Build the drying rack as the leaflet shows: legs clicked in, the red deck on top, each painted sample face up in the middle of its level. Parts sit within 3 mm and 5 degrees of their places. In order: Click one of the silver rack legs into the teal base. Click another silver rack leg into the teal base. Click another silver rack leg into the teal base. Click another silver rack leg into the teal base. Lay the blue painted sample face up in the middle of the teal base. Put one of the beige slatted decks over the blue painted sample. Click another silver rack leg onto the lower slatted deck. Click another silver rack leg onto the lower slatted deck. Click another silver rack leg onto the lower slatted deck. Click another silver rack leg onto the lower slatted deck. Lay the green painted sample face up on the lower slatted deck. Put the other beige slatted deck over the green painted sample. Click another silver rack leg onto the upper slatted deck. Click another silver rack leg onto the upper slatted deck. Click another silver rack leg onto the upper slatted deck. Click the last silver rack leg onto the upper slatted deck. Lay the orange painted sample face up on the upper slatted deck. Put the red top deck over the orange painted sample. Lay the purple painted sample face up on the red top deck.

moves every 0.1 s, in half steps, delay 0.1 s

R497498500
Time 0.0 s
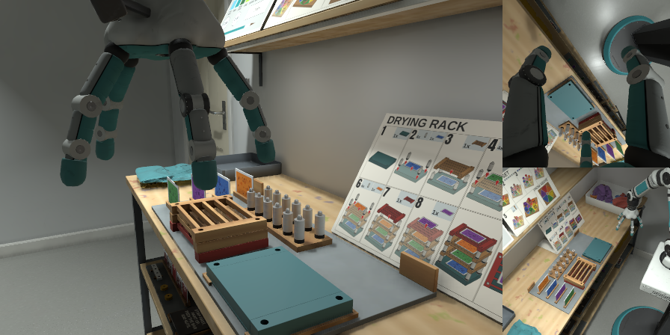C512 R481516334500600500455500589158t500410647i585472647m553573647r447573647l415472647e412380348

B504503499
B514512498
B526522496
B534528495
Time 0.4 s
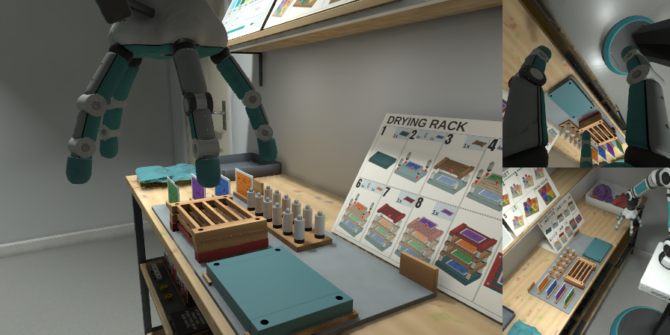C512 R482516335500600500455500589158t500410647i585472647m553573647r447573647l415472647e413380351

B535528495
B529523495
B517514497
hold
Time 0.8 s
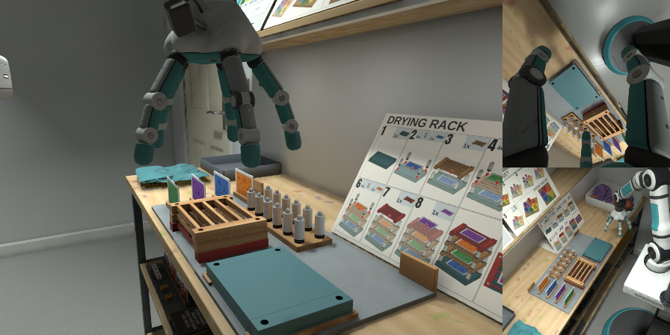C512 R491516354500600499457500590158t500410647i585472647m553573647r447573647l415472647e421380367

hold
hold
hold
hold
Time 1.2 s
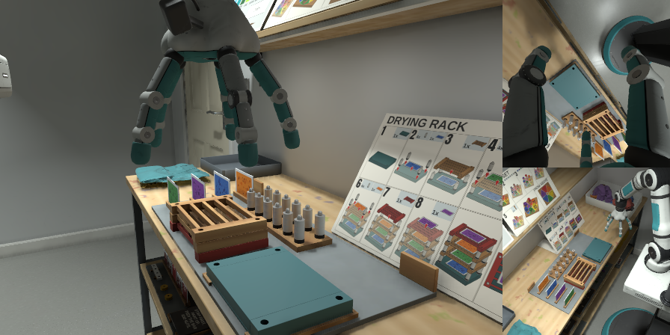C512 R490516352500600500457500590158t500410647i585472647m553573647r447573647l415472647e421379368

hold
hold
hold
R501504509500506500500t500502500i498501500m499499500r501499500l502501500
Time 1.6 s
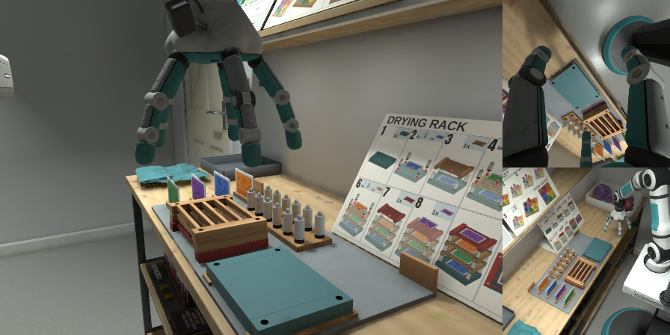C512 R490516353500600500457500590158t500410647i585472647m553573647r447573647l415472647e421380368

R507508520500514500500t500505500i495502500m497496500r503496500l505502500
R516514533500522500500t500508500i492503500m495493500r505493500l508503500
R520520542500528500500t500510500i491503500m494492500r506492500l509503500
R521526551500532500500t500510500i490503500m494491500r506491500l510503500
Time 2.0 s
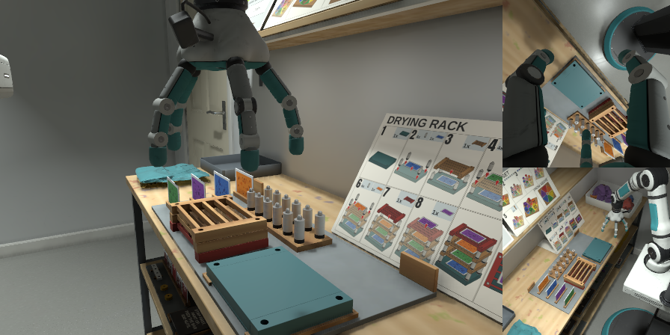C512 R493519358500600500468500595150t500417647i579475647m549567647r451567647l421475647e424381369

R524526554500536500500t500508500i490503500m494491500r506491500l510503500
R526526555502538499500t500506500i490503500m494491500r506491500l510503500
R525528556500538497500t500505500i490503500m494491500r506491500l510503500
R525528556500538497500t500506500i490503500m493491500r507491500l510503500
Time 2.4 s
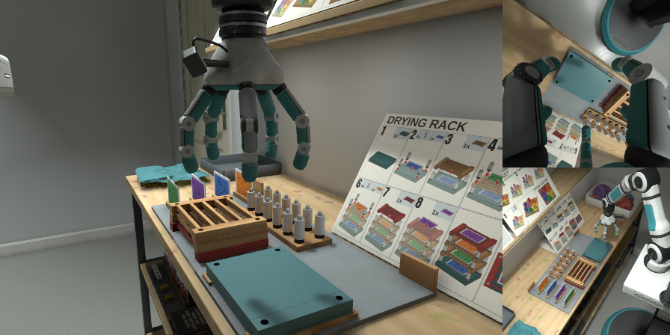C512 R499525370500600500495500600126t500427647i567478647m542557647r458557647l433478647e431385374

R525526556500538500500t500507500i490503500m493491500r507491500l510503500
R526526555500538500500t500508500i489504500m493491500r507491500l511503500
R525526556502536499500t500508500i489504500m493491500r507491500l511504500
R524526554502536499500t500508500i489504500m493491500r507491500l511504500
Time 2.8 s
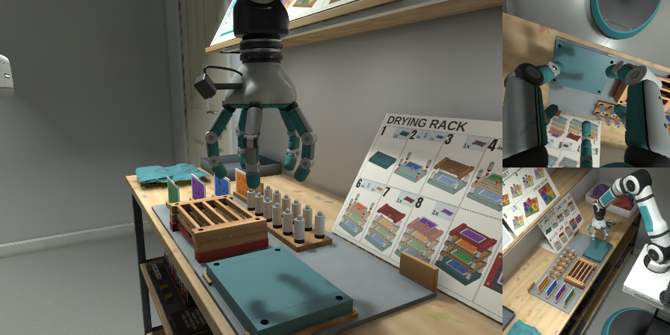C512 R504531382500600499524501597104t500435647i555482647m534546647r466546647l445482647e438390379

R524526554502538499500t500509500i489503500m493491500r507491500l511504500
R525526556502538499500t500508500i489503500m493490500r507490500l511504500
R526526555500538500500t500509500i489504500m493490500r507490500l511504500
R526528555500538500500t500510500i488504500m493490500r507490500l512504500
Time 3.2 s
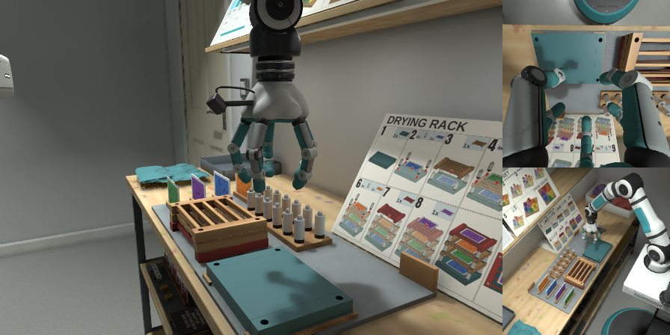C512 R510537395500600500550500586079t500445647i543486647m526536647r474536647l457486647e444396385

R525528556500536497500t500511500i488504500m493490500r507490500l512504500
R525528556500534497500t500511500i494502500m496495500r504495500l506502500
R525528553502532499500t500511499i494502499m497495499r503495499l506502499
R524532552502526499500t500511499
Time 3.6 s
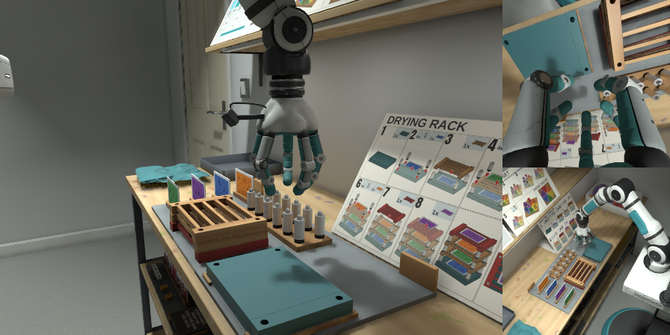C512 R516544407500600499572500570055t500458647i532490647m519526647r481526647l468490647e449404392

R524534552500518500500t500503499i495502498m497496498r503496498l505501498
R523534547t500510496i483505493m490486493r510486493l517505493
R519532541502504499500t500501500i500500501m500500501r500500501l500500501
R514524530t500502501i503499502m502503502r498503502l497499502
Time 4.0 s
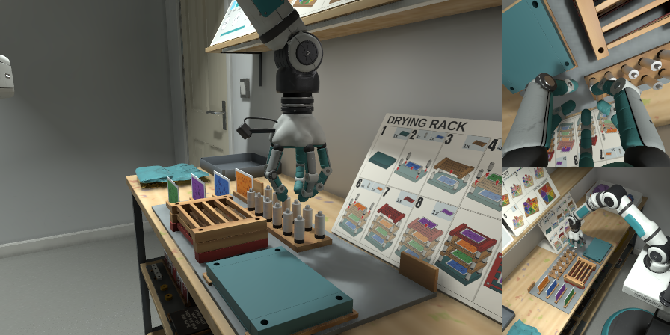C512 R522551418499600499579501561036t500468645i522493644m514518644r486518644l478493644e454413398

R508514519t500500502
R503506508t500499500i501500500m501501500r499501500l499500500
Rt500509496i486504493m491488493r509488493l514504493
Rt500502500i501500500m500501500r500501500l499500500
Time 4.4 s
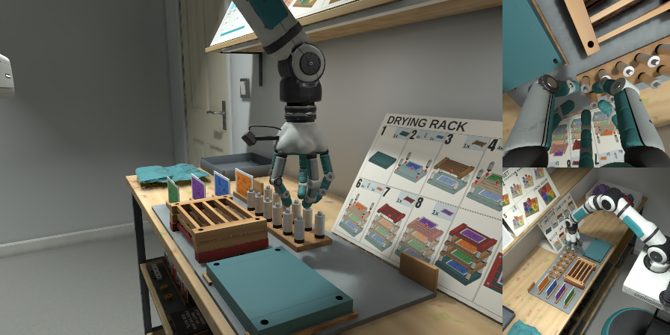C512 R523555422500600500580500560043t500468646i527491646m517523646r483523646l473491646e456418401

hold
hold
hold
hold
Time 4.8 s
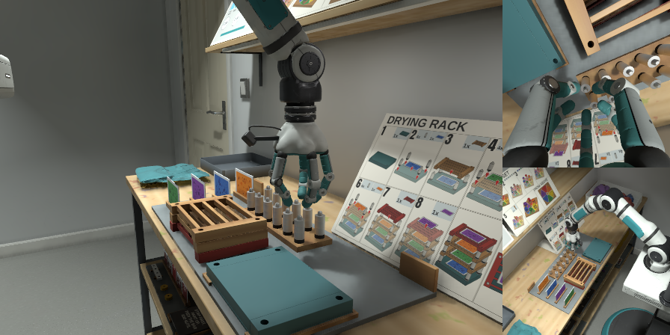C512 R523555422500600500580500561042t500471646i527491646m517523646r483523646l473491646e456418401

hold
hold
hold
hold
hold
hold
hold
hold
R498496497
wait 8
R499516498t500502500i497501500m499498500r501498500l503501500
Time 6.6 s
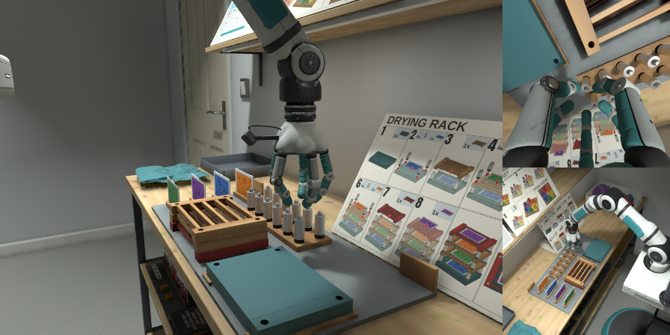C512 R523554422500600500580500561043t500470646i528491646m517524646r483524646l472491646e456417401

R500534497t500506500i494502500m497495500r503495500l506502500
R500544497t500509500i491503500m495492500r505492500l509503500
R500544497500498500500t500511500i489503500m493490500r507490500l511503500
R499538498t500511500i489503500m493490500r507490500l511504500
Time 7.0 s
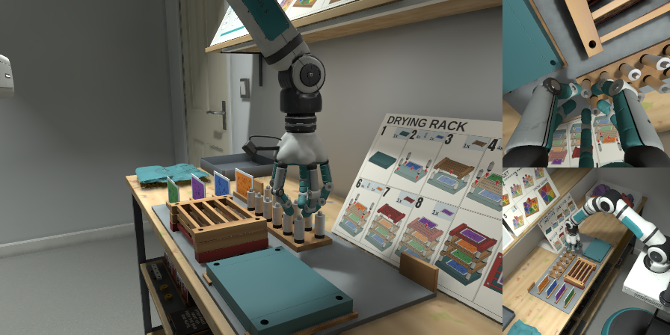C512 R524561422500600500580500561034t500475646i524493647m515520647r485520647l476493647e458422401

R499528498t500504499i496501498m497497498r503497498l504501498
R499514498t500510495i484505491m490487491r510487491l516505491
Rt500519487i473509479m483477479r517477479l527509479
Rt500525482i465512472m479471472r521471472l534511472
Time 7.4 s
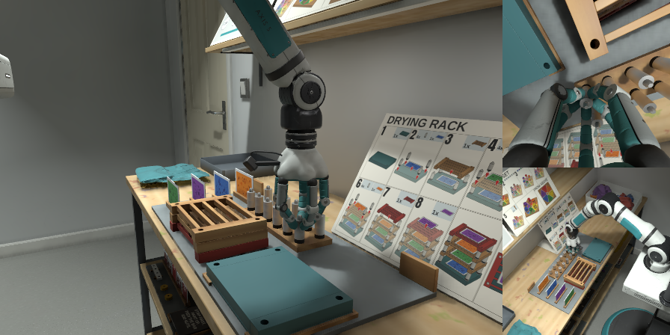C512 R524567422500600500579500561017t500483646i516495646m510513646r490513646l485495646e460427402

R499500498r520472473l533511473
Ri467511473
Rt500523484
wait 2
R499480498
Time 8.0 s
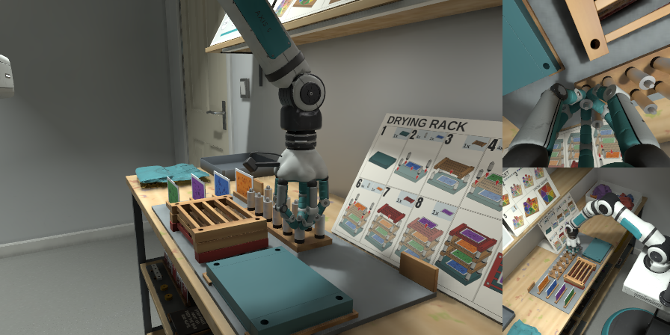C512 R524567422500600500579500561014t500485645i514495645m509512645r491512645l486495645e460427402

R499460498
R498436494
R494424485
R489430466
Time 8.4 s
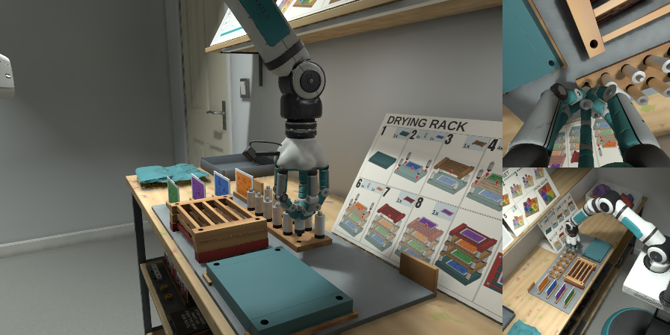C512 R524560421500600500579500561014t500485645i514495645m509512645r491512645l486495645e458421401

R482446444
R478468423
R473486406
R470496399
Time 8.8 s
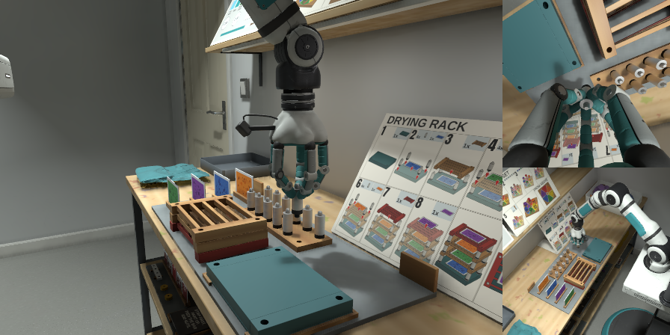C512 R520548410500600500579500561014t500485645i514495645m509512645r491512645l486495645e453410394

R469496397
R467498398
R467498398r521473474l532510474
R469498400
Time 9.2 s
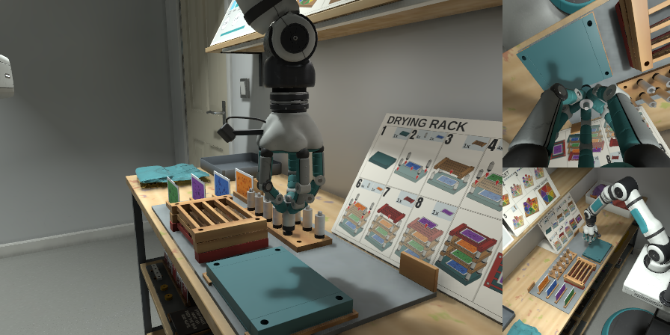C512 R514548388500600500579500561014t500485645i514495645m509512645r491512645l486495645e451405383

R470500399
R471508403
R471514410
R476522424
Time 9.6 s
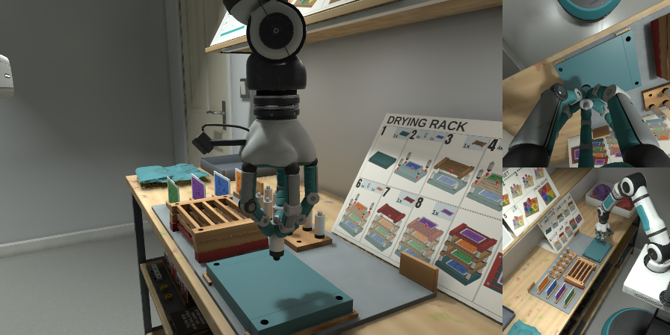C512 R508549367500600500579500561014t500485645i514495645m509512645r491512645l486495645e449402371

R480526441
R487522460
R491512477
R494504492
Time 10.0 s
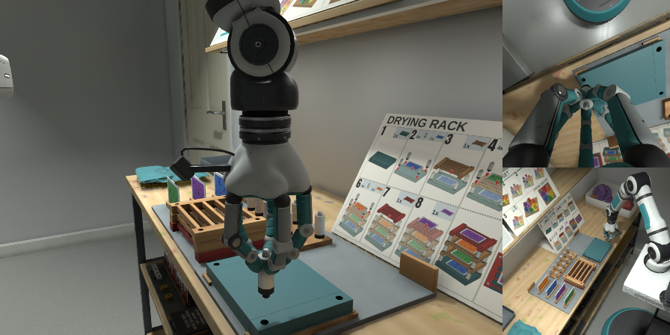C512 R504554353500600500579500561014t500485645i514495645m509512645r491512645l486495645e450405364

R496500498
hold
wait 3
R497498502
hold
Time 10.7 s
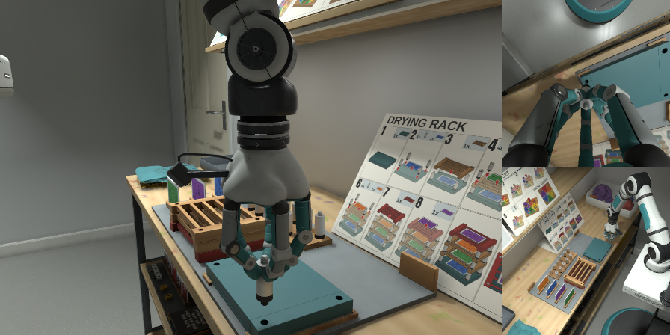C512 R503555352500600500579500561014t500485645i514495645m509512645r491512645l486495645e451405363

hold
hold
R498512501
R498524501500502500500
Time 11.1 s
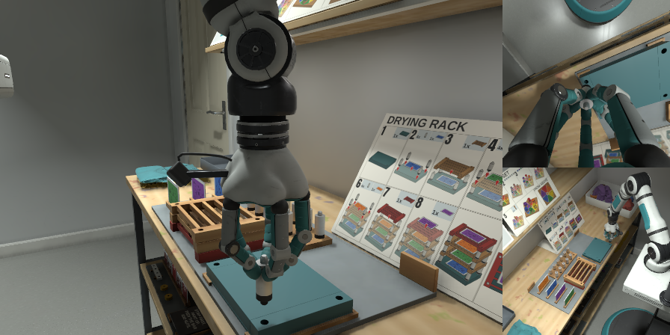C512 R503555352500600500579500561014t500485645i514495645m509512645r491512645l486495645e451405363

R500528500
R499524498
R497520500
R497516500
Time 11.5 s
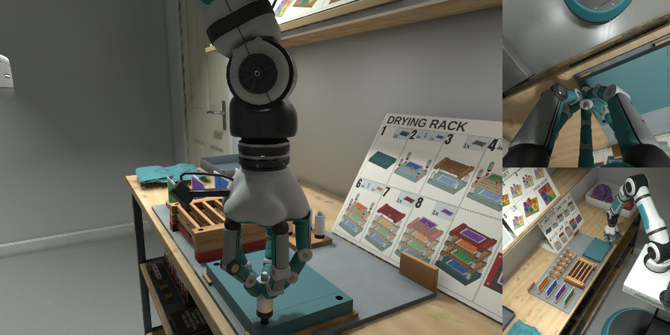C512 R503561352499600500580501561014t500485645i514495645m509512645r491512645l486495645e454410363

R497514500
R498514501
R498516501
R497522500t500524483i468512473m479473473r521474474
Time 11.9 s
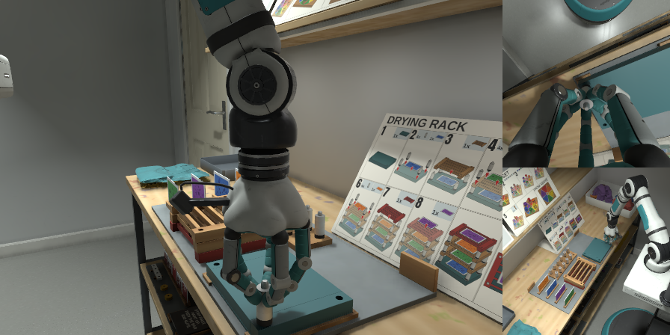C512 R503564352500600500580500561014t500485645i514495645m509512645r491512645l486495645e455412362

Rt500523484i467511473m479472473r520473473l533511473
R498520501
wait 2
R498506501
R498494501
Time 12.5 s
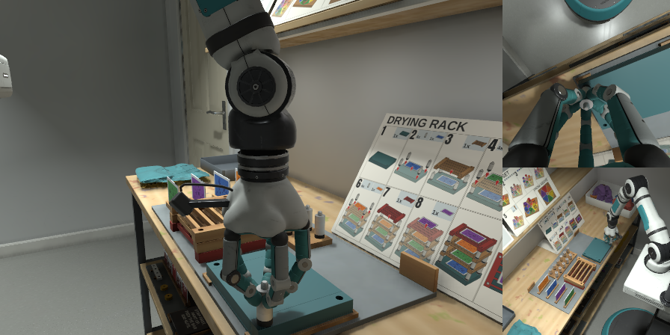C512 R503564352500600500580500561014t500485645i514495645m509512645r491512645l486495645e455412362

R498492501
hold
hold
R498494501t500513492i481506488m488485488r511485488l518506488
R498496501t500500499i499500500m500499500r500499500l501500500
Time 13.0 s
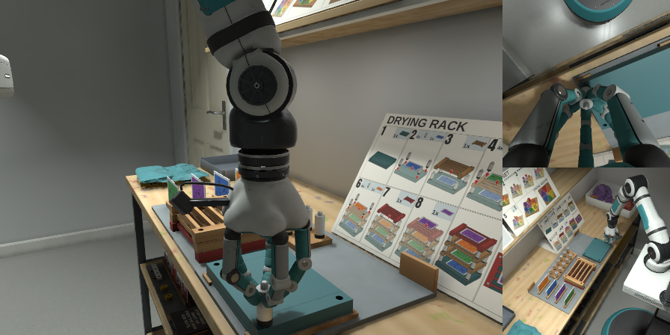C512 R503564352500600500580500561014t500485645i514495645m509512645r491512645l486495645e455412362

Rt500499500i501500500m500501500r500501500l499500500
R498498501
Rt500500499i500500499m500500499r500500499l500500499
R497496500i500500499m500500499r500500499l500500499
R497482500t500496499i504499499m503504499r497504499l496499499
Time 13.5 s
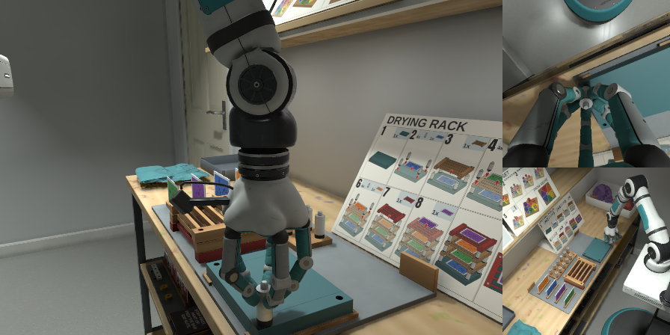C512 R503563352500600500580500561019t500482645i516494646m511514645r489513645l483494646e455412362

R498464501t500489500i511497500m506509500r494509500l490497500
R499448506t500487501i512497501m507511501r493511501l488497501
R502444513t500492502m505508502r495508502l491497502
R512458531i504499501
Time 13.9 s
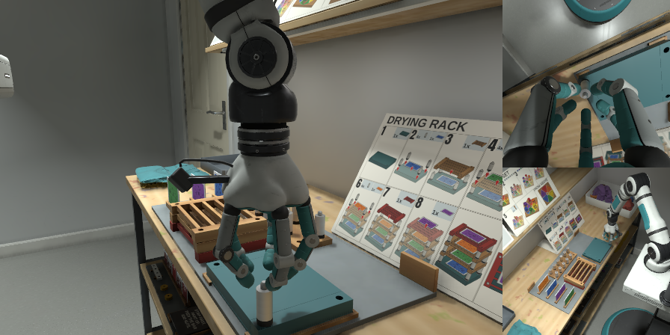C512 R504555353500600500580500561039t500471645i526491646m516522645r484522645l474492646e452407363

R518478551
R528492571
R535500585
R538502593502500499500
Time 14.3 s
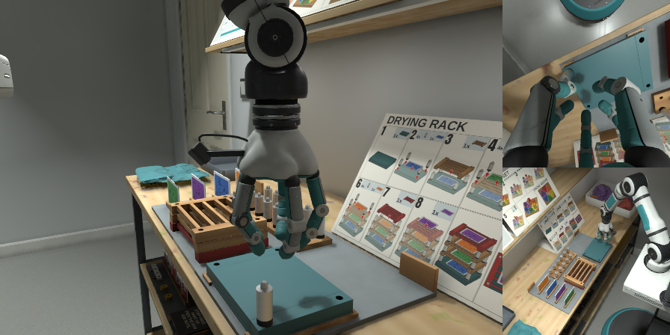C512 R509551365500600500580501561043t500470647i528491646m517524647r482524646l472491647e451404370

R537500594
R537500594
R538500593
R537500594
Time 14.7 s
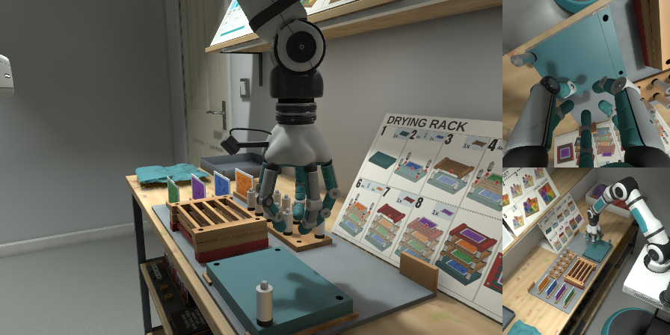C512 R518551386500600500580500560043t500470647i528491646m517524647r482524646l472491647e454408381

R540500594
R540500594
R538502593
R536506590
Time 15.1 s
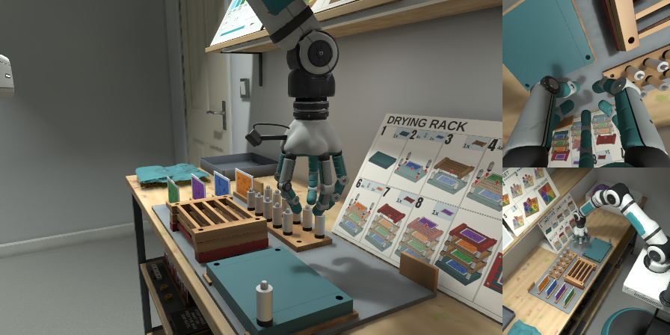C512 R527552407500600500580500560043t500470647i528491646m517524647r482524646l472491647e457415391

R534508583
R528510568
R520510552
R512508531
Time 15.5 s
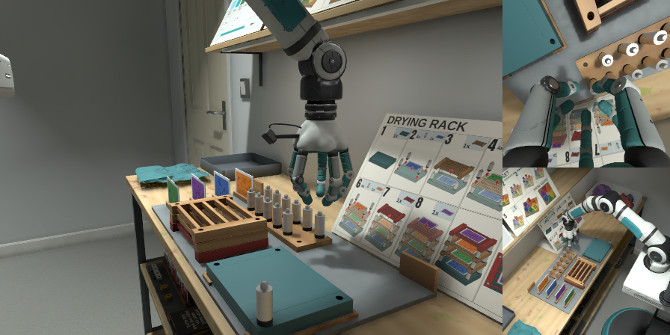C512 R533554422500600500580500560043t500470647i528491646m517524647r482524646l472491647e459424401

R506504515
hold
hold
R499498498
hold
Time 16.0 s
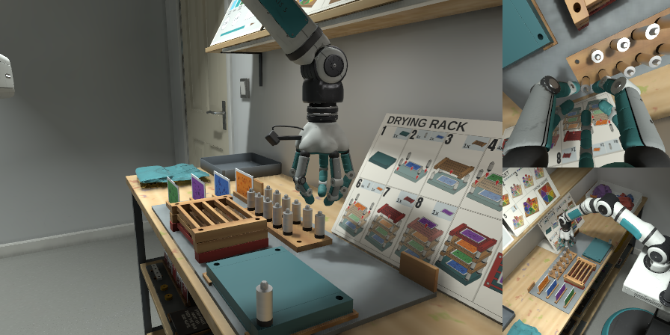C512 R535555427500600500580500561043t500470647i528491646m517524647r482524646l472491647e460427403

hold
hold
R498498497
R499498496
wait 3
R499514498t500503500i497501500m498497500r502498500l503501500
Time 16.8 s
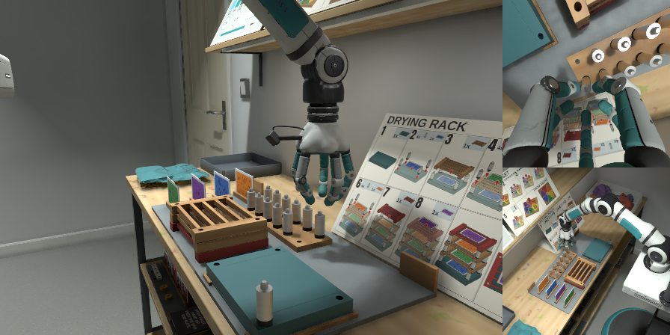C512 R535555427500600500580500561043t500470647i528491646m517524647r482524646l472491647e460427403

R499530498t500507500i494502500m496494500r504495500l507503500
R499540498t500510500i491503500m494492500r506492500l510504500
R499540498500500500500t500511500i489504500m493491500r507491500l511504500
R496536498t500511500i489504500m493490500r507490500l512504500
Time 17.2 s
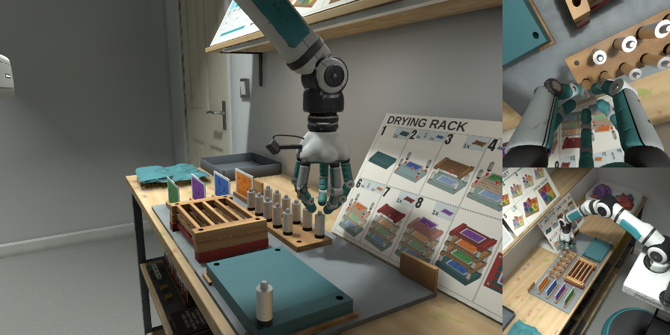C512 R535561427500600500580500561033t500476647i524492647m514520647r485520647l477493647e461432403

R497528500t500503499i495502498m497495498r503496498l506502498
R499514498t500512494i484505491m490486490r510486491l517505490
Rt500521486i473509479m482476478r517477479l528509478
Rt500526482i467511473m478472472r520472473l534511471
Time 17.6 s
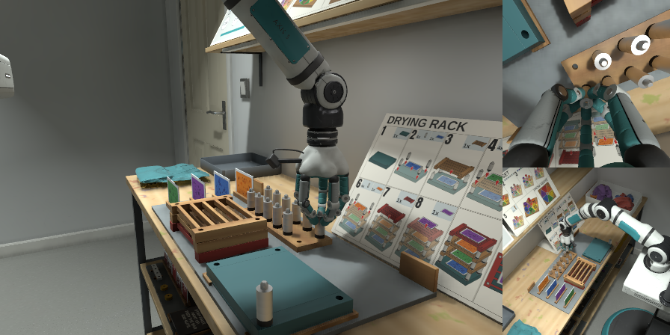C512 R535567427500600500580500561017t500484646i516495646m510513646r490513646l485495647e463436404

Rt500525482m478472472r520473473
hold
hold
R499480498
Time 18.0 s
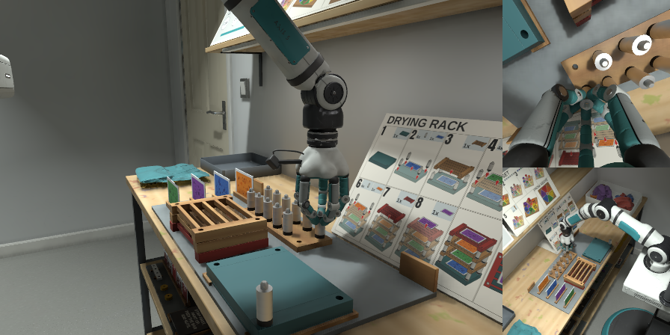C512 R535567427500600500580500561014t500486645i514495645m510512646r491512645l486496645e463436404

R499458498
R498434494
R496424483
R496430463
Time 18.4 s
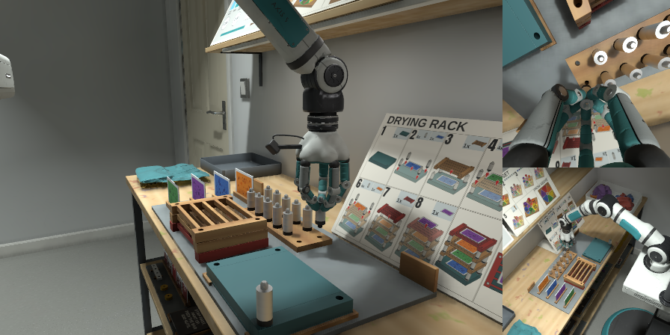C512 R535557426500600500580500561014t500486645i514495645m509512646r491512645l486496645e461430403

R495446440
R493468417
R491486401
R491496394
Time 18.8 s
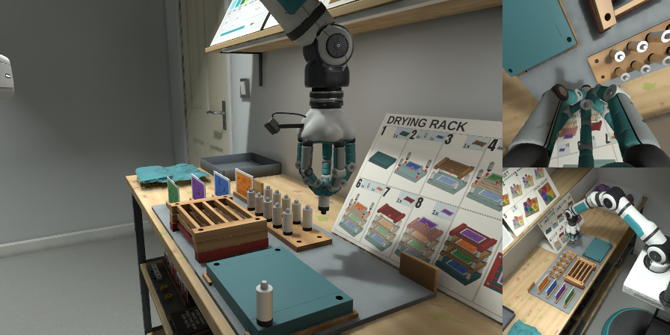C512 R534548412500600500580500561014t500486645i514495645m509512646r491512645l486496645e458419396

R490498392
R490498392
R491498394
R491506396i468509474r521474473
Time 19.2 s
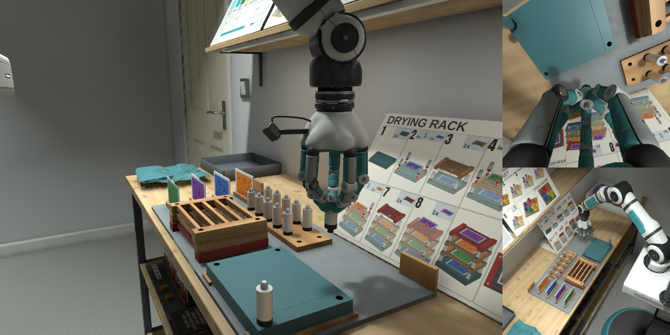C512 R532548389500600501580500561014t500486645i514496645m509512646r491512645l486496645e458415384

R491516404
R491524418
R492526437
R494520460
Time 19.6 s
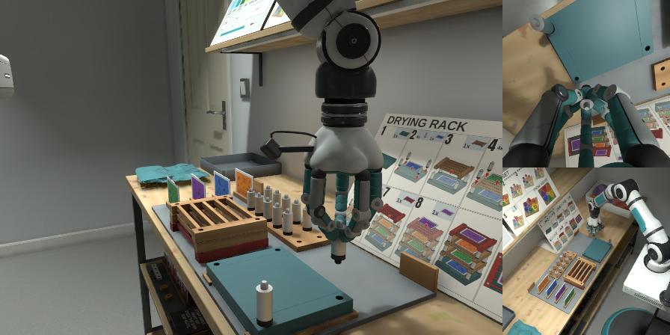C512 R531552369500600501580500561014t500486645i514495645m510512646r491512645l486496645e459416374

R497512478
R498504490
hold
hold
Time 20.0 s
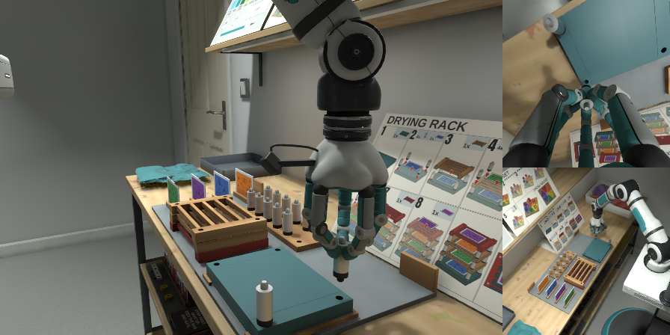C512 R530555365500600500580500561014t500486645i514495645m510512646r491512645l486496645e460418371

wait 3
R498498501
Rm477472471r521474474
hold
hold
R498512501
R498526501
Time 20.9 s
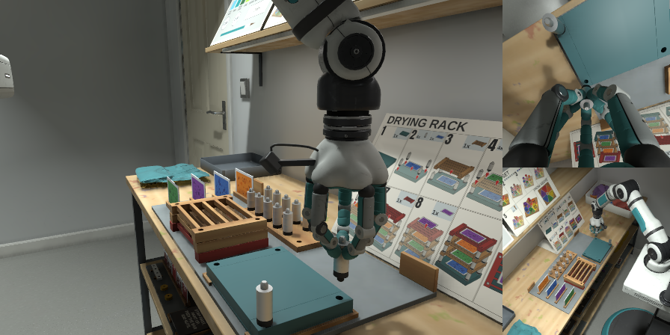C512 R531555365500600500580500561014t500486645i514495645m509512646r491512645l486496645e460418371

R497528500
R497524500
R497520500
R496516501
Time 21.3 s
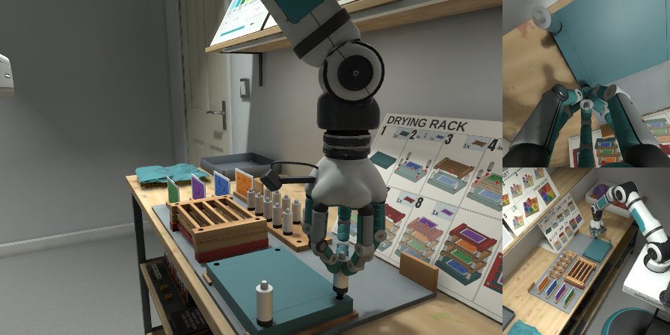C512 R531561365500600500580500561014t500486645i514495645m509512646r491512645l486496645e462423371

R497514500
R498514501
R498516501
R497522500
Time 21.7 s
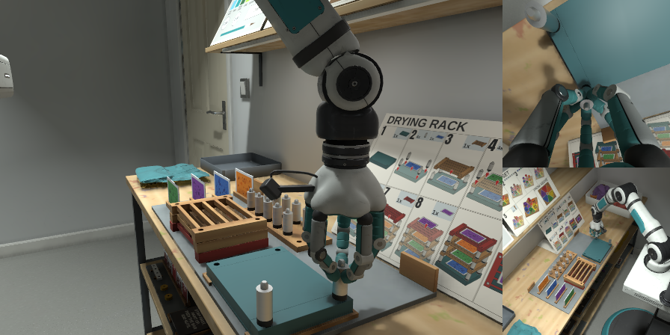C512 R531564365500600500580500561014t500486645i514495645m509512645r491512645l486496645e463425371

Rt500524482i469510475m477473471r522474474l533510473
R498520501t500524483i468511473m479472472r520473473l533511472
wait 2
R497506502
R497494502
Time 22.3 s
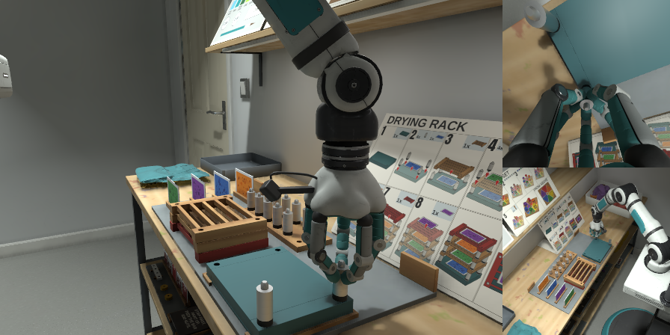C512 R530564365500600500580500561014t500486645i514495645m510512645r491512645l486496645e463426371

R498492501
hold
hold
R498494501t500513492i482506488m488484488r511485488l519506488
R498496501t500499500i499500500m500499500r500499500l501500500
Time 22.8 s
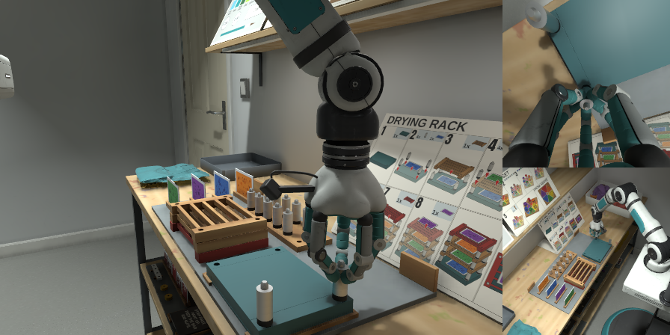C512 R530564365500600500580500561014t500486645i514495645m510512645r491512645l486496645e463425371

Ri501500500m500501500r500501500l499500500
R498498501m500501500
Rt500500499m500500499r500500499
R498496501i500500499m500501499r500500499l500500499
R498480501t500496499i504499499m503504499r498504499l496499499
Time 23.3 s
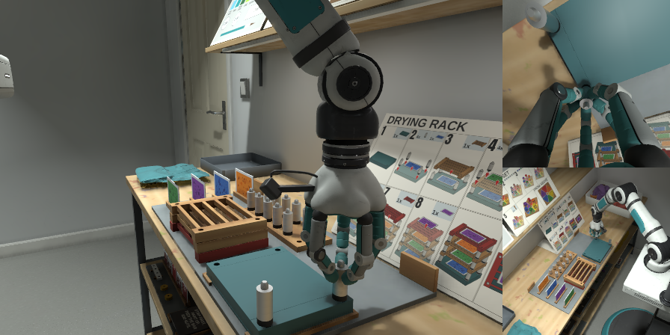C512 R530563365500600500580500561019t500483646i516494645m511514646r489514645l484494646e463425371

R497460502t500490500i510497500m506509500r494509500l490497499
R496444508t500486500i513497501m506510501r493511501l486496500
R493444517t500491501i509498502r495508502l490497501
R492460540t500496501l495499501
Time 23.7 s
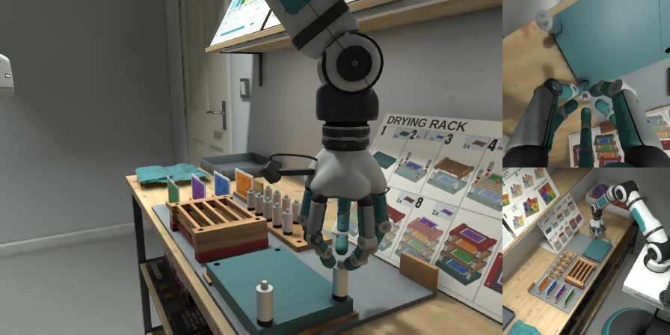C512 R530556366500600500580500561035t500474645i524492645m515520645r485520645l476492645e460419371

R486482564t500500501
R483494588
R479500603
R478500608
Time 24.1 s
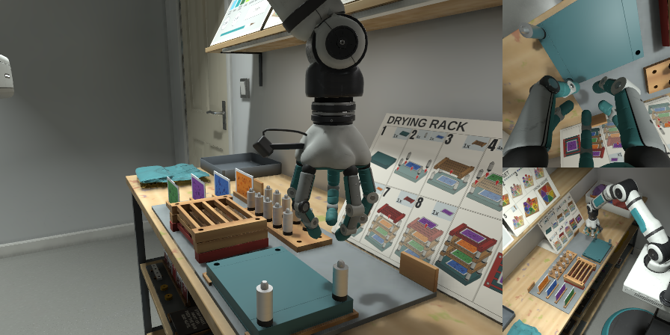C512 R528551379500600500580500560044t500470646i528491647m517524646r483524646l471491646e458414378

R478500608
R480500607
R480502607
R480502607
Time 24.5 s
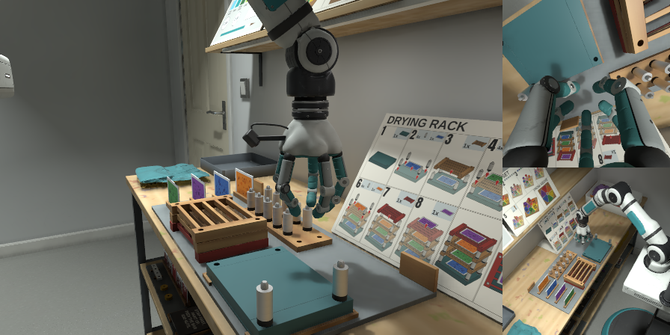C512 R524551403500600500580500560044t500470646i528491647m517524646r483524646l471491646e456413391

R480502604
R483508590
R486514571
R491514546
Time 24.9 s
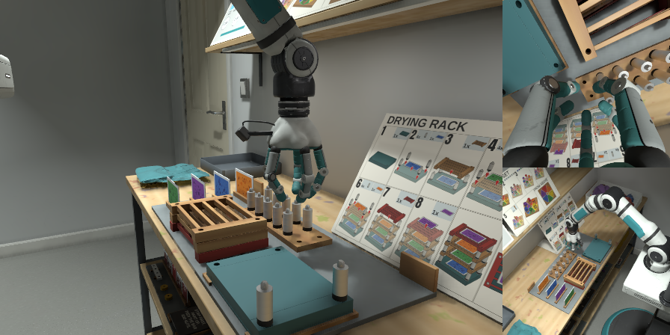C512 R520553425500600500580500560044t500470646i528491647m517524646r483524646l471491646e454415403

R493508525
R496504508
hold
hold
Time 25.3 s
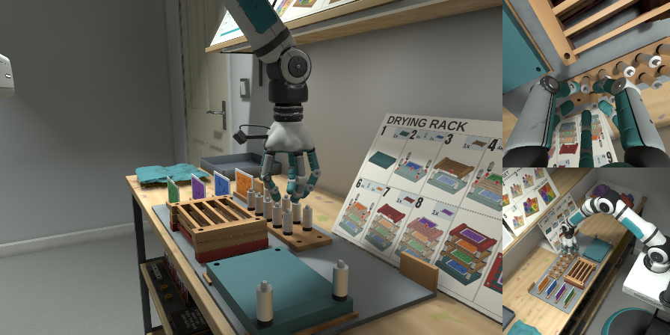C512 R519555432500600500580500560044t500470646i528491647m517524646r483524646l471491646e454418406

hold
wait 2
R499498496
hold
hold
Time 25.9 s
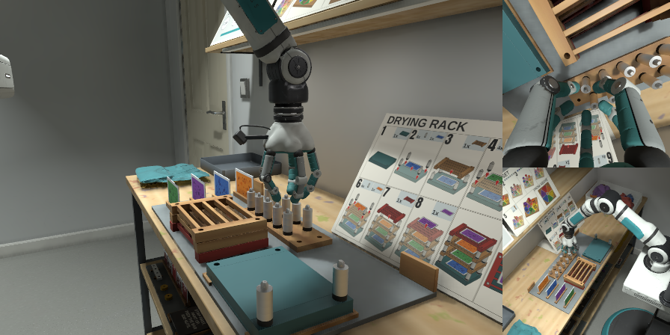C512 R519555432500600500580500561044t500470646i528491647m517524646r483524646l471491646e454418406

hold
R499514498t500503500i497501500m499498500r502497500l502500500
R500530497t500507500i493502500m497495500r504495500l506501500
R500540497t500510500i490503500m495492500r505492500l509502500
R499542498t500511500i489503500m494491500r506491500l510503500
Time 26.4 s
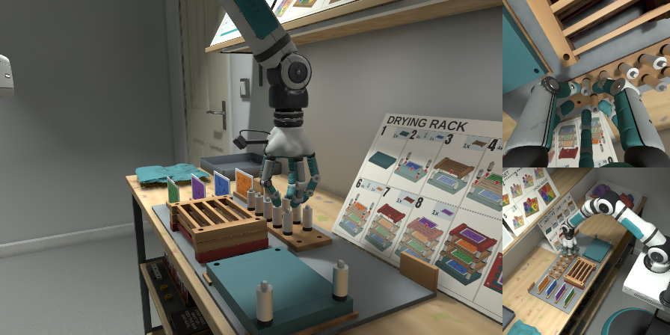C512 R519559432500600500580500561039t500473647i526492647m516523646r484522647l473491646e455420407

R499536498t500511500i488504500m493491500r507490500l511504500
R499526498t500505500i494502500m494492500r503496500l510504500
R498512497t500505500i494502500m497496500r503495500l505502500
R498504497t500502499i496501498m499498499r502497498l501501499
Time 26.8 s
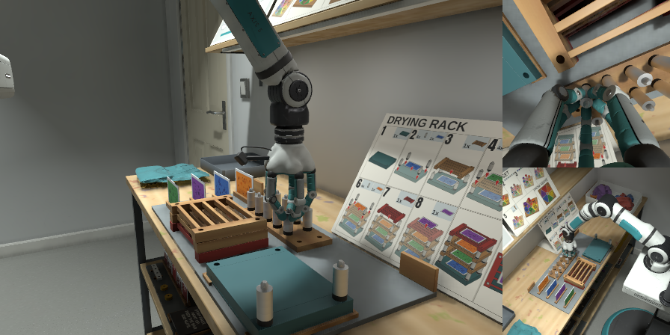C512 R519567432500600500580500561018t500484647i516495648m510514647r490514648l484495647e458426408

Rt500512493i483506489m490487490r510486490l514505490
Rt500520487i471509479m483477480r517476480l526508481
Rt500522485i469510476m482475477r519474477l529509478
Rt500523485i468510476m481475477r520473476l529509478
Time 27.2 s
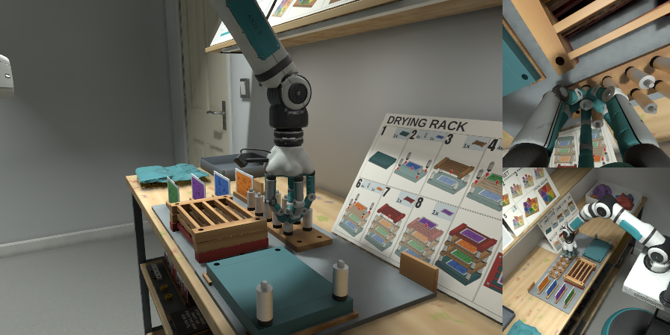C512 R519567432500600500580500561015t500485646i514495647m510513646r490513647l485495646e458426408

Rt500524484i467511473m480474475r521472474l530510476
R499498498t500524483m480473474r522472473l531510475
R499496498
R499478498
R499458498
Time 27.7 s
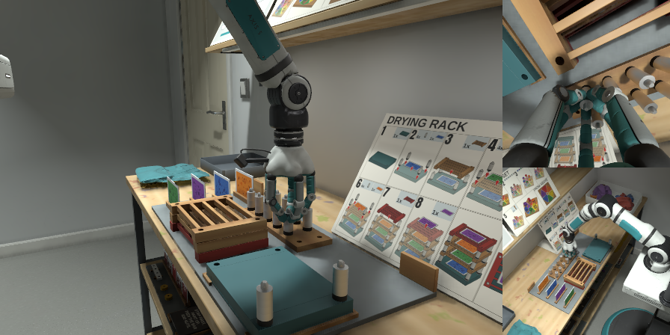C512 R519567432500600500580500561014t500486646i514496647m509512646r490513647l486495646e458426408

R495434493i466511472m479472473r522471472l532510475
R488422486
R473430468
R458448451
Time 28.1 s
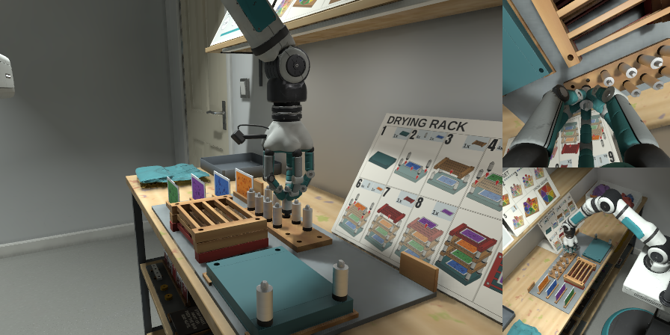C512 R517553430500600500580500561014t500486646i514496647m509512646r490513647l486495646e454416406

R443470433
R433488422
R429498416
R429500416
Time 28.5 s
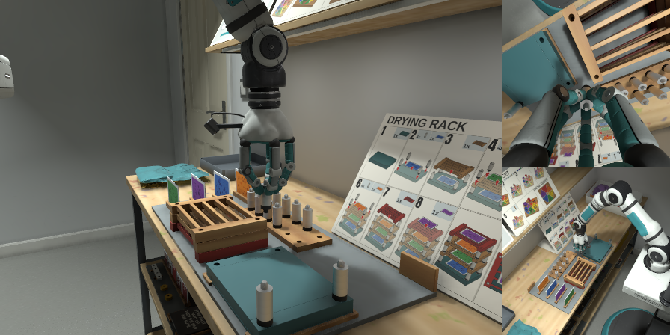C512 R505548415500600500580499561014t500486646i514496647m509512646r490513647l486495646e448404398

R431506419
R434512424
R442522435
R454528449r523472472l531509475
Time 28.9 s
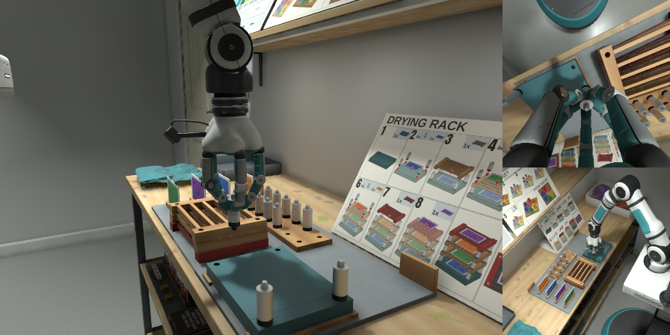C512 R490550398500600501580499561014t500486646i514496647m509512646r490513647l486495646e444397390

R470522465
R482514478
hold
R496500498
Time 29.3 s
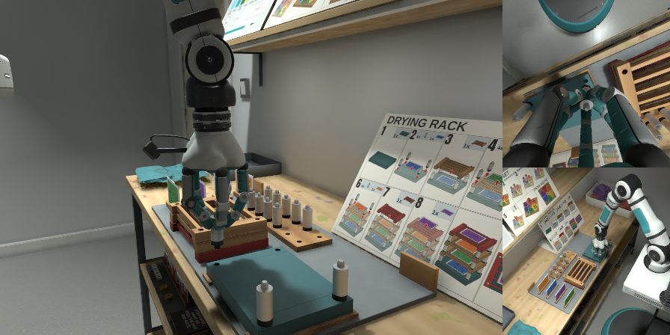C512 R484555392500600500580500561014t500486646i514496647m509512646r490513647l486495646e445398386

hold
hold
R499510498
R499522498
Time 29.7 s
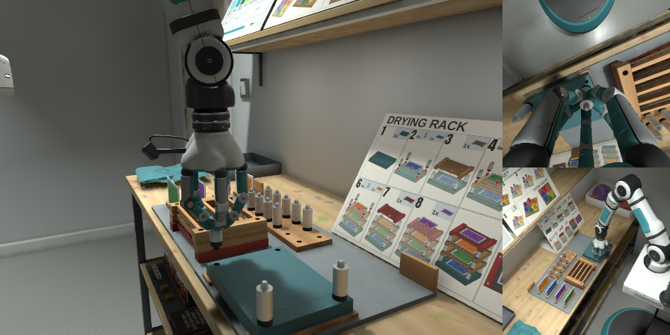C512 R484555392500600500580500561014t500486646i514496647m509512646r490513647l486495646e445398386

R499526498
R499524498
R499520498
R499516498
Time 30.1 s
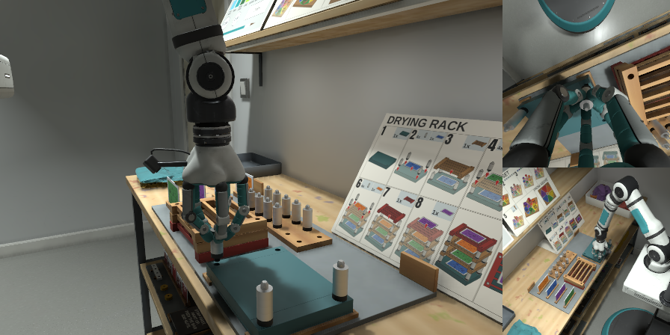C512 R485561392500600500580500561014t500486646i514496647m509512646r490513647l486495646e449402387

R499514498
R497514500
R499514498i466511471m478472472r524472471
R499514498
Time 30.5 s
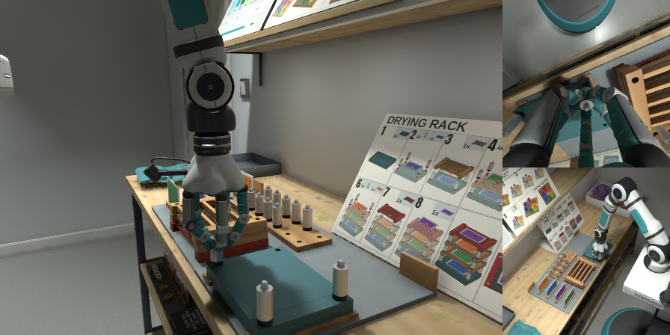C512 R484564392500600500580500561014t500486646i514496647m509512646r490513647l486495645e451405387

R499518498
R500522500t500525482i465511470m479471472r522470471l533511473
Ri464511469m479471471r522470470l533511472
Rt500526481
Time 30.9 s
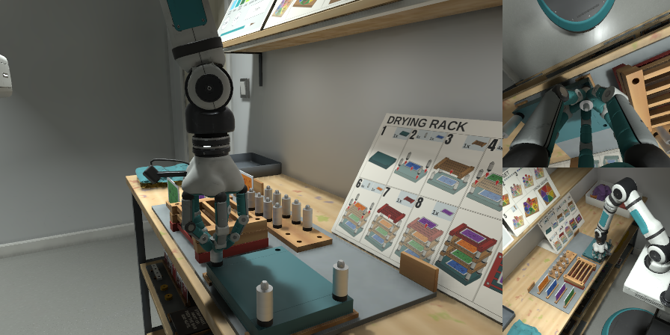C512 R484564392500600500580500560014t500486646i514496646m509512646r490512646l486495645e452405387

Ri464512469
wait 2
R502508499
R502496499
R500494500
hold
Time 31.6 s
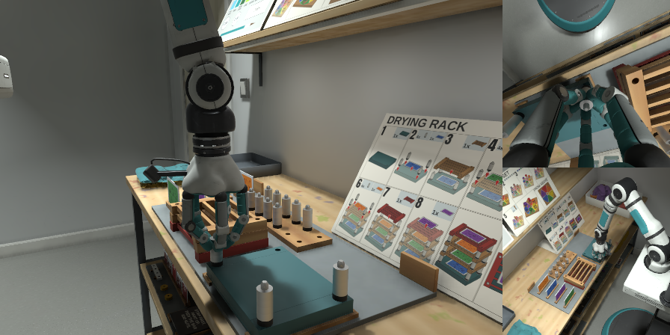C512 R484564392500600500580500561014t500486646i514496646m509512646r490512646l486495645e451405387

R502494499499500498500
hold
hold
R502496499t500520487i471509478m483477480r518476479l527509480
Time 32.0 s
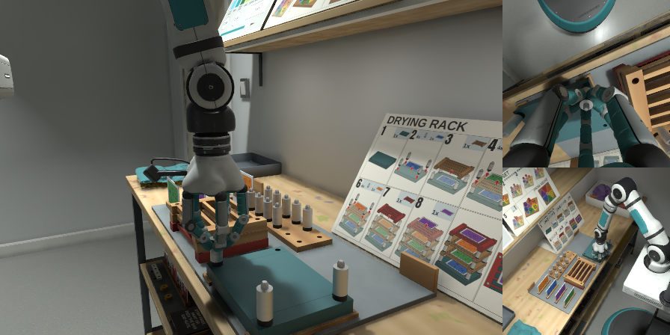C512 R484564392500600500580500560014t500486646i514496646m509512646r490512646l486495645e451405387

Rt500507496i489504494m494491494r507491494l510503494
R502498499t500499500i500500501m500500501r500500501l500500501
Ri501500500m500501500r500501500l499500500
Rt500500499
R499498498t500500499i500500499m500501499r500501499l500500499
R499482498t500498499i502500499m501502499r498502499l498500499
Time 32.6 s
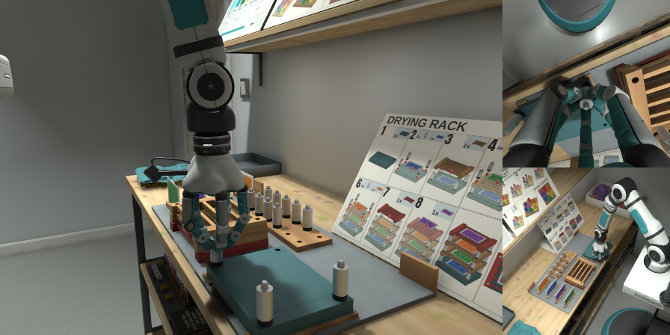C512 R485564392500600500580500560019t500483646i516494648m511514647r489514647l484494646e451405387

R500462500t500494499i507498498m504506499r496506499l493498499
R502446503t500489500i512497498m506509500r494508500l489497500
R509442509t500489501i512496499m506509501r494509501l489497501
R523460523i508498501l493498501
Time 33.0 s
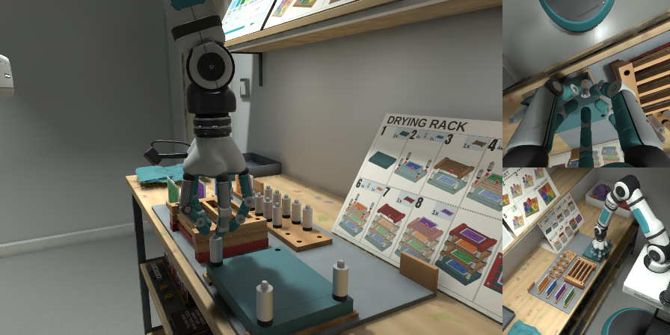C512 R485555393501600500580500561033t500475646i524492645m515520646r485519646l477492645e447399387

R540480540i503499501
R557494557
R567500568
R573502573
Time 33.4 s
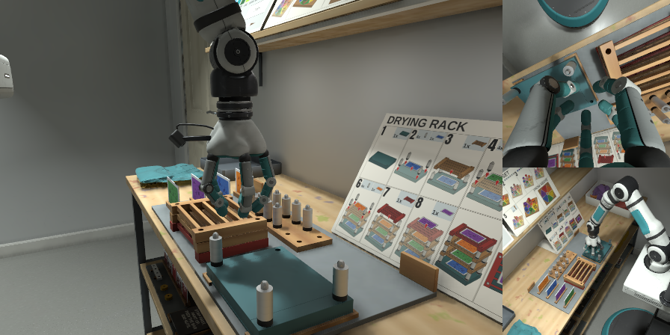C512 R496551403500600499580500561044t500470647i529491646m518524647r482524647l472491646e446399391

R573502573
R573500573
R573502573
R573506573
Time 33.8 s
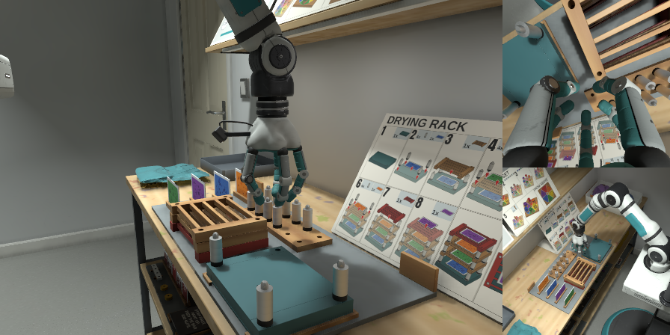C512 R512552419500600499580501560044t500470647i529491646m518524647r482524647l472491646e451408399

R571510570
R561510559
R548510547
R532508529
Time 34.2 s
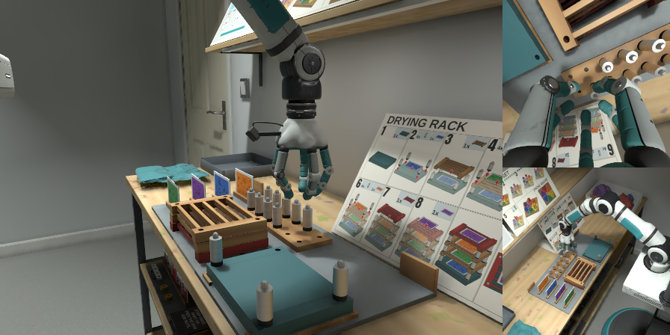C512 R526554434500600499580501560044t500470647i529491646m518524647r482524647l472491646e456421406

R519504516
R507500507
hold
hold
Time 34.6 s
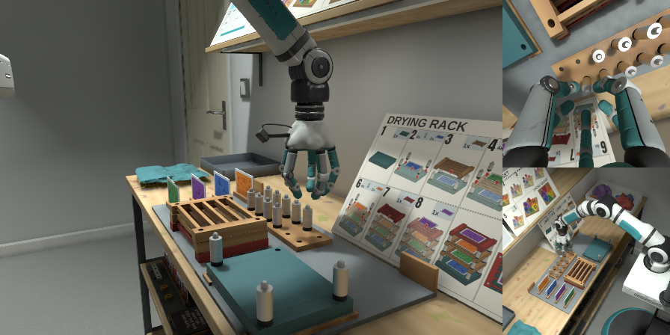C512 R530555437500600499580500560044t500470647i529491646m518524647r482524647l472491646e458427408

R499514498t500502500i499500500m499499500r502498500l501500500
R499530498t500505500i496501500m497496500r504495500l504501500
R499542498t500509500i492502500m495493500r506493500l507503500
R499542498t500510500i490503500m493491500r507491499l510503500
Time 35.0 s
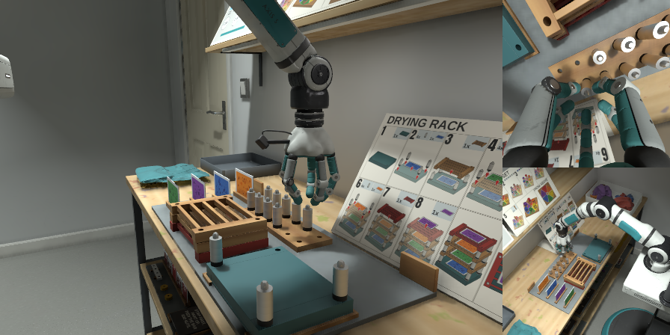C512 R530560437500600499580500560038t500473647i527491646m516522647r484522647l474491646e458429409

R499536498t500511500i489504500m493490500r507490499l511504500
R499526498t500510500i489504500m493491500r503495500l511504500
R499514498t500505500i495502500m496495500r503496500l505502500
Rt500502499i499500499m498498498r501499499l501500499
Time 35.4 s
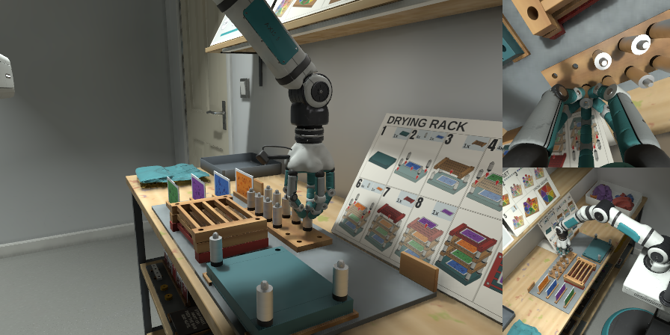C512 R530567437500600499580500560018t500483648i516495647m510514648r490514647l484495647e460435409

Rt500511493i486504491m490486490r510487491l514504491
Rt500520487i475508482m483477480r517478481l526508482
Rt500524484i469510477m480472475r520473476l531510477
R498498497t500526482i467511473m478470470r521472472l532511473
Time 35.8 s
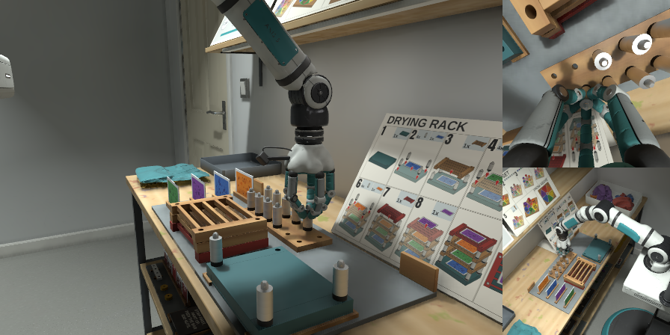C512 R530567437500600499580500560015t500485646i515495646m509513647r491512646l486495646e460436409

Rt500526481i466511472m477469469r521471471l533511472
hold
R499494498t500526481m477469468r522471470
R499480498
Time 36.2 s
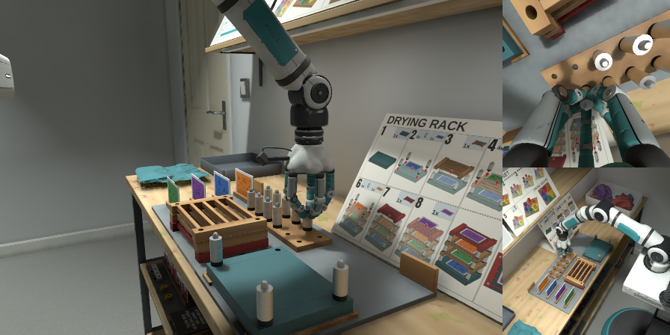C512 R530568437500600499580500560014t500485646i514495646m509512647r491512646l486496646e460435409

R499460498
R498436494
R492424486
R484430470501500502500
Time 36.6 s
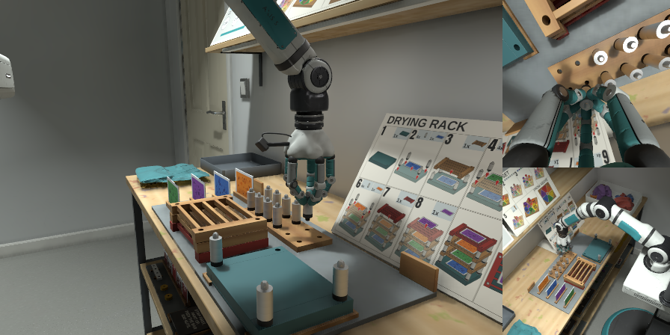C512 R530558437501600500580500560014t500485646i514495646m509512647r491512646l486496646e459429408

R471446452
R461468430
R451486417
R448504412
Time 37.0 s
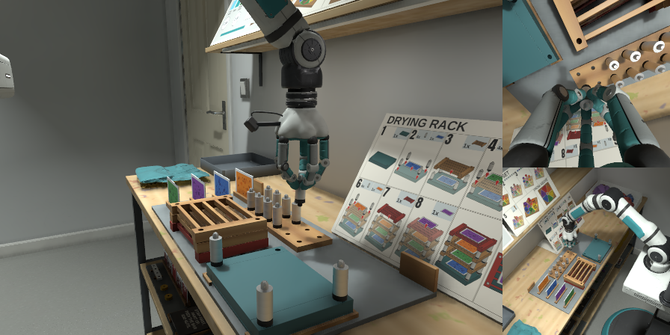C512 R523548425500600500580500561014t500485646i514495646m509512647r491512646l486496646e454415403

R451514417
R461524430t500526482i467512472m476469468
R469526446
R479520463
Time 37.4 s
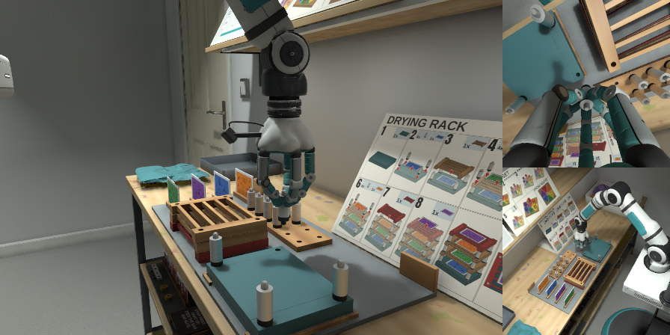C512 R514552409500600500580500560014t500485646i514495646m509512647r491512646l486496646e453409395

R486512480
R493504490
hold
hold
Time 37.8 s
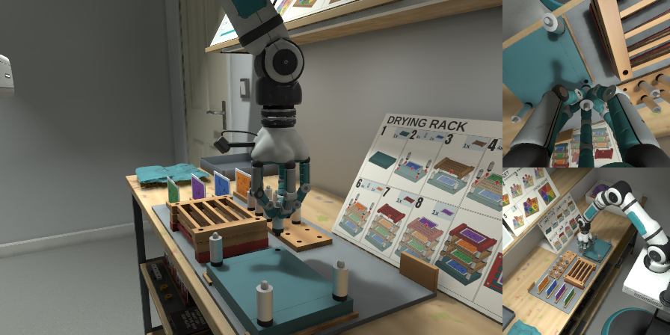C512 R512555405500600500580500561014t500485646i514495646m509512647r491512646l486496646e453409392

hold
R500510500
R497522500
R497526500
R499522498
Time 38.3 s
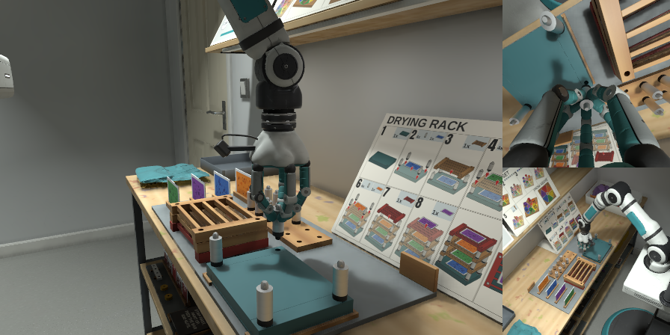C512 R512557405500600500580500561014t500485646i514495646m509512647r491512646l486496646e454411393

R499518498
R499516498
R499514498
R499514498
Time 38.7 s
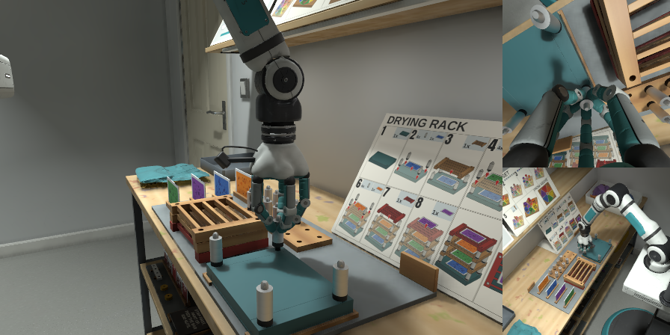C512 R512562405500600500580500561014t500485646i514495646m509512647r491512646l486496646e456414393

R499514498
R499512498
R497518500
R497522500
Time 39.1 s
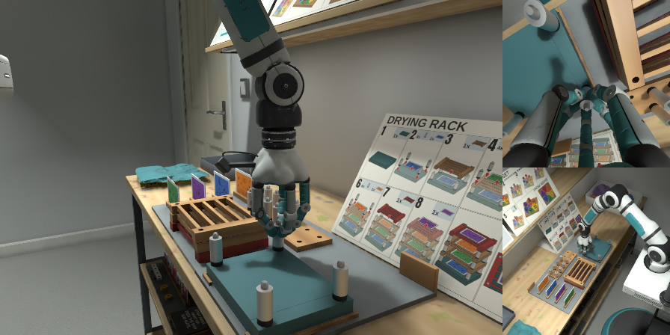C512 R512564405500600500580500561014t500485646i514495645m509512647r491512646l486496645e457416393

Rt500526481i466511471m478469469r521471471l534511471
R499520498500500500500
hold
hold
R499506498
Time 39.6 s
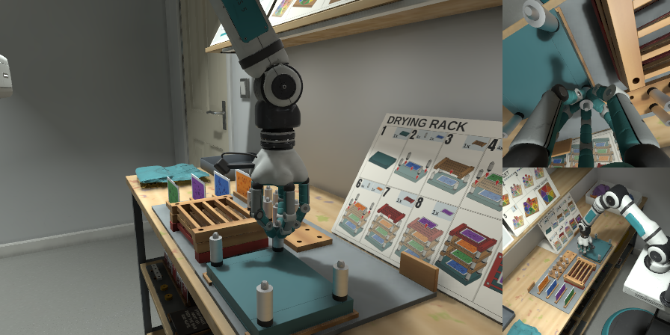C512 R512564405500600500580500560014t500485646i514495645m509512646r491511645l486495645e457416393

R499494498
R500494500
hold
R499494498
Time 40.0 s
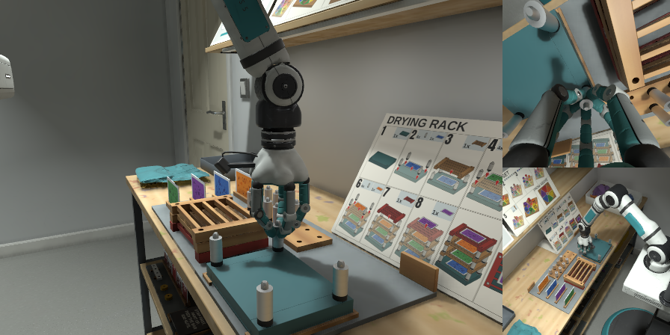C512 R512564405500600500580500560014t500485646i514495645m509512646r491511645l486495645e457416393

hold
Rt500521487i473509480m482476479r517477480l527509480
Rt500507496i490503494m493491494r506491494l510503494
R500496500t500499500i500500501m500499500r500500501l500500501
R500498500i500500499m501500500r500501500l499500500
R499500498t500500499i500500499m500501499r500501499
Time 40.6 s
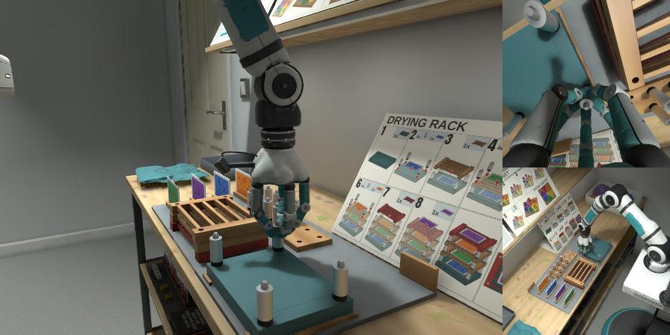C512 R512564405500600500580500560016t500483647i516494646m510512647r491512646l485495646e457415393

Rt500500499i500500499m500501499r500501499l500500499
R499496498t500498499i502500499m501502499r499502499l498500499
R499480498t500494500i506499500m504507500r496506500l493498500
R497462500t500489500i511497500m506509500r494509501l488497500
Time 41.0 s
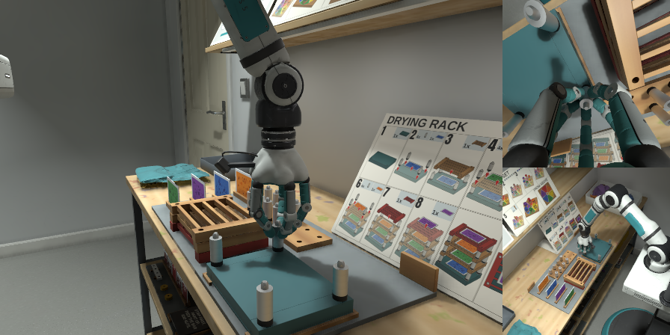C512 R512564405500600500580500560020t500481646i517493646m511514646r490514646l484494646e457415393

R495448503500498500500t500488500i513497500m507511500r492511501l487496500
R494442509499496498500t500489501i511497501m506509501r493510501l489497501
R490456524500490497500t500494500m504506500
R484476543500484497500
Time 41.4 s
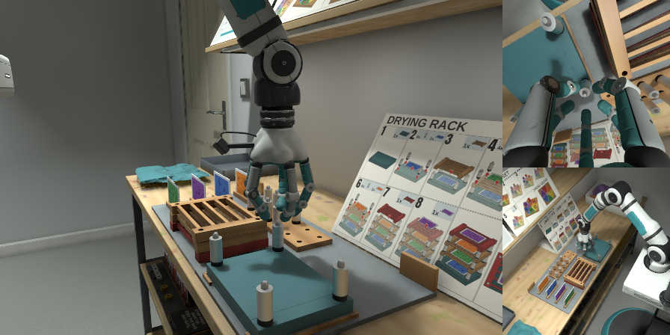C512 R512555406500600500579500561041t500470646i528491646m517523646r484522646l473491646e452408393

R476488563499478496500t500499500
R470494580500474493500
R466494590499470491500
R463494597499468491500
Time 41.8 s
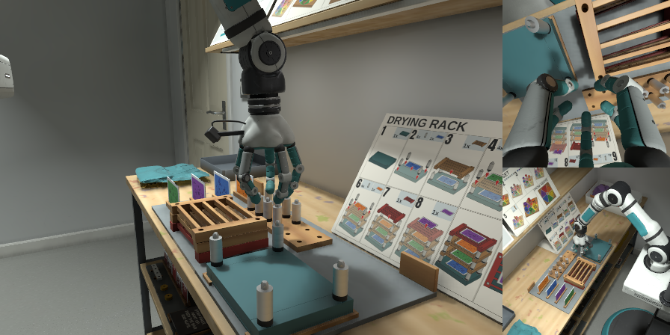C512 R507550419504600500568497573052t500466646i532490647m520527646r480527647l468490647e448405400

R464494599501466492500
R463496597501466492500
R463494597500466490500
R463494597499466491500
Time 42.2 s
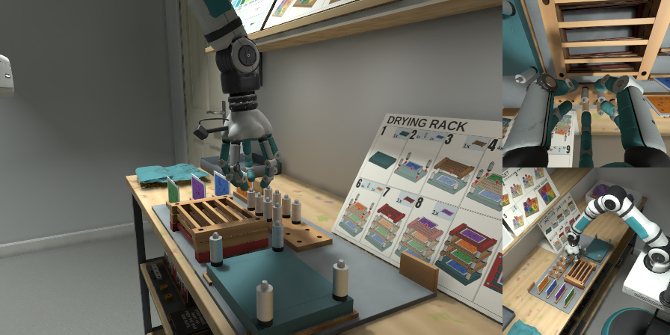C512 R500549441511599501548494588052t500466647i532490647m520527646r480527647l468490647e442403411

R464494599500466493500
R466496597501468492500
R465494596501468492500
R465494596501466492500
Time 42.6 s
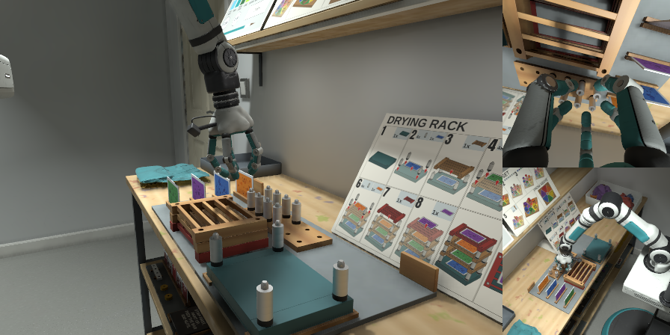C512 R492549463517598504524492597052t500466647i532490647m520527646r480527647l468490647e435404422

R465494593501466492500
R468494586501470492500
R473494573500474493500
R477496558501480494500
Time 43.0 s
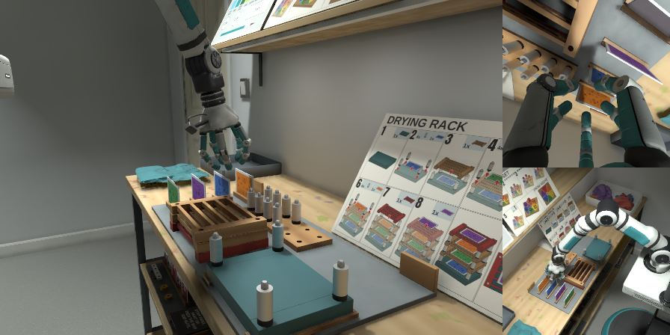C512 R485548484522597509499491600052t500466647i532490647m520527646r480527647l468490647e429406431

R484496540500486497500
R488496525500490497500
hold
R497498500
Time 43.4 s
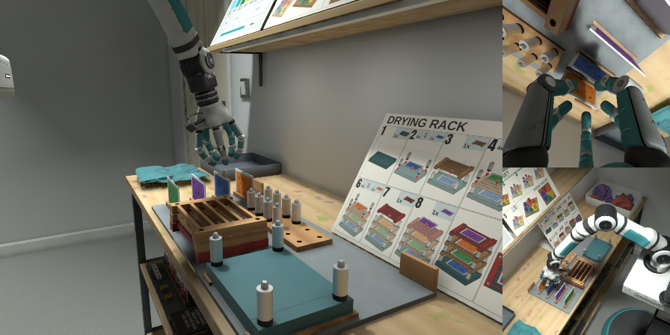C512 R481547494524597511487492599052t500466647i532490647m520527646r480527647l468490647e426408435

hold
hold
R499498498t500497501i504498501m502503501r498502501l495498501
Rt500484504i517494504m510513504r490513504l475492505
Rt500468505i546485502m521529505r481527504l448483500
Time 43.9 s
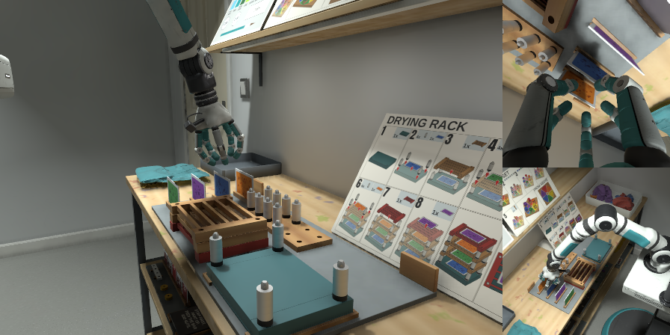C512 R481547494524596511486492599053t500465647i533489647m520527646r480528647l468490647e426408435

Rt500454500i564479491m528539500r473538500l437480491
Rt500460496i557482484r478531497l446482482
Rm515521495r483523495l465488481
Rt500488497i515495490l482494487
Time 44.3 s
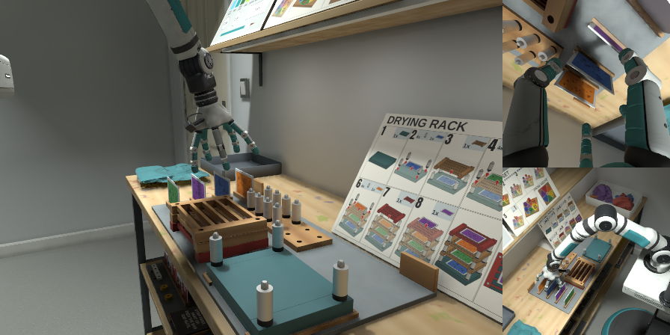C512 R481547494524596511486492599139t500421650i591470645m545563650r455562650l407470644e426408435

Ri511496492l490497491
hold
Ri507498495
R502504499t500507500m499498500r502497500
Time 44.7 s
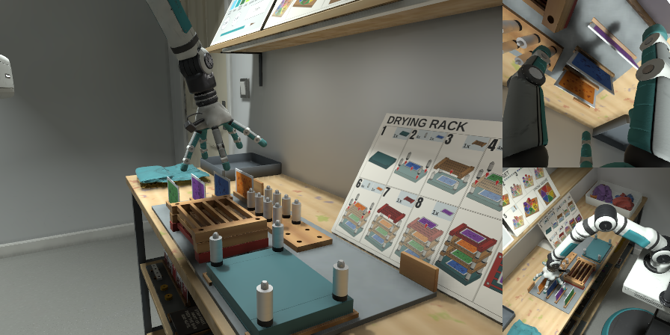C512 R481547494524596511486492599158t500409647i610464632m552572647r447573647l389464630e426408435

R507516500t500511500m496495500r504494500
R511526502t500512500m495492500r506492500
R510528503t500506500m497496500r503496500
R507528503t500501501i500500499m499499501r501498501l501500501
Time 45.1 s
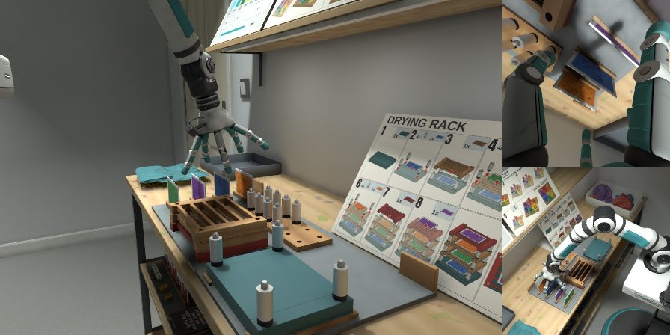C512 R483551495524596511486492599149t500419647i611464631m549567647r451567647l388464629e427411437

R504526499t500495500i502499498m500501500r500500499l500500501
R502524499t500499499m498498499r502497499
R500522497t500502499m499498499r502498499
R499514498t500504500m499498499r502498500
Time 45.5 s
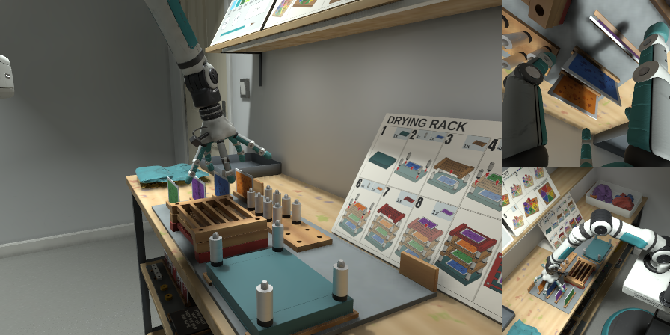C512 R484557496524597511486492599146t500418647i611464631m547565648r453565647l387463629e429416439

Rr502498500
Rt500505501i498501502m498497501r503496501l503501502
Rt500501500i500500499m499499500r500499500l500500499
Rt500501500i499500500m498497500r501498500l500500499
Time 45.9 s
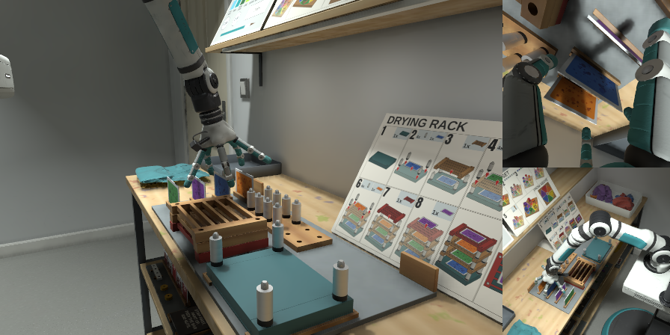C512 R484559496524596511486492599138t500423647i613463629m546563647r455562647l388464630e430418439

Rt500498500i501500499m500500499r499502500l497499498
Rt500499500l499500499
Rt500502500m499499500r502498500l499500500
Rt500505499m497496500
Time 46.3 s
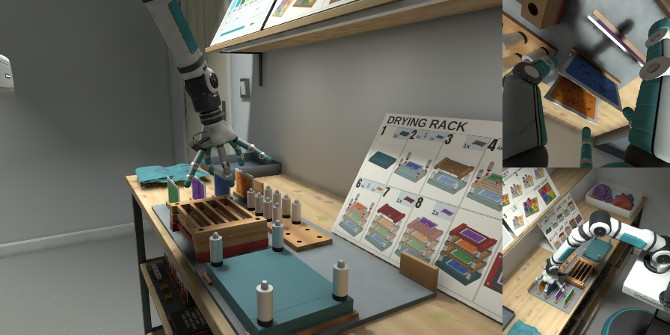C512 R484559496524596511486492599138t500423647i613463629m545562646r455562647l388464629e430418439

hold
Rt500504500m497496500r502496500
Rm497496500r503496500
Rt500502500m498497500
Rt500502500
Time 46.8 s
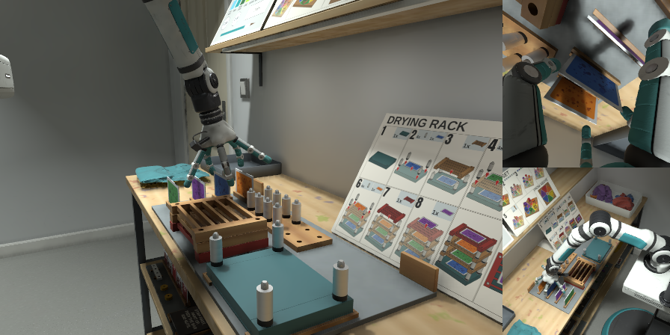C512 R484559496524596511486492599125t500429647i613464629m541557646r459556647l387464629e430418439

Rt500499500
Rt500503501i496501503m497496501r502497501l502501502
Ri494502505l505501504
Rt500506500i494502505m497495500r503496500l506502505
Ri494502505l506501505
Ri494502505m497494500l506502505
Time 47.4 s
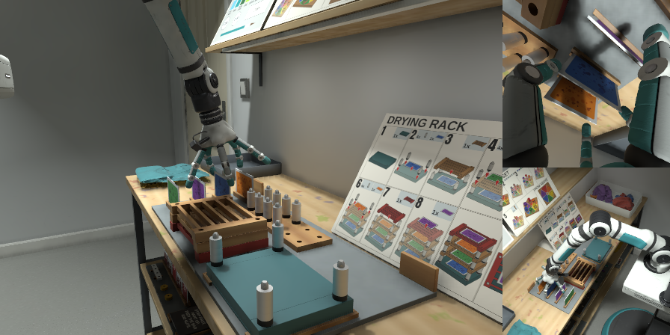C512 R484559496524596511486492599120t500429647i608465633m540556647r462553647l391465633e430418439

Ri494502504l506502505
Rt500503500i495501503m498495500r499500500l503501502
R499492496t500501500i499500501r499501500l499500499
R499480496i503499498m499496500r499502500
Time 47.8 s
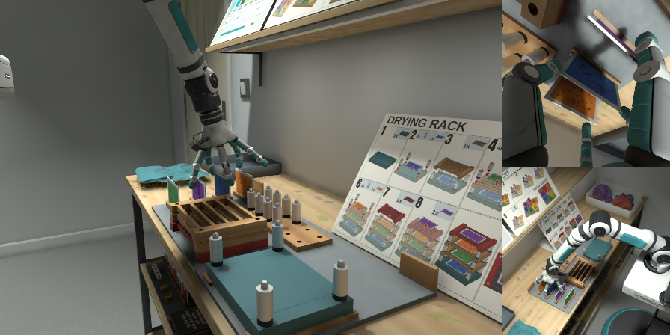C512 R484559496524596511486492599119t500430647i601467638m540556646r463551647l397467638e430418439

R499470498i505499497r499502500
R499468498i505499496m500497501l497499498
R499460498i505498496r499501500l497499497
R500448497t500501501l497499497
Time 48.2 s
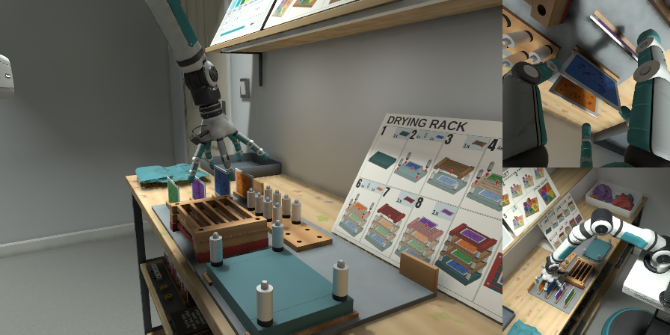C512 R484554496524596511486492599121t500429646i605466636m540556646r462553647l395466636e429414438

R500440497t500501500i503499497l497499497
R498440497m498498500l495498496
R498450497t500503500
R499466498i501500500m498497500
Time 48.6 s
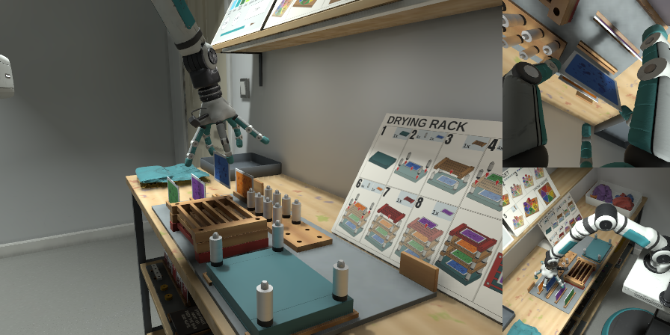C512 R484543496524596511486492599121t500428646i608465633m541555647r462553647l394466635e426407434

R500482497i499500501l499500499
hold
Rl501500501
R499498498m499497500l502501501
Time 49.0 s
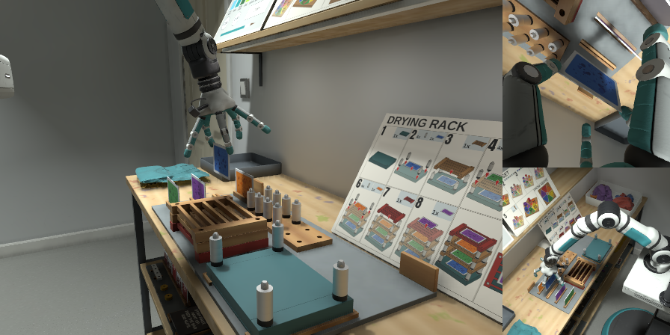C512 R484538496524596511486492599121t500429646i608465633m540556647r462553647l390464632e425404433

Rt500502500l501500501
R496498488500500503500i501500500
R496498471498500504500i501500499
R493498449498500504500m499498500l499500499
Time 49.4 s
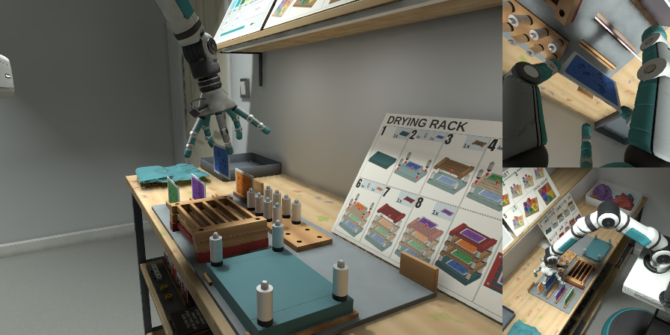C512 R484538495523597511486492599121t500429646i608465633m540556647r462553647l391464633e425404432

R489498425496498508500t500501500i502500498l498500498
R487498409495498511500i504499497
R485500398495500511500
R484500394494502512500
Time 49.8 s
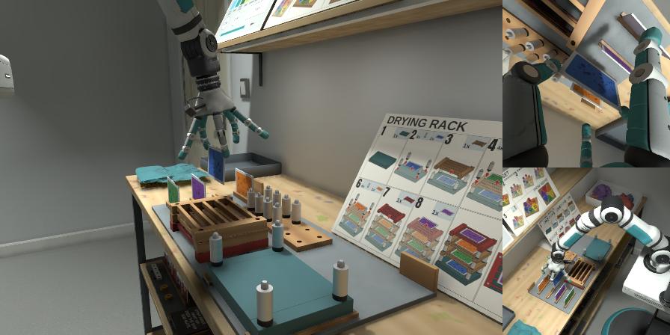C512 R482539480518598509486494599121t500429646i607466635m540556646r462553647l392465634e426399426

R486498393495500513500i502499498
R486498393495500513500
R484500391494500512500l496498496
R486500393494500512500
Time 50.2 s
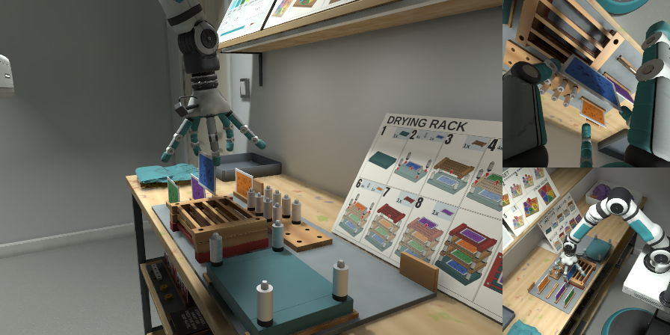C512 R478539458509599505487496599121t500428646i611464631m540556646r462553647l392465634e427393416

R486500393492500513500
R486502393492500513500
R488502393494500512500
R495506396494500509500
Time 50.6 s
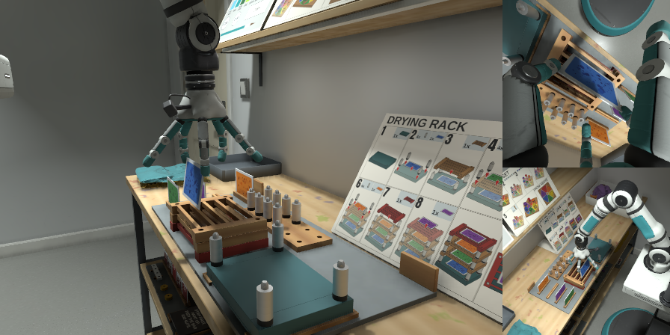C512 R475539434500600500487500599121t500428646i611464631m540556646r462553647l391465633e429390406

R503510400496500508500
R511514404495500506500
R519518409496500505500
R525524414
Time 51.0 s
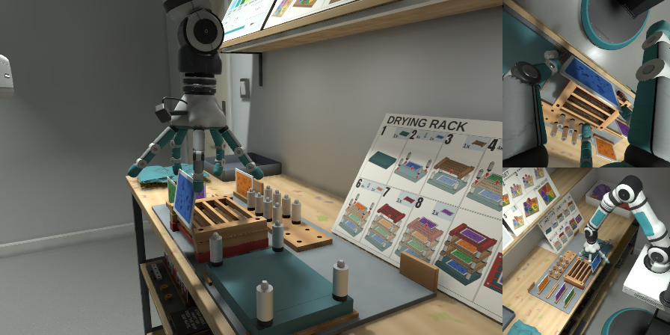C512 R475542413493600498486502599121t500428646i611464631m540556646r462553647l391465633e434390397

R528526419
R529526423497500500500
R534526427
R535528429
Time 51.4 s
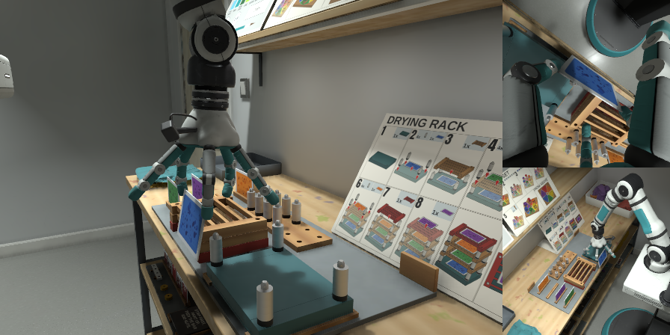C512 R481547397492600497486502599121t500428646i611464631m540556646r462553647l391465633e441394388

R534528427
R534526430
R533524435
R535522453
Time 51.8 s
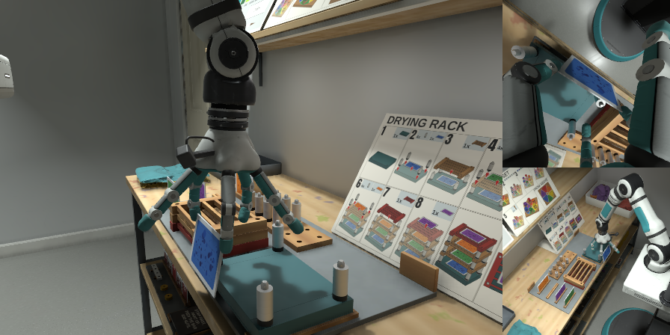C512 R489554380492600497486502599121t500428646i611464631m540556646r462553647l391465633e448400380

R541518478
R547514504
R548510520
R544512525
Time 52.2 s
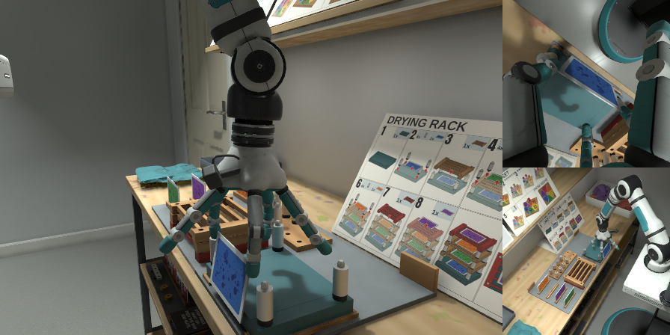C512 R499558374492600496486502599121t500428646i611464631m540556646r462553647l391464633e453407377

R543516523
R538520520
R534522517
R531524517
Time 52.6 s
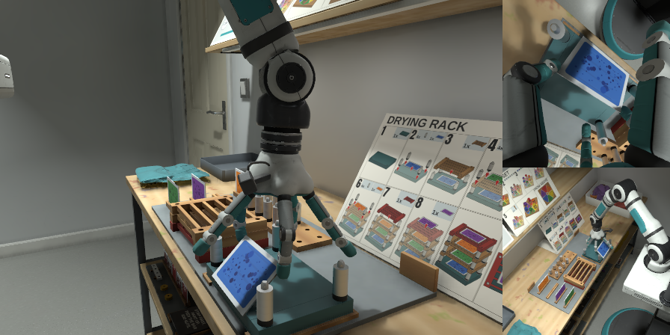C512 R508562379492600496486503599121t500428646i611464631m540556646r462553647l391464633e458414380

R530524515
R528522512
R525522512
R524520513
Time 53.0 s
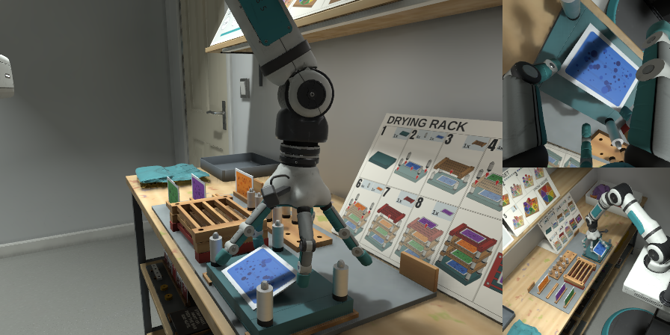C512 R515567382492600496486503599121t500428646i611464631m540556646r462553647l391464633e462422382

R522518511
R515512507
R504504502
hold
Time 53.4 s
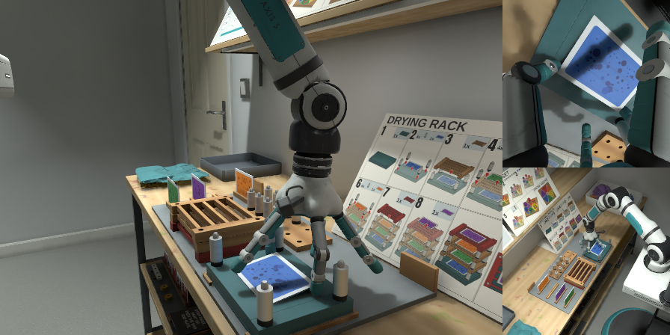C512 R520572385492600496486503599121t500428646i611464631m540556646r462553647l391464633e464428383

hold
hold
hold
R498500501
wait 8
Rt500501500m499499500l498500499
Rt500501500m500499500l499500500
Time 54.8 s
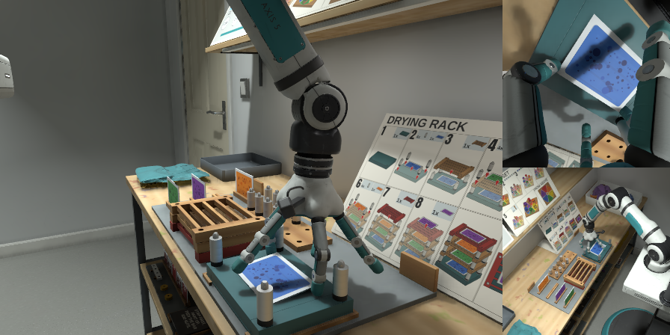C512 R520572385492600496486502599121t500428646i611464631m541555646r462553647l391464633e464428383

Rt500499500m500501500
Rm501501500r499501500
Rt500498500r499502500
Rm501502500
Rt500495500m504505500r497504500
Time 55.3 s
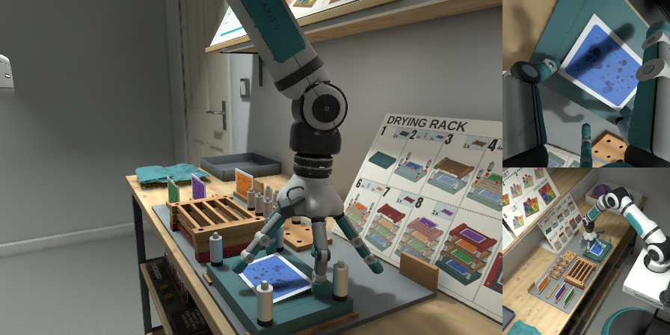C512 R520572385492600496486503599124t500427646i611464631m541556646r461554647l392465633e464428383

Rt500494500i501500499m506509500r494508500l498499498
Rt500496500m507510500r494508500l497499497
Rl496499496
Ri501499499m501501500
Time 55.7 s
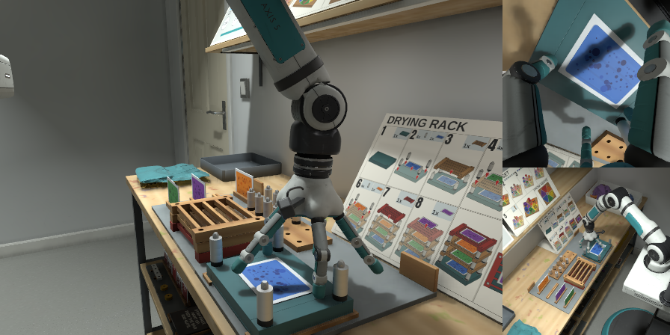C512 R520572385492600496486503599141t500421646i612464630m547565646r456562647l391465633e464428383

Rm498498500
hold
hold
R497496500
hold
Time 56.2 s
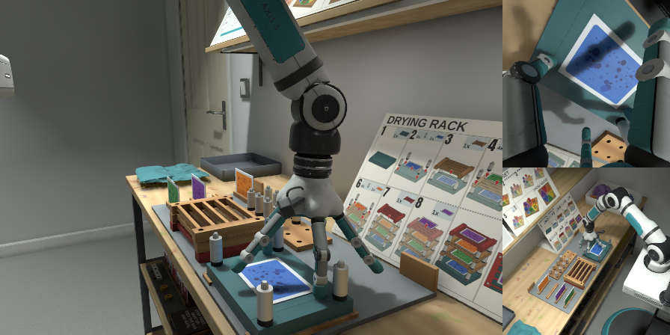C512 R520572385492600496486503599141t500421646i613463629m546564646r455563647l391465633e464428383

hold
hold
R499480498t500497500m502502500r497503499
R499460498t500494500m504505500r495506499
R500440500t500493500m504506500r495507499
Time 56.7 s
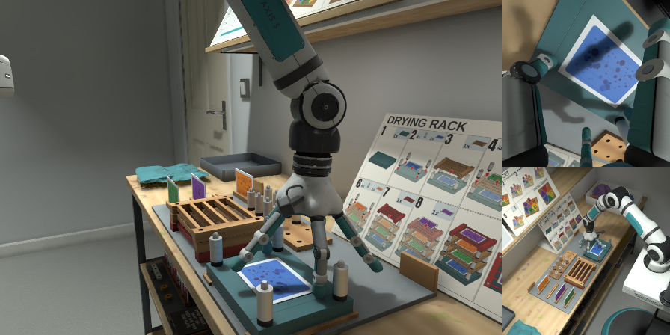C512 R520570385492600496486503599141t500421646i613463629m546564646r454563647l391465633e463426383

R498432501r497505500
R495428503500502500500
R493434507500506500500
R487452516500512500500
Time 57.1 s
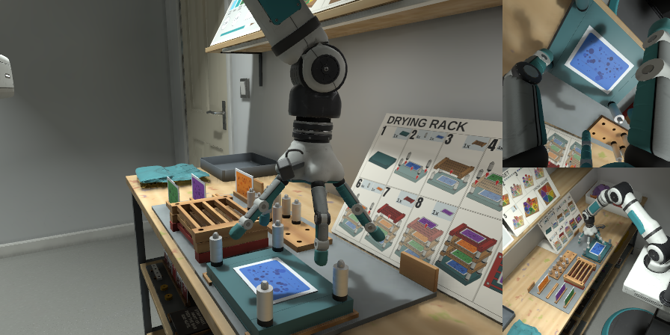C512 R520557385493600496487503599157t500414646i613463629m551570646r449570646l391465633e459416383

R478472528500518500500
R470486541500526500500
R464490550500532497500
R461490552500534497500
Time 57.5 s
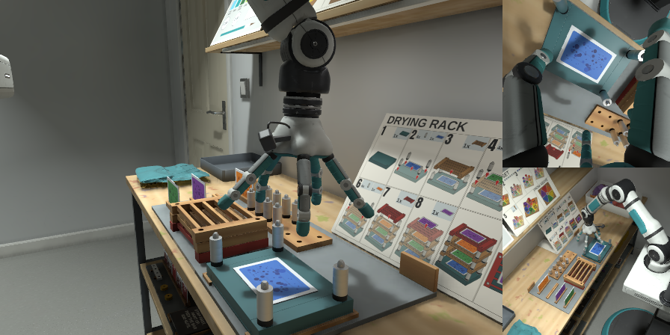C512 R516549391493600497501503600157t500414646i613463629m551570646r449570646l391465633e455409386

R459490553499534498500
R459492553499534498500
R460492555500536497500
R460490555500536497500
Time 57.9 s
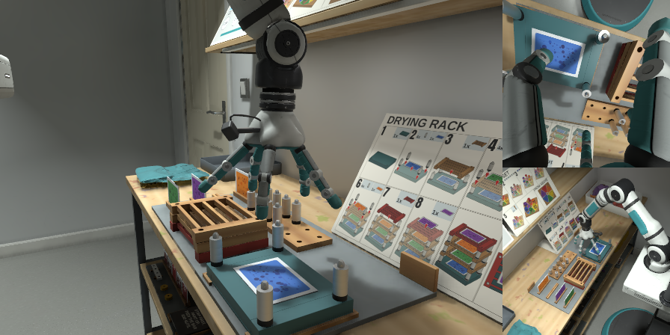C512 R508548403494600498527504596157t500414646i613463629m550570646r449570646l391465633e450405392

R460490555500534497500
R459492553502534499500
R459492553502536499500
R461490552500536497500
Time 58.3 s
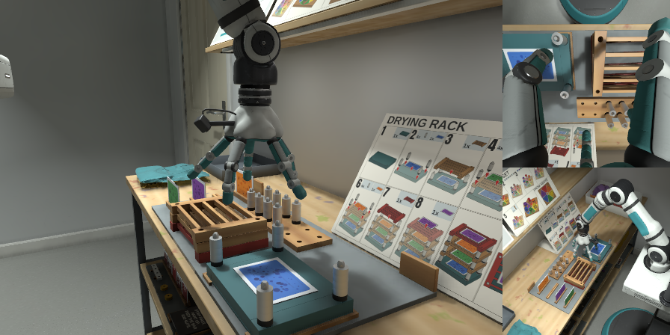C512 R499546416496600499551503586157t500414646i613463629m550570646r449570646l391465633e445401398

R462490554500534497500
R459492553499534498500
R460492555499536498500
R461492552500534497500
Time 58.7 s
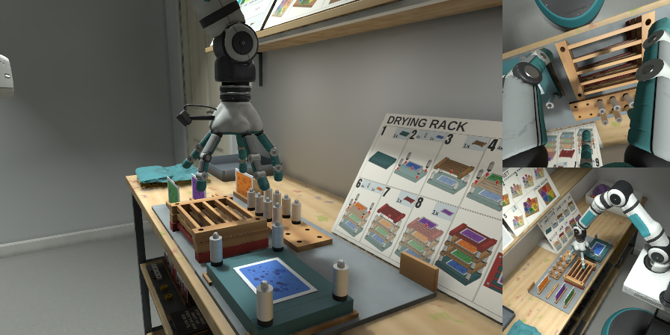C512 R491545428498600499572502569157t500414646i613463629m550570646r449570646l391465633e440398404

R465492547502532499500
R469492539502526499500
R476492532502520499500
R485494520500514500500
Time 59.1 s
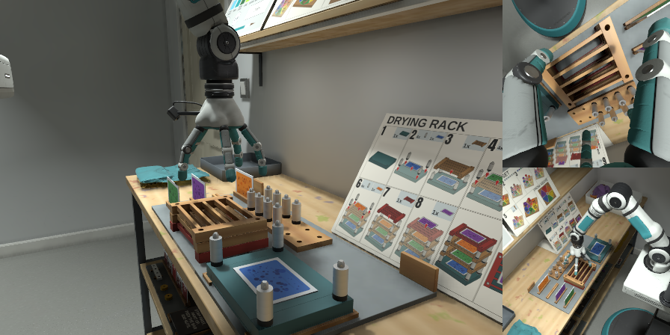C512 R483543438499600500587501550157t500414646i613463629m550570646r449570646l391465633e435396410

R491498509500508500500
R497498502500504500500
R497498500
hold
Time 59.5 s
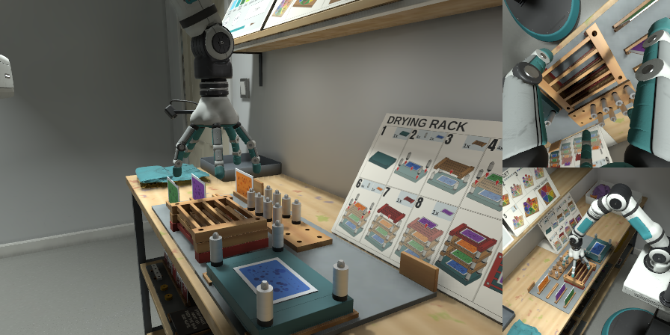C512 R481543442500600499590501543157t500414646i613463629m550570646r449570646l391465633e434395411

hold
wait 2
R499498496
R501498494
hold
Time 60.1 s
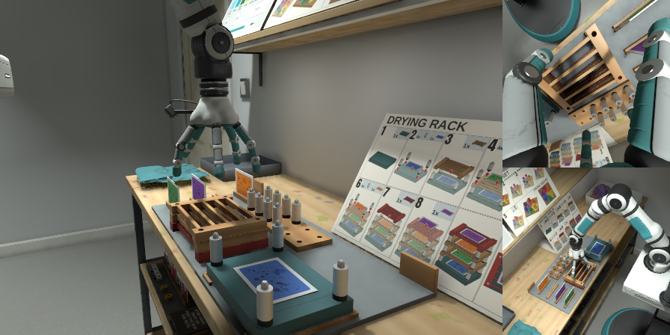C512 R481543442500600499590501543157t500414646i613463629m550570646r449570646l391465633e434395411

hold
hold
R498512494
R499530488
R501548484502500499500
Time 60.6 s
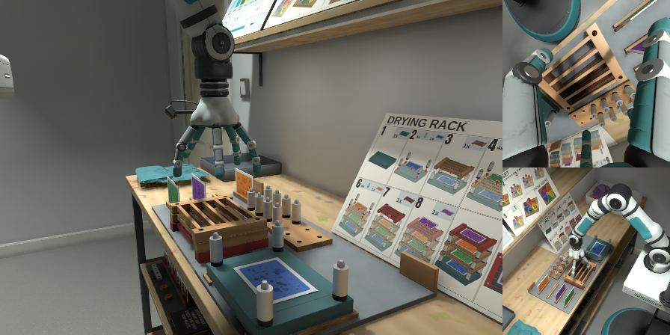C512 R481544441500600499590501543157t500414646i613463629m550570646r449570646l391465633e434396411

R500556483
R498558484
R501554487
R499548491
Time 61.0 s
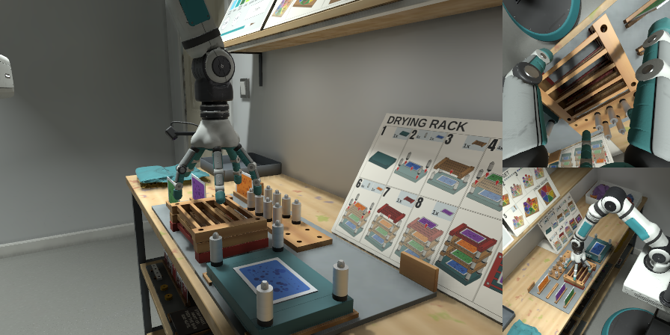C512 R481554439500600500590500543157t500414646i613463629m550570646r449570646l391465633e440403413

R499540496
R499532498
R498524497
R498512497
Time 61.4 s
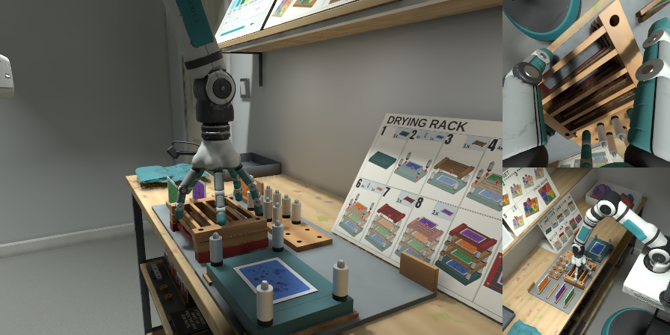C512 R482565438500600500590500543157t500414646i613463629m550570646r449570646l391465633e445410416

hold
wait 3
Rt500505500m498496500r502497500l496498496
Rt500509500m496494500r504494500
Rt500511500m494491500r506492500
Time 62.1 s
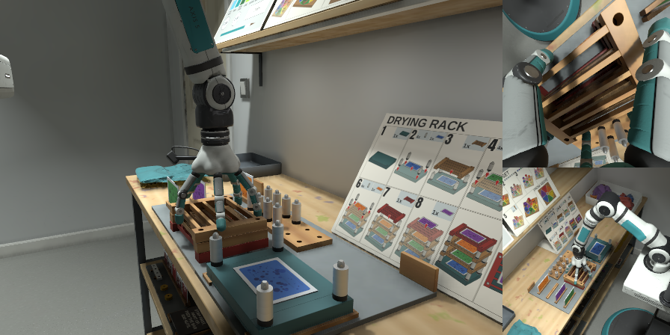C512 R481567438500600500590500543152t500416646i613463629m549568646r450569647l391465633e445411416

Rt500509500m497496500r506492500
Rt500499501m499499500r503496500
Rt500501502m497495501r502496501
Rt500515503i497501502m489485502r508487502l501500500
Rt500530502i494502505m483476502r514478502l503501503
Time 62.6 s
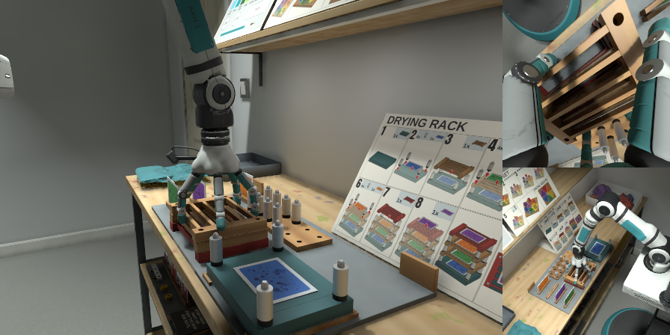C512 R482567438500600500590500543140t500421647i613463629m546563646r455563646l390464631e445411416

Rt500534500i494502505m484475501r516476501l506502505
Rt500536498i494502505m486473499r515474499l506502504
Ri494502505m489473499r512474499l505502504
Rt500533499i494502505m490473499r510474499l506502505
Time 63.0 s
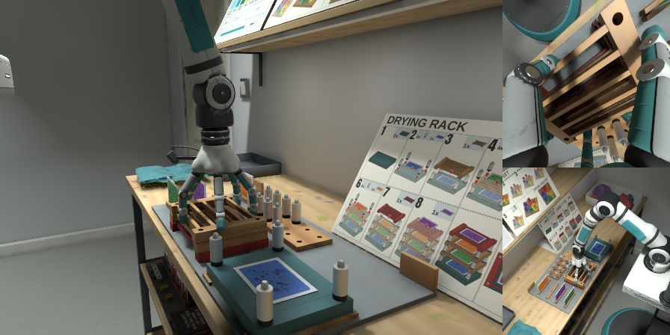C512 R482567438500600500590500543132t500423648i606465634m540561647r460561647l395466636e445411416

Rt500530500i494502505m493474500r507476500
R499490498t500524501m496478500r504479500l505502504
R499472498t500521501m499480500r501482500
R501448494t500519501m500482500r499483500
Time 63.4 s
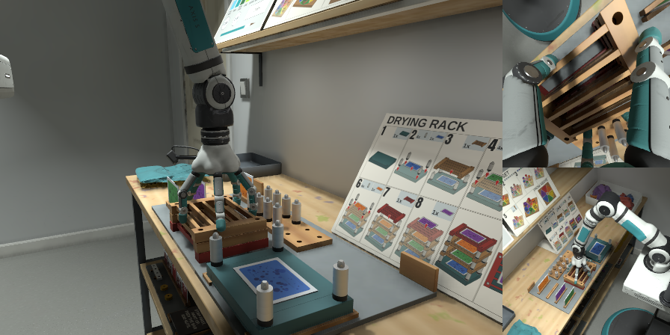C512 R481566438500600500590500543132t500422647i606465635m541560647r460560647l396466637e445411416

R504430488t500517501m501483500r498484500
R512432472t500516501m502485500r497485500
R522450451t500515502m504486500r496487500
R532470431t500514502m504487500r495488500
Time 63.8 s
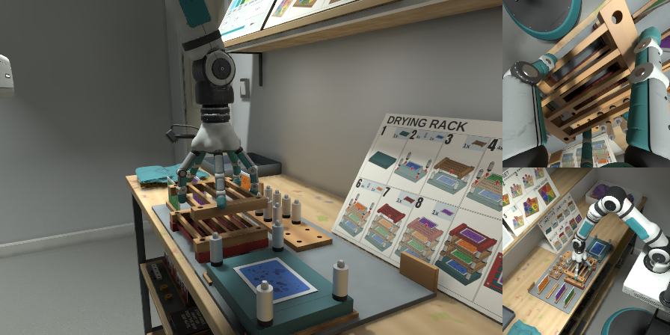C512 R483554435500600500590500543133t500421646i606465636m541559647r459559647l395466636e440401411

R539486414m504488500r495489500
R544496403t500514502m503489500
R546498402
R544498403t500515502
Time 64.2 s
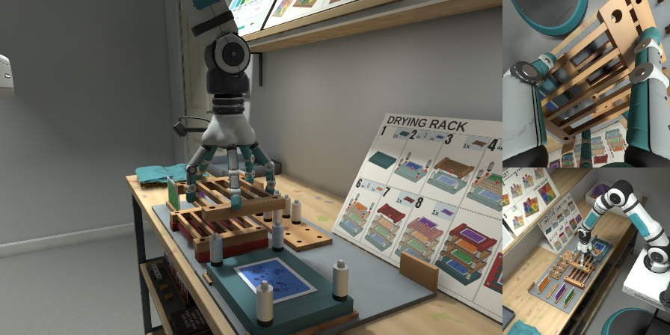C512 R491550418500600500590500543135t500420646i605465636m543559647r456559647l395466637e443399400

R544498403t500516502m502488500r498488501
R543500404t500517502m501487500r499487501
R543502408t500518502m501486500r499486501
R539504416t500520502m501485501r500485501
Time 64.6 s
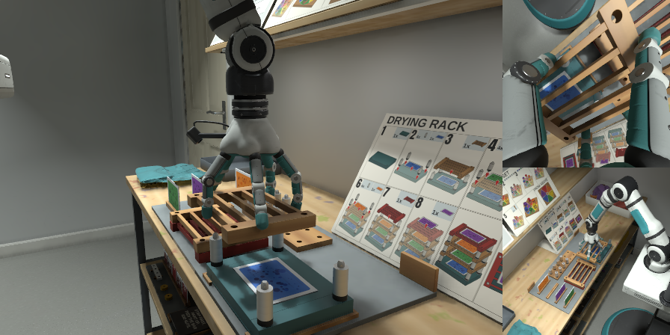C512 R501550397500600501590500543135t500420646i605465636m544559647r456559647l395466637e448401388

R533506428t500519502m501485500
R524504447
R513502466t500520502m501484500r500484500
R507500483
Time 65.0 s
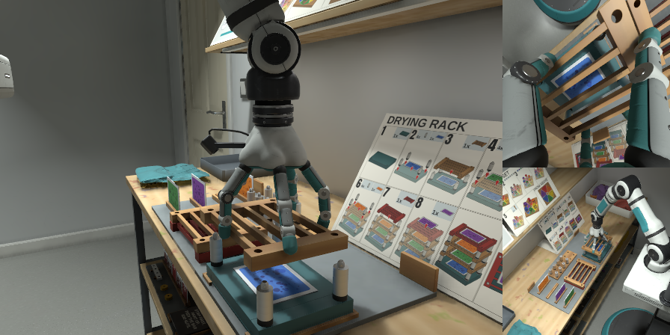C512 R508552382500600501590500543135t500420646i605465636m544559647r456559647l395466637e452405379

hold
Rr499485500
hold
hold
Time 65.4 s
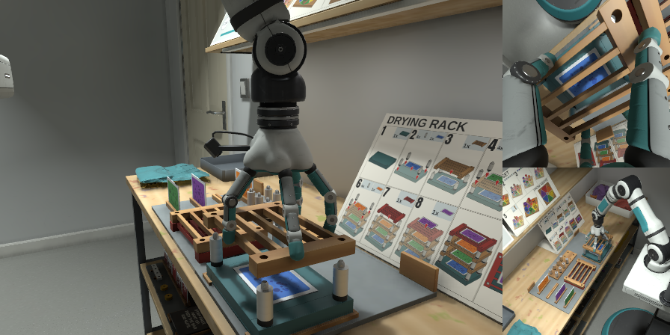C512 R510552379500600500590500543135t500420646i605465636m544558647r456559647l395466637e452405378

hold
Rt500519502m502485500r498486500
R497496502
hold
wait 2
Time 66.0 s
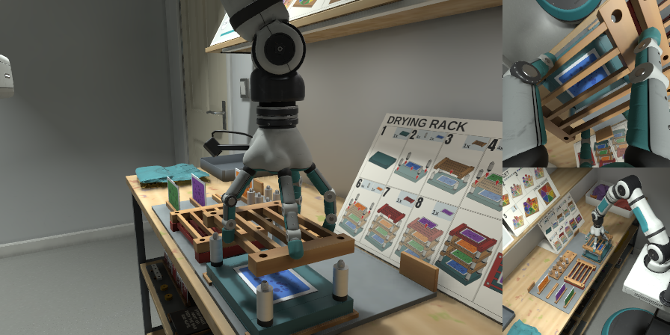C512 R509552380500600500590500543135t500420646i605465636m544558647r456559647l395466637e452405379

R499506498502502499500
R500512497
R500514497
R499512498
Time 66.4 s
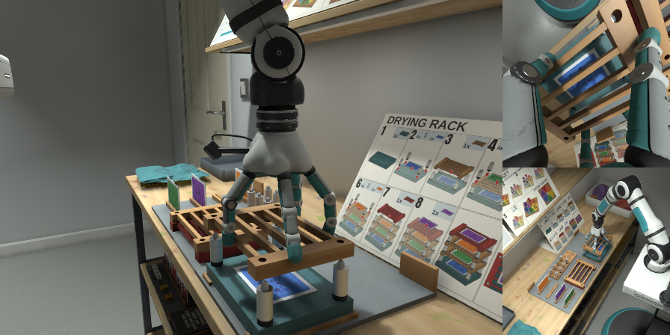C512 R510554380500600501591499542135t500420646i605465636m544558647r456559647l395466637e453406378

R497510500
R497510500
R497510500
R497510500
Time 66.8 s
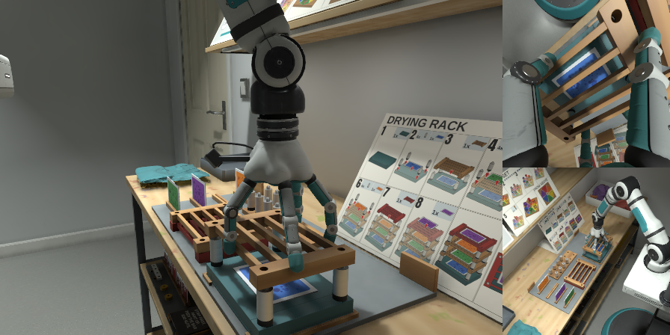C512 R510557380501600501591499542135t500420646i605465636m544558647r456559647l395466637e454408378

R497506500
hold
Rt500518502m501486500
Rr498487501
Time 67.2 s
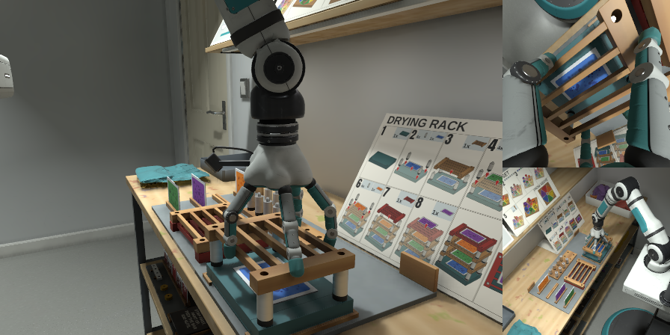C512 R510558380501600501590499543136t500420646i606465635m544559647r456559647l395466636e455409378

Rt500513502i497501502m500490501r499490501l502500501
Rt500504501i499501501m500497500r500497500l501500501
R497500500t500499500i499500500m501500500r500500499l500500501
R497498500i499500501m501500500r499500500
R497496500m501500500r499500500
R497484500t500499500i497501502m501500500r499500500
R497472500t500497500i499500501m502502500r498502500l502500502
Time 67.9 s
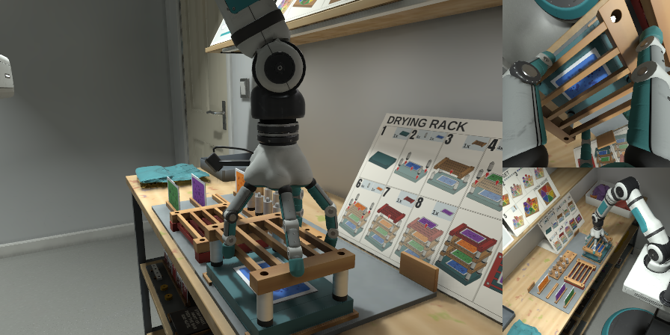C512 R510558380500600501591499543139t500418646i606465635m545560647r455561646l395466636e455409378

R497462500t500495500i502500498m505507500r495506500l499499499
R499458498t500494500i507498494m506510500r494509500l495498496
R499462498t500498500i508498494m504507500l493498494
R497474500i507498494
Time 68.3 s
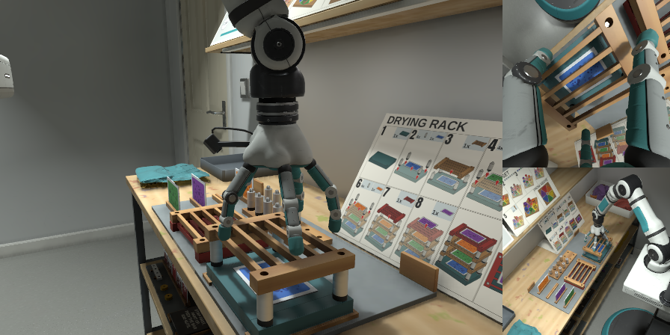C512 R510550380501600501591499542155t500412646i605466636m550568647r450568646l393465634e451404378

R497488500i507498494r500501500l496499496
R500494500t500501500
Rl498499498
hold
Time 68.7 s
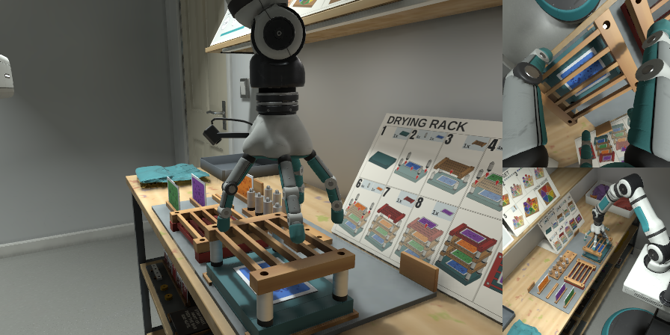C512 R510548380501600501591499542157t500413646i612463630m551569647r449570646l389464630e450402378

hold
Ri496501503m500501500l504501503
Rt500499500i488504509m501502500r499501500l512504510
Rt500497500i479507514m502503500r499502500l521507514
Ri478507513r498503500l523508514
Ri483506509
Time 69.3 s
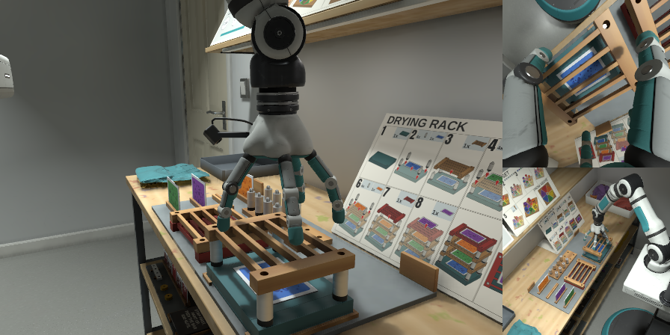C512 R510547380500600501591499542158t500411646i598468640m552572646r448571646l401468640e450402378

hold
Rl504501502
hold
R498498501t500504501i497501501m499498501r502498501l503501501
R499498516500498500500t500507500i494502500m497496500r504495500l506502500
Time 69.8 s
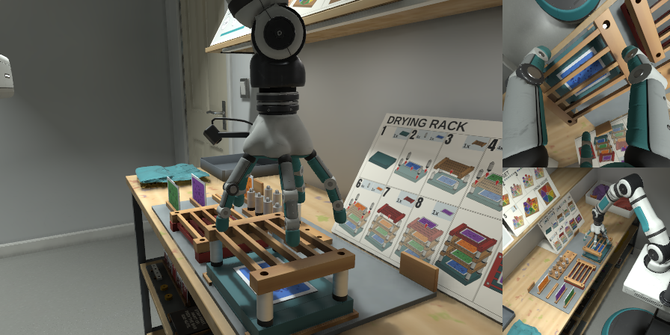C512 R510547380500600501591499542158t500410646i586472646m553573646r447573646l414472646e450402378

R500498532500496500500t500510500i491503500m495493500r506492500l509503500
R501498543500494500500t500510500i490503500m494492500r506491500l510503500
R502498548500494500500t500509500i490503500m493491500r506491500l510503500
R502496548500494500500t500507500i490503500m493491500r506491500l510503500
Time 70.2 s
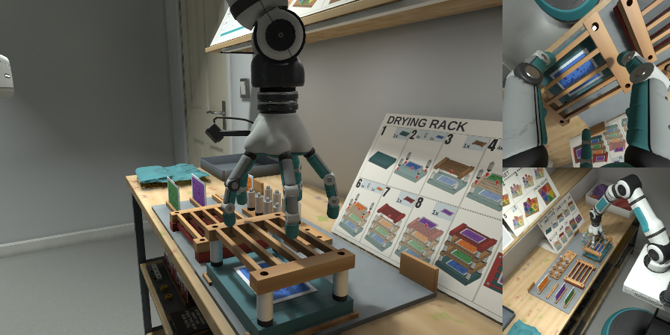C512 R510547386500600501589499545145t500420646i577475647m548566647r453565647l423475647e450402381

R502496548500494500500t500505500i489504500m494491500r507491500l511503500
R502496548502494499500t500504500i489504500m494492500r507491500l511504500
R502498548502494499500t500505500i489504500m494491500r507491500l511504500
R501498546500494500500t500507500i489503500m493491500r507491500l511504500
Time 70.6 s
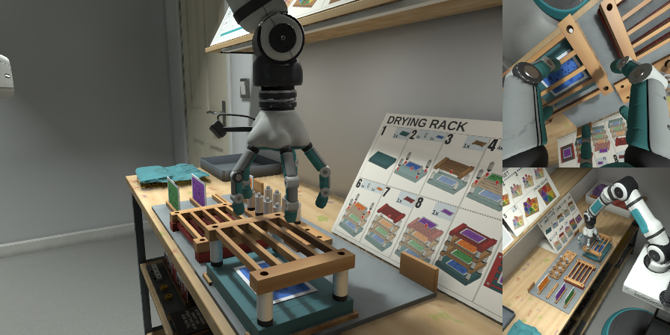C512 R511547396500600500587499549123t500428647i564479647m540555647r460555647l435479647e450403387

R501498546500494500500t500508500i488503500m493491500r507490500l511504500
R503498547500494500500t500509500i488503500m493491500r507490500l511503500
R502498548500494500500t500509500i489504500m493491500r507490500l511504500
R501496546500494500500t500509500i489504500m493491500r507490500l512504500
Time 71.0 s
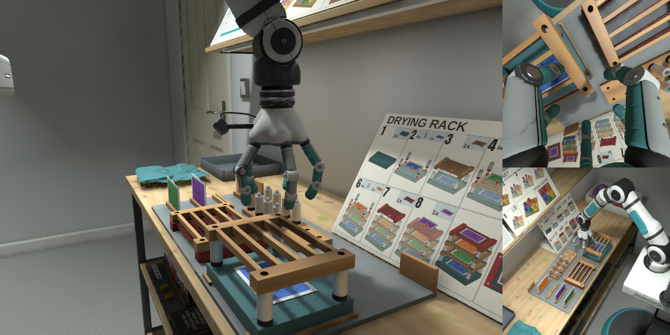C512 R512547407500600500585500553099t500437647i551483647m533545647r468544647l448483647e450404393

R503496547502494499500t500509500i489504500m493490500r507490500l512504500
R503498547502494499500t500510500i489504500m493490500r507490500l512504500
R501498546500494500500t500510500i488504500m493490500r507490500l511503500
R501500546500494500500t500511500i490503500m493490500r506492500l510503500
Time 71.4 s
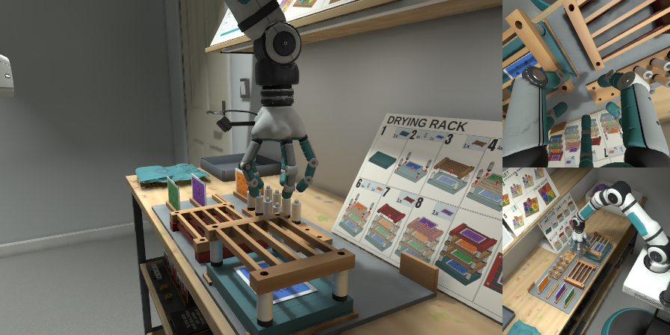C512 R512547417501600500582499557074t500448647i539487647m525534647r476533647l461488647e449406398

R502504545500496500500t500511500i495502500m496495500r503496500l506502500
R502508545500496500500t500512500i496501500m497495500r502497500l504501500
R502512545t500511500
R501516543500498500500t500503499i493502498m495494498r505494498l507502498
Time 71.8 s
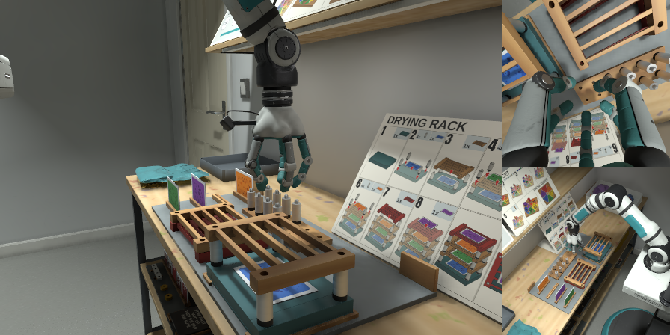C512 R513548428500600500580500560052t500462647i530490647m519526647r481526647l470490647e450409404

R502518540502498499500t500510496i483506492m489485492r511485492l518506492
R500522539t500502500i501500500m500501500r500501500l500500499
R502522538t500505499i496501498m498497498r502497498l504501498
R501518529t500499502i509497504m506508504r494508504l490497504
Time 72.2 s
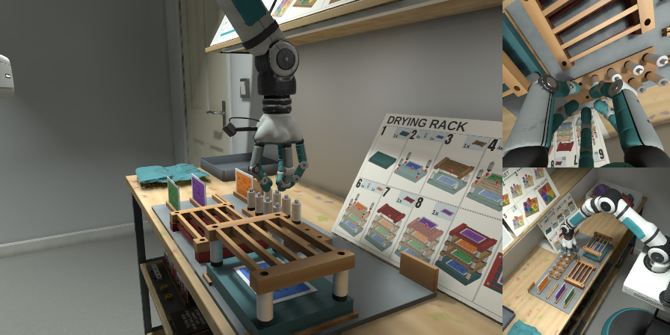C512 R514552437501600500580500561029t500472644i519494643m512516643r488516643l481494643e451414409

R501512519t500499501m504505502
R501504509
R498500501
hold
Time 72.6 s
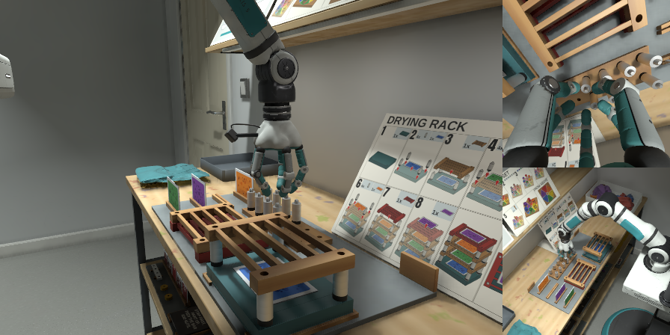C512 R514555442501600500580500561042t500470646i527491646m517523646r483523646l473491646e452417412

hold
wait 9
R499498496
hold
hold
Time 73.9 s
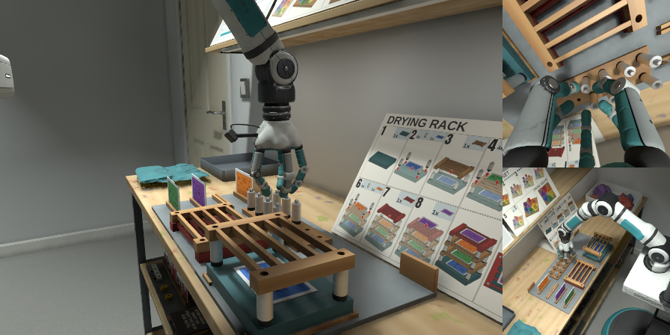C512 R514556442501600500580499561043t500470646i528491646m518524647r483524647l472491647e452417412

hold
R500514497t500503500i497501500m498497500r502497500l503501500
R500530497t500507500i494502500m496494500r504494500l506502500
R499540498500500503500t500510500i491503500m494492500r506492500l510503500
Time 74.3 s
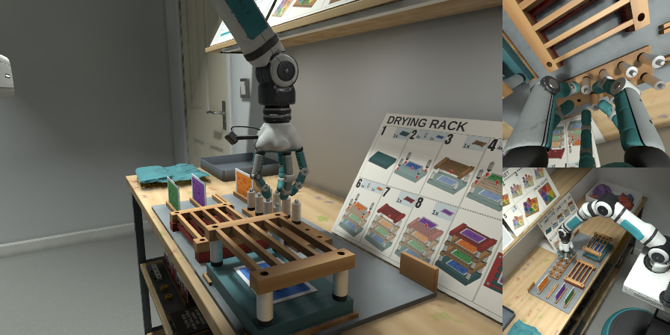C512 R514558442501600500580500561041t500471646i527491647m517523647r483523647l473491647e452418412

R499540498t500511500i489504500m493491500r507491500l511504500
R498536497t500511500i488504500m493490500r507490500l512504500
R499526498t500503499i495502498m497495498r503495498l505502498
R499512498t500512493i483505489m489485489r511485489l517505489
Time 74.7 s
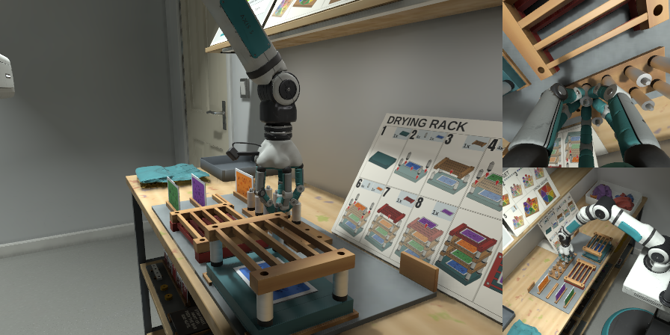C512 R514566442499600500580501561018t500483647i516495648m510514648r490514648l484495647e455425413

Rt500521485i472509477m482476477r518476477l528509477
Rt500526482i466511472m479472472r521472472l533511472
hold
hold
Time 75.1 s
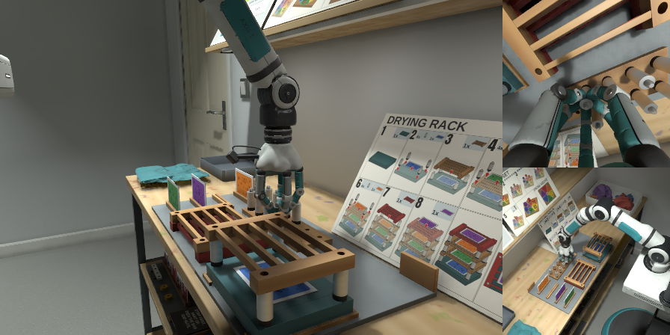C512 R514567442499600500580501561014t500485645i514495645m509512645r491512645l486495645e455426413

R500480497r521473473l532510474
R500458497m479472473
R499434498
R497420495
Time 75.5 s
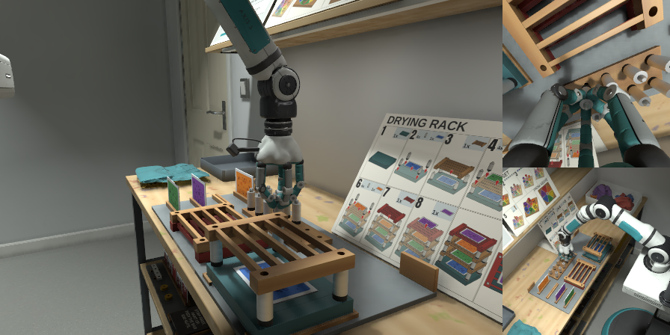C512 R514562442500600500580500561014t500485645i514495645m509512645r491512645l486495645e454423413

R497412485
R496412471
R494428446
R491448421500500500500
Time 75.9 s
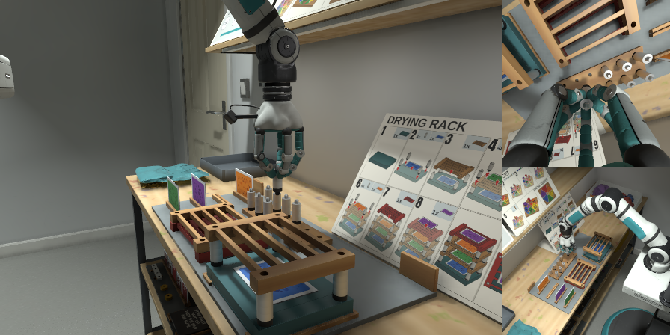C512 R514543438500600500579500561014t500485645i514495645m509512645r491512645l486495645e449410409

R489466405
R487476399
R487486402
R486492404
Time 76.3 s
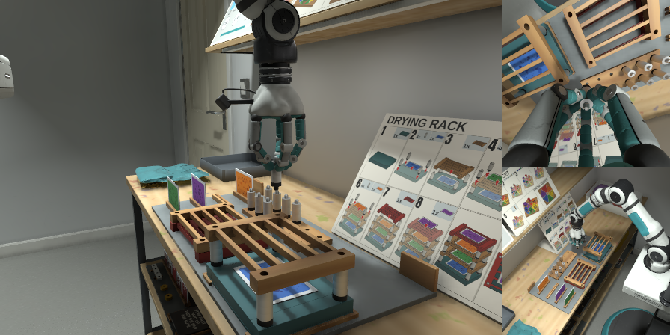C512 R511537418500600500579500561014t500485645i514495645m509512645r491512645l486495645e445400398

R487496409
R489498412
R488500413
R488500413m478473473r522473473
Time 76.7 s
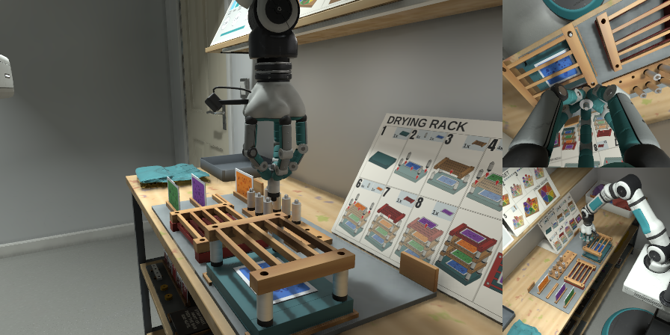C512 R509537398500600500580500561014t500485645i514495645m509512645r491512645l486495645e444396388

R489500412
R487500412
R488500413
R488500413
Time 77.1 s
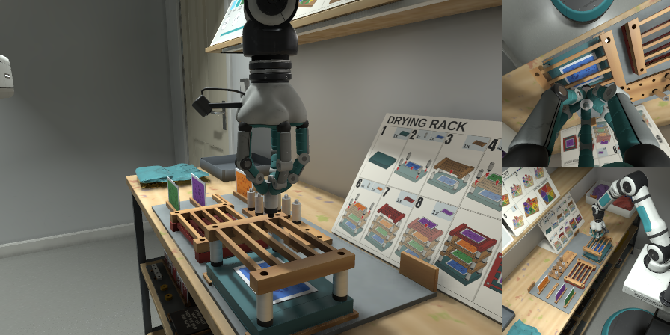C512 R507537379500600500579500561014t500485645i514495645m509512645r491512645l486495645e443395379

R488500413
R489500415
R490500424
R491500435
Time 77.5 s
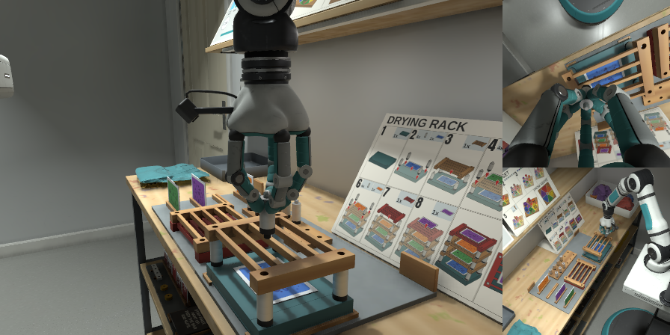C512 R505537361500600500579500561014t500485645i514495645m509512645r491512645l486495645e442394370

R492500454
R493498473
R495498489
R498498497i468510474m478473472r523473472l532509475
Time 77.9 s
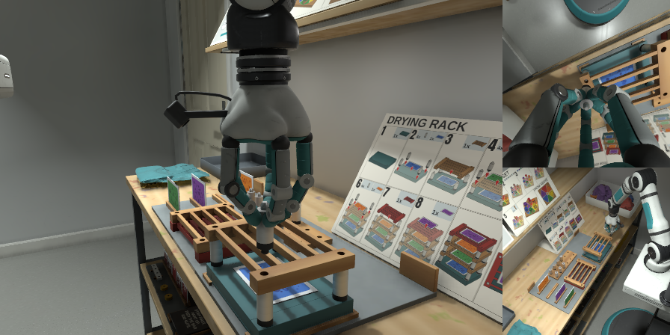C512 R504538352500600500579500561014t500485645i514495645m509512645r491512645l486495645e442395365

hold
R498498501
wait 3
R497498502
hold
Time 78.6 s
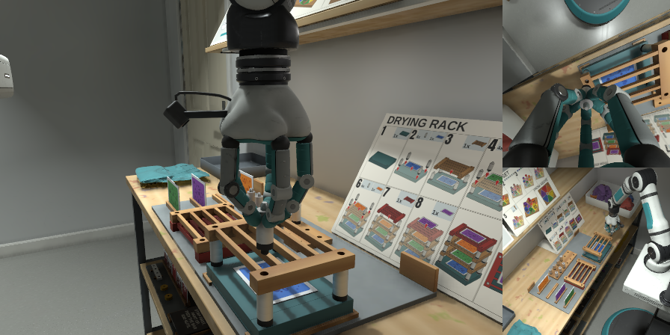C512 R504538352500600500579500561014t500485645i514495645m509512645r491512645l486495645e442395365

hold
hold
R497512500
R497526500
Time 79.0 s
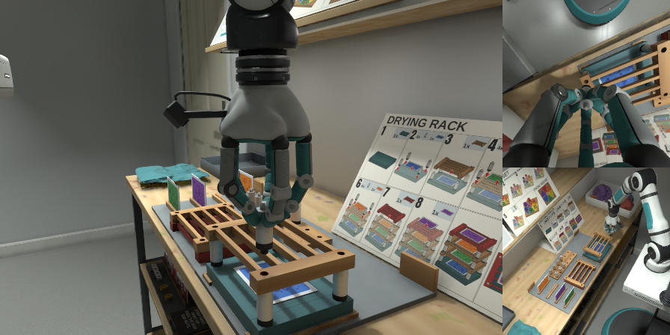C512 R503538352500600500580500561014t500485645i514495645m509512645r491512645l486495645e442395365

R497530500
R498524501
R497520500
R497516500
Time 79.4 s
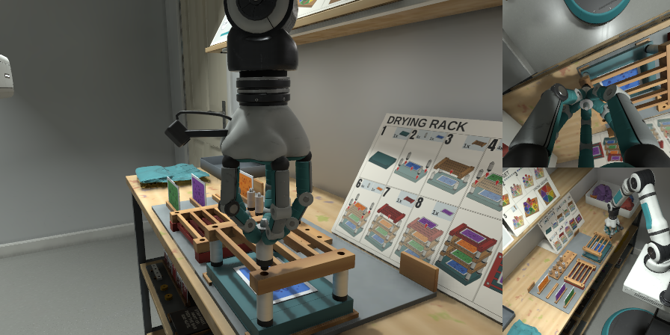C512 R503544352500600500580500561014t500485645i514495645m509512645r491512645l486495645e445398364

R497516500
R498516501
R498516501
R497522500
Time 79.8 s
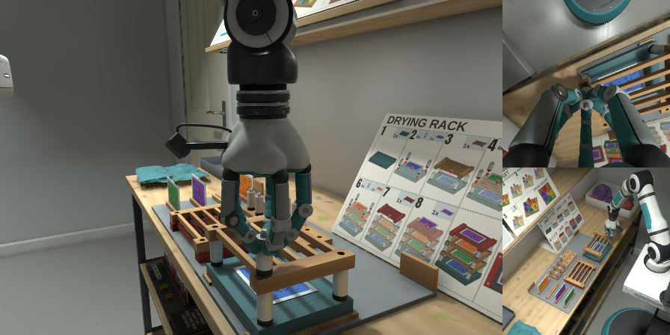C512 R503547352500600500580500561014t500485645i514495645m509512645r491512645l486495645e447400364

Ri467511473m479472472r521472472l532511473
R498520501
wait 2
R498506501
R498494501
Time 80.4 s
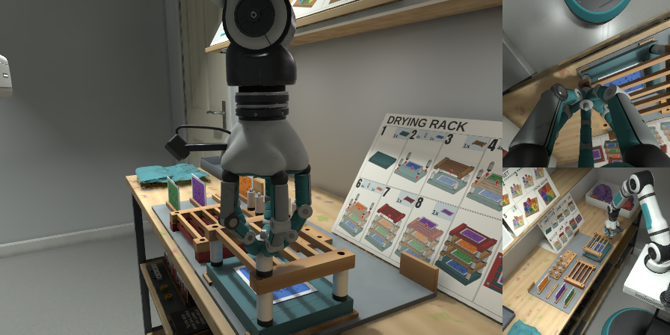C512 R503547352500600500580500561014t500485645i514495645m509512645r491512645l486495645e447401364

R498492501
hold
hold
R497496500
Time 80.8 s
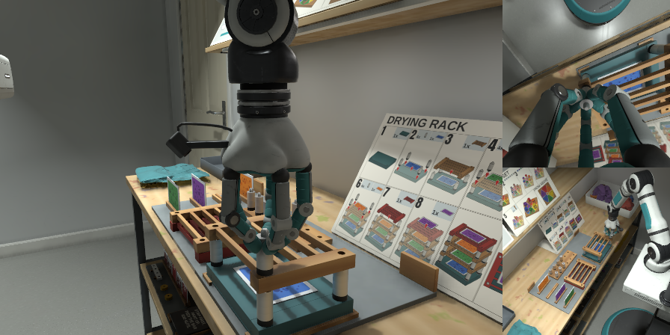C512 R503546352500600500580500561014t500485645i514495645m509512645r491512645l486496645e446400364

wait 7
R497500500t500514492i480506487m487483487r513483487l520506487
R497502500t500501499i498501499m499498499r501498499l502501499
Rt500499500i501500500m500501500r500501500l499500500
R498500501
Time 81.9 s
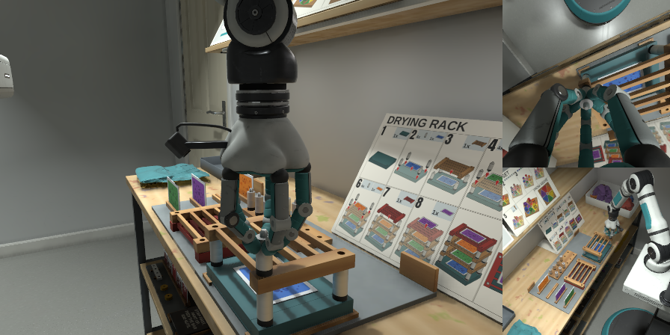C512 R503546352500600500580500561015t500484645i515495645m510512646r490512646l485495645e446400364

Rt500500499i500500499m500500499r500500499l500500499
R498496501t500500499i500500499m500500499r500500499l500500499
R497482500t500496499i504499499m502503499r498503499l497499499
R498464501t500490500i509497500m506508500r494509500l491497500
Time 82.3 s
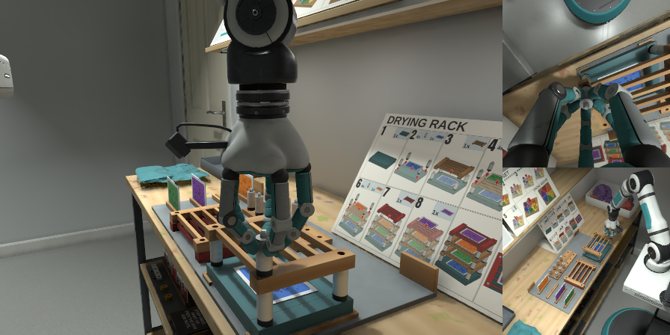C512 R503546352500600500580500561019t500482645i517494645m511514645r489514646l483494645e446400364

R498448504t500487501i512496501m507510501r493511501l487496501
R499444513t500491502i509497502r495508502l490497502
R505458531
R511476551m501502501
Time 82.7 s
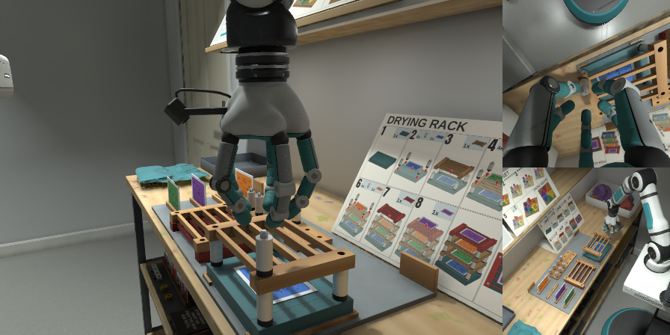C512 R504536354500600500580500561042t500470646i527491646m517523646r483523646l472491646e441394366

R517492573
R519498589
R519500597
R520500598
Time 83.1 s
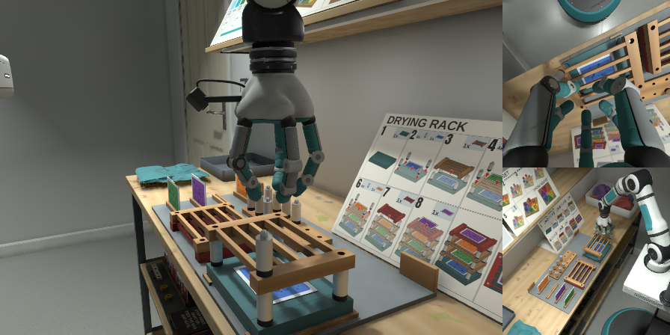C512 R508534371500600500580501561044t500470647i528491647m518524647r483524647l472491647e442394373

R521500600
R520500598
R520500598
R522500597
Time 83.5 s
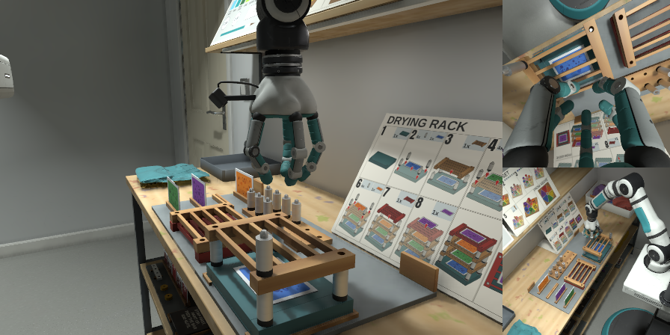C512 R513535393500600499580501561044t500470647i528491647m518524647r483524647l472491647e444396384

R520500598
R522500597
R522504597
R521512595
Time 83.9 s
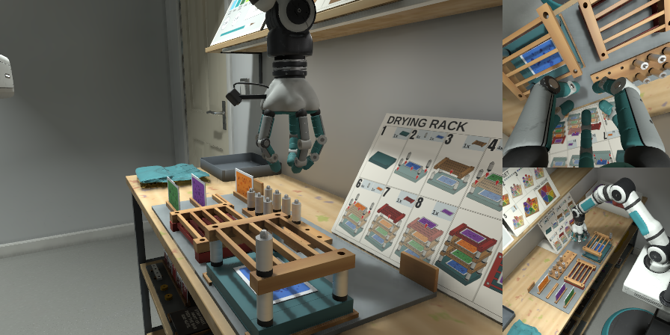C512 R518535415500600499580501561044t500470647i528491647m518524647r483524647l472491647e446401394

R520526591
R518542585
R517556576
R516562567
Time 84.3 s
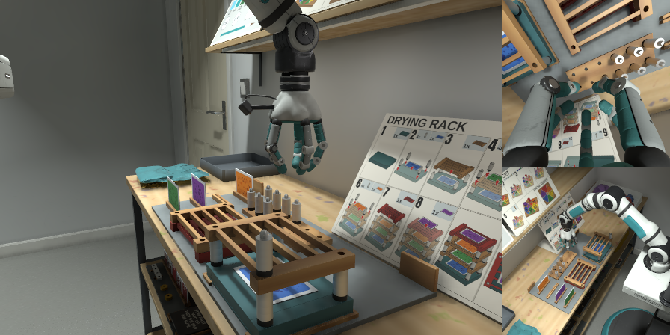C512 R522542435499600499580501561044t500470647i528491647m518524647r483524647l472491647e451411405

R512556555
R508544543
R504528527
R503516515
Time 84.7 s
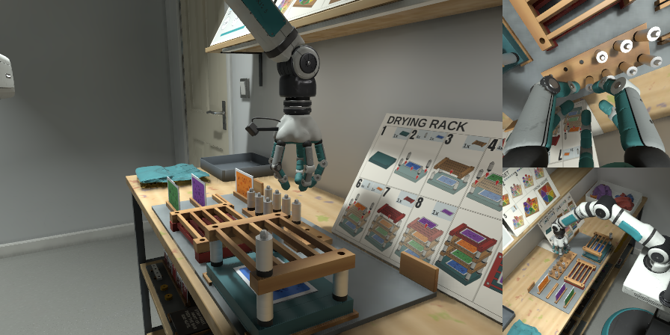C512 R525554446499600499580501561044t500470647i528491647m518524647r483524647l472491647e455424412

R501506504
hold
hold
hold
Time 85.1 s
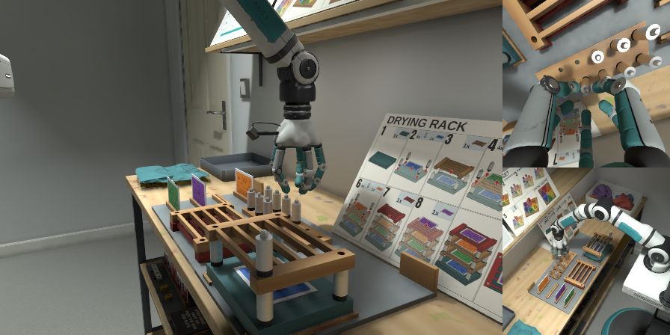C512 R525555448500600500580500561044t500470647i528491647m518524647r483524647l472491647e455426414

hold
hold
R502498496
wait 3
R498512497t500504500i497501500m497497500r502497500l503501500
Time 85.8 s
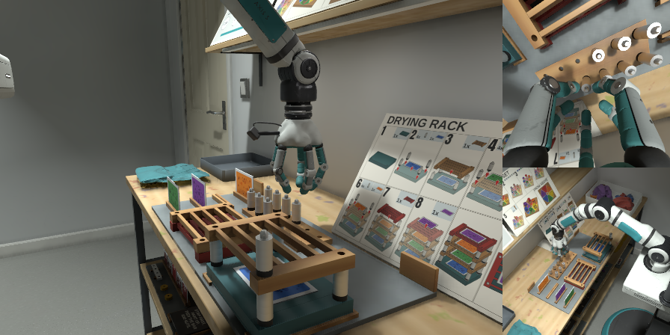C512 R526555447500600500580500561044t500470647i528491647m518524647r483524647l472491647e455427413

R498528497t500507500i493502500m495494500r504494500l506502500
R498540497t500510500i490503500m494492500r506491500l510503500
R499542498t500511500i489504500m493490500r507490500l511504500
R499536498t500512500i488504500m493490500r507490500l512504500
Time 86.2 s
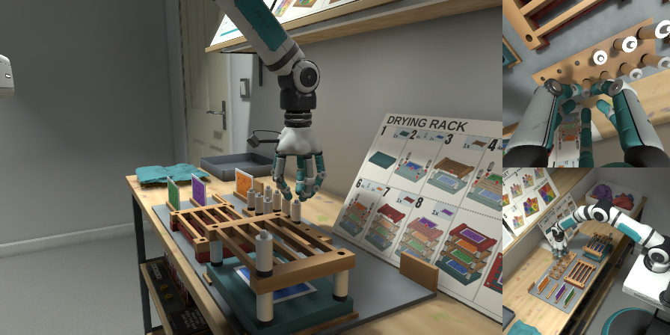C512 R526561447500600500580500561032t500476647i523492647m514520647r486520647l476492647e457430414

R498526497t500504498i494502497m496494497r504495497l506502497
R498514497t500512493i482506489m489485489r512485489l517505490
Rt500521485i471509477m482475476r519475476l527509478
Rt500525482i467511472m479472472r521472472l531510474
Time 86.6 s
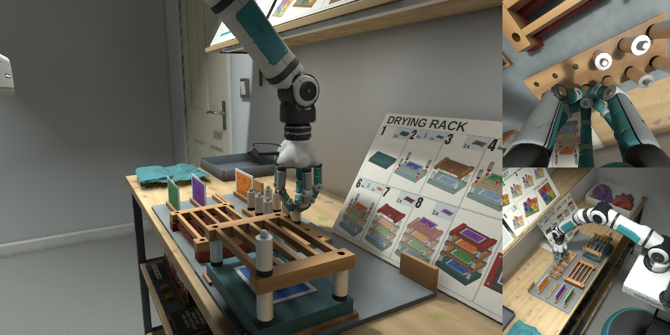C512 R525567447500600500580500561016t500484646i515495646m510513646r490513646l485495646e458435414

Rt500525482i467511472m479472472r521472471l531511474
hold
Rt500524483r522472472l531510475
Ri467511473
hold
R499496498
R499482498
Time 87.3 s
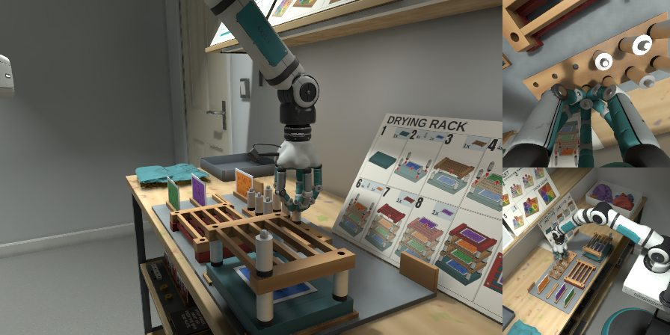C512 R525567447500600500580500561014t500485645i514495645m510512645r491512645l486495645e458435414

R499462498
R499438498
R499422496
R501412487
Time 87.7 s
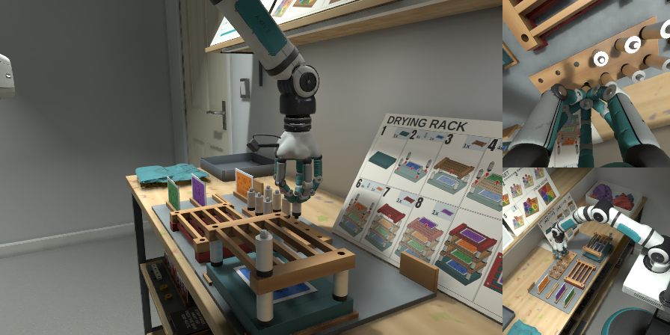C512 R525560447500600500580500561014t500485645i514495645m510512645r491512645l486495645e456429414

R500416473
R500434448
R503452427
R506470411
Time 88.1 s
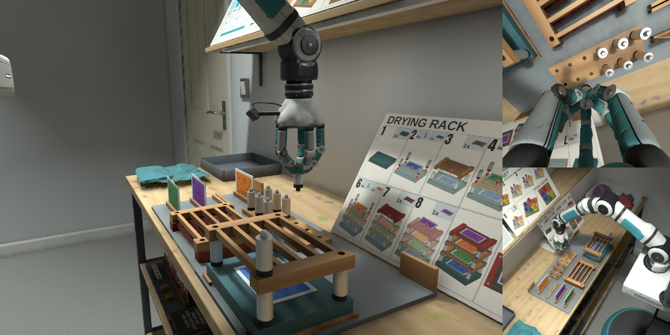C512 R526544444500600500579500561014t500485645i514495645m510512645r491512645l486495645e452417409

R506484401
R505490396i467512473m478472472l531510476
R504488397
R505488399
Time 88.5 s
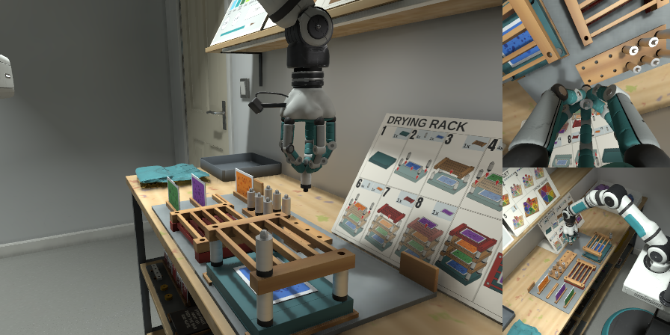C512 R527539421500600500579500561014t500485645i514495645m509512645r491512645l486495645e452410399

R505488399
R505490399
R504492402
R505494406
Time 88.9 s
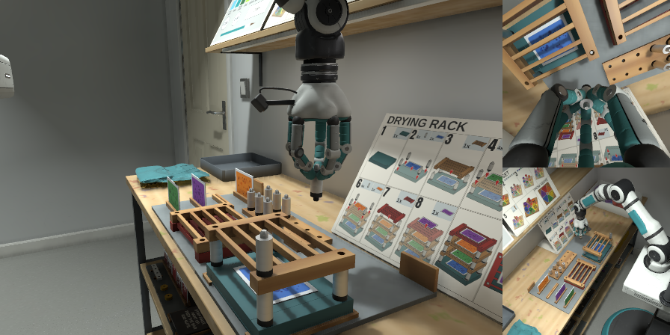C512 R528537399500600500579500561014t500485645i514495645m509512645r491512646l486495645e452407388

R503498410
R502502413
R503504417
R504502426
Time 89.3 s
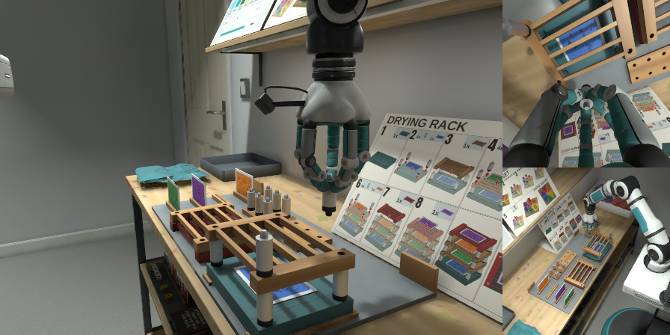C512 R530537380500600500579500561014t500485645i514495645m509512645r491512646l486495645e453407378

R502500437
R501500456
R500500476
R498498490i467512472m477472472r523472471l530510476
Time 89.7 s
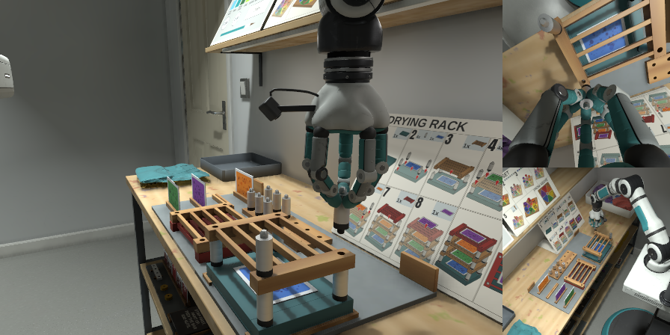C512 R531537366500600500579500561014t500485645i514495645m509512645r491512646l486495645e454408372

hold
hold
R498498501
hold
hold
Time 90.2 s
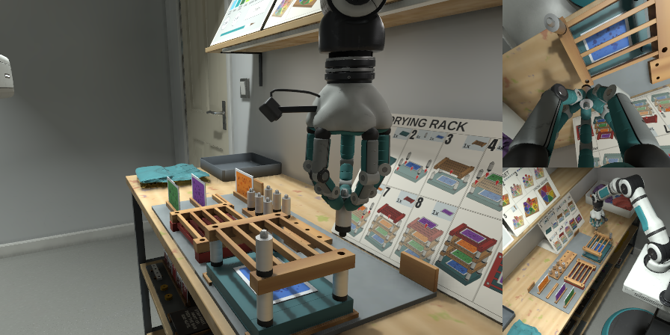C512 R531538365500600500580500561014t500485645i514495645m509512646r491512646l486495645e454408371

R497498502
hold
R497498502
hold
hold
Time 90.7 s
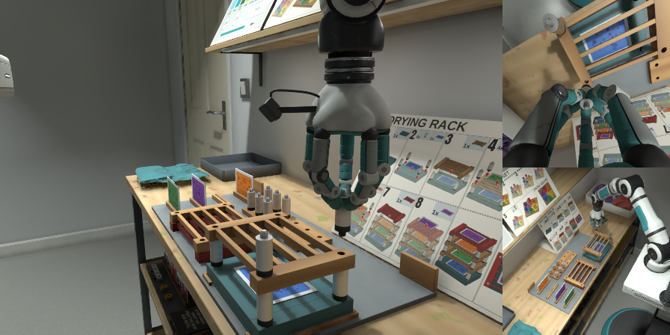C512 R530538365500600500580500561014t500485645i514495645m509512646r491512646l486495645e454408371

hold
R499512498
R499526498
R497528500
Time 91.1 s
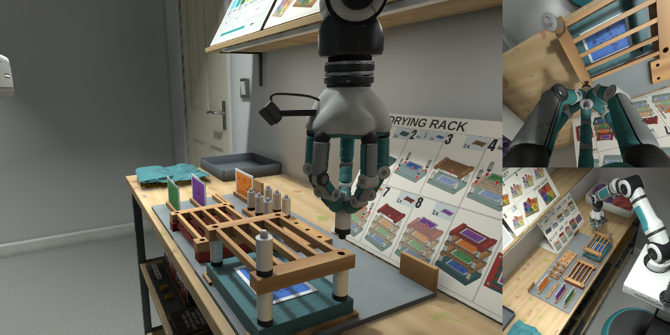C512 R531540365500600500580500561014t500485645i514495645m509512646r491512646l486495645e454409371

R498522501
R497520500
R497516500
R497514500
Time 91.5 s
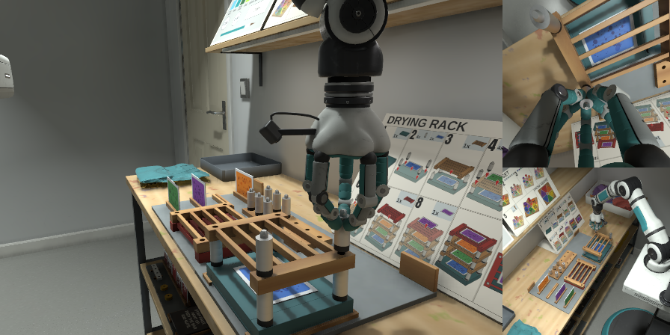C512 R530545365500600500580500561014t500485645i514495645m509512646r491512646l486495645e456412371

R498514501
R497516500
R497522500m477472471r524473471l530510477
R497522500t500524483i467511472m479471471r521471471l532510473
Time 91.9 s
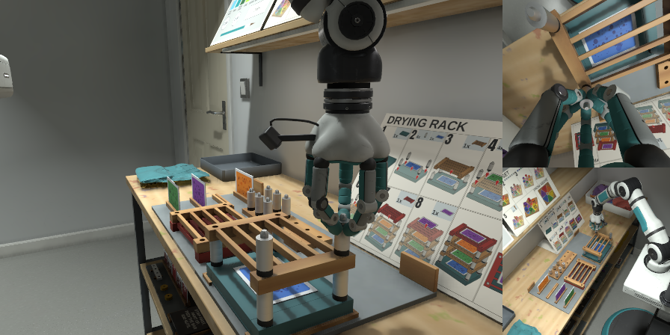C512 R531547365500600500580500561014t500486645i514495645m509512645r491512645l486496645e457413371

hold
hold
R497506500
R497494500
R497492500
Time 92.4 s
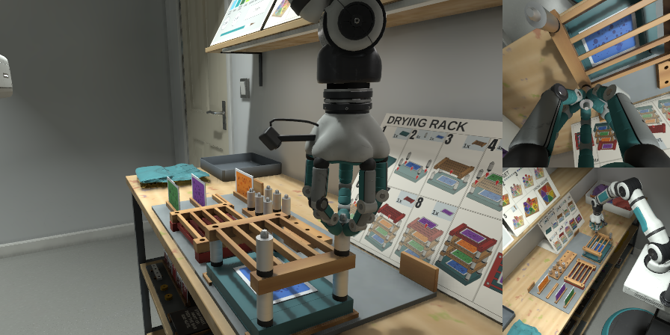C512 R530546365500600500580500561014t500485645i514495645m509512645r491512645l486495644e457414371

hold
hold
hold
hold
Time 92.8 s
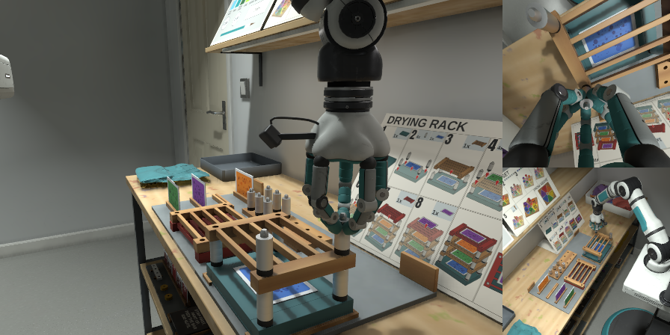C512 R530546365500600500580500561014t500485645i514495645m509512645r491512645l486495644e457413371

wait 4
R498498501t500514492i480507487m487483487r513483487l519506488
R498500501t500501499i498501499m499498499r501498499l502501499
Rt500499500i501500500m500501500r500501500l499500500
R497500500
Rt500500499i500500499m500500499r500500499l500500499
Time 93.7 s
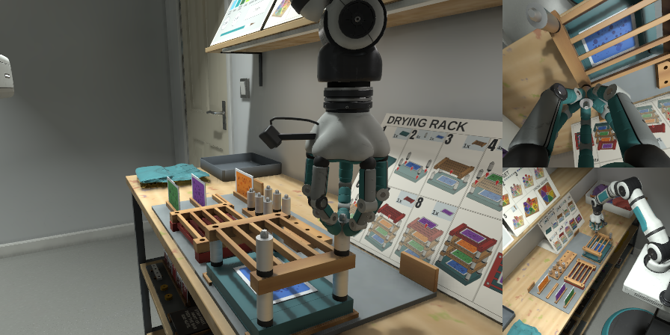C512 R531546365500600500580500561017t500483646i516495646m510513646r490513646l485495645e457413371

R497496500t500500499i500500499m500500499r500500499l500500499
R497482500t500496499i503499499m502503499r498503499l497499499
R498462501t500490500i509497500m506508500r494509500l491497500
R496448505t500487501i513496500m508511500r493511500l487496501
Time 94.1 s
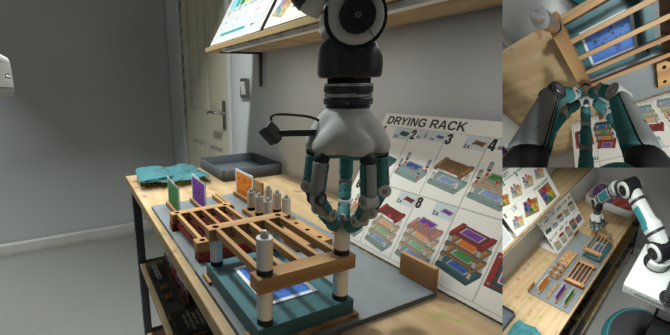C512 R531544365500600500580500561022t500481645i518494645m512515645r488515645l483494644e456412371

R495444513t500491501i510497501m505508501r495508501l490497502
R490460534t500496501i505499501
R485478555
R479494578i500500501
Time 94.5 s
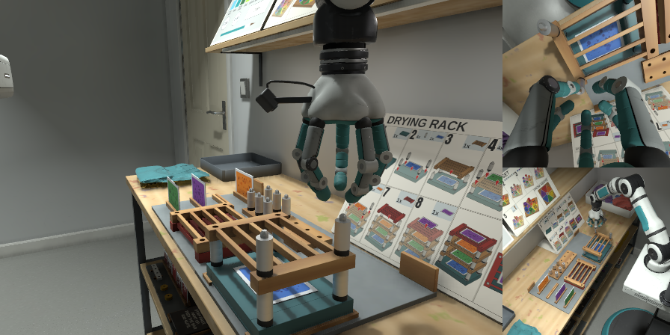C512 R529534370500600500580500561043t500470646i528491646m517524646r483523646l472491646e452406373

R477498592
R474500599
R473500600
R473500600
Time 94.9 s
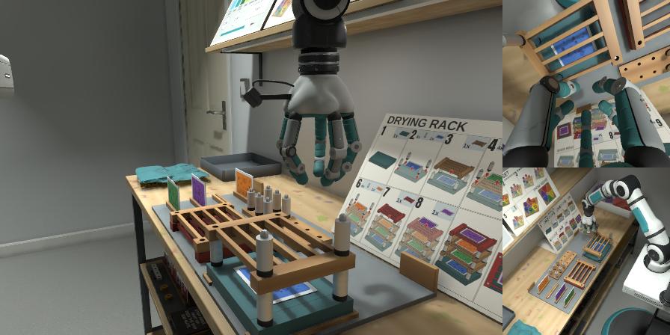C512 R524534390500600500580500561043t500470646i528491647m517524646r483524646l472491646e450403382

R474500599
R474500599
R474502599
R473508597
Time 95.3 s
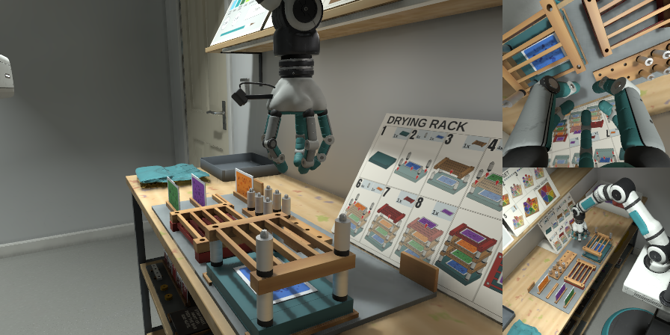C512 R519535413500600499580500561043t500470646i528491647m517524646r483524646l472491646e448402393

R475516596
R476532591
R477546585
R480554580
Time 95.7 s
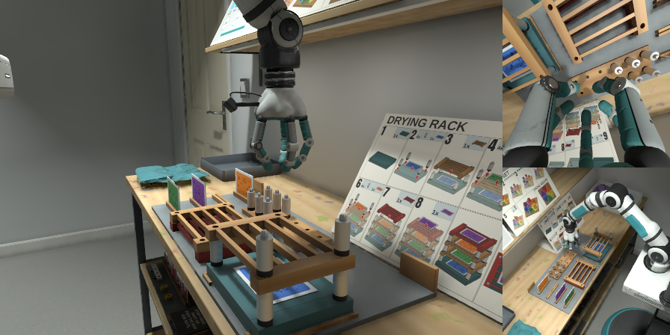C512 R514540433500600499580501561043t500470646i528491647m517524646r483524646l472491646e447405404

R480558573
R482552561
R487540548
R492526530
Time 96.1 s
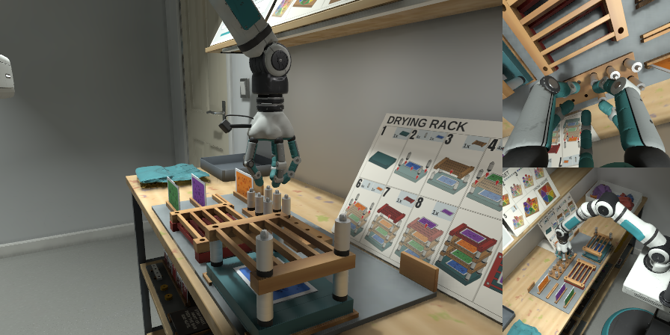C512 R510552449500600499580501561043t500470646i528491647m517524646r483524646l472491646e449414414

R494514516
R496504505
R497500500
hold
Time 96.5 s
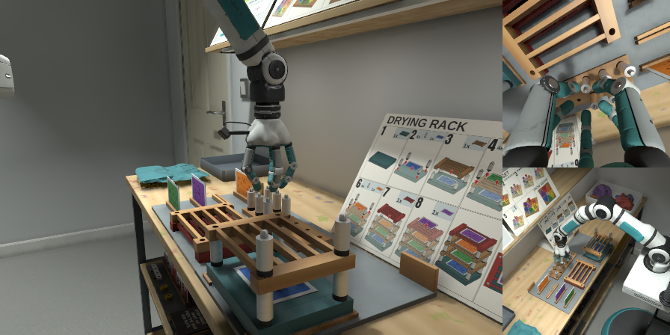C512 R509556452500600500580500561043t500470646i528491647m517524646r483524646l472491646e449418417

hold
hold
hold
R501498494
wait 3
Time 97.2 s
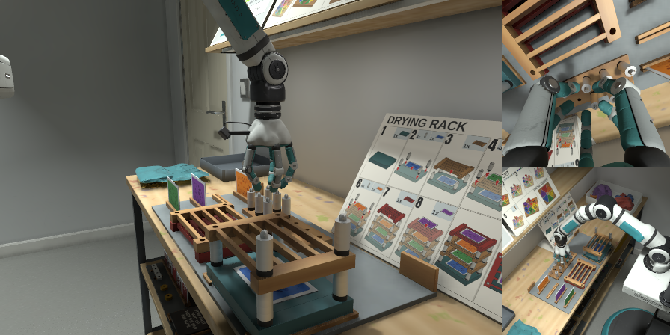C512 R510556452500600500579500561043t500470646i528491647m517524646r483524646l472491646e449418417

R498512497t500503500i497501500m499498500r502498500l503501500
R498528497t500506500i493502500m497495500r504495500l506502500
R499540498t500509500i490503500m495493500r505493500l509503500
R500542497502500499500t500511500i489504500m493491500r506491500l511504500
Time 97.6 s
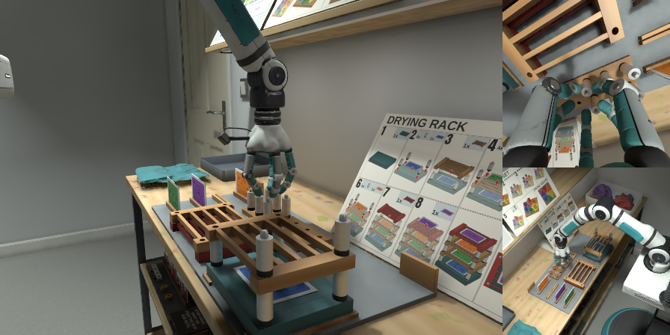C512 R509560452500600500580500561037t500474646i525492647m516522646r485521646l475492646e450420418

R500536497t500511500i488504500m493491500r507491500l511504500
R498526497i494502499m494491500r506492500l507502500
R498512497i494502499m497496500r503496500l505501500
R498504497t500505497i491503494m495494495r505493495l508502495
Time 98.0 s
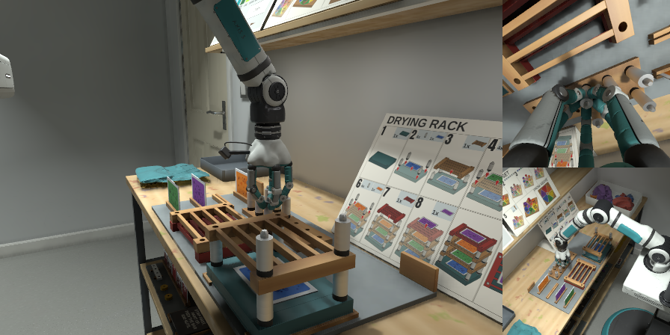C512 R509567452500600500580500561018t500484647i516495648m510514648r490514648l484495647e452426419

Rt500515490i477508485m487483485r513482485l521507485
Rt500523484i467511474m481474475r519474475l531511475
Rt500523484i467511474m481474475r520473474l531511475
Rt500524482i465511470m479472472r521472471l533511472
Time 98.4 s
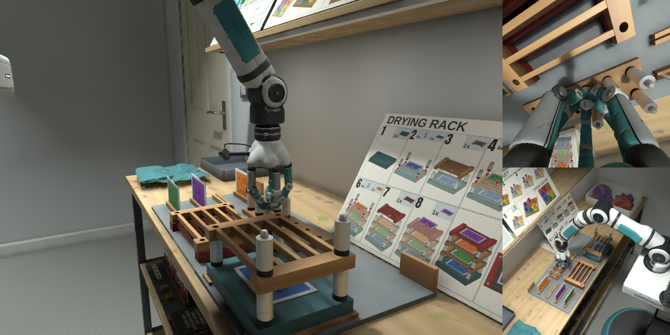C512 R509567452500600500579500561015t500486646i514495646m510513646r490512646l486495646e452426419

Rr522471471
Ri465511470m479472472l534511472
R500494497t500524483
R500480497
R499460498
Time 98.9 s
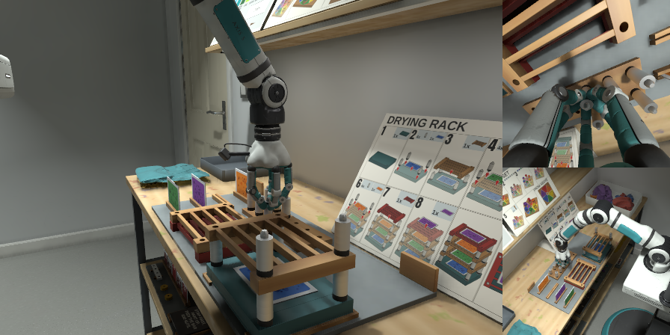C512 R509567452500600500580500561014t500486645i514495646m509513646r490512646l486496646e452426419

R499436498
R499420496
R494414485
R489416474
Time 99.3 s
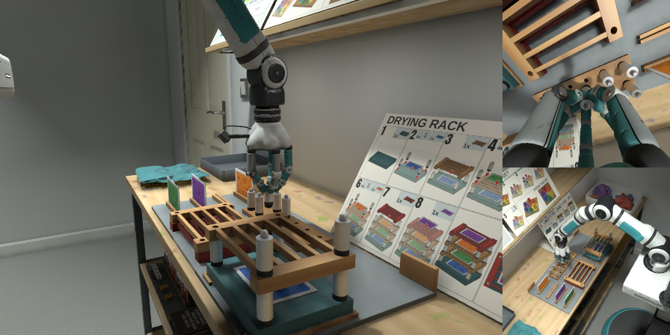C512 R509555452500600501580499561014t500486645i514496646m509513646r490512646l486496646e449417417

R480434451
R472454429
R463472413
R460482406
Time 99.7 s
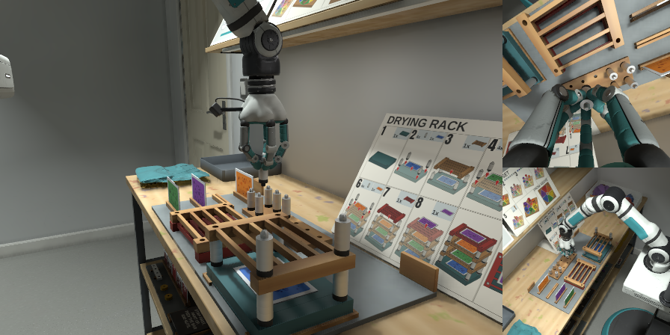C512 R505541442501600501580499561014t500486645i514496646m509513646r491512646l486496646e443404409

R459488404m478472471r523471470
R459488404
R461488403
R461488403
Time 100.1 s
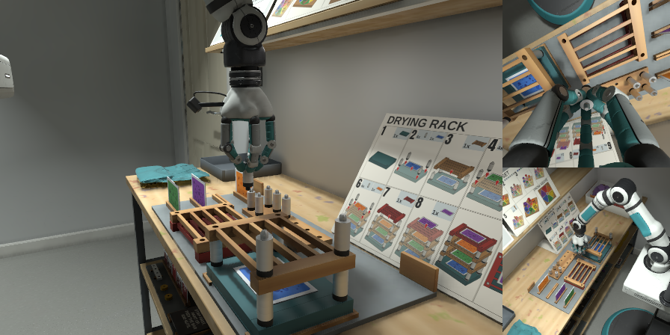C512 R497538422501600501579499561014t500486645i514496646m509513646r491512646l486496646e438394399

R462492407
R463498413
R466502424
R473502438
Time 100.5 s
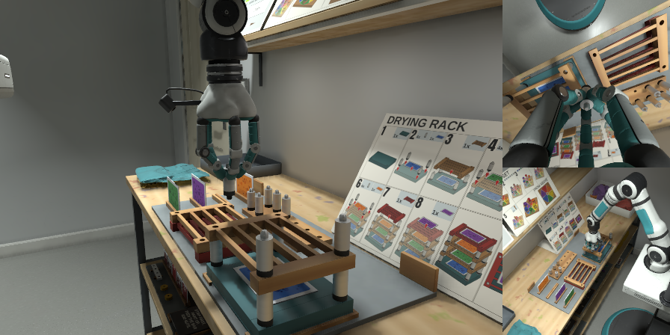C512 R489537402500600501579499561014t500486645i514496646m509513646r491512646l486496646e434388389

R482502457
R489502474
hold
hold
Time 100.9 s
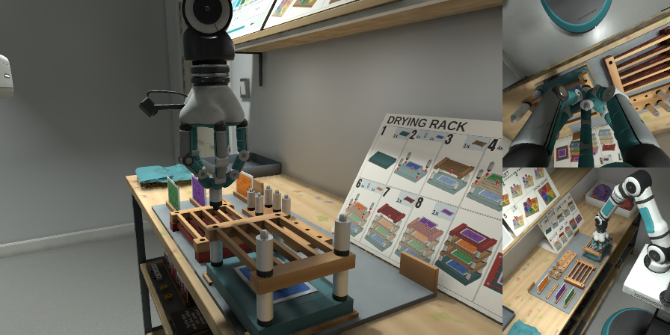C512 R485537392500600501579499561014t500486645i514496646m509513646r491512646l486496646e433387385

R497498500
hold
hold
hold
R499510498
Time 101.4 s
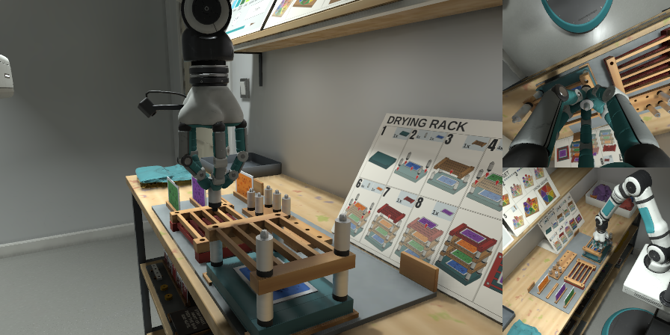C512 R485538392500600500580500561014t500486645i514496646m509513646r491512646l486496646e433387384

R499522498
R499526498
R499524498
R497518500
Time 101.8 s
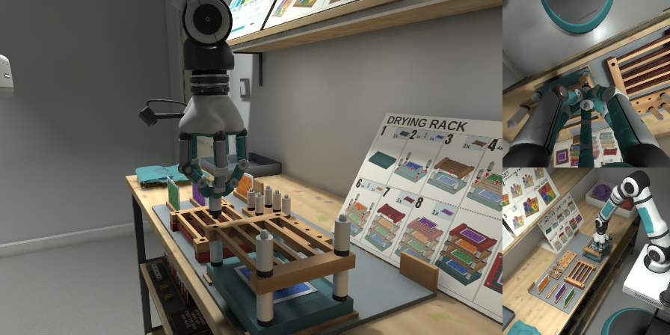C512 R485542392500600500580500561014t500486645i514496646m509513646r491512646l486496646e436389385

R499516498i465511471r524472469l533511472
R499514498
R499514498
R500512500
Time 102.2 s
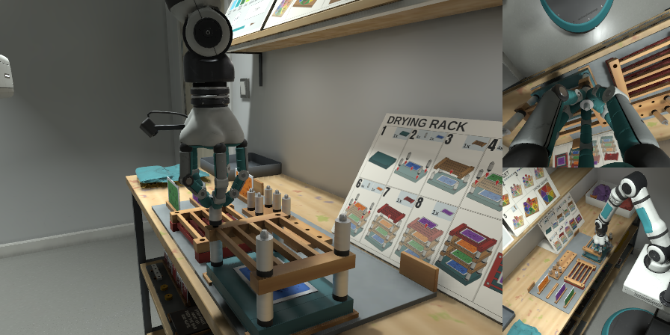C512 R485546392500600500580500561014t500486645i514496646m509513646r491513646l486496646e439392385

R499512498
R499518498
R499522498
R500522500i465512470m479472472r521471472l534511472
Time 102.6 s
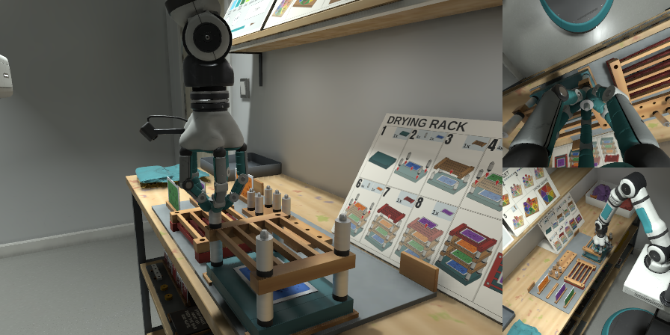C512 R484547392500600500580499561014t500486645i514495646m510512645r491512646l486496645e440393385

hold
hold
R500506500
R499494498
R500492500
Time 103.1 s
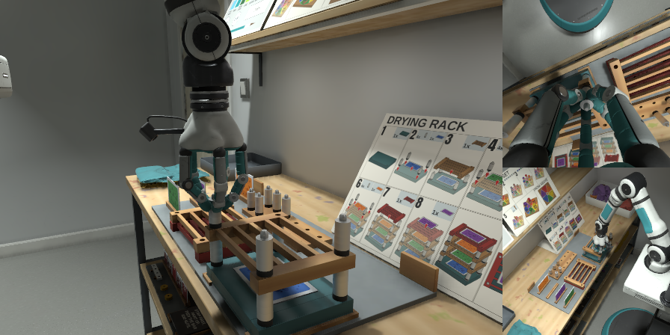C512 R484547392500600500580499561014t500486645i514495646m510512645r491512646l486495645e440393385

hold
hold
hold
hold
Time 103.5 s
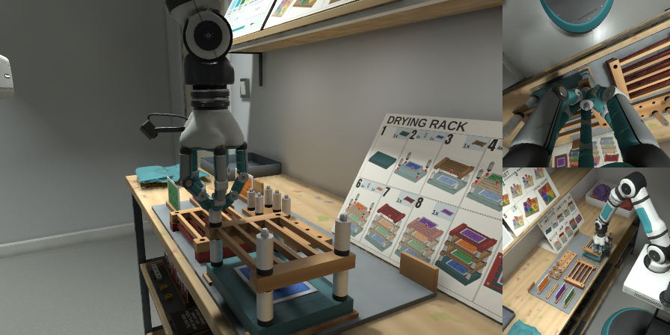C512 R485546392500600500579500561014t500486645i514495646m510512645r491512646l486495646e440392385

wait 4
R499500498t500520487i470510478m482476479r518476478l529509478
R499502498t500508495i487504493m493490493r508490493l512504493
Rt500499500i499500500m499500500r500500501l500500501
Ri500500499m500501500r500501500l499500500
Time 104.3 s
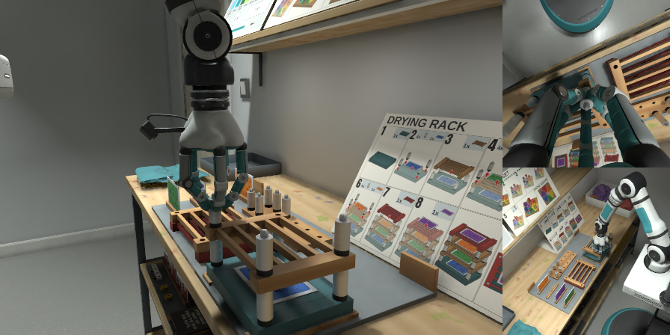C512 R484546392500600500579500561015t500485646i515495647m510513646r490513646l486495646e440392385

Rt500500499i500500499
R499498498t500500499i500501499m500501499r500501499l500500499
R499480498t500499499i501500499m501502499r499502499l498500499
R500460500t500494499i507499499m504506499r496506499l493498499
R501446504t500488500i511497499m506509500r494509500l488497499
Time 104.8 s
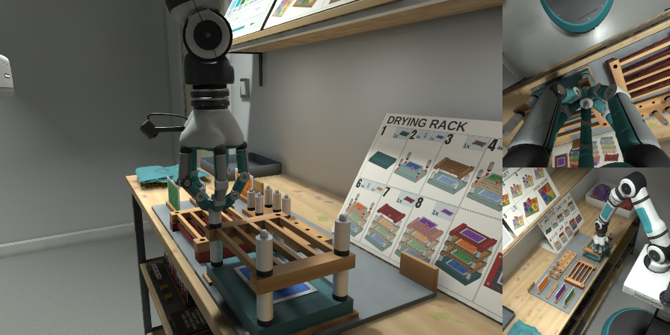C512 R485545392500600500580500561020t500482646i517494647m511515646r489514646l484494646e439391385

R505444514t500488501i512496500m506509501r494509501l489497501
R517462535t500493501i508497501m504506501
R529482555t500498501i503499501
R541498576
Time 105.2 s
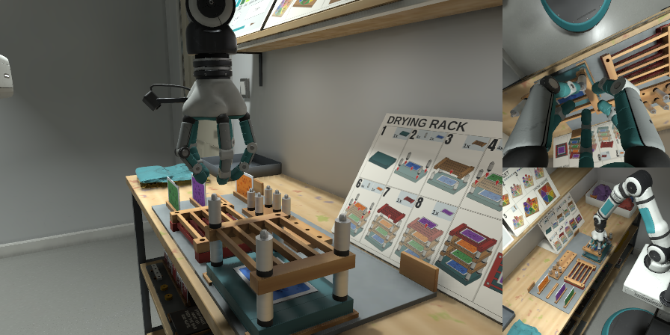C512 R487534396501600500580499561042t500470646i528491646m517523646r483523646l473491646e432386386

R549502588
R551504594500500500500
R551508594
R549518590
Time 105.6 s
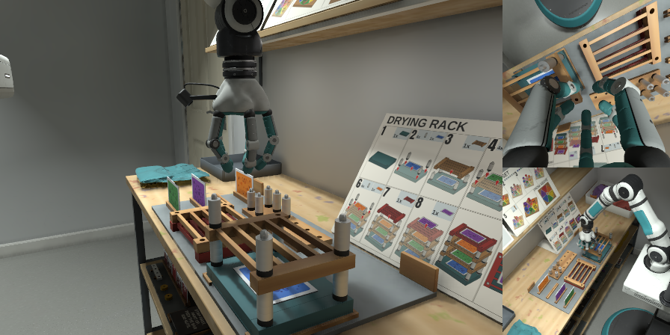C512 R497535414500600500580500561043t500470646i528491647m518524646r483524647l472491647e437392395

R548528589
R548540586
R546548583
R545550581
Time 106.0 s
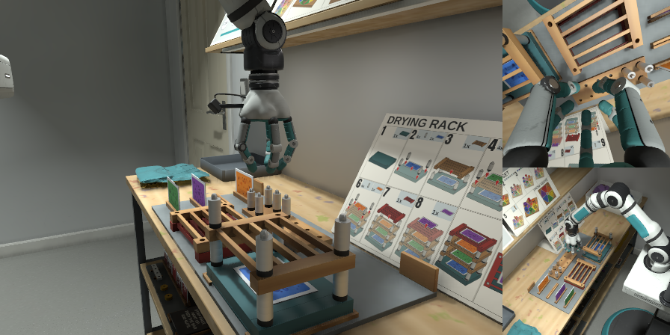C512 R508541434500600499580501561043t500470646i528491647m518524646r483524647l472491647e445404406

R544548579
R537542570
R529534555
R520522535
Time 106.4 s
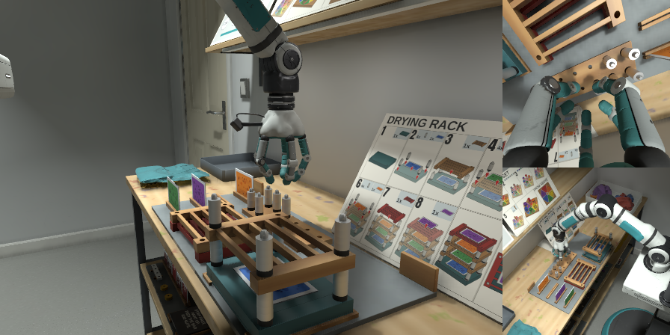C512 R517552452499600499580501561043t500470646i528491647m518524646r483524647l472491647e451420416

R511512519
R505502507
hold
R500498497
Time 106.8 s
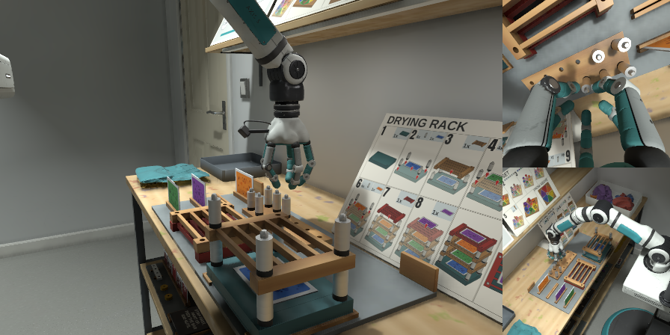C512 R521555458500600500580500561043t500470646i528491647m518524646r483524647l472491647e453427419

hold
R500500497t500502500i498501500r501499500l502500500
R500514497t500505500i495502500m497497500r503496500l505501500
R499528496t500508500i492503500m495494500r505493500l508502500
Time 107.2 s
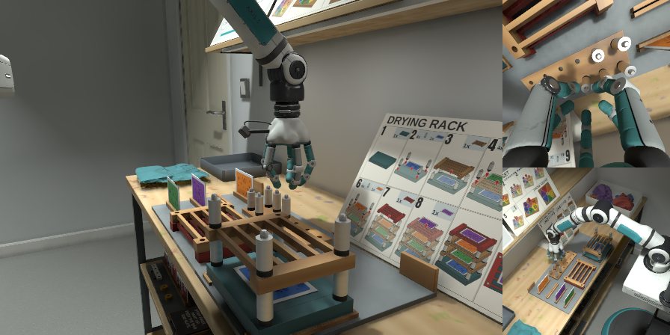C512 R521556458500600500580500561042t500471646i528491647m518524646r483524647l472491647e453427419

R498540497t500510500i490503500m494491500r506491500l510503500
R499540498t500511500i488503500m494491500r507490500l511504500
R499536498t500510500i489503500m493490500r506491500l511504500
R499526498t500505500i494502499m497496500r504495499l506502499
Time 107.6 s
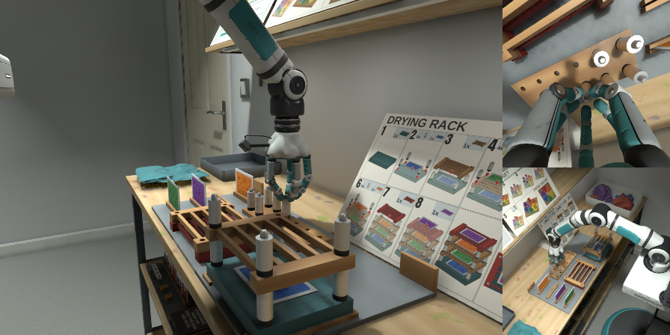C512 R521565458500600500580500561020t500483647i517494647m512516647r489515647l483494647e454433420

R498514497t500501499m499499499r502498498l502501499
Rt500511494i484506490m491488491r510487490l515505491
Rt500519488i473509481m485479483r517478482l525508482
R500502497t500523485i469511476m482475478r520474477l530510477
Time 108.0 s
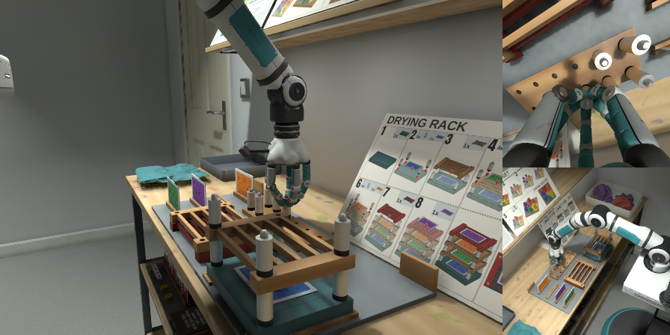C512 R521567458500600500580500561016t500485647i515495647m510514646r490513647l486495647e455435420

Rt500522484i468511475m482475477r520474476l530510476
Ri468511474m481475477
Rt500523484i467511473m480474476r521473474l531510475
Rt500524483i466511471m479473474r522471472l532510473
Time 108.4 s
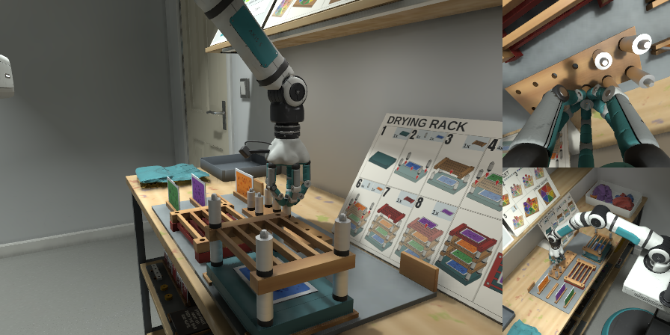C512 R521567458500600500580500561015t500486646i514495647m510513646r491512646l486496646e455436420

R498498497t500525482i464512469m479472471r523470469l534510471
R498482497
R499462498
R500436497
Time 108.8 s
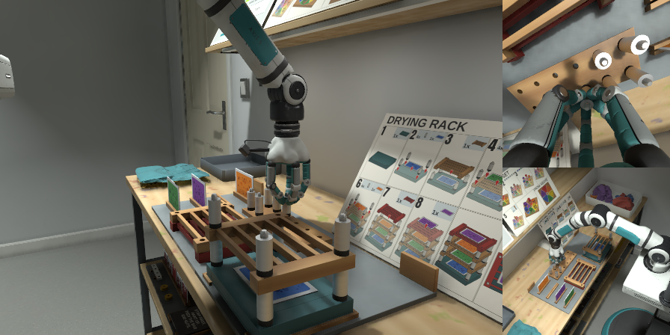C512 R521565457500600500580500561014t500486646i514495646m510513646r491512646l487496646e455435420

R499420496
R497412485
R495416472
R490432448
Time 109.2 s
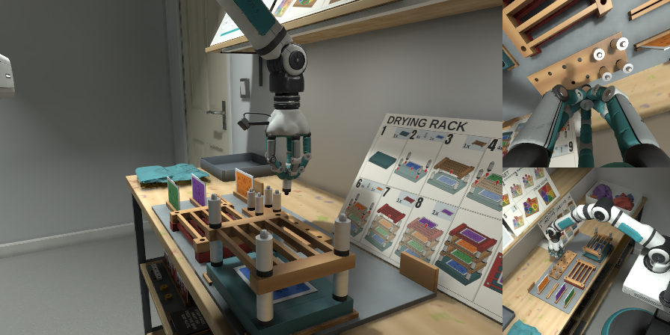C512 R521548456501600500580499561014t500486646i514495646m510513646r491512646l487496646e452423417

R485450427
R483468409
R483480402
R482486398
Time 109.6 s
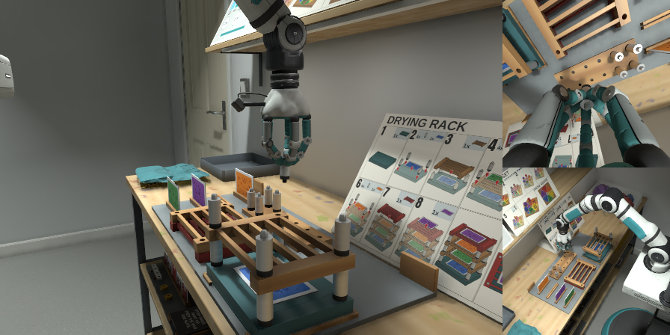C512 R518539440500600500580499561014t500486646i514495646m510513646r491512646l487496646e448410409

R482486398
R483490399
R483494407
R484498418
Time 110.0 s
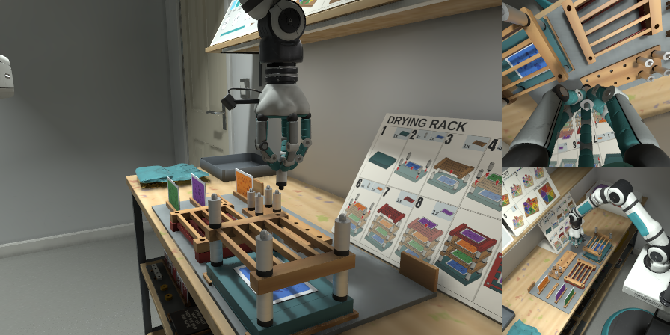C512 R514537418500600501579499561014t500486646i514495646m510513646r491512646l487496646e446402398

R487502433
R492502454
R493502473
R496500488
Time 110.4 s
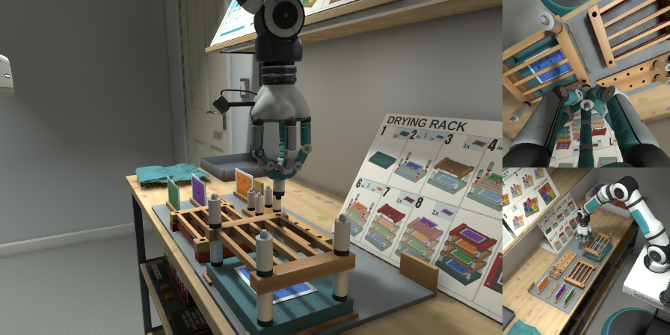C512 R512538406500600500579500561014t500486646i514495646m510513646r491512646l487496646e445399391

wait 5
R497498500m478472471r524471469
hold
hold
hold
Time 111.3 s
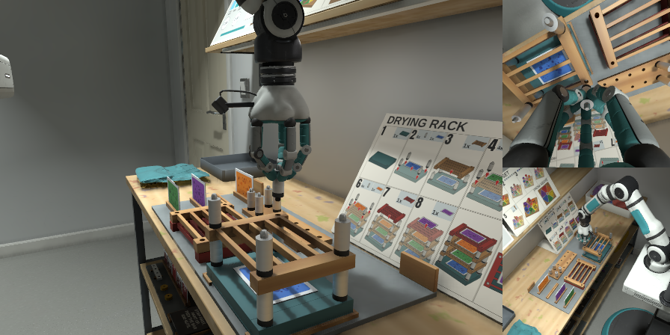C512 R512538405500600500580500561014t500486646i514495646m510513646r491512646l487496646e445399391

R499512498
R497526500
R497530500
R500524500
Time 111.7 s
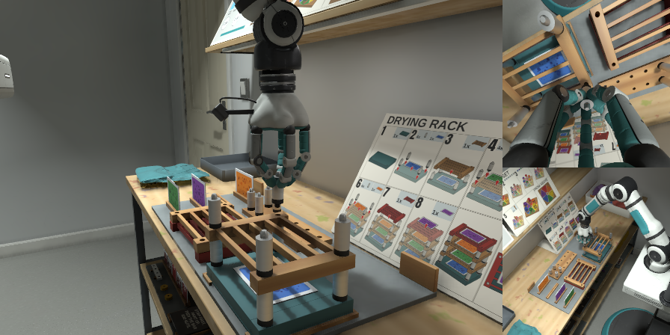C512 R511542405500600500580500561014t500486646i514495646m510513646r491512646l487496646e447400391

R499520498
R498518497
R499516498
R497516500
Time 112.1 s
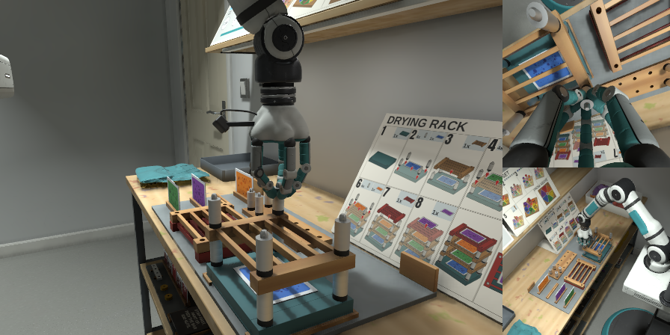C512 R512546405500600500580500561014t500486646i514495646m510513646r491512646l487496646e449403392

R497518500
R497524500
Rm479472472r522470470l534511470
R497522500
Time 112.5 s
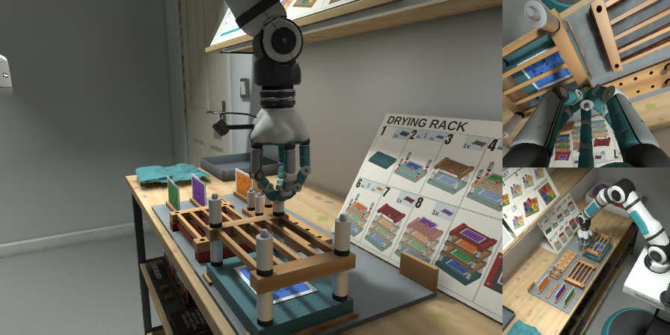C512 R512547405501600500580499561014t500486645i514495646m510513645r491512646l487495646e450404392

hold
hold
R497508500
R497494500
R500492500
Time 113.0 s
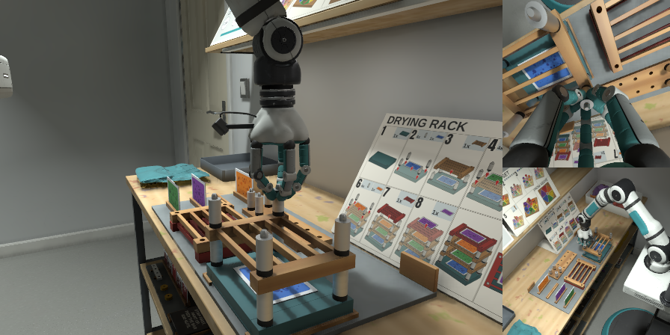C512 R512547405500600500580500561014t500486646i514495646m510512645r491512646l487495646e450404392

hold
hold
hold
hold
hold
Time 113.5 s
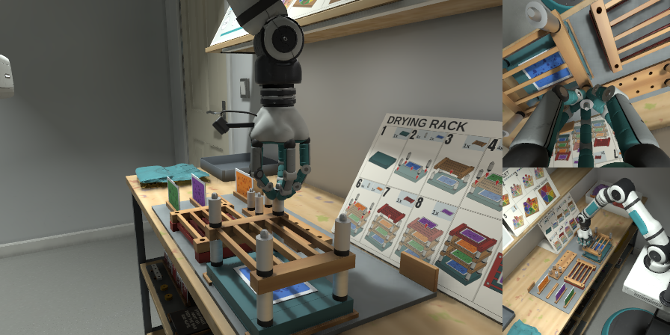C512 R512546405500600500579500561014t500486646i514495646m510512645r491512646l487495646e449404392

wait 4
R498498501t500515491i478508485m487483487r514482486l521507486
Rt500501499i498501499m499498499r502498499l502501499
R500500500t500499500i501500500m500501500r500501500l499500500
hold
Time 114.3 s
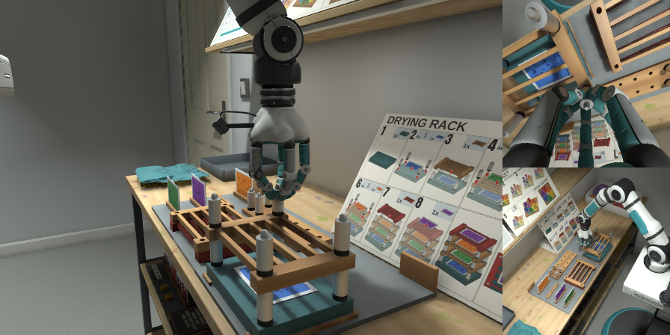C512 R512546405500600500579500561016t500484646i515494647m510513646r490512646l485495646e449404392

Rt500500499i500500499m500500499r500500499l500500499
R499496498t500500499i500500499m500500499r500500499l500500499
R499482498t500497499i503499499m502503499r498503499l497499499
R498462501t500492500i509498499m505508500r495508500l491498500
R497446502500498500500t500486500i514497499m507511501r493511500l487497500
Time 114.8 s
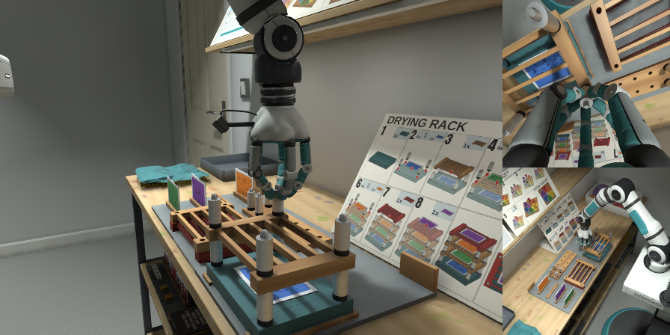C512 R512546405500600500580500561019t500482646i517493647m511514645r489513646l484494646e449403392

R492444503500494500500t500486501i513497500m508512502r493511501l487496501
R486460512500488497500i510497501r494509501l490497501
R479480522499482496500i505498501
R472492530500474493500m501501500
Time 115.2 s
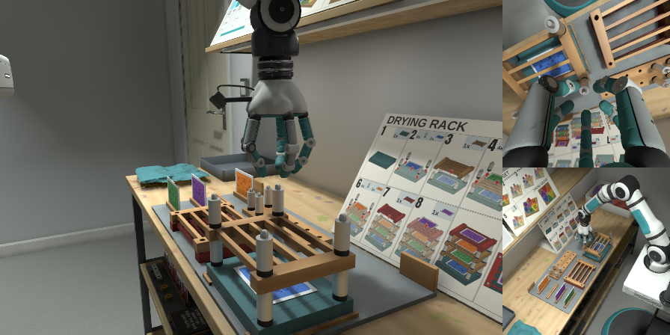C512 R510535407501600500577499564048t500467647i530490646m519526647r482525646l470490646e443396391

R468498535499468491500
R465500537499466491500
R464502540500464490500
R464502540500464490500
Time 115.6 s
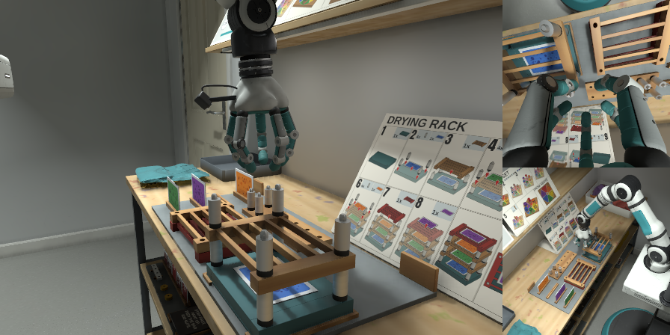C512 R504534414507600500560496580052t500466647i532489646m520527647r480528647l468490647e438393395

R463500541499466491500
R457504547500466493500
R451506556501466492500
R443510565501470492500
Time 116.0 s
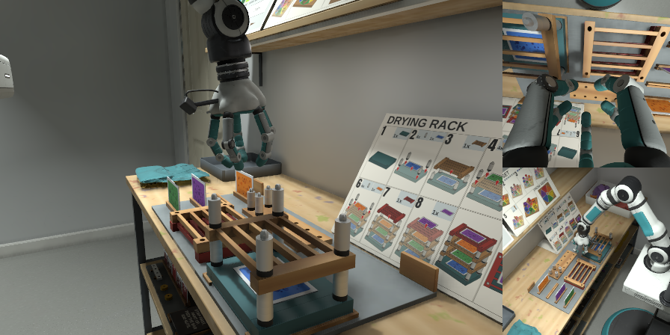C512 R496535424514599502537493593052t500466647i532489647m520527647r480528647l468490647e433390399

R436514572500476493500
R432516577499480496500
R432516577499482496500
R434516576501482494500
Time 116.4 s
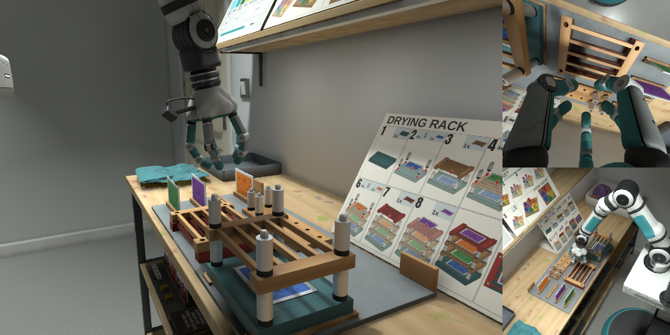C512 R483538440518598505518492598052t500466647i532489647m520527647r480528647l468490647e428389408

R434518576502482496500
R432518577500482497500
R434516576500482497500
R433516574502482496500
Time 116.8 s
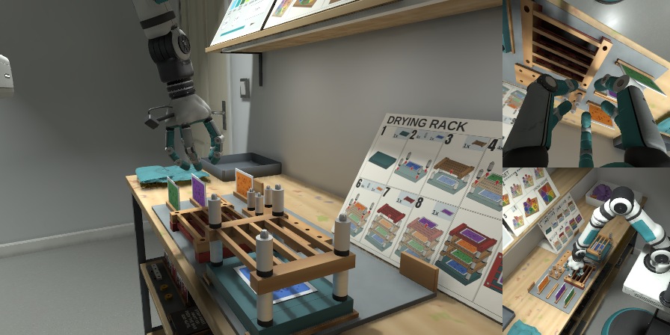C512 R469542457521598507504492600052t500466647i532489647m520527647r480528647l468490647e422391419

R436516572502484496500
R443514565502486496500
R452512553500486497500
R466508536500490497500
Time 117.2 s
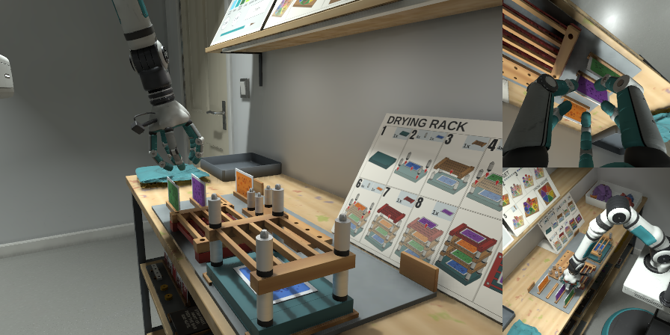C512 R456546474523597510492492599052t500466647i532489647m520527647r480528647l468490647e415394429

R479504522502494499500
R489500508
R496498501
R499498498500500500500
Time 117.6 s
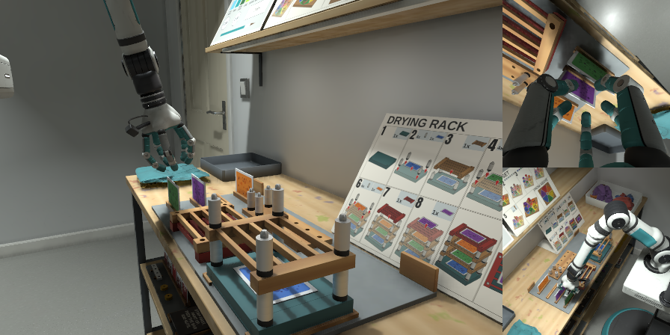C512 R450547480523597511486492599052t500466647i532489647m520527647r480528647l468490647e413396432

hold
hold
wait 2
R499498496
R501498494
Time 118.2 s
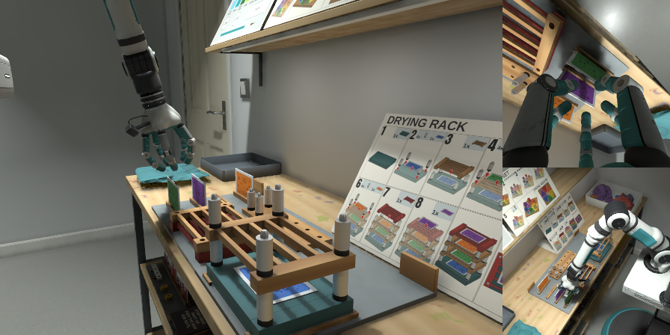C512 R450547480523597511486492599052t500466647i532489647m520527647r480528647l468490647e412396432

hold
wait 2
Rt500497501i504499502m501503501r499502501l496499501
Rt500484504i518494504m509513504r491513504l483495504
Rt500465505i546485502m521529505r481526504l454485502
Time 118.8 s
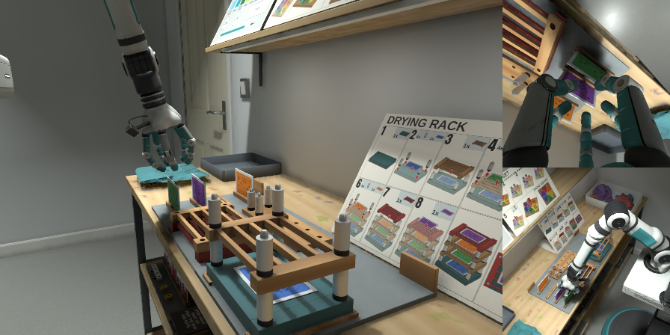C512 R451547480523597511486492599053t500466647i533489647m520527647r479528647l467489647e413396432

Rt500455501i564479490m526536501r473538500l436479491
Rt500462496i557482484m525534496r478531497l443481484
Rt500476495r484523495
Rt500487496l485495490
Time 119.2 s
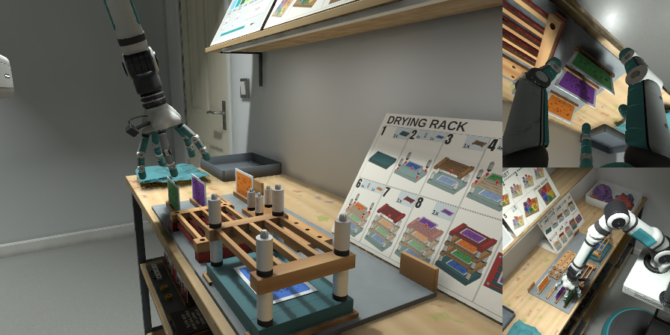C512 R451547480523597511486492599138t500422650i591470644m545562651r455562650l409471645e413396432

Ri511496491l489497492
Ri508497493r498502499
Rt500501500l494498495
R502504499t500508500i503499497m498498500r502497500l497499497
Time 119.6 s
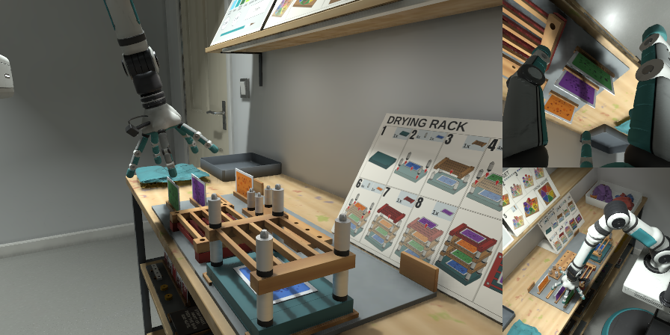C512 R451547480523597511486492599158t500409646i610464632m553572647r448573647l391465632e413396432

R506516501t500511500m496495500r504494500l498499498
R510526503t500512500m494492500r506492500
R510530503t500503500m495492500r502496500
R507528503t500501500m498497500r502497500
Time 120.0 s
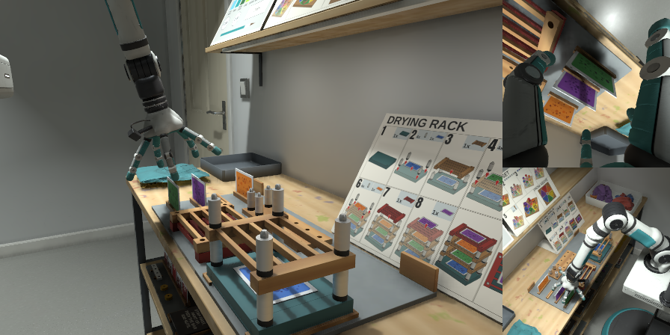C512 R452551480523597511486492599148t500420647i612463629m549567647r451567647l387463629e414399434

R503526500500498500500m499498500r502497500
R502524499t500501500
R500520497m500501500r500501500
R498514497t500503501i498501502m498497501r502498501l502501502
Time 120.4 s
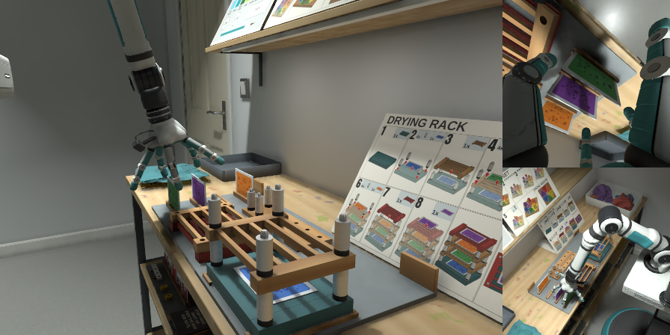C512 R453557481523597511485492599141t500421647i613463629m546563647r454563647l387463629e417404437

Rt500501500i501500500m500500499r500499500l499500500
Rt500501500i500500501m500500499r501499500l500499500
Rt500504500i497501503m499498500r502497500l503501503
Rt500500499i499500500m500500499r500500499l501500500
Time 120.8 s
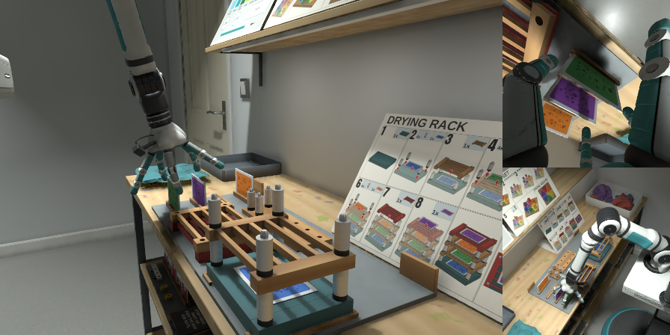C512 R453559481523597511486492599138t500422647i613463629m545562647r455562647l387463629e417405438

Ri501500499
Rt500498500m500501500l498499498
R500498497t500503500i504499496m498498500r502498500l497499497
Rt500506500m496495500r503495500
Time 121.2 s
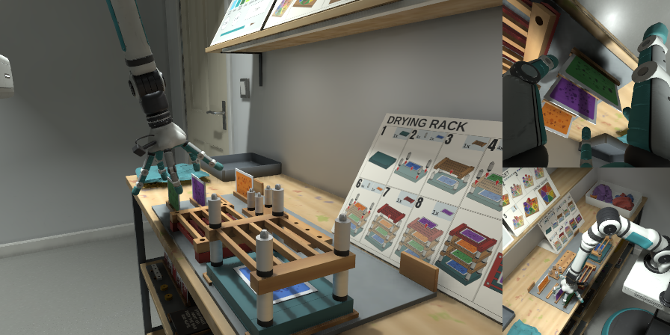C512 R453559481523597511486492599137t500423646i610464632m545562646r455562646l391464633e417405438

R500498497i502499498m497495500r503495500
Rm497495500r503496500
Rt500502500r502497500
hold
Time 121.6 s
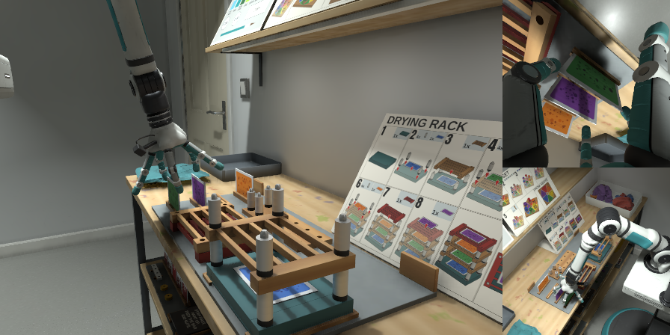C512 R453559481523597511485492599126t500428646i611464631m542557646r458557646l390464632e417405438

Rt500499500m499499500r501499500
Rt500502501i500500499m497496501r502497501l498500498
Rt500503501i497501502r503496501l501501501
Rt500505501i496501504m496494501r504495501l503501502
Rt500505500i497501503l503501502
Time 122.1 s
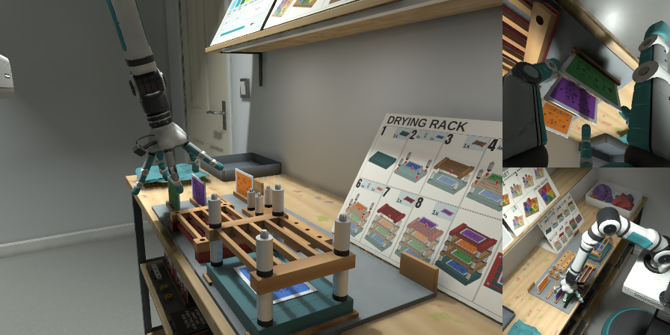C512 R453559481523597511486492599122t500429647i609465633m540556647r461554647l391465633e417405438

Ri498500501m497494500r502498500l502500501
Rt500505500
Rt500504500m498495500
Rt500503500i503499498r499501499l495499497
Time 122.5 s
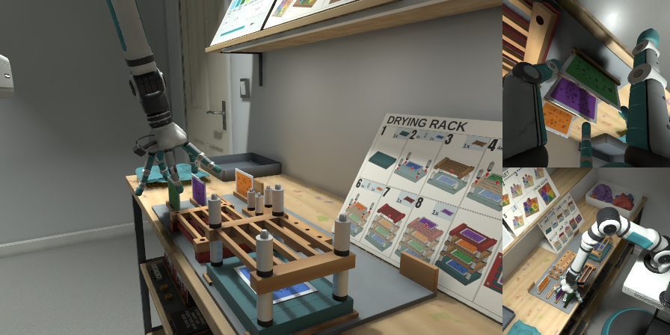C512 R453559481523597511486492599118t500430647i603466638m540556647r463550647l399467639e417405438

Rt500502500i506499496m499496500l494498495
Rt500501500i507498495l493498495
Ri506498495r499502500
Rm499497500l499500499
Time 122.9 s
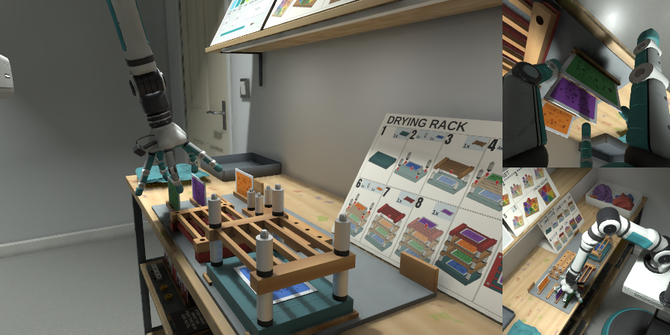C512 R453559481523597511486492599119t500429646i605466636m540556647r463551646l395466636e417405438

Ri503499497l499500499
Ri503499497l499500499
R499492498t500501500i503499497l497499498
R499482498
R499472498i504499496l498499498
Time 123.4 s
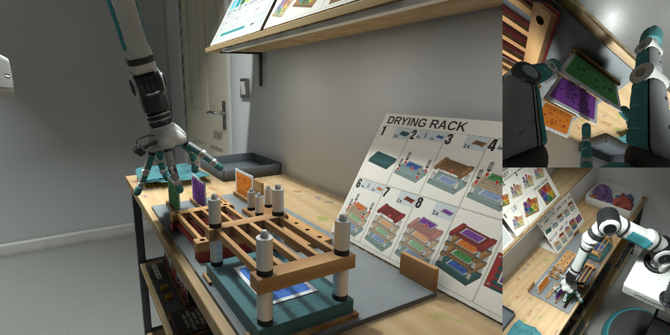C512 R453559481523597511486492599120t500429646i607465634m540556646r462552647l392465633e417405438

R499468496m499498500
R499460496
R499448496r499501500
R499442498
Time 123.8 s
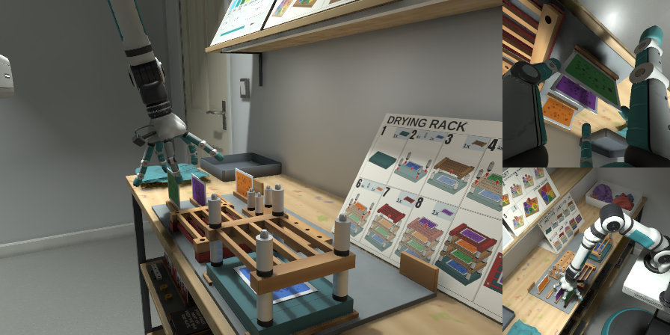C512 R453552481523597511486492599121t500428646i607465635m540556646r462553647l390464632e415400435

R498442497
R498452497i505498496
R499466498
R499482498
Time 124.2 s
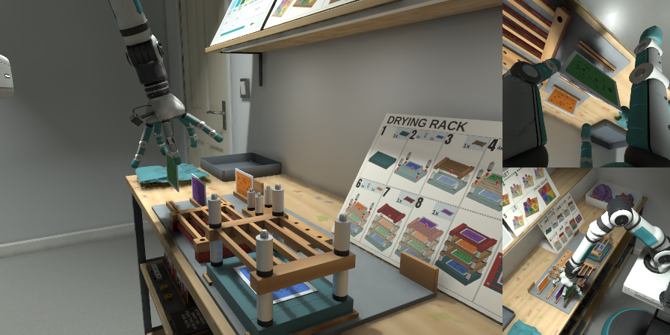C512 R453540481523597511486492599121t500428646i607465634m540556646r462553647l390464631e411392429

R500492497
hold
hold
hold
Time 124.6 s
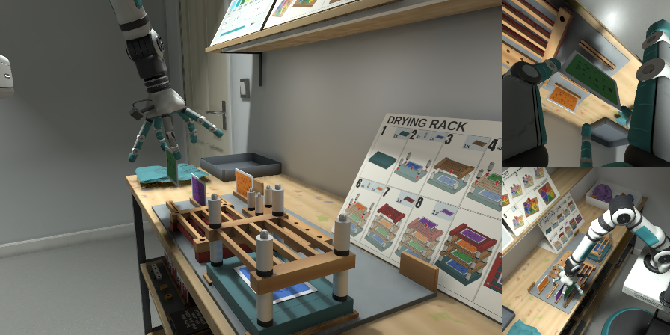C512 R453538481523597511486492599121t500428646i611464631m540556646r462553647l390464631e411391427

R503496480498500501500
R510496461498500504500
R516494440497500507500
R522492423495500511500
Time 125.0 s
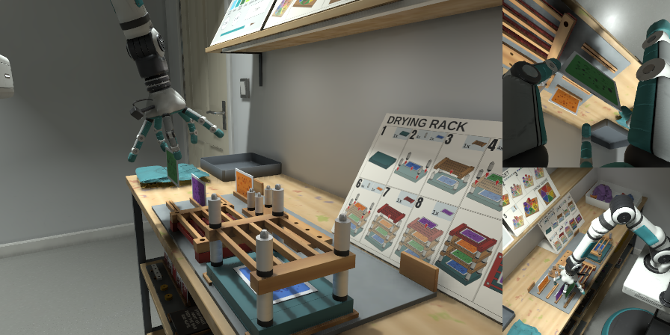C512 R454538477522597510486493599121t500428646i611463630m540556646r462553647l390464631e412390426

R526492408495502513500
R529490402495502513500
R528490397492500513500
R528490397492498513500
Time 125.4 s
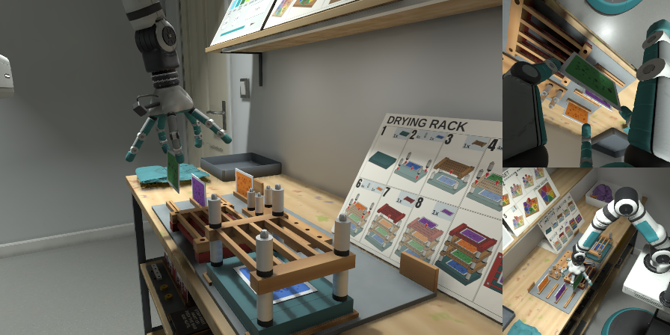C512 R460537459513599507487495599121t500428646i611463630m540556646r461553647l390464631e416387416

R528492397493500515500
R528492397492500513500
R529492399492500513500
R530494400494500512500
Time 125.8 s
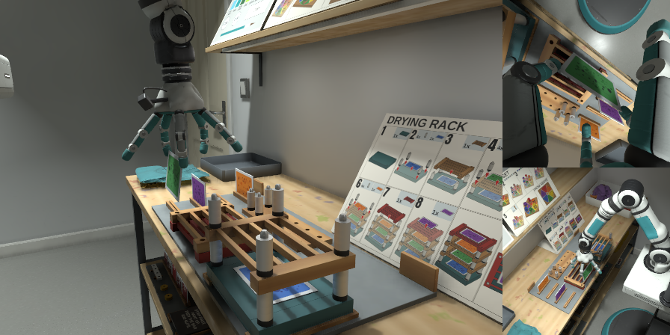C512 R466535437503600502487498599121t500428646i611463630m540556646r461553647l390464631e422384406

R533496404494500509500
R534498405493500507500
R534502410495500506500
R534504413496500505500
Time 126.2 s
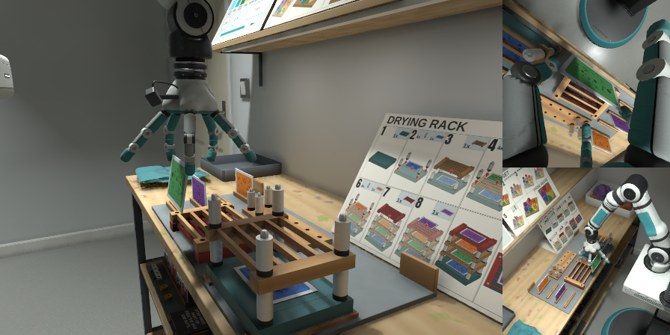C512 R472534416495600498487501599121t500428646i611463630m540556646r461553647l390464631e427385397

R535506417
R537508420
R535510421
R536510423
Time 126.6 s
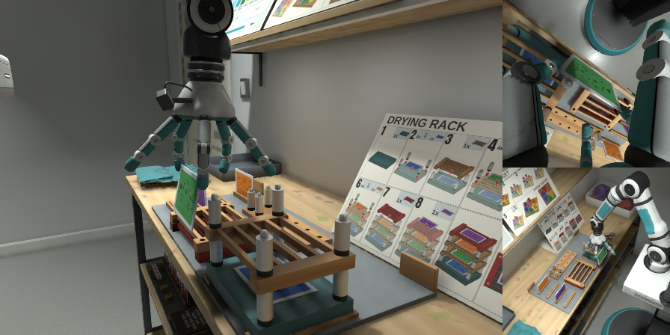C512 R480536398492600497487502599121t500428646i611463630m540556646r461553647l390464631e433387388

R535510424
R536510426
R535508431
R535508441
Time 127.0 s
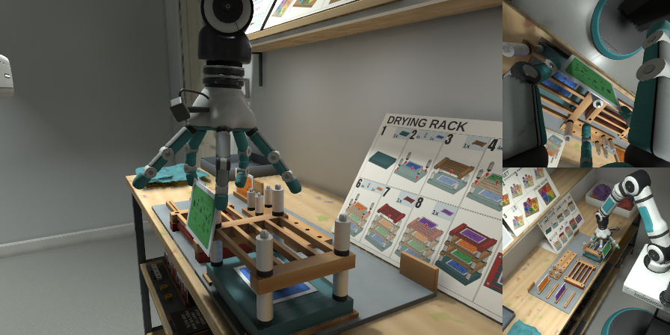C512 R488539382492600497487502599121t500428646i611463630m540556646r461553647l390464631e438390380

R539508465
R544508493
R548508513
R548508523
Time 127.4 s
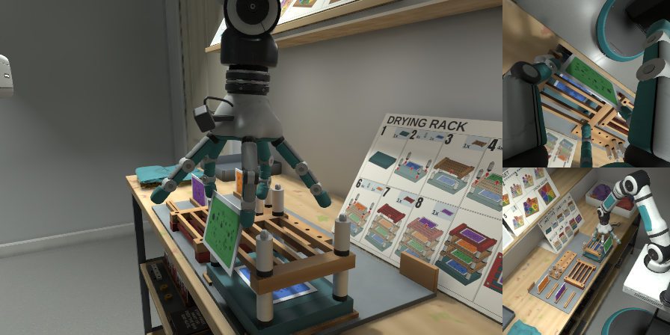C512 R497541374492600497487502599121t500428646i611463630m540556646r461553647l390464631e443395376

R546508527
R542512524
R541518520
R537522518
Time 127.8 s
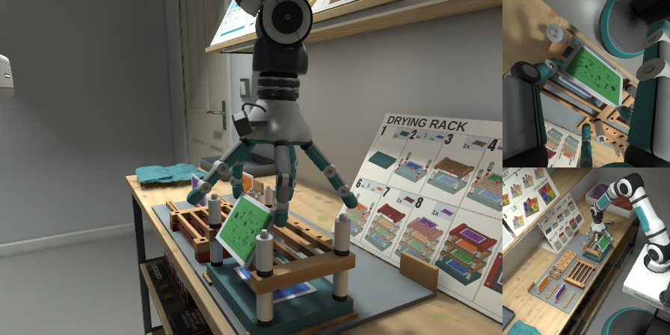C512 R508543379492600496487503599121t500428646i611463630m540556646r461553647l390464631e449401379

R530526515
R526526513
R525526512
R522524511
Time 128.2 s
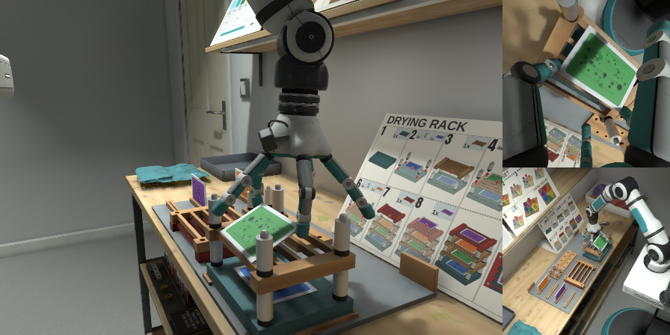C512 R515549383492600496487503599121t500428646i611463630m540556646r461553647l390464631e454408381

R519522509
R515518507
R508512504
hold
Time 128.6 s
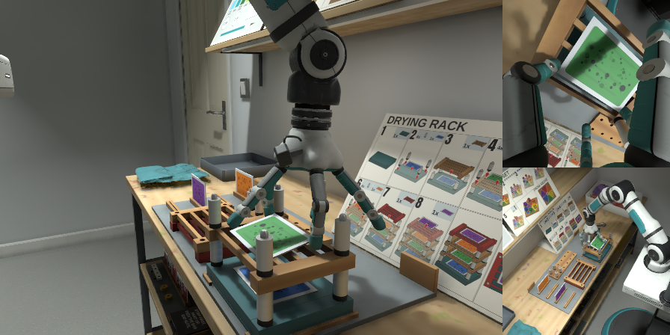C512 R520554385492600496487503599121t500428646i611463630m540556646r461553647l390464631e458415382

hold
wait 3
R498498501
hold
hold
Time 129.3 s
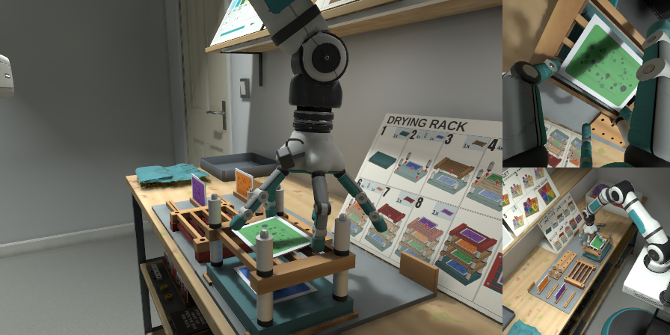C512 R520555385492600497487502599121t500428646i611463630m540555646r461553647l390464631e458415383

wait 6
Rt500501500m499499500
Rt500501500m500499500
Rt500499500m500501500
Rm501501500r499501500
Rt500498500m501501500r499502500
Rt500498500m501501500
Rt500495500m503504500r497504500
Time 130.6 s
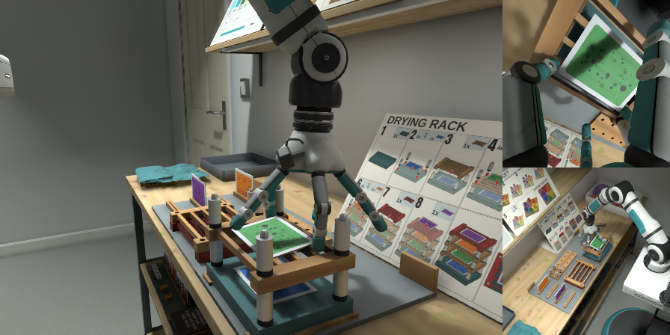C512 R520555385493600497487502599124t500427646i611463630m541557646r461554647l390464631e458415383

Rt500494500i501500499m505506500r494508500l499500499
Rm504506500r494508500l498500498
Rt500498500m503504500l498499498
Rm503505500
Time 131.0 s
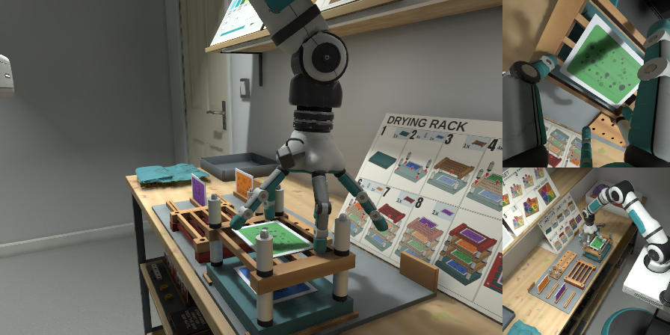C512 R520555385493600497487502599137t500421646i612463630m543560647r455562647l389464630e458415383

Rt500501501m504505500
R496500501t500501500m504506499
Rm505506499l499500500
Rm505507499
Rm506508498
hold
R497500502m507509497
R497498502
Rm507510497
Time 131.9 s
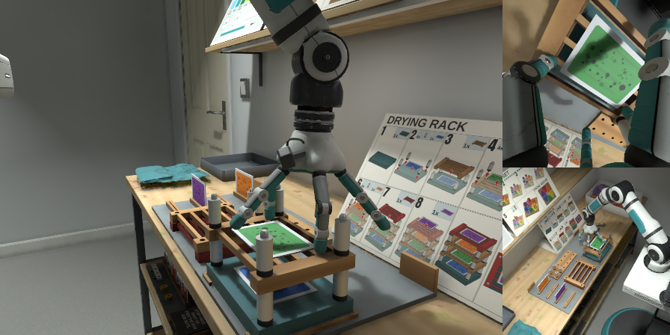C512 R521555385492600497487502599137t500422646i612463629m544560648r455563647l387463629e458415382

R496498501m503505498
Rm498497501
Rm496495501
R499490498t500497500m499498501r498503499
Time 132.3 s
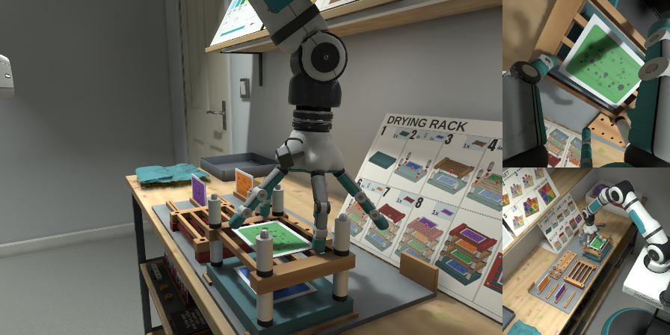C512 R520555385493600497487502599144t500422646i612463629m549568645r455563647l387463629e458415383

R497472500t500493501m502503501r496506500
R497450500t500493501m504505501r495506500
R500430500t500495500
R498424501m501501500
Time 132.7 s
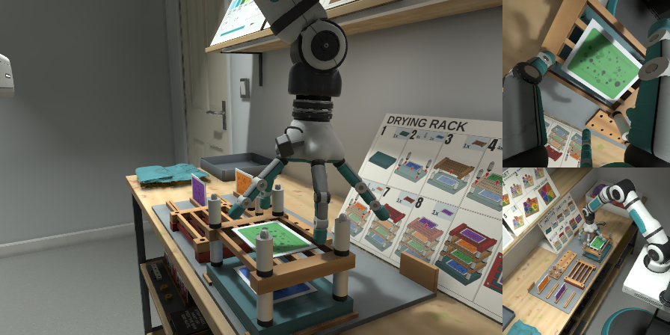C512 R520549385493600497487503599153t500416647i612463629m550568647r451568647l387463629e456411383

R493430505500504500500
R486448515500510500500
R480470527500518500500
R470488538500526500500
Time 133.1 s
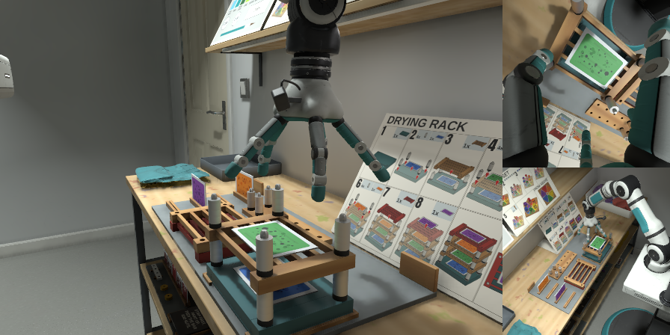C512 R519535387493600497491503600156t500414647i612463629m551569647r449569647l387463629e449402383

R466498549499534498500
R460500555499536498500
R458500554500536497500
R459500553500538497500
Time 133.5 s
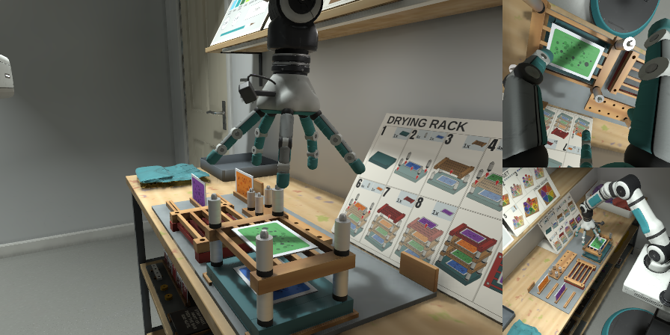C512 R512534397493600498514503599156t500414647i612463629m551569647r449569647l387463629e446398387

R459500553500538497500
R459502556500538497500
R460500555500538497500
R460500555500536497500
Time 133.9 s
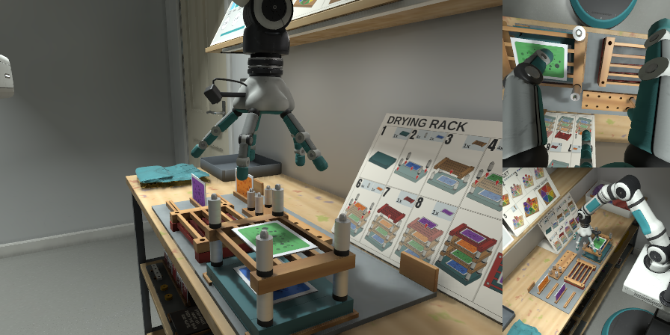C512 R504534409495600499542503591156t500414647i612463629m551569647r449569647l387463629e441395393

R459500553500536497500
R459500553500538497500
R459500553500538500500
R459500553502538499500
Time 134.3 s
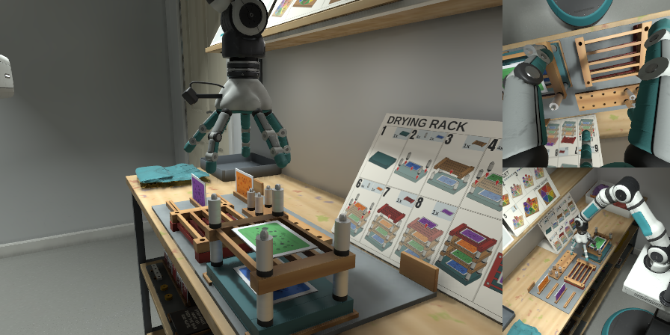C512 R495535421498600499566502575156t500414647i612463629m551569647r449569647l387463629e437393399

R460500555500538497500
R461506552500534497500
R464518550500530497500
R470534541500524500500
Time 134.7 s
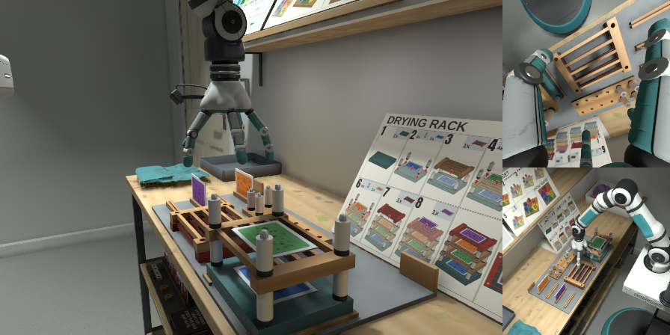C512 R487535434499600500584501554156t500414647i612463629m551569647r449569647l387463629e433391405

R477550531500516500500
R487550519502508499500
R492536510
R497518502
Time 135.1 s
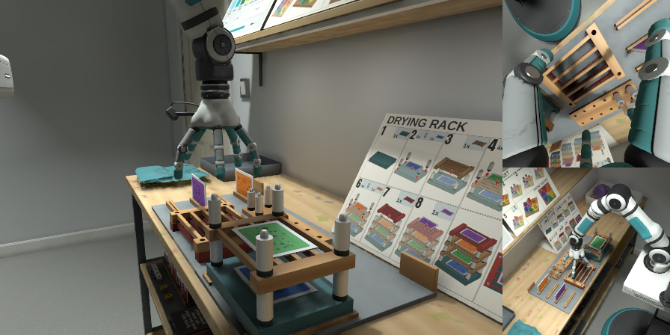C512 R482545441500600499590500543156t500414647i612463629m551569647r449569647l387463629e435397412

R496506498
hold
hold
R500498497
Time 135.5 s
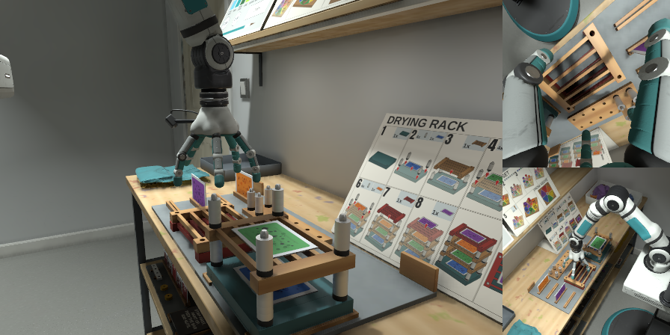C512 R481548442500600500590500543156t500414647i612463629m551569647r449569647l387463629e436398413

hold
hold
R500498497
hold
R499498496
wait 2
R500514493
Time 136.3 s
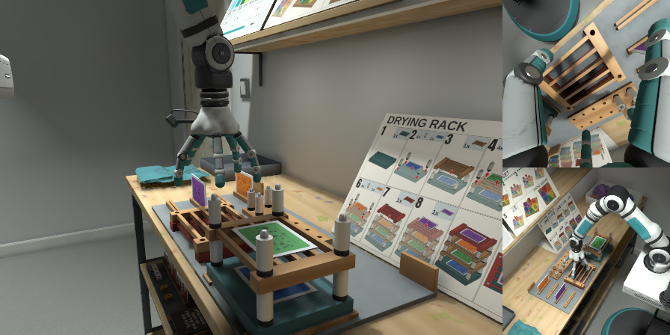C512 R482548442500600500590500543156t500414647i612463629m551569647r449569647l387463629e436398413

R499530488
R501546484500498500500
R500556483
R499560481500498500500
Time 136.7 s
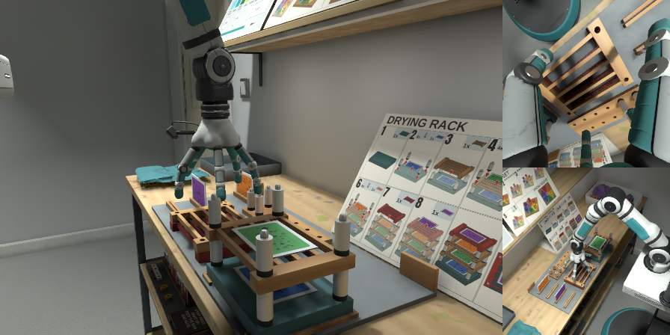C512 R482556440500600500590500544156t500414647i612463629m551569647r449569647l387463629e439402414

R500554486
R499548491
R498542497
R498532497
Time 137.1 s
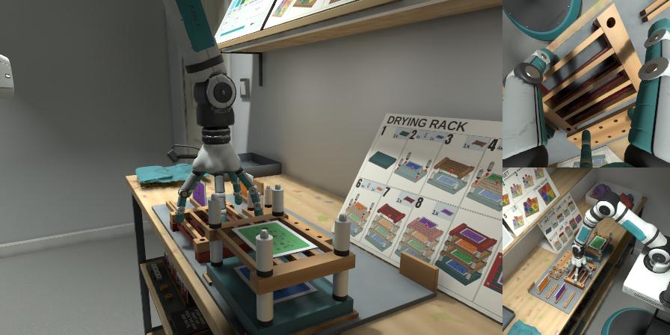C512 R482568437500600500590500544156t500414647i612463629m551569647r449569647l387463629e445411416

R499524498
R499512496
hold
R499498498
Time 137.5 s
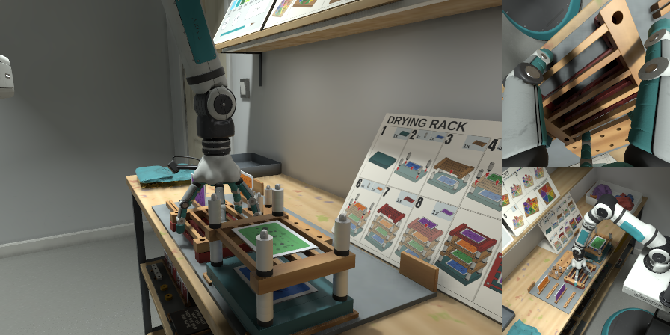C512 R482572437500600500590500544156t500414647i612463629m551569647r449569647l387463629e448415417

hold
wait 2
Rt500505500m498497500r502497500
Rt500508500m496495500r504495500
Rt500511500m494492500r506492500
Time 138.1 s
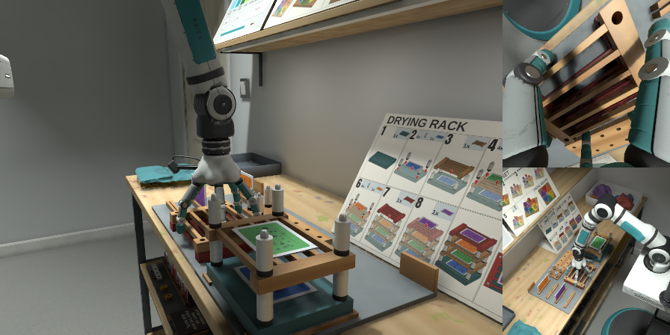C512 R482572438500600500590500544152t500417647i612463629m550568647r450568647l387463629e448415417

Rm496495500r504495500
Rt500504502i499501501m497496502r503496502l502501502
Rt500516503i495502505m492488503r508488503l504502504
Rt500529502i494502505m485478503r515478503l506502505
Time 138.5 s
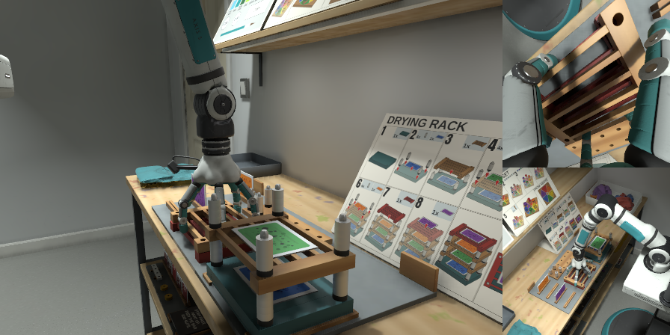C512 R482572438500600500590500544140t500422647i612464630m546563647r454563647l388464630e448415417

Rt500531501i494502505m484477502r515477502l506502505
Rt500534498i494502505m485475500r515474500l506502505
Rt500534498i494502505m488474499r512474499l506502505
Ri494502505m490474499r511474499l506502505
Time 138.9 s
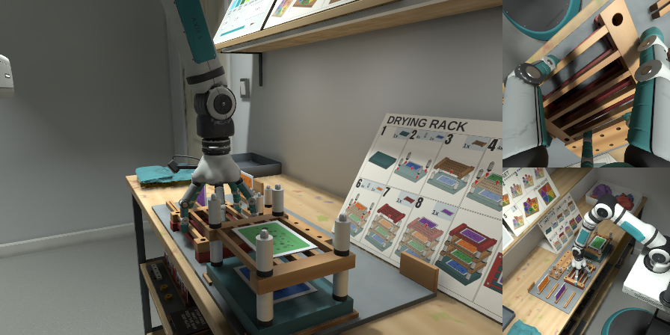C512 R482572438500600500590500544133t500424648i606466635m540561648r459562648l394466635e448415417

Rm491474499r509474499l506502505
hold
R499488496t500530499m494476500r506476500
R500470497t500528500m496477500r504477500
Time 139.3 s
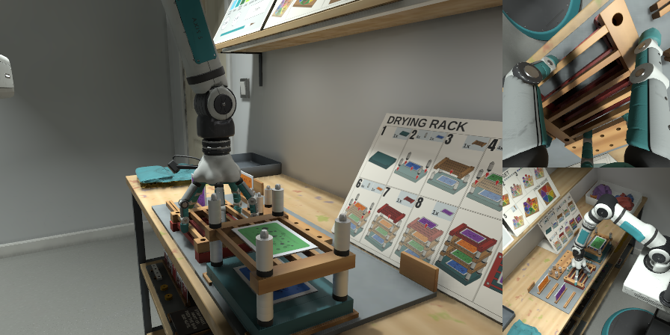C512 R482572437500600500590501544133t500424647i606466636m540561648r459561648l395466636e448415417

R499446498t500526501i494501504m498478501r503478501
R499424498t500524501m499479501r502479501
R499410498t500523501m500480501r501480501
R499408498m501480501r500480501
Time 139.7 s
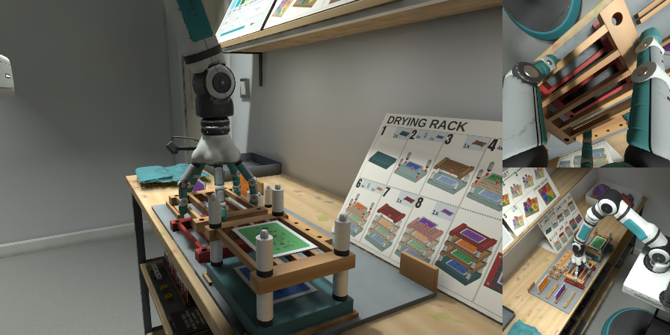C512 R482559437500600500590500544134t500423647i606466636m541561648r459561648l395466636e443407415

R499408496m501481500r499480500
R503408493m502481500
R509420479
R519440457m502480500r498480500
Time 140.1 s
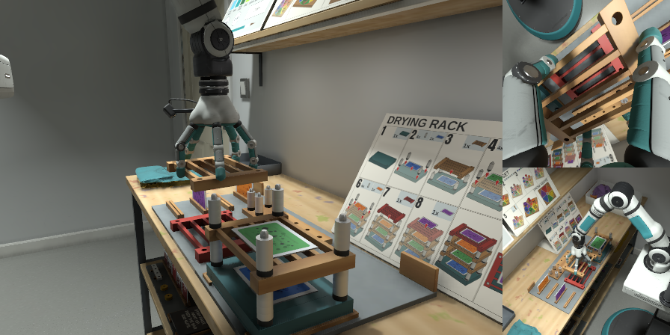C512 R482540437500600500590500544134t500422647i606465635m542560648r458561648l395466636e434394408

R530464435m503481500r497481500
R539482416
R544494403t500523501m505482500r496481500
R546498399500502500500
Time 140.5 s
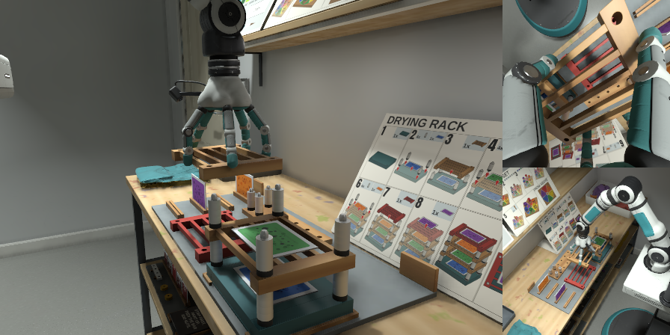C512 R489533422500600500590500544134t500422647i606465635m542560648r458561648l395466636e432389400

R545498400t500522501m506482500r495481500
R545498400
R546500402
R544502406
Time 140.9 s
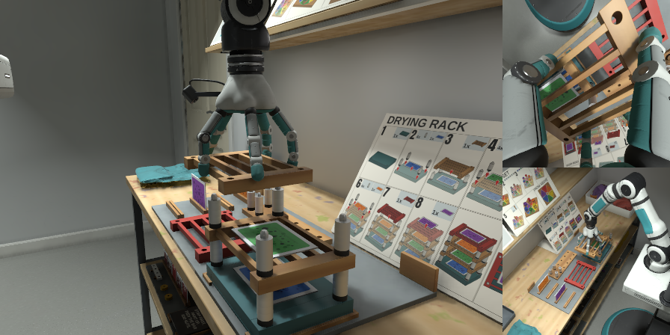C512 R500533400500600501590500544135t500422647i606465635m544560648r457560648l395466636e437390389

R539504414499502498500
R533506425
R524504444t500524501m504481500r495482500
R515502465
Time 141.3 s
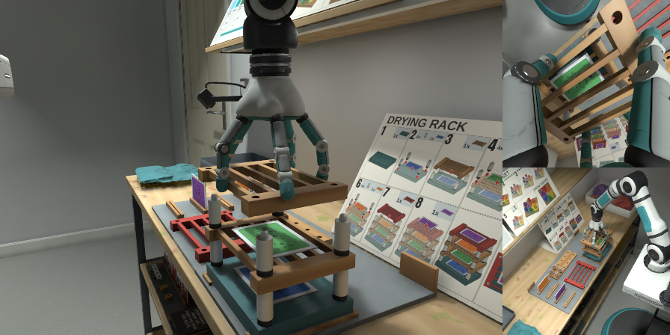C512 R508535383500600501590500543135t500421647i606465635m544560647r456560647l395466636e442394380

R507500483
Rt500525501r496481500
R499498498
hold
hold
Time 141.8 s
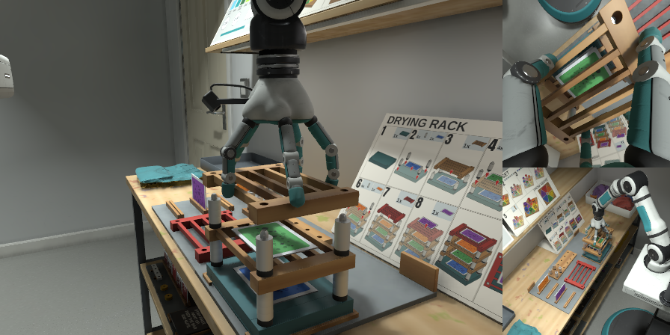C512 R510535379500600500590500543135t500421646i606465635m544559647r456559647l395466636e443395378

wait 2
R496498501t500526501m505480500r496480500
hold
R497498502
hold
Rt500527501m503480500
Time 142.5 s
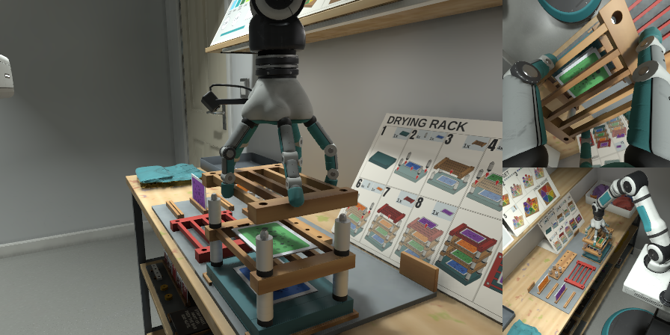C512 R509535380500600500590500543136t500421646i606465635m545559648r455559648l395466636e443395378

hold
R498504497
R498512497t500528501m503479500r497479500
R499514498
R499512498
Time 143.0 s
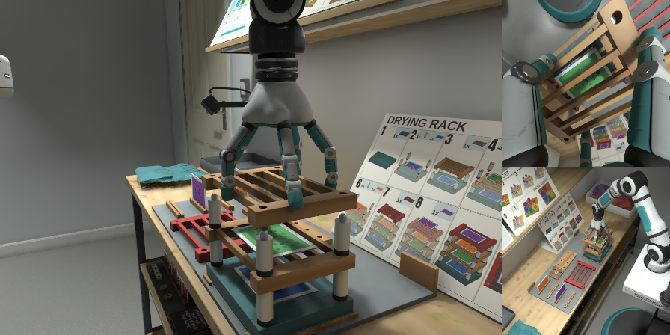C512 R509537380500600500590500543136t500421647i606465635m545559648r455559648l395466636e444396378

R497510500
R497510500
R497510500
R497510500
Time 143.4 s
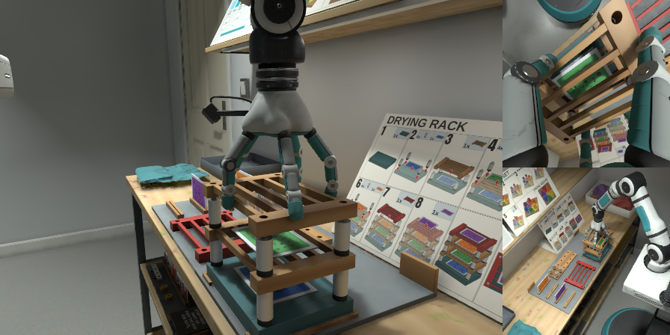C512 R510540380500600500590500543136t500422647i606465636m545559648r455560648l395466636e446397378

R497506500
hold
hold
Rt500514502i497501502m499492501r501491501l502501502
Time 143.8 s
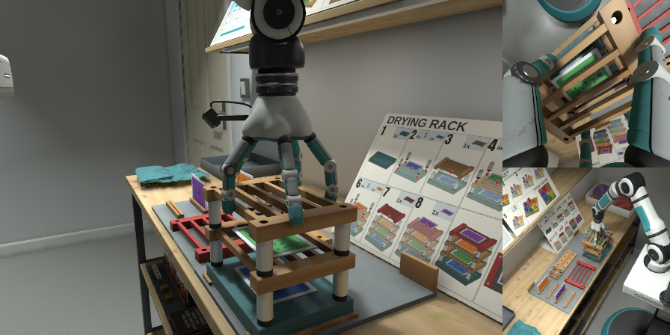C512 R510541380500600500590500543136t500421647i606465635m545559647r455560647l395466636e446398378

R497500500t500500501i500500501m500500501r500500501l501500500
R497498500t500499500m501500500r499500500l501500500
R497496500m501500500r499500500
R497486500t500500499i501500499m501500500r499500500l499500499
R497474500m501500500r499500500
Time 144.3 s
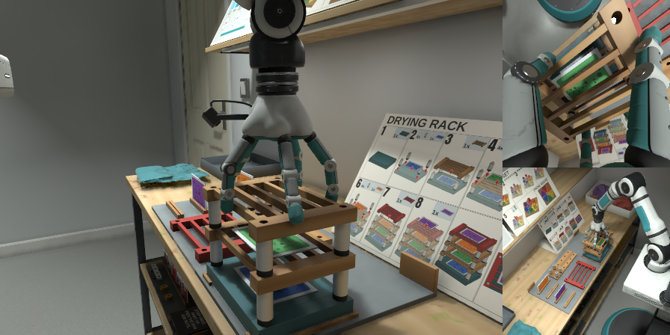C512 R509541380500600500590500543140t500419646i606465635m546561648r455562648l396466637e446398379

R497462500t500495500i501500499m504503500r496503500l499500500
R497456500t500492500i504499497m506508499r494508499l493498494
R499462498t500494500m504507499r496507499l493497494
R499474498t500498500l493497494
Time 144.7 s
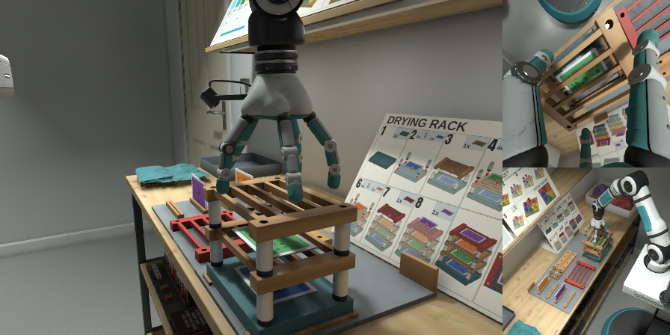C512 R509533380500600500590500543153t500413646i605466636m550566647r450566647l395466636e442394378

Rt500501501i504499497l494498495
Ri504499497m500501500
R500498500i504499496r500501500l498499498
Rt500501500i504499496
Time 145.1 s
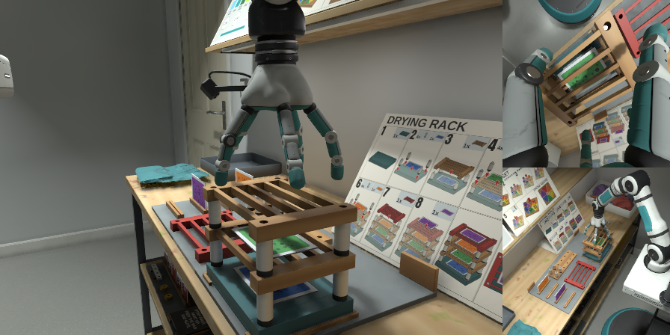C512 R509531380500600500590500543156t500413647i610464632m551569647r450569647l388464630e441393378

hold
Rl499500499
Ri502499498l501500501
Rt500499500i496501503m500501500r499501500l507502506
Rt500497500i486504510m501502500r498502500l516505512
Rt500496500i479507512m502503500r498502500l523508514
Ri483506509r499502500l520507511
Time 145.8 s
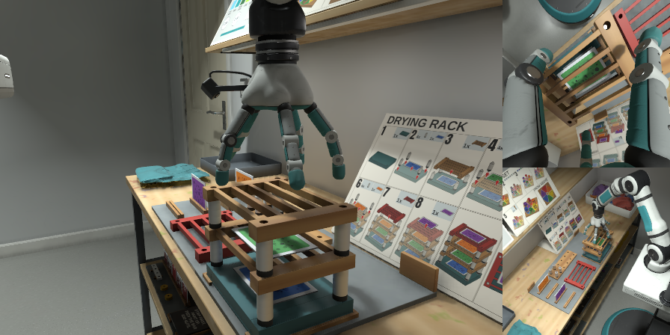C512 R510531380500600500590500543158t500413647i603466637m551570647r449571647l394465635e441393378

Ri489504504
hold
Ri499500500l502501501
hold
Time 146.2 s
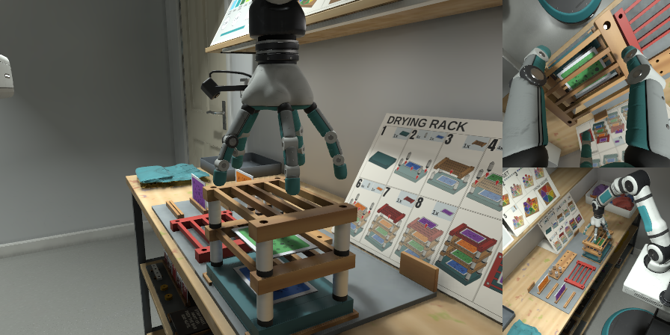C512 R510531380500600500590500543158t500410647i585472646m553573647r447573646l413472646e441393378

R497498507500498500500t500504500i497501500m498497500r502497500l505502501
R496498525500496500500t500507500i493502500m496494500r504494500l508502500
R494496541500494500500t500510500i490503500m494492500r506492500l510503500
R496496549500494500500t500510500i490503500m494492500r506491500l510503500
R495496552500494500500t500509500i490503500m494492500r506491500l510503500
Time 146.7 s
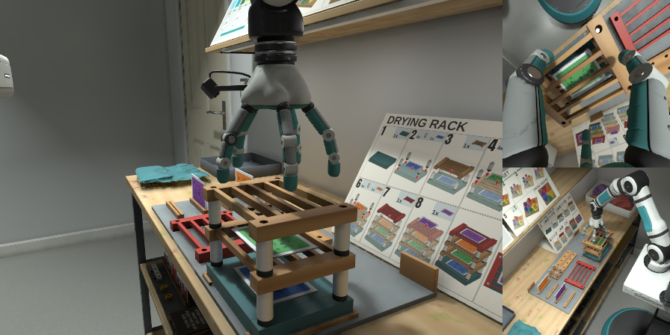C512 R509531385500600500589500545150t500417647i579474647m549567647r451567647l422474647e440392381

R495498555500492500500t500507500i490503500m493491500r506491500l511503500
R495498555502492499500t500505500i489504500m493491500r507491500l511504500
R494498553502494499500t500505500i489504500m493491500r507491500l511504500
R494496553500494500500t500506500i489504500m494491500r507491500l511504500
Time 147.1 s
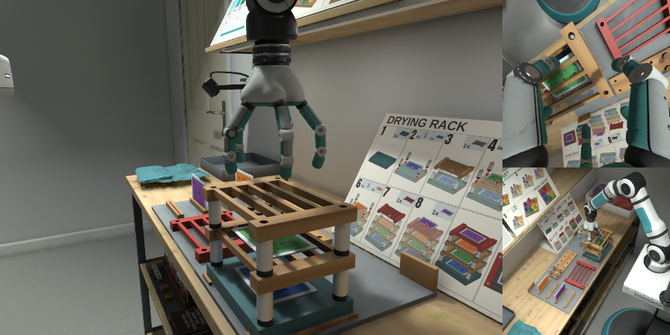C512 R508530397500600500587500550126t500427647i567478647m541557647r459557647l434478647e440393386

R495496552501492502500t500507500i489503500m494491500r507490500l511504500
R495498552501492502500t500508500i489503500m493491500r507490500l511504500
R495498552500494500500t500509500i489504500m493491500r507490500l511504500
R495498555500494500500t500509500i489504500m493491500r507490500l511503500
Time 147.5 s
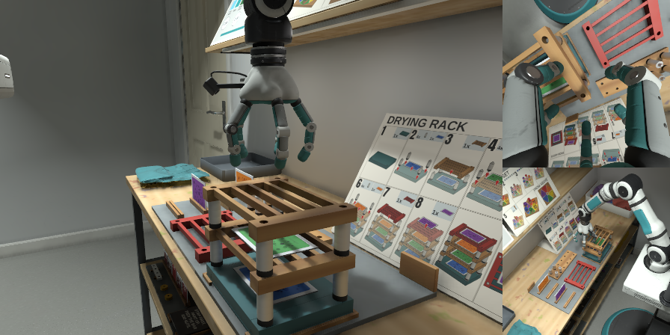C512 R508530408500600500584500554104t500435647i554482647m534546647r467546647l446483647e440393392

R495498555502492499500t500509500i489504500m493490500r507490500l512503500
R495500552502494499500t500509500i488504500m493490500r507490500l512503500
R497504551500496500500t500510500i488504500m493490500r507490500l512504500
R497510551500496500500t500511500i488504500m493490500r507490500l511504500
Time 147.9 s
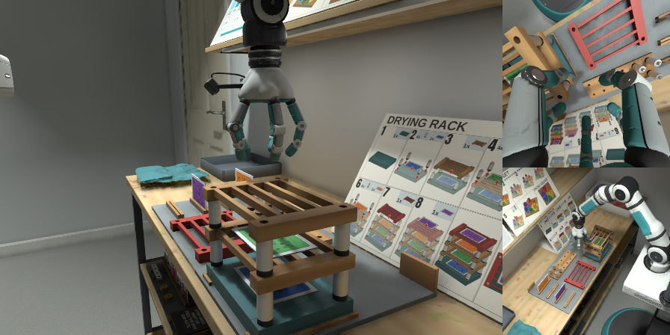C512 R507530421500600500581500558078t500446647i541487647m526536647r475534647l460487647e439394397

R496516549503496500500t500511500i495502500m496495500r503495500l505502500
R495520548t500511500i495502500m496495500r503495500l505502500
R495524545500498500500t500511500i497501500m497496500l503501500
R496528542t500511500
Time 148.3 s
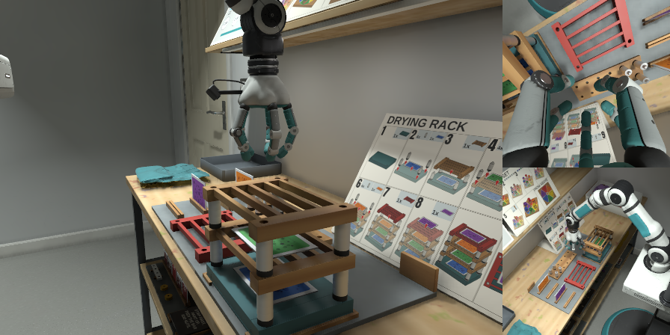C512 R506533431500600500580500560057t500457647i532490647m520528647r481526647l468490647e441398403

R496530542t500508498i488503496m493490496r507491496l511504496
R496530542t500502500i499500500m500499500r501500500l501500500
R496530542t500501500i499500500m500500499r501500500l501500500
R496530542i504499501m503504501r497504501l496499501
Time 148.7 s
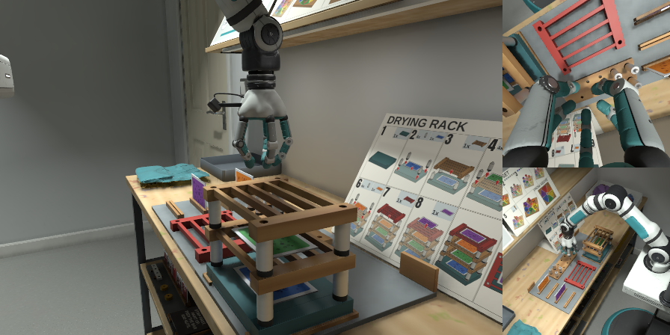C512 R506540442500600499579501561038t500469646i524492645m515520645r485520645l476492645e443404410

R497530541l497499501
R496530542t500501500
R496530542
R497530541
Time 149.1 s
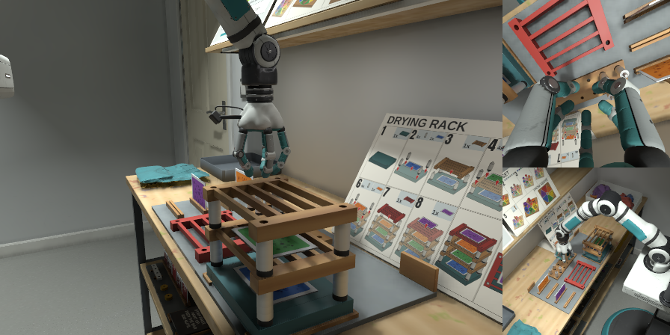C512 R505548452500600499579501561044t500469647i528491646m518524646r483524646l472491647e445410416

R496530539
R497524534
R497516524
R498508511
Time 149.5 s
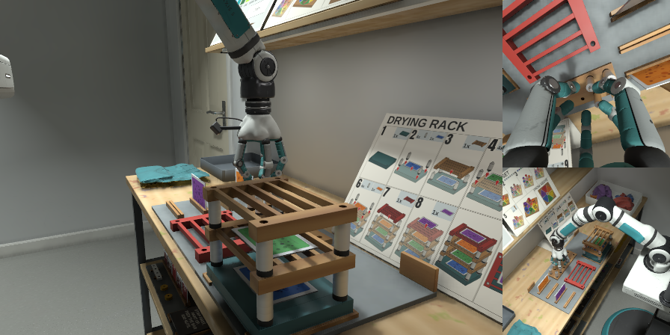C512 R504554461500600499579501561044t500470647i528491646m518524646r482524646l472491647e446417421

hold
hold
hold
hold
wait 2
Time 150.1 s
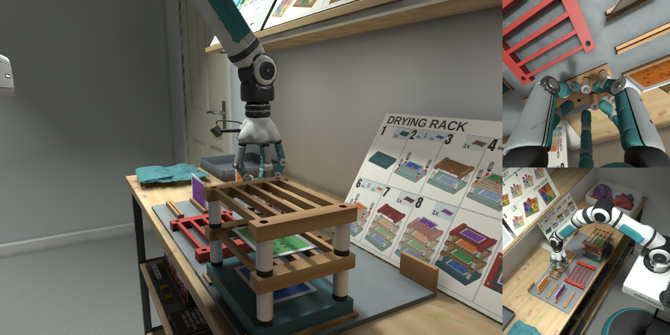C512 R504556463500600500579500561044t500470647i528491646m518524646r482524646l472491647e446419422

R499498498
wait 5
R501496494
hold
hold
hold
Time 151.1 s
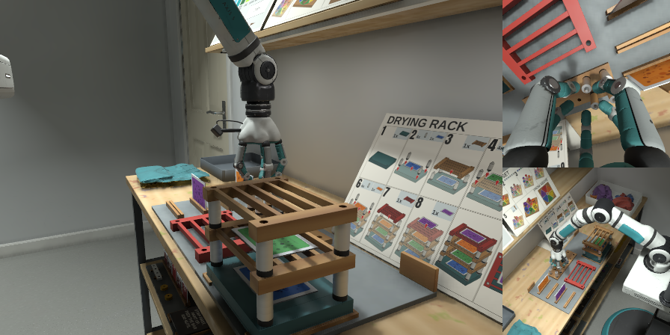C512 R504555462500600500579500561044t500470647i528491646m518524646r482524646l472491647e446419422

R499514498t500504500i497501501m498498501r502498501l504501500
R499530498t500507500i494502501m496495501r504495501l507502500
R499540498t500510500i491503500m494492500r506492500l510503500
R500542497t500511500i489503500m493491500r507491500l511504500
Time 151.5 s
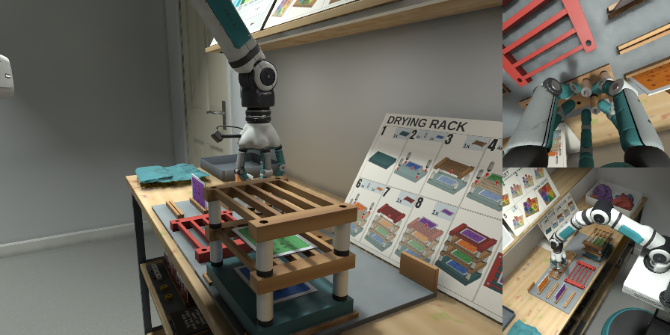C512 R504560462500600500579500561037t500475647i525492647m516522647r484522647l475492647e447421423

R500536497t500512499i489504499m493490499r507490499l512504499
R499526498502500499500t500506500i494502500m496495500r503495500l506502500
R498514497i494502499m496495499r504495499l506502499
Rt500510494i486504491m491487491r509488491l514505491
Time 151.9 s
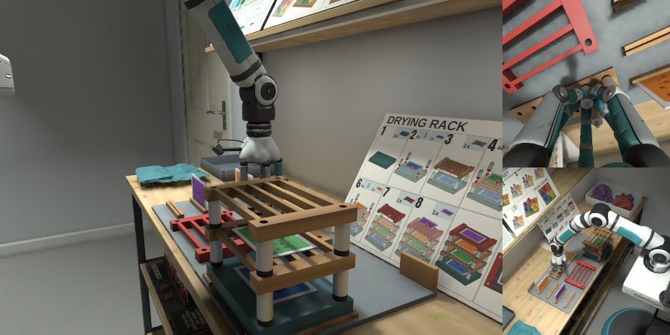C512 R505567463500600500579500561018t500484647i516495648m510514648r489514648l484495648e449427424

Rt500519487i474508481m483477481r517478481l526509481
Rt500523484i470510475m481474475r519475476l530510475
Rt500521486i472510478m481476478r518476479l528510478
Rt500522484i469510475m480474474r520474475l531510475
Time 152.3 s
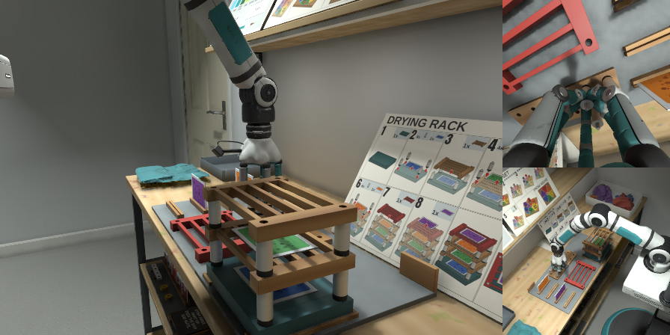C512 R505567462500600500579500561015t500486646i514495646m510513647r491512646l486495646e449427424

Rt500524483i468511473m479472472r521473473l532510473
Ri467511473m478472472l533511473
R499494498t500525482i466511471m478471470r522472471l534511471
R499478498
R499458498
R499432498
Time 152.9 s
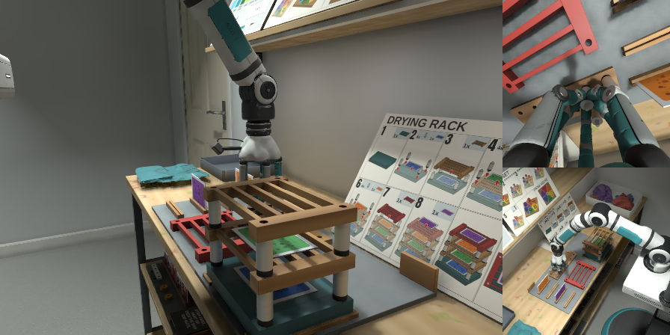C512 R505565462500600500579500561014t500486646i514495646m510513646r491512646l486496646e449426424

R498412497
R499402496
R500400493
R501404477
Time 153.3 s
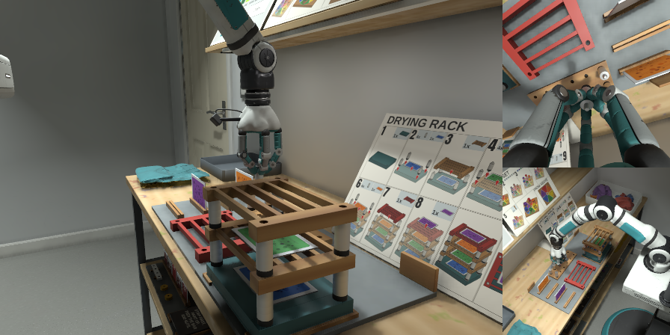C512 R504546462500600500579499561014t500486646i514495646m510513646r491512646l486496646e444414421

R498414455
R498432428
R499452408
R498464396
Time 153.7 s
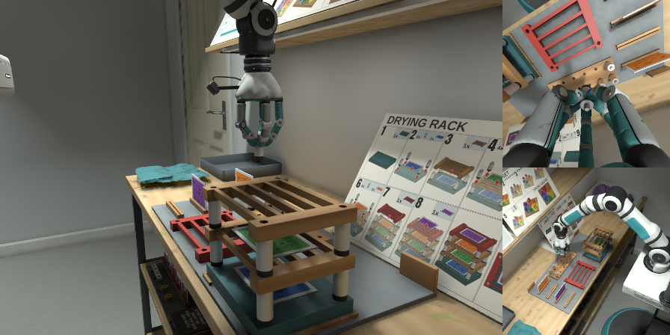C512 R504530451500600501579499561014t500486646i514495646m510513646r491512646l486496646e439401413

R498470394
R497472392i467511472m477471470l534510471
R497472392
R498474394
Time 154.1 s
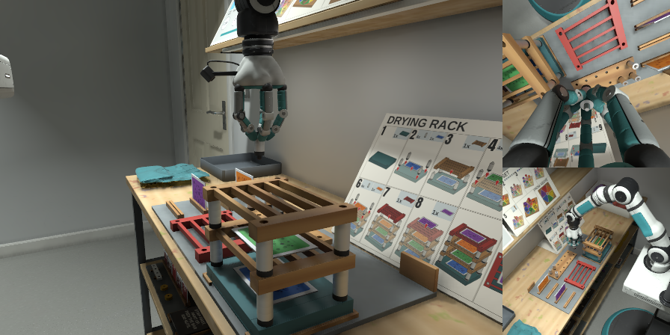C512 R504523428500600501579499561014t500486646i514495646m510513646r491512646l486495646e435392401

R500478395
R497484399
R498492403
R498498406
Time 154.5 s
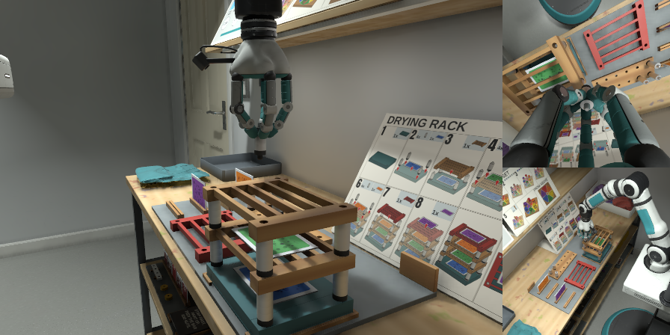C512 R504519406500600501579499561014t500486646i514495646m510513646r491512646l486495646e432387390

R499500408
R497500409
R497500409
R497500409
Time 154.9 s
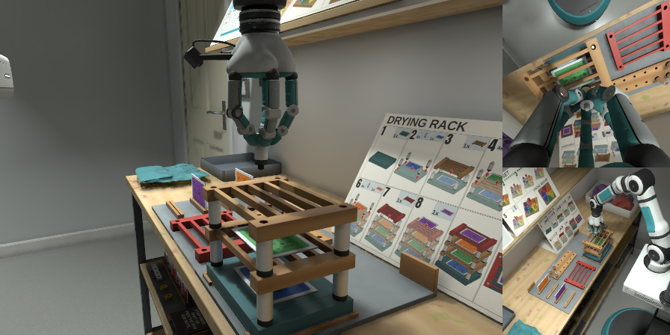C512 R504520386500600501579500561014t500486646i514495646m510513646r491512646l486495646e431385382

R497500409
R497500409
R497500409m476472469r523473471
R497500416
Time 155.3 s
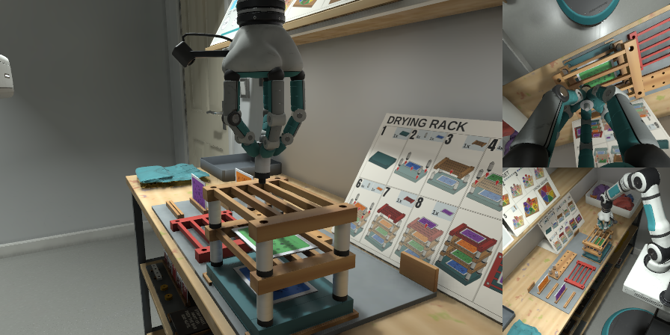C512 R504520367500600501579500561014t500486646i514495646m510513646r491512646l486495646e432385374

R497500429
R497500451
R498500472
R499500488
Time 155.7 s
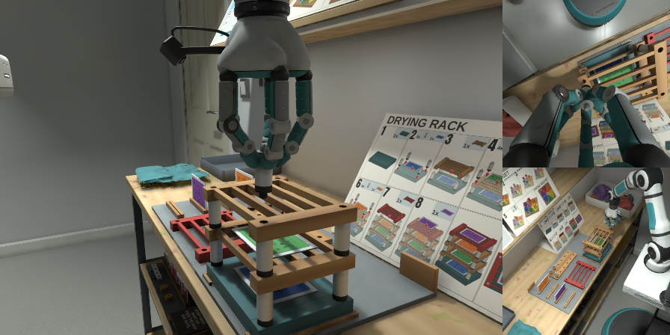C512 R503521353500600501579500561014t500486646i514495646m509513646r491512646l486495646e432386367

R498498497
hold
hold
hold
hold
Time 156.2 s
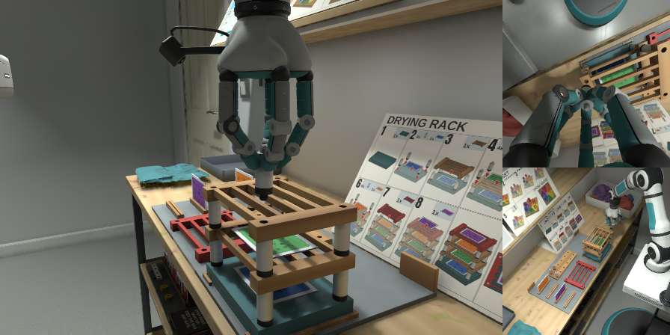C512 R504521352500600500579500561014t500486646i514495646m509513646r491512646l486495646e432387367

hold
R497498502
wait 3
R497510500
R497522500
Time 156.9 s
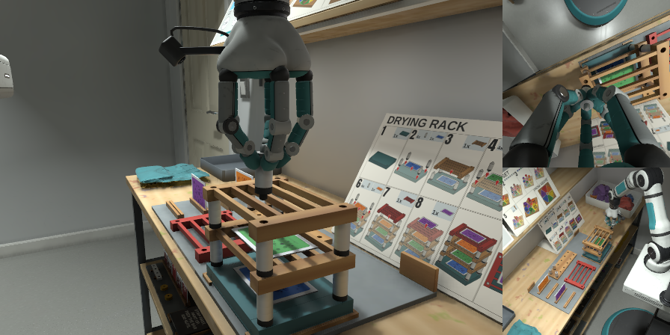C512 R503521353500600500579500561014t500486646i514495646m509513646r491512646l486495646e432386367

R496526498
R496524498
R497520500
R497516500
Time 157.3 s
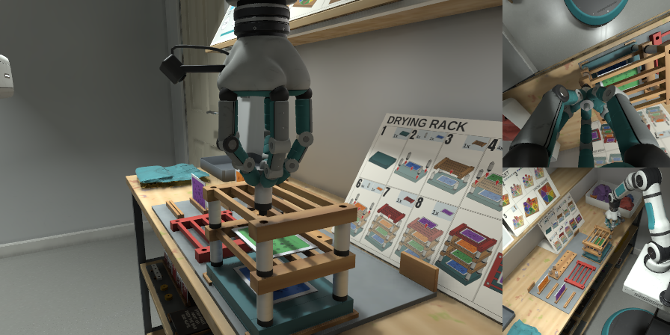C512 R503526352500600500579500561014t500486646i514495646m509513646r491512646l486495646e435389366

R497514500
R497514500
R498512501
R497514500
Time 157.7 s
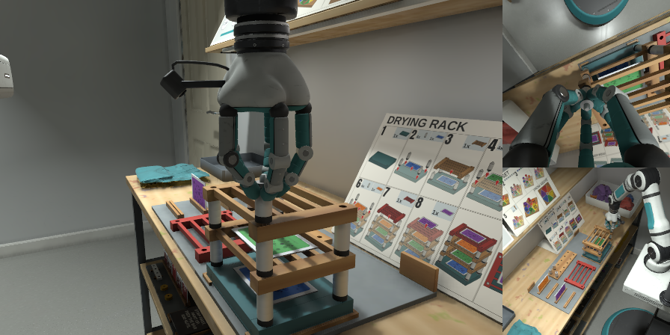C512 R503530352500600500579500561014t500486646i514495646m509513646r491512646l486495646e437390366

R497520500
R497522500
R498524501i466511471m478471471r521471472l534511471
hold
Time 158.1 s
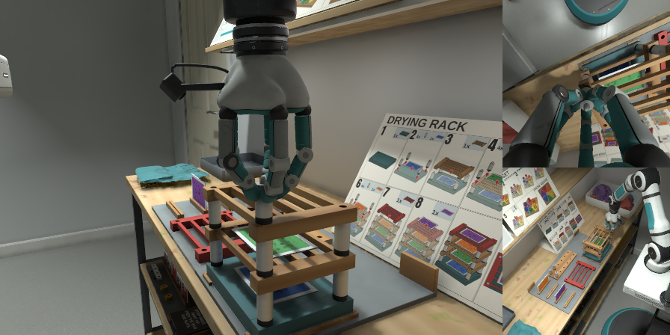C512 R503530352501600500579499561014t500486645i514495646m509513646r491512646l487495646e438391366

hold
R498508501
R498494501
R498492501
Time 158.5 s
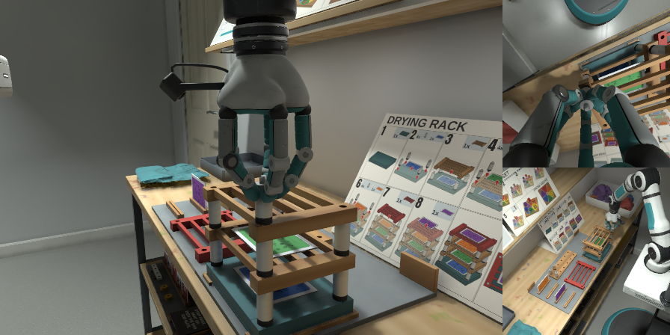C512 R503530352500600500579500561014t500486645i514495646m510512646r490512646l487495646e437391366

hold
hold
hold
hold
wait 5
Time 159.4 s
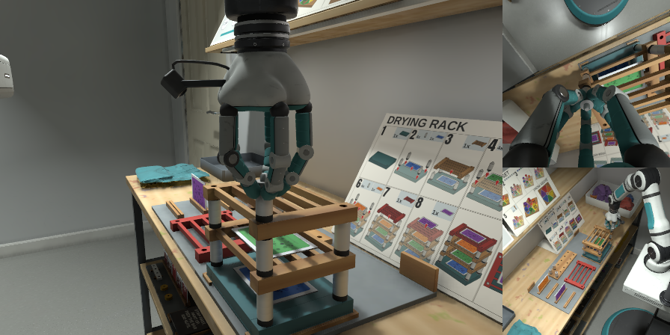C512 R503529352500600500579500561014t500486645i514495646m510513646r490512646l486495646e437390366

hold
R497500500t500515491i479507486m487482486r513482486l521507486
R497502500t500501499i498501499m499498499r502498499l502501499
Rt500499500i501500500m500501500r500501500l499500500
R498500501
Rt500500499i500500499m500500499r500500499l500500499
R498498501t500500499i500500499m500500499r500500499l500500499
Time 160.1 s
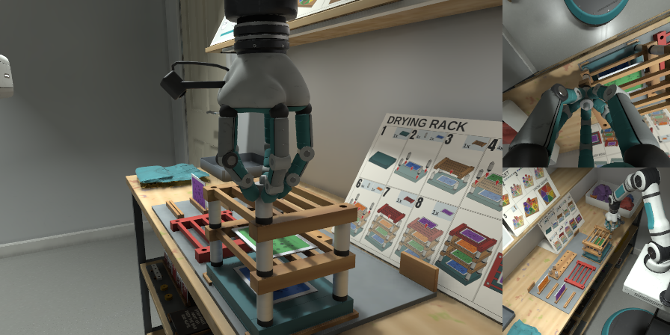C512 R503530352500600500579500561019t500484646i516494646m511514647r489514646l484495647e437390366

R497482500t500496499i503499499m502503499r498503499l497499499
R498462501t500491500i509498500m505507500r495507500l491497500
R498446504t500487500i512497500m507510500r493511500l487496499
R496442512t500490501i510497501m505508501r495508501l489497501
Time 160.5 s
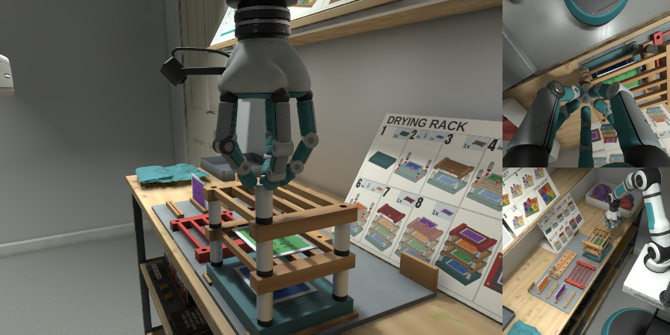C512 R503525353500600500579500561029t500478646i521493646m513518646r486518646l480493646e435389366

R500458532l494498501
R505478555
R508492577
R510498594
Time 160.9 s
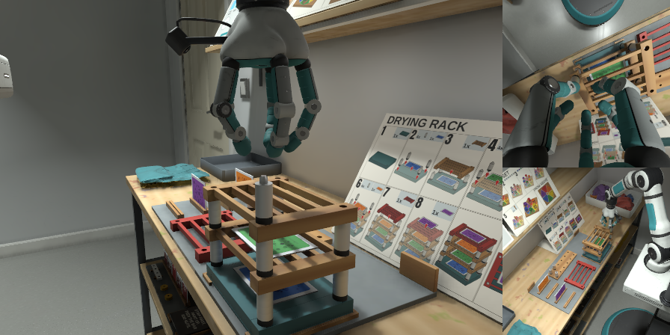C512 R504517361500600500579500561043t500470646i528491646m517524646r483524646l471490647e430385370

R508500602
R508500602
R508500602
R508500602
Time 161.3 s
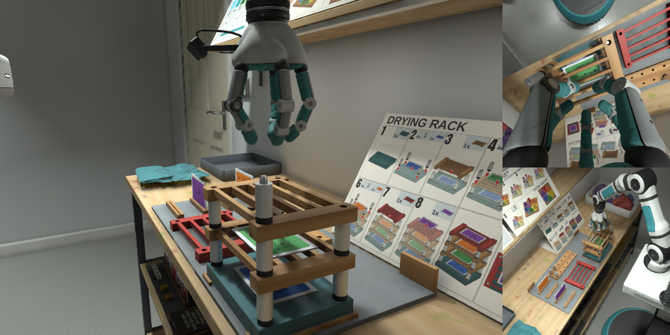C512 R507517383500600500579500561043t500470646i528491646m517524646r483524646l471490647e432385379

R510500601
R510500601
R511500602
R508500602
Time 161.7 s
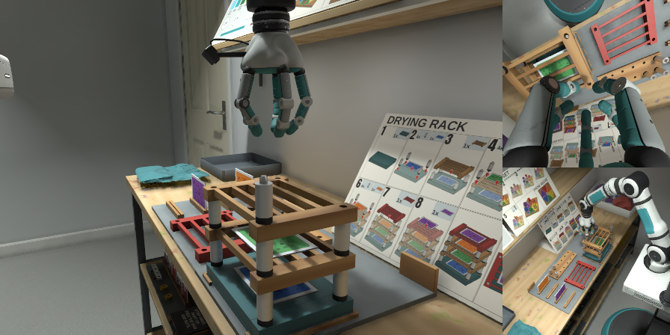C512 R509518406500600500579500561043t500470646i528491646m517524646r483524646l471490647e434388388

R508506602
R509516599
R508534592
R508548585
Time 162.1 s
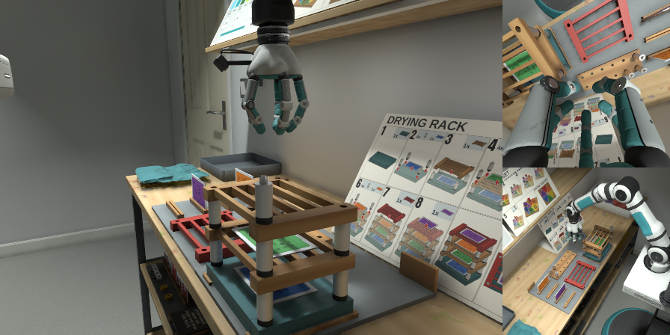C512 R511520426500600500579500561043t500470646i528491646m517524646r483524646l471490647e437393398

R508560577
R509566575
R507570573
R506570571
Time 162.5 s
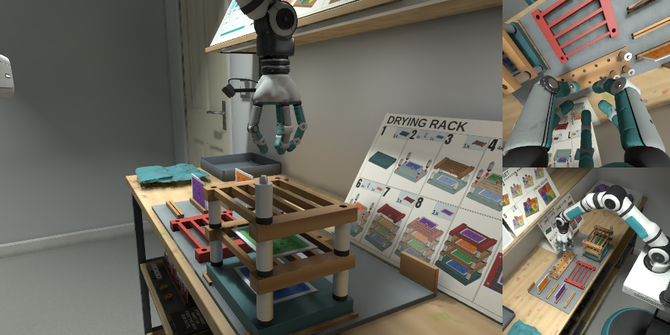C512 R513534446500600500579501561043t500470646i528491646m517524646r483524646l471490647e443404409

R505568570
R507564569
R507556559
R503546547
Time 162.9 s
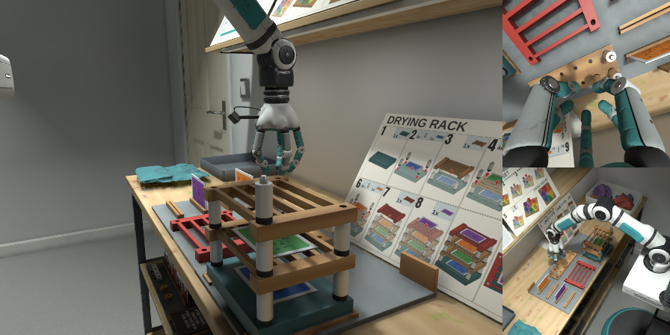C512 R515549462500600500579501561043t500470646i528491646m517524646r483524646l471490647e449419419

R501528529
R500514514
R501504504
R500500500
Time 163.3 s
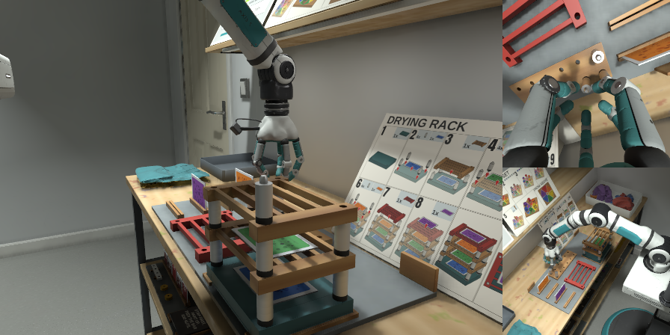C512 R515555468500600500579500561043t500470646i528491646m517524646r483524646l471490647e450427424

hold
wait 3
R501498494
hold
hold
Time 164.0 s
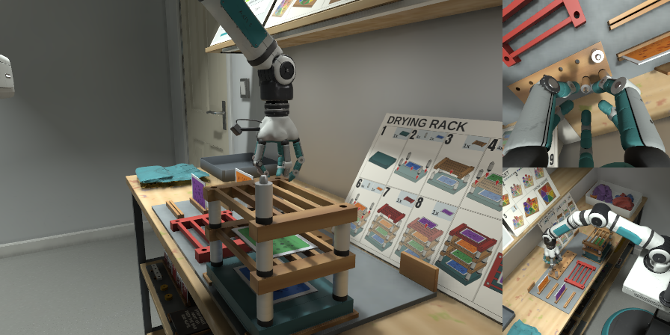C512 R516555468500600500579500561043t500470646i528491646m517524646r483524646l471490647e450428424

hold
R498512497t500503500i497501500m498497500r502498500l504501500
R498528497t500507500i494502500m496495500r504495500l507503500
R498540497t500510500i491503500m494492500r506492500l510503500
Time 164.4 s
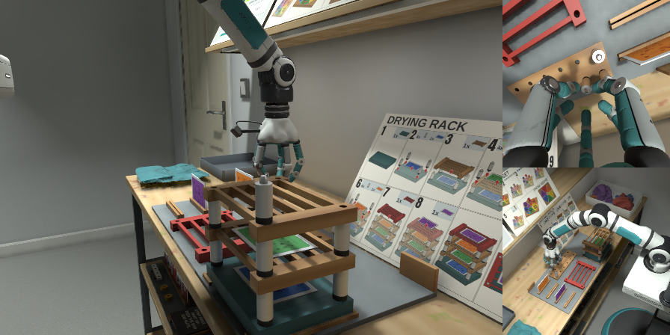C512 R516558468500600500579500561041t500471646i527491647m517523647r483523646l473491647e450428424

R500542497t500511500i489504500m493491500r507491500l511504500
R500536497t500511500i488504500m493490500r507490500l511504500
R499526498t500503499i495501498m497496498r503496498l506502498
R499512498t500511494i484505490m490486490r510486490l517506490
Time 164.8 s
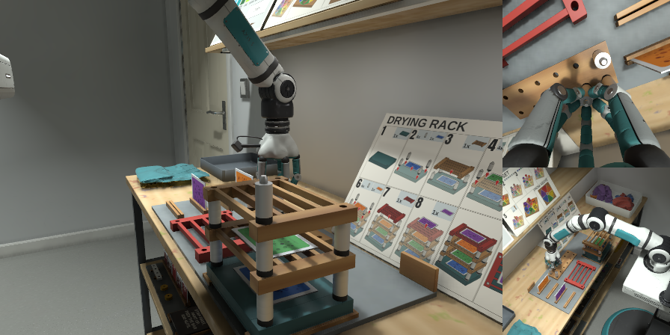C512 R516566468500600500579500561018t500483647i516495647m510514647r490514647l484495648e452435425

Rt500520486i473509479m483476478r517477479l528509478
Rt500526482i467511472m479471472r520472473l534511471
hold
Ri468511474
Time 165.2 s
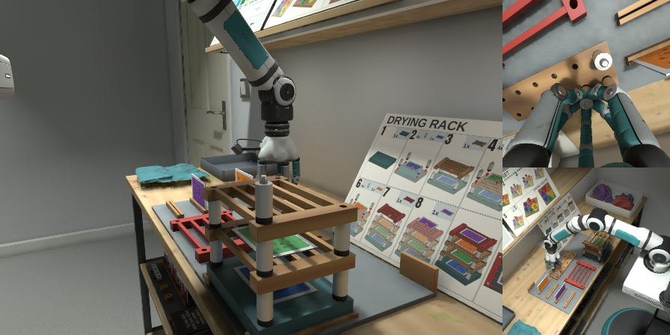C512 R516567468500600500579500561014t500485645i514495645m509512645r491512645l486495645e452437425

Rr520473474l533511473
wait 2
R498478497
R498456497
R500430497
R500414497
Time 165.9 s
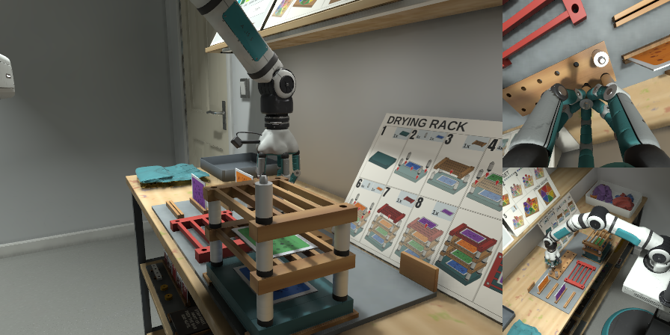C512 R516561468500600500579500561014t500485645i514495645m509512645r491512645l486495645e451433425

R500402497
R500400493
R501404477
R505416455
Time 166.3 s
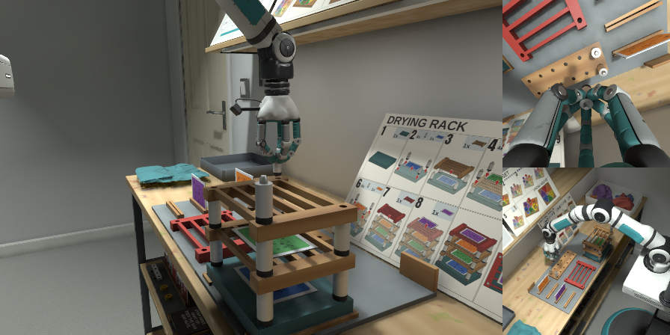C512 R516541467500600500579499561014t500485645i514495645m509512645r491512645l486495645e447419421

R508438428
R513458408
R515470396
R513476393
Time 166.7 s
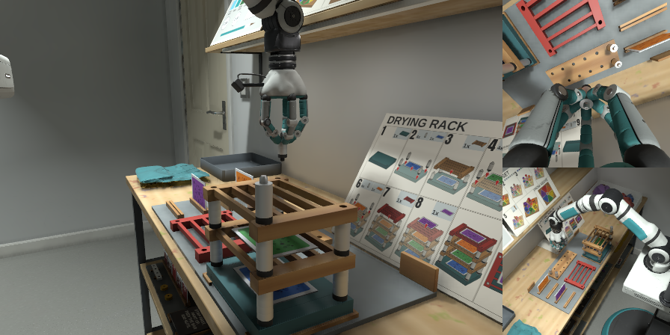C512 R518529451500600501579499561014t500485645i514495645m509512645r491512645l486495645e445408413

R513478393
R514478392
R514478392
R514478392
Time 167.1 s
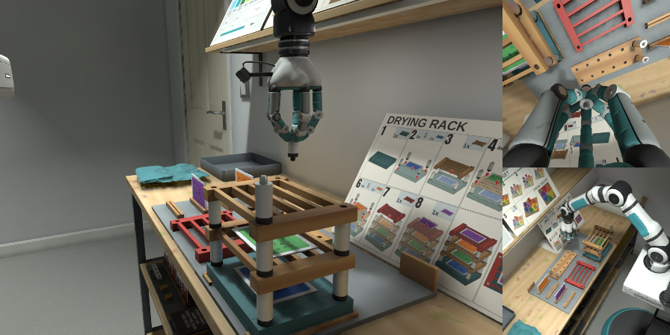C512 R522524428500600501579500561014t500485645i514495645m509512645r491512645l486495645e444401401

R514478392
R513480393
R512484396
R512490399
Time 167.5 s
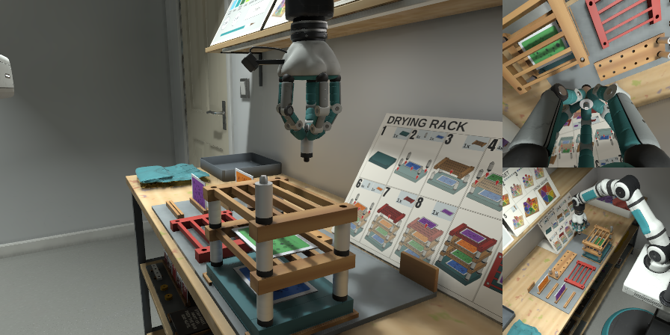C512 R525520405500600501579499561014t500485645i514495645m509512645r491512645l486495645e444397390

R511494404i469511475r521474474l533509473
R512498409
R512502409
R511502411
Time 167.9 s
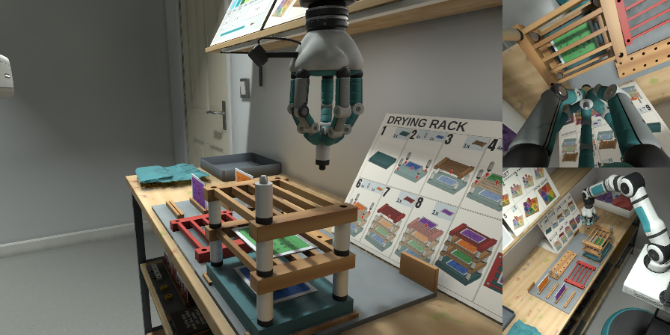C512 R528520384500600501579500561014t500485645i515495645m509512645r491512645l486495645e445397381

R510502420
R508502431
R504500451
R501498470
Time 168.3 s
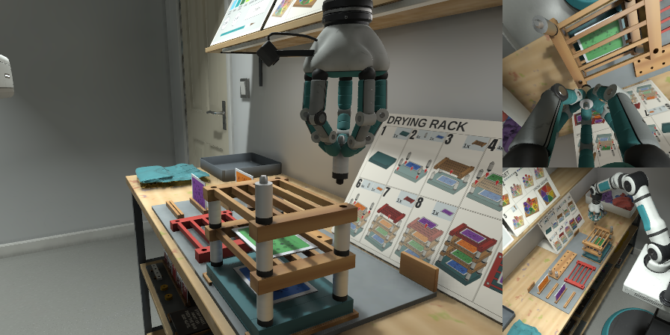C512 R530520367500600501579500561014t500485645i515495645m509512645r491512645l486495645e447399373

R499498488
hold
hold
hold
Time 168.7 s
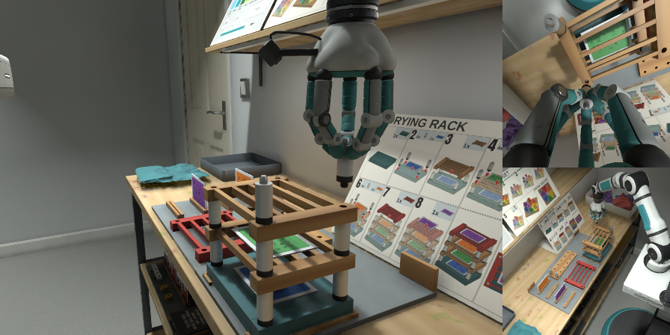C512 R531521365500600500579500561014t500485645i515495645m509512645r491512645l486495645e447399372

hold
R497498502
hold
hold
hold
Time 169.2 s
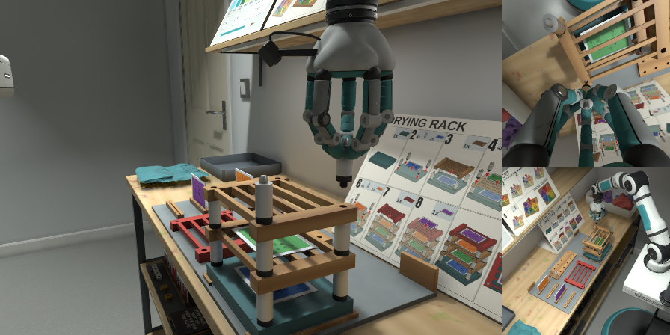C512 R530521365500600500579500561014t500485645i515495645m509512645r491512645l486495645e447399372

R497512500
R497526500t500525482
R497528500
R498522501
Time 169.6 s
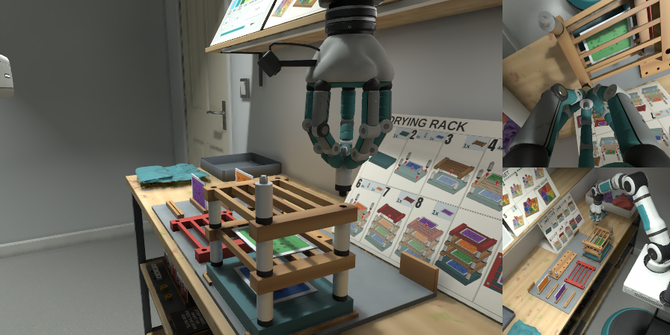C512 R530524365500600500579500561014t500485645i515495645m509512645r491512645l486495645e448401372

R497520500
R497516500499500498500
R497514500
R497514500
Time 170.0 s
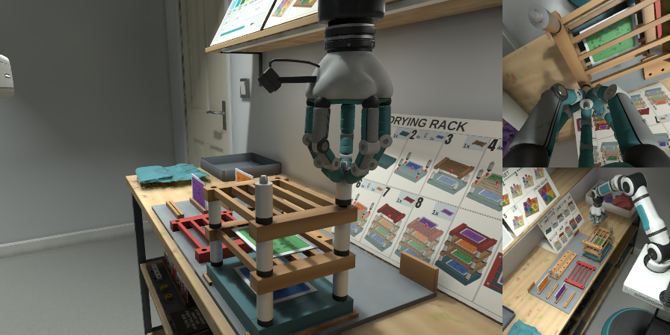C512 R530529365500600500579500561014t500485645i515495645m509512645r491512645l486495645e450403372

R497516500
R497520500
R497522500t500524483i468510473r520472473l533511472
hold
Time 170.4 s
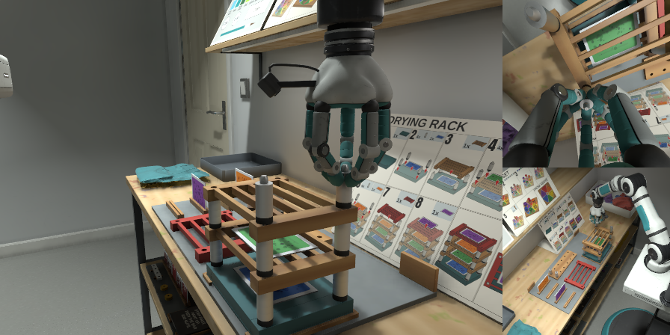C512 R531530365501600500579499561014t500485645i515495645m509512645r492512645l486495645e451404372

hold
R496506501
R496494501
R497492500
R497492500t500522485i470510477m481474476r519475476l531510475
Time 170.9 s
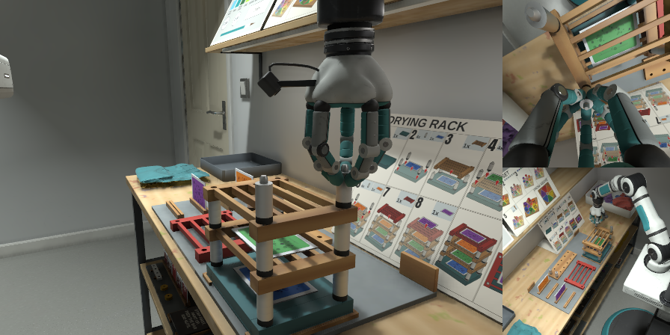C512 R531530365500600500579500561014t500485645i514495644m509512645r491512645l486496645e450403372

Rt500517490i477508484m485479483r515480484l524508483
Rt500519487i473509480m483477479r517477480l527509479
Rt500518488i474508481m484478481r516478481l526509480
Rt500517489i476508483m485479483r515480483l524508482
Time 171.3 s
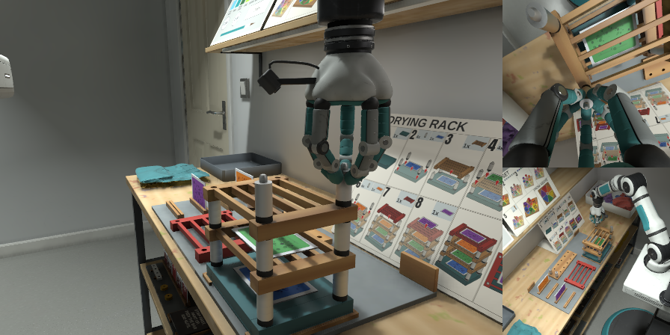C512 R530529365500600500579500561015t500485645i515495645m509512645r491512645l486495645e450403372

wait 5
R497498500t500510495i486505492m491488492r509488492l514505492
R497500500t500501499i498501499m499499499r501499499l502501499
R497502500t500499500i501500500m500501500r500501500l499500500
hold
Rt500500499i500500499m500500499r500500499l500500499
R498496501t500499499i500500499m500500499r500500499l500500499
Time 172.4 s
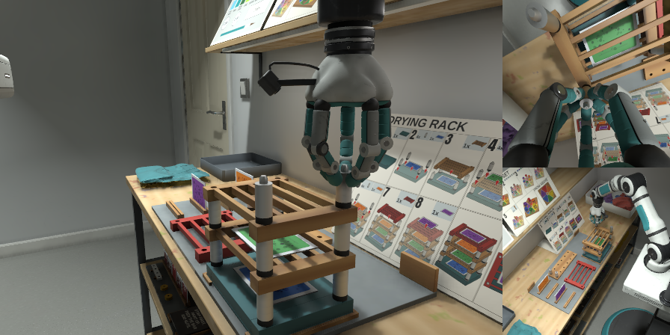C512 R530529365500600500579500561019t500483646i517495646m510514646r490514646l484495646e450403372

R498480501t500496499i504499499m503503499r498503499l496499499
R497460502t500490500i510497500m506508500r494508500l490497500
R495446506t500488501i513496501m507509501r493510501l487496500
R493444515t500492502i509497502r494508502l491497502
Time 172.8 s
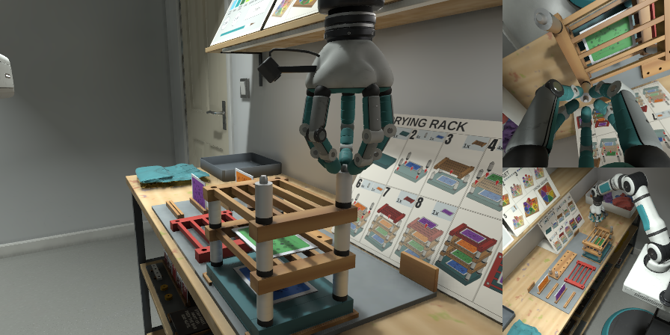C512 R530524366501600500579500561030t500476645i522493645m513518645r487518645l479493645e449401372

R488460535t500496501m503504501l495498501
R481480560500502500500
R475494583
R470498597500502500500
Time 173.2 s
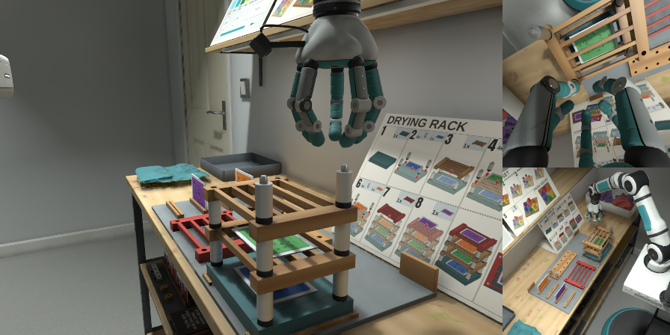C512 R528517375501600500580500560043t500470646i529491647m517524646r483524647l472491646e444396376

R466500602501502502500
R468500601501502502500
R468500601500504500500
R469500602
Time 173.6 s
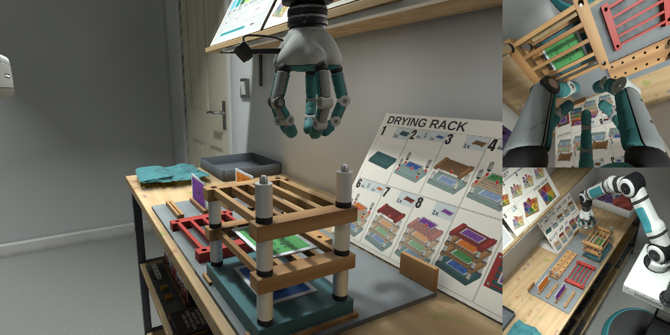C512 R521517398500600499581500559043t500470646i529491647m517524646r483524647l471491646e441393385

R469500602
R468502601503502500500
R470510600
R470522597
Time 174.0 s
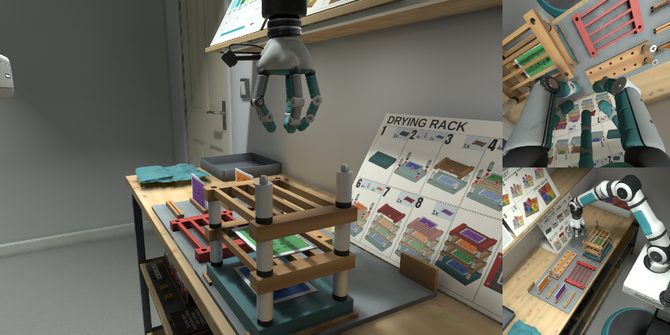C512 R515518420500600499582500557043t500470646i529491647m517524646r482524647l471491646e438392394

R471538591500502500500
R474552584
R476560581
R476564578
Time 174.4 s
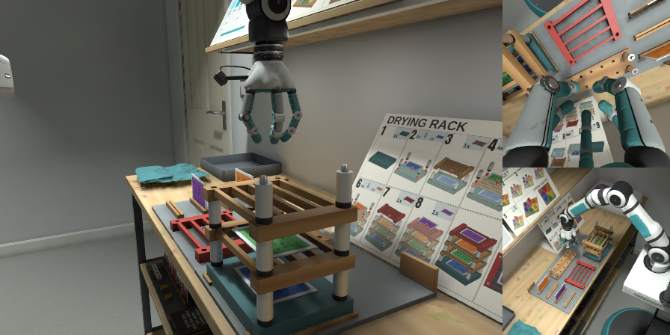C512 R509528440500600499583501556043t500470646i529491647m517524646r482524647l471491646e439397405

R476566578
R475566576
R475564576
R476562573
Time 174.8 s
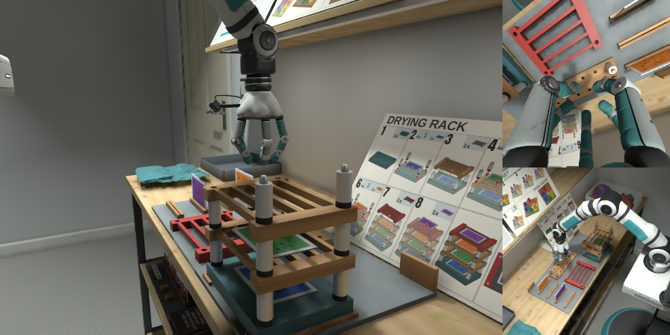C512 R504542458500600499583501556043t500470646i529491647m517524646r482524647l471491646e442407416

R480554563
R484544550
R489528532
R493516517
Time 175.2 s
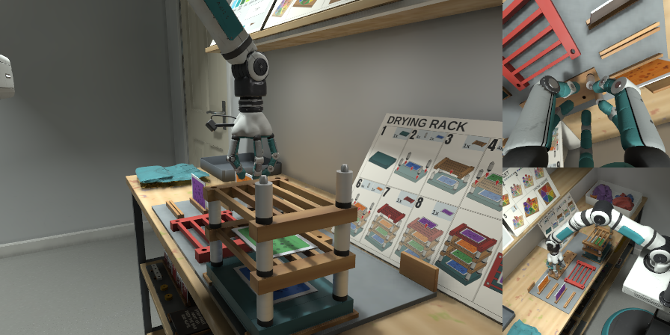C512 R500554471500600499583501556043t500470646i529491647m517524646r482524647l471491646e443418426

R497504507
hold
hold
hold
hold
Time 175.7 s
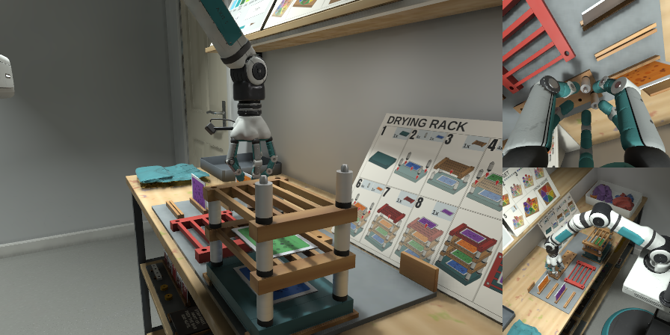C512 R500555473500600499583500556043t500470646i529491647m517524646r482524647l471491646e443420428

hold
R501498494
hold
R499498496
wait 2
R499514498t500501500i498501500m500499500r501499500l501501500
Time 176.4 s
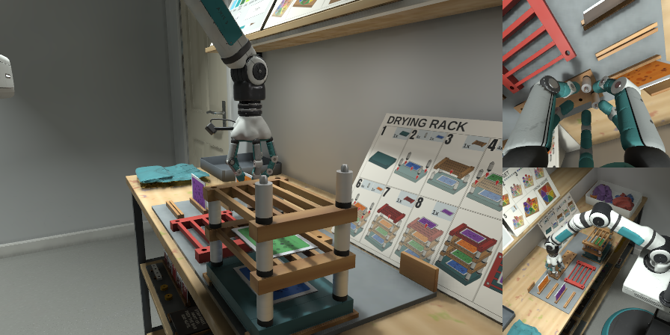C512 R500555473500600499583500556043t500470646i529491647m517524646r482524647l471491646e443420427

R499530498t500504500i495502500m497497500r503496500l505502500
R498540497t500508500i492503500m495494500r505493500l508503500
R498540497t500510500i490503500m494492500r506491500l510503500
R499534498t500511500i489503500m493491500r507490500l511503500
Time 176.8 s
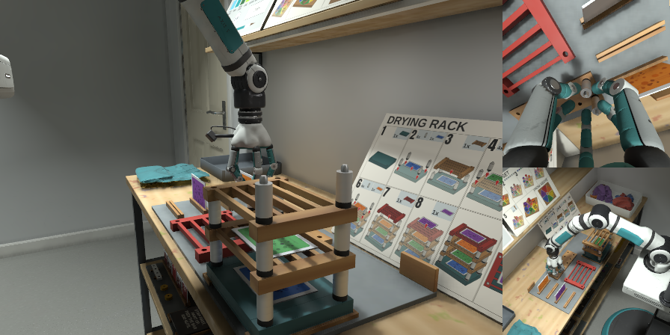C512 R500561473500600499583500556037t500474646i525492647m515522646r485521647l475492647e445424429

R499526498t500511500i489503500m493490500r507491500l511503500
R499514496t500506497i490503495m495492496r506492495l510503495
Rt500515491i478507485m487482486r514481485l521507486
Rt500523482i468511472m481473473r520472472l531511473
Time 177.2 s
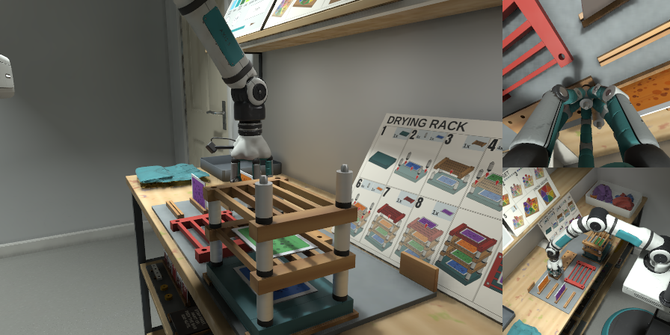C512 R500567473500600499583500556017t500484647i516495648m510514647r490513648l485495647e446429430

Rt500524483i467512472m480473473r521472472l532511473
Rt500524483i467512472m480472473r521472472l532511473
R499496498r521472472
hold
hold
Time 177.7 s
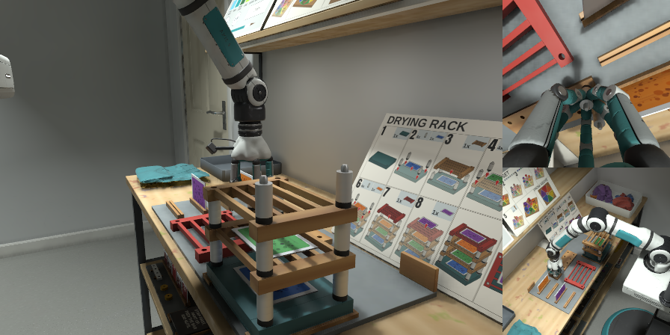C512 R500567472500600499583500556014t500485645i514495645m508513645r491512646l486496645e446429430

R499478498
R499456498
R499432498
R499416496
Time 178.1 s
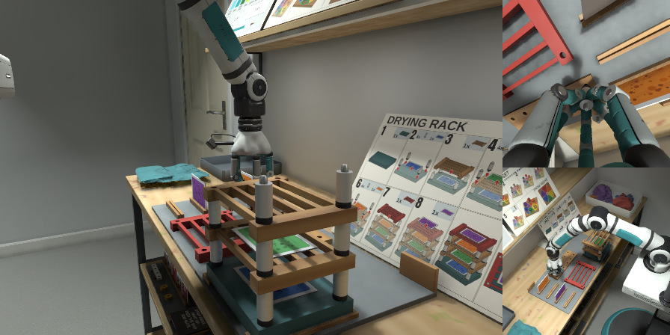C512 R500563473500600500583500556014t500485645i514495645m508513645r491512646l486496645e445425429

R499404496
R498402494501500502500
R495406479
R493416459
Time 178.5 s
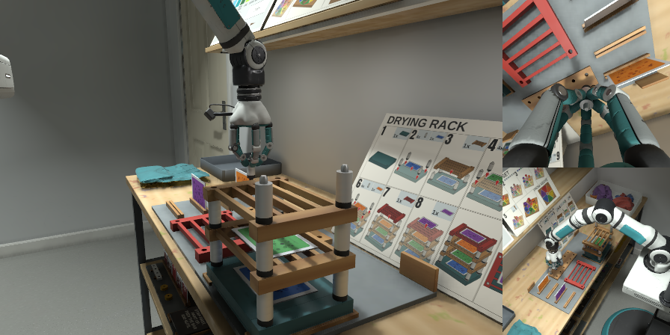C512 R500544472500600500583500556014t500485645i514495645m508513645r491512646l486496645e440412425

R487436433
R482456412m481471472l532510474
R481470401
R481476396
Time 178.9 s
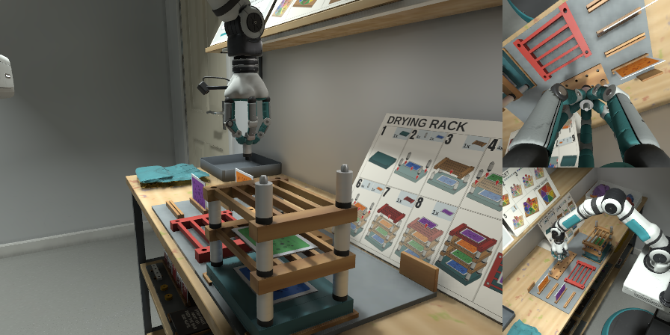C512 R497530459500600500583500556014t500485645i514495645m508513645r491512646l486496645e435399415

R480480395
R480480395
R480478395
R480478395
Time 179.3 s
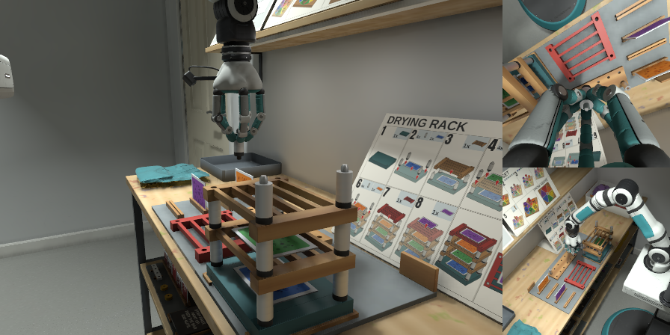C512 R493525437500600501583500556014t500485645i514495645m509513645r491512646l486495645e430389403

R480480395
R480480395
R479482397
R480488402
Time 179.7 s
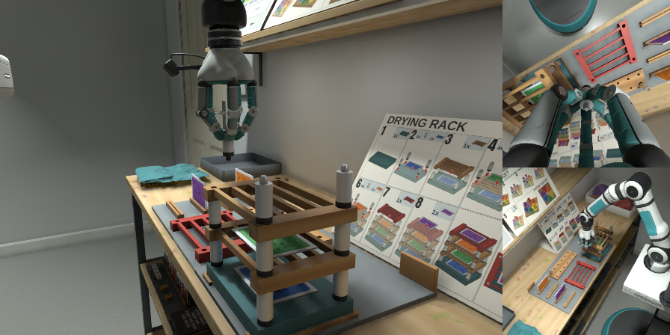C512 R489521414500600501583500556014t500485645i514495645m509513645r491512646l486495645e425382392

R483496414
R487500429
R490502451
R492502471
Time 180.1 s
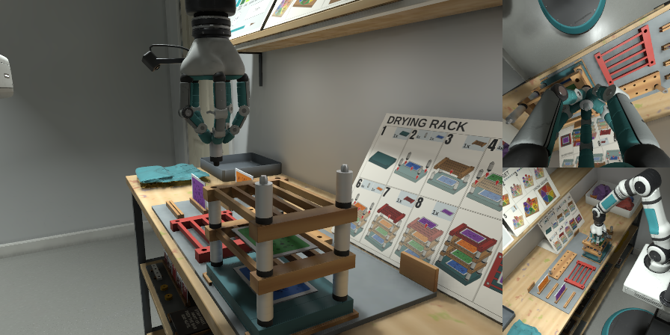C512 R485520396500600501583500556014t500485645i514495645m509513645r491512646l486495645e421379384

R495500486
hold
Ri468513472r521472471
hold
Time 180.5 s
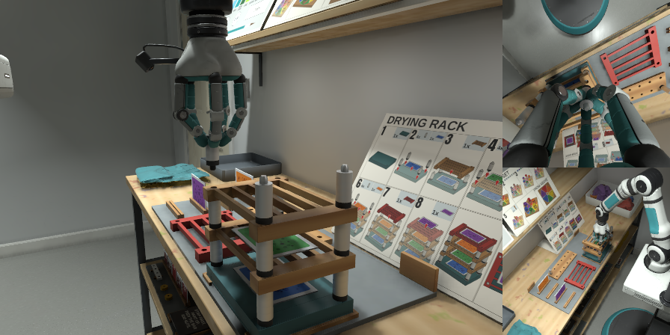C512 R484520392500600500583500556014t500485645i514495645m509513645r491512646l486495645e421379383

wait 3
R497500500m482471472l531509475
hold
hold
R499498498
hold
R499504498
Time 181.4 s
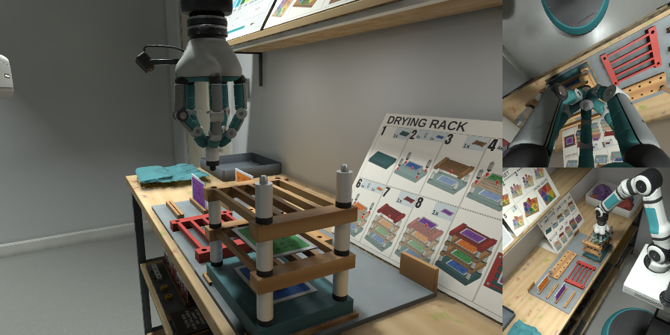C512 R484521392500600500583500556014t500485645i514495645m509513645r491512645l486495645e421379383

R499516498
R499524498
R499524498
R499520498
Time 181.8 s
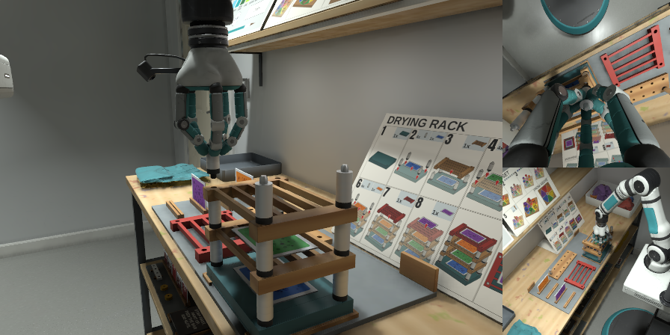C512 R485525392500600500583500556014t500485645i514495645m509513645r491512645l486495645e423380383

R499516498
R498516497
R498514497
R499512498
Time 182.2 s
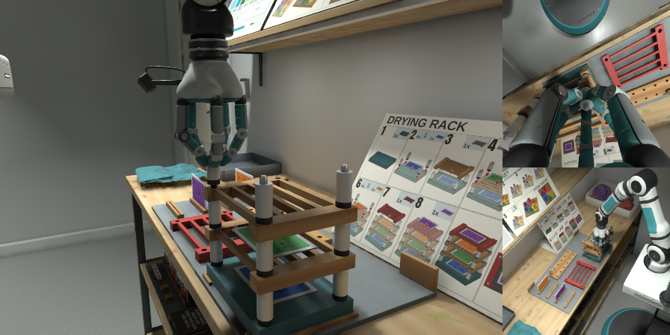C512 R484529392500600500583500556014t500485645i514495645m509513645r491512645l486495645e427382384

R500512500
R497514500
R497520500
R499520498
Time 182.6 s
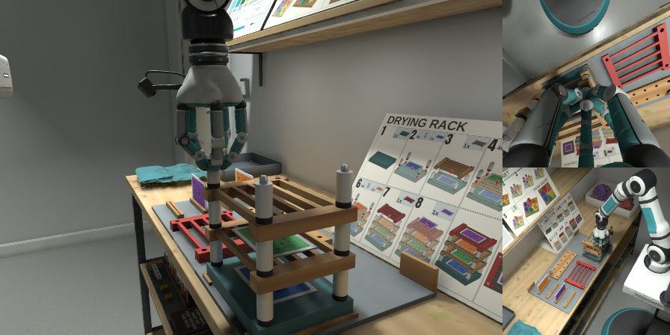C512 R485530392500600500583500556014t500485645i514495645m509512645r491512645l486495645e428383384

R499520498500500500500i467511472m480472473l532511473
hold
hold
R500506500
R500494500
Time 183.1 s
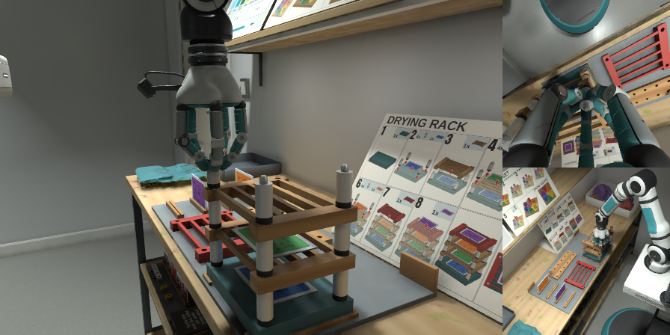C512 R485530392501600500583499556014t500485645i514495645m509513645r491512645l486495645e428383384

R499492498
hold
hold
R497496500
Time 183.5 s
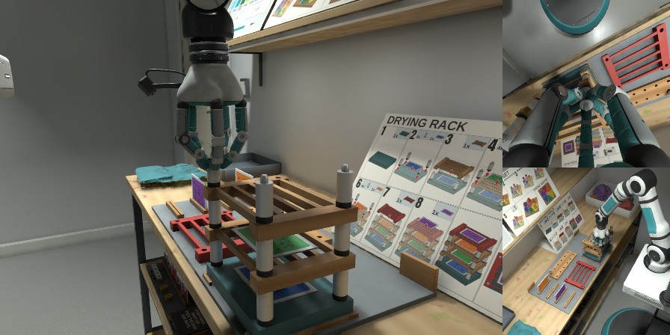C512 R485530392500600500583500556014t500485645i514495645m508513645r491512645l486495645e427383384

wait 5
R497500500t500519487i472510479m484476479r517476479l527509479
R497502500t500508496i488504494m493490494r507490494l511504494
Rt500499500i499500500m500500501r500500501l500500501
Ri500500499m500501500r500501500l499500500
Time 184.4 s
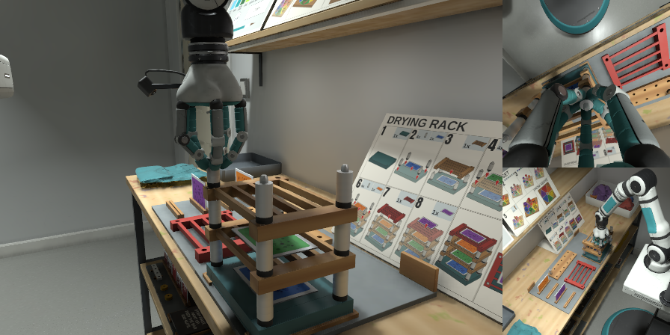C512 R484530392500600500583500556015t500485645i515495646m509513645r491512646l486495645e428383384

R499500498t500500499i500500499m500500499
R499498498t500500499i500500499m500500499r500500499l500500499
R499480498t500498499i502500499m501501499r499501499l499500499
R500460500t500493500i507498499m504505499r496506499l493498499
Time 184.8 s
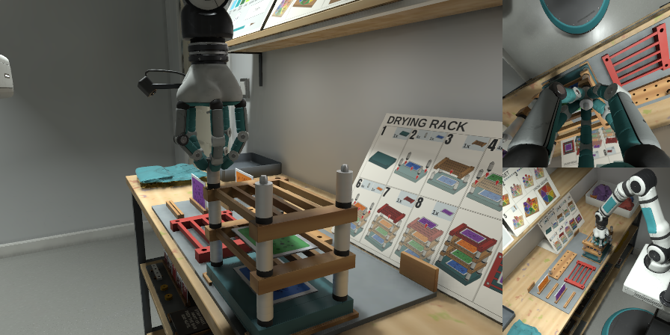C512 R484529392500600500583500556019t500482645i517494646m510515646r490514646l484495646e427383384

R501446504t500487501i512497500m507509500r493510500l488496500
R501444512500498500500t500489501
R507460531500494500500t500494501i507498501m505506501
R515480553500490500500i503499501m503503501r498503501l497499501
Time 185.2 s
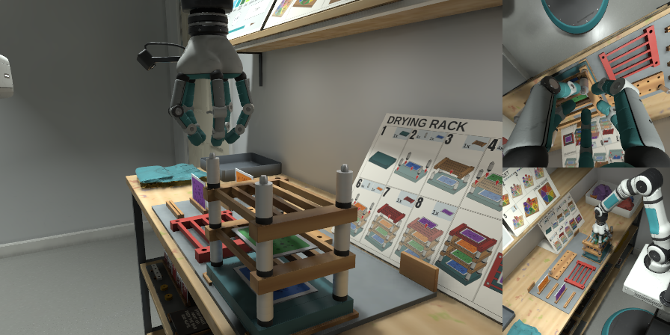C512 R485518394501600500582500557040t500471646i527491646m516522645r484522646l473491646e420379383

R523496574500488500500
R529502590500486500500
R529510597500486500500
R527518598501488502500
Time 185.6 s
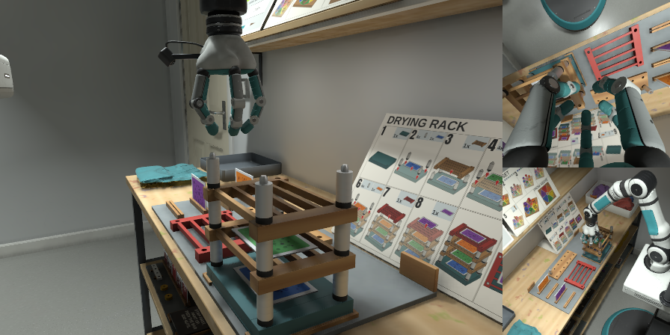C512 R491518412500600499576500565044t500470646i529491646m518524646r482524647l472491646e423381390

R528532595503492500500
R527544591502496499500
R527552586502498499500
R525554585
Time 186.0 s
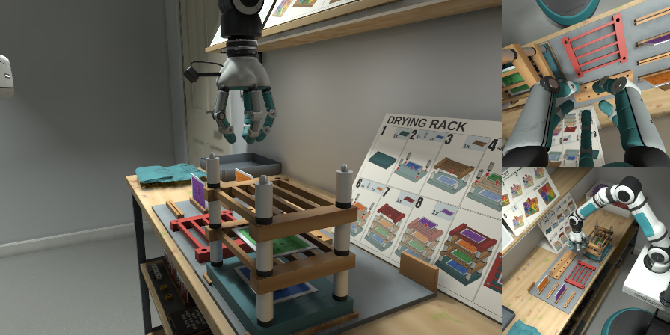C512 R497526433500600499573501569044t500470646i529491646m518524646r482524647l472491646e431389401

R525554585
R525554585
R525556585
R527556584
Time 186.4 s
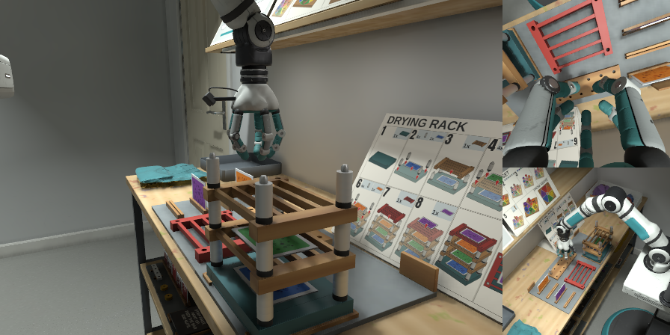C512 R503538452500600499573501569044t500470646i529491646m518524646r482524647l472491646e440402413

R526554582
R525552580
R522546570
R518536556
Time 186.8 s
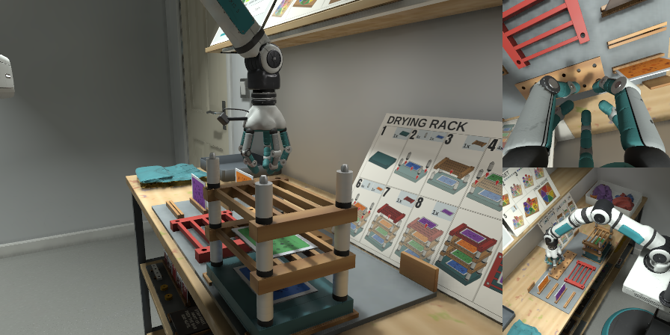C512 R509550470500600499573501569044t500470646i529491646m518524646r482524647l472491646e446419424

R511522536
R507512520
R502504506
R500500500
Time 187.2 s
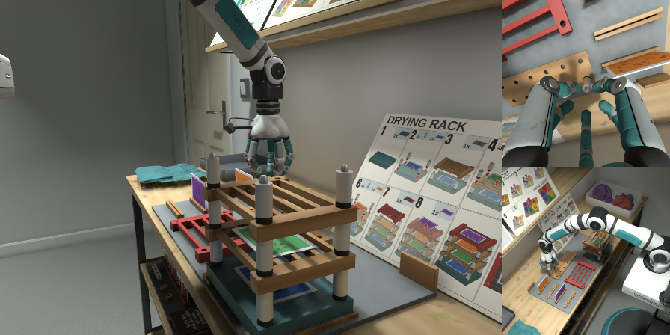C512 R511555478500600500573500569044t500470646i529491646m518524646r482524647l472491646e447429429

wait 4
R499496496
hold
hold
hold
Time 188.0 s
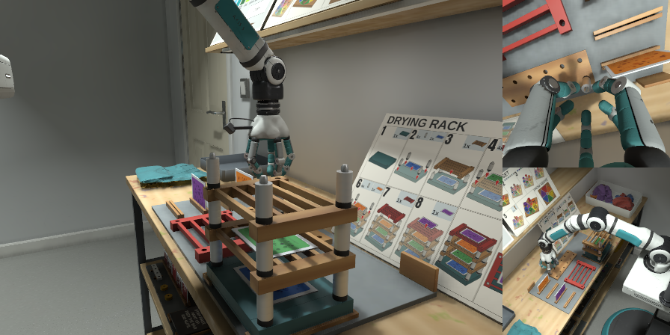C512 R511555478500600500573500569044t500470646i529491646m518524646r482524647l472491646e447429429

R499514498t500503500i497501500m498498500r502497500l503501500
R499530498t500506500i494502500m496495500r504494500l506502500
R499540498t500509500i491503500m494492500r506492500l509503500
R500540497t500511500i489504500m494491500r507491500l511504500
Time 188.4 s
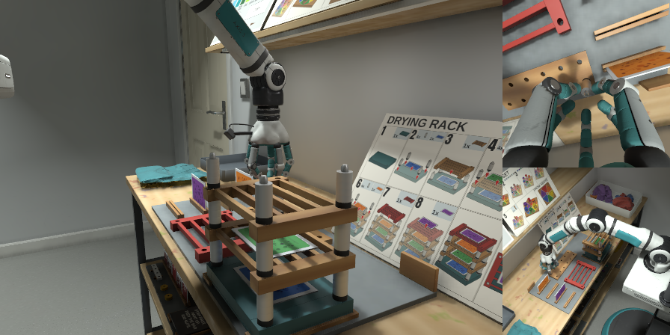C512 R511560478500600500573500569037t500474646i525492647m516522646r484521647l475492646e448432429

R499536496t500511500i489504500m493490500r507490500l511504500
R499526496t500504499i496501498m498497498r503496498l504501498
R498512497t500511494i484505491m490486491r511486490l516505491
R499504498t500520487i473509480m483477480r518476479l527508480
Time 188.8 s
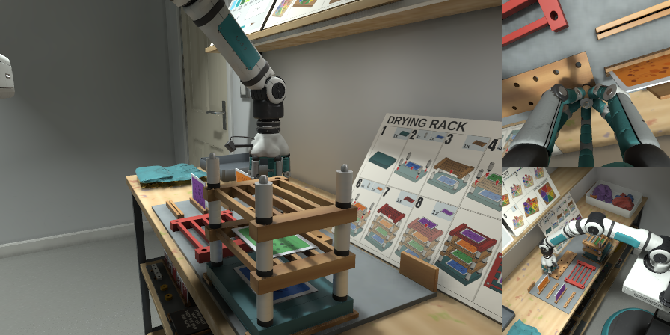C512 R511567478500600500573500569018t500483647i517495646m510514646r490513647l484495646e449438430

Rt500526482i466511472m479471473r522470471l533511473
Rr521471472
Ri467511473m480473474
Rl532510474
Rr520472473
hold
R498496497
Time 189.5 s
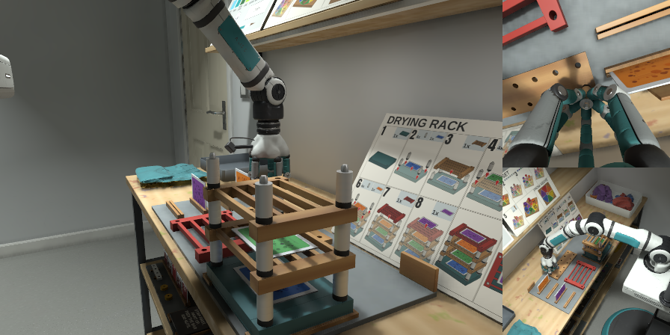C512 R511567478500600500573500569014t500485645i515495645m509512645r491512645l486495645e449439430

R498478497
R499456498
R500430497
R499414496
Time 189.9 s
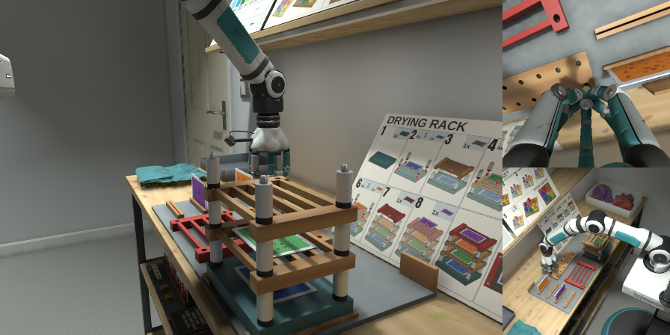C512 R511561478500600500573500569014t500485645i515495645m509512645r491512645l486495645e449435430

R499402496
R498398494
R498404477
R499416454
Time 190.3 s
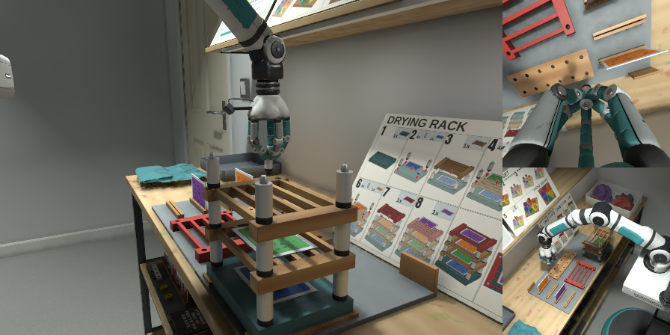C512 R511541477501600500573499569014t500485645i515495645m509512645r491512645l486495645e445421426

R501436426
R500456407
R500470395
R500474392t500525482i468510474m481473475l532509475
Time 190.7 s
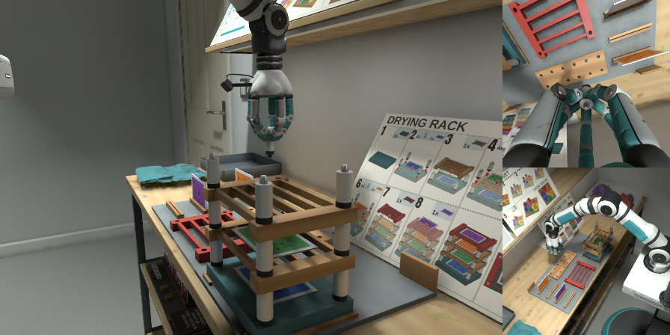C512 R511529461500600500573499569014t500485645i515495645m509512645r491512645l486495645e441407417

R500476392
R500476392
R499476391
R499476391
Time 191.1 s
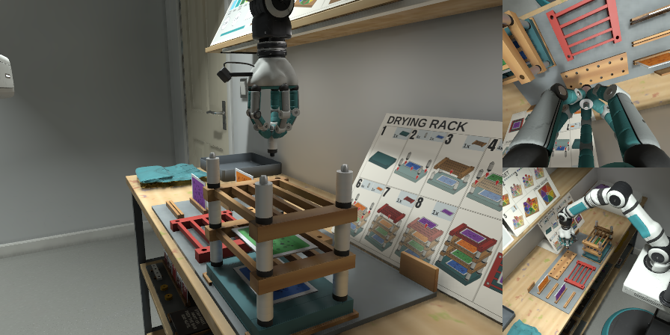C512 R512524437500600501573499569014t500485645i515495645m509512645r491512645l486495645e439398405

R500478392
R501484397
R499492408
R500498424
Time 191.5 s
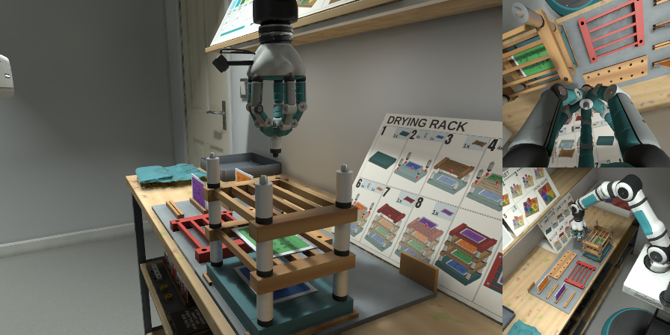C512 R512520415500600501573499569014t500485645i515495645m509512645r491512645l486495645e437391394

R499502447
R500502468
R498500487
Rt500526481r519471473
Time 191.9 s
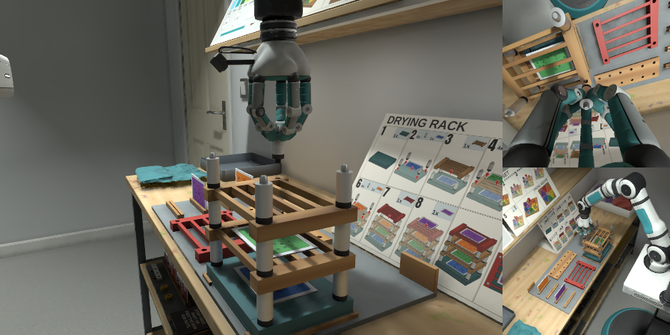C512 R512521405500600500573500569014t500485645i515495645m509512645r491512645l486495645e437390389

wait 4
R497498500
hold
hold
hold
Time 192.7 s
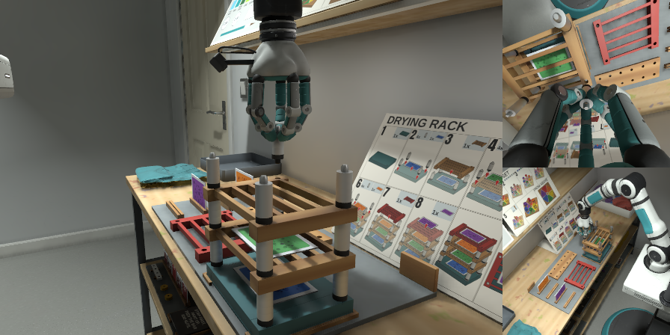C512 R512521405500600500573500569014t500485645i515495645m509512645r491512645l486495645e437390389

R499512498
R499526498
R499530498
R499524498
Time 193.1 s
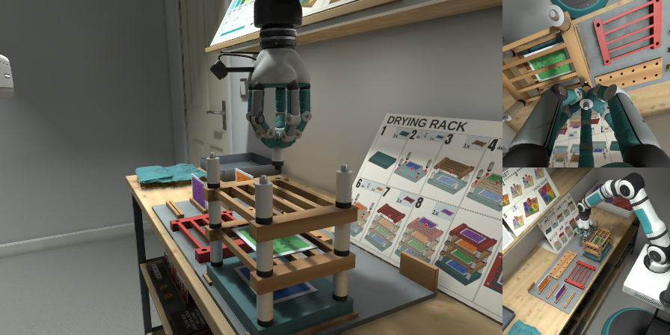C512 R512524405500600500573500569014t500485645i515495645m509512645r491512645l486495645e438392389

R499518498i467509474m482473475l531509475
R497516500
R497516500
R499516498
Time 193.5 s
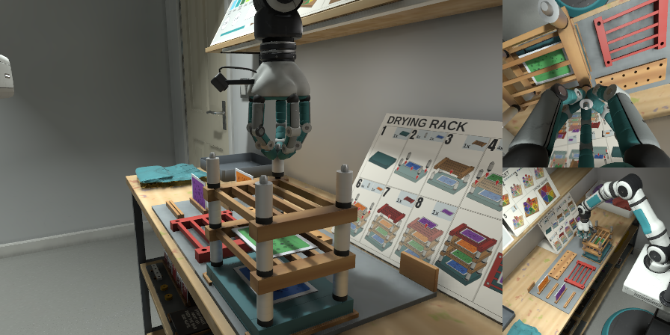C512 R512529405500600500573500569014t500485645i515495645m509512645r491512645l486495645e441394390

R499516498
R496522498
Rt500524483i467511473m480473473r521472472l532511473
R497520500
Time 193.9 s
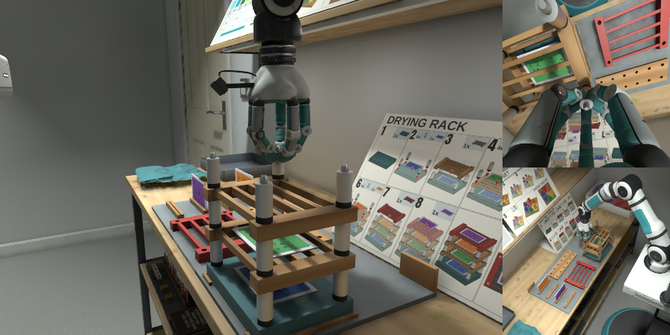C512 R512530405501600500573499569014t500485645i515495645m509512644r491512645l486495644e442395390

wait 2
R499506498
R499494498
R499492498
hold
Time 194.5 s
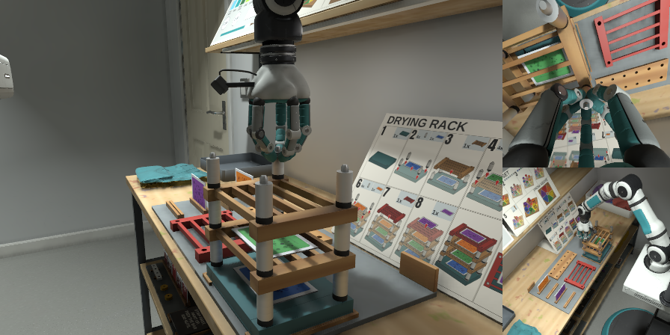C512 R512530405500600500573500569014t500485645i515495645m509512644r492512645l486496644e441395390

hold
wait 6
R497498500t500514491i480507487m488483487r513483486l520506487
R497500500t500501499i498501499m499498499r501498499l502501499
R497502500t500499500i501500500m500501500r500501500l499500500
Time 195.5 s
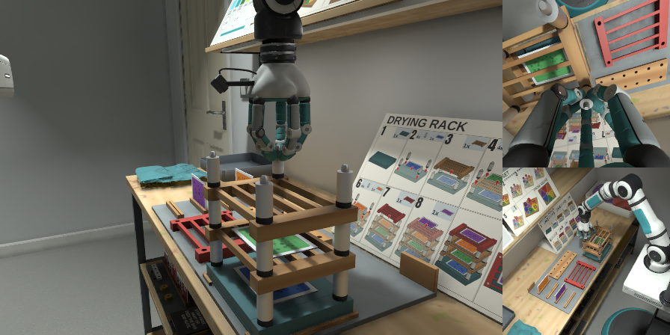C512 R512529405500600500573500569014t500485645i515495645m509512645r492512645l486496645e441394390

hold
Rt500500499i500500499m500500499r500500499l500500499
R499498498t500500499i500500499m500500499r500500499l500500499
R499482498t500496499i504499499m502503499r498503499l497499499
R497462500t500490500i509497500m506508500r494509500l491497500
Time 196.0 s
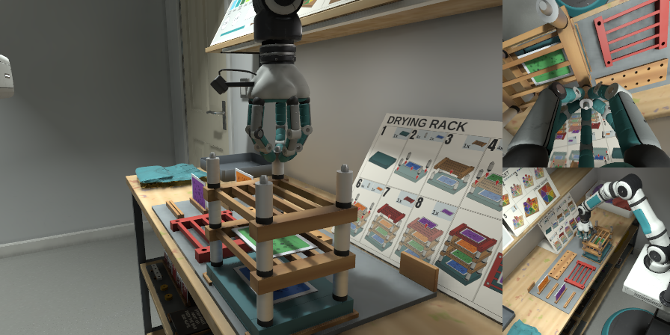C512 R512529405500600500573500569019t500482645i517494645m510514645r490514646l483495645e441394390

R497446502t500485501i514496501m508512501r491512501l486495501
R497444507499496498500t500487502i513496502m508511502r491511502l486495502
R497460517499488496500
R494480529501480494500l496499501
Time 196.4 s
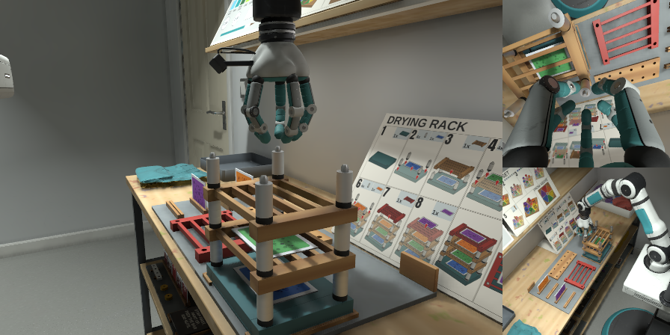C512 R512520406501600500572500570044t500469646i528491646m517524645r483524646l472491646e436390389

R490494541500474493500r499502500
R488498550499468491500
R489502554500466490500
R489502554500466490500
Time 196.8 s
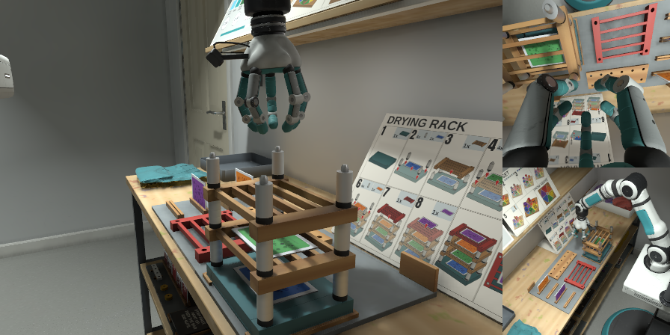C512 R510517415506600500557497582052t500466647i532490647m520527646r480527647l468490646e432388393

R488502555500464490500
R487504561500464490500
R486512574500468490500
R485522586501472492500
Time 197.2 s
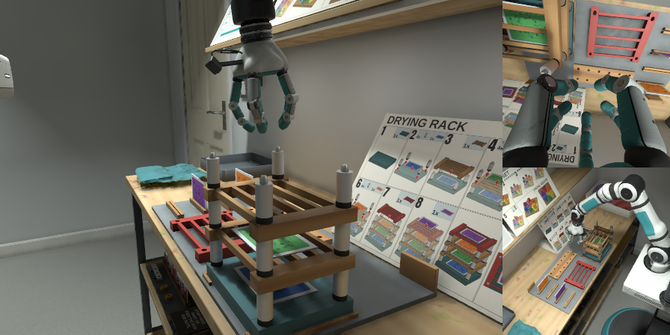C512 R508518428513599502533493594052t500466647i532490647m520527646r480528647l468490646e430387398

R484532592503478493500
R482538593501482494500
R482538593501484494500
R485536594501486494500
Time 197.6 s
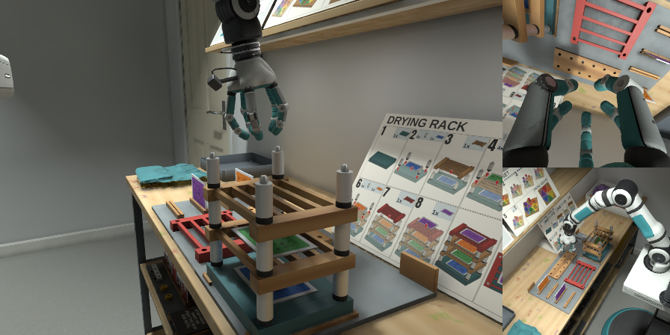C512 R505525448518598505516492598052t500466647i532490647m520527646r480528647l468490646e431392407

R484538592502486496500
R482538593502486496500
R482538593501484494500
R484538592501484494500
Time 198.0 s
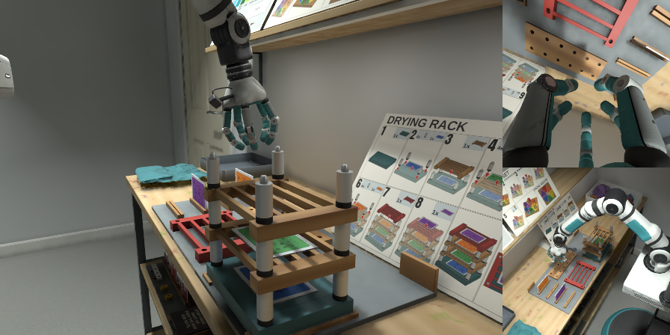C512 R502534469520598507505492600052t500466647i532490647m520527646r480528647l468490646e433400419

R484538592502486496500
R484536589502486496500
R485530579502486496500
R487524565500490497500
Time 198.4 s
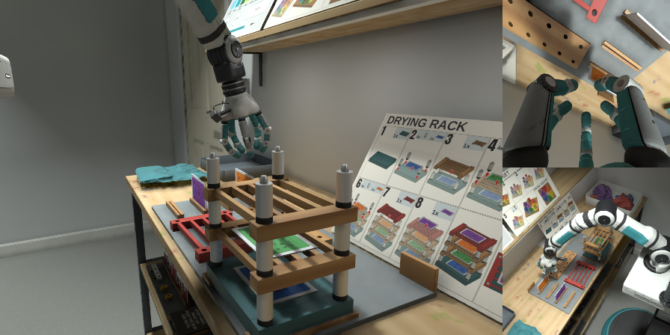C512 R499543489522597510493492599052t500466647i532490647m520527646r480528647l468490646e433410431

R492518547500492497500
R494512529
R496504512502498499500
hold
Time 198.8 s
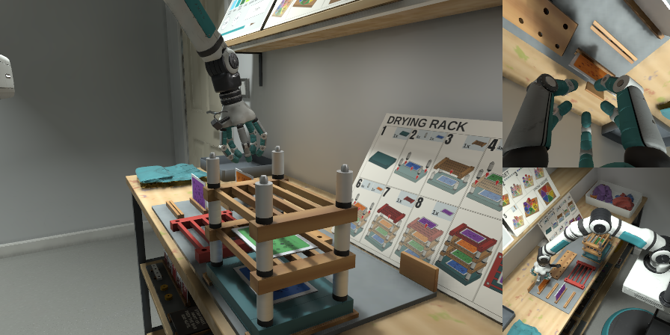C512 R497547501523597511487492599052t500466647i532490647m520527646r480528647l468490646e432418437

hold
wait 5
Rt500498501i504499501m502503501r498502501l495498502
Rt500484504i517494504m510514504r491513504l483494504
Rt500466505i546485502m521529505r479529505l454485502
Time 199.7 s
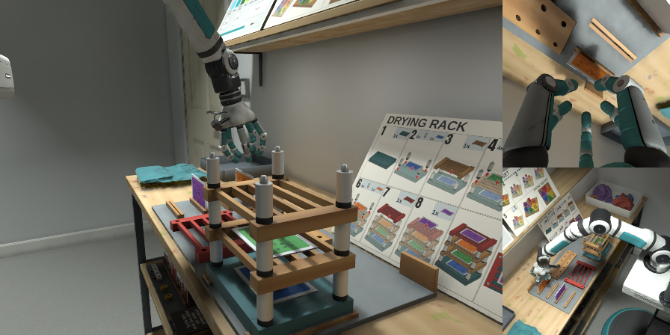C512 R497547502524597511487492599053t500465647i533489647m520527646r480528647l467490647e432418437

Rt500455501i564479491m528539501r474536501l436479490
Rt500461496i557481484m522531497r476533496l443481484
Rt500476495i535489484m515521495r484521495
Rt500487496r492511496l484495490
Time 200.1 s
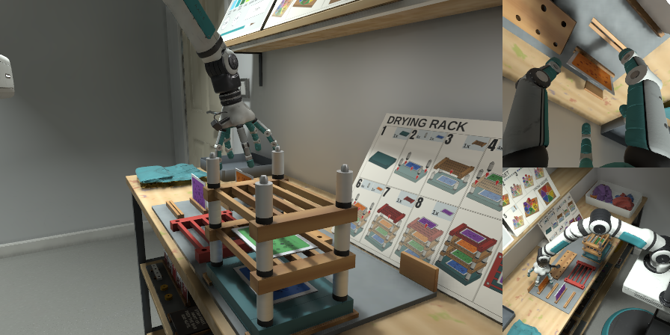C512 R497547502524597511487492599139t500422650i591470644m546563650r455562650l409470644e432418437

Ri511497492m504505498l489497492
Ri508497494l492498493
Rt500501500i507498494l494498495
R502504499t500508500m498498500r502498500
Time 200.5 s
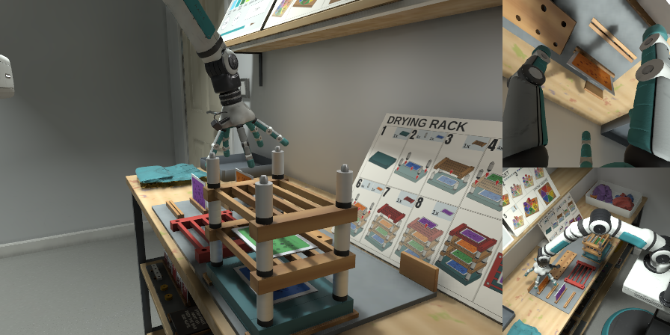C512 R497547502524597511487492599158t500409646i610464632m552572647r447572647l390464632e432418437

R507514500t500511500m496495500r504495500
R510524503500498500500t500512500m494492500r506492500
R510528503t500503500m495492500r505492500
R506528501t500501500m498497500r502497500
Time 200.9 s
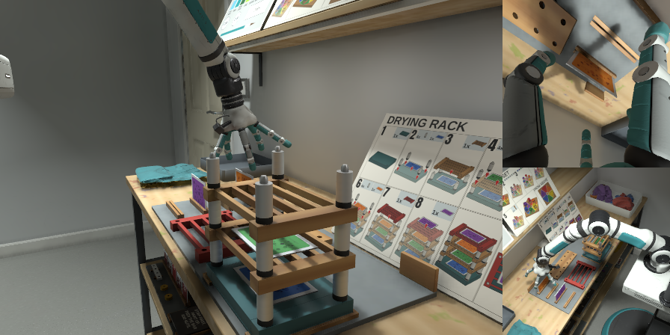C512 R498551502523597511486492599149t500420647i610465632m549567647r451567647l387463629e434421438

R503526500m499498500r502498500
R502524499t500501500
R500520497t500501500m501501500r500501500
R499514498t500503500i502499498m498497500r502497500l501500501
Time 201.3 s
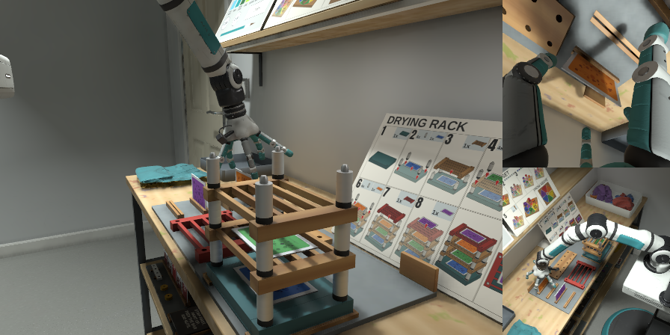C512 R499557503523597511486492599141t500421647i610465632m546563647r454563647l387463629e435426440

Rt500501500i503499497m500500499r500499500l500500499
Rt500501500m499499500l500501500
Rt500505501i500499500m498498501r502497501l502501502
R499498496t500500499i503499497m500501500r500501500l498499498
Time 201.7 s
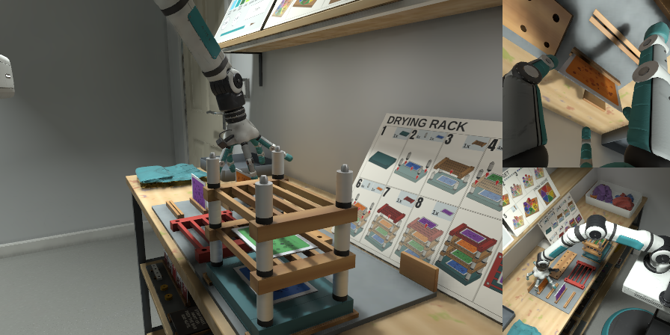C512 R499559503523597511486492599137t500423647i610464632m545562647r455562647l388464630e436428440

Rt500499500m500500499l496498496
Rm501501499l497499497
Rt500503500i502499498m499498500r501498500
Rt500505500m497496500
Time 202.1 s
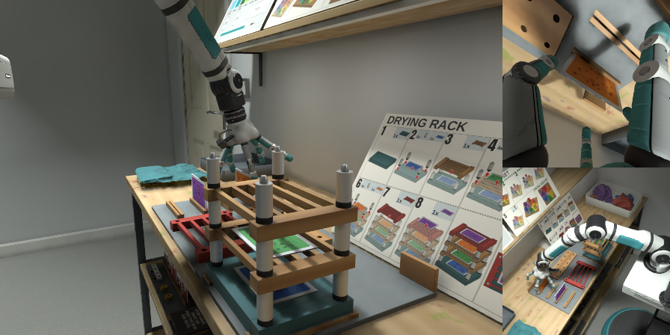C512 R499559503523597511486492599138t500423647i611464631m545562646r455562647l388463630e436428440

Rt500505500r502497500
Rt500503500m497496500r502497500
Rm497496500
Rr502497500
Rt500502500r502497500
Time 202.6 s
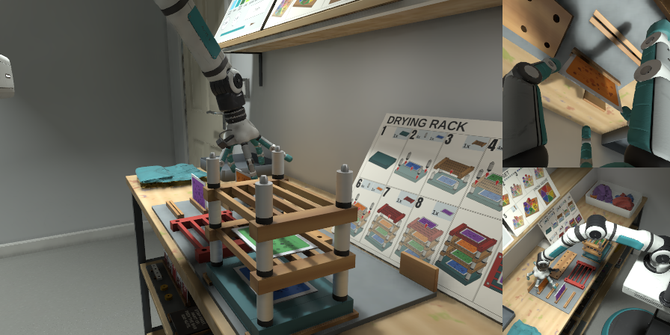C512 R499559503523597511486492599127t500429647i612463630m541557646r458558647l390464631e436428440

Rt500499500r499500500
Rt500503500i499500500m498496500r501498500l499500499
Ri497501503l502501502
Rt500506500i495502504m497495500r503497500l504501503
Ri496501503l504501503
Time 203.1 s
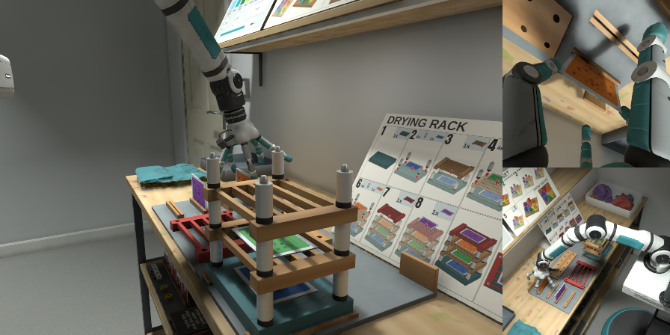C512 R499559503523597511486492599123t500429647i608464633m540556646r459556647l391465633e436428440

Rt500506500i497501502m497494500r502498500
Ri495502504r501498500l505501503
Ri495502504m497493501l505502504
R499490498t500504501i495502504m497494501l505502504
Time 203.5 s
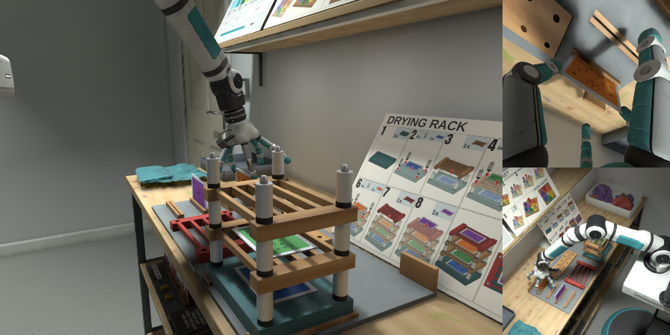C512 R499559503523597511486492599121t500430646i604466637m540556646r461554647l396466637e436428440

R499480498t500503501i498501501r500501500l504501502
R499470498t500502500i501500499m498495500r499501500l501500500
R498466497t500502500i503499498r499502500l497499498
R499458496t500502500i504498497m499496500l494498496
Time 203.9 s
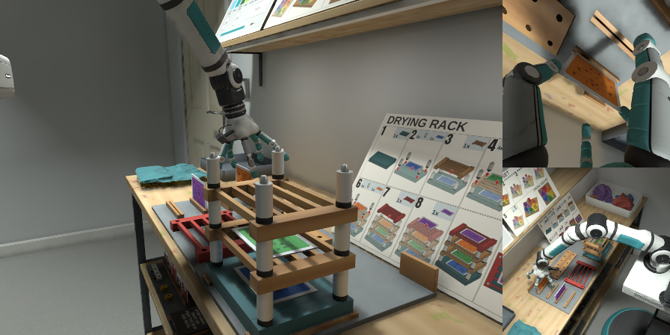C512 R499555503524597511486492599121t500429647i601467639m540556646r461554647l401468639e435426439

R500448497t500502500i504498497l494498496
R499440498i504499497m500497500l496499496
R499440498i504499497l496499497
R499450498m499497501l498499498
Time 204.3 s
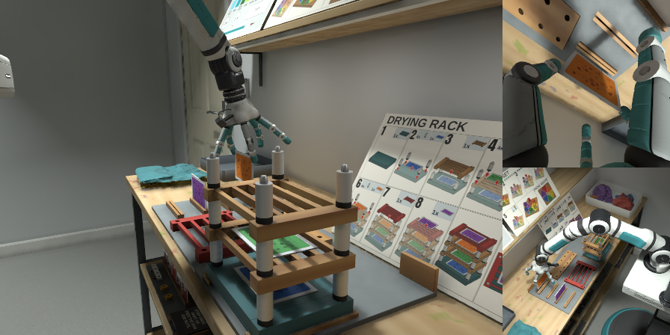C512 R499544503524597511486492599122t500429646i606465635m540556646r460555647l394466635e433419437

R499468496t500504501i501500499m497496501r500499500l499500500
R499482496t500505501i499500500m497495501r501499500l503501503
Rt500506500i498501502m496494500r501498500l505502504
R499496498t500506500i495502504l502501502
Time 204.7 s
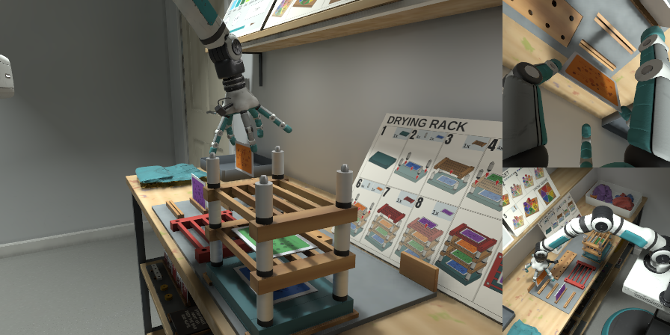C512 R499538503523597511486492599121t500430647i606465635m540556647r461554647l393465635e432414435

Ri494502505m497493500
Rt500505500i497501502l501500501
R496494488t500503500m498494500r500501500l500500499
R492490471500500503500t500502500i502499498m499495500r499501500l499499499
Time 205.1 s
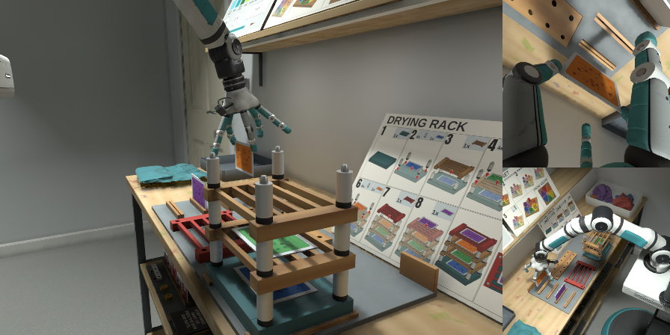C512 R499538503523597511486492599120t500430647i602467638m540556646r461553647l395466636e432414435

R485486452499500506500r499502500l497499497
R479482432497500507500i503499498l495498496
R476476417496500508500t500502501i503499497m499496501l495498495
R473474406494500509500t500502500i504499497l494498495
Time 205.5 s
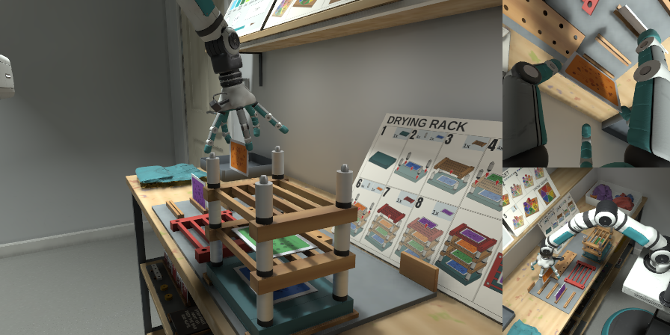C512 R496535491520598510486493599122t500429646i605466636m541556646r460555647l395466636e431408431

R471474400495500511500m498496500
R469474400494500512500t500505500i501500499m496495500r501499500l497499497
R470474399494500512500t500506501i496501503m496494500r501498500l500501500
R470474399494500512500t500507501i495502504r502497500l503501502
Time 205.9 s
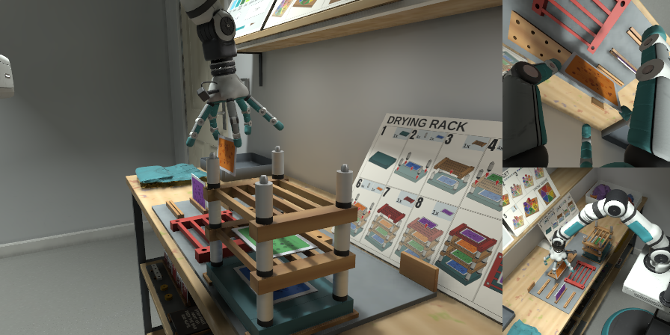C512 R489530470512599506486495599122t500429646i607465634m540555646r461555647l391465633e428396420

R470474399495500511500i494502504r501498500l505502504
R470474401495500511500t500505500m498494500l506502504
R470474401494500512500t500503500i498500501r499501500
R471474400492500510500i502499499m499495500l502500501
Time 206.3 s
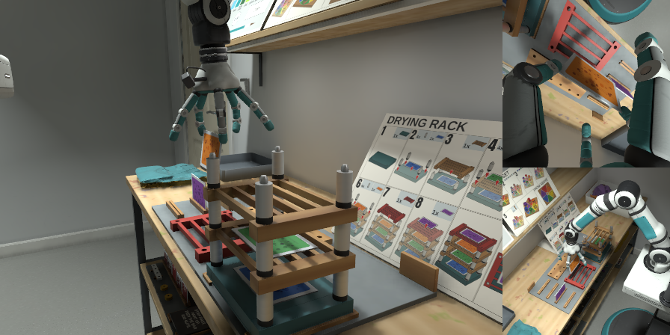C512 R482525449505600503487497599120t500430647i601467638m540556646r462553647l397467637e424387409

R471476400492500510500t500502500i504499498r499502500l498499499
R473476399495500511500i504499497r499502500l496499497
R479480400495502511500i504499497m498496501l496499497
R489484400494500509500t500502500i504499497l496499497
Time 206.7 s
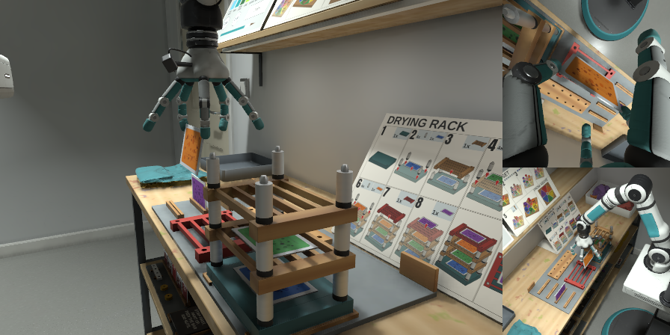C512 R477520430498600500487500599121t500429647i604466636m540555646r461554647l396466636e419381398

R500490402495500506500i504499497l496499497
R512494406496500505500t500503500
R519500409t500506501i499500501m497494500r501498500l501500501
R526504416t500507501i496501503l505501504
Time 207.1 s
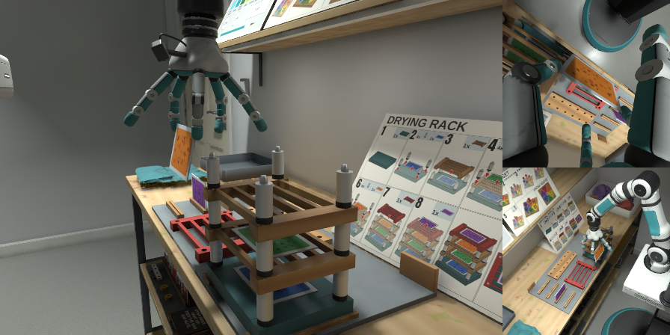C512 R477518407492600497487502599122t500429646i609465633m540556647r460555647l392465633e418378390

R531508419m496494500l506502505
R534510423
R535510424t500504500i497501502m497493500l503501502
R535508424i496501502m498493500
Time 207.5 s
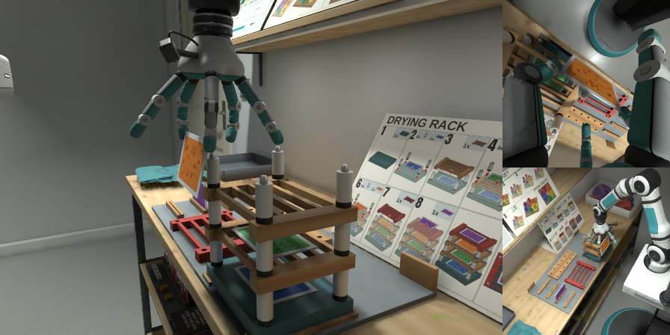C512 R483520392492600497487502599120t500431647i605466636m540556646r461553647l396466637e423380384

R534508427t500503500i498501502m499494500r500501500
R533510433t500503500i501500500r499501500l499499499
R539510451t500502500i503499498m498495500l497499498
R544508479i503499497m498496500r499501500l496499497
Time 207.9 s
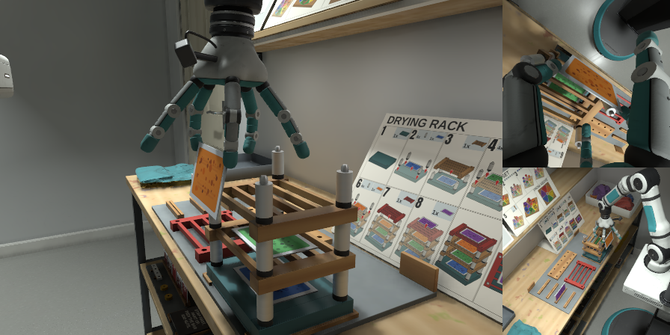C512 R492523375492600497487502599121t500430647i604467637m540556646r461554647l398467638e429383378

R547506504i505498495l496499497
R548506520i507497494l496499497
R547508525i508497493m499497500r499501499l496499497
R544512525t500502500
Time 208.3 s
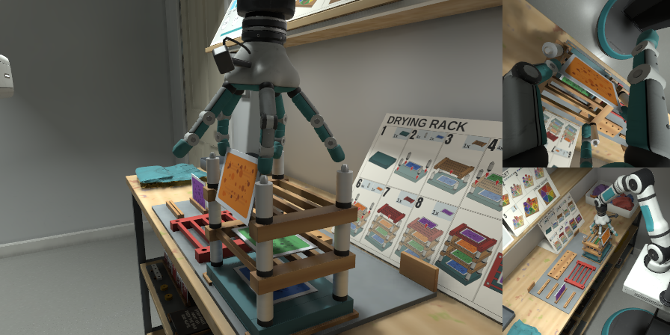C512 R503525376492600497487502599122t500429646i605466636m540556646r461554647l393465634e436388377

R541516523
R537520518i504499496r500501500
R533524516l499500499
R529526514
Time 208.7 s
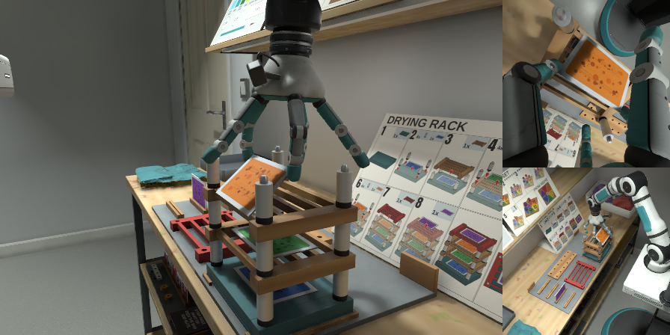C512 R512529381492600496487502599123t500429646i607465635m541556646r460555646l391465633e443395380

R526526513
R522526511t500503501m498496501
R520524511m497496501r500499501l501500501
R519520509t500504501i503499497l502500502
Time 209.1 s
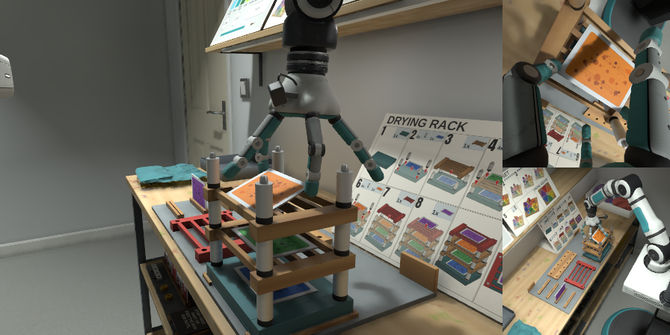C512 R518535384492600497487502599123t500429647i606465635m541556646r460556646l390465632e449401381

R513514505t500506500i502499498m496495500r502497500l504501503
R504506502i501500499m497494500r502497500
Rt500506500i501500500m497493500l503501502
Rt500503500m498495500r500501500l505501503
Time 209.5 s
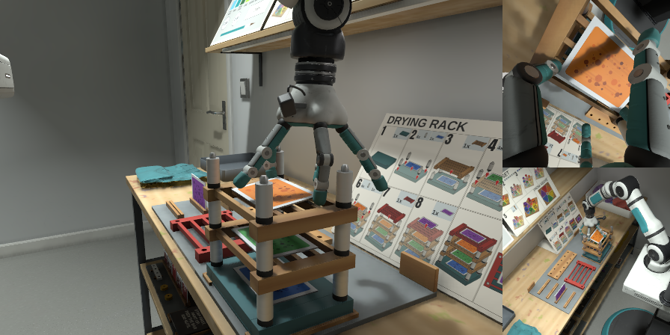C512 R521538385492600497487502599120t500430647i605466636m540556646r461553647l394466635e452405382

Rt500501500i503499497m499496500r498503500l502500501
Ri504499497l498499499
Rl495499496
R497498500i503499498l495499496
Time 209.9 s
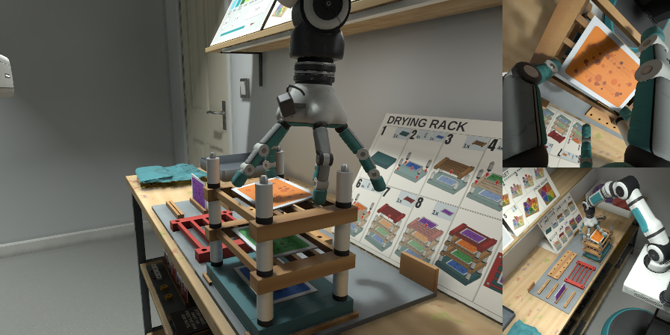C512 R520538385492600497487502599122t500429646i608465634m540556646r460555647l394465635e451405382

Rr500499500l497499497
R498498501t500504501i501499499m498496501r501499500
Rt500506501i499500500m497495501r502498500l497499497
Rt500507500i499500501m497494500r502497500l499500499
Ri497501502m496493500
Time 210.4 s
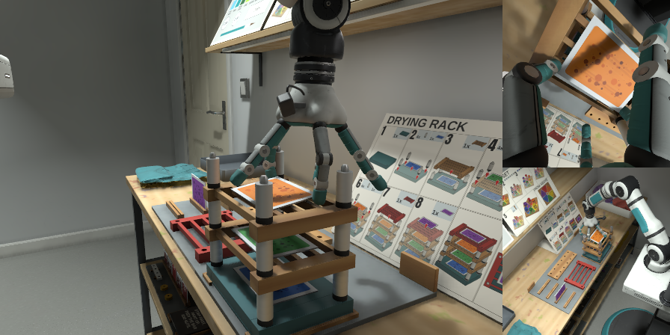C512 R520538385492600497487502599122t500430647i609465633m540556646r460555647l394465635e451405382

Ri494502505l499500500
Rt500504500i496501503m497493500r500500501
Rt500503500i496501503m498494500r499501500
Rt500502501i499500500r499502500
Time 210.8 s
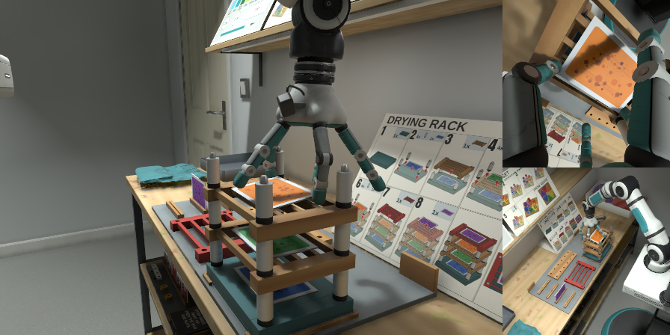C512 R520538385492600497487502599120t500430646i604466637m540556646r462553647l395466636e451405382

Rt500502500i500500499m499495500
R498498497i503499498m499496501
R497498495i504499497r499501500l499499499
Ri504499497l498499498
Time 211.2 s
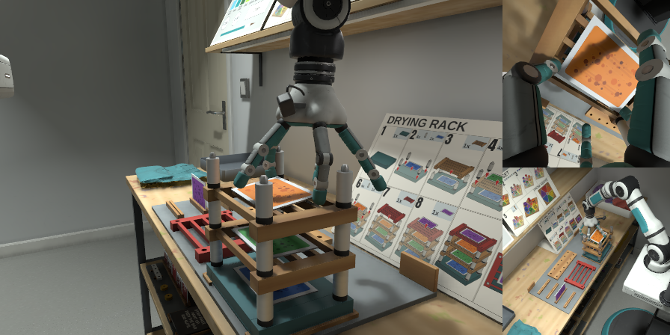C512 R520538385492600497487502599122t500429646i605466636m540556646r461554647l394466635e451405382

Ri503499498l497499497
Rt500504501m497495500r500499500l498499498
Rt500506501i498501501m496494500r501498500l501501501
Rt500505500i497501502m497495500l503501503
Rt500502500i499500500m499498500r501500500l501501501
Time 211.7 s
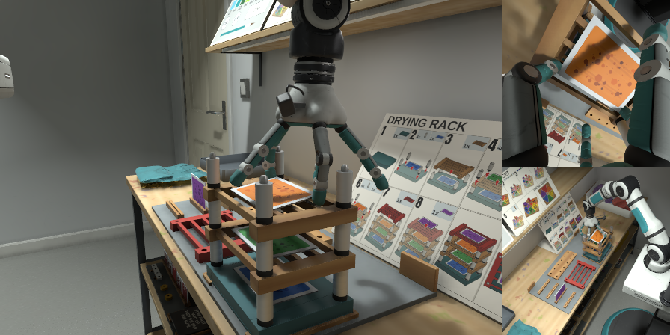C512 R520538385492600497487502599121t500430647i608465633m540556646r460554647l392465633e451404382

Rt500499499i503499498m501500500r499501500l499500499
Ri502499498m501500500r499502500
Rt500498500i501500499m501501500r498502500
Rm501501500r498502500
Rt500497500i501500500m502503500r498503500
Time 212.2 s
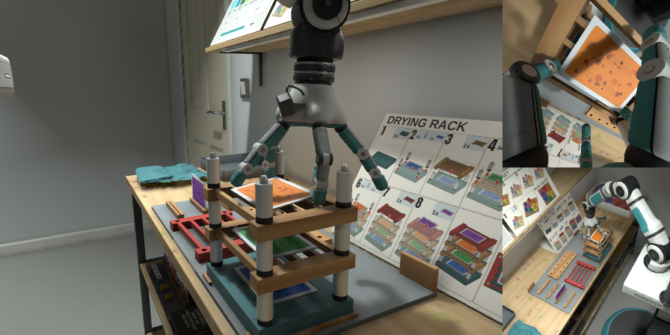C512 R520538385492600497487502599124t500428646i608465633m541557646r460555647l392465634e451404382

Rt500495500i502499499m504505500r496506500l499499499
Rt500494500i503499498m505506500r495507499l497499498
Ri502499498l496498497
Rt500498500i502499498m502502500l497499497
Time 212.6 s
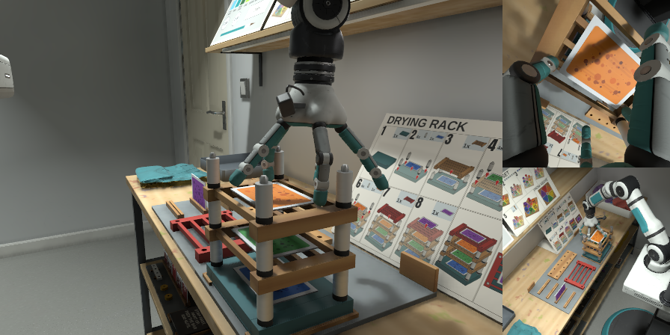C512 R520538385492600497487502599135t500423646i610464632m544561646r456560647l391465632e451404382

Rr499502500
Rt500501500i502499498l498499498
Rl498499498
Ri502500498
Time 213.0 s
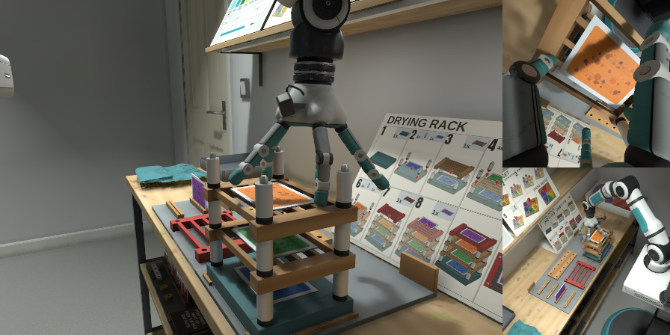C512 R520538385492600497487502599141t500421646i611464631m546563646r454563646l391464633e451404382

Ri501500499l498500498
Ri501500499
Ri502499498
hold
R497496500
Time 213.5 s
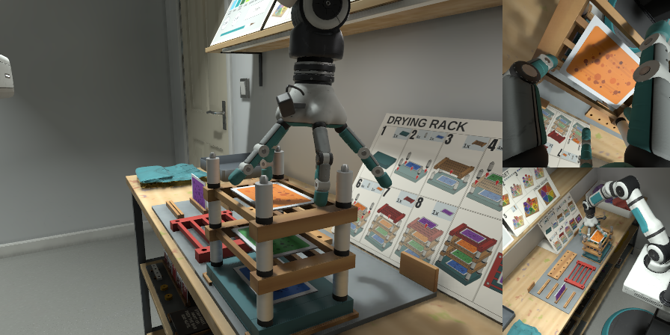C512 R520538385492600497487502599140t500422646i611464631m546563646r454563647l388464629e451404382

Ri501500499
hold
hold
R499480498t500497500m502502500r498502500
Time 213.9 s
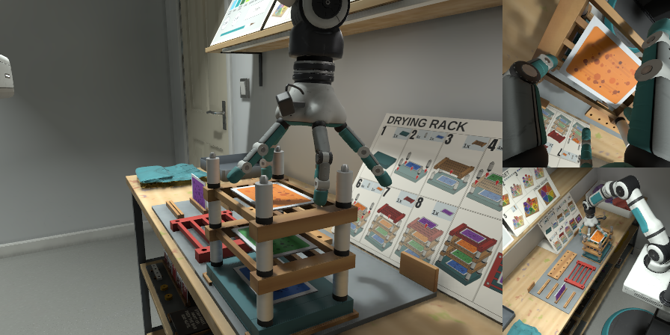C512 R520537385492600497487502599140t500422646i612463630m546563646r454563647l387464629e451404382

R499458498t500493500m504505500r496505500
R499436498t500492500i502499498m504506500r496506500
R497426500r497504500
R495428503500504500500
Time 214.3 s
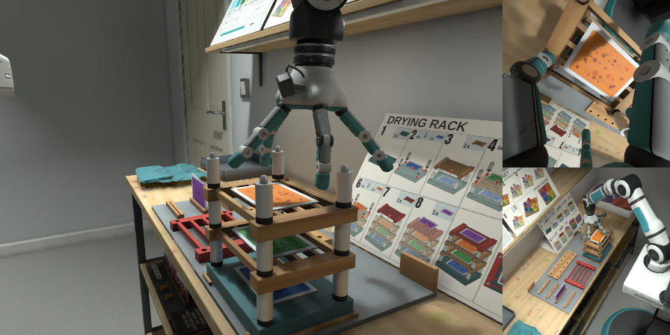C512 R520532385493600497487502599149t500417646i611464631m549567646r451567647l387464629e448400382

R490438510500508500500i501500499
R482462523500514500500
R474482536500522500500
R466494546499530498500
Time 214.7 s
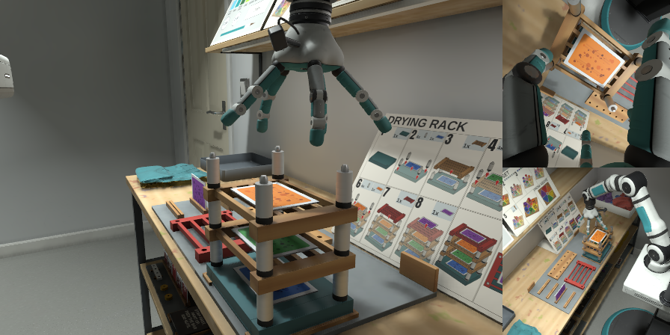C512 R518517387493600497493502600156t500413646i612464630m550570646r449570646l387464629e441393382

R461500552499536498500
R459500553500538497500i502499498
R459500556500538497500
R459500556500538497500
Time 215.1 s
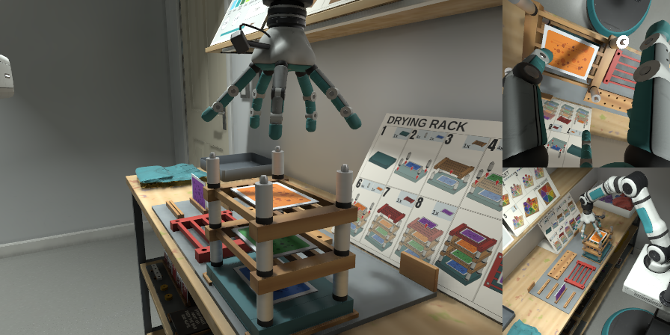C512 R511517398494600498519503598156t500414646i611464631m550570646r449570646l387464629e436390387

R459502556500538497500i501500499
R460500555500538497500
R459500553499536498500
R459500553502536499500
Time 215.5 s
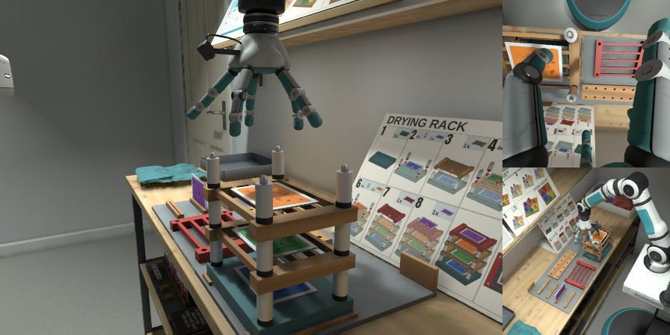C512 R502517411496600499546503589156t500414646i612464630m550570646r449570646l387464629e431386391

R459502556502538499500
R460500555500538497500i502499498
R458500554500538497500
R459500553500538497500
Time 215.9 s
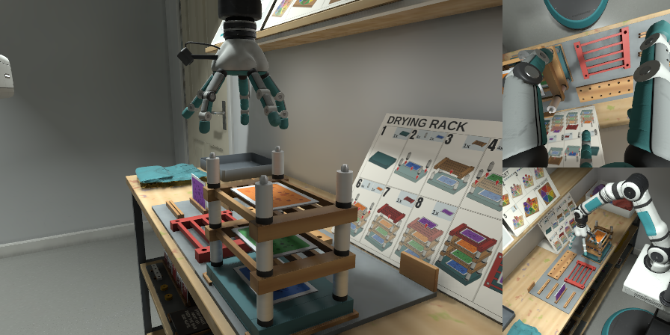C512 R494518423497600500569502572156t500414646i611464631m550570646r449570646l387464629e427384396

R459502553500536497500i501500499
R466512549500532497500
R470530541500526500500
R479556529500518500500
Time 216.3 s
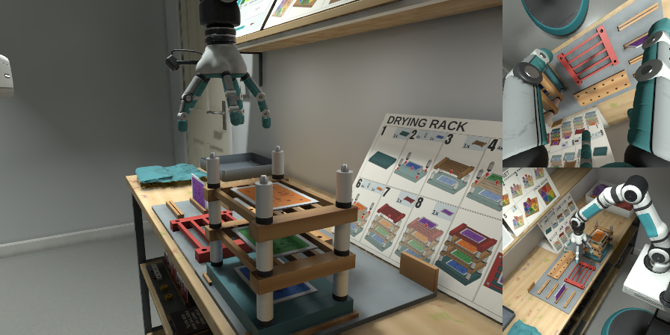C512 R485519435500600500586500551156t500414646i612464630m550570646r449570646l387464629e423384401

R487578519502510499500
R491592511i502499498
R493596505
R494586502
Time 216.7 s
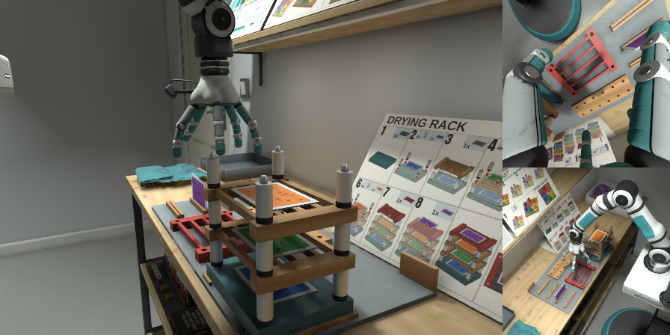C512 R482535441500600499590500543156t500414646i611464631m550570646r449570646l387464629e430391408

R497570502i501500499
R497548502
R497528500
R499510498
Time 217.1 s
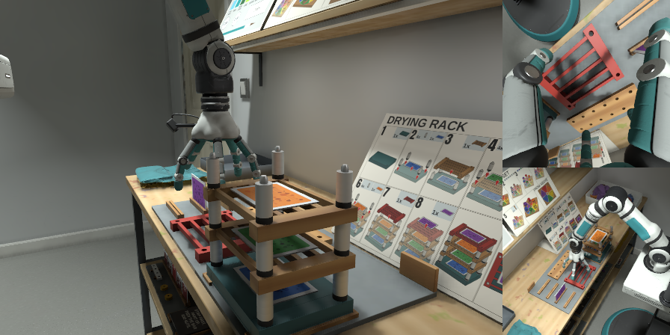C512 R482550442500600500590500543156t500414646i613463629m550570646r449570647l387464629e438401414

hold
hold
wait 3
R499498496
hold
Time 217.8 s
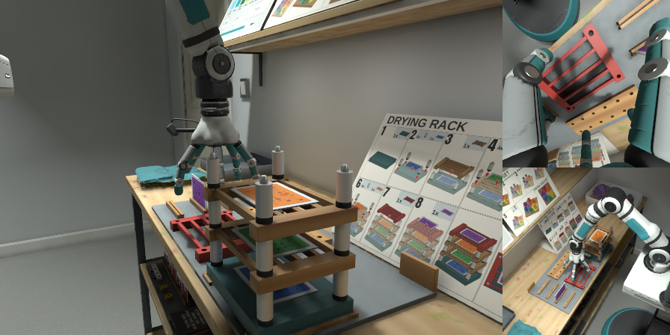C512 R481553442500600500590500543156t500414646i613464629m550570646r449570647l387464629e438402414

hold
hold
R500514493
R499530488
R500546483500498500500
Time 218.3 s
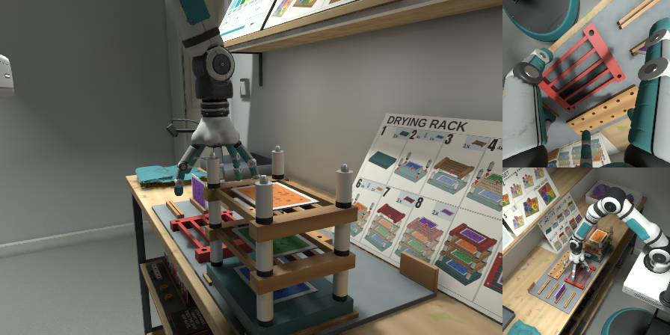C512 R481554441500600500590500543156t500414646i613464629m550570646r449570647l387464629e439402414

R501556480500496500500
R500558483500496500500
R500554486
R500548493502498499500
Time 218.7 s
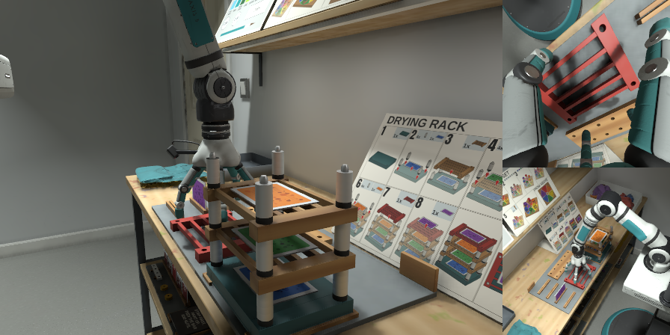C512 R482566438500600500589501545156t500414646i613464629m550570646r449570647l387464629e445410416

R499542496
R498532497
R500524497
R499514498
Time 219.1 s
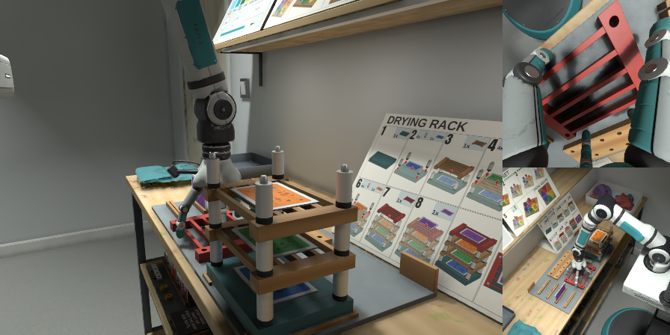C512 R482575437500600500589500546156t500414646i613464629m550570646r449570647l387464629e449418418

hold
hold
hold
Rt500504500m498497500r502497500
Rt500508500m496494500r504494500
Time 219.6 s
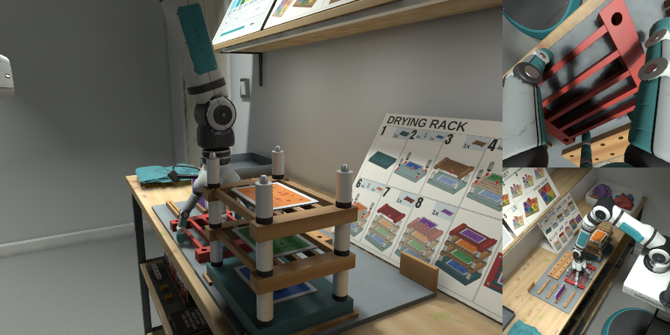C512 R482577437500600500589500546156t500414646i613464629m550570646r449570647l387464629e449420418

Rt500511500m494491500r506492500
Rt500507501m500499500r502497500
Rt500506503i498500502m497495502r503496502l502500502
Rt500517503i495501505m490486503r509487503l506501505
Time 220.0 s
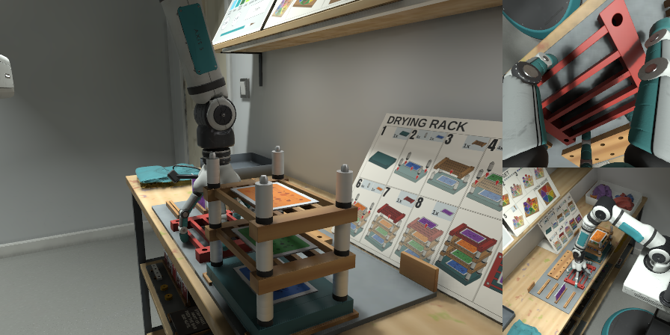C512 R482577437500600500589500546141t500422646i613464629m546564646r454564647l387464629e449420418

Rt500530501i494502505m482476502r517476502l506502505
Rt500532500i494502505m483476501r516476501l506502505
Rt500534498i494502505m486475500r515474500l506502505
Rt500534498i494502505m489474500r512474500l506502505
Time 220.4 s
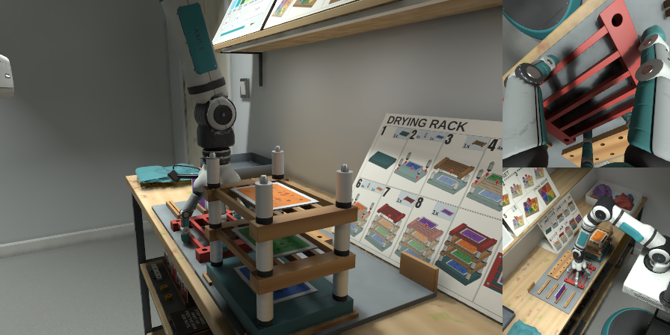C512 R482577437500600500589500546133t500424648i607465634m540562648r459562648l393465634e449419418

Ri494502505m490473500r510473500l506502505
Ri494502505m491473499l506502505
Rt500532499m492474500r508473500
R500490497t500530500m494475500r506474500
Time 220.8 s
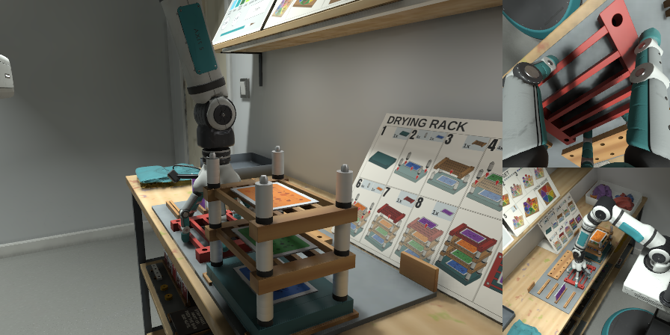C512 R482577437500600500589500546133t500424647i605466636m540561648r459562648l394466636e449419418

R499472496t500528500m496476500r505475500
R498450497t500527500m497477500r503476500
R499428498t500526500m498478500r502477500
R500416500t500525500m499479500r501478500
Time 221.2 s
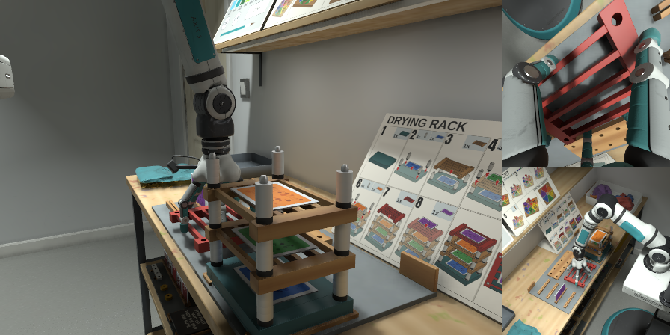C512 R482570437500600500589500546133t500423647i605466636m541561648r459561648l395466636e447415417

R499414498t500524501m500479500r500479500
R499414496t500524501m501480500r499479500
R500412497t500523501m502481500r498480500
R500412497
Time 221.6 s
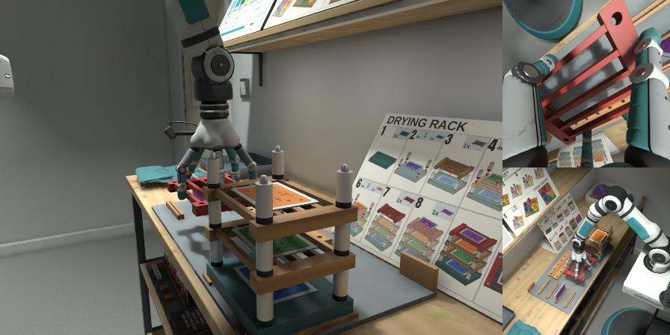C512 R482551437500600500589499546133t500422647i605466636m541560648r458560648l395465636e439401412

R499414498m503482500r497480500
R499412498t500522501m504482500r496481500
R499412498
R501416492m505482500r495481500
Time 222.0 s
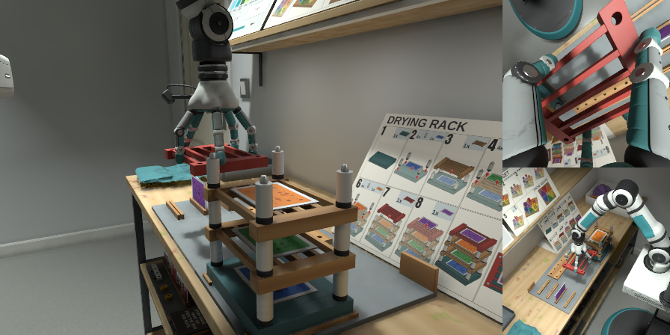C512 R482532437500600500589499546134t500422647i605466636m542560648r458560648l395465636e430390406

R507422483
R516438464
R527460444
R534478427498502501500
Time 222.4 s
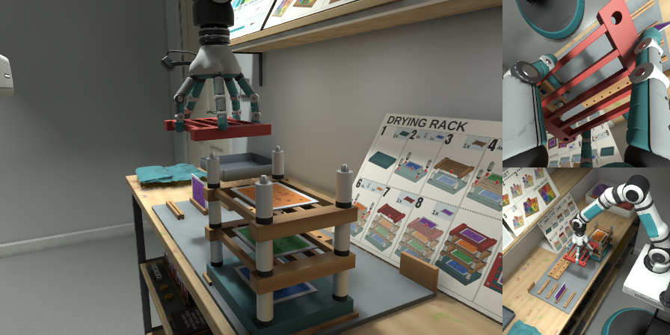C512 R484518432500600500589500546134t500421646i605466636m543560648r457560648l395465636e421382399

R541490412500504500500m505483500r495481500
R542498407
R543500404500502500500
R543498404t500524502m505482500
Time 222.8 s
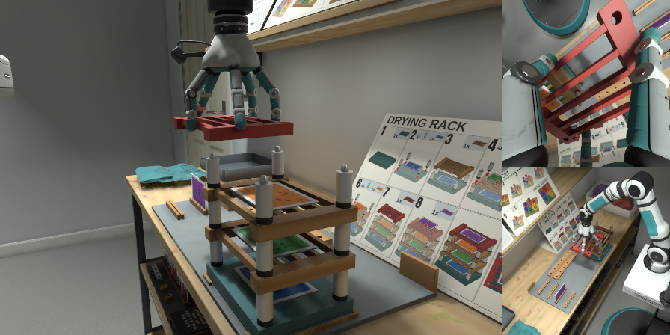C512 R493516414500600501590500544135t500421646i605466636m544560647r456559648l395465636e424382392

R544498406497502500500
R543498408t500525502m504481500r496480500
R539502414500502500500t500528501m503481500r497480500
R535504421500502500500t500529501m502480500r498479500
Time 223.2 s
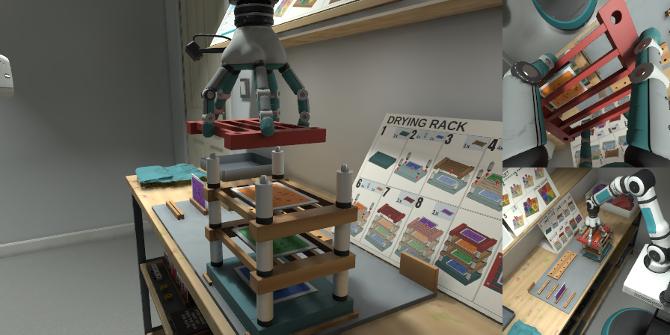C512 R503516394500600500590500543135t500421647i605466636m545559647r456559648l395465636e429384385

R530506432
R522506451
R513502469
R506500484
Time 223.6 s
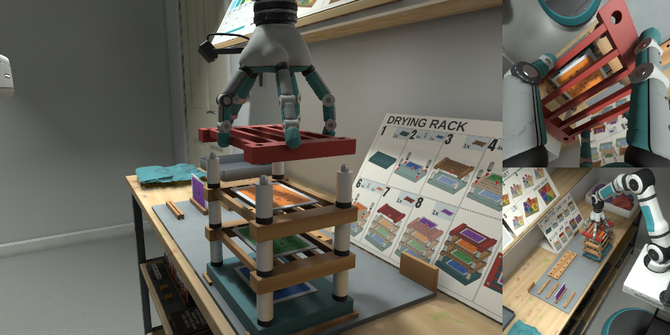C512 R509518381499600501590500543135t500421647i605466636m544559647r456559648l395466636e434387379

R500498493499500498500
hold
hold
Rr497478499
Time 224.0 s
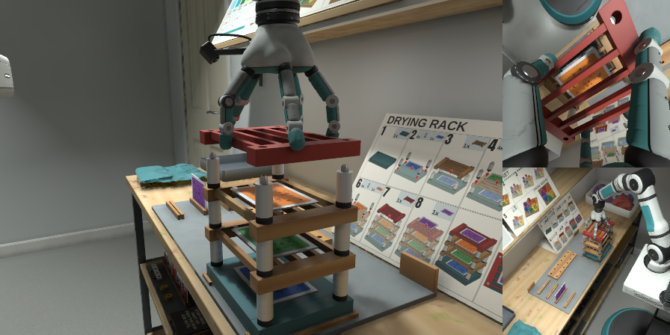C512 R510518380500600500590500543135t500421647i605466636m544559647r456559648l395466636e434387378

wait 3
R498496501
hold
Rt500528501m503480500r497479500
hold
R497500500
R497506500
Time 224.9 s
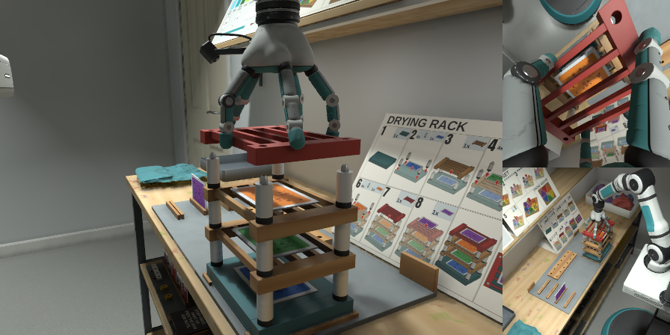C512 R510518380500600500590500543135t500421647i605466636m545559647r455559648l395466636e434387378

R497512500
R499514498
R497512500
R497512500
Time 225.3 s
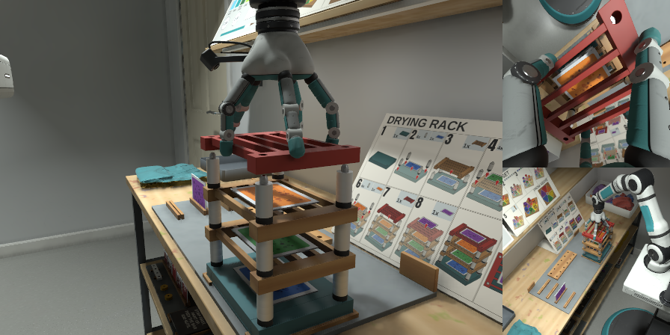C512 R510521380500600500590500543135t500421647i605466636m545559647r455559648l395466636e435388378

R497510500
R499510498
R497512500
R497506500502500499500
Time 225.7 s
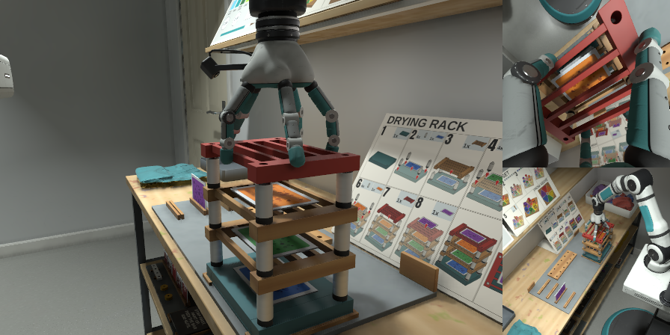C512 R510524380500600500590500543135t500421647i605466636m545559647r455559648l395466636e437389378

hold
R497502500
hold
Rt500521502i497501502m499487501r502487501l502501502
Rt500507501i499500501m501495500r500495500l501500501
R497500500t500499500i499500500m501500500r499500500l500500501
R497498500i499500501m501500500r499500500
R497494500t500499500m501500500r499500500
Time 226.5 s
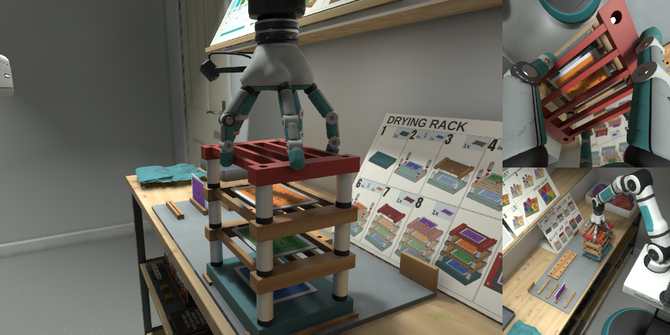C512 R510524380501600500590499543137t500420646i606465635m545560647r455560647l394465635e437389378

R497478500i502500499m501500500r499500500
R497460500t500499500i499500501m502502500r498502500
R497444502500498500500t500498500
R493442507499494498500t500499500i501500499l497499498
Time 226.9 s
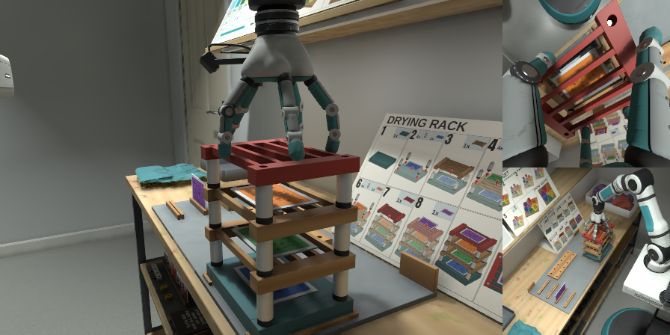C512 R510520380501600500590499543140t500418646i606465635m546561647r454561647l395466636e435388378

R489458522500488497500t500501501i504499496m500502500r500501500l495498495
R482480540499482496500t500503500i506498495r500502499
R475494554498474494500i506498495l494498495
R470500565498468494500t500502500i504499496m500501499l495499496
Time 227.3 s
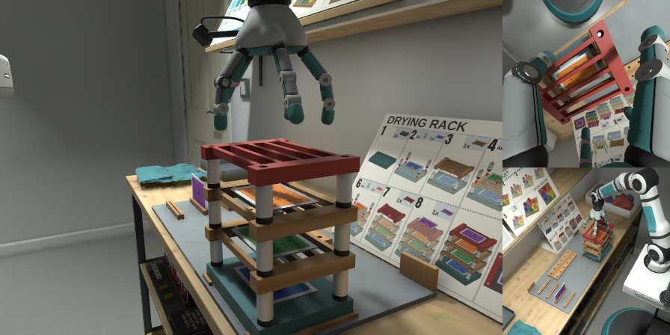C512 R507512385503600500586498551143t500418647i608465633m547563647r453563647l392465634e428383380

R467500572500464493500
R467500575499462491500i501500499l499500499
R466500573499464491500
R466502573500464493500i502499498
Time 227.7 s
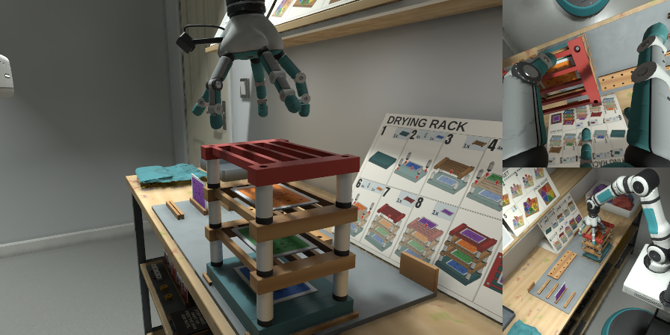C512 R501512401509600500570494571143t500420647i609465632m547564646r453564646l387464630e422380386

R467502572500462493500i504499496
R467502575500462493500
R464510581500466493500
R461520586500468493500
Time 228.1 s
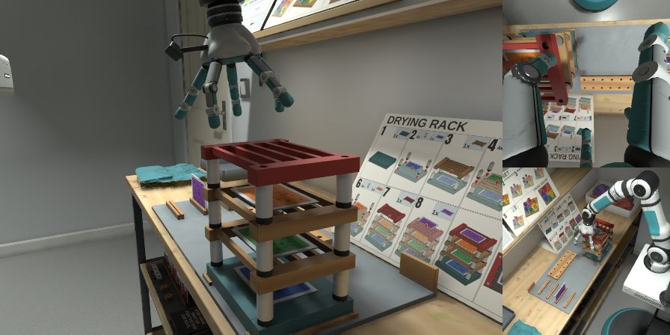C512 R494513417514599502547492588143t500420647i610464632m547564646r453564646l388464629e418378391

R460534589500472493500
R462544588501476494500
R461548586500478497500
R461546586499480496500
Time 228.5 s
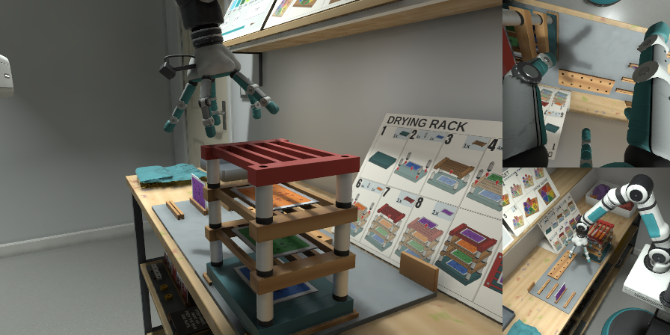C512 R486520437518598504526491596143t500420647i610464632m547564646r453564646l388464629e418381400

R461546586501480494500
R461548586502480496500
R462548585502480496500
R462548585499480496500
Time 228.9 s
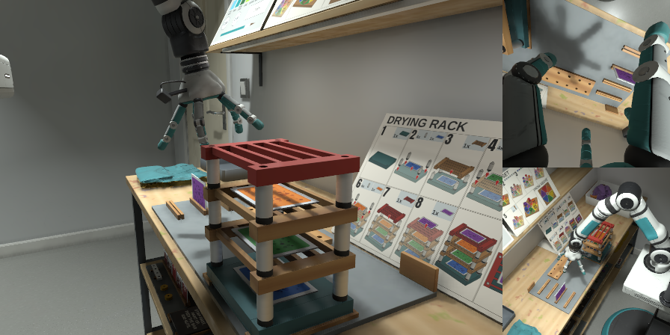C512 R478530457521598507511491599143t500420647i610464632m547564646r453564646l388464629e420387412

R462546585499478496500
R464546584502480496500
R467540575502482496500
R472532561500484497500
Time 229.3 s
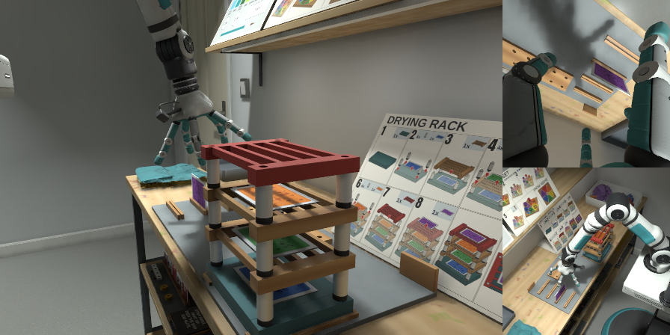C512 R470541476523597509496492600143t500420647i610464632m547564646r453564646l388464629e420395426

R480522541500490497500
R487514526502494499500
R494506512
hold
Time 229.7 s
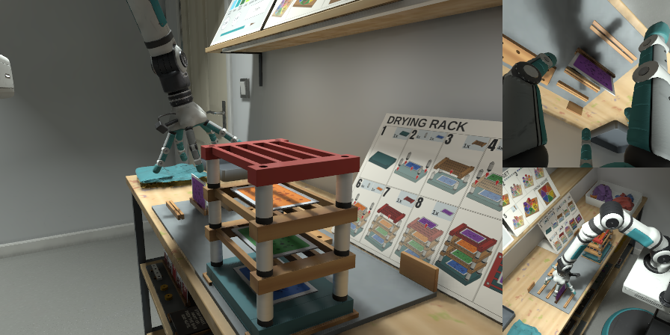C512 R466547487523597511487492599143t500420647i610464632m547564646r453564646l388464629e419401433

hold
R498498497
hold
hold
hold
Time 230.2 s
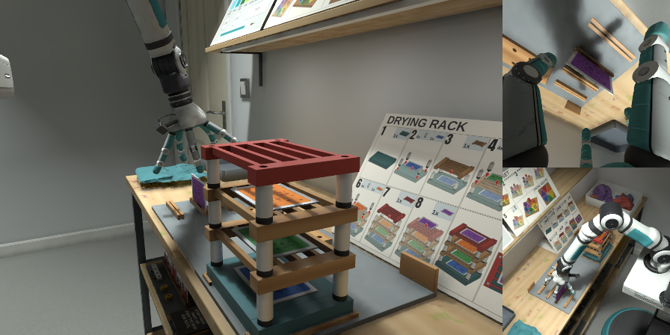C512 R466547487523597511487492599143t500420647i610464632m547564646r453564646l388464629e419401434

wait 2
R504510499t500502500i502499498m499498500r501499500
R511522502500498500500m498498501r502498501
R512528504t500506501i499500500m497496501r503496501l504501504
R511528502t500501500i502499498m499499500r500499500l499500500
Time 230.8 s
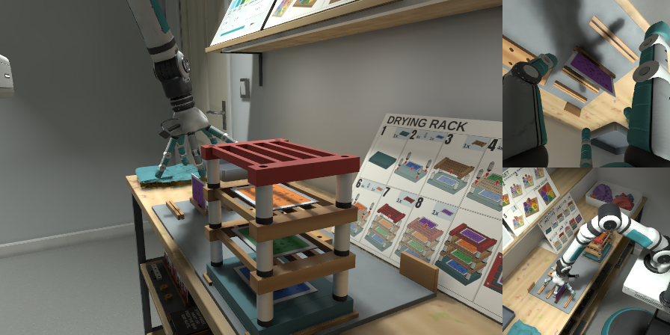C512 R467551488523597511486492599140t500422647i611464631m546563647r454563647l388464629e421404435

R507526500t500503500i502499498m498497500r502498500l501500501
R503524500t500498499i504499496m501501499r499501499l498499498
R499522498t500499500i504499496m501501500
R498520497r499501500
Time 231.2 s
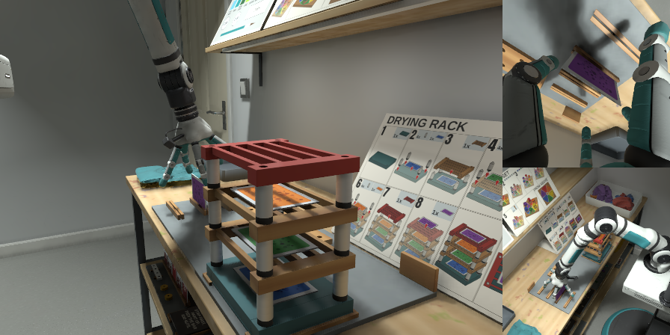C512 R468557488523597511486492599136t500424647i610464632m544561647r455562647l388464630e423409437

R500510497l499500499
hold
hold
hold
hold
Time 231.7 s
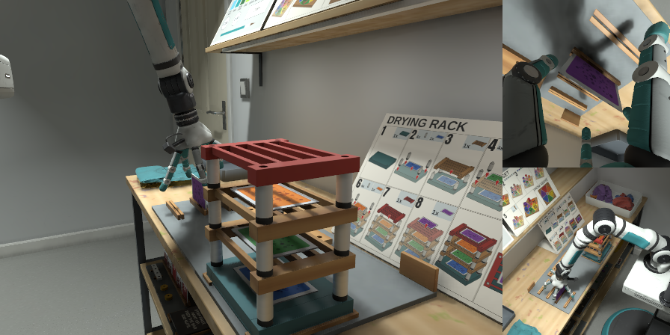C512 R469559488523597511486492599139t500423647i610464632m545562647r454563647l387463629e424411439

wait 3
R499496496t500504500i502499498m498498500r502498500
Rt500506500m497496500r503496500
Rt500505500
Rm497496500r503496500
Rt500501500m497496500r503496500
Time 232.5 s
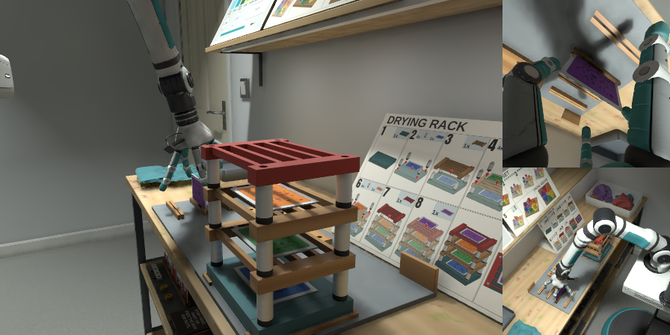C512 R469559488523597511486492599129t500428647i611464631m543559647r457559647l387463629e424410438

Rt500501500
Rt500502500
Rt500501500m500499500
Rt500502500m498497500r502498500l502500501
Rt500503500i498501501m497496500r502497500l505502505
Rt500505500i496501503m496495500r503496500l506502505
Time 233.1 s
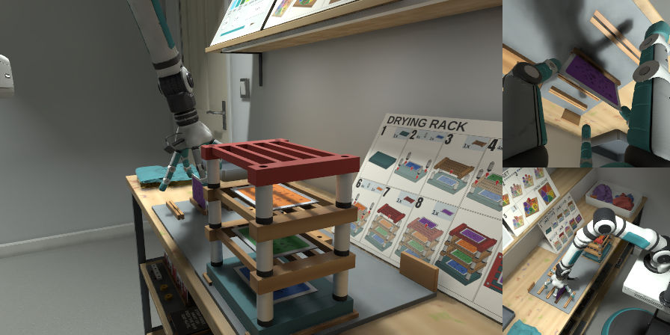C512 R469559488523597511486492599123t500429647i611464631m541556647r460555647l388464630e424410438

Rt500505500i496501503m497495500r503496500l506502505
Rt500506500i498501501m497494500l506502505
Rt500504500l506502505
R499498498t500503500i503499497m498495500r499500500
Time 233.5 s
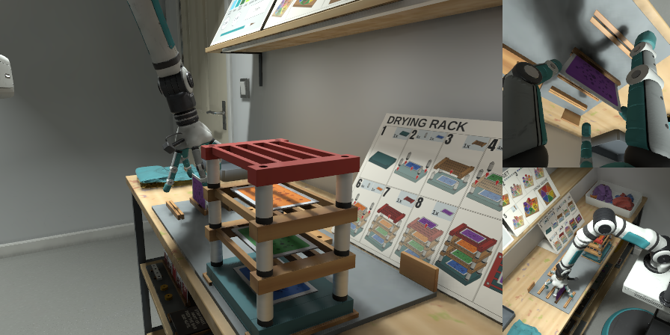C512 R469559488523597511486492599118t500430647i602467638m540556646r463551647l395466636e424410438

R499492498t500502500i506498496m499495500r499501500l501500500
R499480498t500502500i507498494m499496500l497499497
R498472497i507498494r499502500
R499468496t500502500l495498496
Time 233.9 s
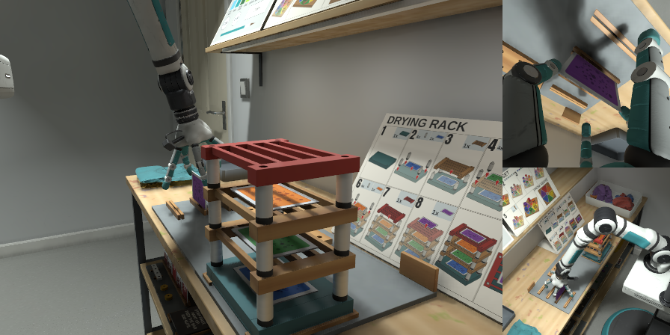C512 R469557488523597512486492599120t500429646i605466636m540556646r462552647l397466637e424409438

R499460496499500498500i502499498m499497501l496499497
R500448497
R499440498i501499499l497499498
R499440498
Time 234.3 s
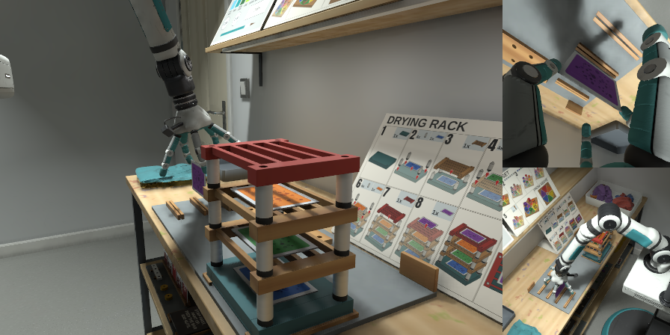C512 R469547488524596511486492599121t500429646i608465633m540556647r462553647l392465633e421403435

R499452498t500501500i502499499l498499499
R499466498m499497500l499499499
R500482497i501500499
R500492497
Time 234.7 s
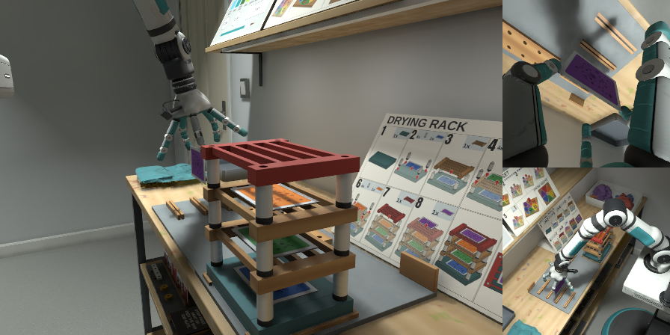C512 R469538488524596511486492599121t500429646i610464631m540556647r462553647l390464632e418397430

Rl498500498
Rl499500499
Rm499498500
R499494488501500502500
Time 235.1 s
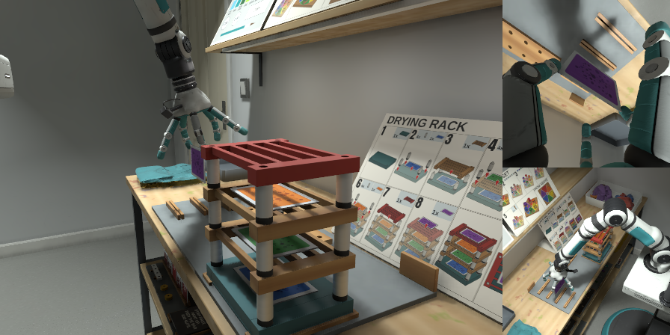C512 R469538488524597511486492599121t500429646i610464631m540556647r462553647l390464632e418397430

R500486473500500503500
R501474453499500506500
R501464436496500508500
R504456422494500509500
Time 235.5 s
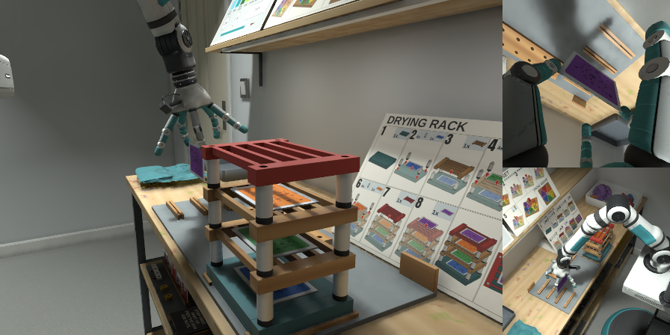C512 R469535481521597510486492599121t500429646i610464631m540556646r462553647l391464632e418394426

R504452412495500511500
R505450406494500512500
R505450403494500512500
R504450404494500512500
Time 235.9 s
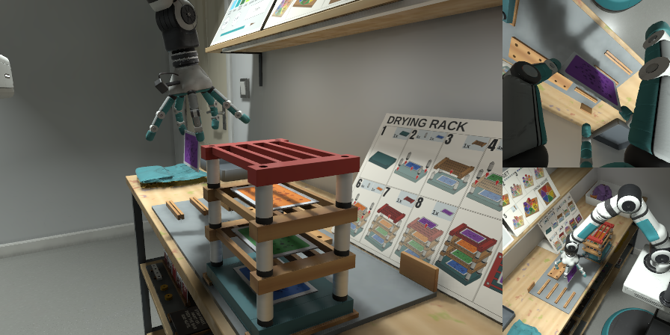C512 R470524462513599506486495599121t500429646i610464631m540556646r462553647l391464632e416385414

R504448404494500512500
R504448404492502513500
R505450403492502513500
R506452405494500512500
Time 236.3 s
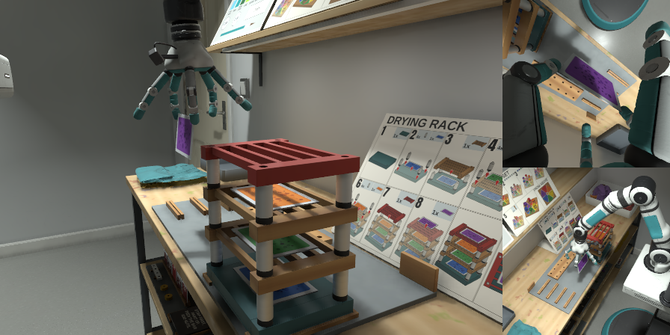C512 R470514442504600502487498599121t500429646i610464631m540556646r462553647l391464632e411378400

R506452405494500512500
R510456403494500512500
R515464404494500509500
R522476406495500506500
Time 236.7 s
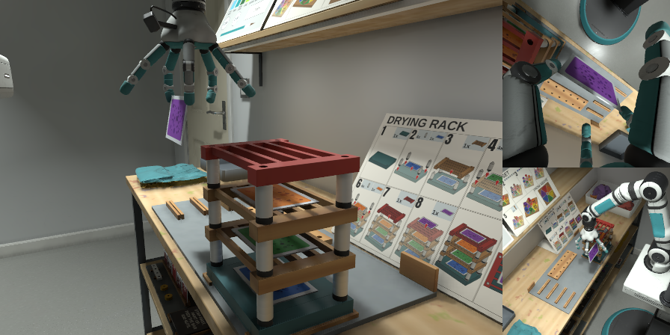C512 R472504422496600499487500599121t500429646i610464631m540556646r462553647l391464632e406374390

R526484408496500505500
R531492412
R533500415497500502500
R534506420
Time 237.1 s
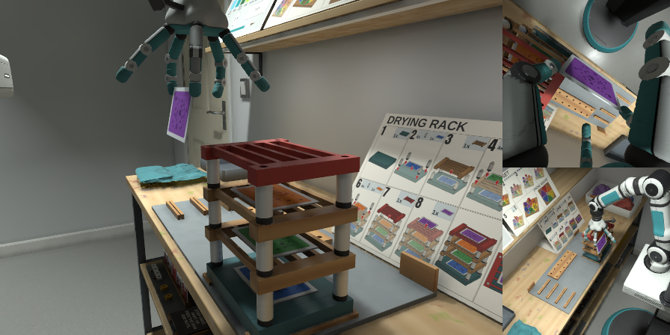C512 R478501403493600498487501599121t500429646i610464631m540556646r462553647l391464632e407373385

R536508423
R536510423
R536510423
R534510427
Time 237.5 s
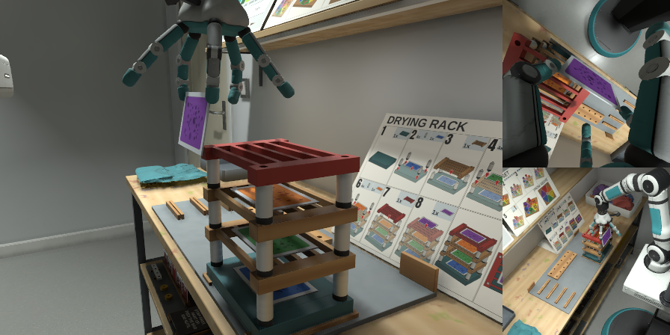C512 R486504386492600497487502599121t500429646i610464631m540556646r462553647l391464632e413375381

R533510433
R537510452
R543508477
R546508502
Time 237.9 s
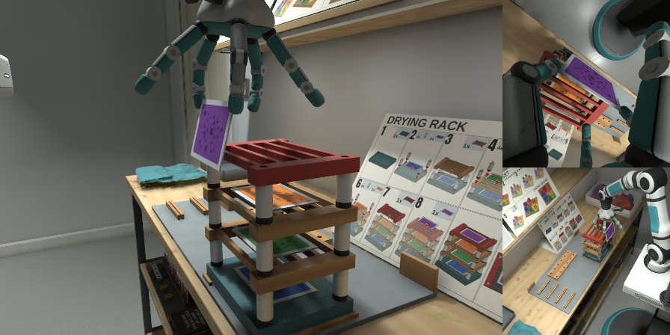C512 R495506374492600497487502599121t500429646i610464631m540556646r462553647l391464632e420378377

R547508518
R547508525
R544510525
R542514522
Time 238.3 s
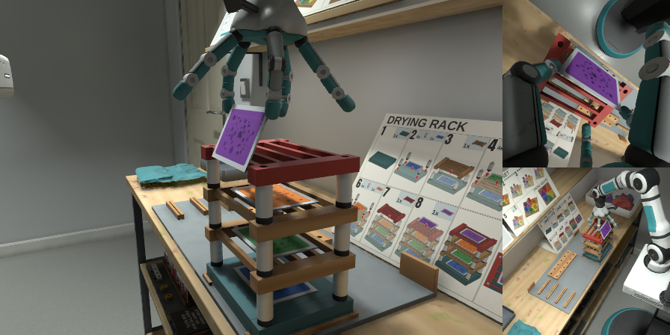C512 R505508378492600497487502599121t500429646i610464631m540556646r462553647l391464632e429383378

R537520518
R533524516
R530526515
R526526513
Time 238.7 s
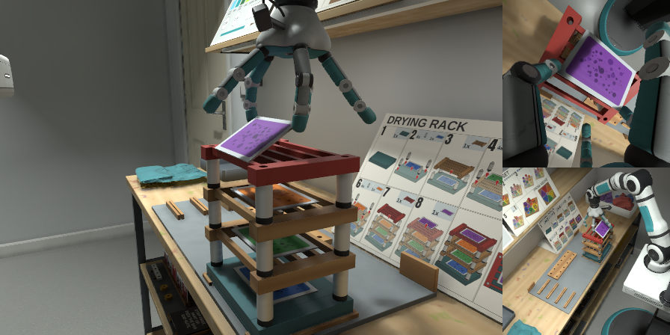C512 R514513382492600496487502599121t500429646i610464631m540556646r462553647l391464632e436389380

R522526511
R519524509
R517522507
R512514506
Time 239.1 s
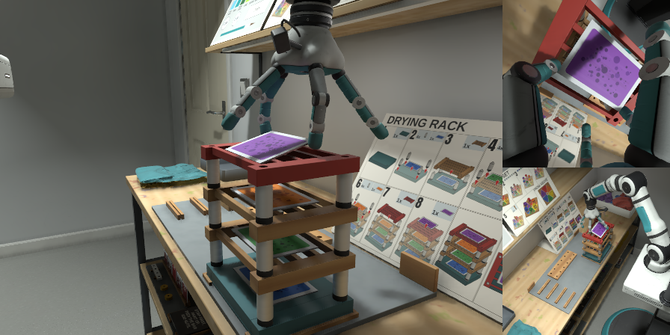C512 R519519384492600497487502599121t500429646i610464631m540556646r462553647l391464632e442394381

R504506502
hold
hold
hold
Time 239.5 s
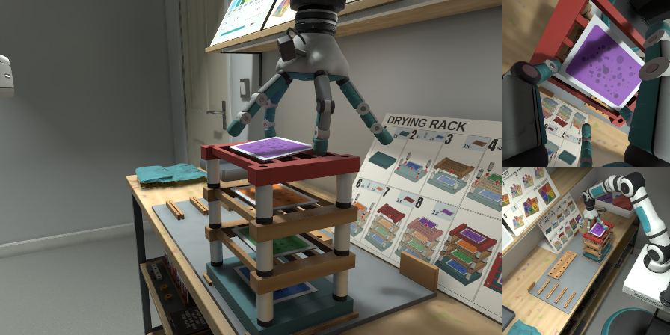C512 R520521385492600497487502599121t500429646i610464631m540556646r462553647l391464632e444396382

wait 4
Rm499498500
Rt500501500m500499500l499500499
Rt500499500m500501500l499500500
hold
Rt500499500m501501500r499501500l499500499
Rt500498500m501501500r499502500
Rt500497500m502502500r498503500
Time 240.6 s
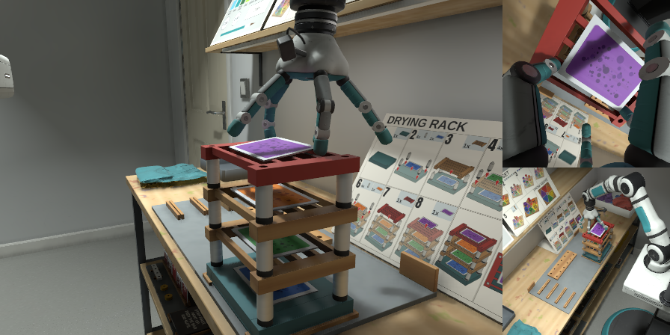C512 R520521385492600497487502599123t500428646i610464631m541557646r462553647l391465632e444396382

Rt500494500m504505500r495507500
Rt500494500i501500499m505506500r493509500l498499498
Rt500497500i502499498
Rm502502500l497499498
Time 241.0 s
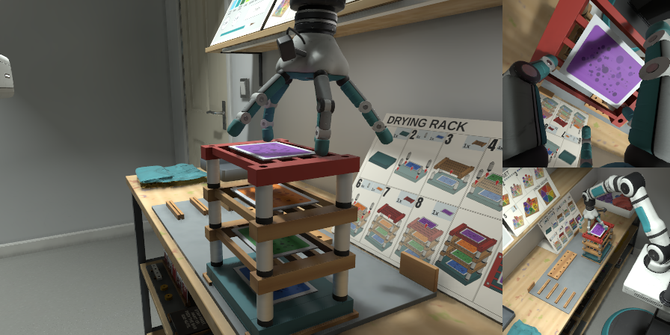C512 R520521385492600497487502599137t500422646i611464631m545562647r456561647l390464631e444396382

hold
hold
hold
Rl499499499
hold
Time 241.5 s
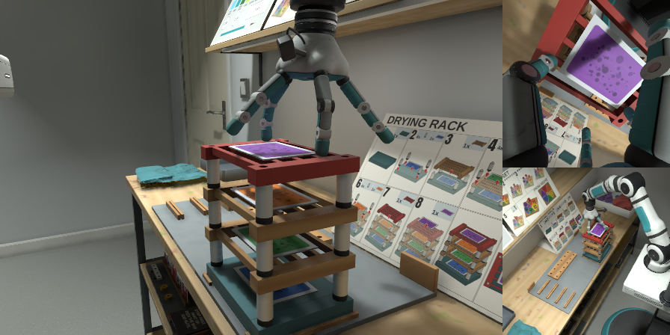C512 R520521385492600497487502599140t500422646i612463629m546563647r454563647l388464630e444396382

hold
Rl499500499
R497496500
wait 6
R498498501
hold
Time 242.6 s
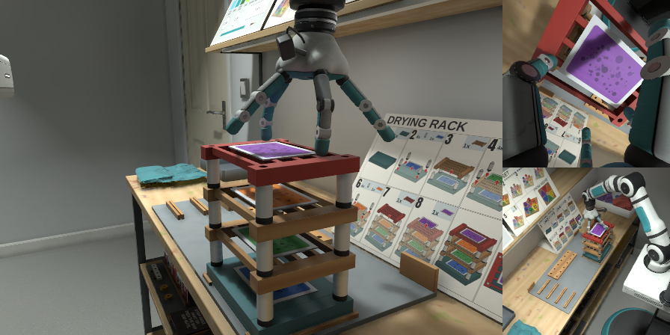C512 R520520385492600497487502599140t500422646i612463629m546563647r454563647l387463629e444396382

hold
hold
R499482498t500497501m502503500r498503500
R496460498t500494501m504505500r496505500
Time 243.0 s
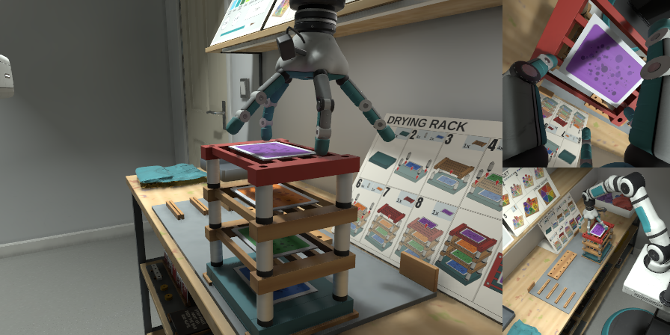C512 R520520385492600497487502599140t500422646i612463629m546563647r454563647l387463629e444396382

R496440498t500491500m505508500r494508500
R490430497t500492500m505507500r495507500
R475430488t500494500
R455438478
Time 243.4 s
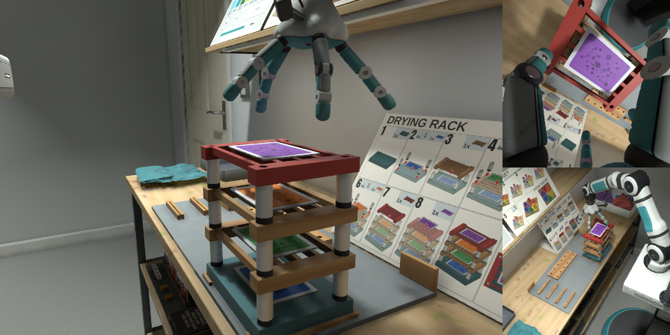C512 R519507385492600497487502599158t500412647i612463629m552572646r448572647l387463629e439391381

R435452467
R423462464
R423470464
R434476468
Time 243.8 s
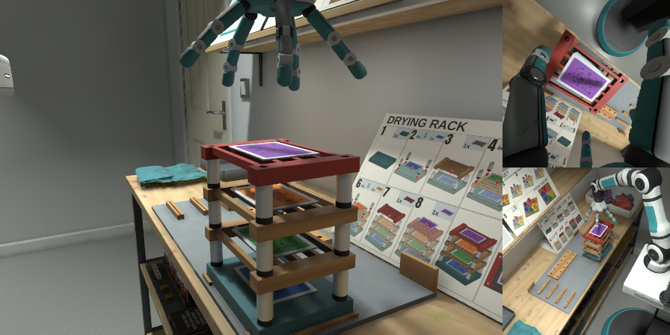C512 R505497378493600497487502599158t500410647i612463629m553573646r447573647l387463629e425381379

R451482476
R467488484
R481494491
hold
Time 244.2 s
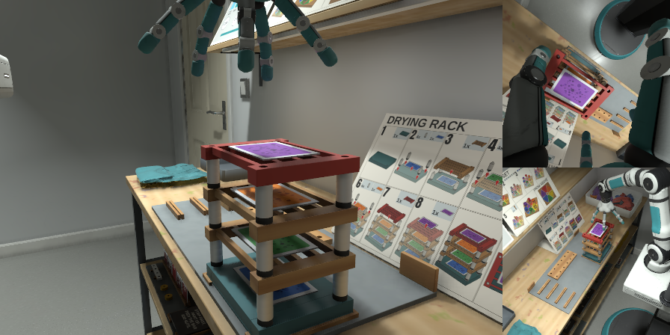C512 R496494374493600497487502599158t500410647i612463629m553573646r447573647l387463629e415376377

hold
hold
hold
hold
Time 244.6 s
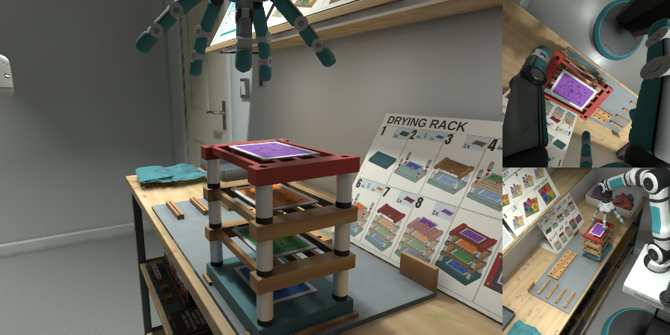C512 R495494374492600497487502599158t500410647i612463629m553573646r447573647l387463629e415376377

hold
hold
hold
hold
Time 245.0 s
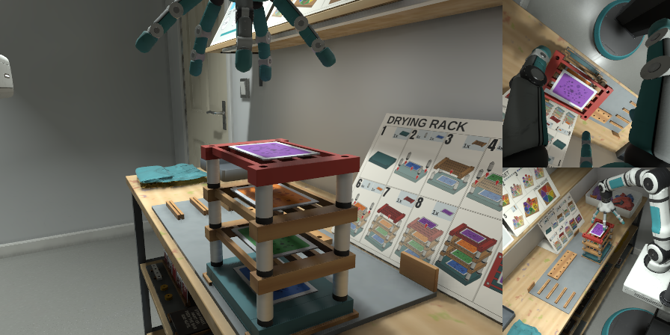C512 R495494374492600497487502599158t500410647i612463629m553573646r447573647l387463629e415376377

hold
hold
hold
hold
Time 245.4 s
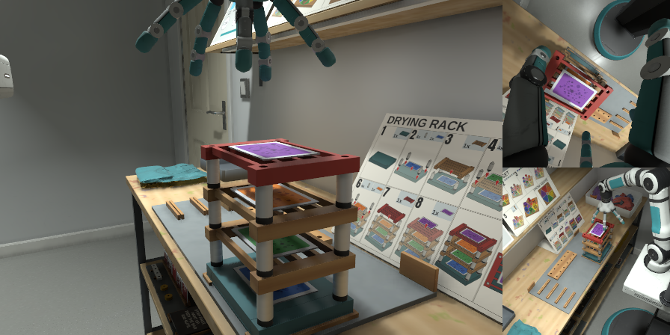C512 R495494374492600497487502599158t500410647i612463629m553573646r447573647l387463629e415376377

done
